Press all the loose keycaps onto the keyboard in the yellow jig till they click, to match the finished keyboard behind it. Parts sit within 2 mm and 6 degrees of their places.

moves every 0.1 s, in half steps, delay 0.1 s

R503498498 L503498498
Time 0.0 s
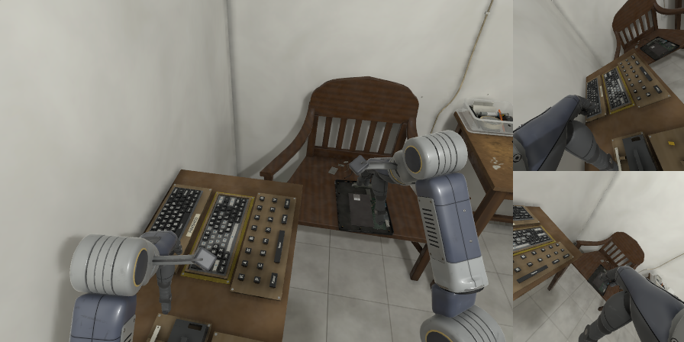C540 R561627376500600500495500600096t515488623i521606624m504606625r487607622l472604602e580635304 L458633332500600500505500400096t515512623i521394624m504394625r487393622l472396602e444635253

Rm500498500
Ri498500500m500481499r500489501l500498501
Ri496500500m500456485r500458494l502476507
Ri495500500m502445462r502437467l506446496
Rm502459456r503449447l507439468
Ri498500500m502482469r502477457l505461455
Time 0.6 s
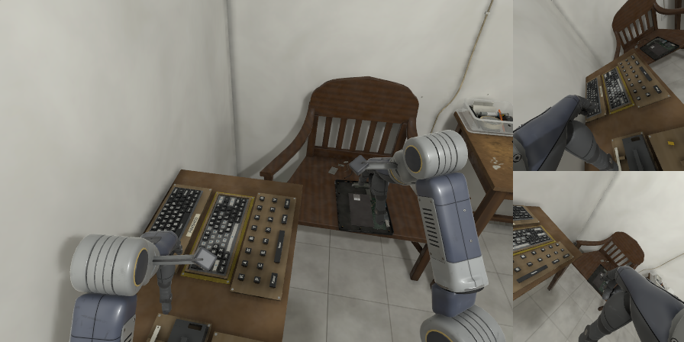C540 R561627376500600500495500600073t515488623i516605624m505548591r489543591l477550598e580635304 L458633332500600500505500400096t515512623i521394624m504394625r487393622l472396602e444635253

Rl501489465
Rm500499494r500500496l500500486
Rm500500495r500500498l501500497
Rr500500498l501500498 B501499502
Rr500500498 B503495508
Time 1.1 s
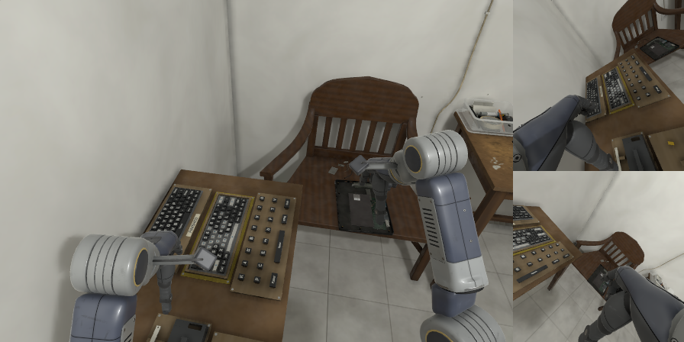C540 R561627376500600500495500600072t515488623i515605624m506543574r490539569l479538563e580635305 L458633332500600500505500400096t515512623i521394624m504394625r487393622l472396602e444635253

R502500499r500500498 L502498499 B506491516
Rr500500498l500500498 B509486524
B512482531
B515478538
Rr500501499l500501499 B518475545
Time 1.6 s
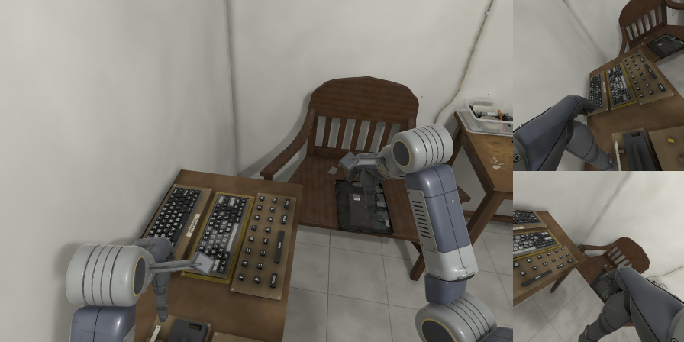C540 R553627381500600500485500599072t515488623i515605624m506543574r490539567l479538560e580635312 L456632327500600500515500401096t515512623i521394624m504394625r487393622l472396602e450635247

B521471552
B523468557
B526465562
B528463567
B529461572
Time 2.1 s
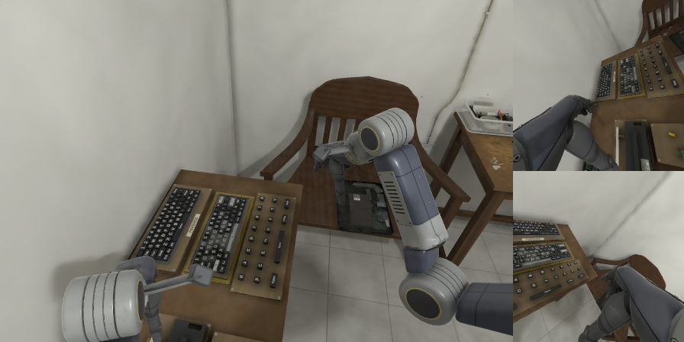C540 R535627391500600500462500593072t515488623i515605624m506543574r490540566l479539559e577635330 L453632317500600500538500407096t515512623i521394624m504394625r487393622l472396602e465635237

B530459575
B532458577
B533457579
B533456580
B534456581
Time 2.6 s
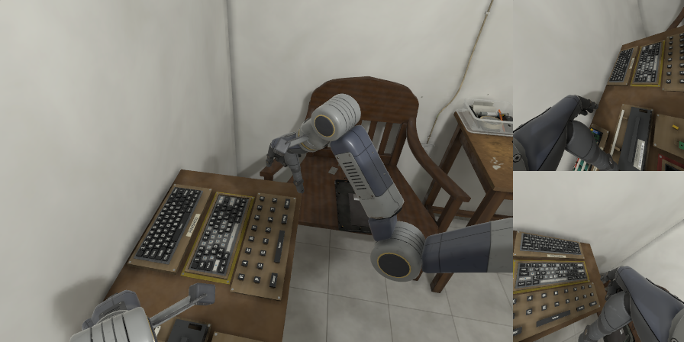C540 R511627397500600500439500579072t515488623i515605624m506543574r490540566l479539559e569635347 L452632303500600500561500421096t515512623i521394624m504394625r487393622l472396602e483635230

B534456581
B533456579
B531458577
B530460574
B529461571
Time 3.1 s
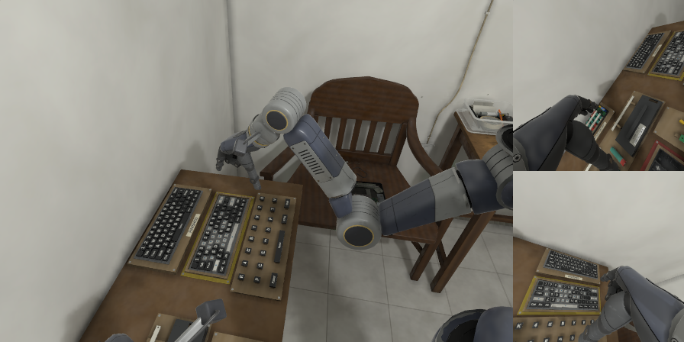C540 R481627395500600500416500554072t515488623i515605624m506543574r490540566l479539559e550635369 L456632287500600500584500446096t515512623i521394624m504394625r487393622l472396602e513635229

B528463567
B526465563
B523468557
B520472551
B517475544
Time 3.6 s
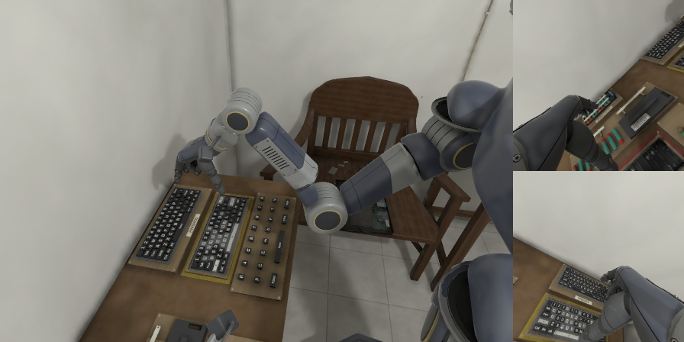C540 R461627388500600500406500533072t515488623i515605624m506543574r490540566l479539559e534635378 L462632277500600500594500467096t515512623i521394624m504394625r487393622l472396602e531635233

B515479538
B512483531
B509487523
B506491515
B503495508
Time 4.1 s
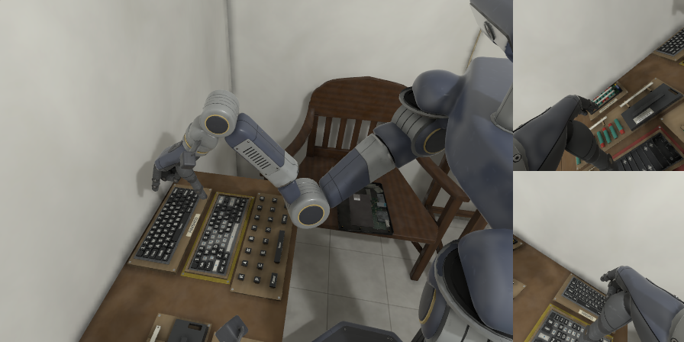C540 R452627383500600500403500523072t515488623i515605624m506543574r490540566l479539559e526635382 L466632273500600500597500477096t515512623i521394624m504394625r487393622l472396602e538635237

hold
hold
hold
hold
hold
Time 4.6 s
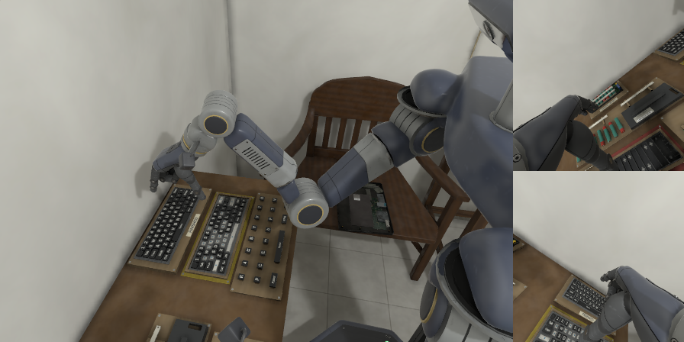C540 R452627383500600500403500522072t515488623i515605624m506543574r490540566l479539559e526635382 L466632272500600500597500478096t515512623i521394624m504394625r487393622l472396602e539635237

hold
R502494503
R500488507501500504500
R497478515500500510500e493498520
R494468525500500513500e490496533
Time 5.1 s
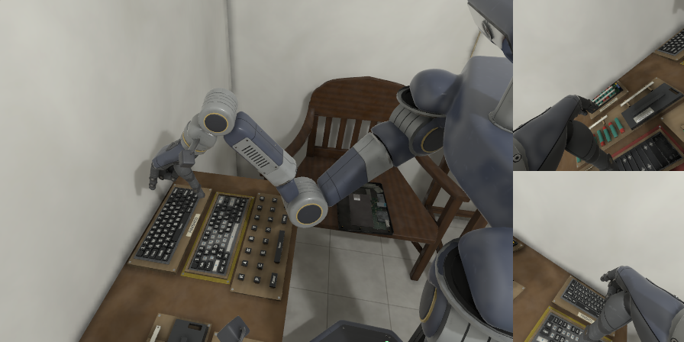C540 R451624384497600500403497522072t515488623i515605624m506543574r490540566l479539559e525635384 L466633272500600500597500478096t515512623i521394624m504394625r487393622l472396602e539635237

R492458532501498514500e488492540
R491452535503498518500e488490547
R494446538504498522500e490490556
R497442542504496522500e491488567
R501442544507494522500e495486575
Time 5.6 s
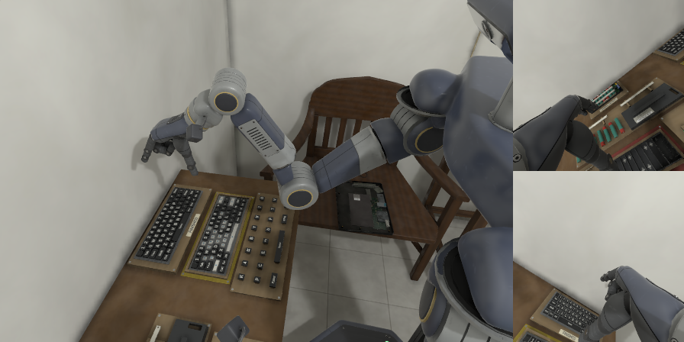C540 R448611394479598504404479520072t515488623i515605624m506543574r490540566l479539559e522632398 L466632272500600500597500478096t515512623i521394624m504394625r487393622l472396602e539635237

R506444544511492521500e499486581
R510450543513490520500e507484588
R516458541513490517500e514482593
R522468536515490513500e522480597
R528484534516488508500e532480597
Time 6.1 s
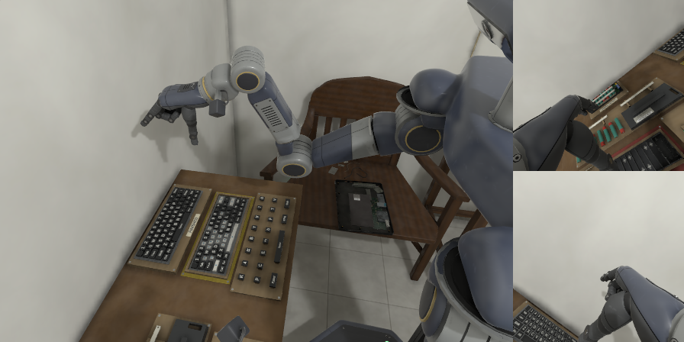C540 R450598405462591514408461507072t515488623i515605624m506543574r490540566l479539559e525627423 L466633272500600500597500478096t515512623i521394624m504394625r487393622l472396602e539635237

R532500531517486502500e542480597
R538520529516486498500e552480594
R543534530514488492500e560478590
R549550531512488486500e566476583
R553562530511488481500e573478575
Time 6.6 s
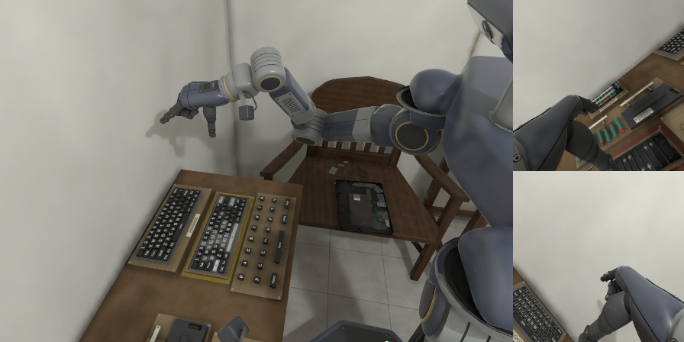C540 R461605414464590523407465490072t515488623i515606624m506543574r490540566l479539559e540621449 L466632273500600500597500478096t515512623i521394624m504394625r487393622l472396602e539635237

R559572530507490477500e576478565
R563576530503494475500e575474558
R569578528499496473500e576478550
R572578525498496471500e573480539
R573572522495498471500e570480532
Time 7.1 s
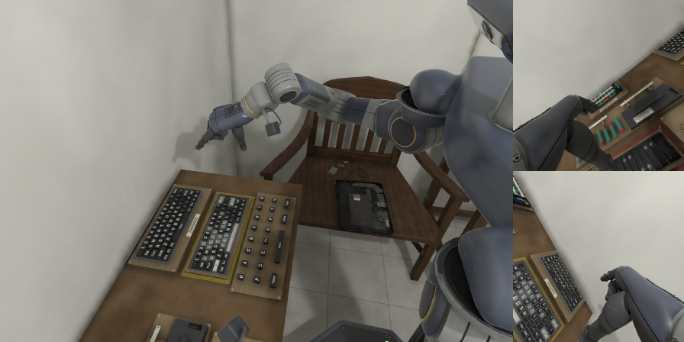C540 R479627422485596524402489483072t515488623i515605624m506543574r490540566l479539559e562615464 L466632273500600500597500478096t515512623i521394624m504394625r487393622l472396602e539635237

R572566518492502473500e564482524
R567558514493502478500e556482517
R560548509493502480500e547486512
R552538508494502482500e536488508
R539528505495502486500e526490505
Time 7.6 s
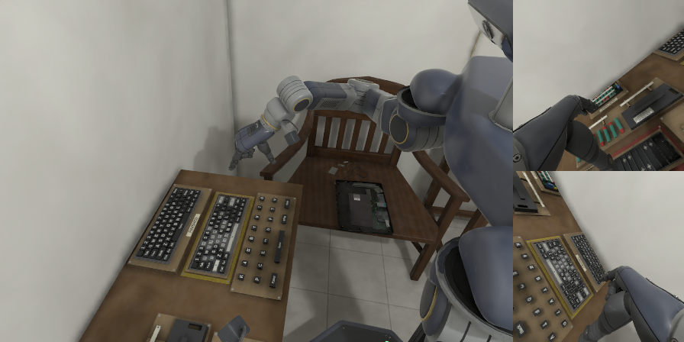C540 R497643425506598518402509485072t515488623i515605624m506543574r490540566l479539559e577611469 L466632273500600500597500478096t515512623i521394624m504394625r487393622l472396602e539635237

R527516502495502491500e518494504
R516508501e508496501
R507502500499500498500
hold
hold
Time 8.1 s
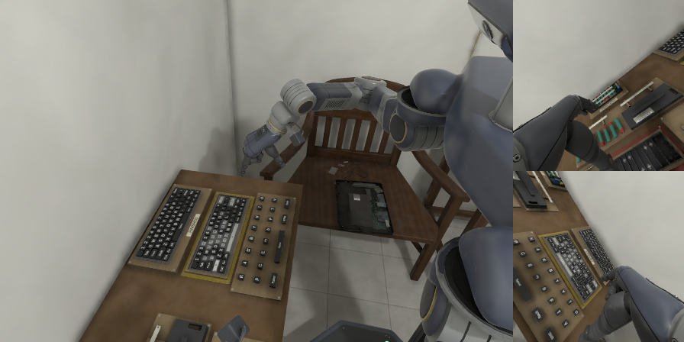C540 R501645425511598516402513485072t515488623i515605624m506543574r490540566l479539559e580610470 L466632273500600500597500478096t515512623i521394624m504394625r487393622l472396602e539635237

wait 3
R503498500
hold
hold
R503500500t500502500i500499500
R503502500t500510501i500491501
R504506499t500513501i500488501
R504508499t500513499i500484495
R503510500t500512493i500486489
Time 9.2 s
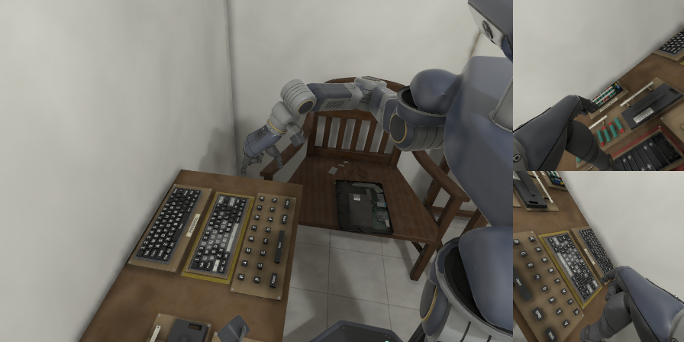C540 R501646425511598515402513485055t515499624i516594625m506543574r490540566l479539559e581611469 L466632273500600500597500478096t515512623i521394624m504394625r487393622l472396602e539635237

R504510502t500513485i500486484
R504510502t501511485i501489488
R503512500t501511489i501490494
R503512500t501512495i501491498
R503512500
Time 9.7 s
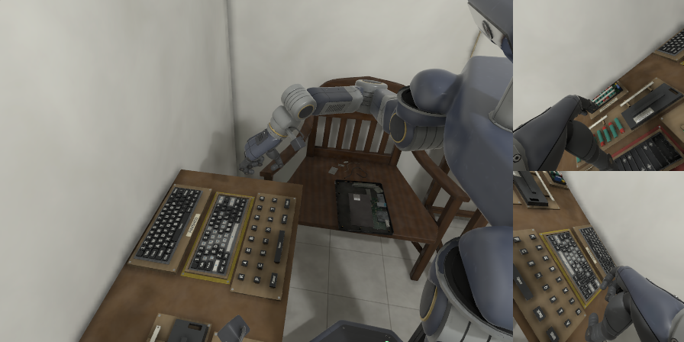C540 R502649425511598515402513485025t516518607i516573608m506543574r490540566l479539559e582613469 L466632273500600500597500478096t515512623i521394624m504394625r487393622l472396602e539635237

R503512500t500504498i501492497m500500499r500500499l500500499
R504512502t500498500i500497500m500500501r500500499l501500500
R506510501t501505500i500496500m500500501r500501500
R504510499t500504499i501493498m500500499r500500499
R503512500t501516494i503483492m500500497r500500497l500500498
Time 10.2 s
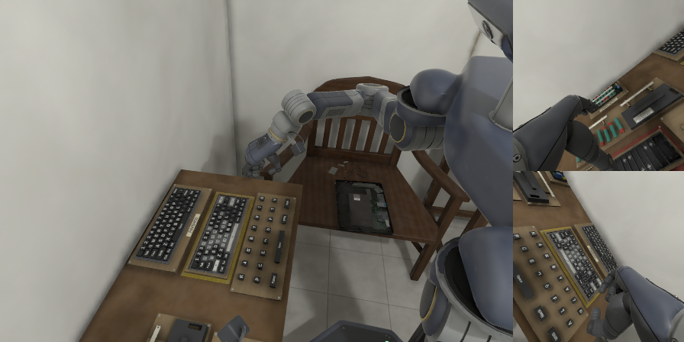C540 R502653426511598516402513485015t517524606i517566607m506543574r490540566l479539559e584615469 L466632273500600500597500478096t515512623i521394624m504394625r487393622l472396602e539635237

R503512500t501503500i500500501m500501500r500500501l500500501
R503510500t501506499i500497500m500501500r500500499l500500499
R503508500t500495503i498509505m500500502r500500502l500500501
R503506500l500500501
hold
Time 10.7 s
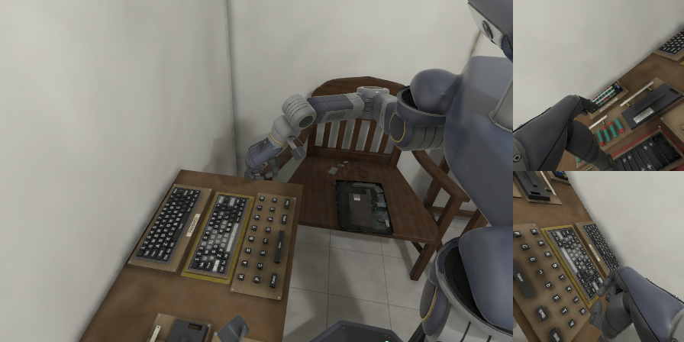C540 R503656426511598515402513485004t518533605i518560607m506544573r490540565l479539559e585617468 L466632273500600500597500478096t515512623i521394624m504394625r487393622l472396602e539635237

R503500500
hold
R503500500
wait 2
R500522503497510502500
R498552504494520505500e517536487
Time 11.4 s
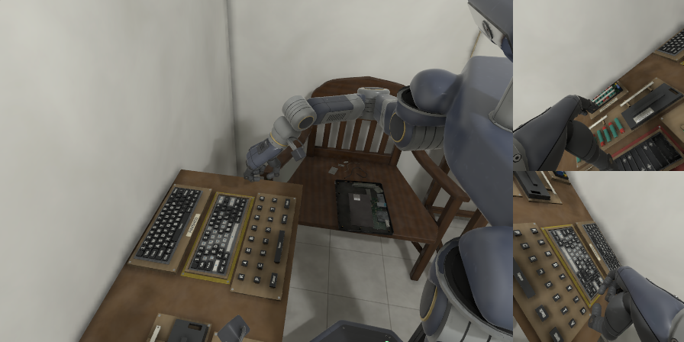C540 R503657426510598515402513486008t517530606i518564608m506543574r490540566l479539560e586619467 L466632273500600500597500478096t515512623i521394624m504394625r487393622l472396602e539635237

R493600508487536510500e537572466
R491634512482546516500e554600443
R493612508487538515500e547584443
R497570502493524510500
R500538500496510505500
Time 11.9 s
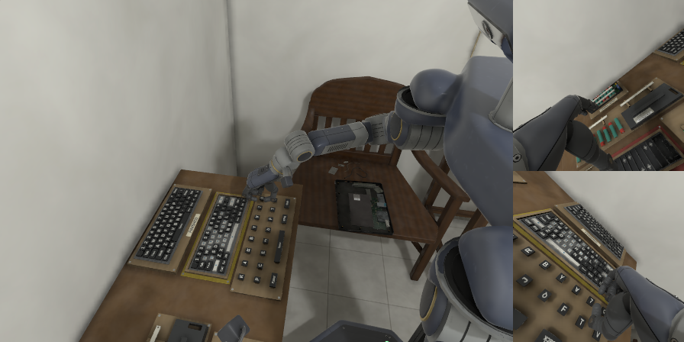C540 R500684428503600501402503517008t517530606i518564608m506543574r490540566l479539560e596638456 L466632273500600500597500478096t515512623i521394624m504394625r487393622l472396602e539635237

R500522500
R501512502
R503508500
hold
hold
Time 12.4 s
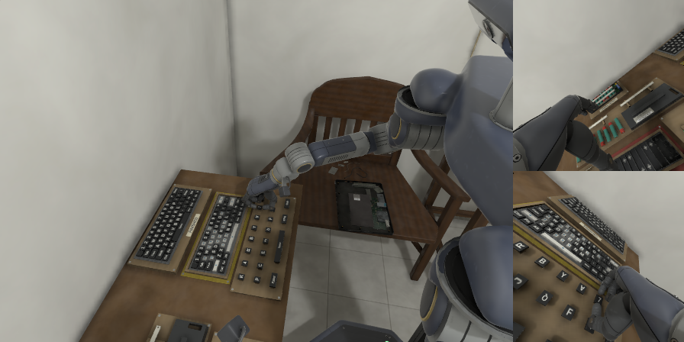C540 R500689427502600500402502520008t517530606i518564608m506543574r490540566l479539560e597640454 L466632273500600500597500478096t515512623i521394624m504394625r487393622l472396602e539635237

hold
Rt500505501i501495500
hold
Rt500504500
Rt500498499i500499499
Rt500500498i500497498m500500499r500500498l500500498
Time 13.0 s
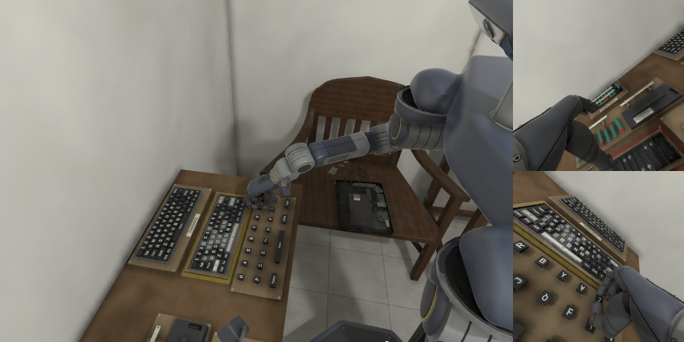C540 R500689428502600500402502520004t517533607i518560608m506543574r490540566l479539560e597640454 L466632273500600500597500478096t515512623i521394624m504394625r487393622l472396602e539635237

Rm500500497r500500497
R502496499t500502499i500496498m500500497r500500497l501500497
R502486499m500500497r500500497
R496480495m500500497r500500497l501500498
R485482491m500500497l500500498
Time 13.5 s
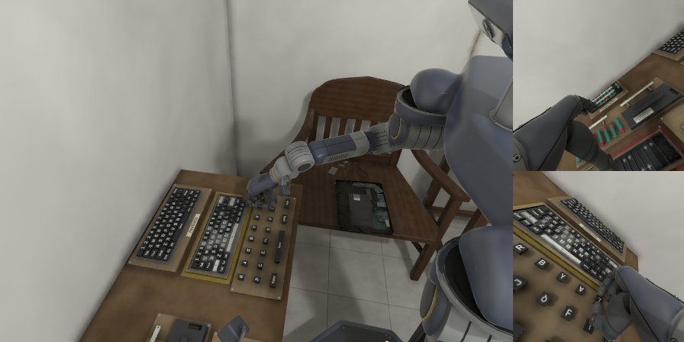C540 R499687427502600500402502520004t517533606i518560608m506543570r490540562l479539556e596640455 L466632273500600500597500478096t515512623i521394624m504394625r487393622l472396602e539635237

R463488481m500500497r500501498l500500498
R436494466500502503500m500501498r500501498l500501498
R413498456501502504500e399512490
R397500448501500504500e382502485
R396498447501500504500e385494478
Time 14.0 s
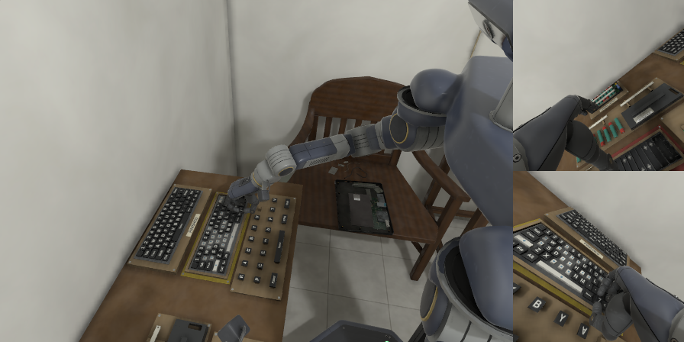C540 R483685419500600500402500520004t517533606i518560608m506544567r490541560l479540554e580642454 L466632273500600500597500478096t515512623i521394624m504394625r487393622l472396602e539635237

R408498452502500506500e401490473
R429502464e428492475
R455508477e454496480
R477514490e477500487
R493516498500500503500
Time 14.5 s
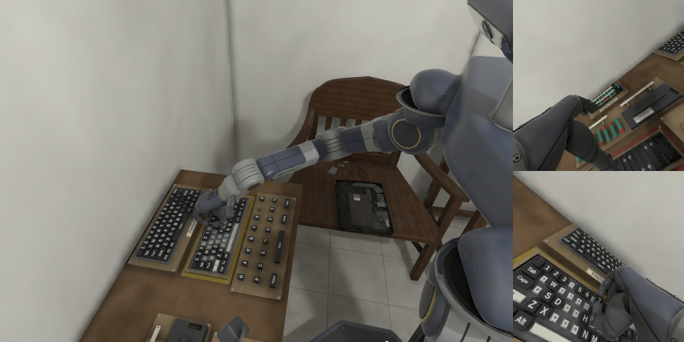C540 R462687408498600501402498520004t517533606i518560608m506544567r490541559l479540554e555640446 L466632272500600500597500478096t515512623i521394624m504394625r487393622l472396602e539635237

R500514500
hold
hold
hold
R501502502
R501506502
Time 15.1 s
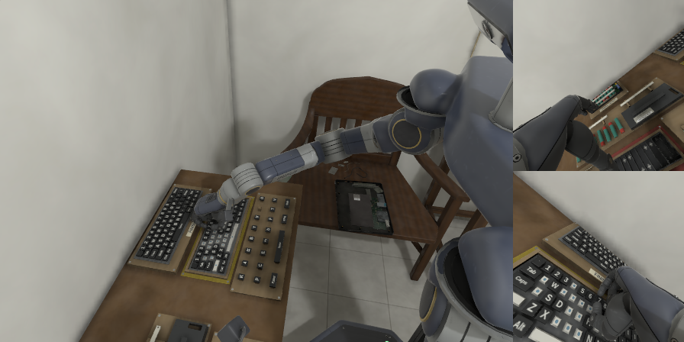C540 R462689408497600501402497520004t517533606i518560608m506544567r490541559l479540554e556641446 L466632273500600500597500478096t515512623i521394624m504394625r487393622l472396602e539635237

R501508502
Ri500498500r500501499
Rt500501500i500499500r500501500
R503496500t500499500i500501500r500499500
R503492500t500497500i500502499r500499500
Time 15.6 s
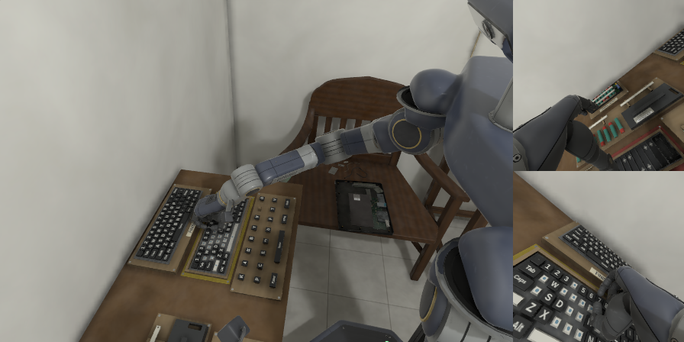C540 R461690408497600501402497520004t517533606i518560608m506544567r490541559l479540554e556641446 L466632273500600500597500478096t515512623i521394624m504394625r487393622l472396602e539635237

R504484502t500497500i500503500
R507474502500492500500i499503500m500500503r500500502l500500502
R514468502500480500500m500499505r500499503l500498503
R525478503500462500500m500500505r500498503e524476534
R536492505500444500500m500499503r500500502l501499503e536470543
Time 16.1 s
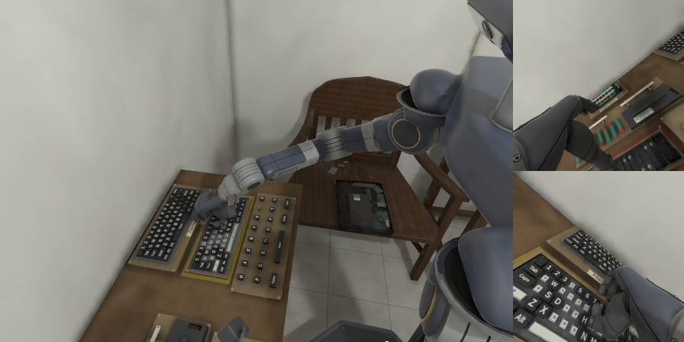C540 R464685408497600501400497509009t517530606i518564608m506543570r491540562l479539556e559638450 L466633272500600500597500478096t515512623i521394624m504394625r487393622l472396602e539635237

R546498507499432498500m500500502r500500502e541462547
R552500505499424498500m500500502
R553500507499420498500r500500502l500500501
R550498507499420498500l500500501
R552498505500420500500m500500501l500500501
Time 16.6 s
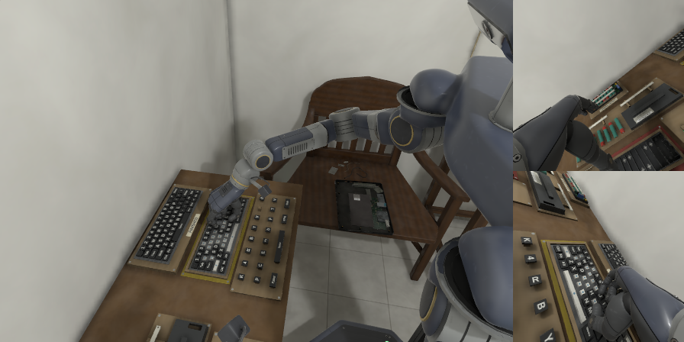C540 R477685410499600500417499444009t517530606i518564608m506543574r491539565l479539558e568628461 L466632273500600500597500478096t515512623i521394624m504394625r487393622l472396602e539635237

R554500504502420499500r499501501
R553500507500418497500
R555498506500416497500
R555498506500418497500e470484498
R554500504500418497500e463480498
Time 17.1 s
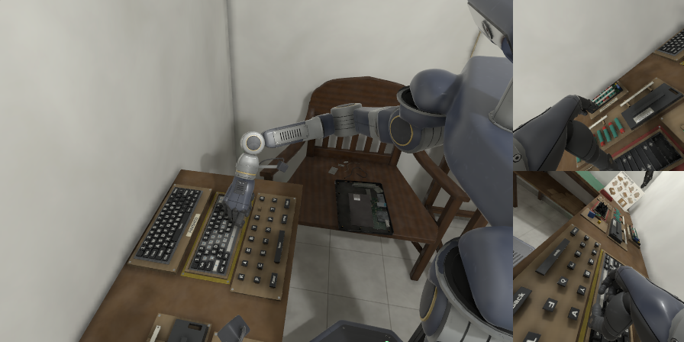C540 R491685412499600500481500402009t517530606i518564608m506543574r490540566l479539559e565626461 L466632273500600500597500478096t515512623i521394624m504394625r487393622l472396602e539635237

R553500507502418499500e462480496
R553500507502418499500e464480495
R553500507502418499500e465480494
R553500507502418499500e468482494
R555500506502418499500e471480495
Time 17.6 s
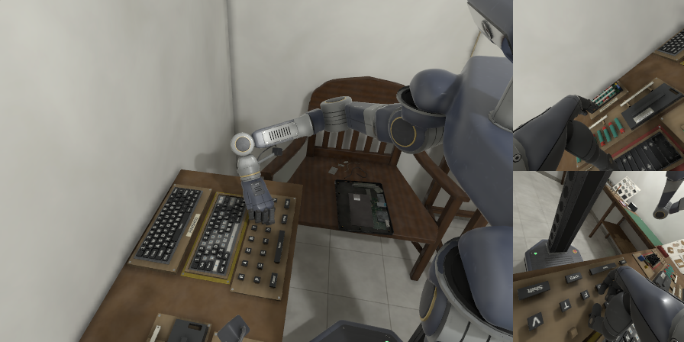C540 R505685414499600500556501417009t517530606i518564608m506543574r490540566l479539559e557621460 L466632273500600500597500478096t515512623i521394624m504394625r487393622l472396602e539635237

R553498507500420500500e474480495
R546498505500426500500e479482496
R540500507501436502500e482486496
R531506504500454500500
R520512503500472500500
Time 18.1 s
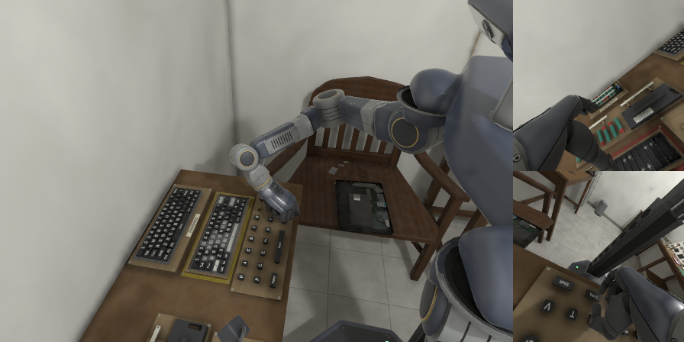C540 R517685415498600500595502467009t517530606i518564608m506543574r490540566l479539559e553617460 L466632273500600500597500478096t515512623i521394624m504394625r487393622l472396602e539635237

R510514500502488499500
R504516499
R503514500500500500500
R501508502
hold
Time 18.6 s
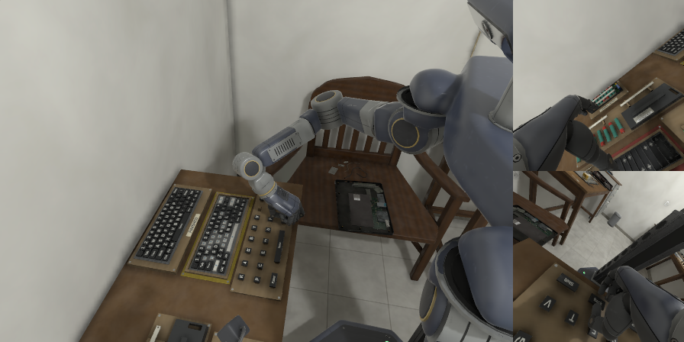C540 R519689415499600500598501480009t517530606i518564608m506543574r490540566l479539559e552618459 L466632273500600500597500478096t515512623i521394624m504394625r487393622l472396602e539635237

hold
R502500499t500502500i500498500
Rt500503499i500498499m500500499
R501500502t500502500i500498500m500501500
Rt500503500i500496500
Rt500501499i500498499m500501500
Rt500502499i500498499m500500497r500500497l500500498
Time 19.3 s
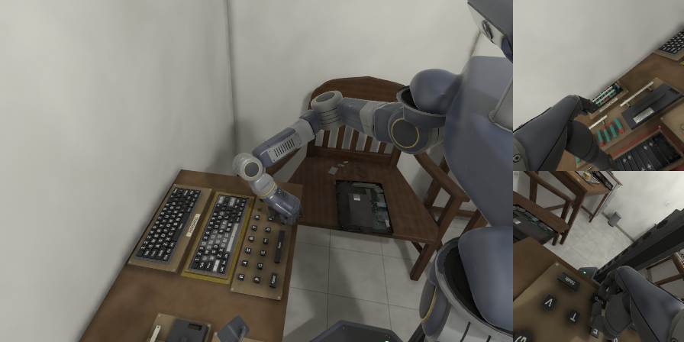C540 R519689416498600500598502480005t517532606i518560608m506544574r490540566l479539559e552618459 L466632273500600500597500478096t515512623i521394624m504394625r487393622l472396602e539635237

Rt501503499i501498499
Rm500500497r500500497l501500497
R502498499m500500497r500500497
R503492500t500503499i500498499m500500497l501501498
R501484502i500497499m500500497r500501498l500501498
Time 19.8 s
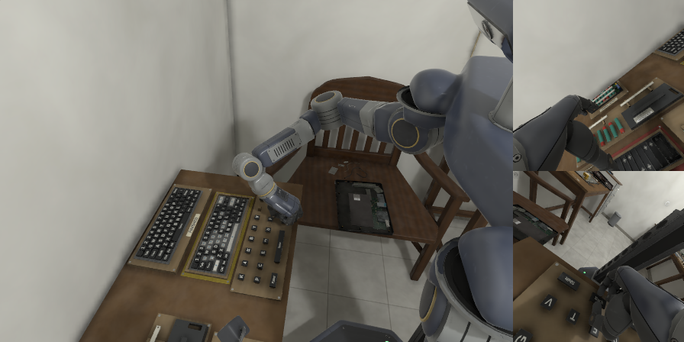C540 R519688415498600500598502480004t518533606i519560607m506544569r490540561l479539556e552618459 L466632273500600500597500478096t515512623i521394624m504394625r487393622l472396602e539635237

R497482502500508500500r500501498
R492484503500518500500m500500498l500501498
R483490508500536500500r500501499e509498505
R473496514500554500500r500501499e515504506
R463500518499568498500e522512506
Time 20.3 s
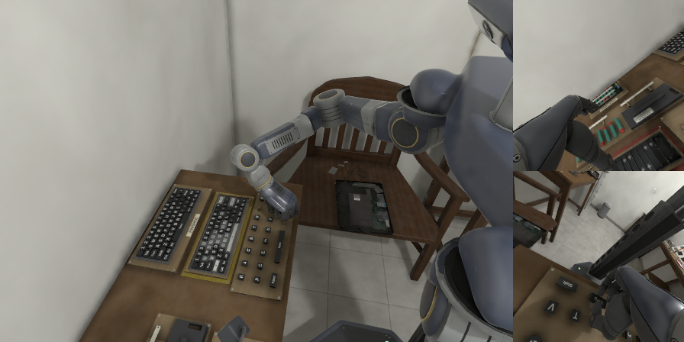C540 R515685417499600501589501455004t517533606i518560607m506544566r490541559l479541553e554617460 L466632273500600500597500478096t515512623i521394624m504394625r487393622l472396602e539635237

R457500520497576500500e528516506
R457498520498580501500e530516507
R457498520500580500500e533516507
R457500520500580500500e535516506
R456500521498580501500e538516506
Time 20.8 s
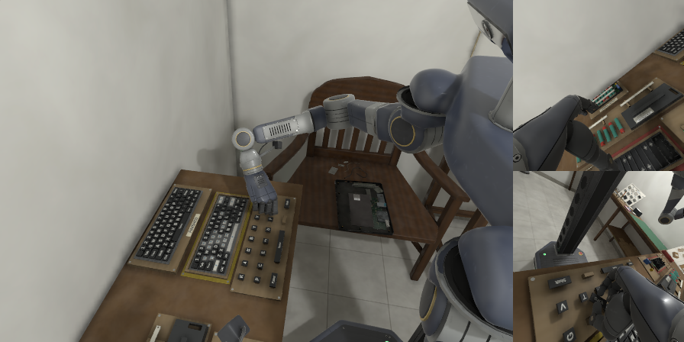C540 R502685423500600500533500406004t517533606i518560607m506544566r490542559l479541553e563622462 L466632273500600500597500478096t515512623i521394624m504394625r487393622l472396602e539635237

R456498521498580501500e539516505
R457498520500582500500e540518502
R457498520501582502500e540516502
R457500520500580503500e537512502
R457500520498580501500e531508501
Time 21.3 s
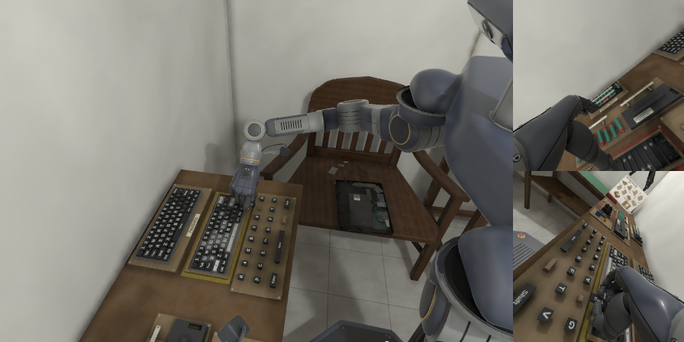C540 R491685428500600499463500407004t517533606i518560607m506544566r490542559l479541553e572625463 L466632273500600500597500478096t515512623i521394624m504394625r487393622l472396602e539635237

R455498520498580501500e524504502
R455498520500580503500e515498503
R457500520501582502500
R459498519501580502500e496510495
R458498517500576503500e487532483
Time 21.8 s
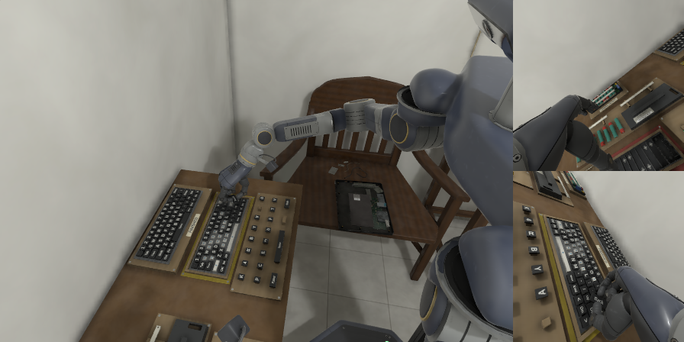C540 R477685435499600499406498467004t517533606i518560607m506544566r490542559l479541553e577627463 L466632273500600500597500478096t515512623i521394624m504394625r487393622l472396602e539635237

R461498518501572502500e477534477
R465500517503564500500e469528476
R476506511501548502500e471524479
R485514507501530502500
R495518504503516500500
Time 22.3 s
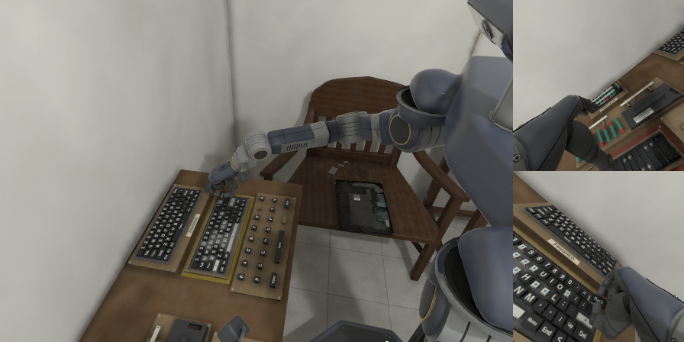C540 R468686438497600500402497518004t517533606i518560607m506544566r490542559l479541553e571634458 L466633273500600500597500478096t515512623i521394624m504394625r487393622l472396602e539635237

R501516502
R502510499
R502504499
hold
hold
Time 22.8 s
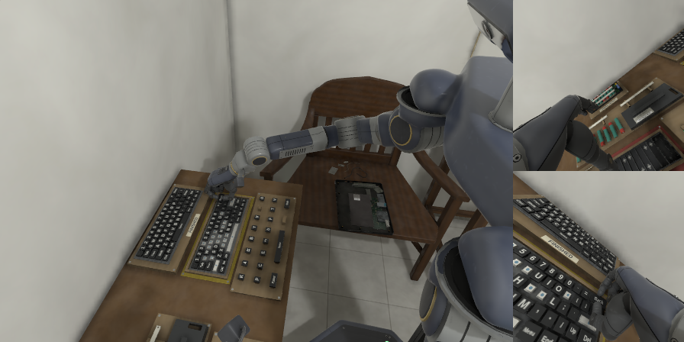C540 R468689439497600501402497520004t517533606i518560607m506544566r490542559l479541553e571636457 L466632273500600500597500478096t515512623i521394624m504394625r487393622l472396602e539635237

R503504500
R501508502
R501506502
R502502499i500498499
Rt500501500i500499500
R500498500t500499500i500501500
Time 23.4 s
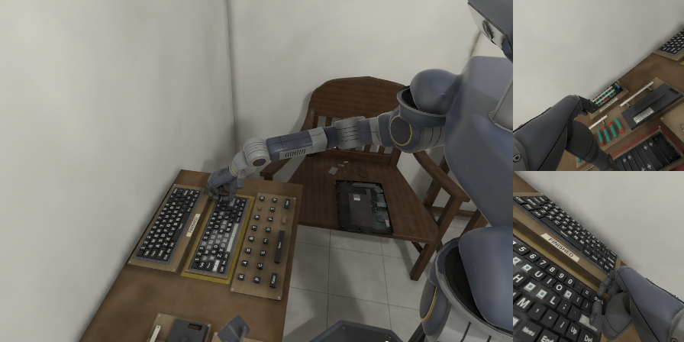C540 R468690439497600501402497520004t517533606i518560608m506544566r490542559l479541553e571636456 L466632273500600500597500478096t515512623i521394624m504394625r487393622l472396602e539635237

R500492500t500497501i500502500
R503486500t500496501i500503500
R514474499t500498500m500500503r500500502l500500502
R527468499499500498500i499502500m500500506r500498503l500500503
R549478498m500500506r500498504e539494511
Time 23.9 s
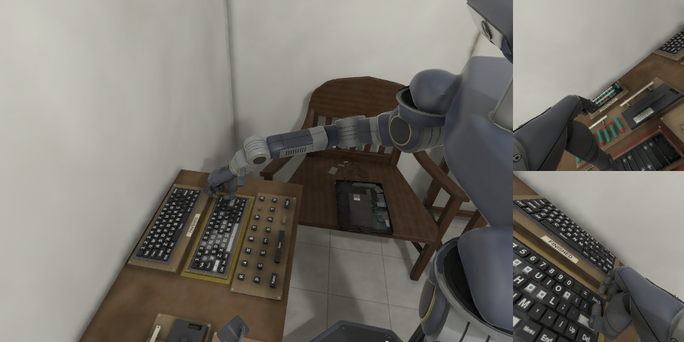C540 R469686439497600501402497520008t517530607i518563608m506544568r490541560l478541554e573635458 L466632273500600500597500478096t515512623i521394624m504394625r487393622l472396602e539635237

R572492498499500498500m500500505r500498503e559502508
R589498497499500496500m500500502r500500502l500500502
R596500497m500500502r500500502
R592500498499500496500
R579502497r500500502l500499501e571496494
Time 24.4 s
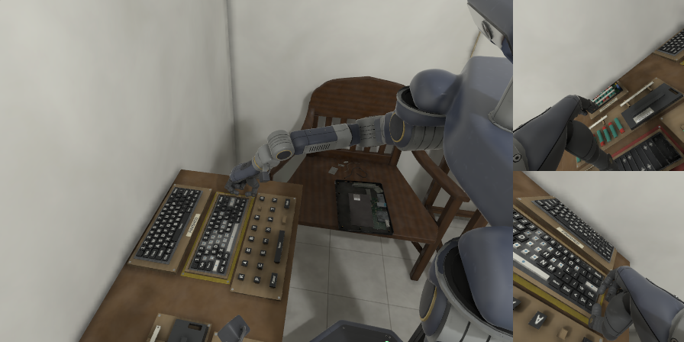C540 R491684438499600500402499520009t517530606i518564608m507544574r490540564l478541558e594637457 L466632273500600500597500478096t515512623i521394624m504394625r487393622l472396602e539635237

R556508497499500496500l501498502
R534512499r500501501l501499502
R517516499
R506516501
R501512502
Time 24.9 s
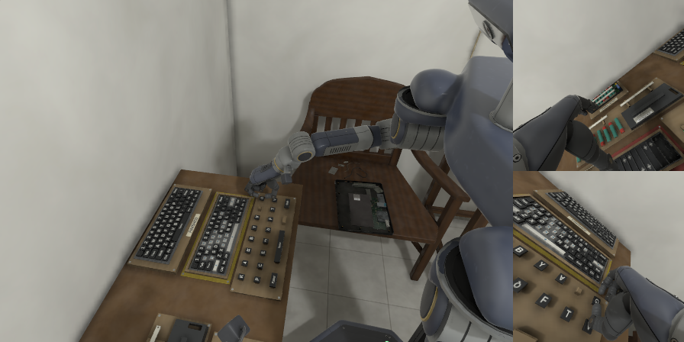C540 R502687438502600500402502520009t517530606i518564608m507544574r490540566l479539560e603637455 L466632273500600500597500478096t515512623i521394624m504394625r487393622l472396602e539635237

R501508502
hold
hold
hold
Rt500505500i500495500
hold
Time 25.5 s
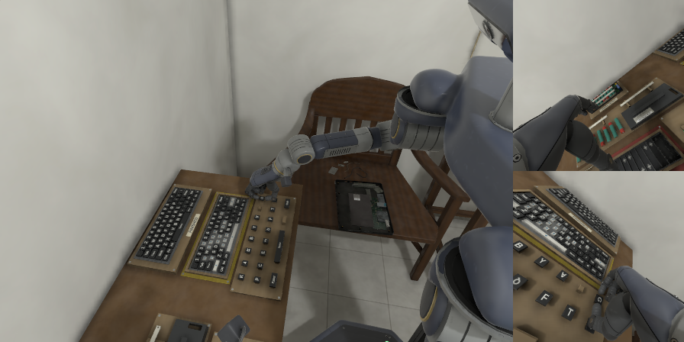C540 R502689438502600500402502520007t517531606i518563608m507544574r490540566l479539560e603638455 L466632273500600500597500478096t515512623i521394624m504394625r487393622l472396602e539635237

hold
Rt500499500i500499500
R502500499t501500499i501497498m500500499r500500499l500500499
Rt501501498m500500497r500500497l500500497
R502496499i501496498
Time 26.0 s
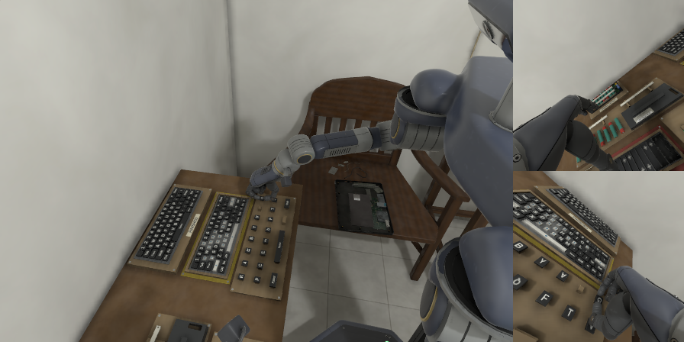C540 R502689438502600500402502520004t518533606i518560608m507544573r490540565l479539559e602638455 L466632273500600500597500478096t515512623i521394624m504394625r487393622l472396602e539635237

R502486499t500502499m500500497r500500497l500500497
R499480496500494500500m500500497r500500497l500500498
R493482490500486500500m500500497l500500498
R483488478500472503500m500500497r500501498l500501498
R468494462500454503500m500500497
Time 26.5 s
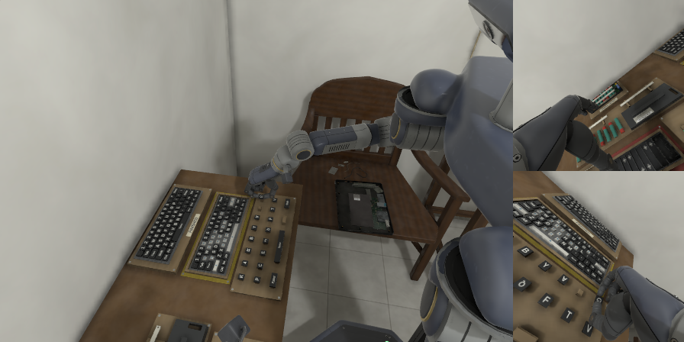C540 R500685435501600500400501508004t518533606i519560608m507544568r491540561l479540555e600634458 L466632273500600500597500478096t515512623i521394624m504394625r487393622l472396602e539635237

R458498449501438502500
R449498441500426503500r499501498
R446498436497422502500
R444498434497420502500
R444498434498418504500
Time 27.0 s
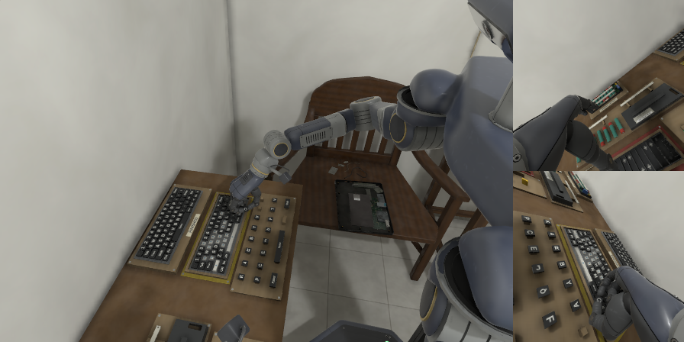C540 R485685419500600500418500443004t518533606i519560608m507544566r490542559l478541554e576624465 L466632273500600500597500478096t515512623i521394624m504394625r487393622l472396602e539635237

R446498433498418504500
R450498435497424502500
R456500443498432501500
R466504456498446501500e415494455
R478510471498464501500e442494464
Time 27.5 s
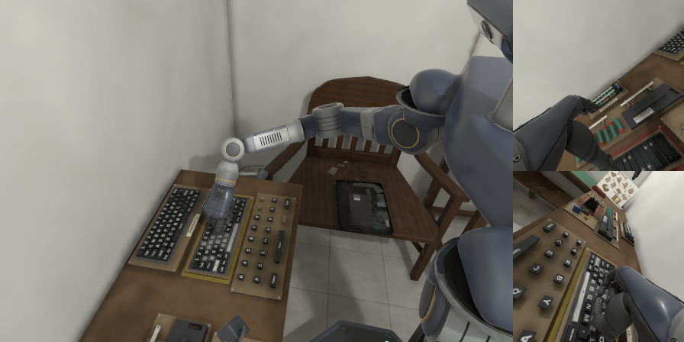C540 R472686402500600498471498404004t518533606i519560608m507544566r490542559l478541554e548624454 L466633273500600500597500478096t515512623i521394624m504394625r487393622l472396602e539635237

R490514487498480501500
R499516496
R501512502
R501506502
hold
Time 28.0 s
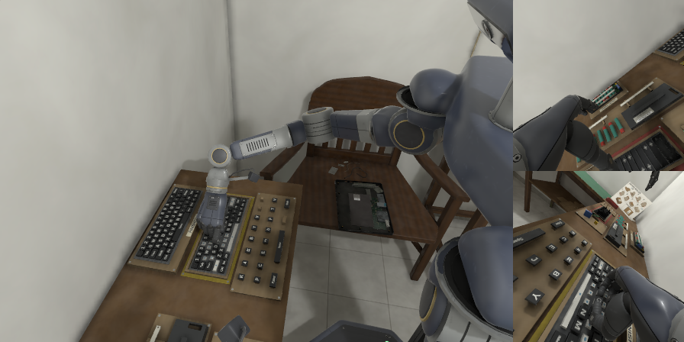C540 R470689401500600497480497402004t518533606i519560608m507544566r490542559l478541554e544625450 L466632273500600500597500478096t515512623i521394624m504394625r487393622l472396602e539635237

R503500500
hold
R503500500
R501504502
R501508502
hold
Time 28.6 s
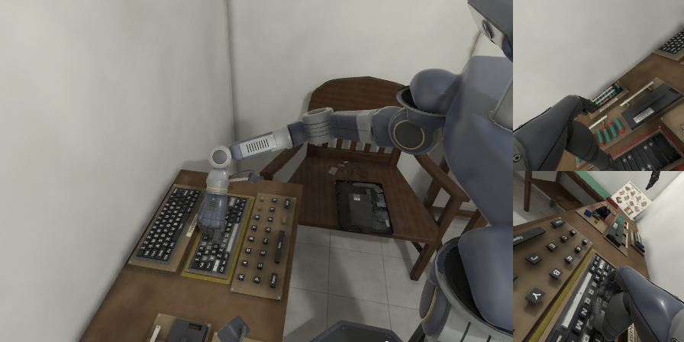C540 R470690401500600497480497402004t518533606i519560608m507544566r490542559l478541554e544626450 L466632273500600500597500478096t515512623i521394624m504394625r487393622l472396602e539635237

Rt500501499i500498499
Rt500500501i500499500
R501496502t500498500i500502500
R501490502t500496501i500503500
R504480502500496500500t500497500i500504500m500500501r500500501l500500501
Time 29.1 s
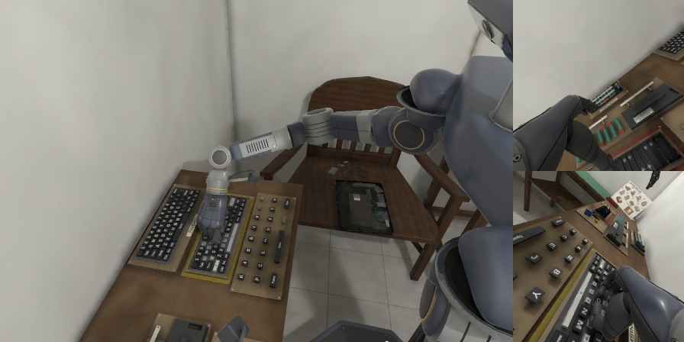C540 R470689401500600497480497402006t518531606i518561608m507544566r490542559l478541554e544626450 L466632273500600500597500478096t515512623i521394624m504394625r487393622l472396602e539635237

R511468504500486500500t500499500m500500504r500500502l500499502
R520472510500472500500m500500506l501499504
R531486517498454501500i499501500m500500506r500500502l501499504e485484497
R541496524498438501500i499500500r500500502e475482491
R549498528500426500500r500500502l500500502e471482485
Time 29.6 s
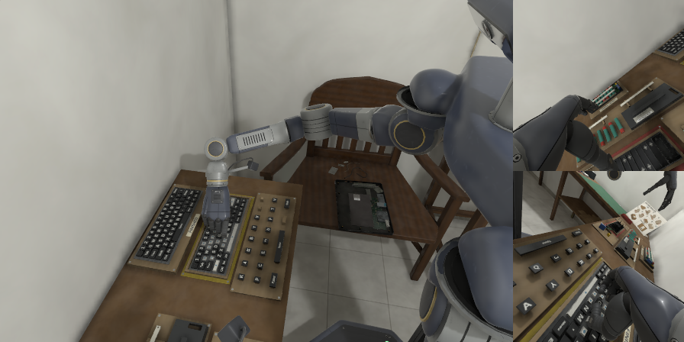C540 R475685404500600497508497400008t518530606i518564608m507543573r490542562l479539558e543622450 L466632273500600500597500478096t515512623i521394624m504394625r487393622l472396602e539635237

R552498528500420500500r500500502e468482482
R553500530500418497500m500500501r500500502e473482481
R553500530500418497500e475482484
R552500531502418499500e481482489
R550500529502424499500r500499501e486482495 L503498500
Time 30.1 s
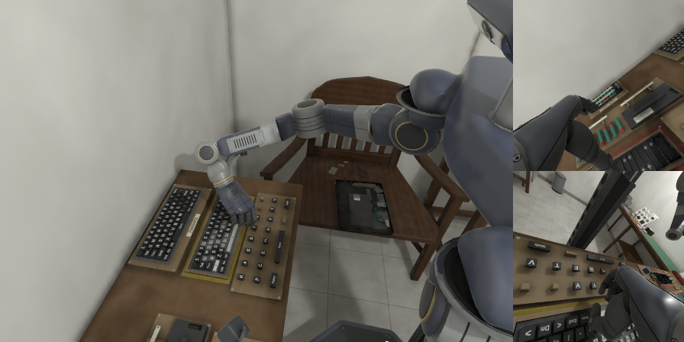C540 R490685413502600498580497440008t518530606i518564608m507543574r490542564l478539559e536617447 L466632273500600500597500478096t515512623i521394624m504394625r487393622l472396602e539635237

R545500526500432497500
R536504520499446498500r500499501
R523508513500464500500
R513514507502482499500
R507516502
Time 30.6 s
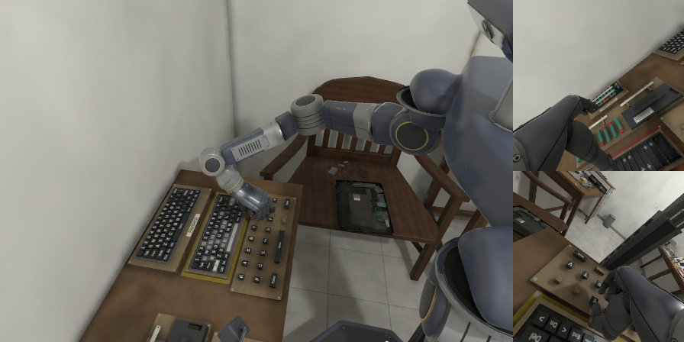C540 R498686418504600499598496480008t518530606i518564608m507543574r490540566l478539559e535615447 L466632272500600500597500478096t515512623i521394624m504394625r487393622l472396602e539635237

R503514500500500500500
R501510502
R501506502
hold
hold
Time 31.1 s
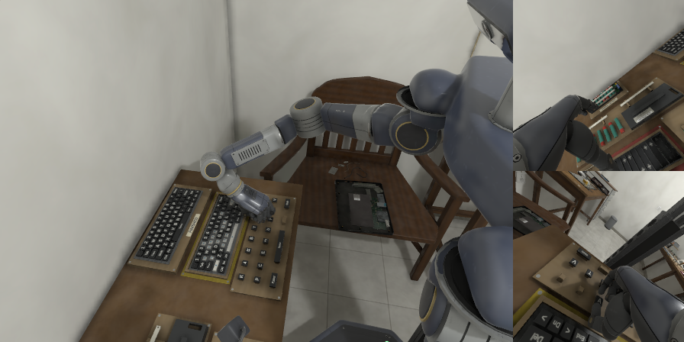C540 R498689418504600499598496480008t518530606i518564608m507543574r490540566l478539559e535617446 L466632272500600500597500478096t515512623i521394624m504394625r487393622l472396602e539635237

hold
Rt500505500i501495500
hold
Ri501495500
Rt500499499i500499499
Rt500501498i500498498m500500497r500500498l501500498
Rr500500497
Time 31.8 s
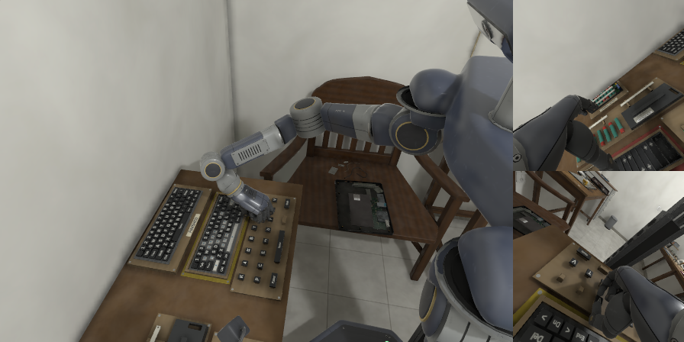C540 R498689418504600499598496480004t518532606i518560608m507543574r490540566l478539559e535616446 L466632272500600500597500478096t515512623i521394624m504394625r487393622l472396602e539635237

R503494500t500503499i500498499m500500497l501500497
R503486500m500500497r500500497
R500482497500504500500m500500497r500500497l500500498
R496482495500512500500i501497499m500500497l500500498
R493488490500528500500m500500497r500501498l500501498e502496503
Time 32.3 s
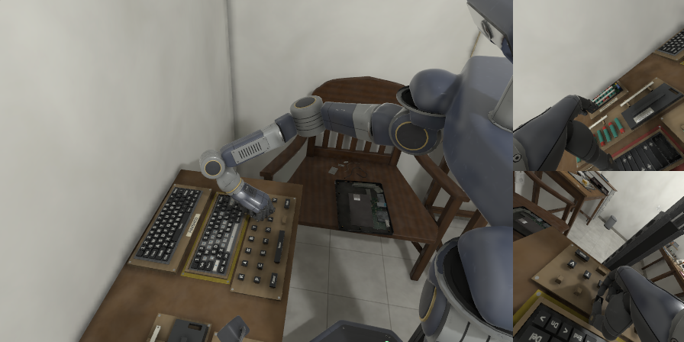C540 R498686417504600499597496477004t518533606i518560607m507544569r490540561l479539556e535616447 L466632273500600500597500478096t515512623i521394624m504394625r487393622l472396602e539635237

R487494483500548500500e505504504
R482498476500562500500e515514506
R478500471498572501500e521520511
R474500470500580503500e532522518
R474498470501582502500e539524521
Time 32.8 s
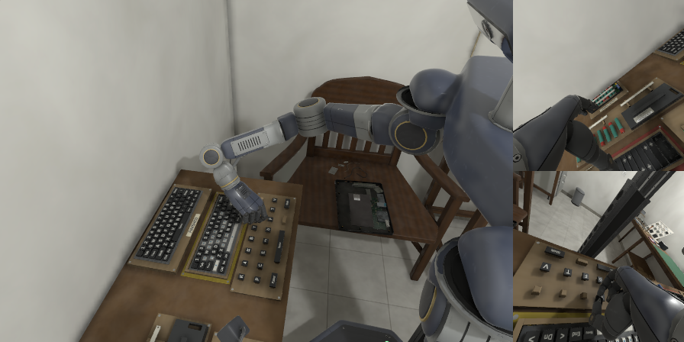C540 R492685411503600497571496430004t518533606i519560608m507544566r490541560l479540554e540619450 L466633272500600500597500478096t515512623i521394624m504394625r487393622l472396602e539635237

R474498470500580500500e540524519
R473500468498580501500e546524520
R473500468501582502500e547524519
R476498468501582502500e549522518
R476498468500582503500e544518514
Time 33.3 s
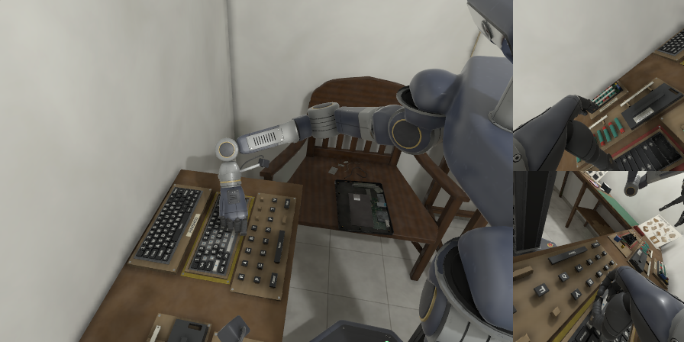C540 R484685402501600497500497400004t518533606i519560608m507544566r490541560l479540554e553625456 L466632273500600500597500478096t515512623i521394624m504394625r487393622l472396602e539635237

R473500468498582501500e534510512
R474500470500580500500
R477500470501576502500e513516497
R477500470501572502500e513550477
R477498470500574500500e505558464
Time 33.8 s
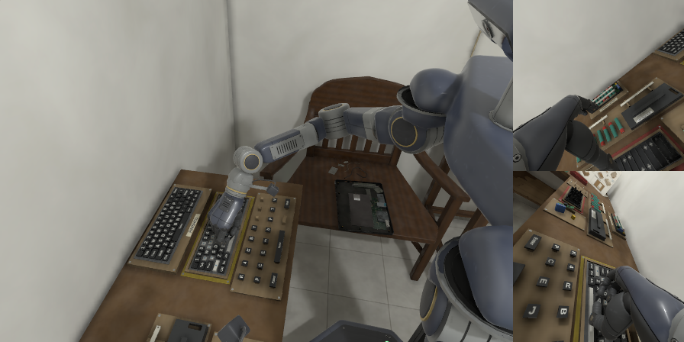C540 R477685393498600498432497427004t518533606i519560608m507544566r490541560l479540554e559631455 L466632273500600500597500478096t515512623i521394624m504394625r487393622l472396602e539635237

R475498471500576500500e490552457
R474498470501578502500e476550446
R474500470501580502500e464548434
R476500473501574502500e456534433
R480502477503562500500
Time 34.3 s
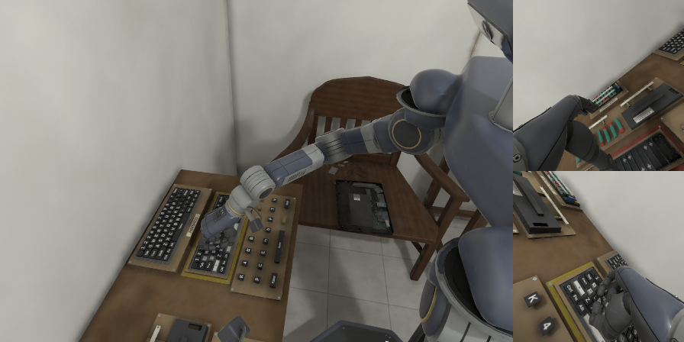C540 R469685385497600499400497491004t518533606i519560608m507544566r490541560l479540554e553644441 L466632272500600500597500478096t515512623i521394624m504394625r487393622l472396602e539635237

R486508485502542499500
R494516492500526500500
R499518498
R503516500
hold
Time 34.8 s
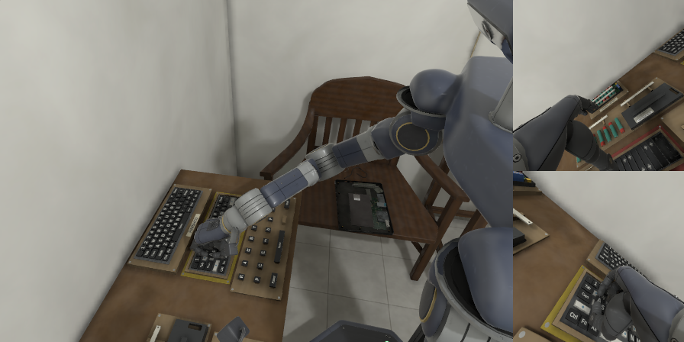C540 R466688382497600501402497520004t518533606i519560608m507544566r490541560l479540554e549647433 L466632272500600500597500478096t515512623i521394624m504394625r487393622l472396602e539635237

hold
R501500502
R501504502
R503508500
R504506502
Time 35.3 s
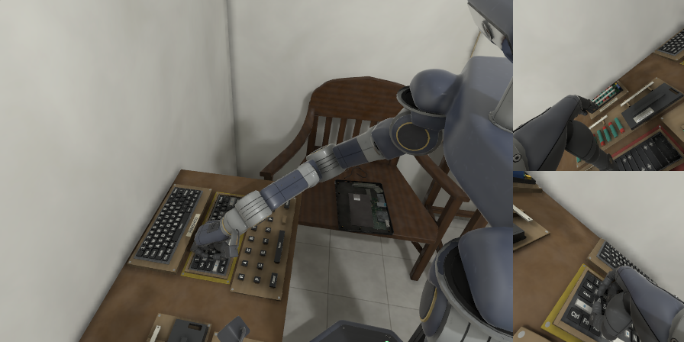C540 R466690382497600501402497520004t518533606i519560608m507544566r490541560l479540554e549647433 L466632272500600500597500478096t515512623i521394624m504394625r487393622l472396602e539635237

R502502503i500498499
R501500502t500501500i500499500
R501498502t500499500i500501500
R503492500t500497500i500502500
R504484499t500497500i500503500
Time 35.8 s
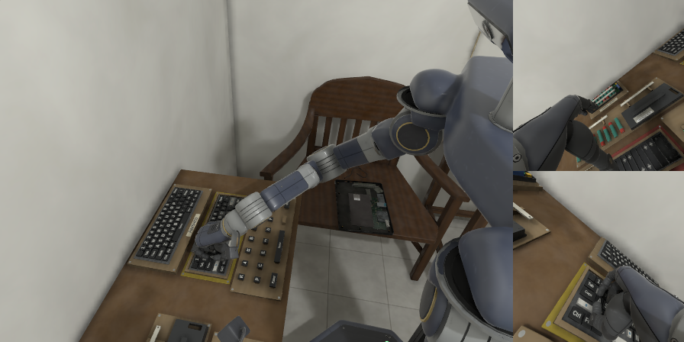C540 R466690382497600501402497520004t518533606i519560608m507544566r490541560l479540554e549647433 L466632272500600500597500478096t515512623i521394624m504394625r487393622l472396602e539635237

R513474497i500503500m500500503r500500502l500500502
R526468495500500497500i499502500m500500505r500501503l500499504
R550478489m500500506r500500504e510502507
R571492484499500496500i499501500m499500505l501499503e526512505
R578500480r500500502l500500502e534520499
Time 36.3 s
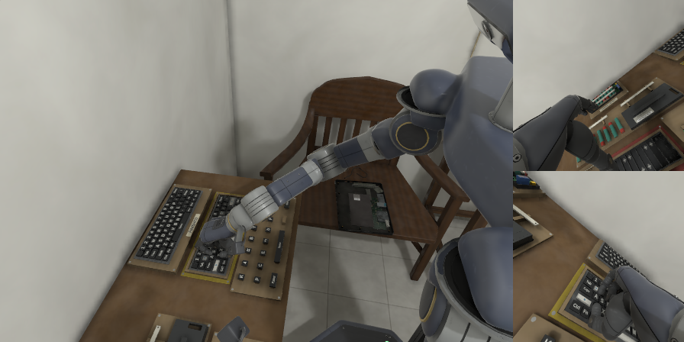C540 R474685380499600501402498520008t518530606i518563608m507543572r490541563l478539558e552648434 L466633272500600500597500478096t515512623i521394624m504394625r487393622l472396602e539635237

R575502480499500496500r500500502l500500501e533520497
R557506486l500500501e526516498
R535512493500500497500r500499501
R516516498r500499501
R506516501
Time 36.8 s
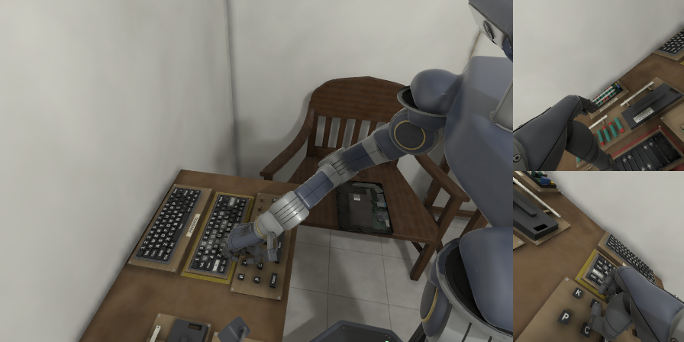C540 R489687376501600500402501520009t518530606i518564608m506543574r490541566l478539560e559652434 L466632272500600500597500478096t515512623i521394624m504394625r487393622l472396602e539635237

R503512500
R503508500
R501504502
hold
hold
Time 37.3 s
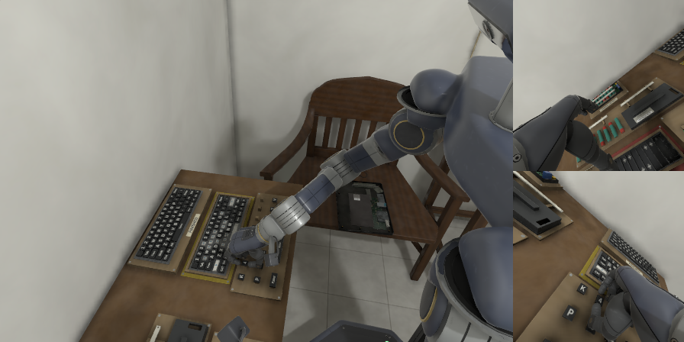C540 R489689376502600500402502520009t518530606i518564608m506543574r490540566l478539560e560653434 L466632272500600500597500478096t515512623i521394624m504394625r487393622l472396602e539635237

hold
hold
Rt499502499i500499499
Rt500503499i501497499m500500498r500500498l501500498
R501498502t500503499m500500497r500500497l501500497
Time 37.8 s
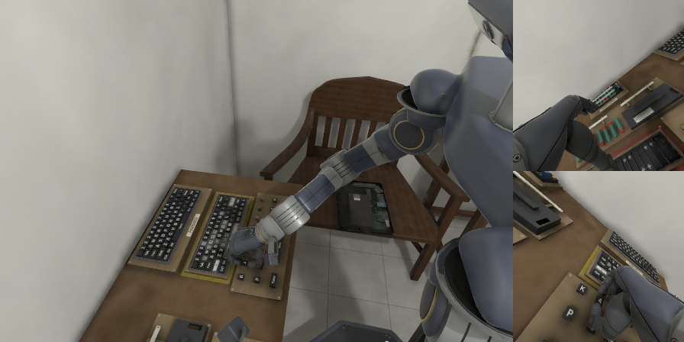C540 R489689376502600500402502520008t518530606i518564607m506543574r490540566l478539560e560653434 L466632272500600500597500478096t515512623i521394624m504394625r487393622l472396602e539635237

Rm500500497r500500497
Rt500501501i500498501m500500502r500500502l500500502
Rt500499500i499500500r500500502l500500502
Rt500501499i500499499m500501500r500501500l500501500
Rt500501499i500499499m500500497r500500497l500500497
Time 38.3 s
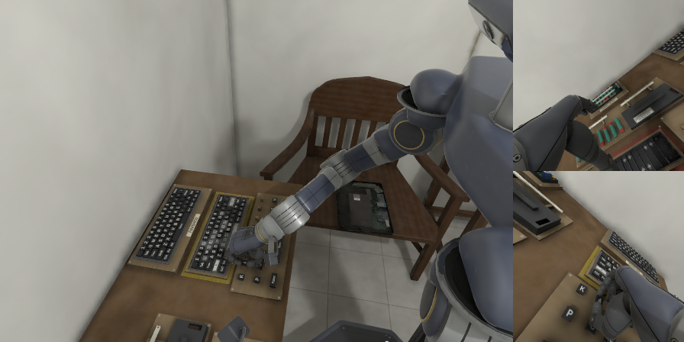C540 R489689376502600500402502520005t518532606i518561607m506543573r490540565l479539559e560653434 L466632272500600500597500478096t515512623i521394624m504394625r487393622l472396602e539635237

Rt500503500i500497500
Rt500502500i500498500m500500497r500500497l500500498
Rt500502500i500498500m500500497l500501498
Rt500503499i500497499r500501498
R501496502m500501498r500501498l500501498
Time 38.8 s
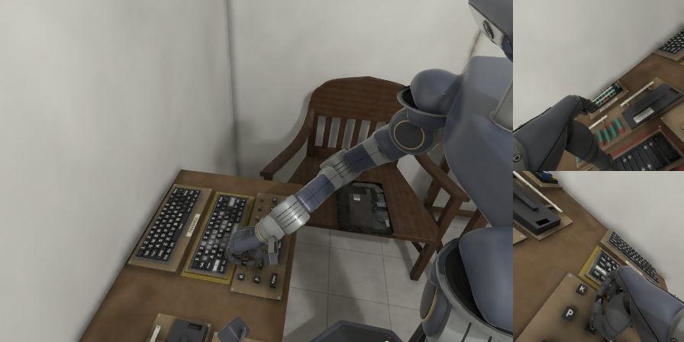C540 R489689376502600500402501520004t518533606i518560607m506543568r490540561l478540555e560653434 L466632272500600500597500478096t515512623i521394624m504394625r487393622l472396602e539635237

R501488502
R498482504r499501499
R489482509
R470486520
R450494533500500503500e480482513
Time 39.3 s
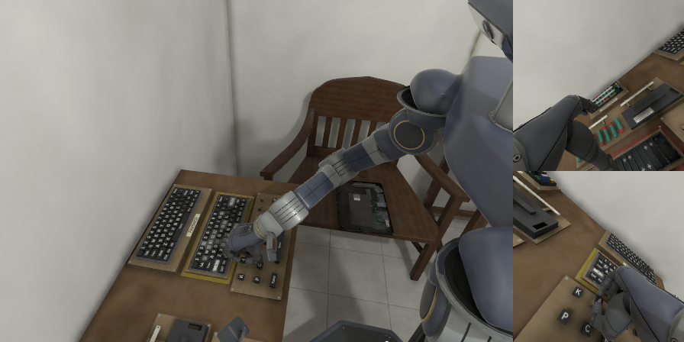C540 R487686377502600500402502520004t517533606i518560607m506544567r490542559l478541554e558651434 L466632272500600500597500478096t515512623i521394624m504394625r487393622l472396602e539635237

R433498544e477476515
R419498552501500504500e473474514
R419498552e471474512
R428498548501500504500e473476508
R444502538499500506500e481482505
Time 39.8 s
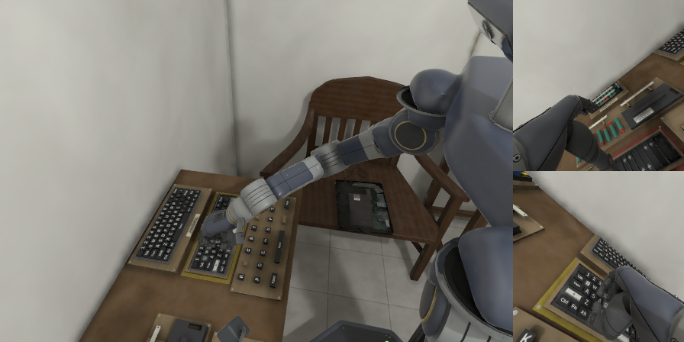C540 R466685390499600501402499520004t517533606i518560607m506544567r490542559l478541554e550644438 L466633272500600500597500478096t515512623i521394624m504394625r487393622l472396602e539635237

R466510524
R483516513
R494516505
R501512502
R504506499
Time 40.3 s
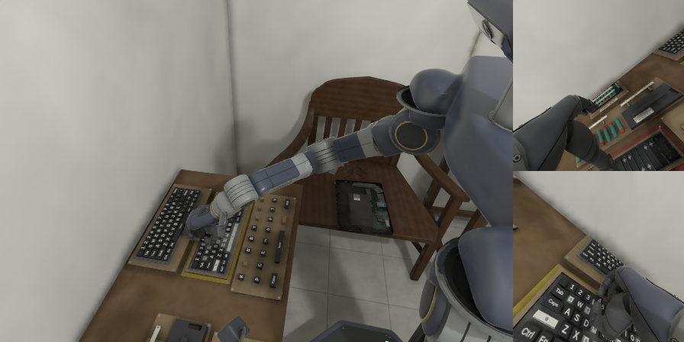C540 R458688395498600500402498520004t517533606i518560607m506544567r490542559l478541554e549643438 L466632272500600500597500478096t515512623i521394624m504394625r487393622l472396602e539635237

hold
hold
R503502500
R503506500
R503508500
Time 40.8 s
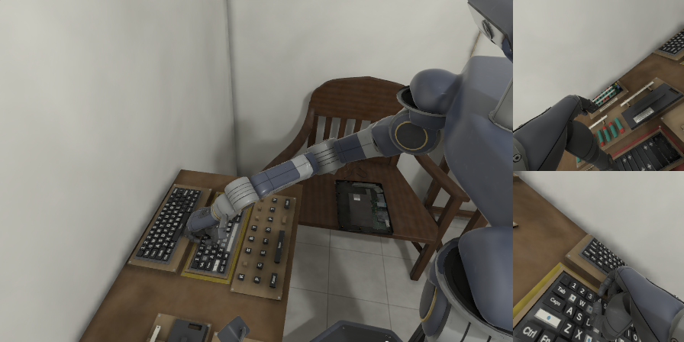C540 R459690394497600500402497520004t517533606i518560607m506544567r490542559l478541554e549644437 L466632272500600500597500478096t515512623i521394624m504394625r487393622l472396602e539635237

Rt500502499i500498499
Rt500501500i500499500
R501496502t500499500i500501500
R501492502t500497500i500502500
R503484500i500503500
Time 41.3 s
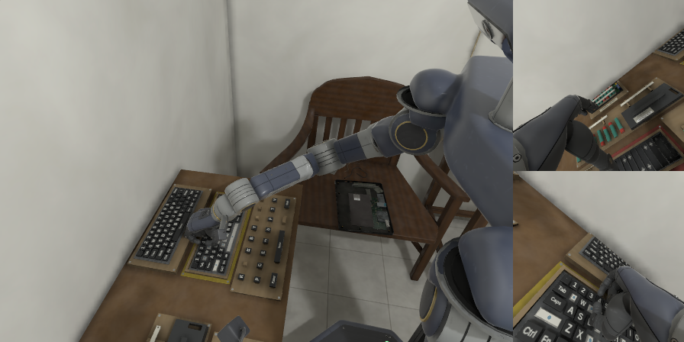C540 R459690394497600500402497520005t517532606i518561608m506544567r490542559l478541554e549644437 L466632272500600500597500478096t515512623i521394624m504394625r487393622l472396602e539635237

R509474498500492500500i499503500m500499503r500500502l500499502
R516468498500480500500m500499505r500498503l501498503
R529478495500462500500i500501500m500500505r500498504e520486533
R543492490500446497500m500499503r500498503l501499503e532484541
R553498490500432497500m500500502r500500502e535480546
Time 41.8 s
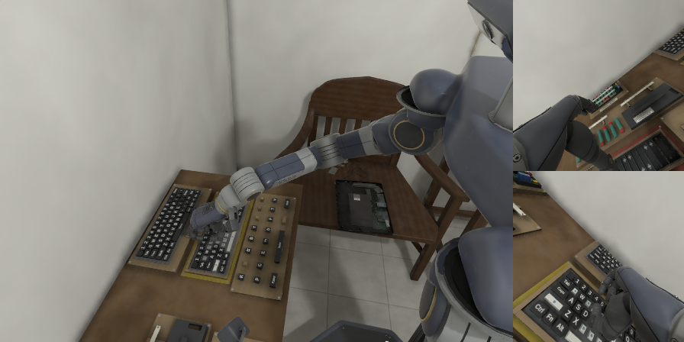C540 R465685393498600500400498492008t517530606i518564608m506543572r490540563l479539557e554641444 L466632272500600500597500478096t515512623i521394624m504394625r487393622l472396602e539635237

R559500488500422497500m500500502r500500502e532470548
R560500486500420497500l500500501
R560498486499418498500r500501502l500500501
R560500486500418497500
R557500486500420497500m500500501
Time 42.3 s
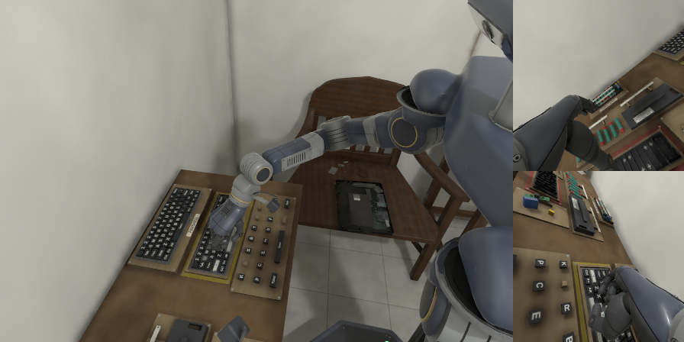C540 R481685389500600501433500425008t517530606i518564608m506543574r490540566l479539559e560633454 L466632273500600500597500478096t515512623i521394624m504394625r487393622l472396602e539635237

R553498487500426497500
R547498489500436497500
R534506492502456499500
R521512494500474500500
R512516499499488498500e493500498
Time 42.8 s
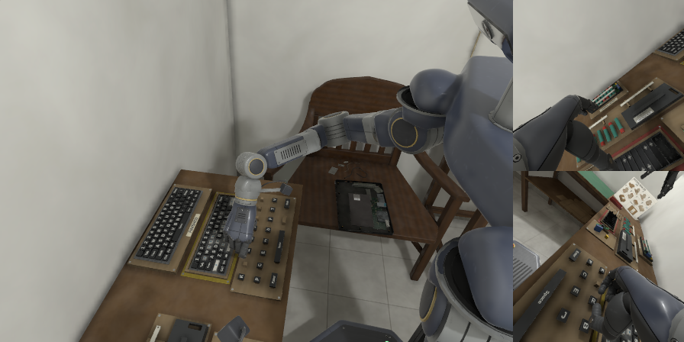C540 R491686386500600502477502403008t517530606i518564608m506543574r490540566l479539559e558632455 L466632272500600500597500478096t515512623i521394624m504394625r487393622l472396602e539635237

R504516502500496500500
R501512502
R503508500
hold
R501500502
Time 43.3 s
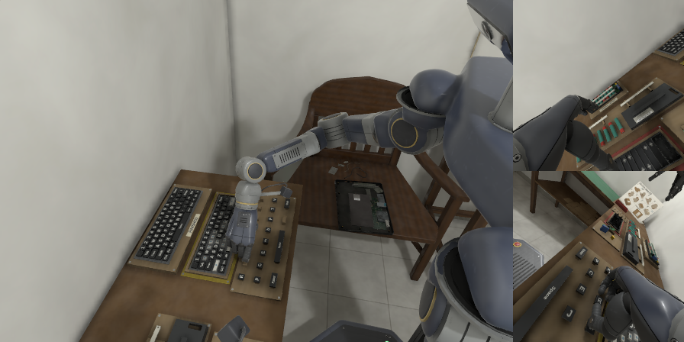C540 R492689386500600502480502402008t517530606i518564608m506543574r490540566l479539559e558632454 L466632272500600500597500478096t515512623i521394624m504394625r487393622l472396602e539635237

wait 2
Rt500504500i500496500
Rt500505500i500495500
Ri500495500
Rt500501500i500499500
Rt500500499i500498499m500500499r500500499
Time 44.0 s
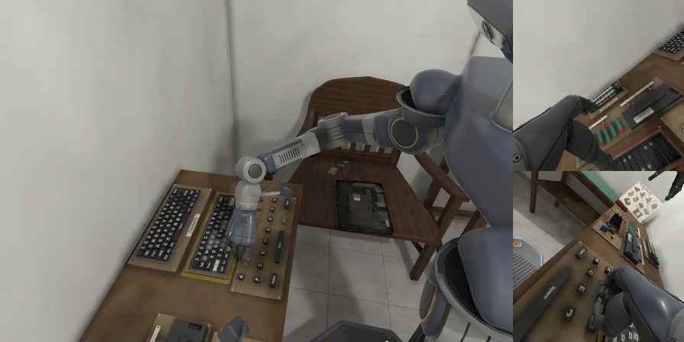C540 R492689386500600502480502402003t517533607i518561608m506543574r490540566l479539559e558632454 L466632273500600500597500478096t515512623i521394624m504394625r487393622l472396602e539635237

Ri501497498m500500497r500500497l501501498
R502498499t501502498i501496498
R502490499m500500497r500500497l501500497
R501484502500502500500m500500497r500500497l500500498
R497482502500508500500t500503499m500500497l500500498
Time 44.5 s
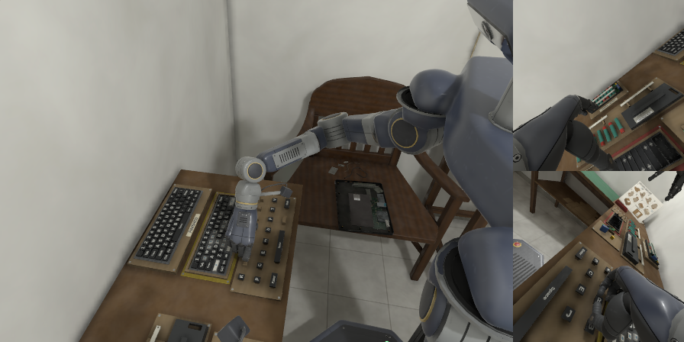C540 R492688386500600502480502402004t518533606i518560608m506543571r490540563l479539556e558632454 L466632273500600500597500478096t515512623i521394624m504394625r487393622l472396602e539635237

R489484506500518500500m500500497r500500497l500501498
R479490509498538501500
R469496512498556501500
R461498515498568501500m500501499r500501499e513506500
R455498517498576501500e508508497
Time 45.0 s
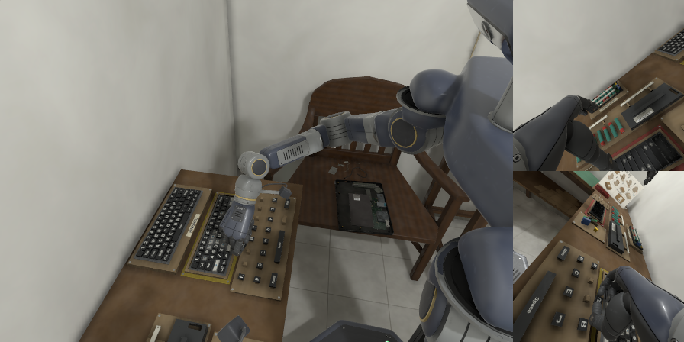C540 R485685388500600501448501415004t518533606i518560608m506543567r490540560l479540554e561632455 L466632273500600500597500478096t515512623i521394624m504394625r487393622l472396602e539635237

R454500515497580502500
R454500515498582504500
R452498517500582503500
R452498517500580503500
R458500517501574502500e467530454
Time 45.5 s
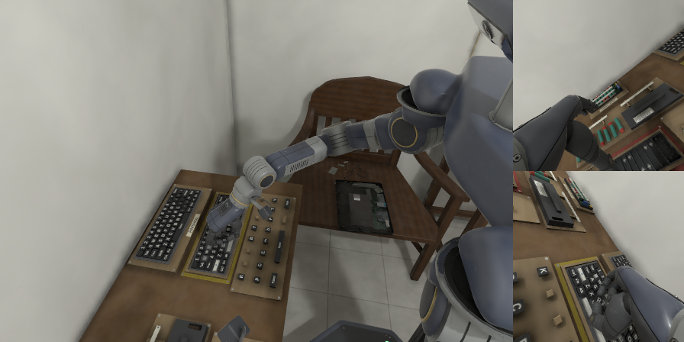C540 R472685393499600499403499475004t518533606i518560608m506544567r490541559l479540554e559641447 L466632273500600500597500478096t515512623i521394624m504394625r487393622l472396602e539635237

R465500514501564502500e464518460
R475506510502546503500e473512468
R486514505501528502500
R497518502
R501518502
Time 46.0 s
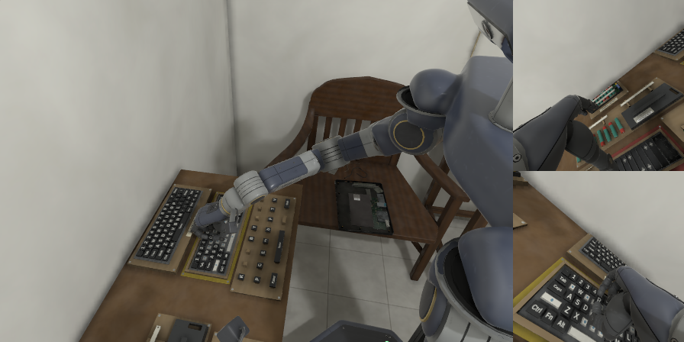C540 R464687396497600500402497520004t518533606i518560608m506544567r490541559l479540554e553645440 L466632272500600500597500478096t515512623i521394624m504394625r487393622l472396602e539635237

R503510500501500502500
hold
R503498500500500500500
hold
R501500502
R501504502
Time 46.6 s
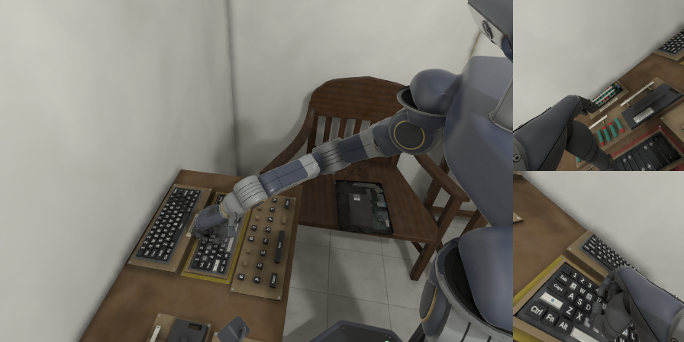C540 R464689396497600501402497520004t518533606i518560608m506544567r490541559l479540554e554645439 L466632272500600500597500478096t515512623i521394624m504394625r487393622l472396602e539635237

R501506502
R501506502
Rt500502499i500498500
Rt500501499i500499500
R504500502t500499500i500501500
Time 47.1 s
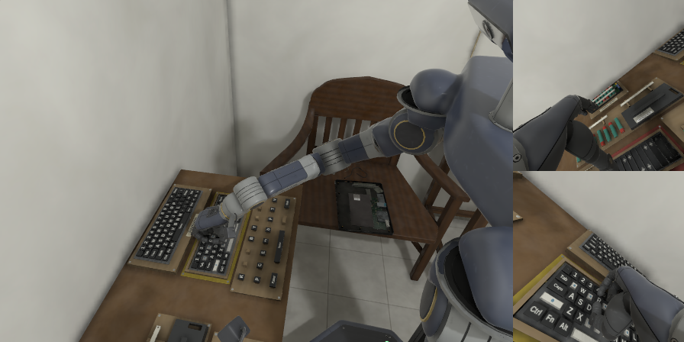C540 R464690396497600501402497520004t518533607i518559607m506544567r490541559l479540554e554646439 L466632272500600500597500478096t515512623i521394624m504394625r487393622l472396602e539635237

R504494502t500498500i500503500
R503486500t500496501i500503500
R512474493t500498500i500503500m500500502r500500502l500500502
R528468484m500499505l500499503
R551478471i499501500m500500505l500499504e514506502
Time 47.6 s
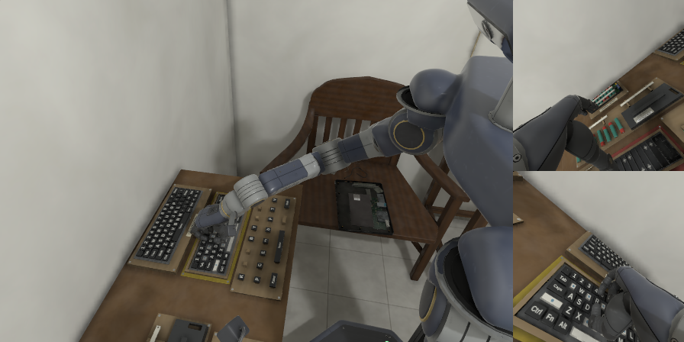C540 R466686395497600501402497520009t518529607i518563607m506544568r490541560l479540555e554646439 L466633272500600500597500478096t515512623i521394624m504394625r487393622l472396602e539635237

R573492457499500498500m500500505r500500502e525518496
R591500445e533528487
R602500439500500497500r500500502l500500502e534530482
R597500443500500497500m500500501r500500502e529526478
R583502451r500500502e523522480
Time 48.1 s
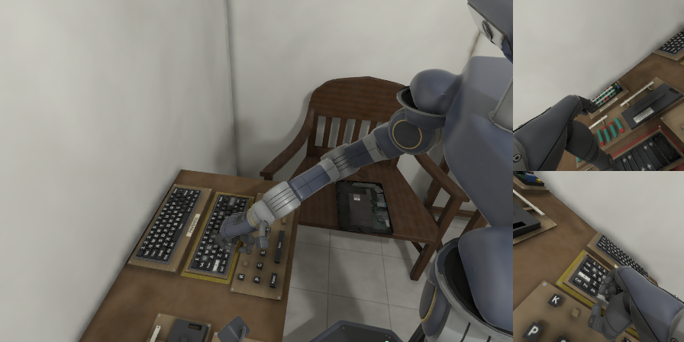C540 R488684381498600500402498520009t518530607i518564607m506544573r490541563l478539559e563653436 L466632272500600500597500478096t515512623i521394624m504394625r487393622l472396602e539635237

R559508465500500497500r500500502e516514485
R535512480r500499501l501500500
R515516491499500498500r500499501
R506516498
R503512500
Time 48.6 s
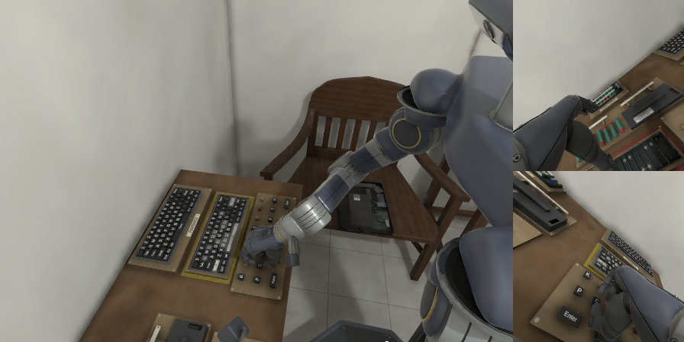C540 R499687374499600500402499520009t518530607i518564607m506543574r490540566l479539560e567655434 L466632272500600500597500478096t515512623i521394624m504394625r487393622l472396602e539635237

R501508502
hold
hold
hold
Rt500505500i501495501
hold
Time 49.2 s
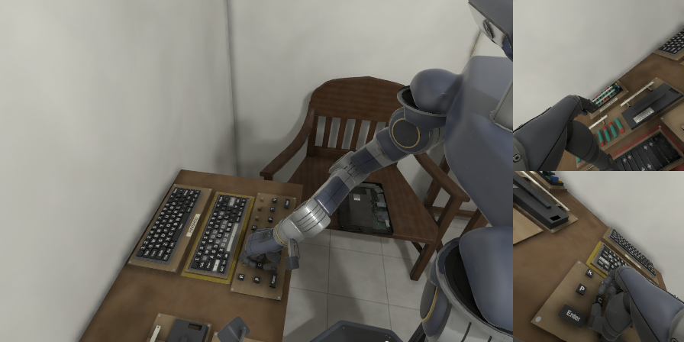C540 R499689374499600500402499520007t518531607i518563608m506543574r490540566l479539560e567655434 L466632272500600500597500478096t515512623i521394624m504394625r487393622l472396602e539635237

R501500502
Rt500499500i500499499
Rt500500499i500497498m500500499r500500499l500500499
Rm500500497r500500497l500500497
R504496502t500502498i500496498
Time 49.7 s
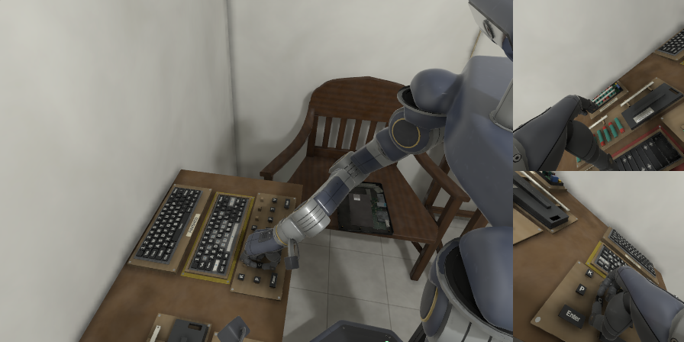C540 R499689374499600500402499520004t518533606i518559608m506544573r490540565l479539559e567655434 L466632272500600500597500478096t515512623i521394624m504394625r487393622l472396602e539635237

R504486502t500503499m500500497r500500497
R498480504m500500497r500500497l500500498
R490482510m500500497l500501498
R474488522m500500497r500501498l500501498
R456494534l500501498
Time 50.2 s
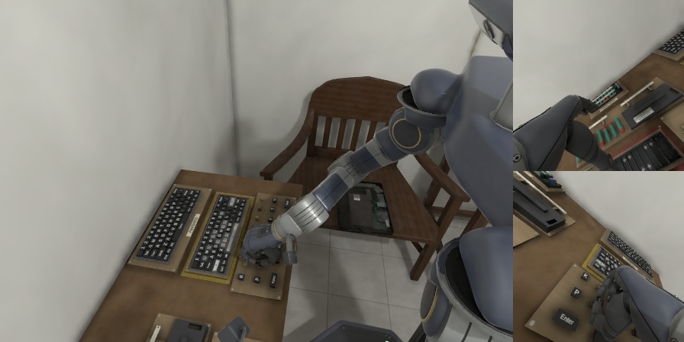C540 R497686376500600500402499520003t518533606i518559608m506544568r490540561l479540555e566655434 L466632272500600500597500478096t515512623i521394624m504394625r487393622l472396602e539635237

R440498544500500503500r500501499e480482520
R431498551e477476523
R430498554500500503500e477476520
R438498550
R454502538501500502500
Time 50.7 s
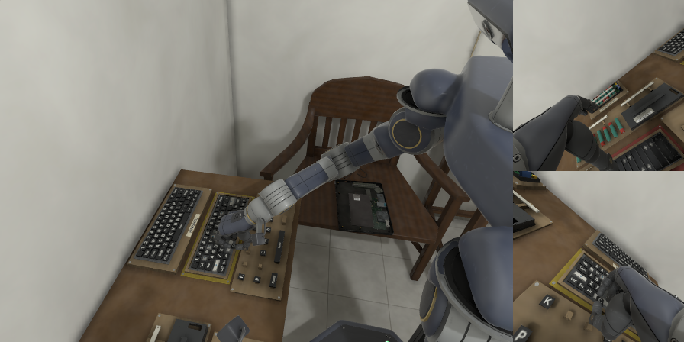C540 R479685388499600500402498520003t518533606i518559608m506544567r490541560l478540554e561650439 L466633272500600500597500478096t515512623i521394624m504394625r487393622l472396602e539635237

R470510523
R484516512500500503500
R495516506
R502512503
R504506502
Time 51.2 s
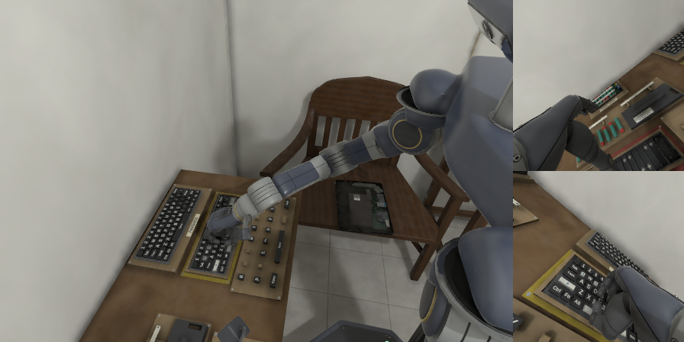C540 R473689393497600500402497520003t518533606i518559608m506544567r490541560l478540554e560649440 L466632272500600500597500478096t515512623i521394624m504394625r487393622l472396602e539635237

hold
hold
R500500497
R502502496
R502504499
R503504500
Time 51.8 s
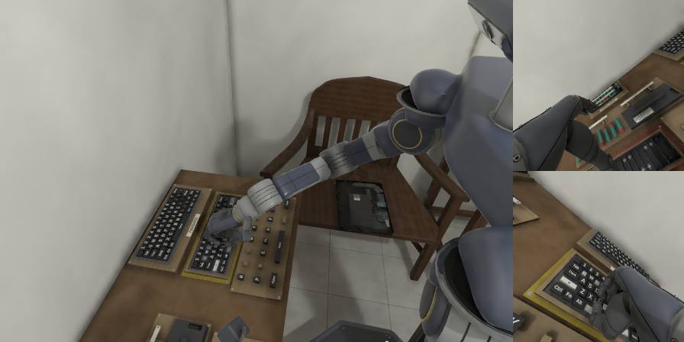C540 R473690392497600500402497520003t518533606i518559608m506544567r490541560l478540554e560649439 L466632272500600500597500478096t515512623i521394624m504394625r487393622l472396602e539635237

R503504500
R503504500t500501500i501497499
R503502500i500499500
R503500500t500499500i500501500
R503494500t500498500i500502500
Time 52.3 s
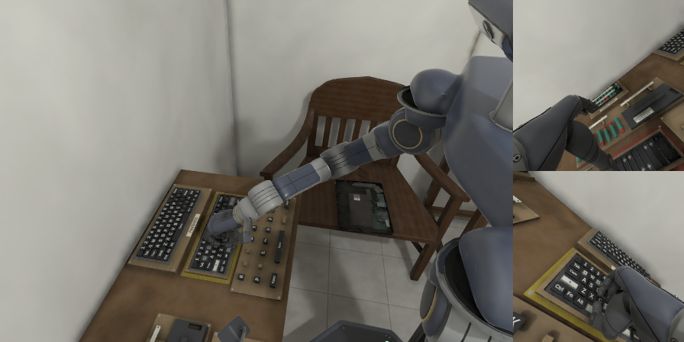C540 R473690392497600500402497520003t518533606i518559608m506544567r490541560l478540554e560649439 L466632272500600500597500478096t515512623i521394624m504394625r487393622l472396602e539635237

R503486500t500496501i499504500
R509474498t500497500i499504500e493490508
R522468496t500499500m500500504r500500502l500500502
R543478490500500497500i500501500m500500505r500500503l500500503
R561492484m500500506r499500504l500500503
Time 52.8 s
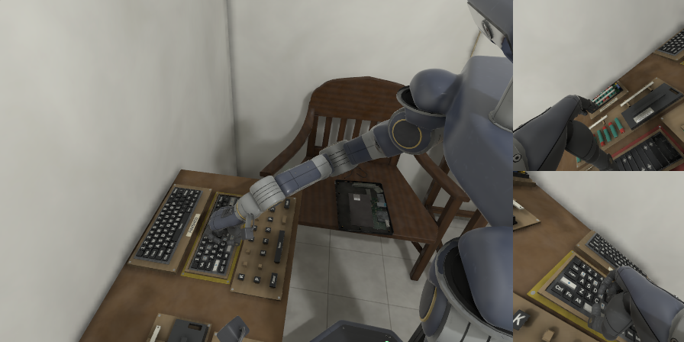C540 R476685392497600500402497520009t518530606i518564608m506543569r490541561l478540555e561649440 L466632272500600500597500478096t515512623i521394624m504394625r487393622l472396602e539635237

R574498481500500497500e537516499
R581500478499500496500t499500500r500500502l500500502e540514499
R575500480499500496500m500500501r500500502e539514498
R566502484499500496500e533510497
R547508489l501499501e523506500
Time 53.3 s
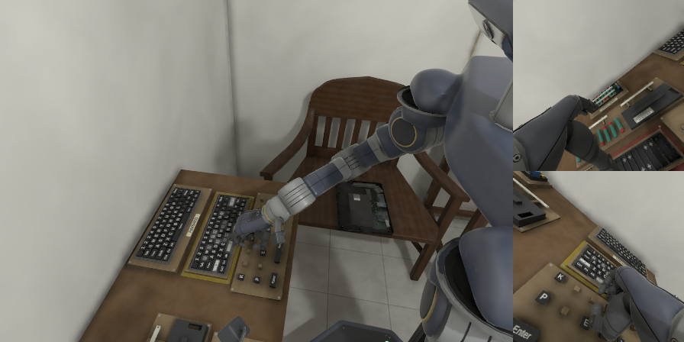C540 R496685386500600500402500520008t517530606i518564608m506543574r490541565l478540558e572653440 L466632272500600500597500478096t515512623i521394624m504394625r487393622l472396602e539635237

R530512492r500499501
R515516496
R504516499l500499501
R501512502
R501508502
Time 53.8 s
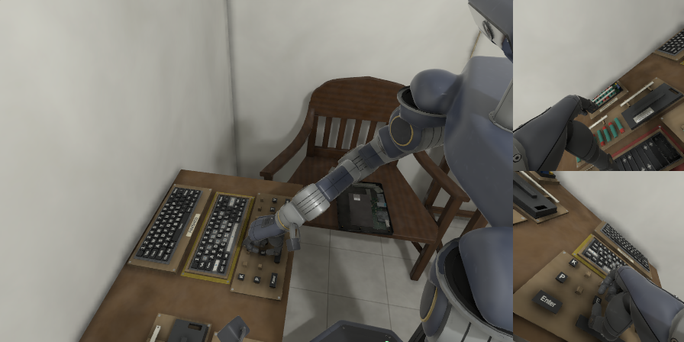C540 R501688384501600500402501520008t517530606i518564608m506543574r490540566l479539559e575653440 L466632272500600500597500478096t515512623i521394624m504394625r487393622l472396602e539635237

hold
hold
hold
Rt500505500i500495500
hold
Ri500495500
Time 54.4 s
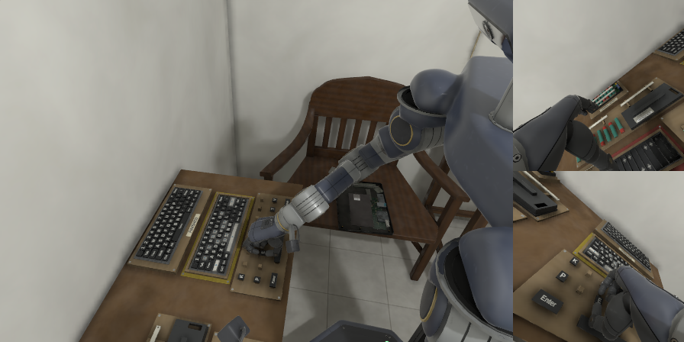C540 R501689384502600500402502520004t517533606i518561608m507543574r490540566l478539560e575653440 L466632272500600500597500478096t515512623i521394624m504394625r487393622l472396602e539635237

Rt500499499i500499499
Rt501501498i501498498m500500498r500501498l501501498
Rm500500497r500500497
R503496500t500503499i500498499m500500497r500500497l501500497
R503486500m500500497r500500497l500500497
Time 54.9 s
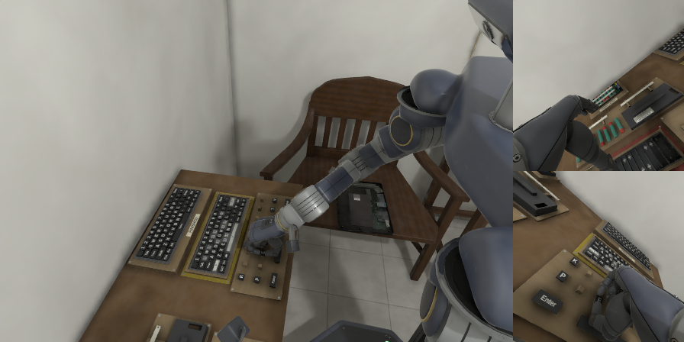C540 R501689384502600500402502520004t518533606i519560607m507543572r490540564l479540558e575653440 L466632272500600500597500478096t515512623i521394624m504394625r487393622l472396602e539635237

R497482502i500497499m500500497r500500497
R484482505m500500497r500500497l500501498
R462486509m500500497r500501498l500501498
R437494513500500503500
R414498516501500504500e443484498
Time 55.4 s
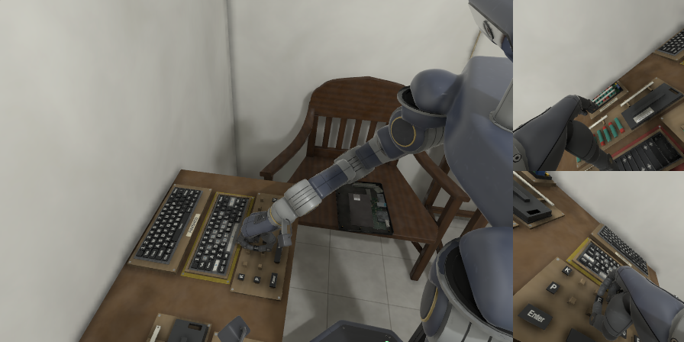C540 R493685386501600500402501520004t517533606i518560608m507543567r490541560l478540554e569653438 L466632272500600500597500478096t515512623i521394624m504394625r487393622l472396602e539635237

R398500518501500504500e430474501
R396498519501500504500e430470498
R406498519501500504500e439472496
R427502516499500506500e456478496
R453510511
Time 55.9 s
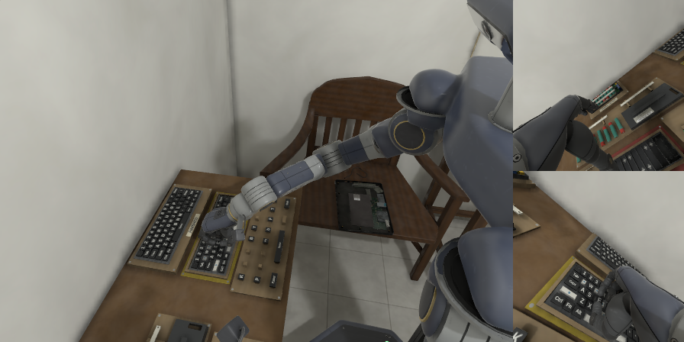C540 R466685391498600501402498520004t517533606i518560608m507543566r490541560l478540554e552646438 L466633272500600500597500478096t515512623i521394624m504394625r487393622l472396602e539635237

R478516507
R492518503
R501512502
hold
R503500500
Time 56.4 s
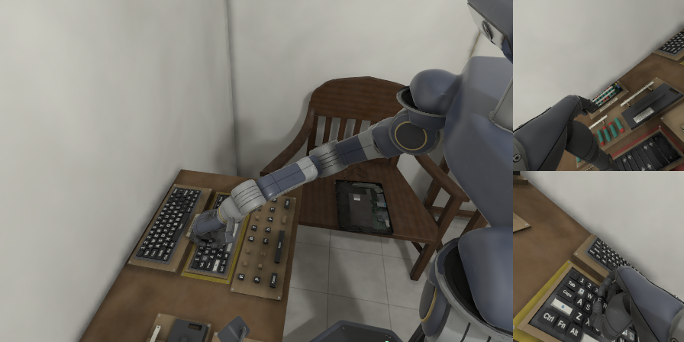C540 R463689391497600500402497520004t517533606i518560608m507543566r490541560l478540554e551646437 L466632272500600500597500478096t515512623i521394624m504394625r487393622l472396602e539635237

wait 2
R501504502
R501508502
R503506500
R503504500i500498499r500501499
Rt500501500i500499500r500500499
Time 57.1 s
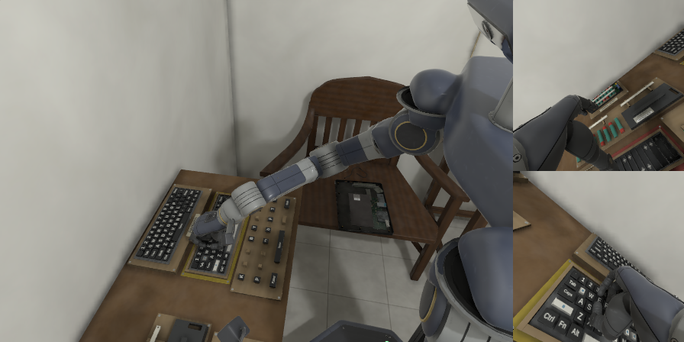C540 R463690391497600500402497520003t517533606i518560608m507543566r490541560l478540554e551646436 L466632272500600500597500478096t515512623i521394624m504394625r487393622l472396602e539635237

R503500500t500499500i500501500r500499500
R503494500t500497500i500502500r500499501
R504486499t500496501i500503500
R514474495t500498500m500500503r500500502l500500502
R526466488m500500505r500500503l500499504
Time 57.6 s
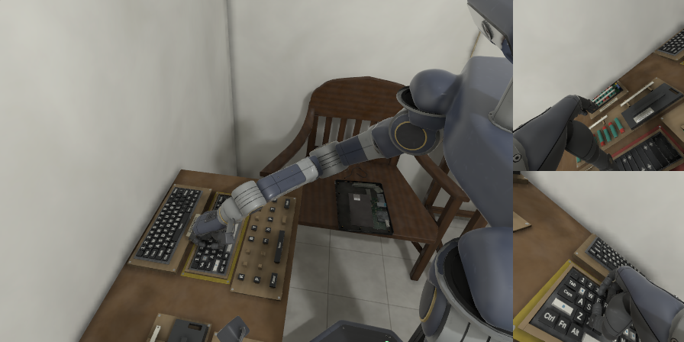C540 R464688391497600500402497520008t517530606i518562608m507543566r490541560l478540554e551646437 L466633272500600500597500478096t515512623i521394624m504394625r487393622l472396602e539635237

R548476473i499501500m500500506r500500504e511506501
R571492458l501499503e524518495
R588500447501500502500i500501500m500500503r500500502e532528486
R596502441r500500502l500500502e535530480
R600500440l500500501e532528476
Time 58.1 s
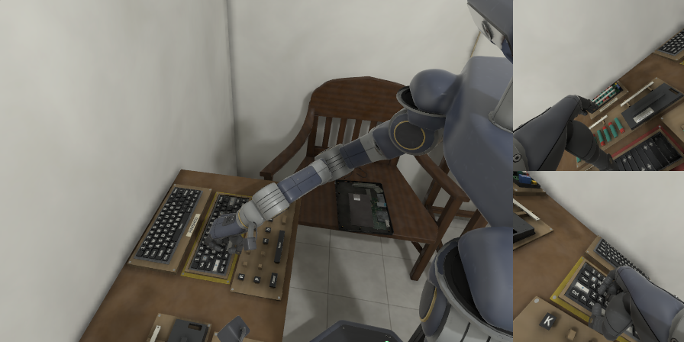C540 R481685380496600501402496520008t517530606i518564608m507543573r490540564l479539558e559652434 L466632272500600500597500478096t515512623i521394624m504394625r487393622l472396602e539635237

R600500440e526526475
R591500445e520522474
R577502453e515518476
R556508467
R534512482
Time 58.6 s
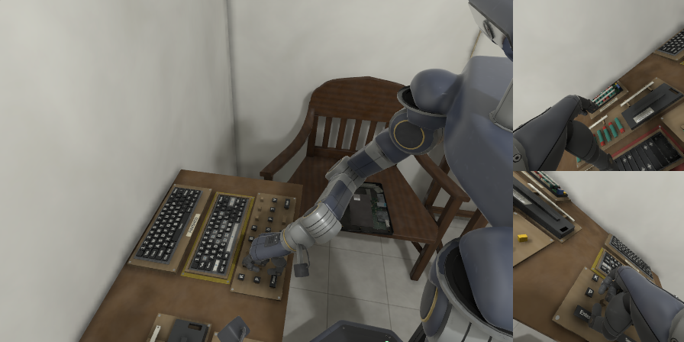C540 R505685365496600501402496520009t517530606i518564608m507543574r490540566l479539559e565658428 L466632272500600500597500478096t515512623i521394624m504394625r487393622l472396602e539635237

R517516492
R507518500500500500500
R501512502
R501508502
hold
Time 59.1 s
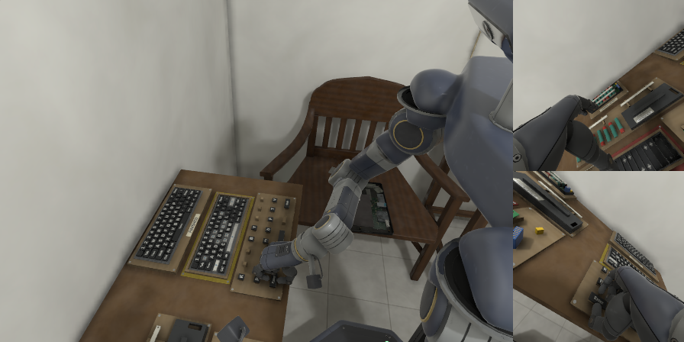C540 R508689363496600501402496520009t517530606i518564608m507543574r490540566l479539559e566658428 L466632272500600500597500478096t515512623i521394624m504394625r487393622l472396602e539635237

hold
hold
hold
hold
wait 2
Rt500505500i500495500
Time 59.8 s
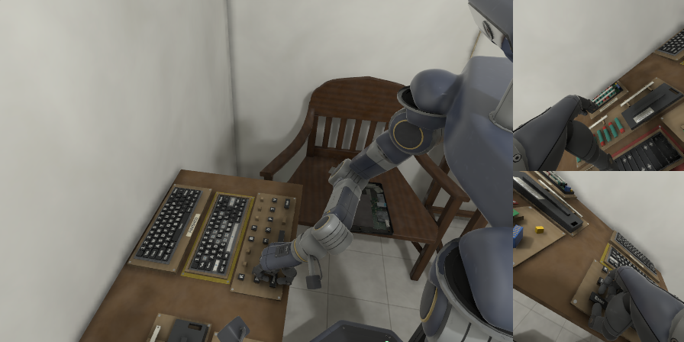C540 R508689363496600501402496520009t517530606i518564608m507543574r490540566l479539559e566658428 L466632272500600500597500478096t515512623i521394624m504394625r487393622l472396602e539635237

R502498503
Ri500495500
Rt500498500i500499500
R501500502t500500498i500498498m500500499r500500499l500500499
Rm500500497r500500497l501500497
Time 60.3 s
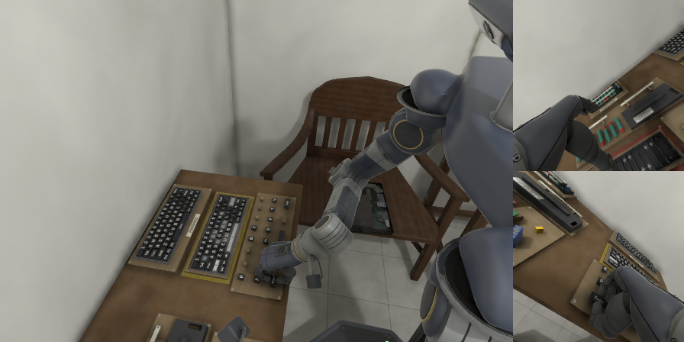C540 R508689364496600501402496520004t517532606i518560608m507543574r490540566l479539559e566658429 L466632272500600500597500478096t515512623i521394624m504394625r487393622l472396602e539635237

R503496500t501503499i501497499
R503486500m500500497r500500497
R500482507t500502500m500500497r500500497l500500498
R495482519t500503499i500497499m500500497
R485486539m500500497r500501498l500501498
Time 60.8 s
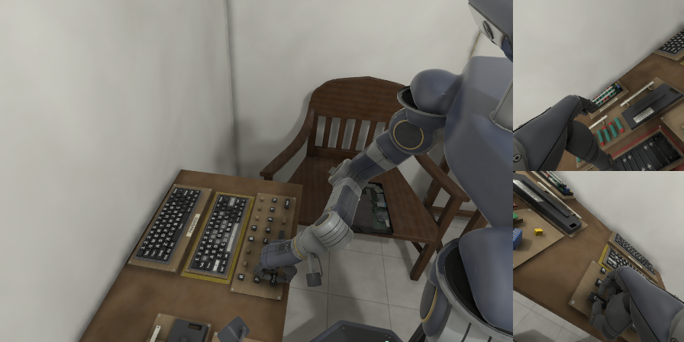C540 R508686365496600501402496520004t518533606i519559608m507543569r490540561l479539556e566657429 L466632272500600500597500478096t515512623i521394624m504394625r487393622l472396602e539635237

R476494564i500496499m500501498
R467498586
R460498602e527460568
R457500609e528454566
R456498610
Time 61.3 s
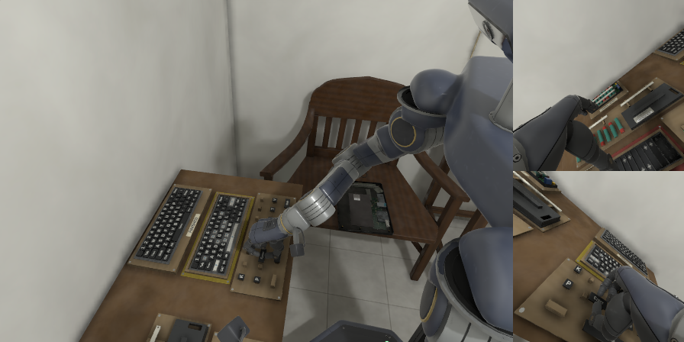C540 R500685383496600501402496520004t518533607i518559608m507544567r490541560l479540554e571651442 L466633272500600500597500478096t515512623i521394624m504394625r487393622l472396602e539635237

R457498609500500500500
R457498609
R456498610500500500500
R455498608e507458532
R460498602e500458530
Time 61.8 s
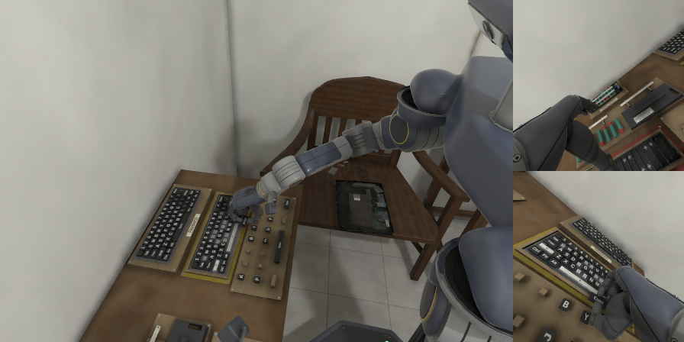C540 R486685417497600501402497520004t518533607i518559608m507544567r490541560l479540554e578637457 L466632273500600500597500478096t515512623i521394624m504394625r487393622l472396602e539635237

R464498591
R474502571
R483510546
R493516523
R498518507
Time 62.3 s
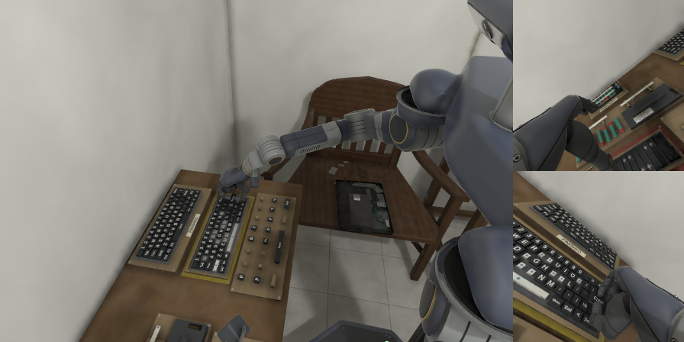C540 R477687436497600501402497520004t518533607i518559609m507544567r490541560l479540554e578632460 L466632273500600500597500478096t515512623i521394624m504394625r487393622l472396602e539635237

R502514499
hold
hold
hold
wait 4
R500504500
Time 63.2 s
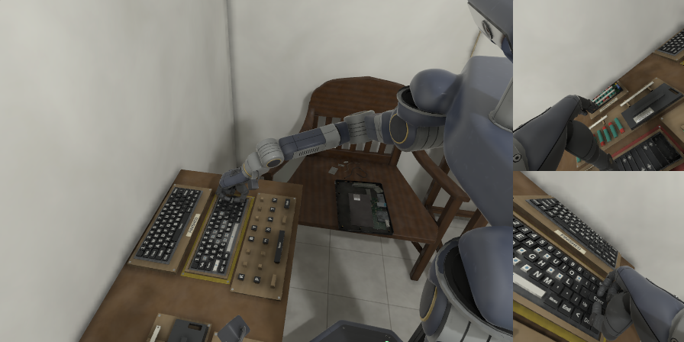C540 R477689436497600501402497520004t518533607i518559608m507544567r490541560l479540554e578633460 L466632273500600500597500478096t515512623i521394624m504394625r487393622l472396602e539635237

R500508500
R500506500
R503502500t500502499i501497498r500501499
R503502500t500501500i500499500r500500499
R502500499t500499500i500501500r500499500
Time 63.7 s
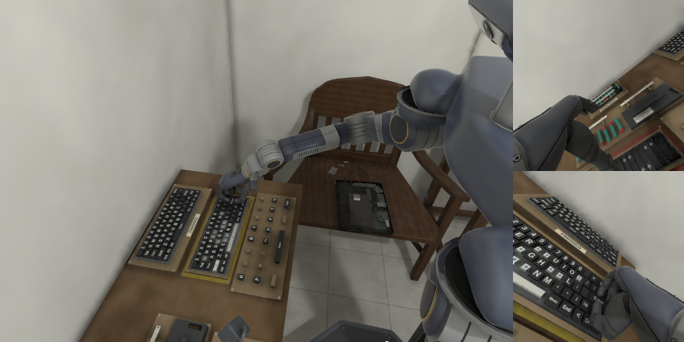C540 R477690436497600501402496520004t518533607i518559608m507544567r491542559l479540554e578634459 L466632273500600500597500478096t515512623i521394624m504394625r487393622l472396602e539635237

R502494499t500497500i499502500r500500501
R503486500t500496500i499504500
R513474500t500498500i499504500m500500502r500500502l500500502
R527468499499500498500i500503500m500499505e517482512
R552476498m500500505r499500502e539486511
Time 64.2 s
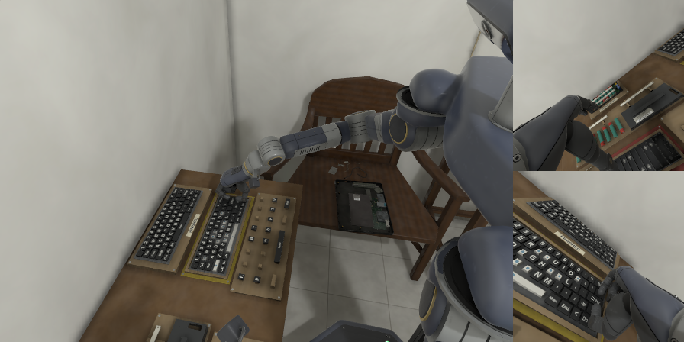C540 R480685436497600501402497520009t518529607i518564608m507544569r491541561l479540556e580632461 L466632273500600500597500478096t515512623i521394624m504394625r487393622l472396602e539635237

R574492498500500497500m500500505r499500502l500500502
R591500500499500496500
R599500497499500496500r500500502l500500502e589494494
R593500496499500496500r500500502e585486493
R580500499499500496500
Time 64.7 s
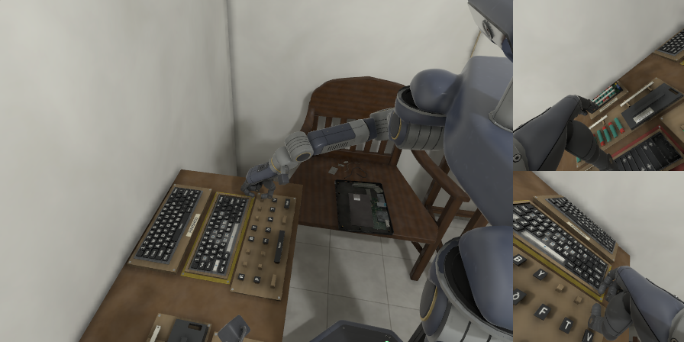C540 R501685436500600500402499520009t518530607i518564608m507544574r490541564l478540558e598631460 L466632273500600500597500478096t515512623i521394624m504394625r487393622l472396602e539635237

R557506499r500500501l500499501
R534514499r500499501
R517516499499500498500
R506516501l501500501
R501512502
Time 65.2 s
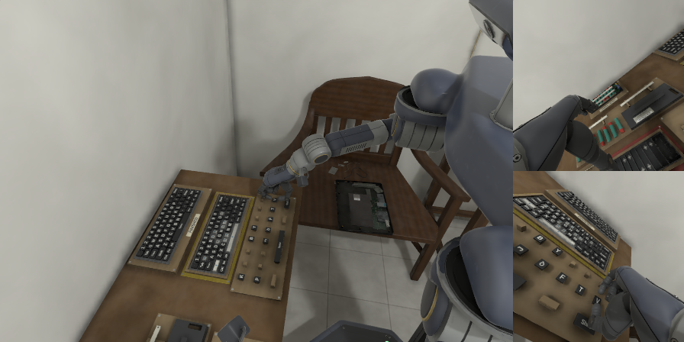C540 R512688436501600500402501520009t518529607i518564608m507544574r490540566l478539559e612630457 L466632273500600500597500478096t515512623i521394624m504394625r487393622l472396602e539635237

R503508500
hold
hold
hold
R500500500t500505500i501494500
hold
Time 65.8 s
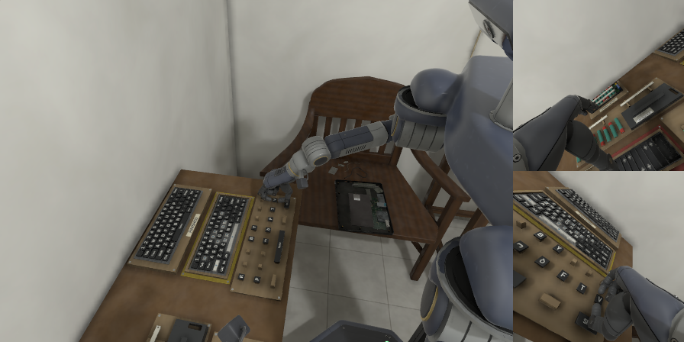C540 R512689436502600500402502520008t518530607i518563608m507544574r490540566l479539560e612630457 L466632273500600500597500478096t515512623i521394624m504394625r487393622l472396602e539635237

hold
Rt500498500i500499499
Rt500501499i500497498m500500499r500500499l500500498
Rt500501498m500500497r500500497
R502494499t500502498i500496498l501500497
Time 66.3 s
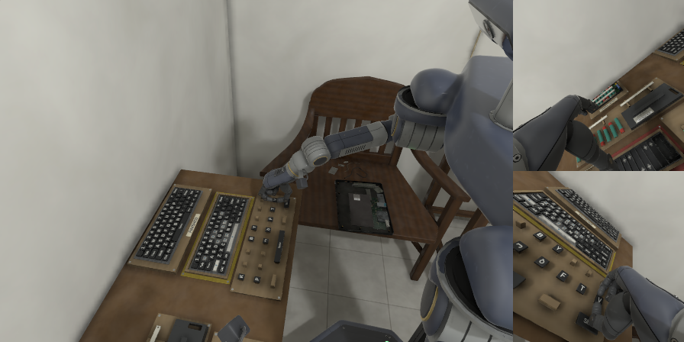C540 R512689436501600500402501520004t518532606i518560608m507544573r490540565l479539558e612630457 L466632273500600500597500478096t515512623i521394624m504394625r487393622l472396602e539635237

R502486499t500502499m500500497r500500497
R498482494m500500497r500500497l501500498
R489482486m500500497l500500498
R471486472m500500497r500501498
R451494452501500502500l500501498
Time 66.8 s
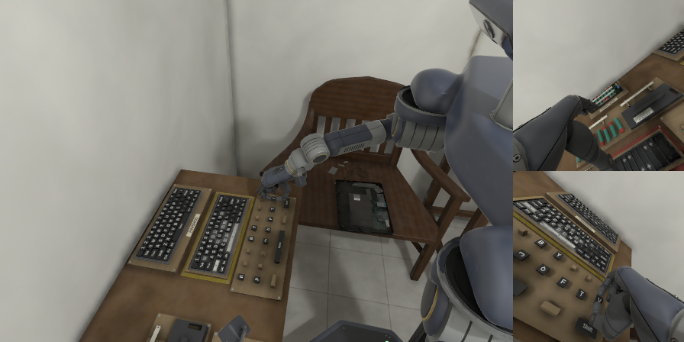C540 R509685432501600500402501520004t518533606i518559608m507544568r490540561l479539555e607632458 L466632273500600500597500478096t515512623i521394624m504394625r487393622l472396602e539635237

R434498434e410544494
R425500422500500503500r500501499e391544486
R418500417501500504500e383540476
R417498415e382530467
R422498419501500504500e389518464
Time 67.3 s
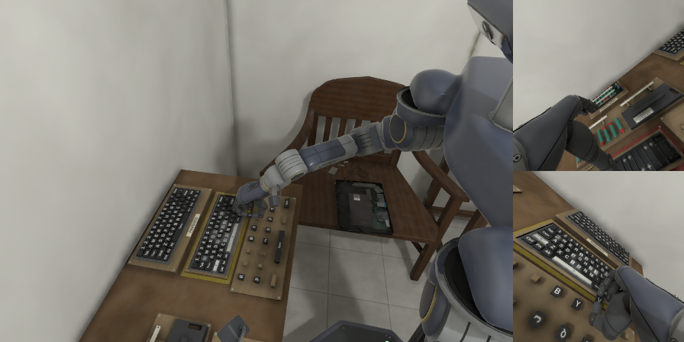C540 R487685411500600500402500520004t518533606i518559608m507544567r490541559l479540554e577642453 L466632273500600500597500478096t515512623i521394624m504394625r487393622l472396602e539635237

R431498427501500504500e404510463
R446502443501500504500e427504468
R466510463
R485516481
R495516494
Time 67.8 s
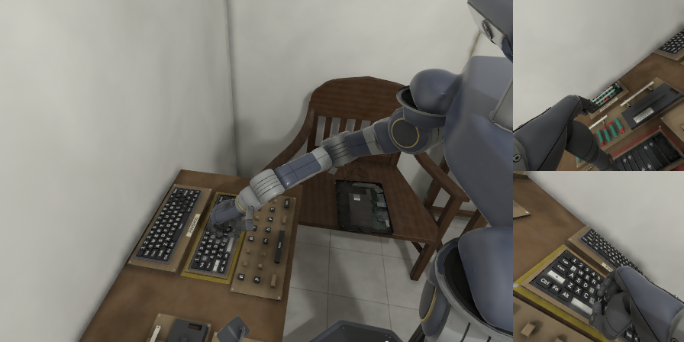C540 R474687398498600501402498520004t518533606i518559608m507544567r490541559l479540554e560644445 L466633272500600500597500478096t515512623i521394624m504394625r487393622l472396602e539635237

R502512499
R503506500
hold
hold
hold
R501502502
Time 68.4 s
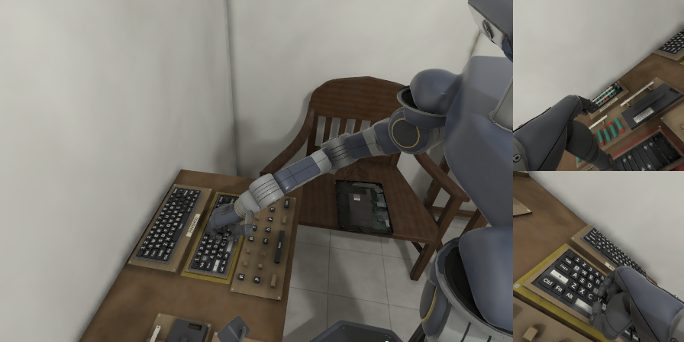C540 R474689397497600501402497520004t518533606i518559608m507544567r490541559l479540554e561645444 L466632272500600500597500478096t515512623i521394624m504394625r487393622l472396602e539635237

R501506502
R501506502
R503504500i501497499
R503500500t500501500i500499500
Rt500499500i500501500
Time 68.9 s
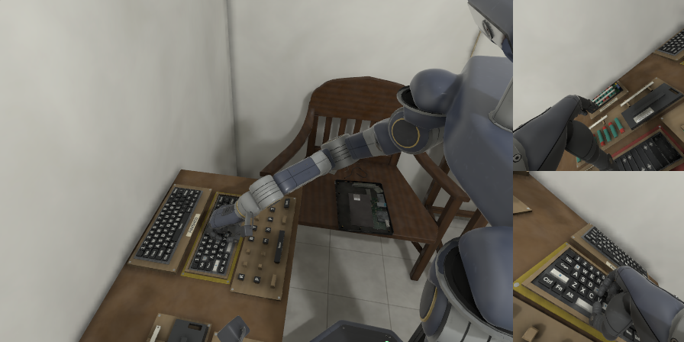C540 R474690397497600501402497520004t518533606i518559608m507544567r490541559l479540554e561645444 L466632272500600500597500478096t515512623i521394624m504394625r487393622l472396602e539635237

R501492502t500497500i499502500
R503484500500498500500t500496500i499504500
R507472500500492500500t500498500m500500502r500500502l500500502
R514468499500482500500m500500505r500498503
R527478499500462500500m500500506r500498503e521472537
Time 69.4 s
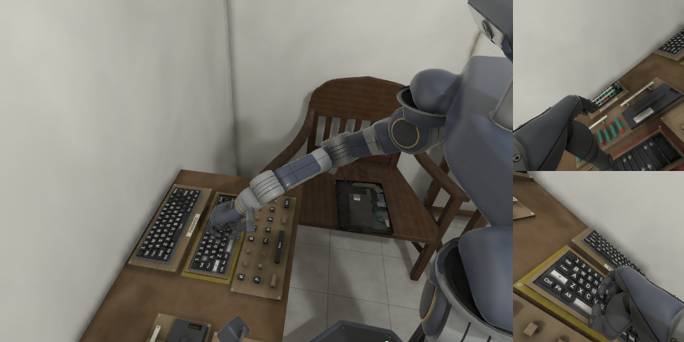C540 R475685397497600501401497513009t518529606i518563608m507544569r490541561l478540555e561643446 L466632272500600500597500478096t515512623i521394624m504394625r487393622l472396602e539635237

R539492498499444498500r500499503l500500502e533462550
R548498496500432497500m499500503e537450555
R554500494500422497500r500500502l500500502e528434556
R556500494500418497500r500500502
R556500497500418497500l500500501
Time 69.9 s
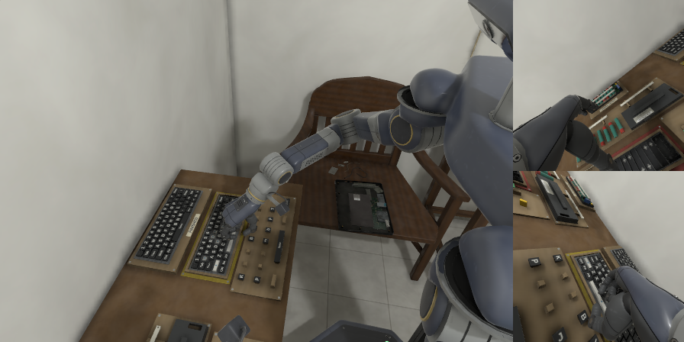C540 R487685396499600501410499456009t518529606i518564608m506544574r490540564l478540558e569632458 L466632273500600500597500478096t515512623i521394624m504394625r487393622l472396602e539635237

R556500497500420497500r500501501l501499502
R555500496500420497500
R551498494500426497500
R542498495499436498500
R530506497499454498500
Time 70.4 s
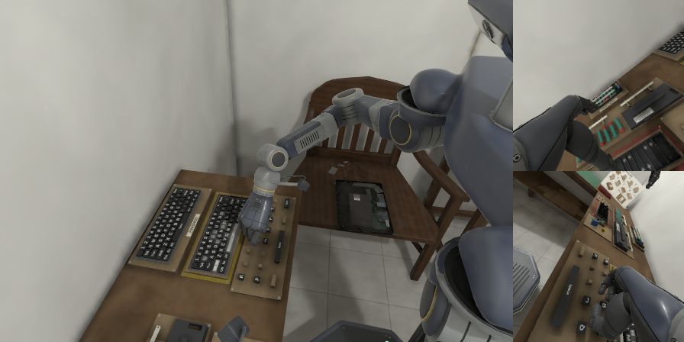C540 R502685395500600501468501405009t518529606i518564608m506544574r490540566l479539560e569619465 L466632273500600500597500478096t515512623i521394624m504394625r487393622l472396602e539635237

R520512497500474500500
R509516498502488499500
R503518500
R503512500
R503508500
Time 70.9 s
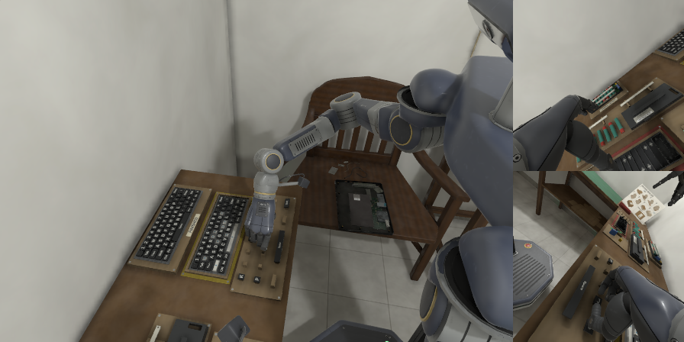C540 R504688395501600502480502402009t518529606i518564608m506544574r490540566l479539560e567622464 L466632273500600500597500478096t515512623i521394624m504394625r487393622l472396602e539635237

hold
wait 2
Rt500505500i501495500
hold
hold
Rt500499500i500499499
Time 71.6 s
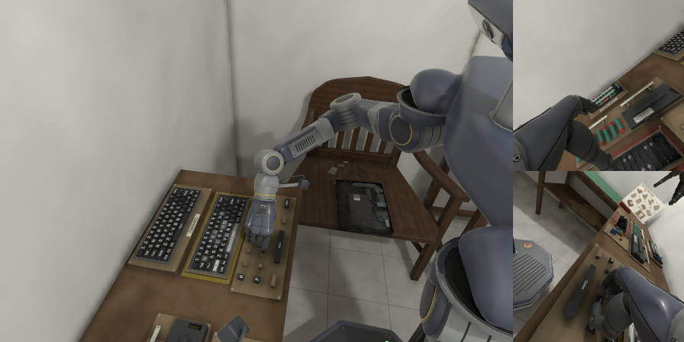C540 R504689395501600502480502402004t518533607i518560609m506544574r490540566l479539560e568622463 L466632273500600500597500478096t515512623i521394624m504394625r487393622l472396602e539635237

Rt500500499i500497498m500500499r500500499l500500499
Rt500501498m500500497r500500497l500500497
R501494502t500503499i500496499
R501486502t500503499m500500497r500500497l500500497
R498482501498504501500m500500497r500500497l500500498
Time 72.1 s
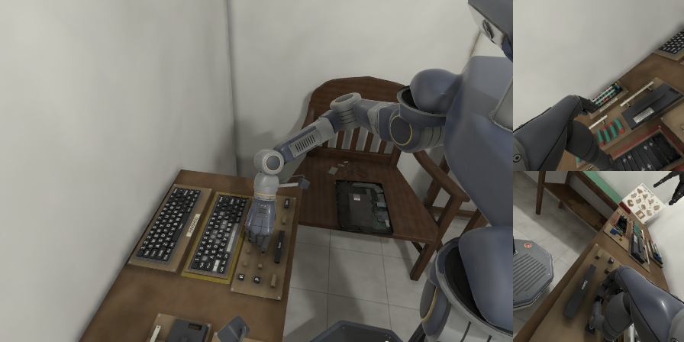C540 R504688395501600502480502402004t518532607i518559608m506544571r490540563l479539557e568621464 L466632273500600500597500478096t515512623i521394624m504394625r487393622l472396602e539635237

R492482503498512501500m500500497l500501498
R482486509500528500500m500500497r499501498l500501498e505490506
R469494516500548500500e508490507
R457500523498562501500e511494504
R450500526497574502500
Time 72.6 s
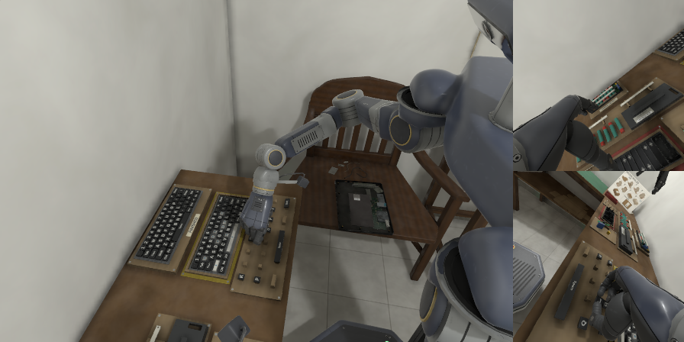C540 R500685397501600501459502409004t518532607i518559608m506544567r490541560l478540554e569620465 L466632273500600500597500478096t515512623i521394624m504394625r487393622l472396602e539635237

R445498527498580501500
R444498526500580503500m500501499r500501499
R444498526500582503500
R442498527500582503500
R446498529501578504500
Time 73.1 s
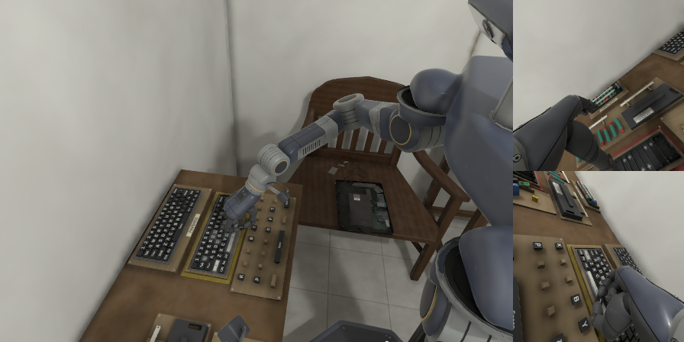C540 R483685405500600499405500468004t518532607i518559608m506544566r490542559l478540554e569628461 L466632273500600500597500478096t515512623i521394624m504394625r487393622l472396602e539635237

R454500525501570504500
R465504520502554503500
R477512513501536502500
R489516506501520502500
R498518501
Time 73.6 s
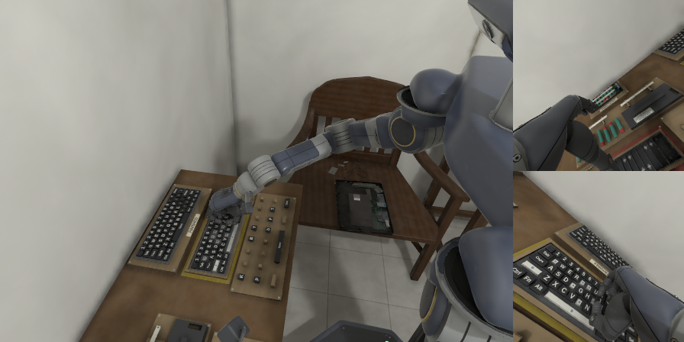C540 R472687410497600500402497518004t518532607i518559608m506545566r490542559l478540554e563639452 L466632272500600500597500478096t515512623i521394624m504394625r487393622l472396602e539635237

R503514500
hold
hold
hold
R501504502
R501508502
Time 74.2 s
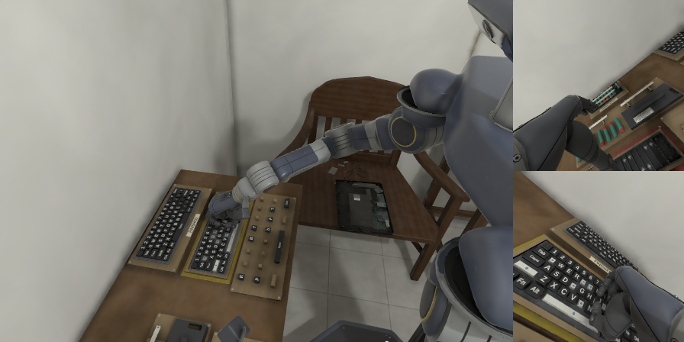C540 R472689410497600501402497520004t518532607i518559608m506545566r490542559l478540554e564640451 L466632273500600500597500478096t515512623i521394624m504394625r487393622l472396602e539635237

R503506500
R502504499i500498499
R502502499t500501500i500499500
R503500500t500499500i500501500
R501494502t500497500i500502500
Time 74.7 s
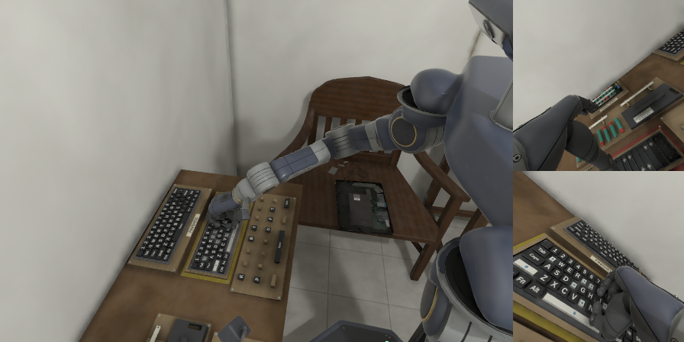C540 R472690410497600501402497520004t517533607i518559608m506545566r490542559l478540554e564640451 L466632272500600500597500478096t515512623i521394624m504394625r487393622l472396602e539635237

R503486500t500496500i499504500e493490508
R514474505t500498500i499504500m500500502r500500501l500500501
R530468512m500499505r500500502l500500502
R555478523499502498500t500501500m500500505r500501503l500500503
R578492533m500499505r500501503l500500502e577498521
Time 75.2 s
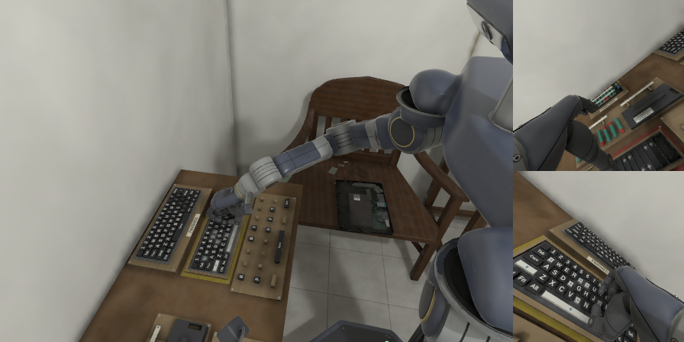C540 R476685412497600501402497520010t517529607i517564608m506544569r490542561l478540555e570638454 L466633272500600500597500478096t515512623i521394624m504394625r487393622l472396602e539635237

R599498543m500500502r500500502l500500502e604492523
R611500549500498497500m500500502r500500502e620484518
R613500549m500500502e628472512
R612500547r500499501l501500501e629456507
R604500543500500497500r500499501
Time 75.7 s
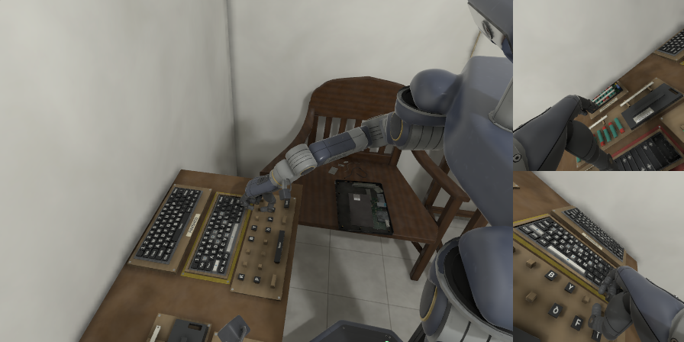C540 R504684424498600501402498520009t518530607i517564608m506543573r490542564l478540558e604632458 L466632273500600500597500478096t515512623i521394624m504394625r487393622l472396602e539635237

R588502538e592436502
R561508526r500499501l500499501e554434511
R538512516499500498500e523448513
R518516507r500499501e503470510
R507516502e495488506
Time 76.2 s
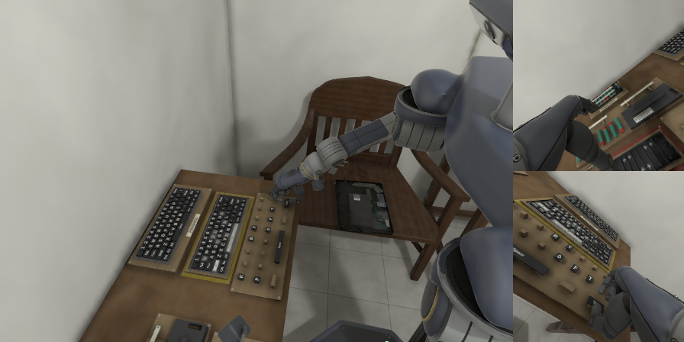C540 R522686432499600500402499520009t518530607i517565608m506543574r490541565l478539559e618618460 L466632273500600500597500478096t515512623i521394624m504394625r487393622l472396602e539635237

R503512500
R500508500
hold
hold
hold
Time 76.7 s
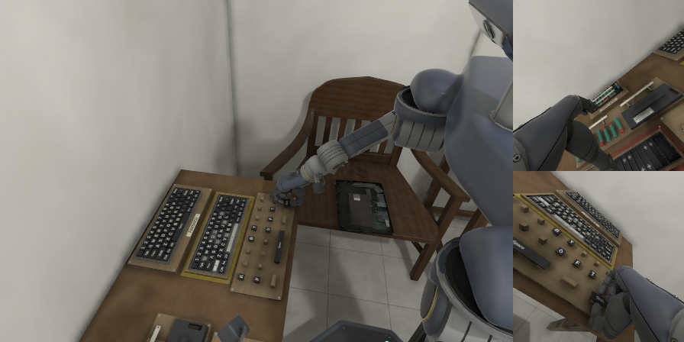C540 R522689432499600500402499520009t518530607i517565608m506543574r490540566l478539559e617619460 L466632273500600500597500478096t515512623i521394624m504394625r487393622l472396602e539635237

Rt500505500i501494500
hold
hold
Rt500499500i500498499
R503500500t500500498i500496497m500500499r500500499l501500499
Rm500500497r500500497l501500497
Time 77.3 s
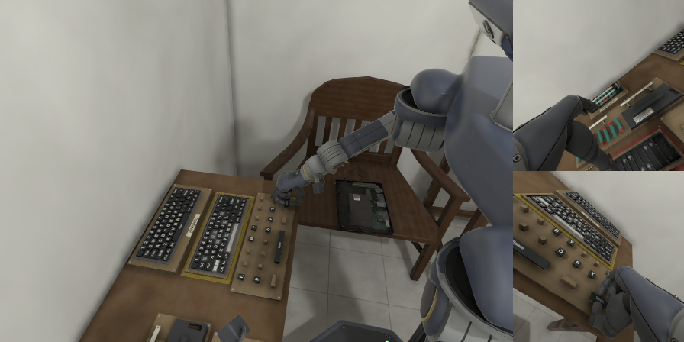C540 R522689432499600500402499520004t517533607i518560609m506543574r490540566l478539559e617619460 L466632273500600500597500478096t515512623i521394624m504394625r487393622l472396602e539635237

R503496500t501502498i501496498
R503486500m500500497r500500497
R498480494t500502500m500500497r500500497l500501498
R489482486m500500497
R474488470m500500497r500501498l500501498
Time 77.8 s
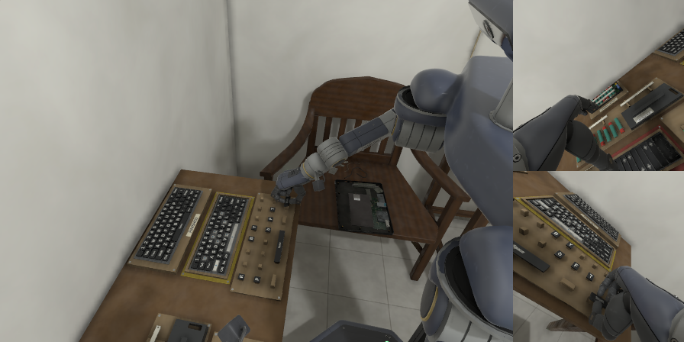C540 R521686431499600500402499520003t518533606i518559608m506543569r490540561l479540555e616618461 L466632273500600500597500478096t515512623i521394624m504394625r487393622l472396602e539635237

R455494451m500501498
R440498435m500501498r500501499
R429500424501500502500e391568490
R424498417e379564480
R424498417e380560466
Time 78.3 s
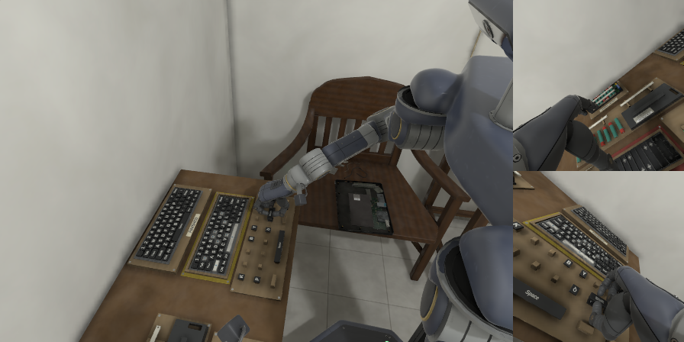C540 R506685415499600500402499520003t518533606i518559608m506544566r490541560l478541554e597631460 L466632273500600500597500478096t515512623i521394624m504394625r487393622l472396602e539635237

R425498416e384548458
R425498416500500503500e387534451
R424500417e389522447
R424500415e392512442
R428498419e402500442
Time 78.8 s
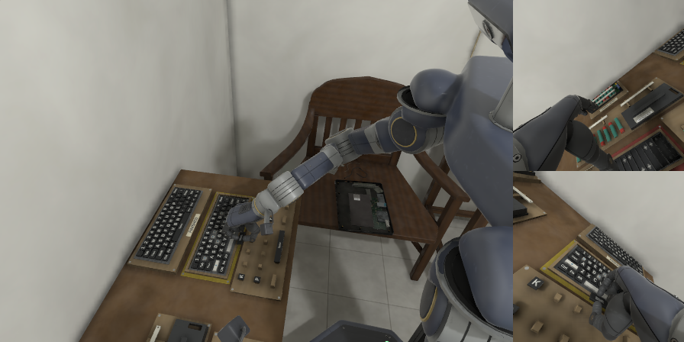C540 R482685389499600501402499520003t518533606i518559608m506544566r490541560l478541554e558643445 L466632273500600500597500478096t515512623i521394624m504394625r487393622l472396602e539635237

R436498430501500504500e417492448
R451502447
R469508466
R484514482
R495516494
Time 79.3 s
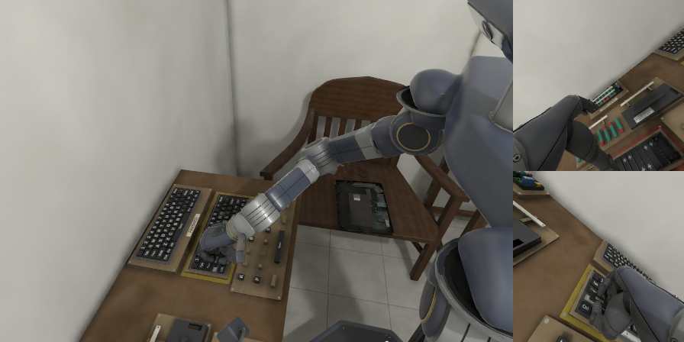C540 R470687376498600501402497521003t518533606i518559608m506544566r490541560l478541554e544642434 L466633272500600500597500478096t515512623i521394624m504394625r487393622l472396602e539635237

R502512499
hold
hold
hold
R503504500
R503508500
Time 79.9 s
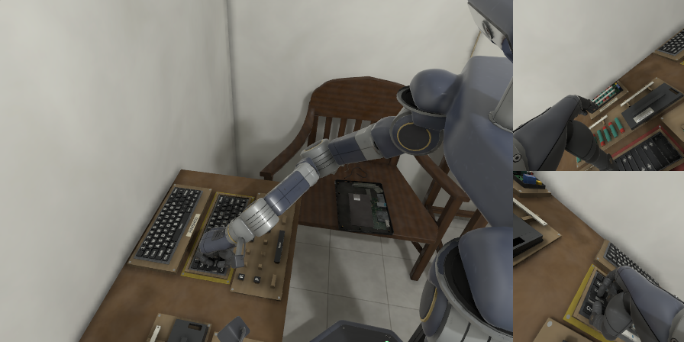C540 R470689376497600501402497520003t518533606i518559608m506544566r490541560l478541554e545643434 L466632272500600500597500478096t515512623i521394624m504394625r487393622l472396602e539635237

R501506502
R501502502i500497499
Rt500501500i500499500
R502500503t500499500i500501500
R502494503t500498500i500502500
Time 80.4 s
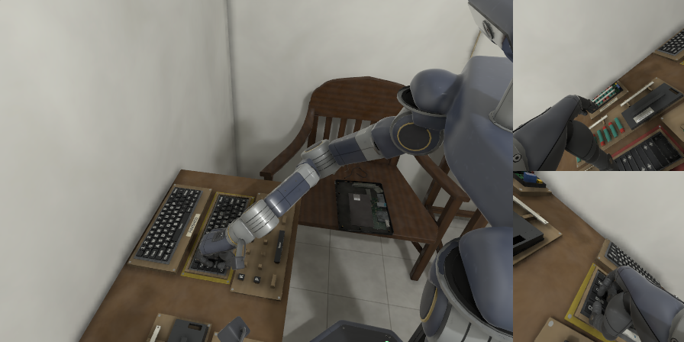C540 R469690376497600501402497520004t518533606i518560608m506544566r490541560l478541554e545644434 L466632272500600500597500478096t515512623i521394624m504394625r487393622l472396602e539635237

R503486500t500496501i500504500
R509472495t500497500
R521468489499500498500t500499500m500499504r500500502l500500502e492490506
R538478481m500500505r500499504
R552492473499500496500i499501500m500500506r500499505
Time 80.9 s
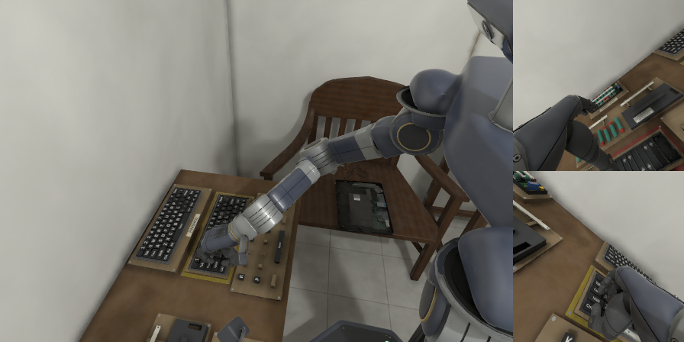C540 R474685373498600501402498520009t518530606i518563608m506544569r490541562l478541555e544643434 L466633272500600500597500478096t515512623i521394624m504394625r487393622l472396602e539635237

R558500468498500494500m500500504r500499503l500500502
R557502469499500496500m500500503r500500502
R543506477500500497500l500500502e504508492
R527512486m500500501r500500501
R514516495
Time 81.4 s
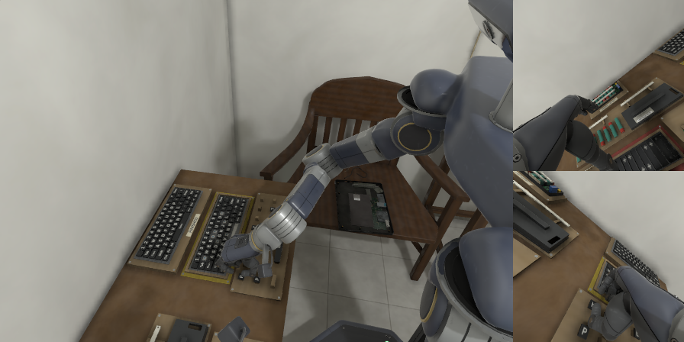C540 R486686366501600500402501520009t518530606i517565608m506544574r490540565l478541558e546646431 L466632272500600500597500478096t515512623i521394624m504394625r487393622l472396602e539635237

R506516501499500498500l501499502
R502512503
R501508502l500499501
hold
hold
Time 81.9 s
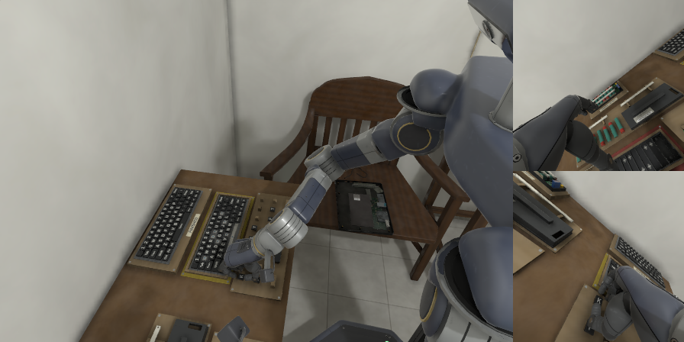C540 R487689366502600500402502520009t518530606i517565608m506543574r490540566l478539560e548647431 L466632272500600500597500478096t515512623i521394624m504394625r487393622l472396602e539635237

hold
Rt500505500i501495500
hold
Ri501495500
Rt500499499i500499499
Rt500501498i500499498m500500497r500501498l501500498
Rr500500497
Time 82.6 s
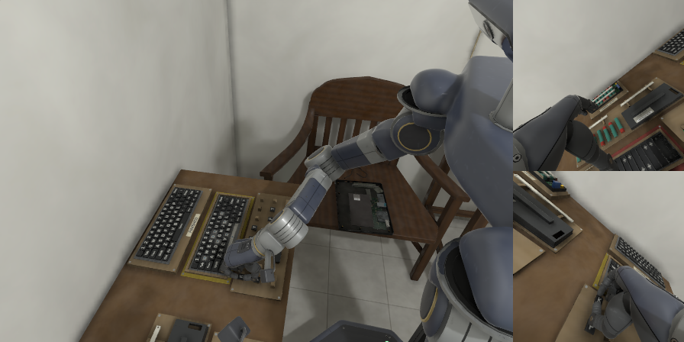C540 R487689366502600500402502520004t518532606i518560607m506544573r490540565l478539559e548647431 L466632272500600500597500478096t515512623i521394624m504394625r487393622l472396602e539635237

R503494500t500503499i500498499m500500497l501500497
R503486500m500500497r500500497
R500482507i500497499m500500497r500500497l500500498
R497482520m500500497l500500498
R491486540501500502500m500500497r500501498l500501498
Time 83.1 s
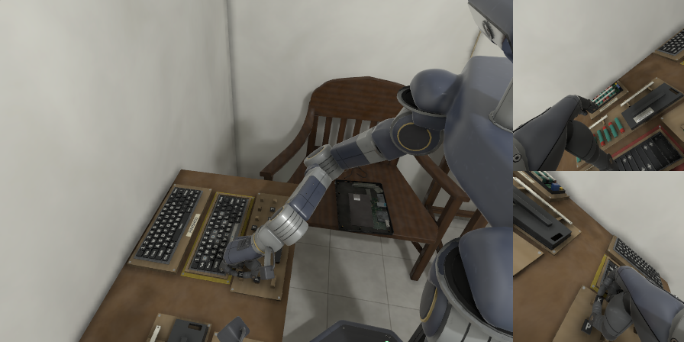C540 R487686368502600500402502520004t518533606i518560607m506544568r491540561l479539555e548646432 L466633272500600500597500478096t515512623i521394624m504394625r487393622l472396602e539635237

R483492563e522486541
R477498585500500503500e536484553
R472500602500500503500e546484556
R473500609500500503500e547482552
R471498610501500504500e545478546
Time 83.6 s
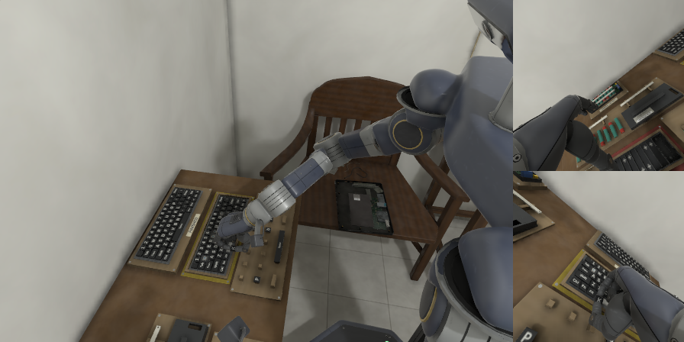C540 R479685392500600500402500520004t518533606i518560607m506544566r491541560l479540554e558642446 L466632273500600500597500478096t515512623i521394624m504394625r487393622l472396602e539635237

R474498604e538478539
R477498591501500502500e529480531
R481502570501500502500e521486521
R488510547e516494511
R495516524e510502503
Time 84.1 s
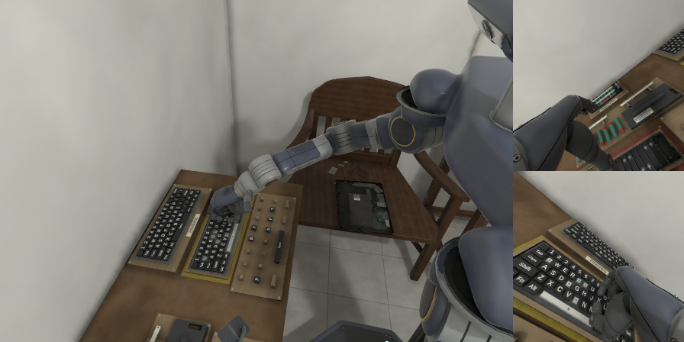C540 R473686414498600501402498520004t518533606i518560607m506544566r491541560l479540554e565638453 L466632273500600500597500478096t515512623i521394624m504394625r487393622l472396602e539635237

R499518508e504504499
R501514502
hold
hold
hold
R503502498
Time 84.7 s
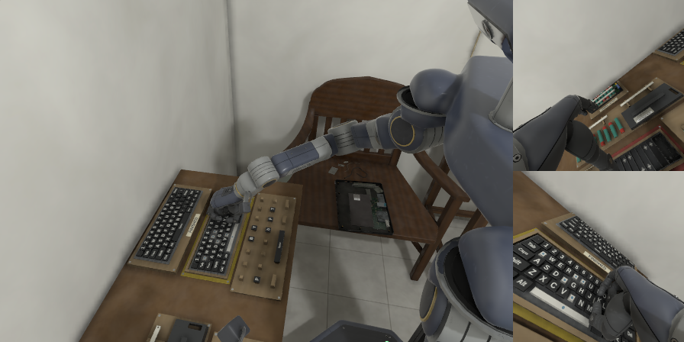C540 R473689415498600501402498520004t518533606i518560607m506544566r491541560l479540554e566639453 L466632273500600500597500478096t515512623i521394624m504394625r487393622l472396602e539635237

R503506498
R502506499
R501504502
Rt500501500i500499500
R501498502t500499500i500501500
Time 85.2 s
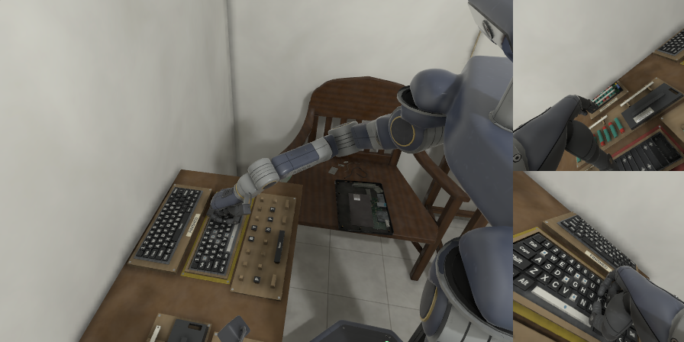C540 R473690415498600501402498520004t518533606i518560607m506544566r491541560l479540554e566639452 L466632272500600500597500478096t515512623i521394624m504394625r487393622l472396602e539635237

R501492502t500497501i500502500
R503486500i500503500
R515474503t500498500m500500503r500500502l500500502
R529468508m500500506r500499504
R554478514i500501500m500500506r500499504e547494519
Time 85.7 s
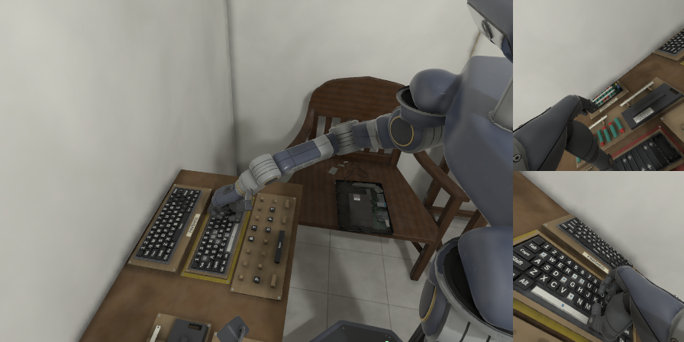C540 R476685416498600501402498520008t518530606i518563607m506543569r491540562l479540556e569638454 L466632273500600500597500478096t515512623i521394624m504394625r487393622l472396602e539635237

R578492523m500500505r499500504l500500502e575498518
R596498530499500498500r499500502e599498514
R606500529r500500502l500500502e610490511
R601502526r500500501
R587502524499500496500l500499501
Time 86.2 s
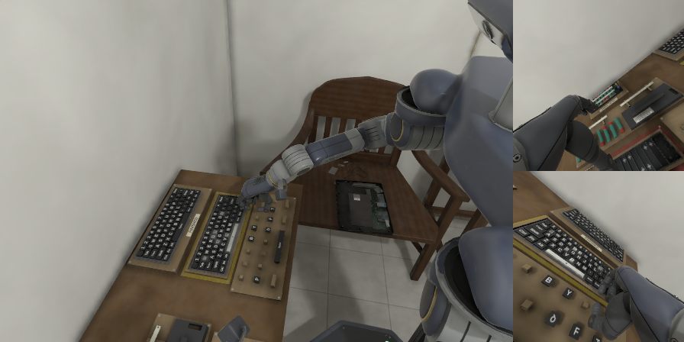C540 R498684422498600500402498520008t518530606i518564607m506543574r490540566l478540558e590637458 L466632273500600500597500478096t515512623i521394624m504394625r487393622l472396602e539635237

R562506518
R536512510
R516516505l501500501
R506518501
R503514500
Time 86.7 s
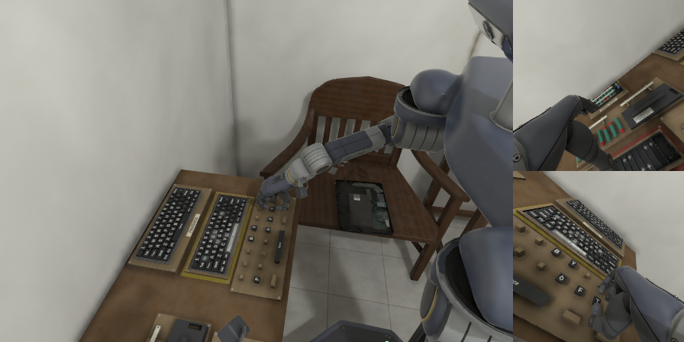C540 R510688425500600500402500520008t518530606i518564607m506543574r490540566l479539559e606634457 L466632273500600500597500478096t515512623i521394624m504394625r487393622l472396602e538635237

R503506500
hold
hold
R500500500t500504500i500496500
Rt499505500
Ri500495500
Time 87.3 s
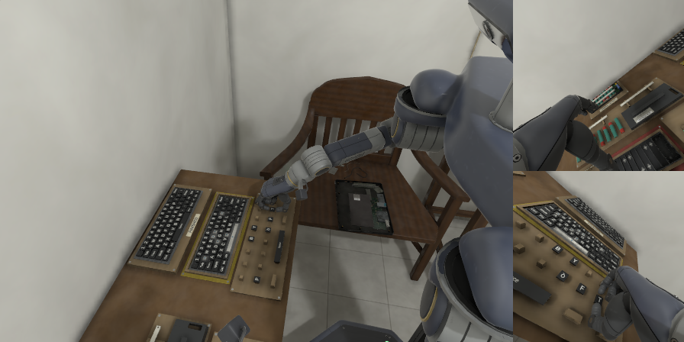C540 R510689425500600500402500520006t518532606i518562608m506543574r490540566l479540560e606634456 L466632273500600500597500478096t515512623i521394624m504394625r487393622l472396602e539635237

Rt500501500
Rt500500499i500498499r500500499l500500499
Rt501501498m500500497r500500497l500500497
Rt501502498i501497498
R503492500t500503499m500500497r500500497
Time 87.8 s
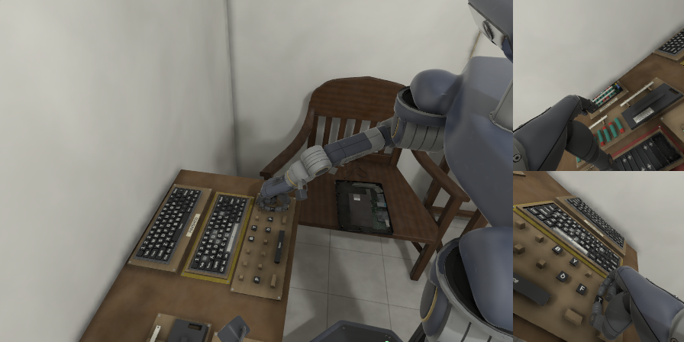C540 R510689425500600500402500520004t518533606i518560608m507543572r490540564l479540558e606634456 L466632273500600500597500478096t515512623i521394624m504394625r487393622l472396602e539635237

R502484499m500500497r500500497l500500498
R491480495m500500497l500500498
R477484487m500500497r500501498l500501498
R454490473
R432496461501500502500
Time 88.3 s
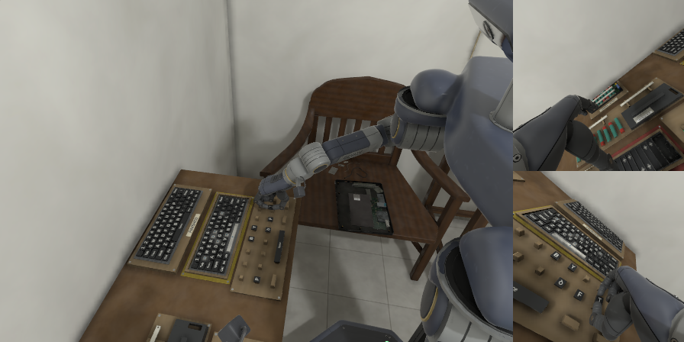C540 R506685423500600500402500520004t517533606i519560607m507543568r490540561l478540555e598636457 L466632273500600500597500478096t515512623i521394624m504394625r487393622l472396602e538635237

R416500453m500501499r500501499l500500499e395528488
R406500446500500503500e383520482
R402498444e382514475
R403498446e386504469
R413498449501500504500e400496468
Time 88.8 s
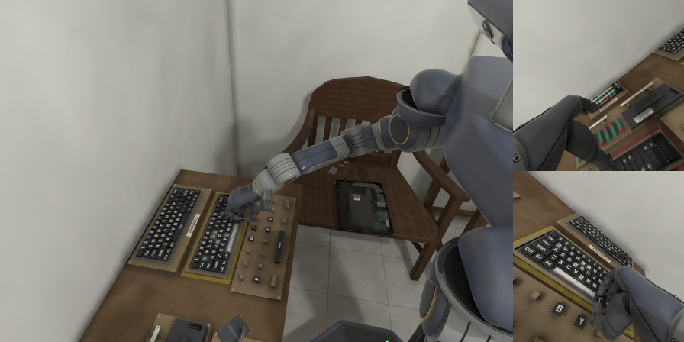C540 R481685409499600500402499520004t517533606i519560607m507544566r490541559l478541554e567641451 L466633273500600500597500478096t515512623i521394624m504394625r487393622l472396602e539635237

R427500458e418492469
R448506472
R468512484
R486514495
R498514501
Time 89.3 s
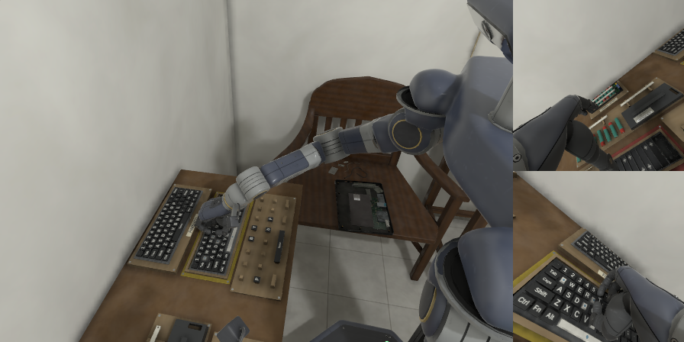C540 R465687400498600501402498520004t517533606i519560607m507544566r490541559l478541554e554640445 L466632272500600500597500478096t515512623i521394624m504394625r487393622l472396602e539635237

R503510500
hold
hold
hold
R503502500
R503506500
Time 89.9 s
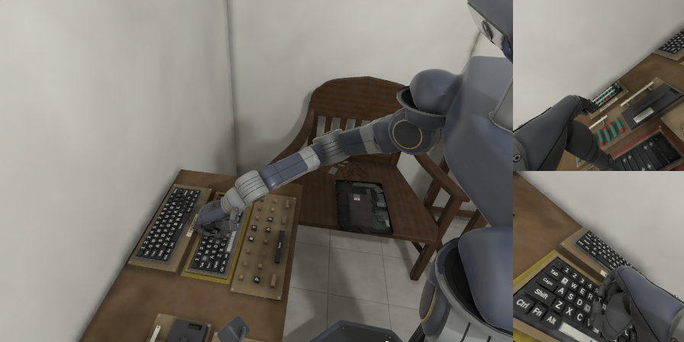C540 R465689400497600501402497520004t517533606i519560607m507544566r490541559l478541554e554641445 L466632272500600500597500478096t515512623i521394624m504394625r487393622l472396602e539635237

R503508500
Rt501502499i500497499
Rt500501500i500499500
R501500502t500499501i500501500
R501494502t500497501i500502500
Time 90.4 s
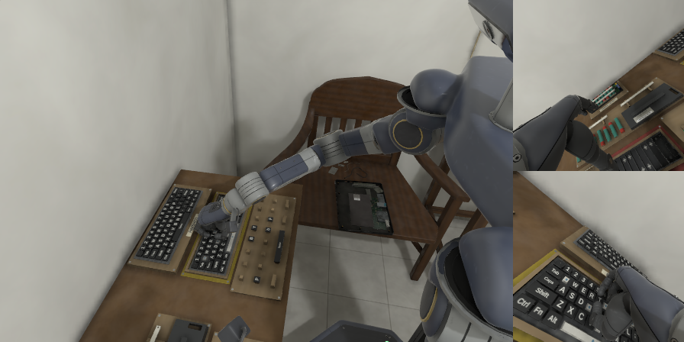C540 R465690400497600500402497520004t517533606i518560608m507544566r490541559l478541554e554642444 L466632272500600500597500478096t515512623i521394624m504394625r487393622l472396602e539635237

R504486502t500496501i500503500
R517474499t500498500m500500502r500500501l500500501
R533468497m500499504r500499503l501499503
R561478494i499501500m500499505r500499505l501498503e532504516
R585492490500500497500m500500505r500499505l501499503e551512514
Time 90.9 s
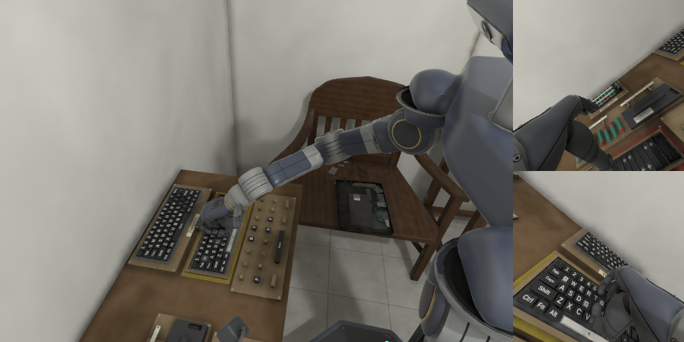C540 R470685400497600501402497520008t517530606i518563608m507544569r490541561l479540555e559642447 L466633272500600500597500478096t515512623i521394624m504394625r487393622l472396602e539635237

R597500488r500500502l500499502e560518509
R593502486499500496500m500500502r500500502l500500502e562516508
R570506492e548512503
R542512495m500500501l500500501e531508501
R520518497l500500501e516506501
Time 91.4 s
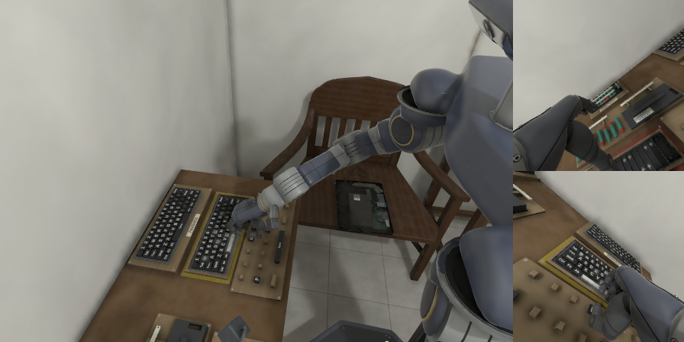C540 R492685397499600500402499520008t517530606i518564608m507543573r490540566l479539559e573646448 L466632272500600500597500478096t515512623i521394624m504394625r487393622l472396602e539635237

R507518500
R503514500
R501508502
hold
hold
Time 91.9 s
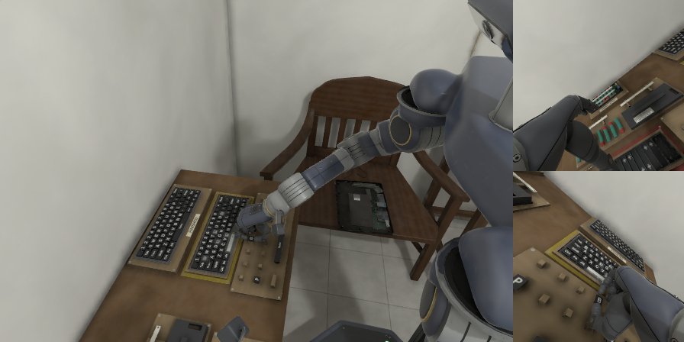C540 R493689397500600500402500520008t517530606i518564608m507544574r490540566l478539559e574646448 L466632272500600500597500478096t515512623i521394624m504394625r487393622l472396602e539635237

hold
Rt500505500i501495500
hold
Ri501495500
Rt500499499i500499499
Rt500501498i500497498m500500498r500500498l501501498
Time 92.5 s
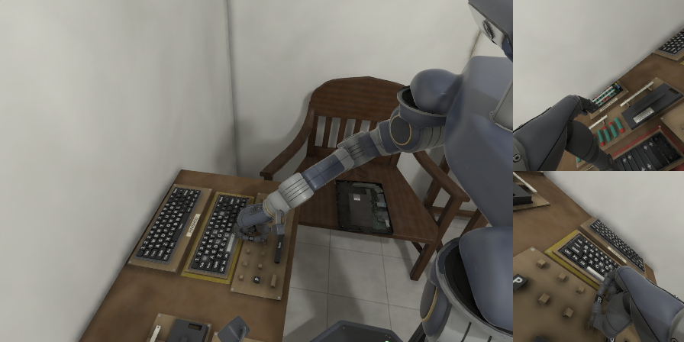C540 R493689397500600500402500520004t517533607i518560608m507544574r490540566l478539559e574646448 L466632272500600500597500478096t515512623i521394624m504394625r487393622l472396602e539635237

Ri500498498m500500497r500500497
R503494500t500503499i500497499m500500497l501500497
R503486500t501503499m500500497r500500497l500500498
R497482502m500500497r500500497l500500498
R488482504m500500497l500501498
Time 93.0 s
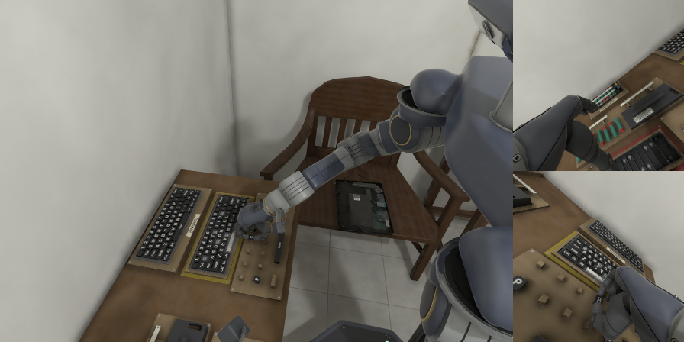C540 R493687397500600500402500520004t518533606i518560608m507544570r490540562l479539556e574646448 L466632272500600500597500478096t515512623i521394624m504394625r487393622l472396602e539635237

R473488508t500503499m500500497r500501498l500501498
R455494514500500503500
R443498518e466488501
R439498519501500504500r499501499e461484502
R449502516
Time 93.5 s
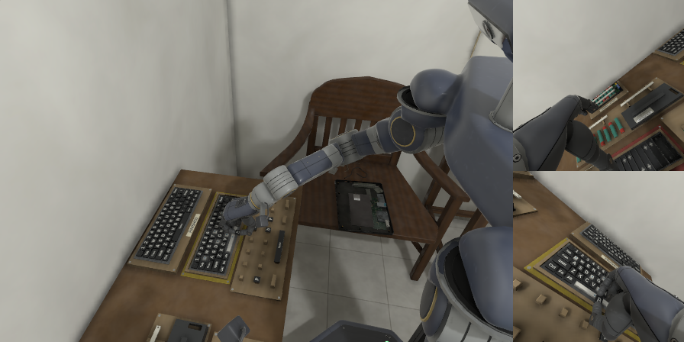C540 R482685400499600500402499520004t518533606i518560608m507544567r490541560l479540554e567644448 L466632272500600500597500478096t515512623i521394624m504394625r487393622l472396602e539635237

R469510512
R485514507
R497516502
R502514499
R501506502
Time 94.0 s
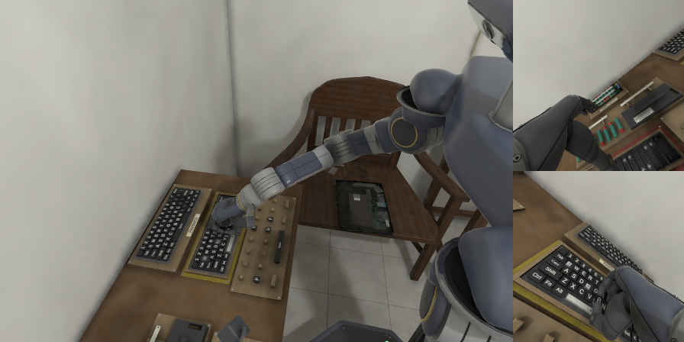C540 R475689402497600501402497520004t518533606i518560608m507544566r490542559l478541554e563644447 L466632272500600500597500478096t515512623i521394624m504394625r487393622l472396602e539635237

hold
hold
R503504500
R503508500
R503506500
R503504500t500502499
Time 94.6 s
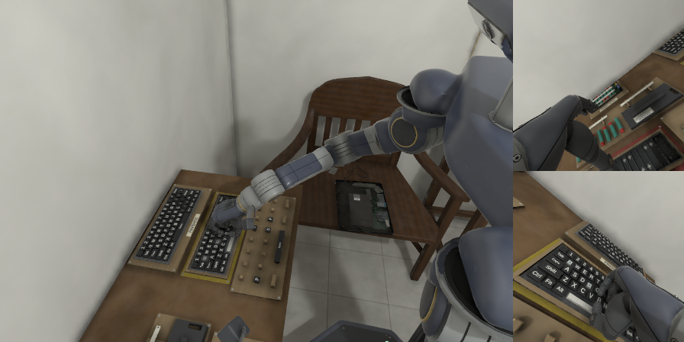C540 R475690402497600501402497520004t518533607i518560608m507544566r490542559l478541554e564644447 L466632272500600500597500478096t515512623i521394624m504394625r487393622l472396602e539635237

Rt500501500i500499500
R503500500t500499500i500501501
R503494500t500498500i500503501
R504486499t500497499i499504500
R515474496t500498500m500500502r500500502l500500501
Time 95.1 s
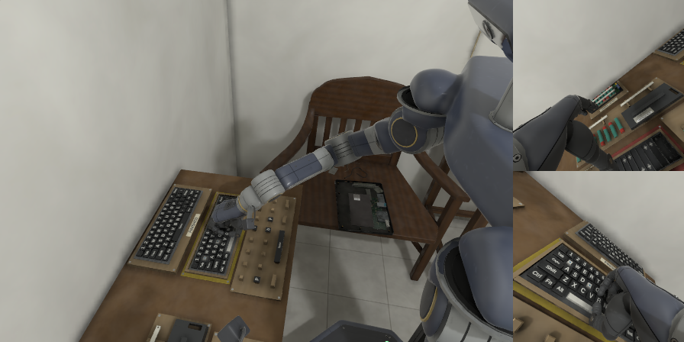C540 R475689402497600501402497520006t517531607i518561608m507544566r490542559l478541554e564644447 L466633272500600500597500478096t515512623i521394624m504394625r487393622l472396602e539635237

R530468492m500500505r500498503l500499503e507492510
R555478486i500501500m500500506r500499505l500499504e525500509
R580494476500500497500r500499504l501499504e544514504
R601500470m500500503r500500502e557518499
R610500469r500500502e562514502
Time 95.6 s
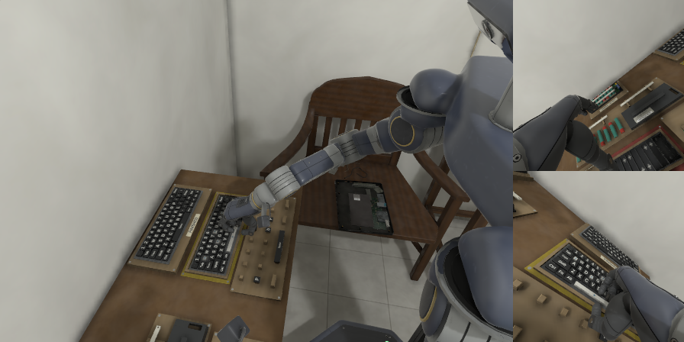C540 R489685398498600501402498520009t518530607i518564608m507544573r490540565l479539558e573646449 L466632272500600500597500478096t515512623i521394624m504394625r487393622l472396602e539635237

R602500469500500497500l500500501e554506504
R588502473e539500505
R564508481e528496506
R540514489e516498505
R519516495
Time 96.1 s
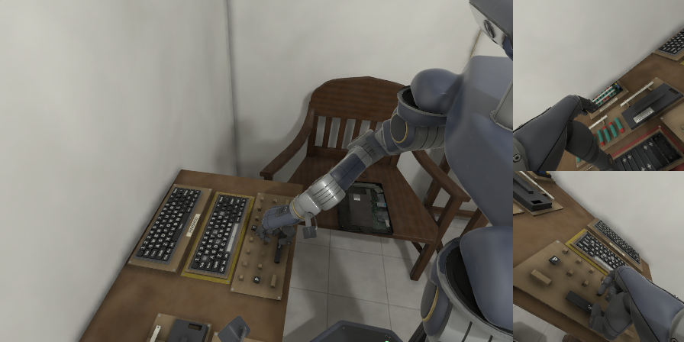C540 R512686391499600501402498520009t518530607i518564608m507543574r490540566l478539560e584646450 L466632272500600500597500478096t515512623i521394624m504394625r487393622l472396602e539635237

R507516500499498498500
R501512502
R501508502
hold
hold
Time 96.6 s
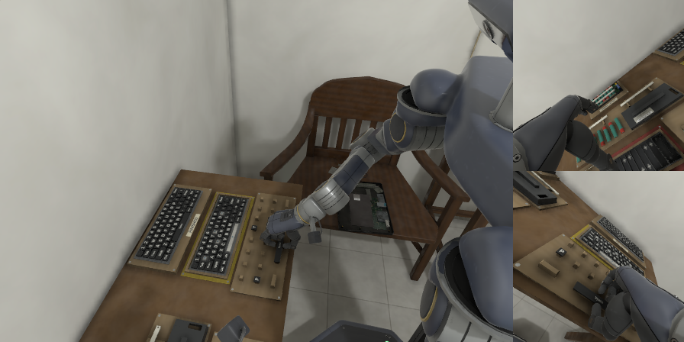C540 R514689391500600500402499520009t518530607i518564608m507543574r490540566l478539560e585645450 L466632273500600500597500478096t515512623i521394624m504394625r487393622l472396602e539635237

R502500499
hold
Rt500504500i500496500
Rt500505500i500495500
Ri501495500
Rt500501500
R501500502t500500499i500498499r500500499l501500499
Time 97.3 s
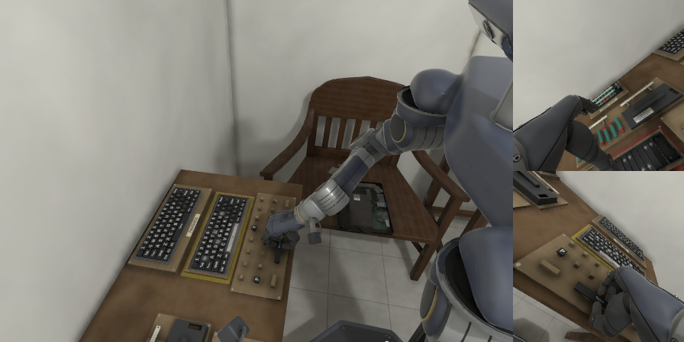C540 R513689390499600500402499520004t517533607i518560608m507543574r490540566l478539560e585646450 L466632272500600500597500478096t515512623i521394624m504394625r487393622l472396602e539635237

Rt500501498i500498498m500500497r500500497l501500497
R501498502t500502498i500496498
R503490500t500503499m500500497r500500497l500500497
R500484500m500500497r500500497l500500498
R491482505m500500497l500501498
R478484507m500500497r500501498l500501498
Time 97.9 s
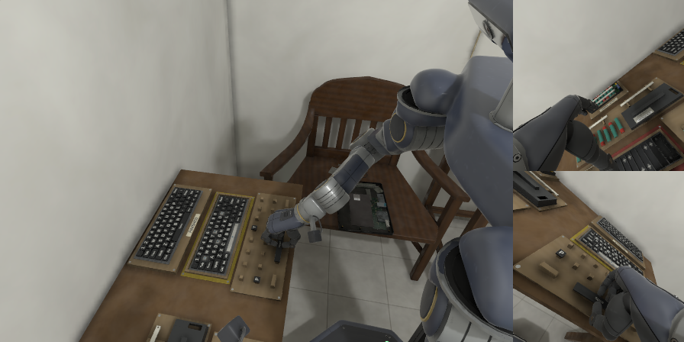C540 R513687391499600500402499520004t517533607i518560608m507544569r490540561l479539556e584646450 L466632273500600500597500478096t515512623i521394624m504394625r487393622l472396602e539635237

R455490514
R433496521501500502500
R416500525m500501499r500501499
R407500526500500503500e447496493
R411498526e446488499
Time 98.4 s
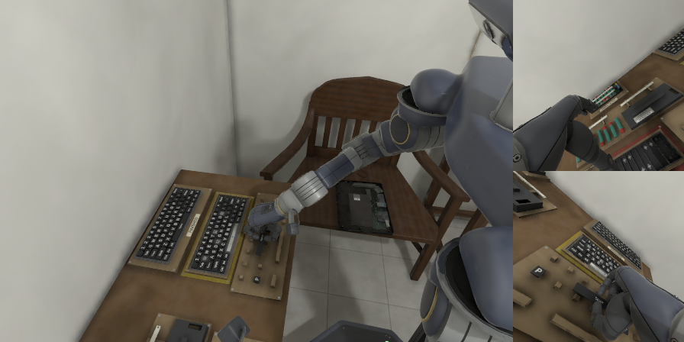C540 R495685395499600501402499520004t517533607i518559608m507544567r490541560l478540554e573647447 L466632273500600500597500478096t515512623i521394624m504394625r487393622l472396602e539635237

R424498523501502504500e453488498
R448506517e469492499
R470512510500500503500
R488516504
R498516504
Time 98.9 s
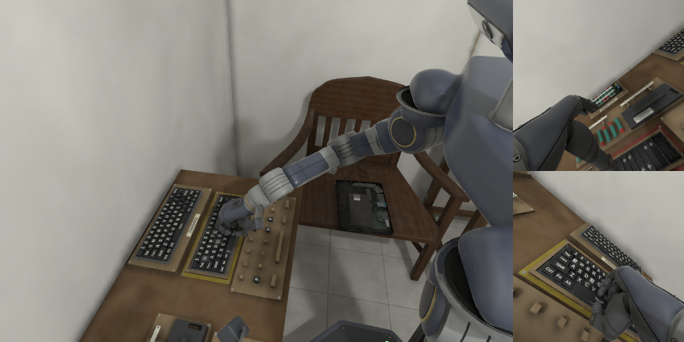C540 R479687400498600501402498520004t517533607i518559608m507545566r490542559l478540554e566645447 L466632272500600500597500478096t515512623i521394624m504394625r487393622l472396602e539635237

hold
R503502500
hold
hold
R503500500
R503502500500498500500
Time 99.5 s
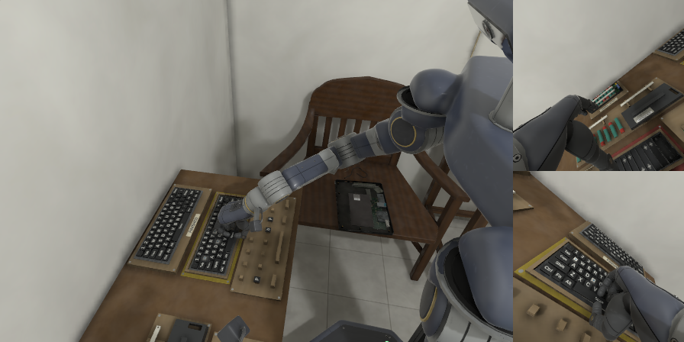C540 R479689400497600501402497520004t517533607i518559608m507545566r490542559l478540554e567646446 L466632272500600500597500478096t515512623i521394624m504394625r487393622l472396602e539635237

R501504502
R501504502
R503504500
R503504500t501502499i501498499
Rt500501500i500499500
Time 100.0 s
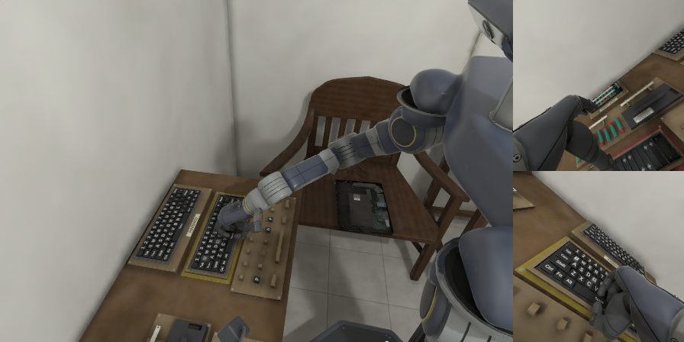C540 R479690400497600501402497519004t517533606i518560608m507545566r490542559l478540554e567646446 L466632272500600500597500478096t515512623i521394624m504394625r487393622l472396602e539635237

R503500500t500499500i500501500
R503494500t500497500i500502500
R504486502t500496500i500504500
R514474505t500498500i499504500m500499502r500500502l500500502
R530468512499500498500m500499505l500499503
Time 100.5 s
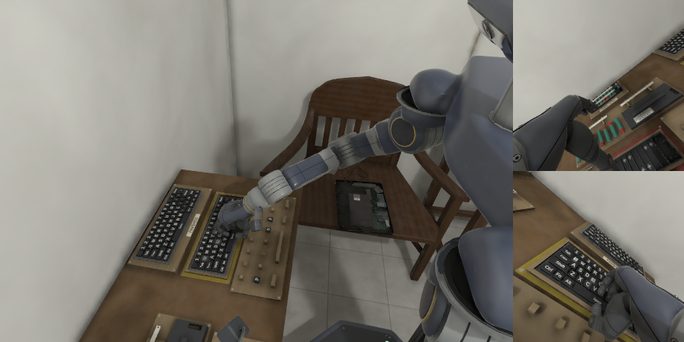C540 R480687400497600501402497519009t518529606i518563608m507544567r490542560l478540554e567645447 L466633272500600500597500478096t515512623i521394624m504394625r487393622l472396602e539635237

R555480523499500496500m499500506l500499504e541492521
R573494532500502493500m499500505r500500502l501499503e564492524
R562506528e559496515
R541512517m500500502r500500502l501500502
R519516508500500497500r500500502l500500501
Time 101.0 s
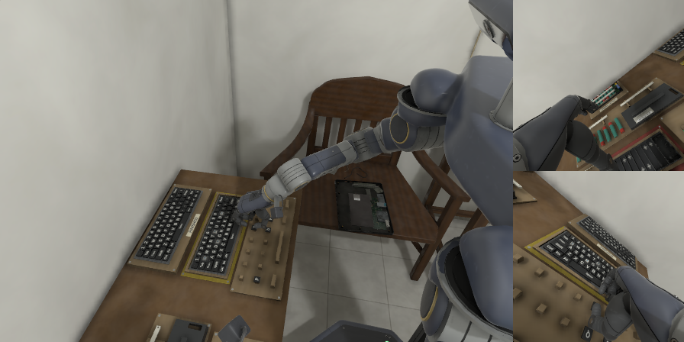C540 R495686407501600500402501520009t518530606i517565608m506543573r490542563l479539559e581644451 L466632273500600500597500478096t515512623i521394624m504394625r487393622l472396602e539635237

R506516501
R502512499r500499501
R501508502r500499501
Rr500499501
Rr500499501
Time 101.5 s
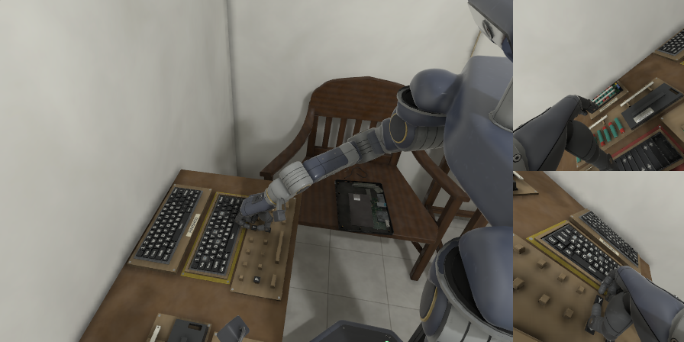C540 R495689407502600500402502520009t518530606i517565608m506544574r490540565l479539559e582645451 L466632273500600500597500478096t515512623i521394624m504394625r487393622l472396602e539635237

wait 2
Rt500505500i501495500
hold
Ri501495500
Rt500499500i500499500
Rt500500499i500498499m500500499r500500499
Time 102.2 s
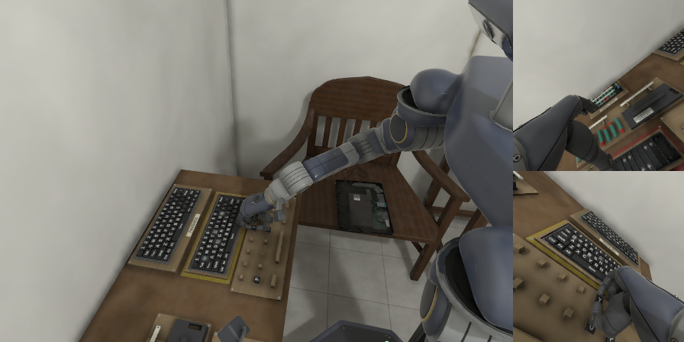C540 R495689407502600500402502520004t517533607i518561608m506544574r490540566l479539559e582645451 L466632273500600500597500478096t515512623i521394624m504394625r487393622l472396602e539635237

Ri500497498m500500497r500500497l501500498
R503496500t500503498i500496498
R503488500m500500497r500500497l501500497
R497482500m500500497r500500497
R487482500m500500497l500500498
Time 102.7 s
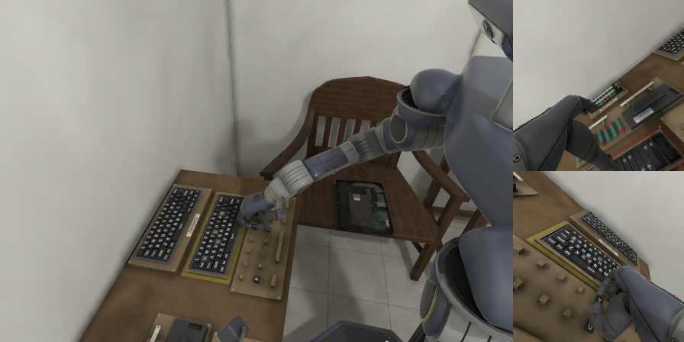C540 R495687407502600500402502520004t517533606i518560608m506544570r490540562l479539556e581644451 L466632273500600500597500478096t515512623i521394624m504394625r487393622l472396602e539635237

R470486498500500503500m500500497r500501498l500501498
R450494498
R434498496500500503500e440494494
R421498495501500504500t500502499m500500499r499501499l500501499e430488494
R421498495501500504500e433486488
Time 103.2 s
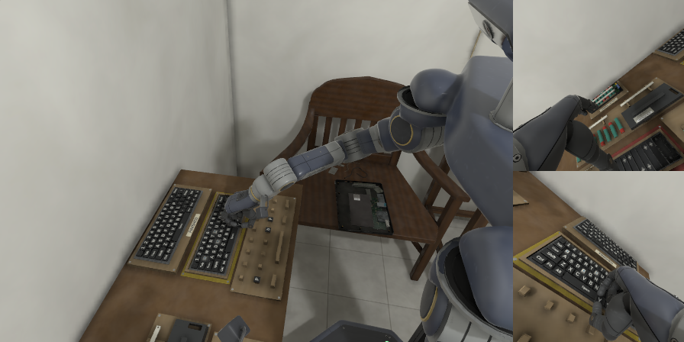C540 R480685406500600500402500520004t517533606i518560608m506544567r490541560l479540554e567643450 L466632273500600500597500478096t515512623i521394624m504394625r487393622l472396602e539635237

R429498496501500504500e442486487
R445502497501500504500e456490489
R466510498
R484514499500500503500
R496516501
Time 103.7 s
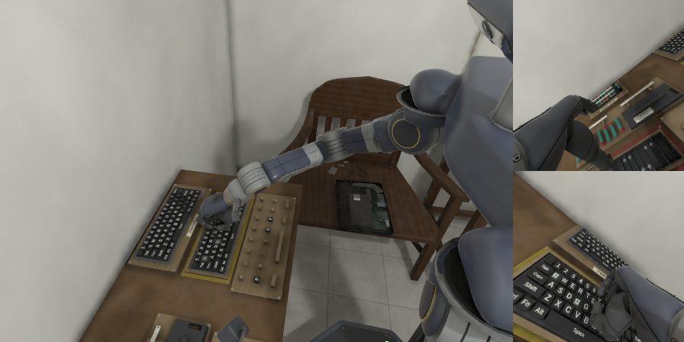C540 R466687405498600501402498520004t517533606i518560608m506544566r490541559l478541554e557641447 L466632272500600500597500478096t515512623i521394624m504394625r487393622l472396602e539635237

R502514499
R503506500
hold
hold
hold
R503502500
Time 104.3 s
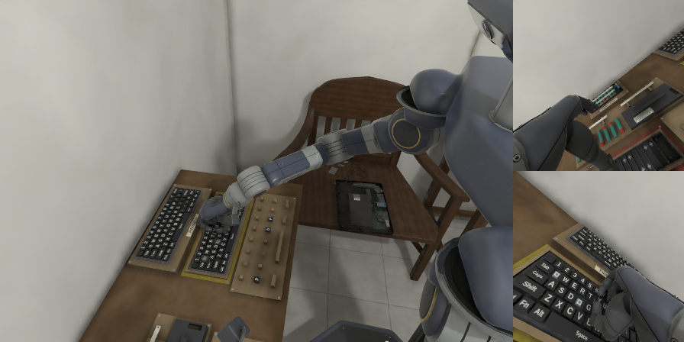C540 R466689405497600501402497520004t517533606i518560608m506544566r490541559l478541554e558642446 L466632272500600500597500478096t515512623i521394624m504394625r487393622l472396602e539635237

R501506502
R501508502
Ri500498499
Rt500501500i500499500
R503500500t500499500i500501500
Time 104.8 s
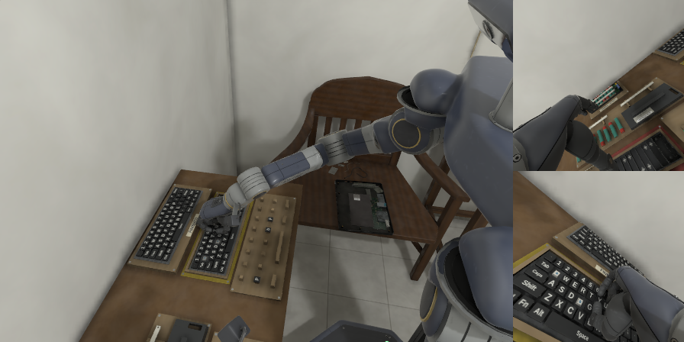C540 R466690405497600501402497520004t517533606i518560608m506544566r490541559l478541554e558642446 L466632272500600500597500478096t515512623i521394624m504394625r487393622l472396602e539635237

R503494500t500497501i500502500
R504486502t500496500i500503500
R515474503t500498500m500500502r500500502l500500501
R533468507i499502500m500500505r500500503
R559478515m500500506r500500503l500500503e547502522
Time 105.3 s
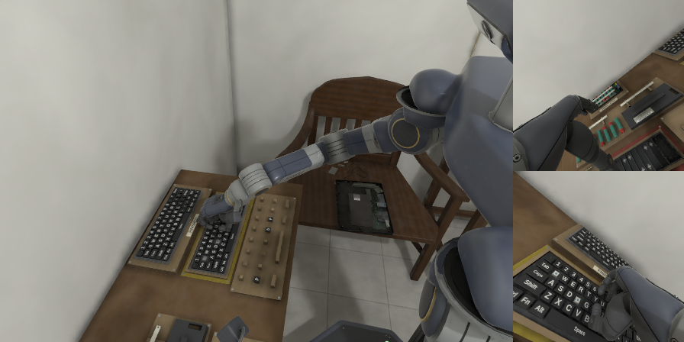C540 R469686406497600501402497520008t517530606i518563608m506544569r490541561l478541555e560642447 L466633272500600500597500478096t515512623i521394624m504394625r487393622l472396602e539635237

R587492521499500498500i500501500m500500505r500500503l500500502e575508523
R609498527m500500502e603512519
R620500528500500497500m500500502r500500502l500500502e616504517
R614500526r500500502e612492515
R597502521499500496500
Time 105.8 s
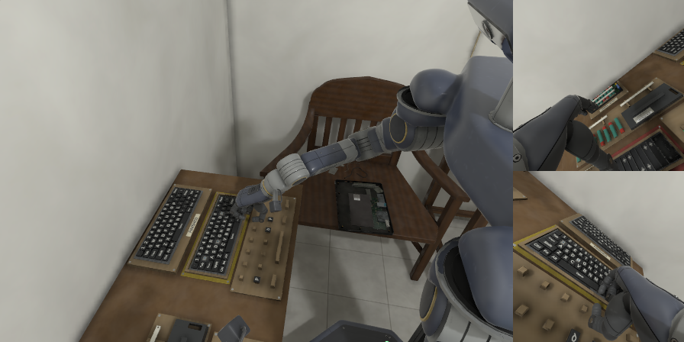C540 R497684413498600501402498520009t517530606i518564608m506543574r490541565l478541558e589643453 L466632273500600500597500478096t515512623i521394624m504394625r487393622l472396602e539635237

R571508516r500499501l501499501
R543514510r500499501
R519518505
R507516502
R503512500l500499501
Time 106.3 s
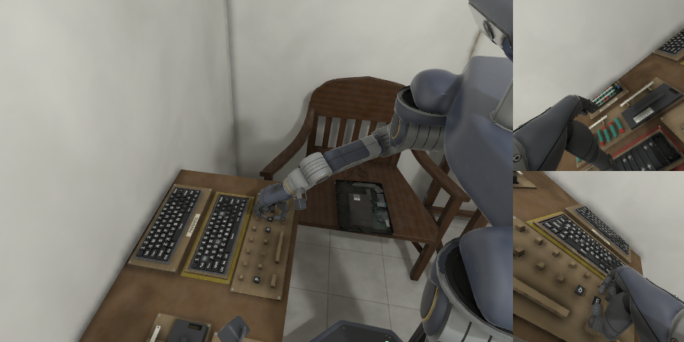C540 R508688415500600500402500520009t517530606i518564608m506543574r490540566l479540559e601641453 L466632273500600500597500478096t515512623i521394624m504394625r487393622l472396602e539635237

R500508500
hold
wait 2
R503500500t500505500i500495500
hold
Ri500495500
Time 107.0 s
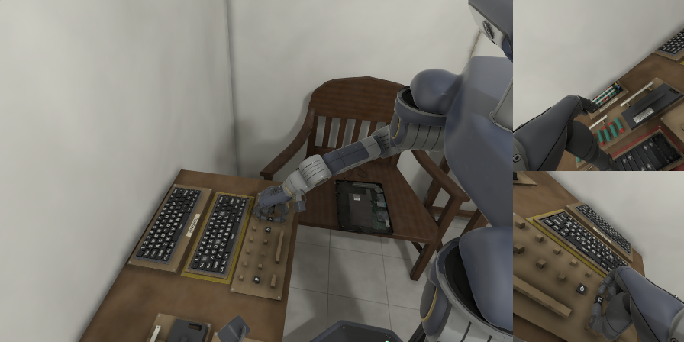C540 R508689415500600500402500520005t517532606i518562608m506543574r490540566l478539560e601641453 L466632273500600500597500478096t515512623i521394624m504394625r487393622l472396602e539635237

Rt500499500i500499500
Rt500500499i500497498m500500499r500500499l501500499
Ri501497498m500500497r500500497l501500497
R503494500t501503498i501496498
R503486500m500500497r500500497l501500497
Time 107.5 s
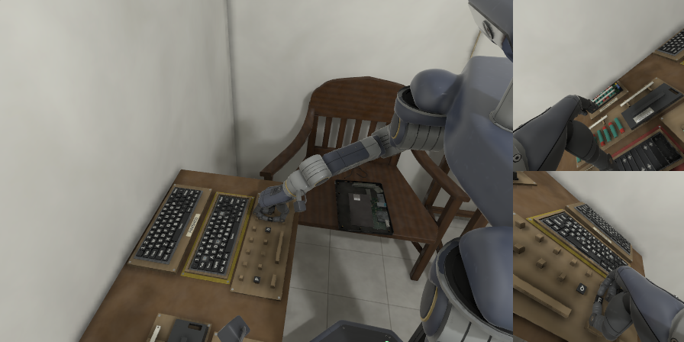C540 R508689415500600500402500520004t517533606i518560608m506543572r490540564l479539558e601641453 L466632273500600500597500478096t515512623i521394624m504394625r487393622l472396602e539635237

R498482497t500503499m500500497r500500497l501500498
R487482493i500497499m500500497l500501498
R471486485m500500497r500501498
R450494475
R434500467500500503500m500501498r500501498l500501499
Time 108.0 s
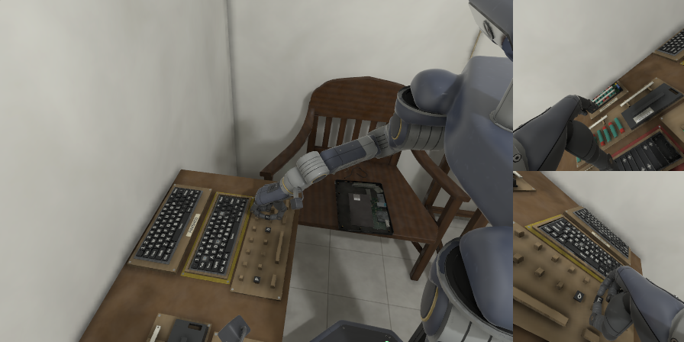C540 R503685413500600500402500520004t517533606i518560608m506543568r490540561l479540555e591644452 L466632273500600500597500478096t515512623i521394624m504394625r487393622l472396602e539635237

R422500461e409520480
R417498458e400510478
R414498457502500503500e400502476
R420498461e410496476
R428498465501500504500e423490479
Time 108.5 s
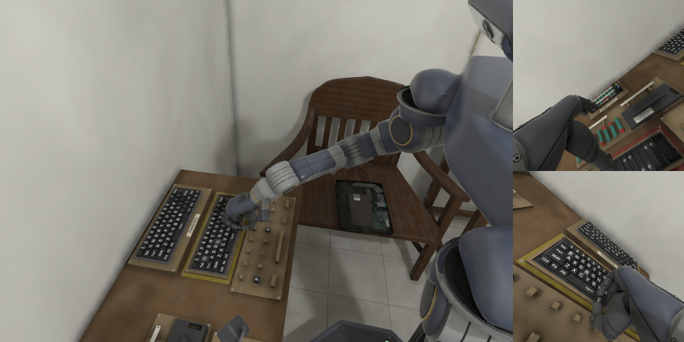C540 R480685402499600501402499520004t517533606i518560608m506544566r490541559l478541554e565646445 L466632273500600500597500478096t515512623i521394624m504394625r487393622l472396602e539635237

R445502474
R465508484
R482514493
R496516498
R503512500
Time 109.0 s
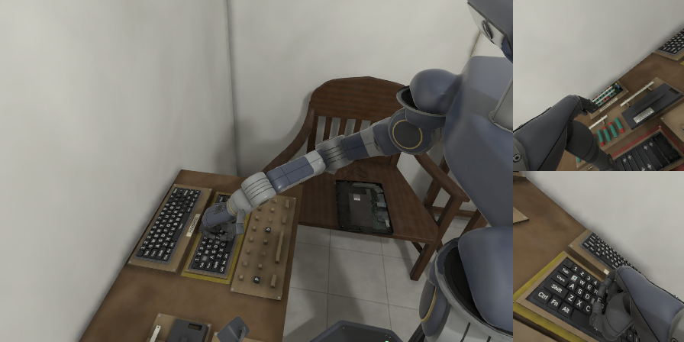C540 R469688396498600501402498520004t517533606i518560608m506544566r490541559l478541554e556645441 L466632272500600500597500478096t515512623i521394624m504394625r487393622l472396602e539635237

R501506502
hold
hold
hold
R504502502
R504506502
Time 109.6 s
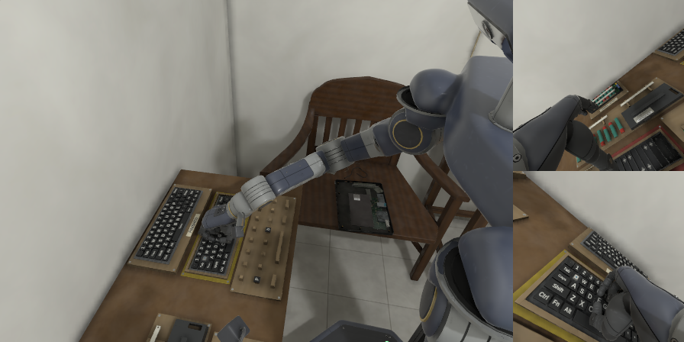C540 R469689396497600501402497520004t517533606i518560608m506544566r490541559l478541554e557646441 L466632272500600500597500478096t515512623i521394624m504394625r487393622l472396602e539635237

R501506502
R501504502t500502499i500498499r500501500
Rt500501500i500499500
R503502500t500499500i500501500r500499500
R503496500t500497500i500502500r500499500
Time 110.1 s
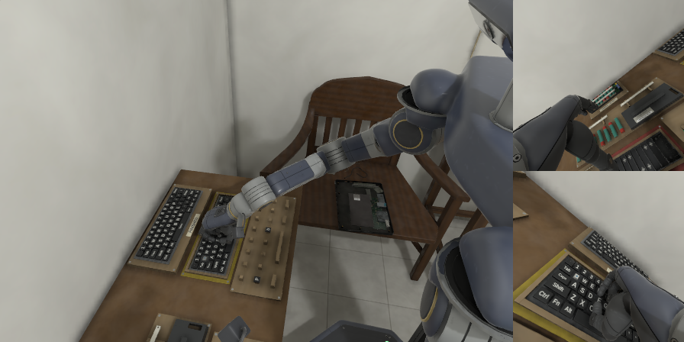C540 R469690396497600501402497520004t517533606i518560608m506544566r490541559l478541554e557646441 L466632272500600500597500478096t515512623i521394624m504394625r487393622l472396602e539635237

R503488500500498500500t500496500i500504500
R506474501500490500500t500498500m500500502r500500501l500500501
R511466504500480500500m500499505r500500502l500499503
R518476507500464500500m500500505r500499503l501498503e518476537
R525494506499446498500m500500505r500499503l501499504e528468546
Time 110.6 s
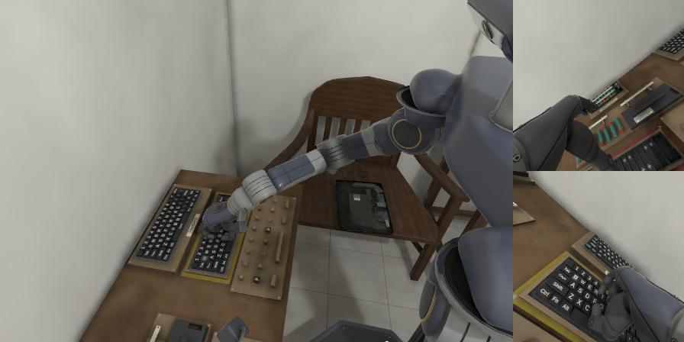C540 R470685396497600501400497509009t517530606i518564608m506544569r490540561l478540556e559643446 L466633272500600500597500478096t515512623i521394624m504394625r487393622l472396602e539635237

R529500508499432498500r500500502e531456554
R535498509500422500500m500500502r500500502l500500502
R535498509500420500500m500500501r500500502
R535500509499422498500l500500501
R532500508499422498500m500500501r500500502
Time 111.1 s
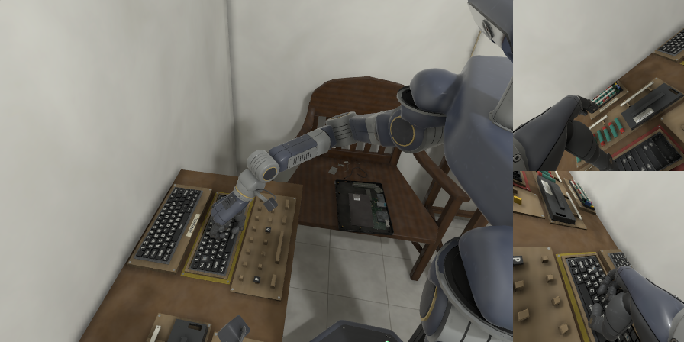C540 R479685398498600500418498443009t517530606i518564608m506544573r490540565l479539559e564629459 L466632273500600500597500478096t515512623i521394624m504394625r487393622l472396602e539635237

R532498508499422498500r500501501
R533498507499420498500
R536498508498418501500
R536498508498418501500
R536500508500418500500e452484487
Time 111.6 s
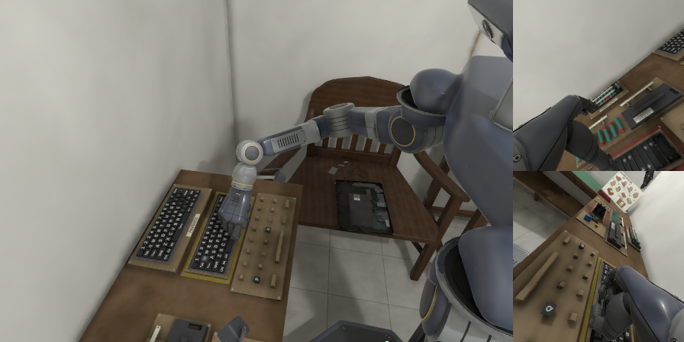C540 R488685401499600498479498402009t517530606i518564608m506544574r490540566l479539560e559627458 L466632273500600500597500478096t515512623i521394624m504394625r487393622l472396602e539635237

R536500508502418499500e446478486
R535500509502418499500e445478481
R533500507500418500500e449480479
R535500509501418502500e451478479
R535500509503420500500e456480479
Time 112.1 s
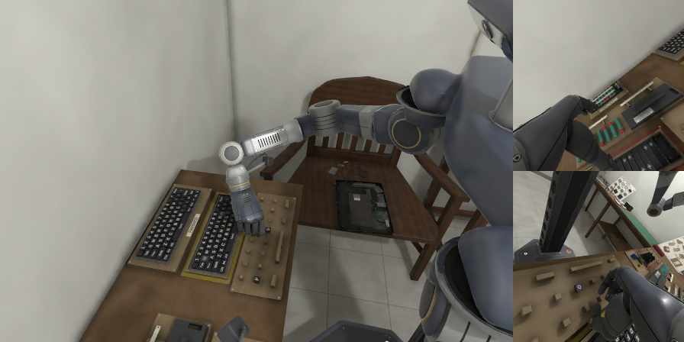C540 R497685403500600498555499417009t517530606i518564608m506544574r490540566l479539560e546621454 L466632273500600500597500478096t515512623i521394624m504394625r487393622l472396602e539635237

R535498509502420499500e461480479
R532500508500426500500e469482483
R526500508500436500500e477484487
R522504506500452500500e481490489
R515510503500470500500
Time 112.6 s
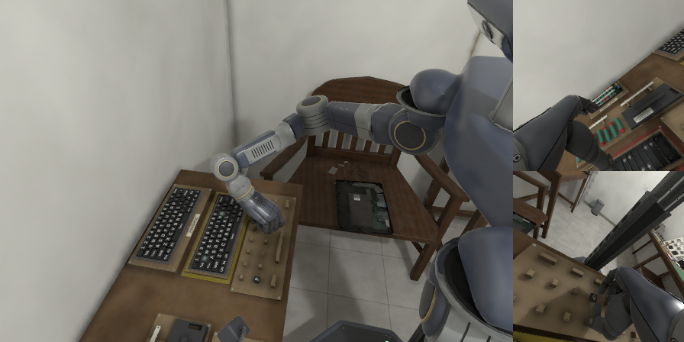C540 R505685405501600499596499471009t517530606i518564608m506544574r490540566l479539560e539616450 L466632272500600500597500478096t515512623i521394624m504394625r487393622l472396602e539635237

R507514502500486500500
R503518500
R503514500
R503508500
R501504502
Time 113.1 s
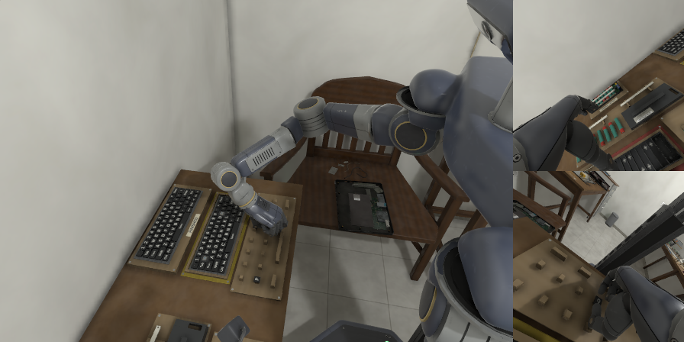C540 R506689405501600499598499480009t517530606i518564608m506544574r490540566l479539560e538618449 L466632272500600500597500478096t515512623i521394624m504394625r487393622l472396602e539635237

hold
hold
Rt500502500i500498500
Rt500505500i500495500
hold
hold
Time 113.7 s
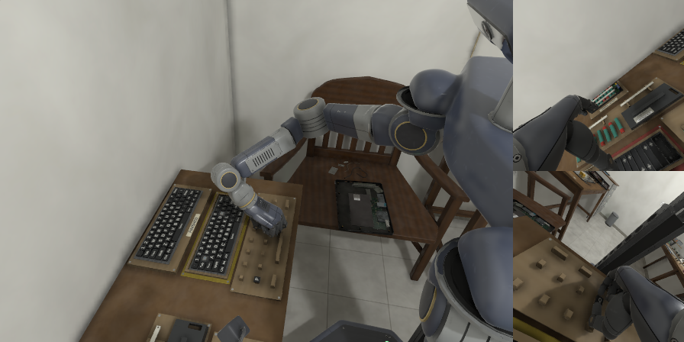C540 R506689405501600499598499480005t517532606i518561608m506544574r490540566l479539560e538618449 L466632272500600500597500478096t515512623i521394624m504394625r487393622l472396602e539635237

Rt500500499i500499499
Rt500501498i500498498m500500497r500500497l500500497
hold
R503492500t501503499i501497499m500500497l501500497
R502484499m500500497r500500497l501501498
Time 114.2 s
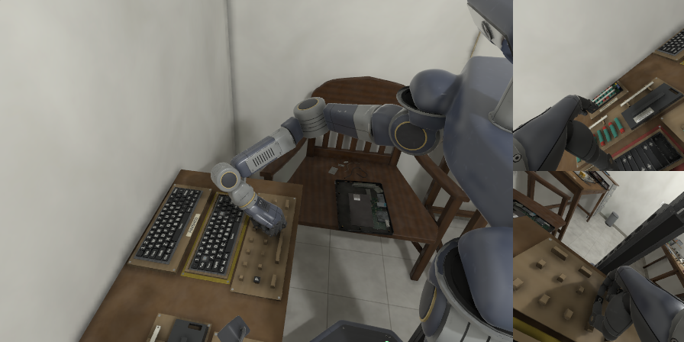C540 R506689405501600499598499480004t517533606i518560607m507544572r491540563l479539557e538618449 L466632272500600500597500478096t515512623i521394624m504394625r487393622l472396602e539635237

R499482498500506500500m500500497l501501498
R495484496500516500500t500503499i500497499m500500497r499500497l500501498
R484488492500534500500m500500497r499501498
R475496487500552500500e507508502
R469500483500566500500e514512505
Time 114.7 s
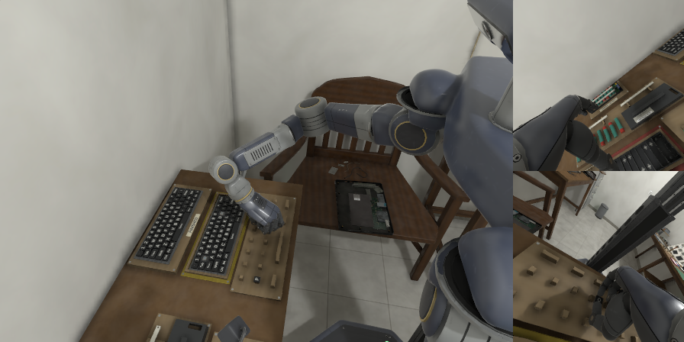C540 R503685403501600499590499456004t518533606i518560608m507544567r490541560l479541554e539618450 L466632272500600500597500478096t515512623i521394624m504394625r487393622l472396602e539635237

R465500481500576500500e523516510
R464498480500580500500e527520512
R463498481500580500500e530522512
R461498479498582501500e535520516
R461500479498582501500e537520515
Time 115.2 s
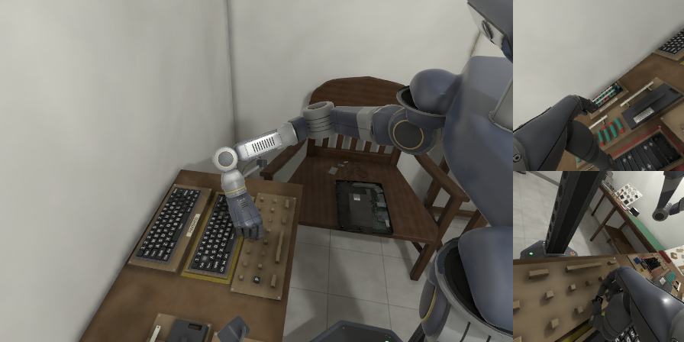C540 R492685397501600499534499406004t518533607i518560608m507544566r490541560l479541554e547623453 L466632272500600500597500478096t515512623i521394624m504394625r487393622l472396602e539635237

R464500480498580501500e535518513
R463498481500580503500
R461498479501582502500
R463498478501582502500e519504508
R464500480500580503500
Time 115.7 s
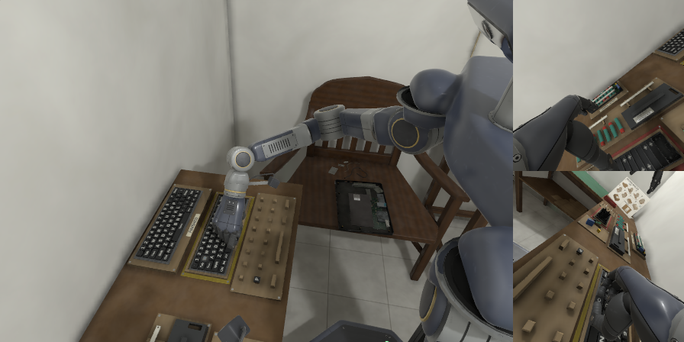C540 R480685392500600499458499409004t518533607i518560608m507544566r490541560l479541554e555627456 L466632273500600500597500478096t515512623i521394624m504394625r487393622l472396602e539635237

R464500480500578503500e509528488
R465500477498576501500e506558465
R463498478500576503500e494556456
R463498481501578502500
R463498481501582502500
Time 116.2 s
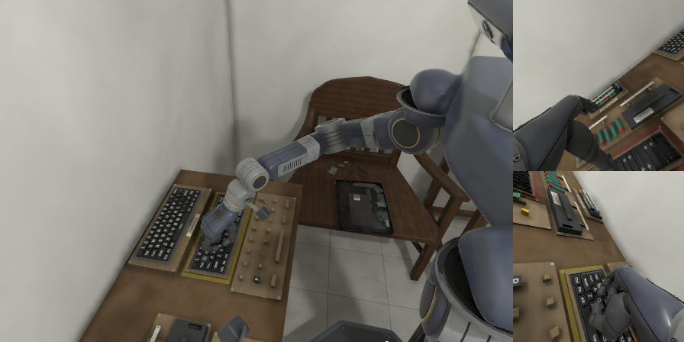C540 R470685386498600498408498462004t518533607i518560608m507544566r490541560l479541554e554638448 L466632273500600500597500478096t515512623i521394624m504394625r487393622l472396602e539635237

R465500481501578502500
R469500483503568500500
R476504488503552500500e458508452
R487512493501534502500e473502468
R493516498501518502500
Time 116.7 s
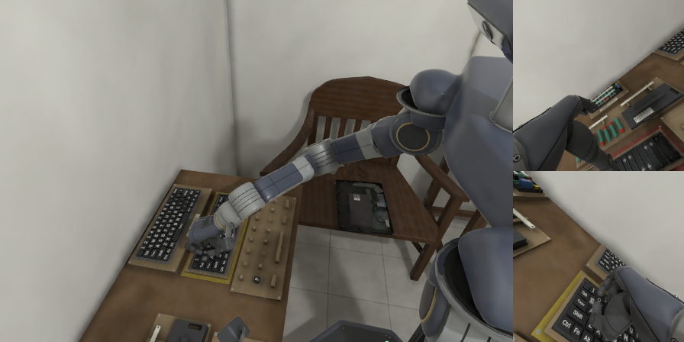C540 R461686382497600500402497517004t518533607i518560608m507544566r490541560l479541554e545643434 L466633272500600500597500478096t515512623i521394624m504394625r487393622l472396602e539635237

R500518500
R503512500
hold
hold
R502500503
R502504503
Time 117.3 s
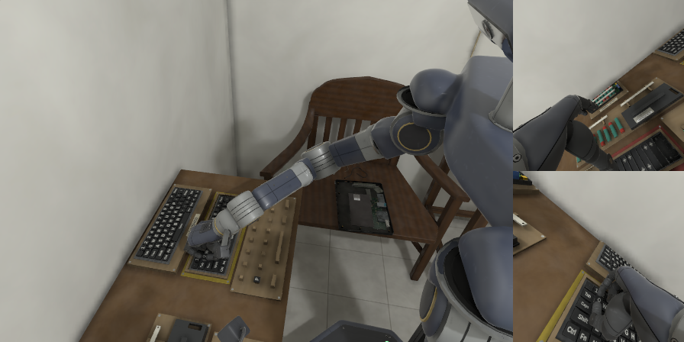C540 R461689382497600501402497520004t518533607i518560608m507544566r490541560l479541554e545644432 L466632272500600500597500478096t515512623i521394624m504394625r487393622l472396602e539635237

R502508503
R501506502
R501504502t500502499l500500499
Rt500501500i500499500l500500499
R501500502t500499500i500501500l500500501
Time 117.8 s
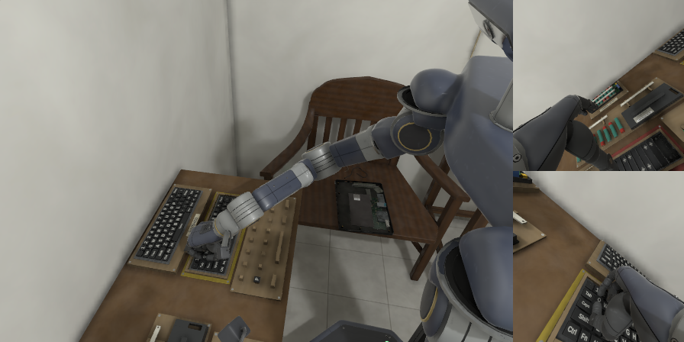C540 R461690382497600501402497520004t518533606i518560608m507544566r490541559l478541554e545644432 L466632272500600500597500478096t515512623i521394624m504394625r487393622l472396602e539635237

R501494502t500497501i500502500l500500501
R504488502t500496501i500503499
R515474496t500498500i499503500m500500502r500500502l501500501
R529466488m500499505r500498503l501499503
R553478474i500501500m500500506r500498503l501498503e508506501
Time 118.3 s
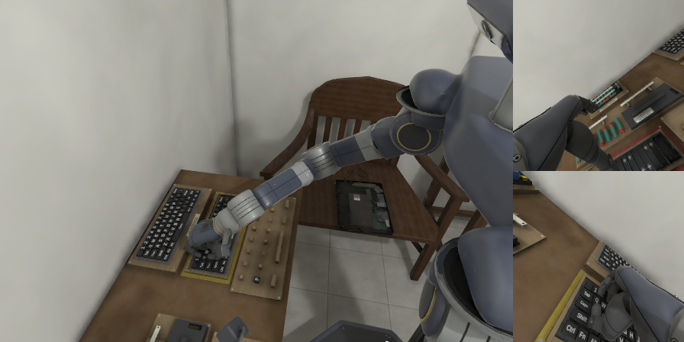C540 R463686381497600501402497520009t518530607i518563608m507544567r490541561l478540555e545644433 L466633272500600500597500478096t515512623i521394624m504394625r487393622l472396602e539635237

R575494463500500497500m500500505r500499503l501499503e519516498
R593500454l500500502e527526489
R603500451r500500502e532530486
R597498453499500498500m500500501r500500502l500500501e528526484
R584500461e519520483
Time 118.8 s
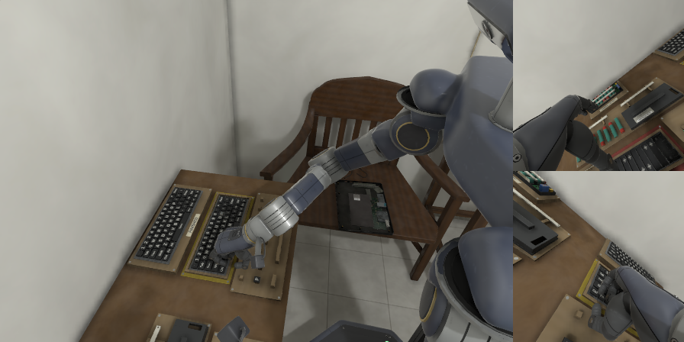C540 R486685369498600500402498520009t518530606i518564608m507544573r490540565l478539559e553651431 L466632272500600500597500478096t515512623i521394624m504394625r487393622l472396602e539635237

R559508472500500497500r500501501
R535514483
R517516492
R507516500
R504512502
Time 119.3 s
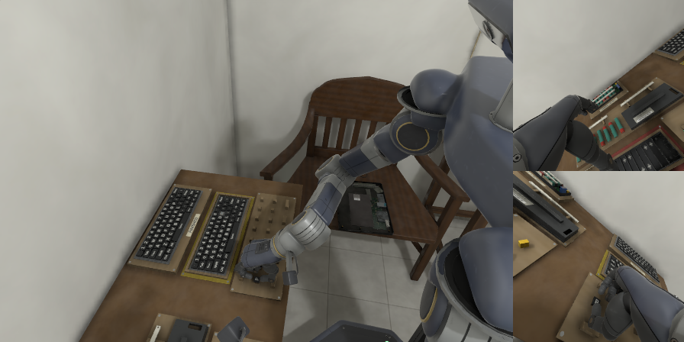C540 R497688364499600500402499520009t518530606i518564608m507543574r490540566l478539559e557654428 L466633272500600500597500478096t515512623i521394624m504394625r487393622l472396602e539635237

R501506502
R501502502
hold
hold
Rt500505500i500495500
R501500502
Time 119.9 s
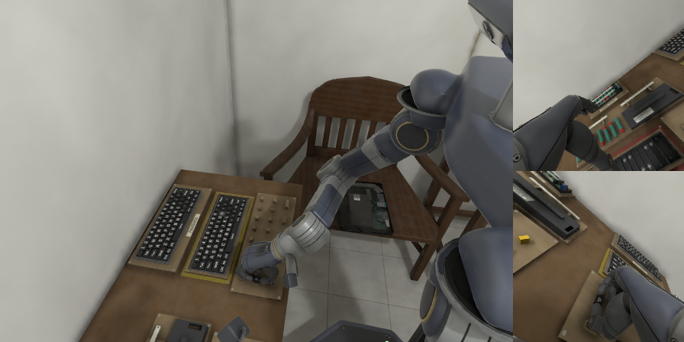C540 R497689364499600500402499520007t518531606i518563608m507543574r490540566l478539559e557654428 L466632272500600500597500478096t515512623i521394624m504394625r487393622l472396602e539635237

hold
Rt500498500i500499500
Rt500501498i500498498m500500499r500500498l500500499
Rm500500497r500500497l501500497
R503496500t500503499i500497499
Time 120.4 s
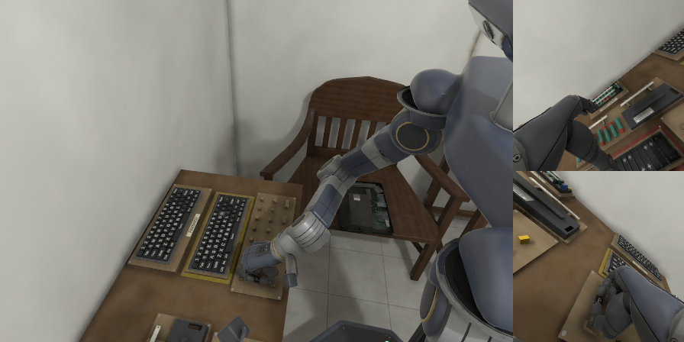C540 R497689364499600500402499520004t518532606i518560607m507544573r490540564l478539558e557654428 L466633272500600500597500478096t515512623i521394624m504394625r487393622l472396602e539635237

R503486500m500500497r500500497
R500482507m500500497r500500497l500501498
R495482519m500500497
R485486539t501503499i501497499m500500497r500501498l500501498
R473494564e516484541
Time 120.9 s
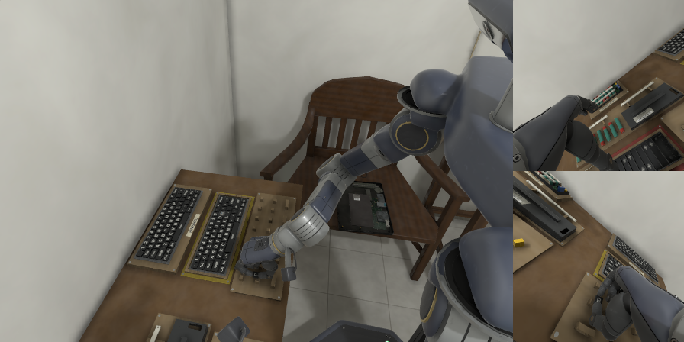C540 R495685368499600500402499520004t518533607i518559608m507544568r490540561l479540555e557653431 L466633272500600500597500478096t515512623i521394624m504394625r487393622l472396602e539635237

R463498584e525478552
R456498600e531476554
R455498608500500503500e532474551
R455498608t500504498i500497499r500501499e529474548
R455500608e523472540
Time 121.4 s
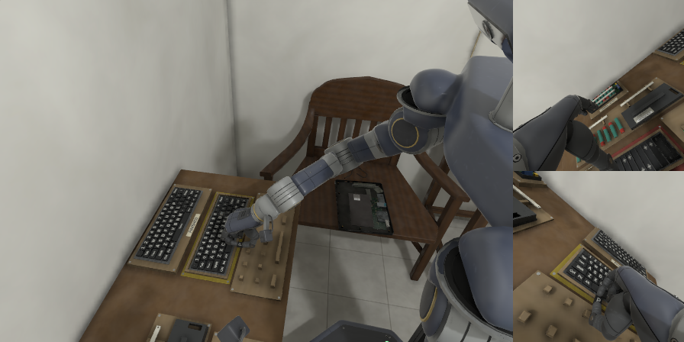C540 R483685395499600500402499520004t518533607i519559608m507544567r490541560l479540554e565646445 L466632272500600500597500478096t515512623i521394624m504394625r487393622l472396602e539635237

R453498607e517472535
R457498601e510472530
R461498590500502503500e504474525
R471502570
R483510546501500502500
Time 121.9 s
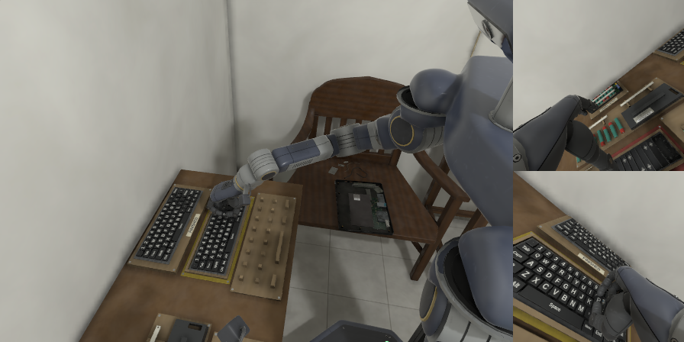C540 R471686421498600500402498520004t518533607i518559608m507544567r490542559l479540554e568639453 L466632273500600500597500478096t515512623i521394624m504394625r487393622l472396602e539635237

R490516523
R498518507
R503514500
hold
hold
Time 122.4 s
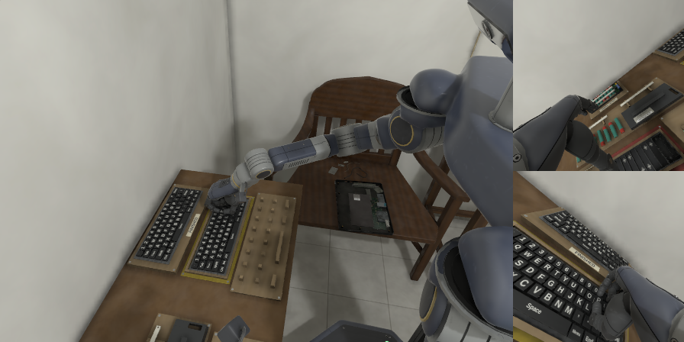C540 R470689424497600501402497520004t518533607i518559608m507544567r490542559l479540554e569640452 L466632273500600500597500478096t515512623i521394624m504394625r487393622l472396602e539635237

hold
R500502500
R500506500
R503506500
R503504500t500502499
Rt500501500i500499500
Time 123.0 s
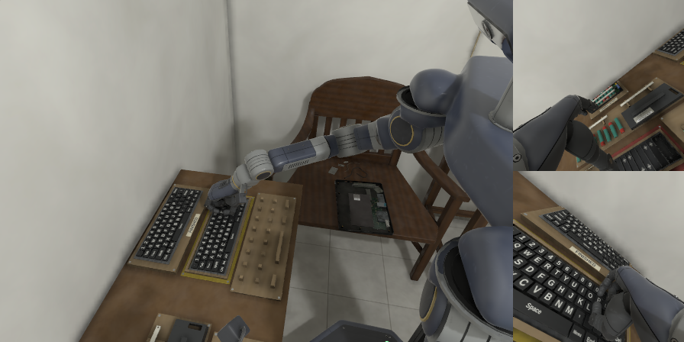C540 R470690424497600501402497520004t518533607i518559608m507544567r490542559l479540554e569641452 L466632273500600500597500478096t515512623i521394624m504394625r487393622l472396602e539635237

R503500500t500499500i500501500
R503494500t500498500i500503500
R504486502t500496500i500504500
R508470507502500496500t500498500i499504500m500500503r500500502l500500502
R515456513504500492500m500500505r500498503l500499504
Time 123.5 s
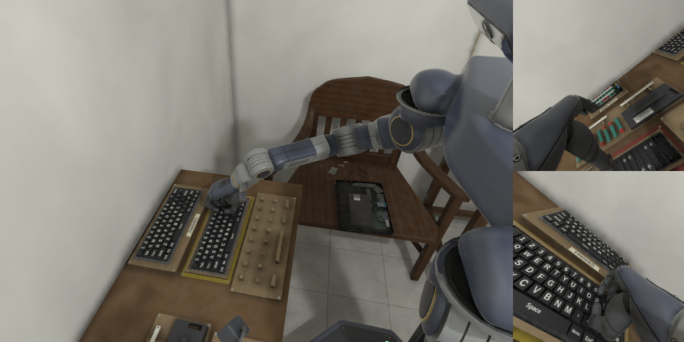C540 R470687425499600501402499520009t518530607i518563608m507543567r490542560l479540554e568639453 L466632273500600500597500478096t515512623i521394624m504394625r487393622l472396602e539635237

R531448527509500483500m500500505r500498504e486456528
R541448537512500476500m500500504r500498503l501499503e484446532
R533458530509500478500r500500502l500500502
R522470519505500486500r500500502
R512484509502500493500m499500501l500500501
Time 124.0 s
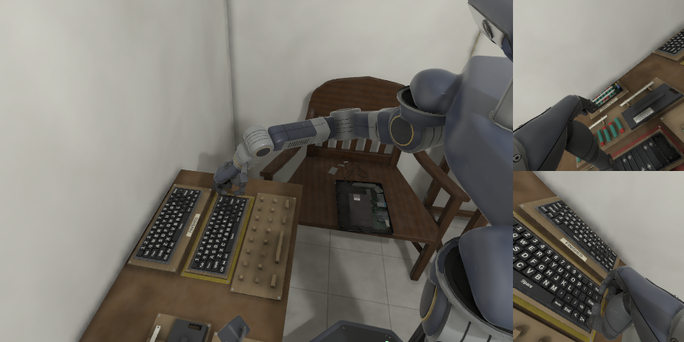C540 R479675432515598509403513520009t518530607i517564608m507543573r490540564l478539559e566629459 L466632273500600500597500478096t515512623i521394624m504394625r487393622l472396602e539635237

Rr500500502
hold
hold
Rt503502501i500503501m500500501
Rt523513502i498519508m500500514r500500506l500500501
Rt541530495i498547507m498529546r498507531l499500516
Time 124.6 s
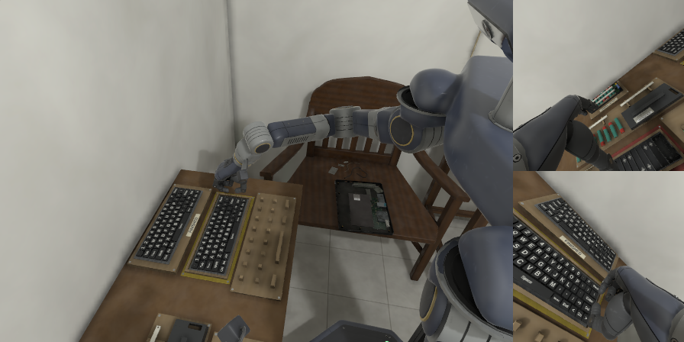C540 R479675432516598509403514521009t520531607i517566609m506543575r490540567l479539560e566629460 L466632273500600500597500478096t515512623i521394624m504394625r487393622l472396602e539635237

Rt543546482i506564495m498582544r494547553l492522540
Rt523554470i507556481m499602514r491591533l483566535
Rt497548469i508527485m501576486r492595499l481580508
Rt488530479i506509492m501532482r499560478l486556489
Rt491512492i503498502m500507494l496516492
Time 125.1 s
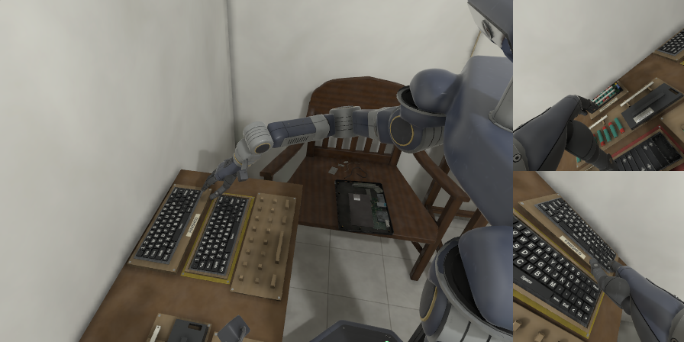C540 R479675432516598509403514521027t561601575i524639601m504647609r481639604l459615592e566629460 L466632273500600500597500478096t515512623i521394624m504394625r487393622l472396602e539635237

Rt498495505i496479517m499481511r502499501l498502499
Rt496478513i491448527m499433515r503452520l502483510
Rt485464513i493422520m501404483r506409502l512443507
Rt472455503i498431506m503423457r507410463l519426478
Rt471463495i500459497m502464457r506448446l514445458
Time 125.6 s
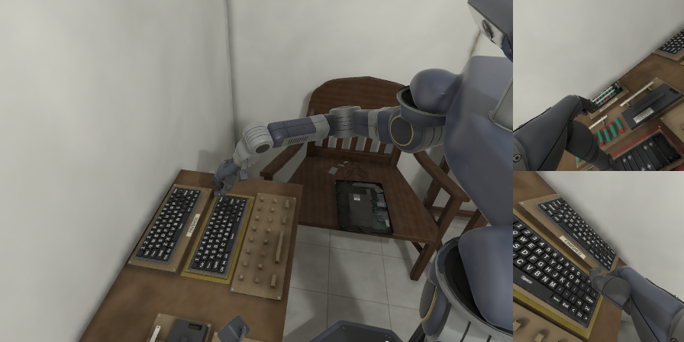C540 R479675432516598509403514521000t543570587i517564628m505551598r488554603l468558598e566629460 L466632273500600500597500478096t515512623i521394624m504394625r487393622l472396602e539635237

Rt481478494i500486497l509481462
Rt491491496i500496499m500498493l503498484
Rt497497498i500498499m500500495r500500497l501500495
R500500493t498498499i500497499
R500502480498500504500t498498499i500498499
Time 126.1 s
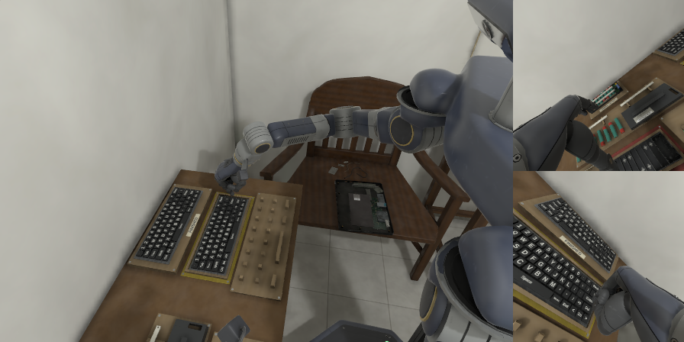C540 R479675432516598509403514521000t523545581i517549625m506544575r490540566l478539560e565629459 L466632273500600500597500478096t515512623i521394624m504394625r487393622l472396602e539635237

R497504457497500510500
R494508429497500515500
R490514405493500520500t499500500e484534472
R489518387491500525500i500502501e480538465
R488518380492500526500i500502501
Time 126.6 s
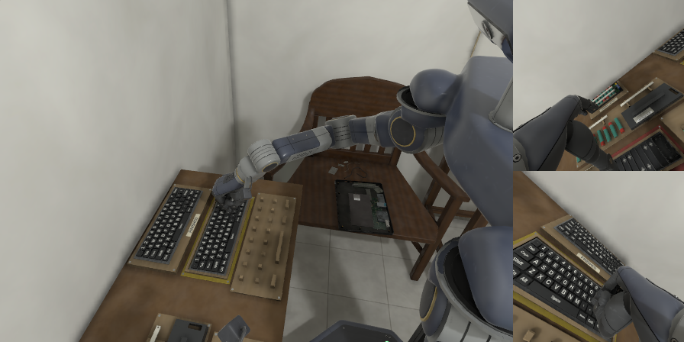C540 R476678410501600504402500520000t521544581i518546624m506544574r490540566l478539559e562637453 L466632273500600500597500478096t515512623i521394624m504394625r487393622l472396602e539635237

R489518377492498526500
R491516386491498525500e479542446
R493512399493500523500e479534450
R496510422495500519500e483526458
R497510450496500511500
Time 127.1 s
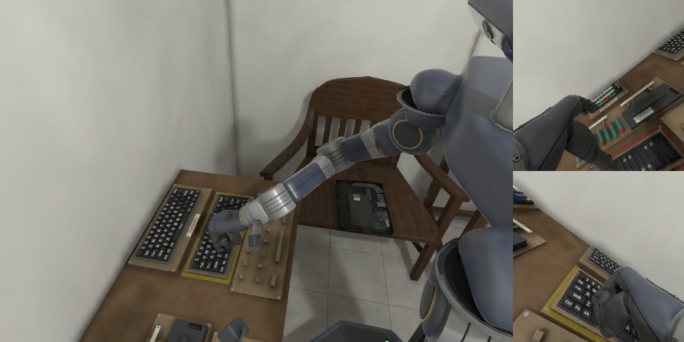C540 R472682380479598497404480520000t521544581i518548625m506544574r490540566l478539559e557648439 L466633272500600500597500478096t515512623i521394624m504394625r487393622l472396602e539635237

R499512476498500507500
R500514493
R503514500
R504512502
R502516503
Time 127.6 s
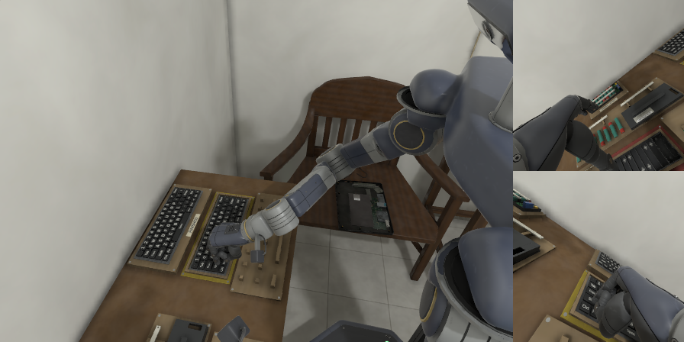C540 R472686377476597496405477521000t521544581i518548625m506544574r490540566l478539559e557650436 L466632272500600500597500478096t515512623i521394624m504394625r487393622l472396602e539635237

R501524502
R503534500
R504538502i499502501
R504528502
R501502502e488492504
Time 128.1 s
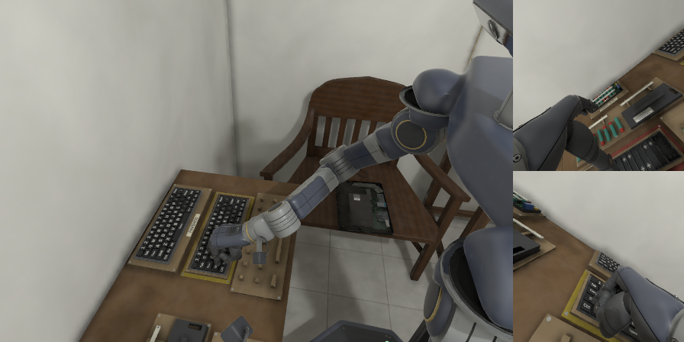C540 R472686377474596495405475520000t521544580i517547624m506544574r490540566l478539559e559651436 L467632272500600500597500478096t515512623i521394624m504394625r487393622l472396602e539635237

R494488512i499503501
R486486528i499502501
R487490533i500501500
R492498526
R495504516i500499500
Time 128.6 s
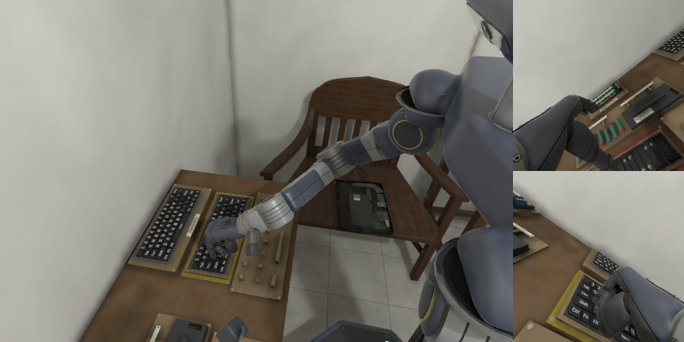C540 R469685382476597496405477521000t521544581i517548624m506544574r490540566l478539559e558648439 L466632272500600500597500478096t515512623i521394624m504394625r487393622l472396602e539635237

R498508507i500498500
R501514502i500499500
R503524500
R504534499
R504540499i500501500
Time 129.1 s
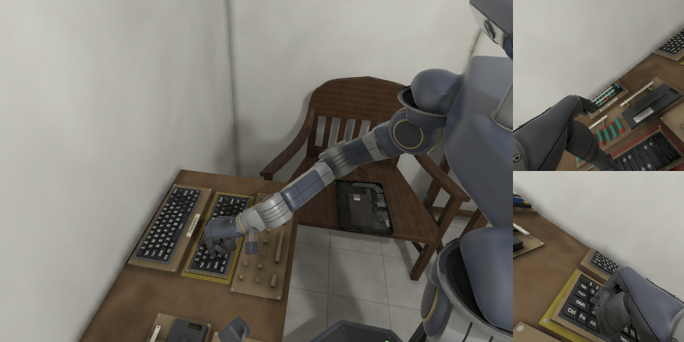C540 R468686383474597496405476520000t521544581i517547624m506544574r490540566l478539559e559649439 L466632272500600500597500478096t515512623i521394624m504394625r487393622l472396602e539635237

R504528499
R503502500i500502501e488492504
R494488499i499503501
R483486498
R482490499i500501500
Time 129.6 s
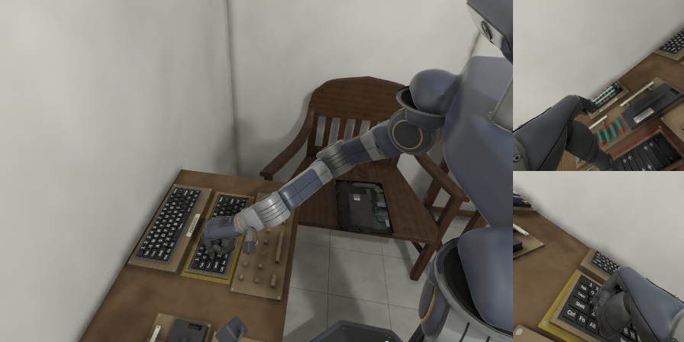C540 R466686383476597496405477521000t521544581i517548625m506544574r490540566l478539559e558648439 L465633273501600500597500478096t515512623i521394624m504394625r487393622l472396602e539635237

R486498498
R490504500
R497508502i500502501
R501514502i500502501
R501524502
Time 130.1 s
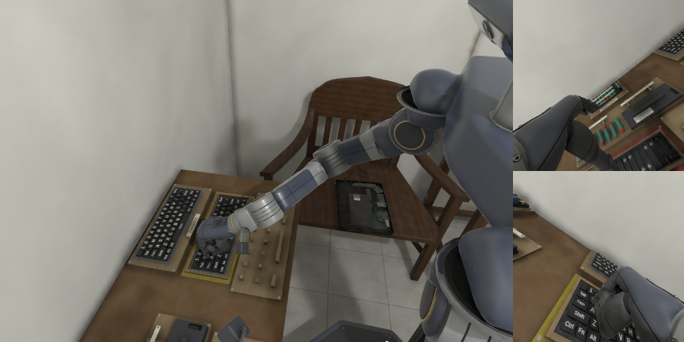C540 R463686383476597496405477521000t521544581i518546624m506544574r490540566l478539559e554647438 L466632272500600500597500478096t515512623i521394624m504394625r487393622l472396602e539635237

R504534502i499503501
R506538501
R504528502i499504501e497500500
R504502502i499504501e489490506
R504490515i499504501
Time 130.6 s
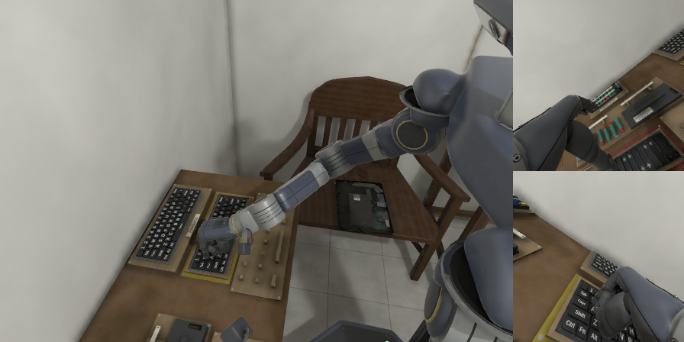C540 R463686383475597496405476520000t521544581i517547624m506544574r490540566l478539559e555647438 L467632272500600500597500478096t515512623i521394624m504394625r487393622l472396602e539635237

R508486540i499504501
R514488547i499503501
R515496536i500502501
R510504523
R503510510i500499500
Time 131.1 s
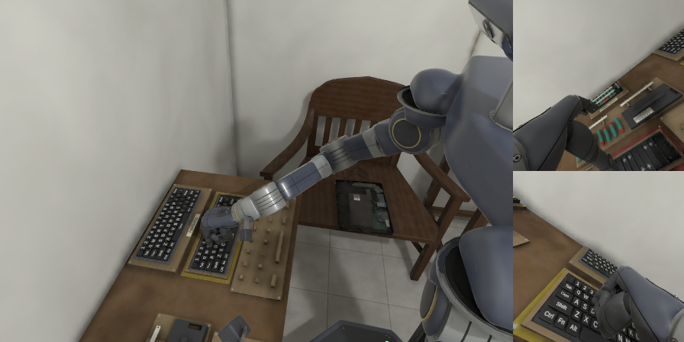C540 R465685392476597496405477521000t521544581i517548625m506544574r490540566l478539559e560646443 L466632273500600500597500478096t515512623i521394624m504394625r487393622l472396602e539635237

R500514503i500499500
R500518500
R503526500
R504532499i500502501e499504498
R504534499e498504497
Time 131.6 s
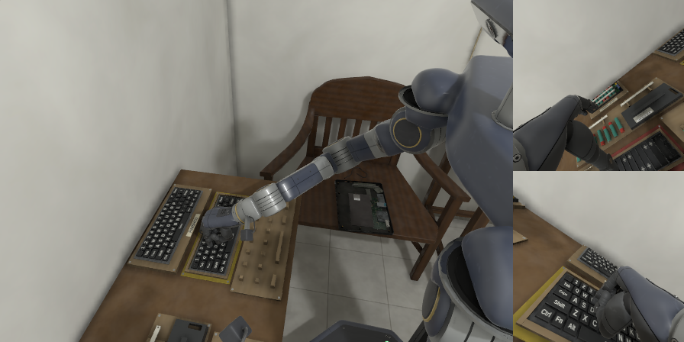C540 R465686392474596496405475520000t521544581i517547624m506544574r490540566l478539559e561647443 L467632272500600500597500478096t515512623i521394624m504394625r487393622l472396602e539635237

R503534500
R503534500i499502501
Ri499503501
hold
R503522500
R503500500
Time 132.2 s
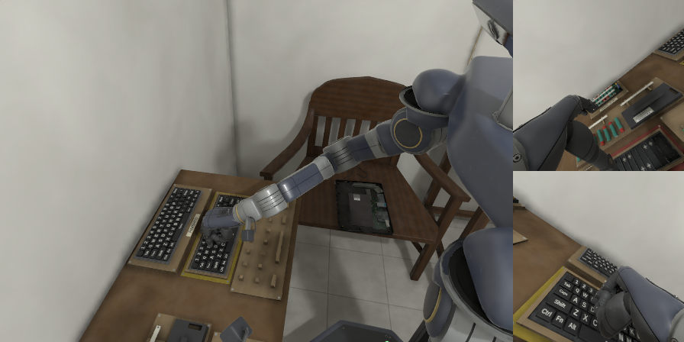C540 R465686392474596496405475520000t521544581i517548625m506544574r490540566l478539559e562647443 L467632272500600500597500478096t515512623i521394624m504394625r487393622l472396602e539635237

R495490506
R484488515
R484490515i500499500
R489498511
R493504508
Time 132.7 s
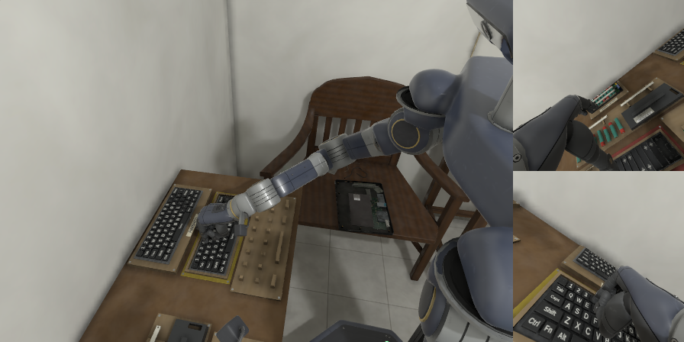C540 R461685395476597496405477521000t521544581i517548625m506544574r490540566l478539559e559645444 L466632272500600500597500478096t515512623i521394624m504394625r487393622l472396602e539635237

R498508504
R501514502
R503526500i500499500e500502497
R503536500e501504494
R503540500i500501500
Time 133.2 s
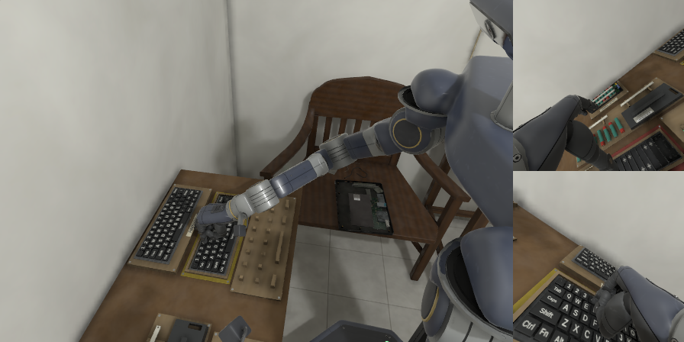C540 R461686396474596496405475520000t521544581i517546624m506544574r490540566l478539559e559645444 L467632272500600500597500478096t515512623i521394624m504394625r487393622l472396602e539635237

R503528500
R504502499
R511488501
R522486506i499502501
R530490507i500502501
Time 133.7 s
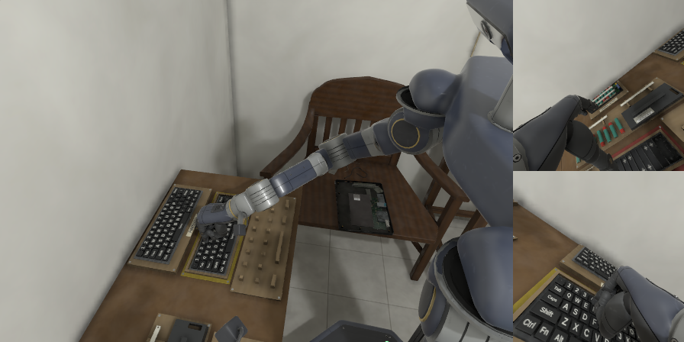C540 R462685396476597496405477521000t521544581i518546624m506544574r490540566l478539559e561645445 L465633273501600500597499478096t515512623i521394624m504394625r487393622l472396602e539635237

R526498505
R516504505
R505510504
R501516502e498498501
R502524499
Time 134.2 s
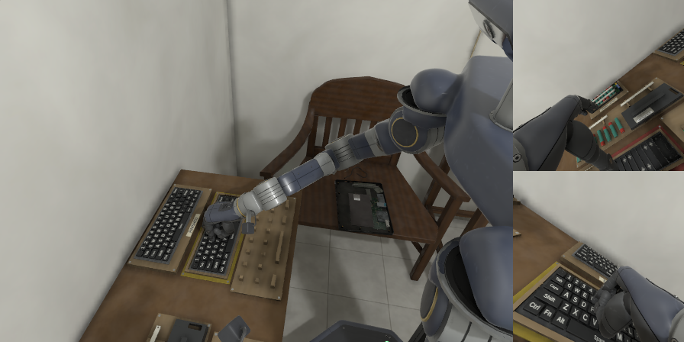C540 R466686397475597496405477521000t521544581i518547624m506544574r490540566l478539559e564646445 L466632272500600500597500478096t515512623i521394624m504394625r487393622l472396602e539635237

R503534500i499501500
R503540500i499502501
R503528500
R503504500
R507490502i499502501
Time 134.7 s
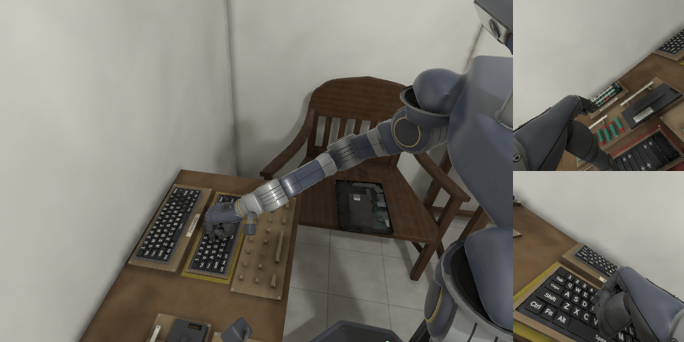C540 R466686397475597496405476521000t521544581i517547624m506544574r490540566l478539559e564646445 L466633272500600500597500478096t515512623i521394624m504394625r487393622l472396602e539635237

R520486503500500497500
R528490501i500501500
R526498500
R516504501i500499500e508498504
R506508501i500498500
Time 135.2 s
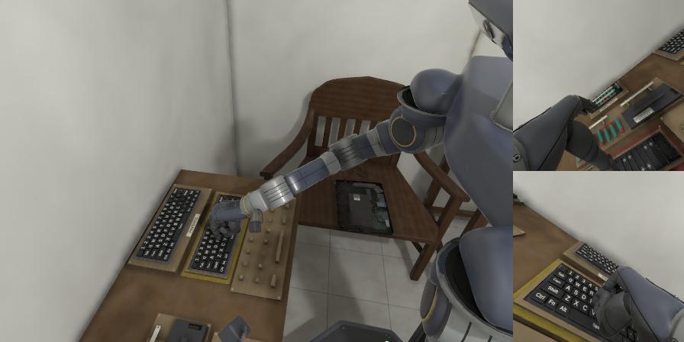C540 R471685397476597496405478521000t521544581i517548625m506544574r490540566l478539559e568646446 L466632272500600500597500478096t515512623i521394624m504394625r487393622l472396602e539635237

R501514502i500499500
R501526502
R504534499
R506542501i500502501
R503528500
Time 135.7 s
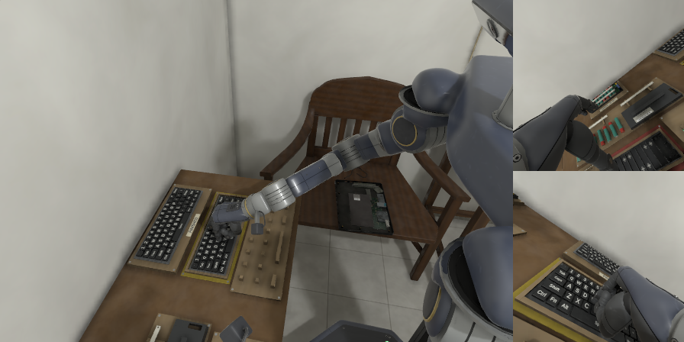C540 R471686397473596496405475520000t521544581i517547624m506544574r490540566l478539559e570647445 L467632272500600500597500478096t515512623i521394624m504394625r487393622l472396602e539635237

R503502500i500502501
R508490497e488492507
R516486488
R523490485i500499500
R523498487
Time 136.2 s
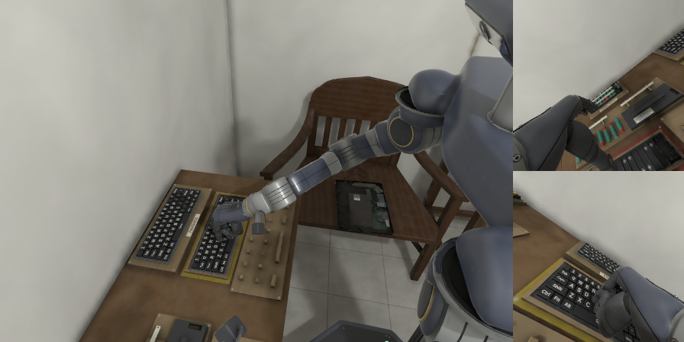C540 R474685395476597496405478520000t521544581i517549625m506544574r490540566l478539559e569647446 L466633273500600500597500478096t515512623i521394624m504394625r487393622l472396602e539635237

R514504492
R505508496
R500516500
R501526502
R504534502
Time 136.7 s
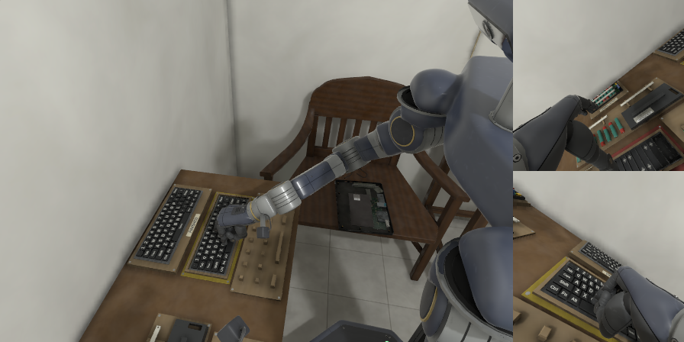C540 R475686394475597496405476520000t521544580i518546624m506544574r490540566l478539559e571649445 L466632272500600500597500478096t515512623i521394624m504394625r487393622l472396602e539635237

R504540502
R503528500
R501502502i499503501e488494504
R502490509i499503501e490488510
R503486520i499502500
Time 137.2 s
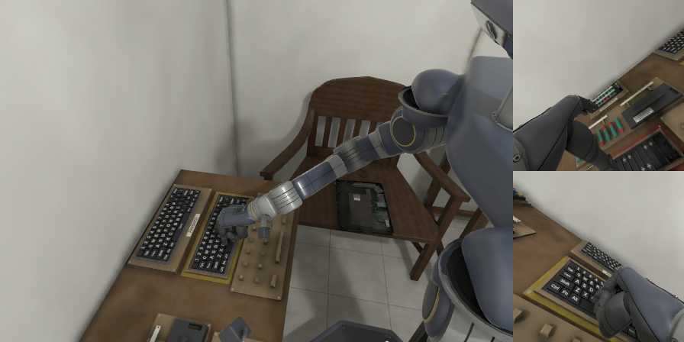C540 R475686394476597496405478520000t521544581i517548625m506544574r490540566l478539559e570648445 L466633273500600500597500478096t515512623i521394624m504394625r487393622l472396602e539635237

R508490524i500499500
R511498517
R507504512i500498500
R502508506i500499500
R500514503
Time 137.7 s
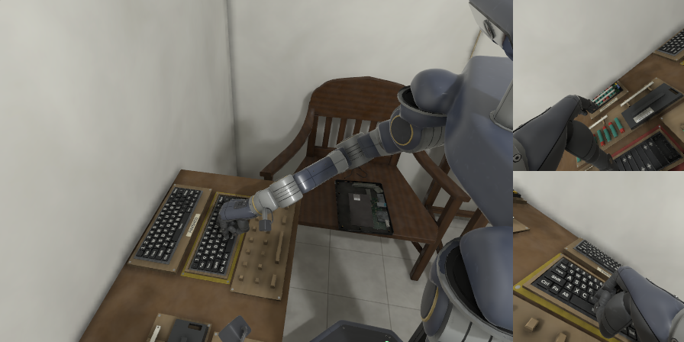C540 R476686399476597496405478521000t521544581i517547624m506544574r490540566l478539559e573647447 L466632272500600500597500478096t515512623i521394624m504394625r487393622l472396602e539635237

R502518499i500501500
R504526499
R503532500
R503536500i500501500
Ri500502501
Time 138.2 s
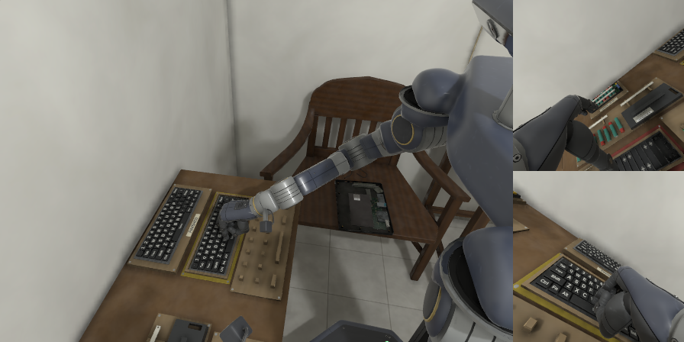C540 R476686399474596496405475520000t521544581i518546624m506544574r490540566l478539559e575648447 L467632272500600500597500478096t515512623i521394624m504394625r487393622l472396602e539635237

hold
hold
Ri500501500
R502522499i499502501
R502502499i499501500e486492505
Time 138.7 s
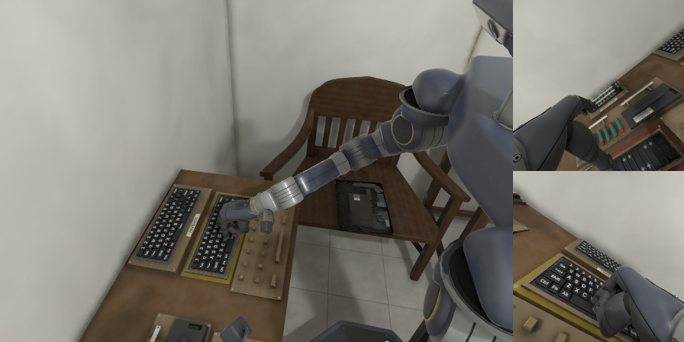C540 R476686399474597496405476520000t521544581i517547624m506544574r490540566l478539559e575648447 L467632272500600500597500478096t515512623i521394624m504394625r487393622l472396602e539635237

R510490503i500501501
R523488510
R530490512
R526498510
R515506506
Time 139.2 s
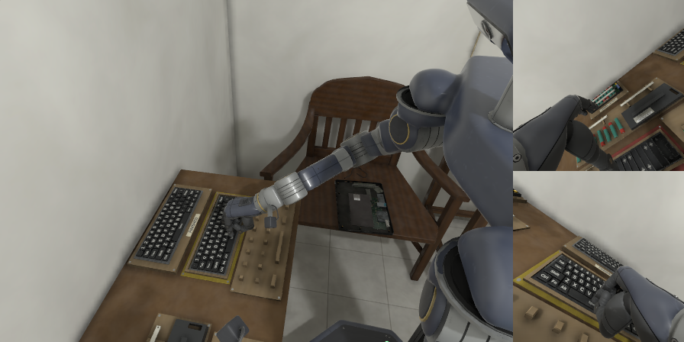C540 R481685401476597496405478521000t521544581i517548625m506544574r490540566l478539559e578646449 L466632272500600500597500478096t515512623i521394624m504394625r487393622l472396602e539635237

R505508504
R501516502
R503524500
R504534499
R503538500
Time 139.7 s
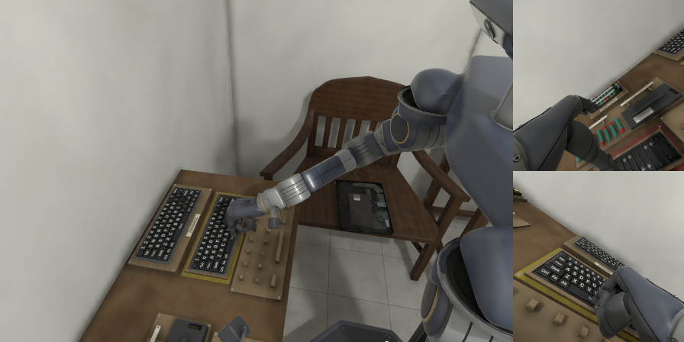C540 R481686401474596496405475520000t521544581i518547624m506544574r490540566l478539559e580647448 L467632272500600500597500478096t515512623i521394624m504394625r487393622l472396602e539635237

R503528500i500499500
R503504500
R494490505i500499500e482490509
R482486509e476488511
R482490509
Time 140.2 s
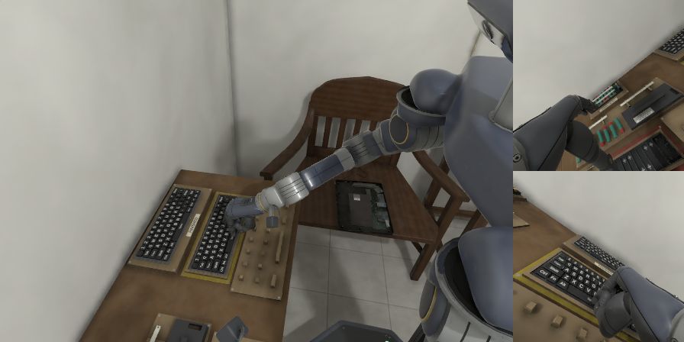C540 R480685402476597496405478520000t521544581i517547624m506544574r490540566l478539559e579646449 L466633273500600500597500478096t515512623i521394624m504394625r487393622l472396602e539635237

R488498507
R492504506
R497508502
R501516502
R503526500
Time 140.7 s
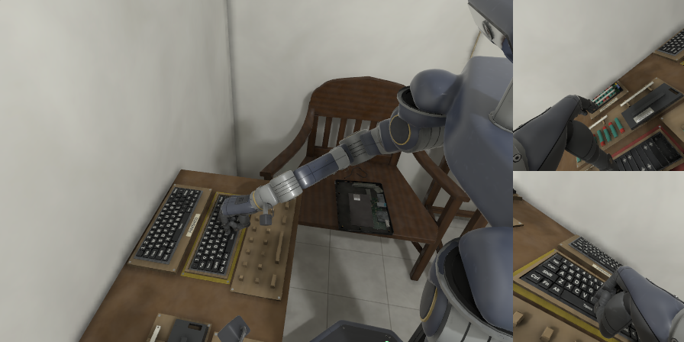C540 R477686403476597496405477520000t521544581i517547624m506544574r490540566l478539559e576646450 L466632272500600500597500478096t515512623i521394624m504394625r487393622l472396602e539635237

R504534502
R504538502
R503528500
R503504500i500502501
R494490499i500501500e480488507
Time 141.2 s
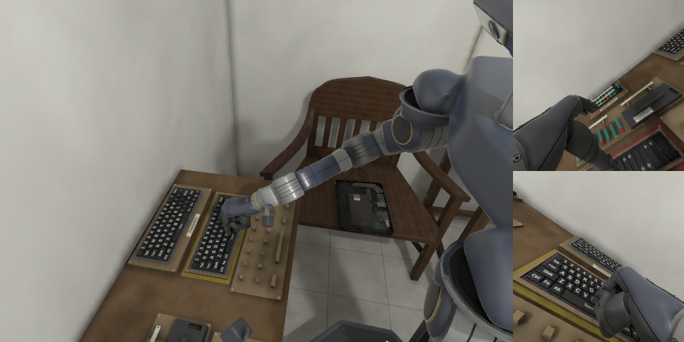C540 R477686403475597496405476520000t521544581i517548625m506544574r490540566l478539559e577646449 L467632272500600500597500478096t515512623i521394624m504394625r487393622l472396602e539635237

R480486497
R478490494
R485498494i499502501
R490504497i500502501
R496508498
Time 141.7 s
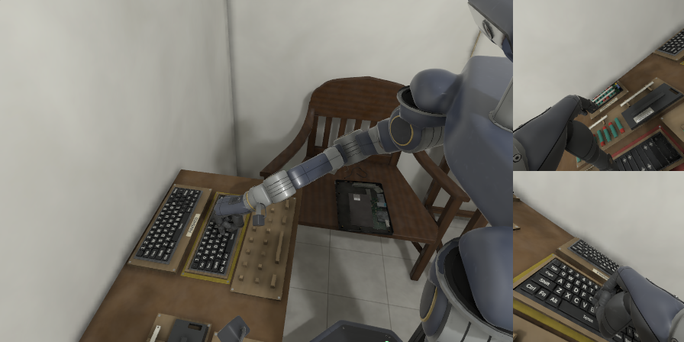C540 R472685402477597496405478520000t521544581i517547624m506544574r490540566l478539559e571645449 L466632272500600500597500478096t515512623i521394624m504394625r487393622l472396602e539635237

R500516500
R503524500
R506534501i499501500
R504538499
R503526500i499502501
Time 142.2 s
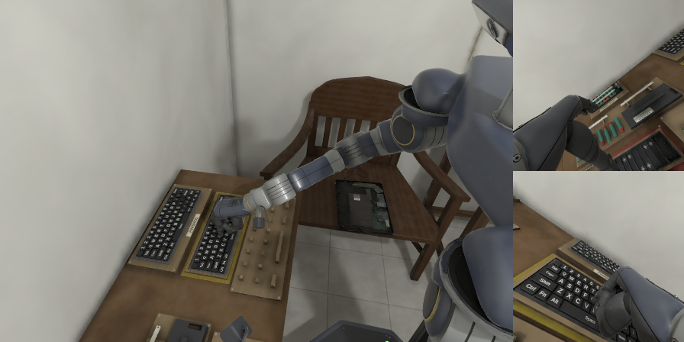C540 R472686402474596496405475520000t521544580i517547624m506544574r490540566l478539559e572646448 L467632272500600500597500478096t515512623i521394624m504394625r487393622l472396602e539635237

R504502502i500501500e490492507
R496488501i499501500
R481488502i500499500
R480490500
R486498498
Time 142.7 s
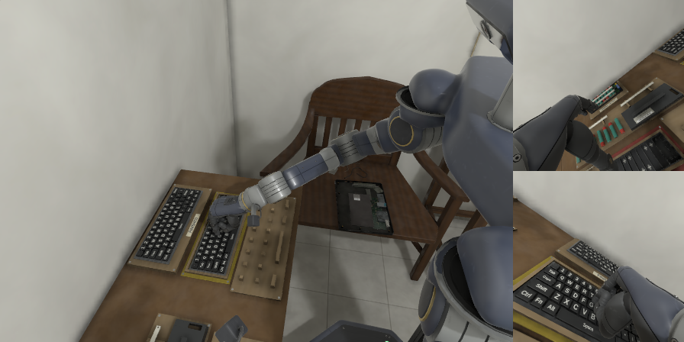C540 R468685402477597496405478521000t521544581i517548625m506544574r490540566l478539559e568644448 L466632273500600500597500478096t515512623i521394624m504394625r487393622l472396602e539635237

R492504499
R496508501
R500514500
R503524500
R503534500
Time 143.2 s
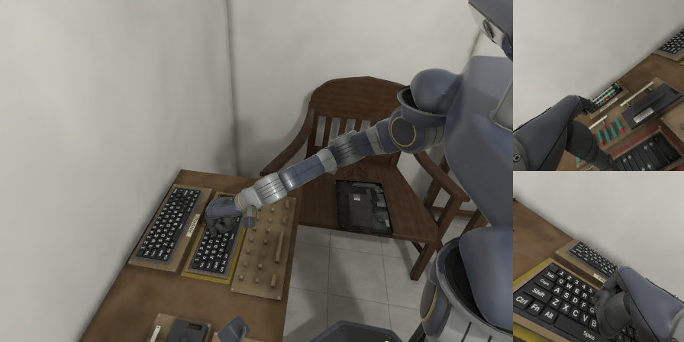C540 R467686402475597496405476520000t521544581i517547624m506544574r490540566l478539559e567645447 L466632272500600500597500478096t515512623i521394624m504394625r487393622l472396602e539635237

R504540499
R504528499e497502500
R504502499i500502501e490492507
R503490508e495488509
R505488519
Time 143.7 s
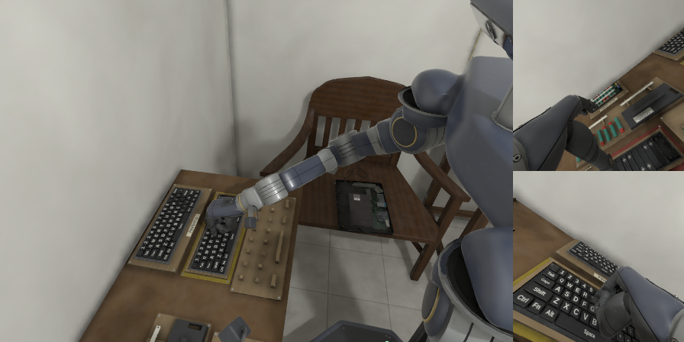C540 R467686402477597496405478521000t521544581i517548625m506544574r490540566l478539559e567644448 L466633273500600500597500478096t515512623i521394624m504394625r487393622l472396602e539635237

R508490524
R509498518
R506504511
R502508506
R501512502
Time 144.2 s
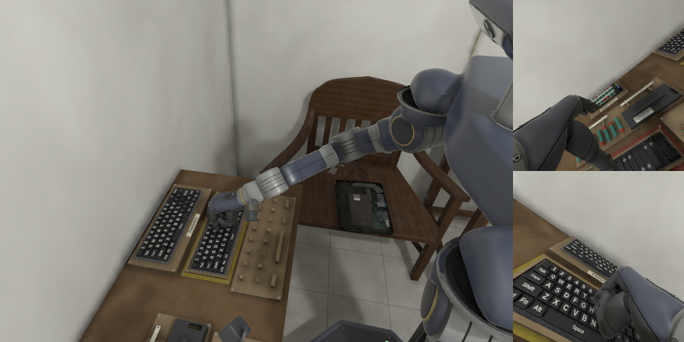C540 R468686406476597496405478521000t521544581i518548624m506544574r490540566l478539559e569643450 L466632272500600500597500478096t515512623i521394624m504394625r487393622l472396602e539635237

R503518500
R504524499
R503532500
R503532500i499501500
R503534500i499502501
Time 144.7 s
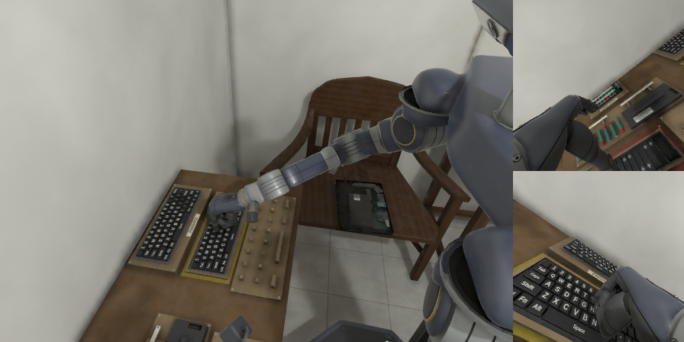C540 R468686406474596496405475520000t521544580i517547624m506544574r490540566l478539559e571644449 L467632272500600500597500478096t515512623i521394624m504394625r487393622l472396602e539635237

Ri499503501
Ri499503501
hold
R503522500
R503500500e488490507
R495490506
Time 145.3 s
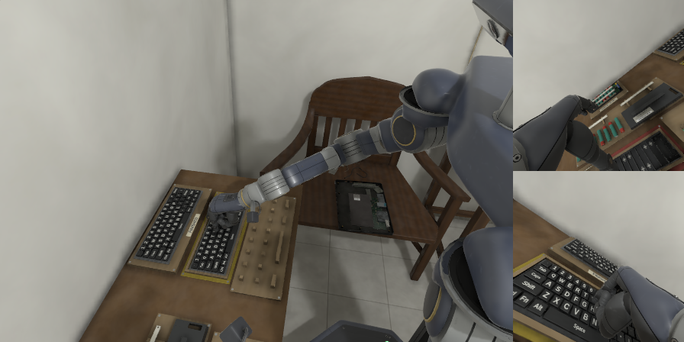C540 R468686406476597496405477520000t521544581i517549625m506544574r490540566l478539559e570644450 L466633272500600500597500478096t515512623i521394624m504394625r487393622l472396602e539635237

R484488515
R484490515i500499500
R489498511
R492504509
R496508505
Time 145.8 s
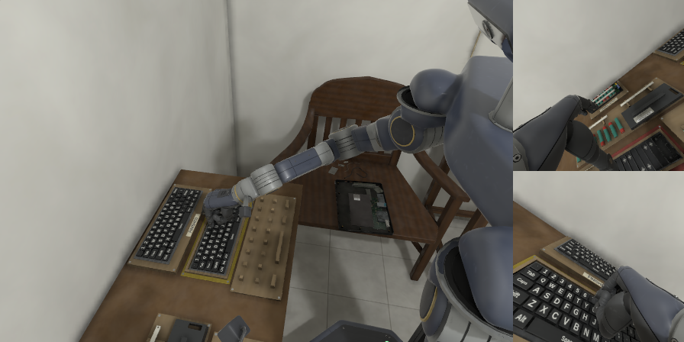C540 R464685409477597496405478520000t521544581i517547624m506544574r490540566l478539559e567641451 L466632272500600500597500478096t515512623i521394624m504394625r487393622l472396602e539635237

R501514502
R503524500
R504534499
R504538499
R503526500
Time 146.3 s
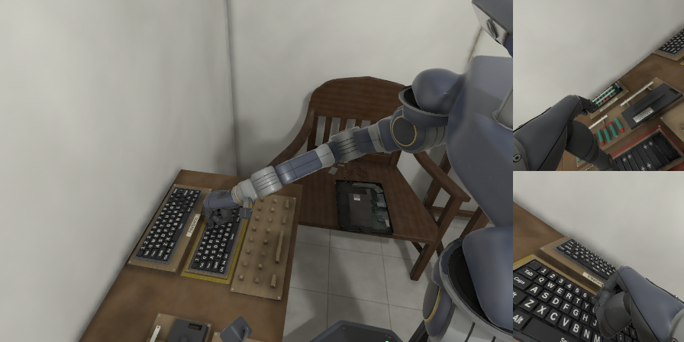C540 R464686410474596496405475520000t521544580i517547624m506544574r490540566l478539559e568643450 L467632272500600500597500478096t515512623i521394624m504394625r487393622l472396602e539635237

R503502500i500503501e490490507
R515488503e503488513
R540486507e533498513
R555490509i500501500e547502509
R546498505e539504505
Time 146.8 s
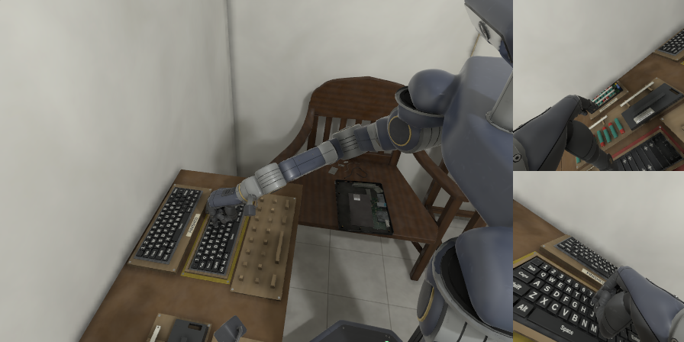C540 R470685411476597496405478521000t521544581i518547624m506544574r490540566l478539559e573642452 L466632273500600500597500478096t515512623i521394624m504394625r487393622l472396602e539635237

R528506504
R511510501i499502501
R501516502i499502501
R500524500
R503532500
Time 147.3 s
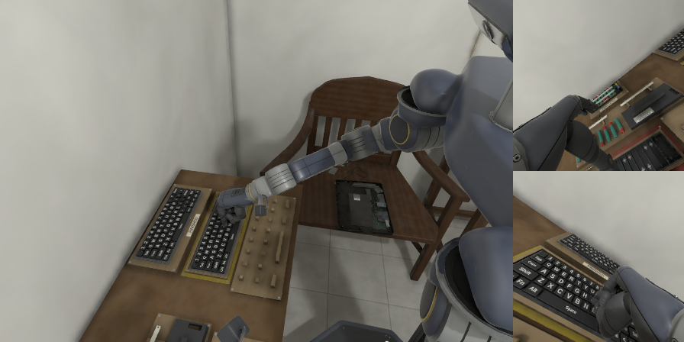C540 R473686411475597496405476520000t521544581i518545624m506544574r490540566l478539559e577643452 L466632272500600500597500478096t515512623i521394624m504394625r487393622l472396602e539635237

R503538500
R503526500
R503502500
R502488509i499503501e493484513
R503486520
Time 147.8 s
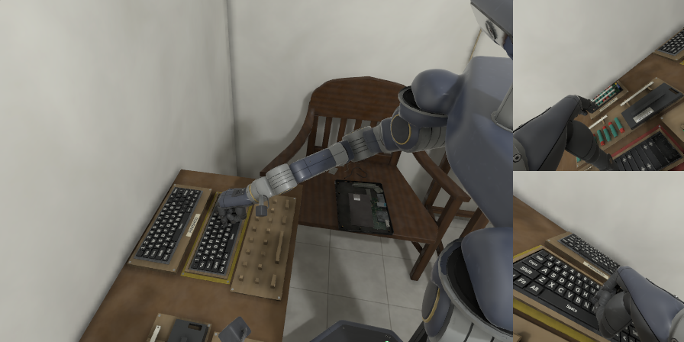C540 R474686412476597496405478521000t521544581i517547624m506544574r490540566l478539559e577642453 L466633273500600500597500478096t515512623i521394624m504394625r487393622l472396602e539635237

R508490524i500501500
R509498518
R506504511
R501510504i500499500
R501516502i500500501
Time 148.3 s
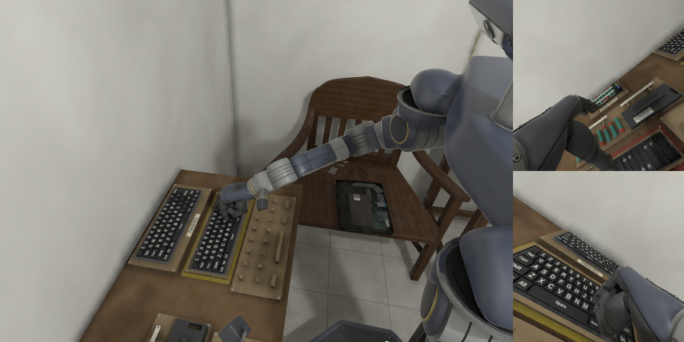C540 R475686416476597496405478520000t521544581i517548624m506544574r490540566l478539559e580641454 L466632272500600500597500478096t515512623i521394624m504394625r487393622l472396602e539635237

R503524500i500502501
R503534500i500501500
R503538500i500502501
R503528500
R503504500i499502501
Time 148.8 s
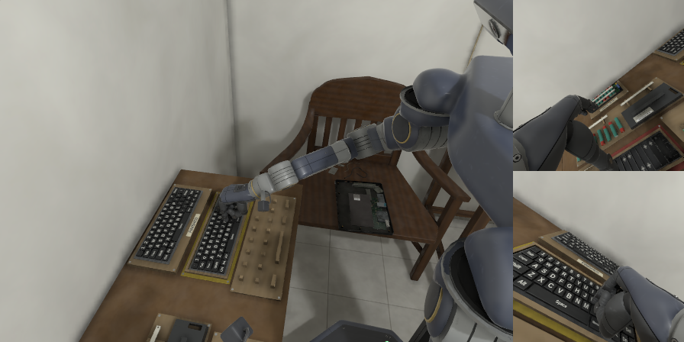C540 R475686416474596496405475520000t521544581i518548624m506544574r490540566l478539559e581642453 L467632272500600500597500478096t515512623i521394624m504394625r487393622l472396602e539635237

R497490515i499500500e488480517
R488486537e491470525
R489490544
R492498536
R497504522
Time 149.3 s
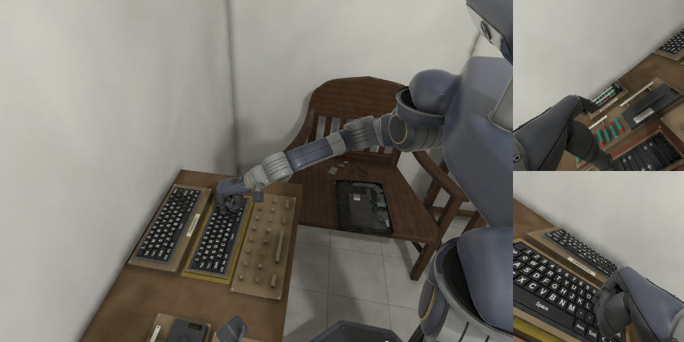C540 R472685424477597496405478520000t521544581i517548625m506544574r490540566l478539559e579637458 L466632273500600500597500478096t515512623i521394624m504394625r487393622l472396602e539635237

R500508510
R501514502
R502524499
R502534499i500501500
R503538498
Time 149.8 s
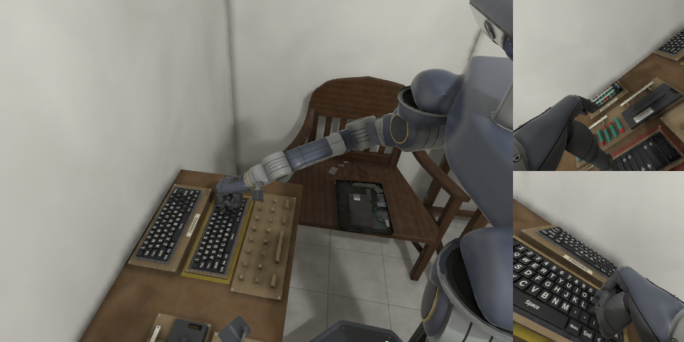C540 R471686425474597496405476520000t521544581i517547624m506544574r490540566l478539559e580638457 L467632272500600500597500478096t515512623i521394624m504394625r487393622l472396602e539635237

R504526499
R504502499i500501500
R512488516i500501500e506476518
R529486548e534462527
R541490559i500501500e547464525
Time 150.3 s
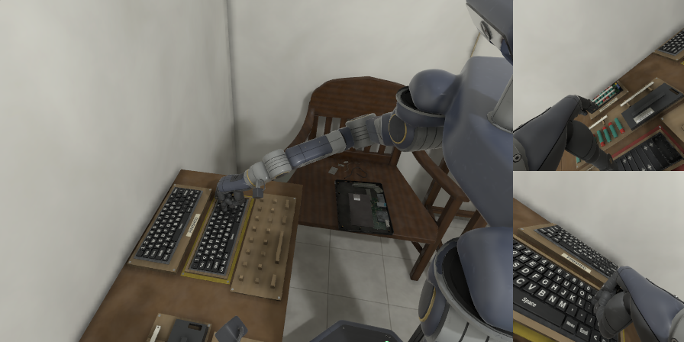C540 R474685430477597496405478520000t521544581i518546624m506544574r490540566l478539559e583634460 L465633273501600500597500478096t515512623i521394624m504394625r487393622l472396602e539635237

R536498550e538474516
R520504530e522484509
R507508512i499503501
R501514502
R502518499i500502501
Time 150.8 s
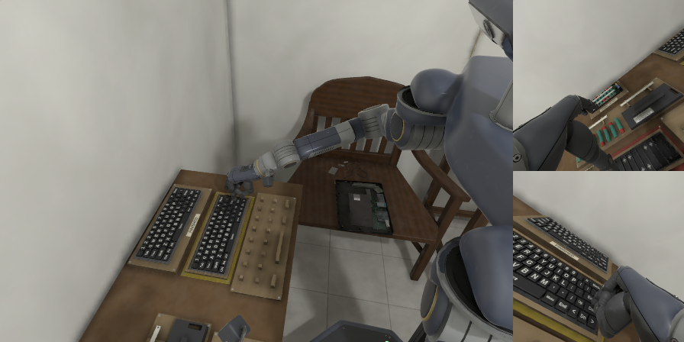C540 R479686437476597496405477520000t521543581i518545623m506544574r490540566l478539559e589630462 L466632273500600500597500478096t515512623i521394624m504394625r487393622l472396602e539635237

R504524499
R503532500
R502532499i499503501
R502534499
Ri499504501
Ri499505502
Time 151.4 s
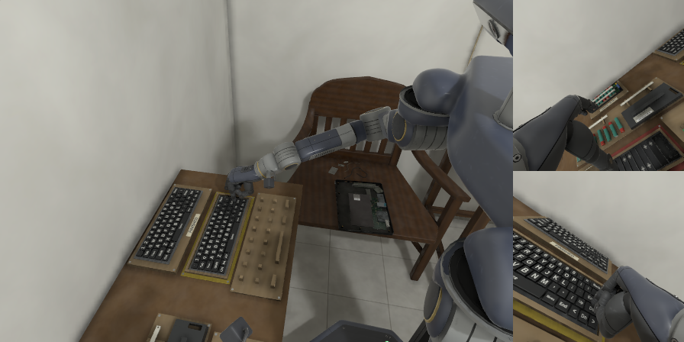C540 R479686437474597496405475520000t521544581i518545623m506544574r490540566l478539559e590632461 L467632272500600500597500478096t515512623i521394624m504394625r487393622l472396602e539635237

Ri499504501
R503520500i499505502
R502500499i499506502
R488490504i499503501
R463488511i499503501
R457492510i500499500e452482509
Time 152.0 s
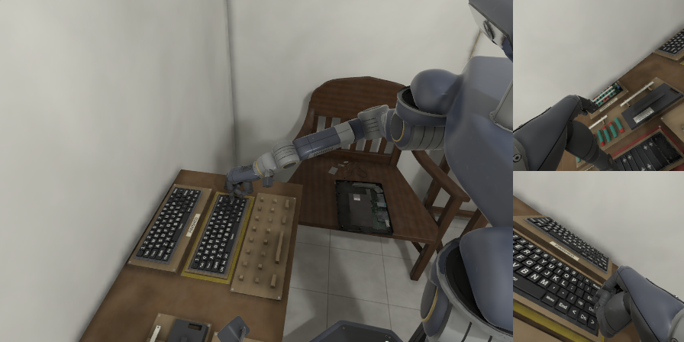C540 R477685438477597496405478521000t521544581i517550625m506544574r490540566l478539559e586629463 L466633273500600500597500478096t515512623i521394624m504394625r487393622l472396602e538635237

R466498508i500498500
R479502506
R494506502
R501512502
R503518500
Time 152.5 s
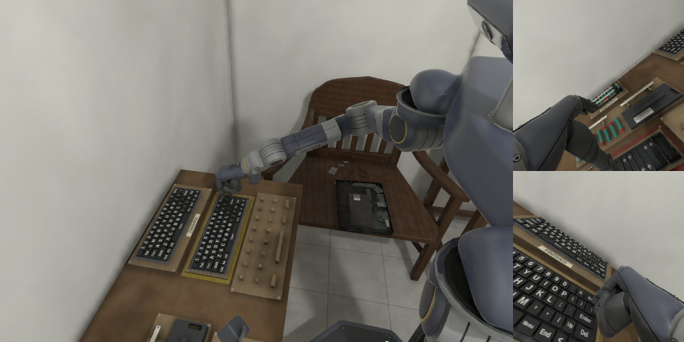C540 R470686440477597496405478520000t521544581i517547624m506544574r490540566l478539559e580628463 L466632273500600500597500478096t515512623i521394624m504394625r487393622l472396602e539635237

R504526499
R503532500
R503534500i500502501
hold
hold
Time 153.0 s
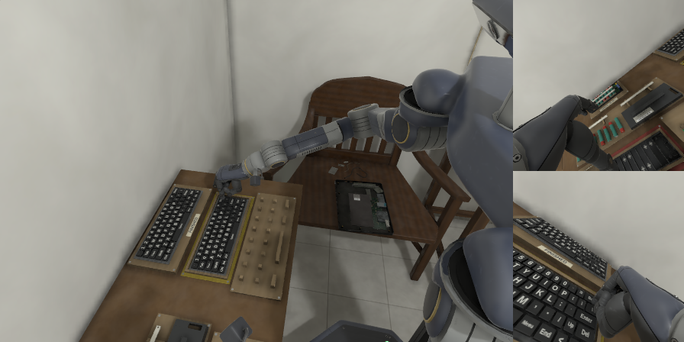C540 R469686440474596496405475520000t521544581i518546624m506544574r490540566l478539559e581630462 L467632272500600500597500478096t515512623i521394624m504394625r487393622l472396602e538635237

R504512499i499503501
R506488498i499504501
R511466494501500492500e495466516
R523448487504500489500i500501500e491450522
R544448476507500480500i500501501
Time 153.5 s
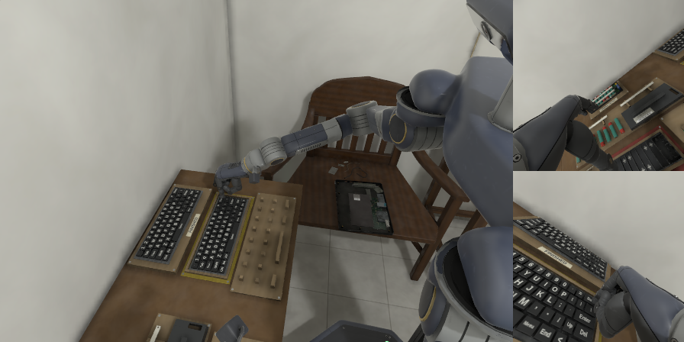C540 R471682439479598497404480520000t521544581i517547624m506544574r490540566l478539559e580623465 L466633273500600500597500478096t515512623i521394624m504394625r487393622l472396602e539635237

R563452467508500471500
R568446463510500467500i500501500
R565442463510500467500
R549454472508500474500i500499500
R532472483505500484500i500498500e478462504
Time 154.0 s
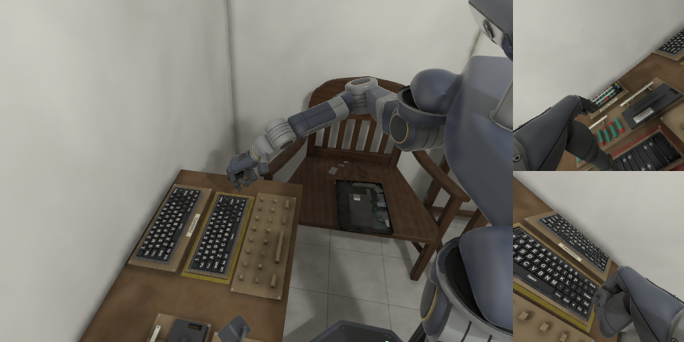C540 R488667431505600505402504520000t521544581i517548624m506544574r490540566l478539559e575608470 L466632273500600500597500478096t515512623i521394624m504394625r487393622l472396602e539635237

R517486492i500499500
R507494500500500497500i500501500
Ri500501500
R500500500
hold
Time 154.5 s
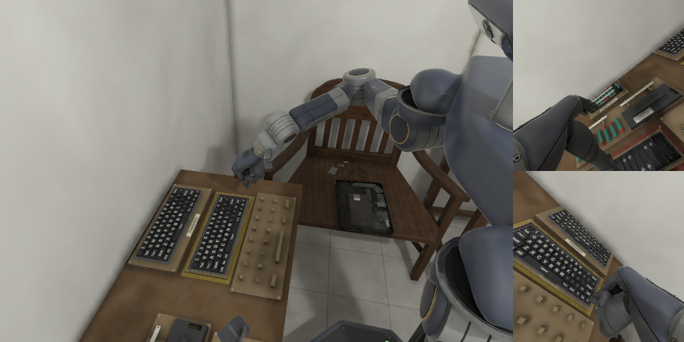C540 R491665429510599507402509520000t521544581i518546624m506544574r490540566l478539559e574605470 L466632273500600500597500478096t515512623i521394624m504394625r487393622l472396602e539635237

Ri500502501
hold
Rt500501507i499510503m500500504r500500501
Rt498493528i499528505m499501521r500499513l501498506
Rt496470542i501546503m498522542r498513541l500501527
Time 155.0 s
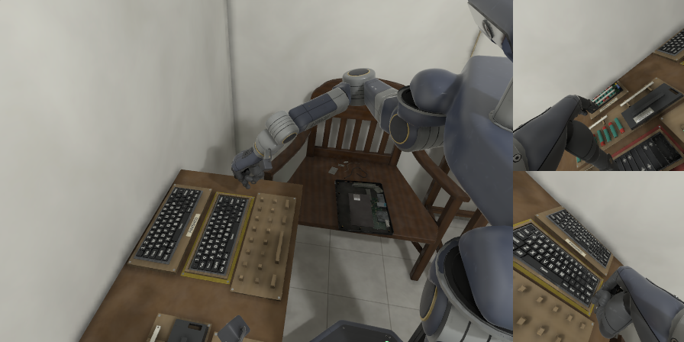C540 R491665429510599507402509520000t521544585i517552626m506543577r490540567l478538559e574605470 L466632273500600500597500478096t515512623i521394624m504394625r487393622l472396602e539635237

Rt495447533i503544498m498555544r497544553l497525546
Rt496452515i504532495m499553528r497561540l493555539
Rt498472501i503517496m500538509r499551515l492560516
Rt499489498m500518500r501526500l498541496
Rr501512498l500518493
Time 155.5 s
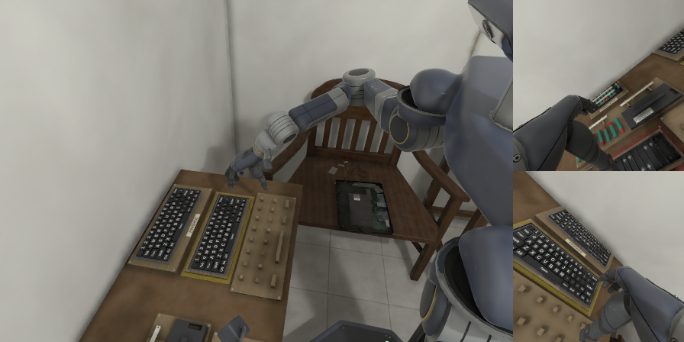C540 R491665429510599507402509520096t515490624i521605624m504600626r487599624l471593607e574605470 L466632273500600500597500478096t515512623i521394624m504394625r487393622l472396602e539635237

Rm500504499
Rr500503499
Rl500501500
hold
Rl500501500
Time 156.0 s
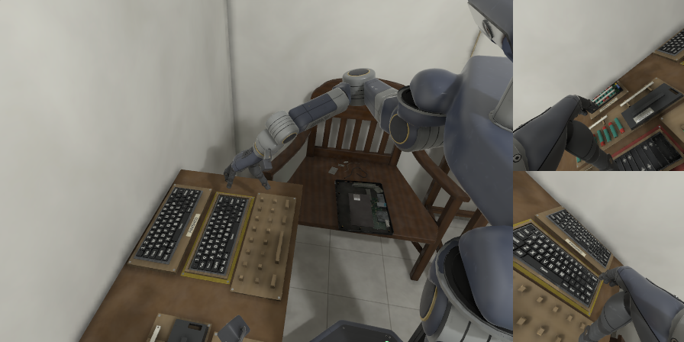C540 R491665429510599507402509520096t515487623i521606624m504606625r488607622l472604602e574605470 L466632273500600500597500478096t515512623i521394624m504394625r487393622l472396602e539635237

hold
hold
hold
hold
hold
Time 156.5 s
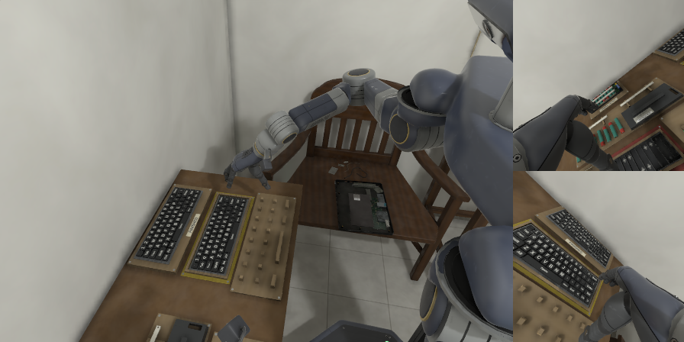C540 R491665429510599507402509520096t515487623i521606624m504606625r488607621l471605602e574605470 L466632273500600500597500478096t515512623i521394624m504394625r487393622l472396602e539635237

hold
hold
hold
hold
hold
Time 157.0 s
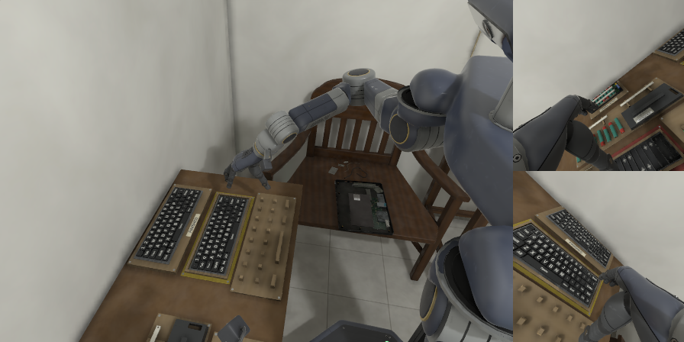C540 R491665429510599507402509520096t515487623i521606624m504606625r488607621l471605602e574605470 L466632273500600500597500478096t515512623i521394624m504394625r487393622l472396602e539635237

done
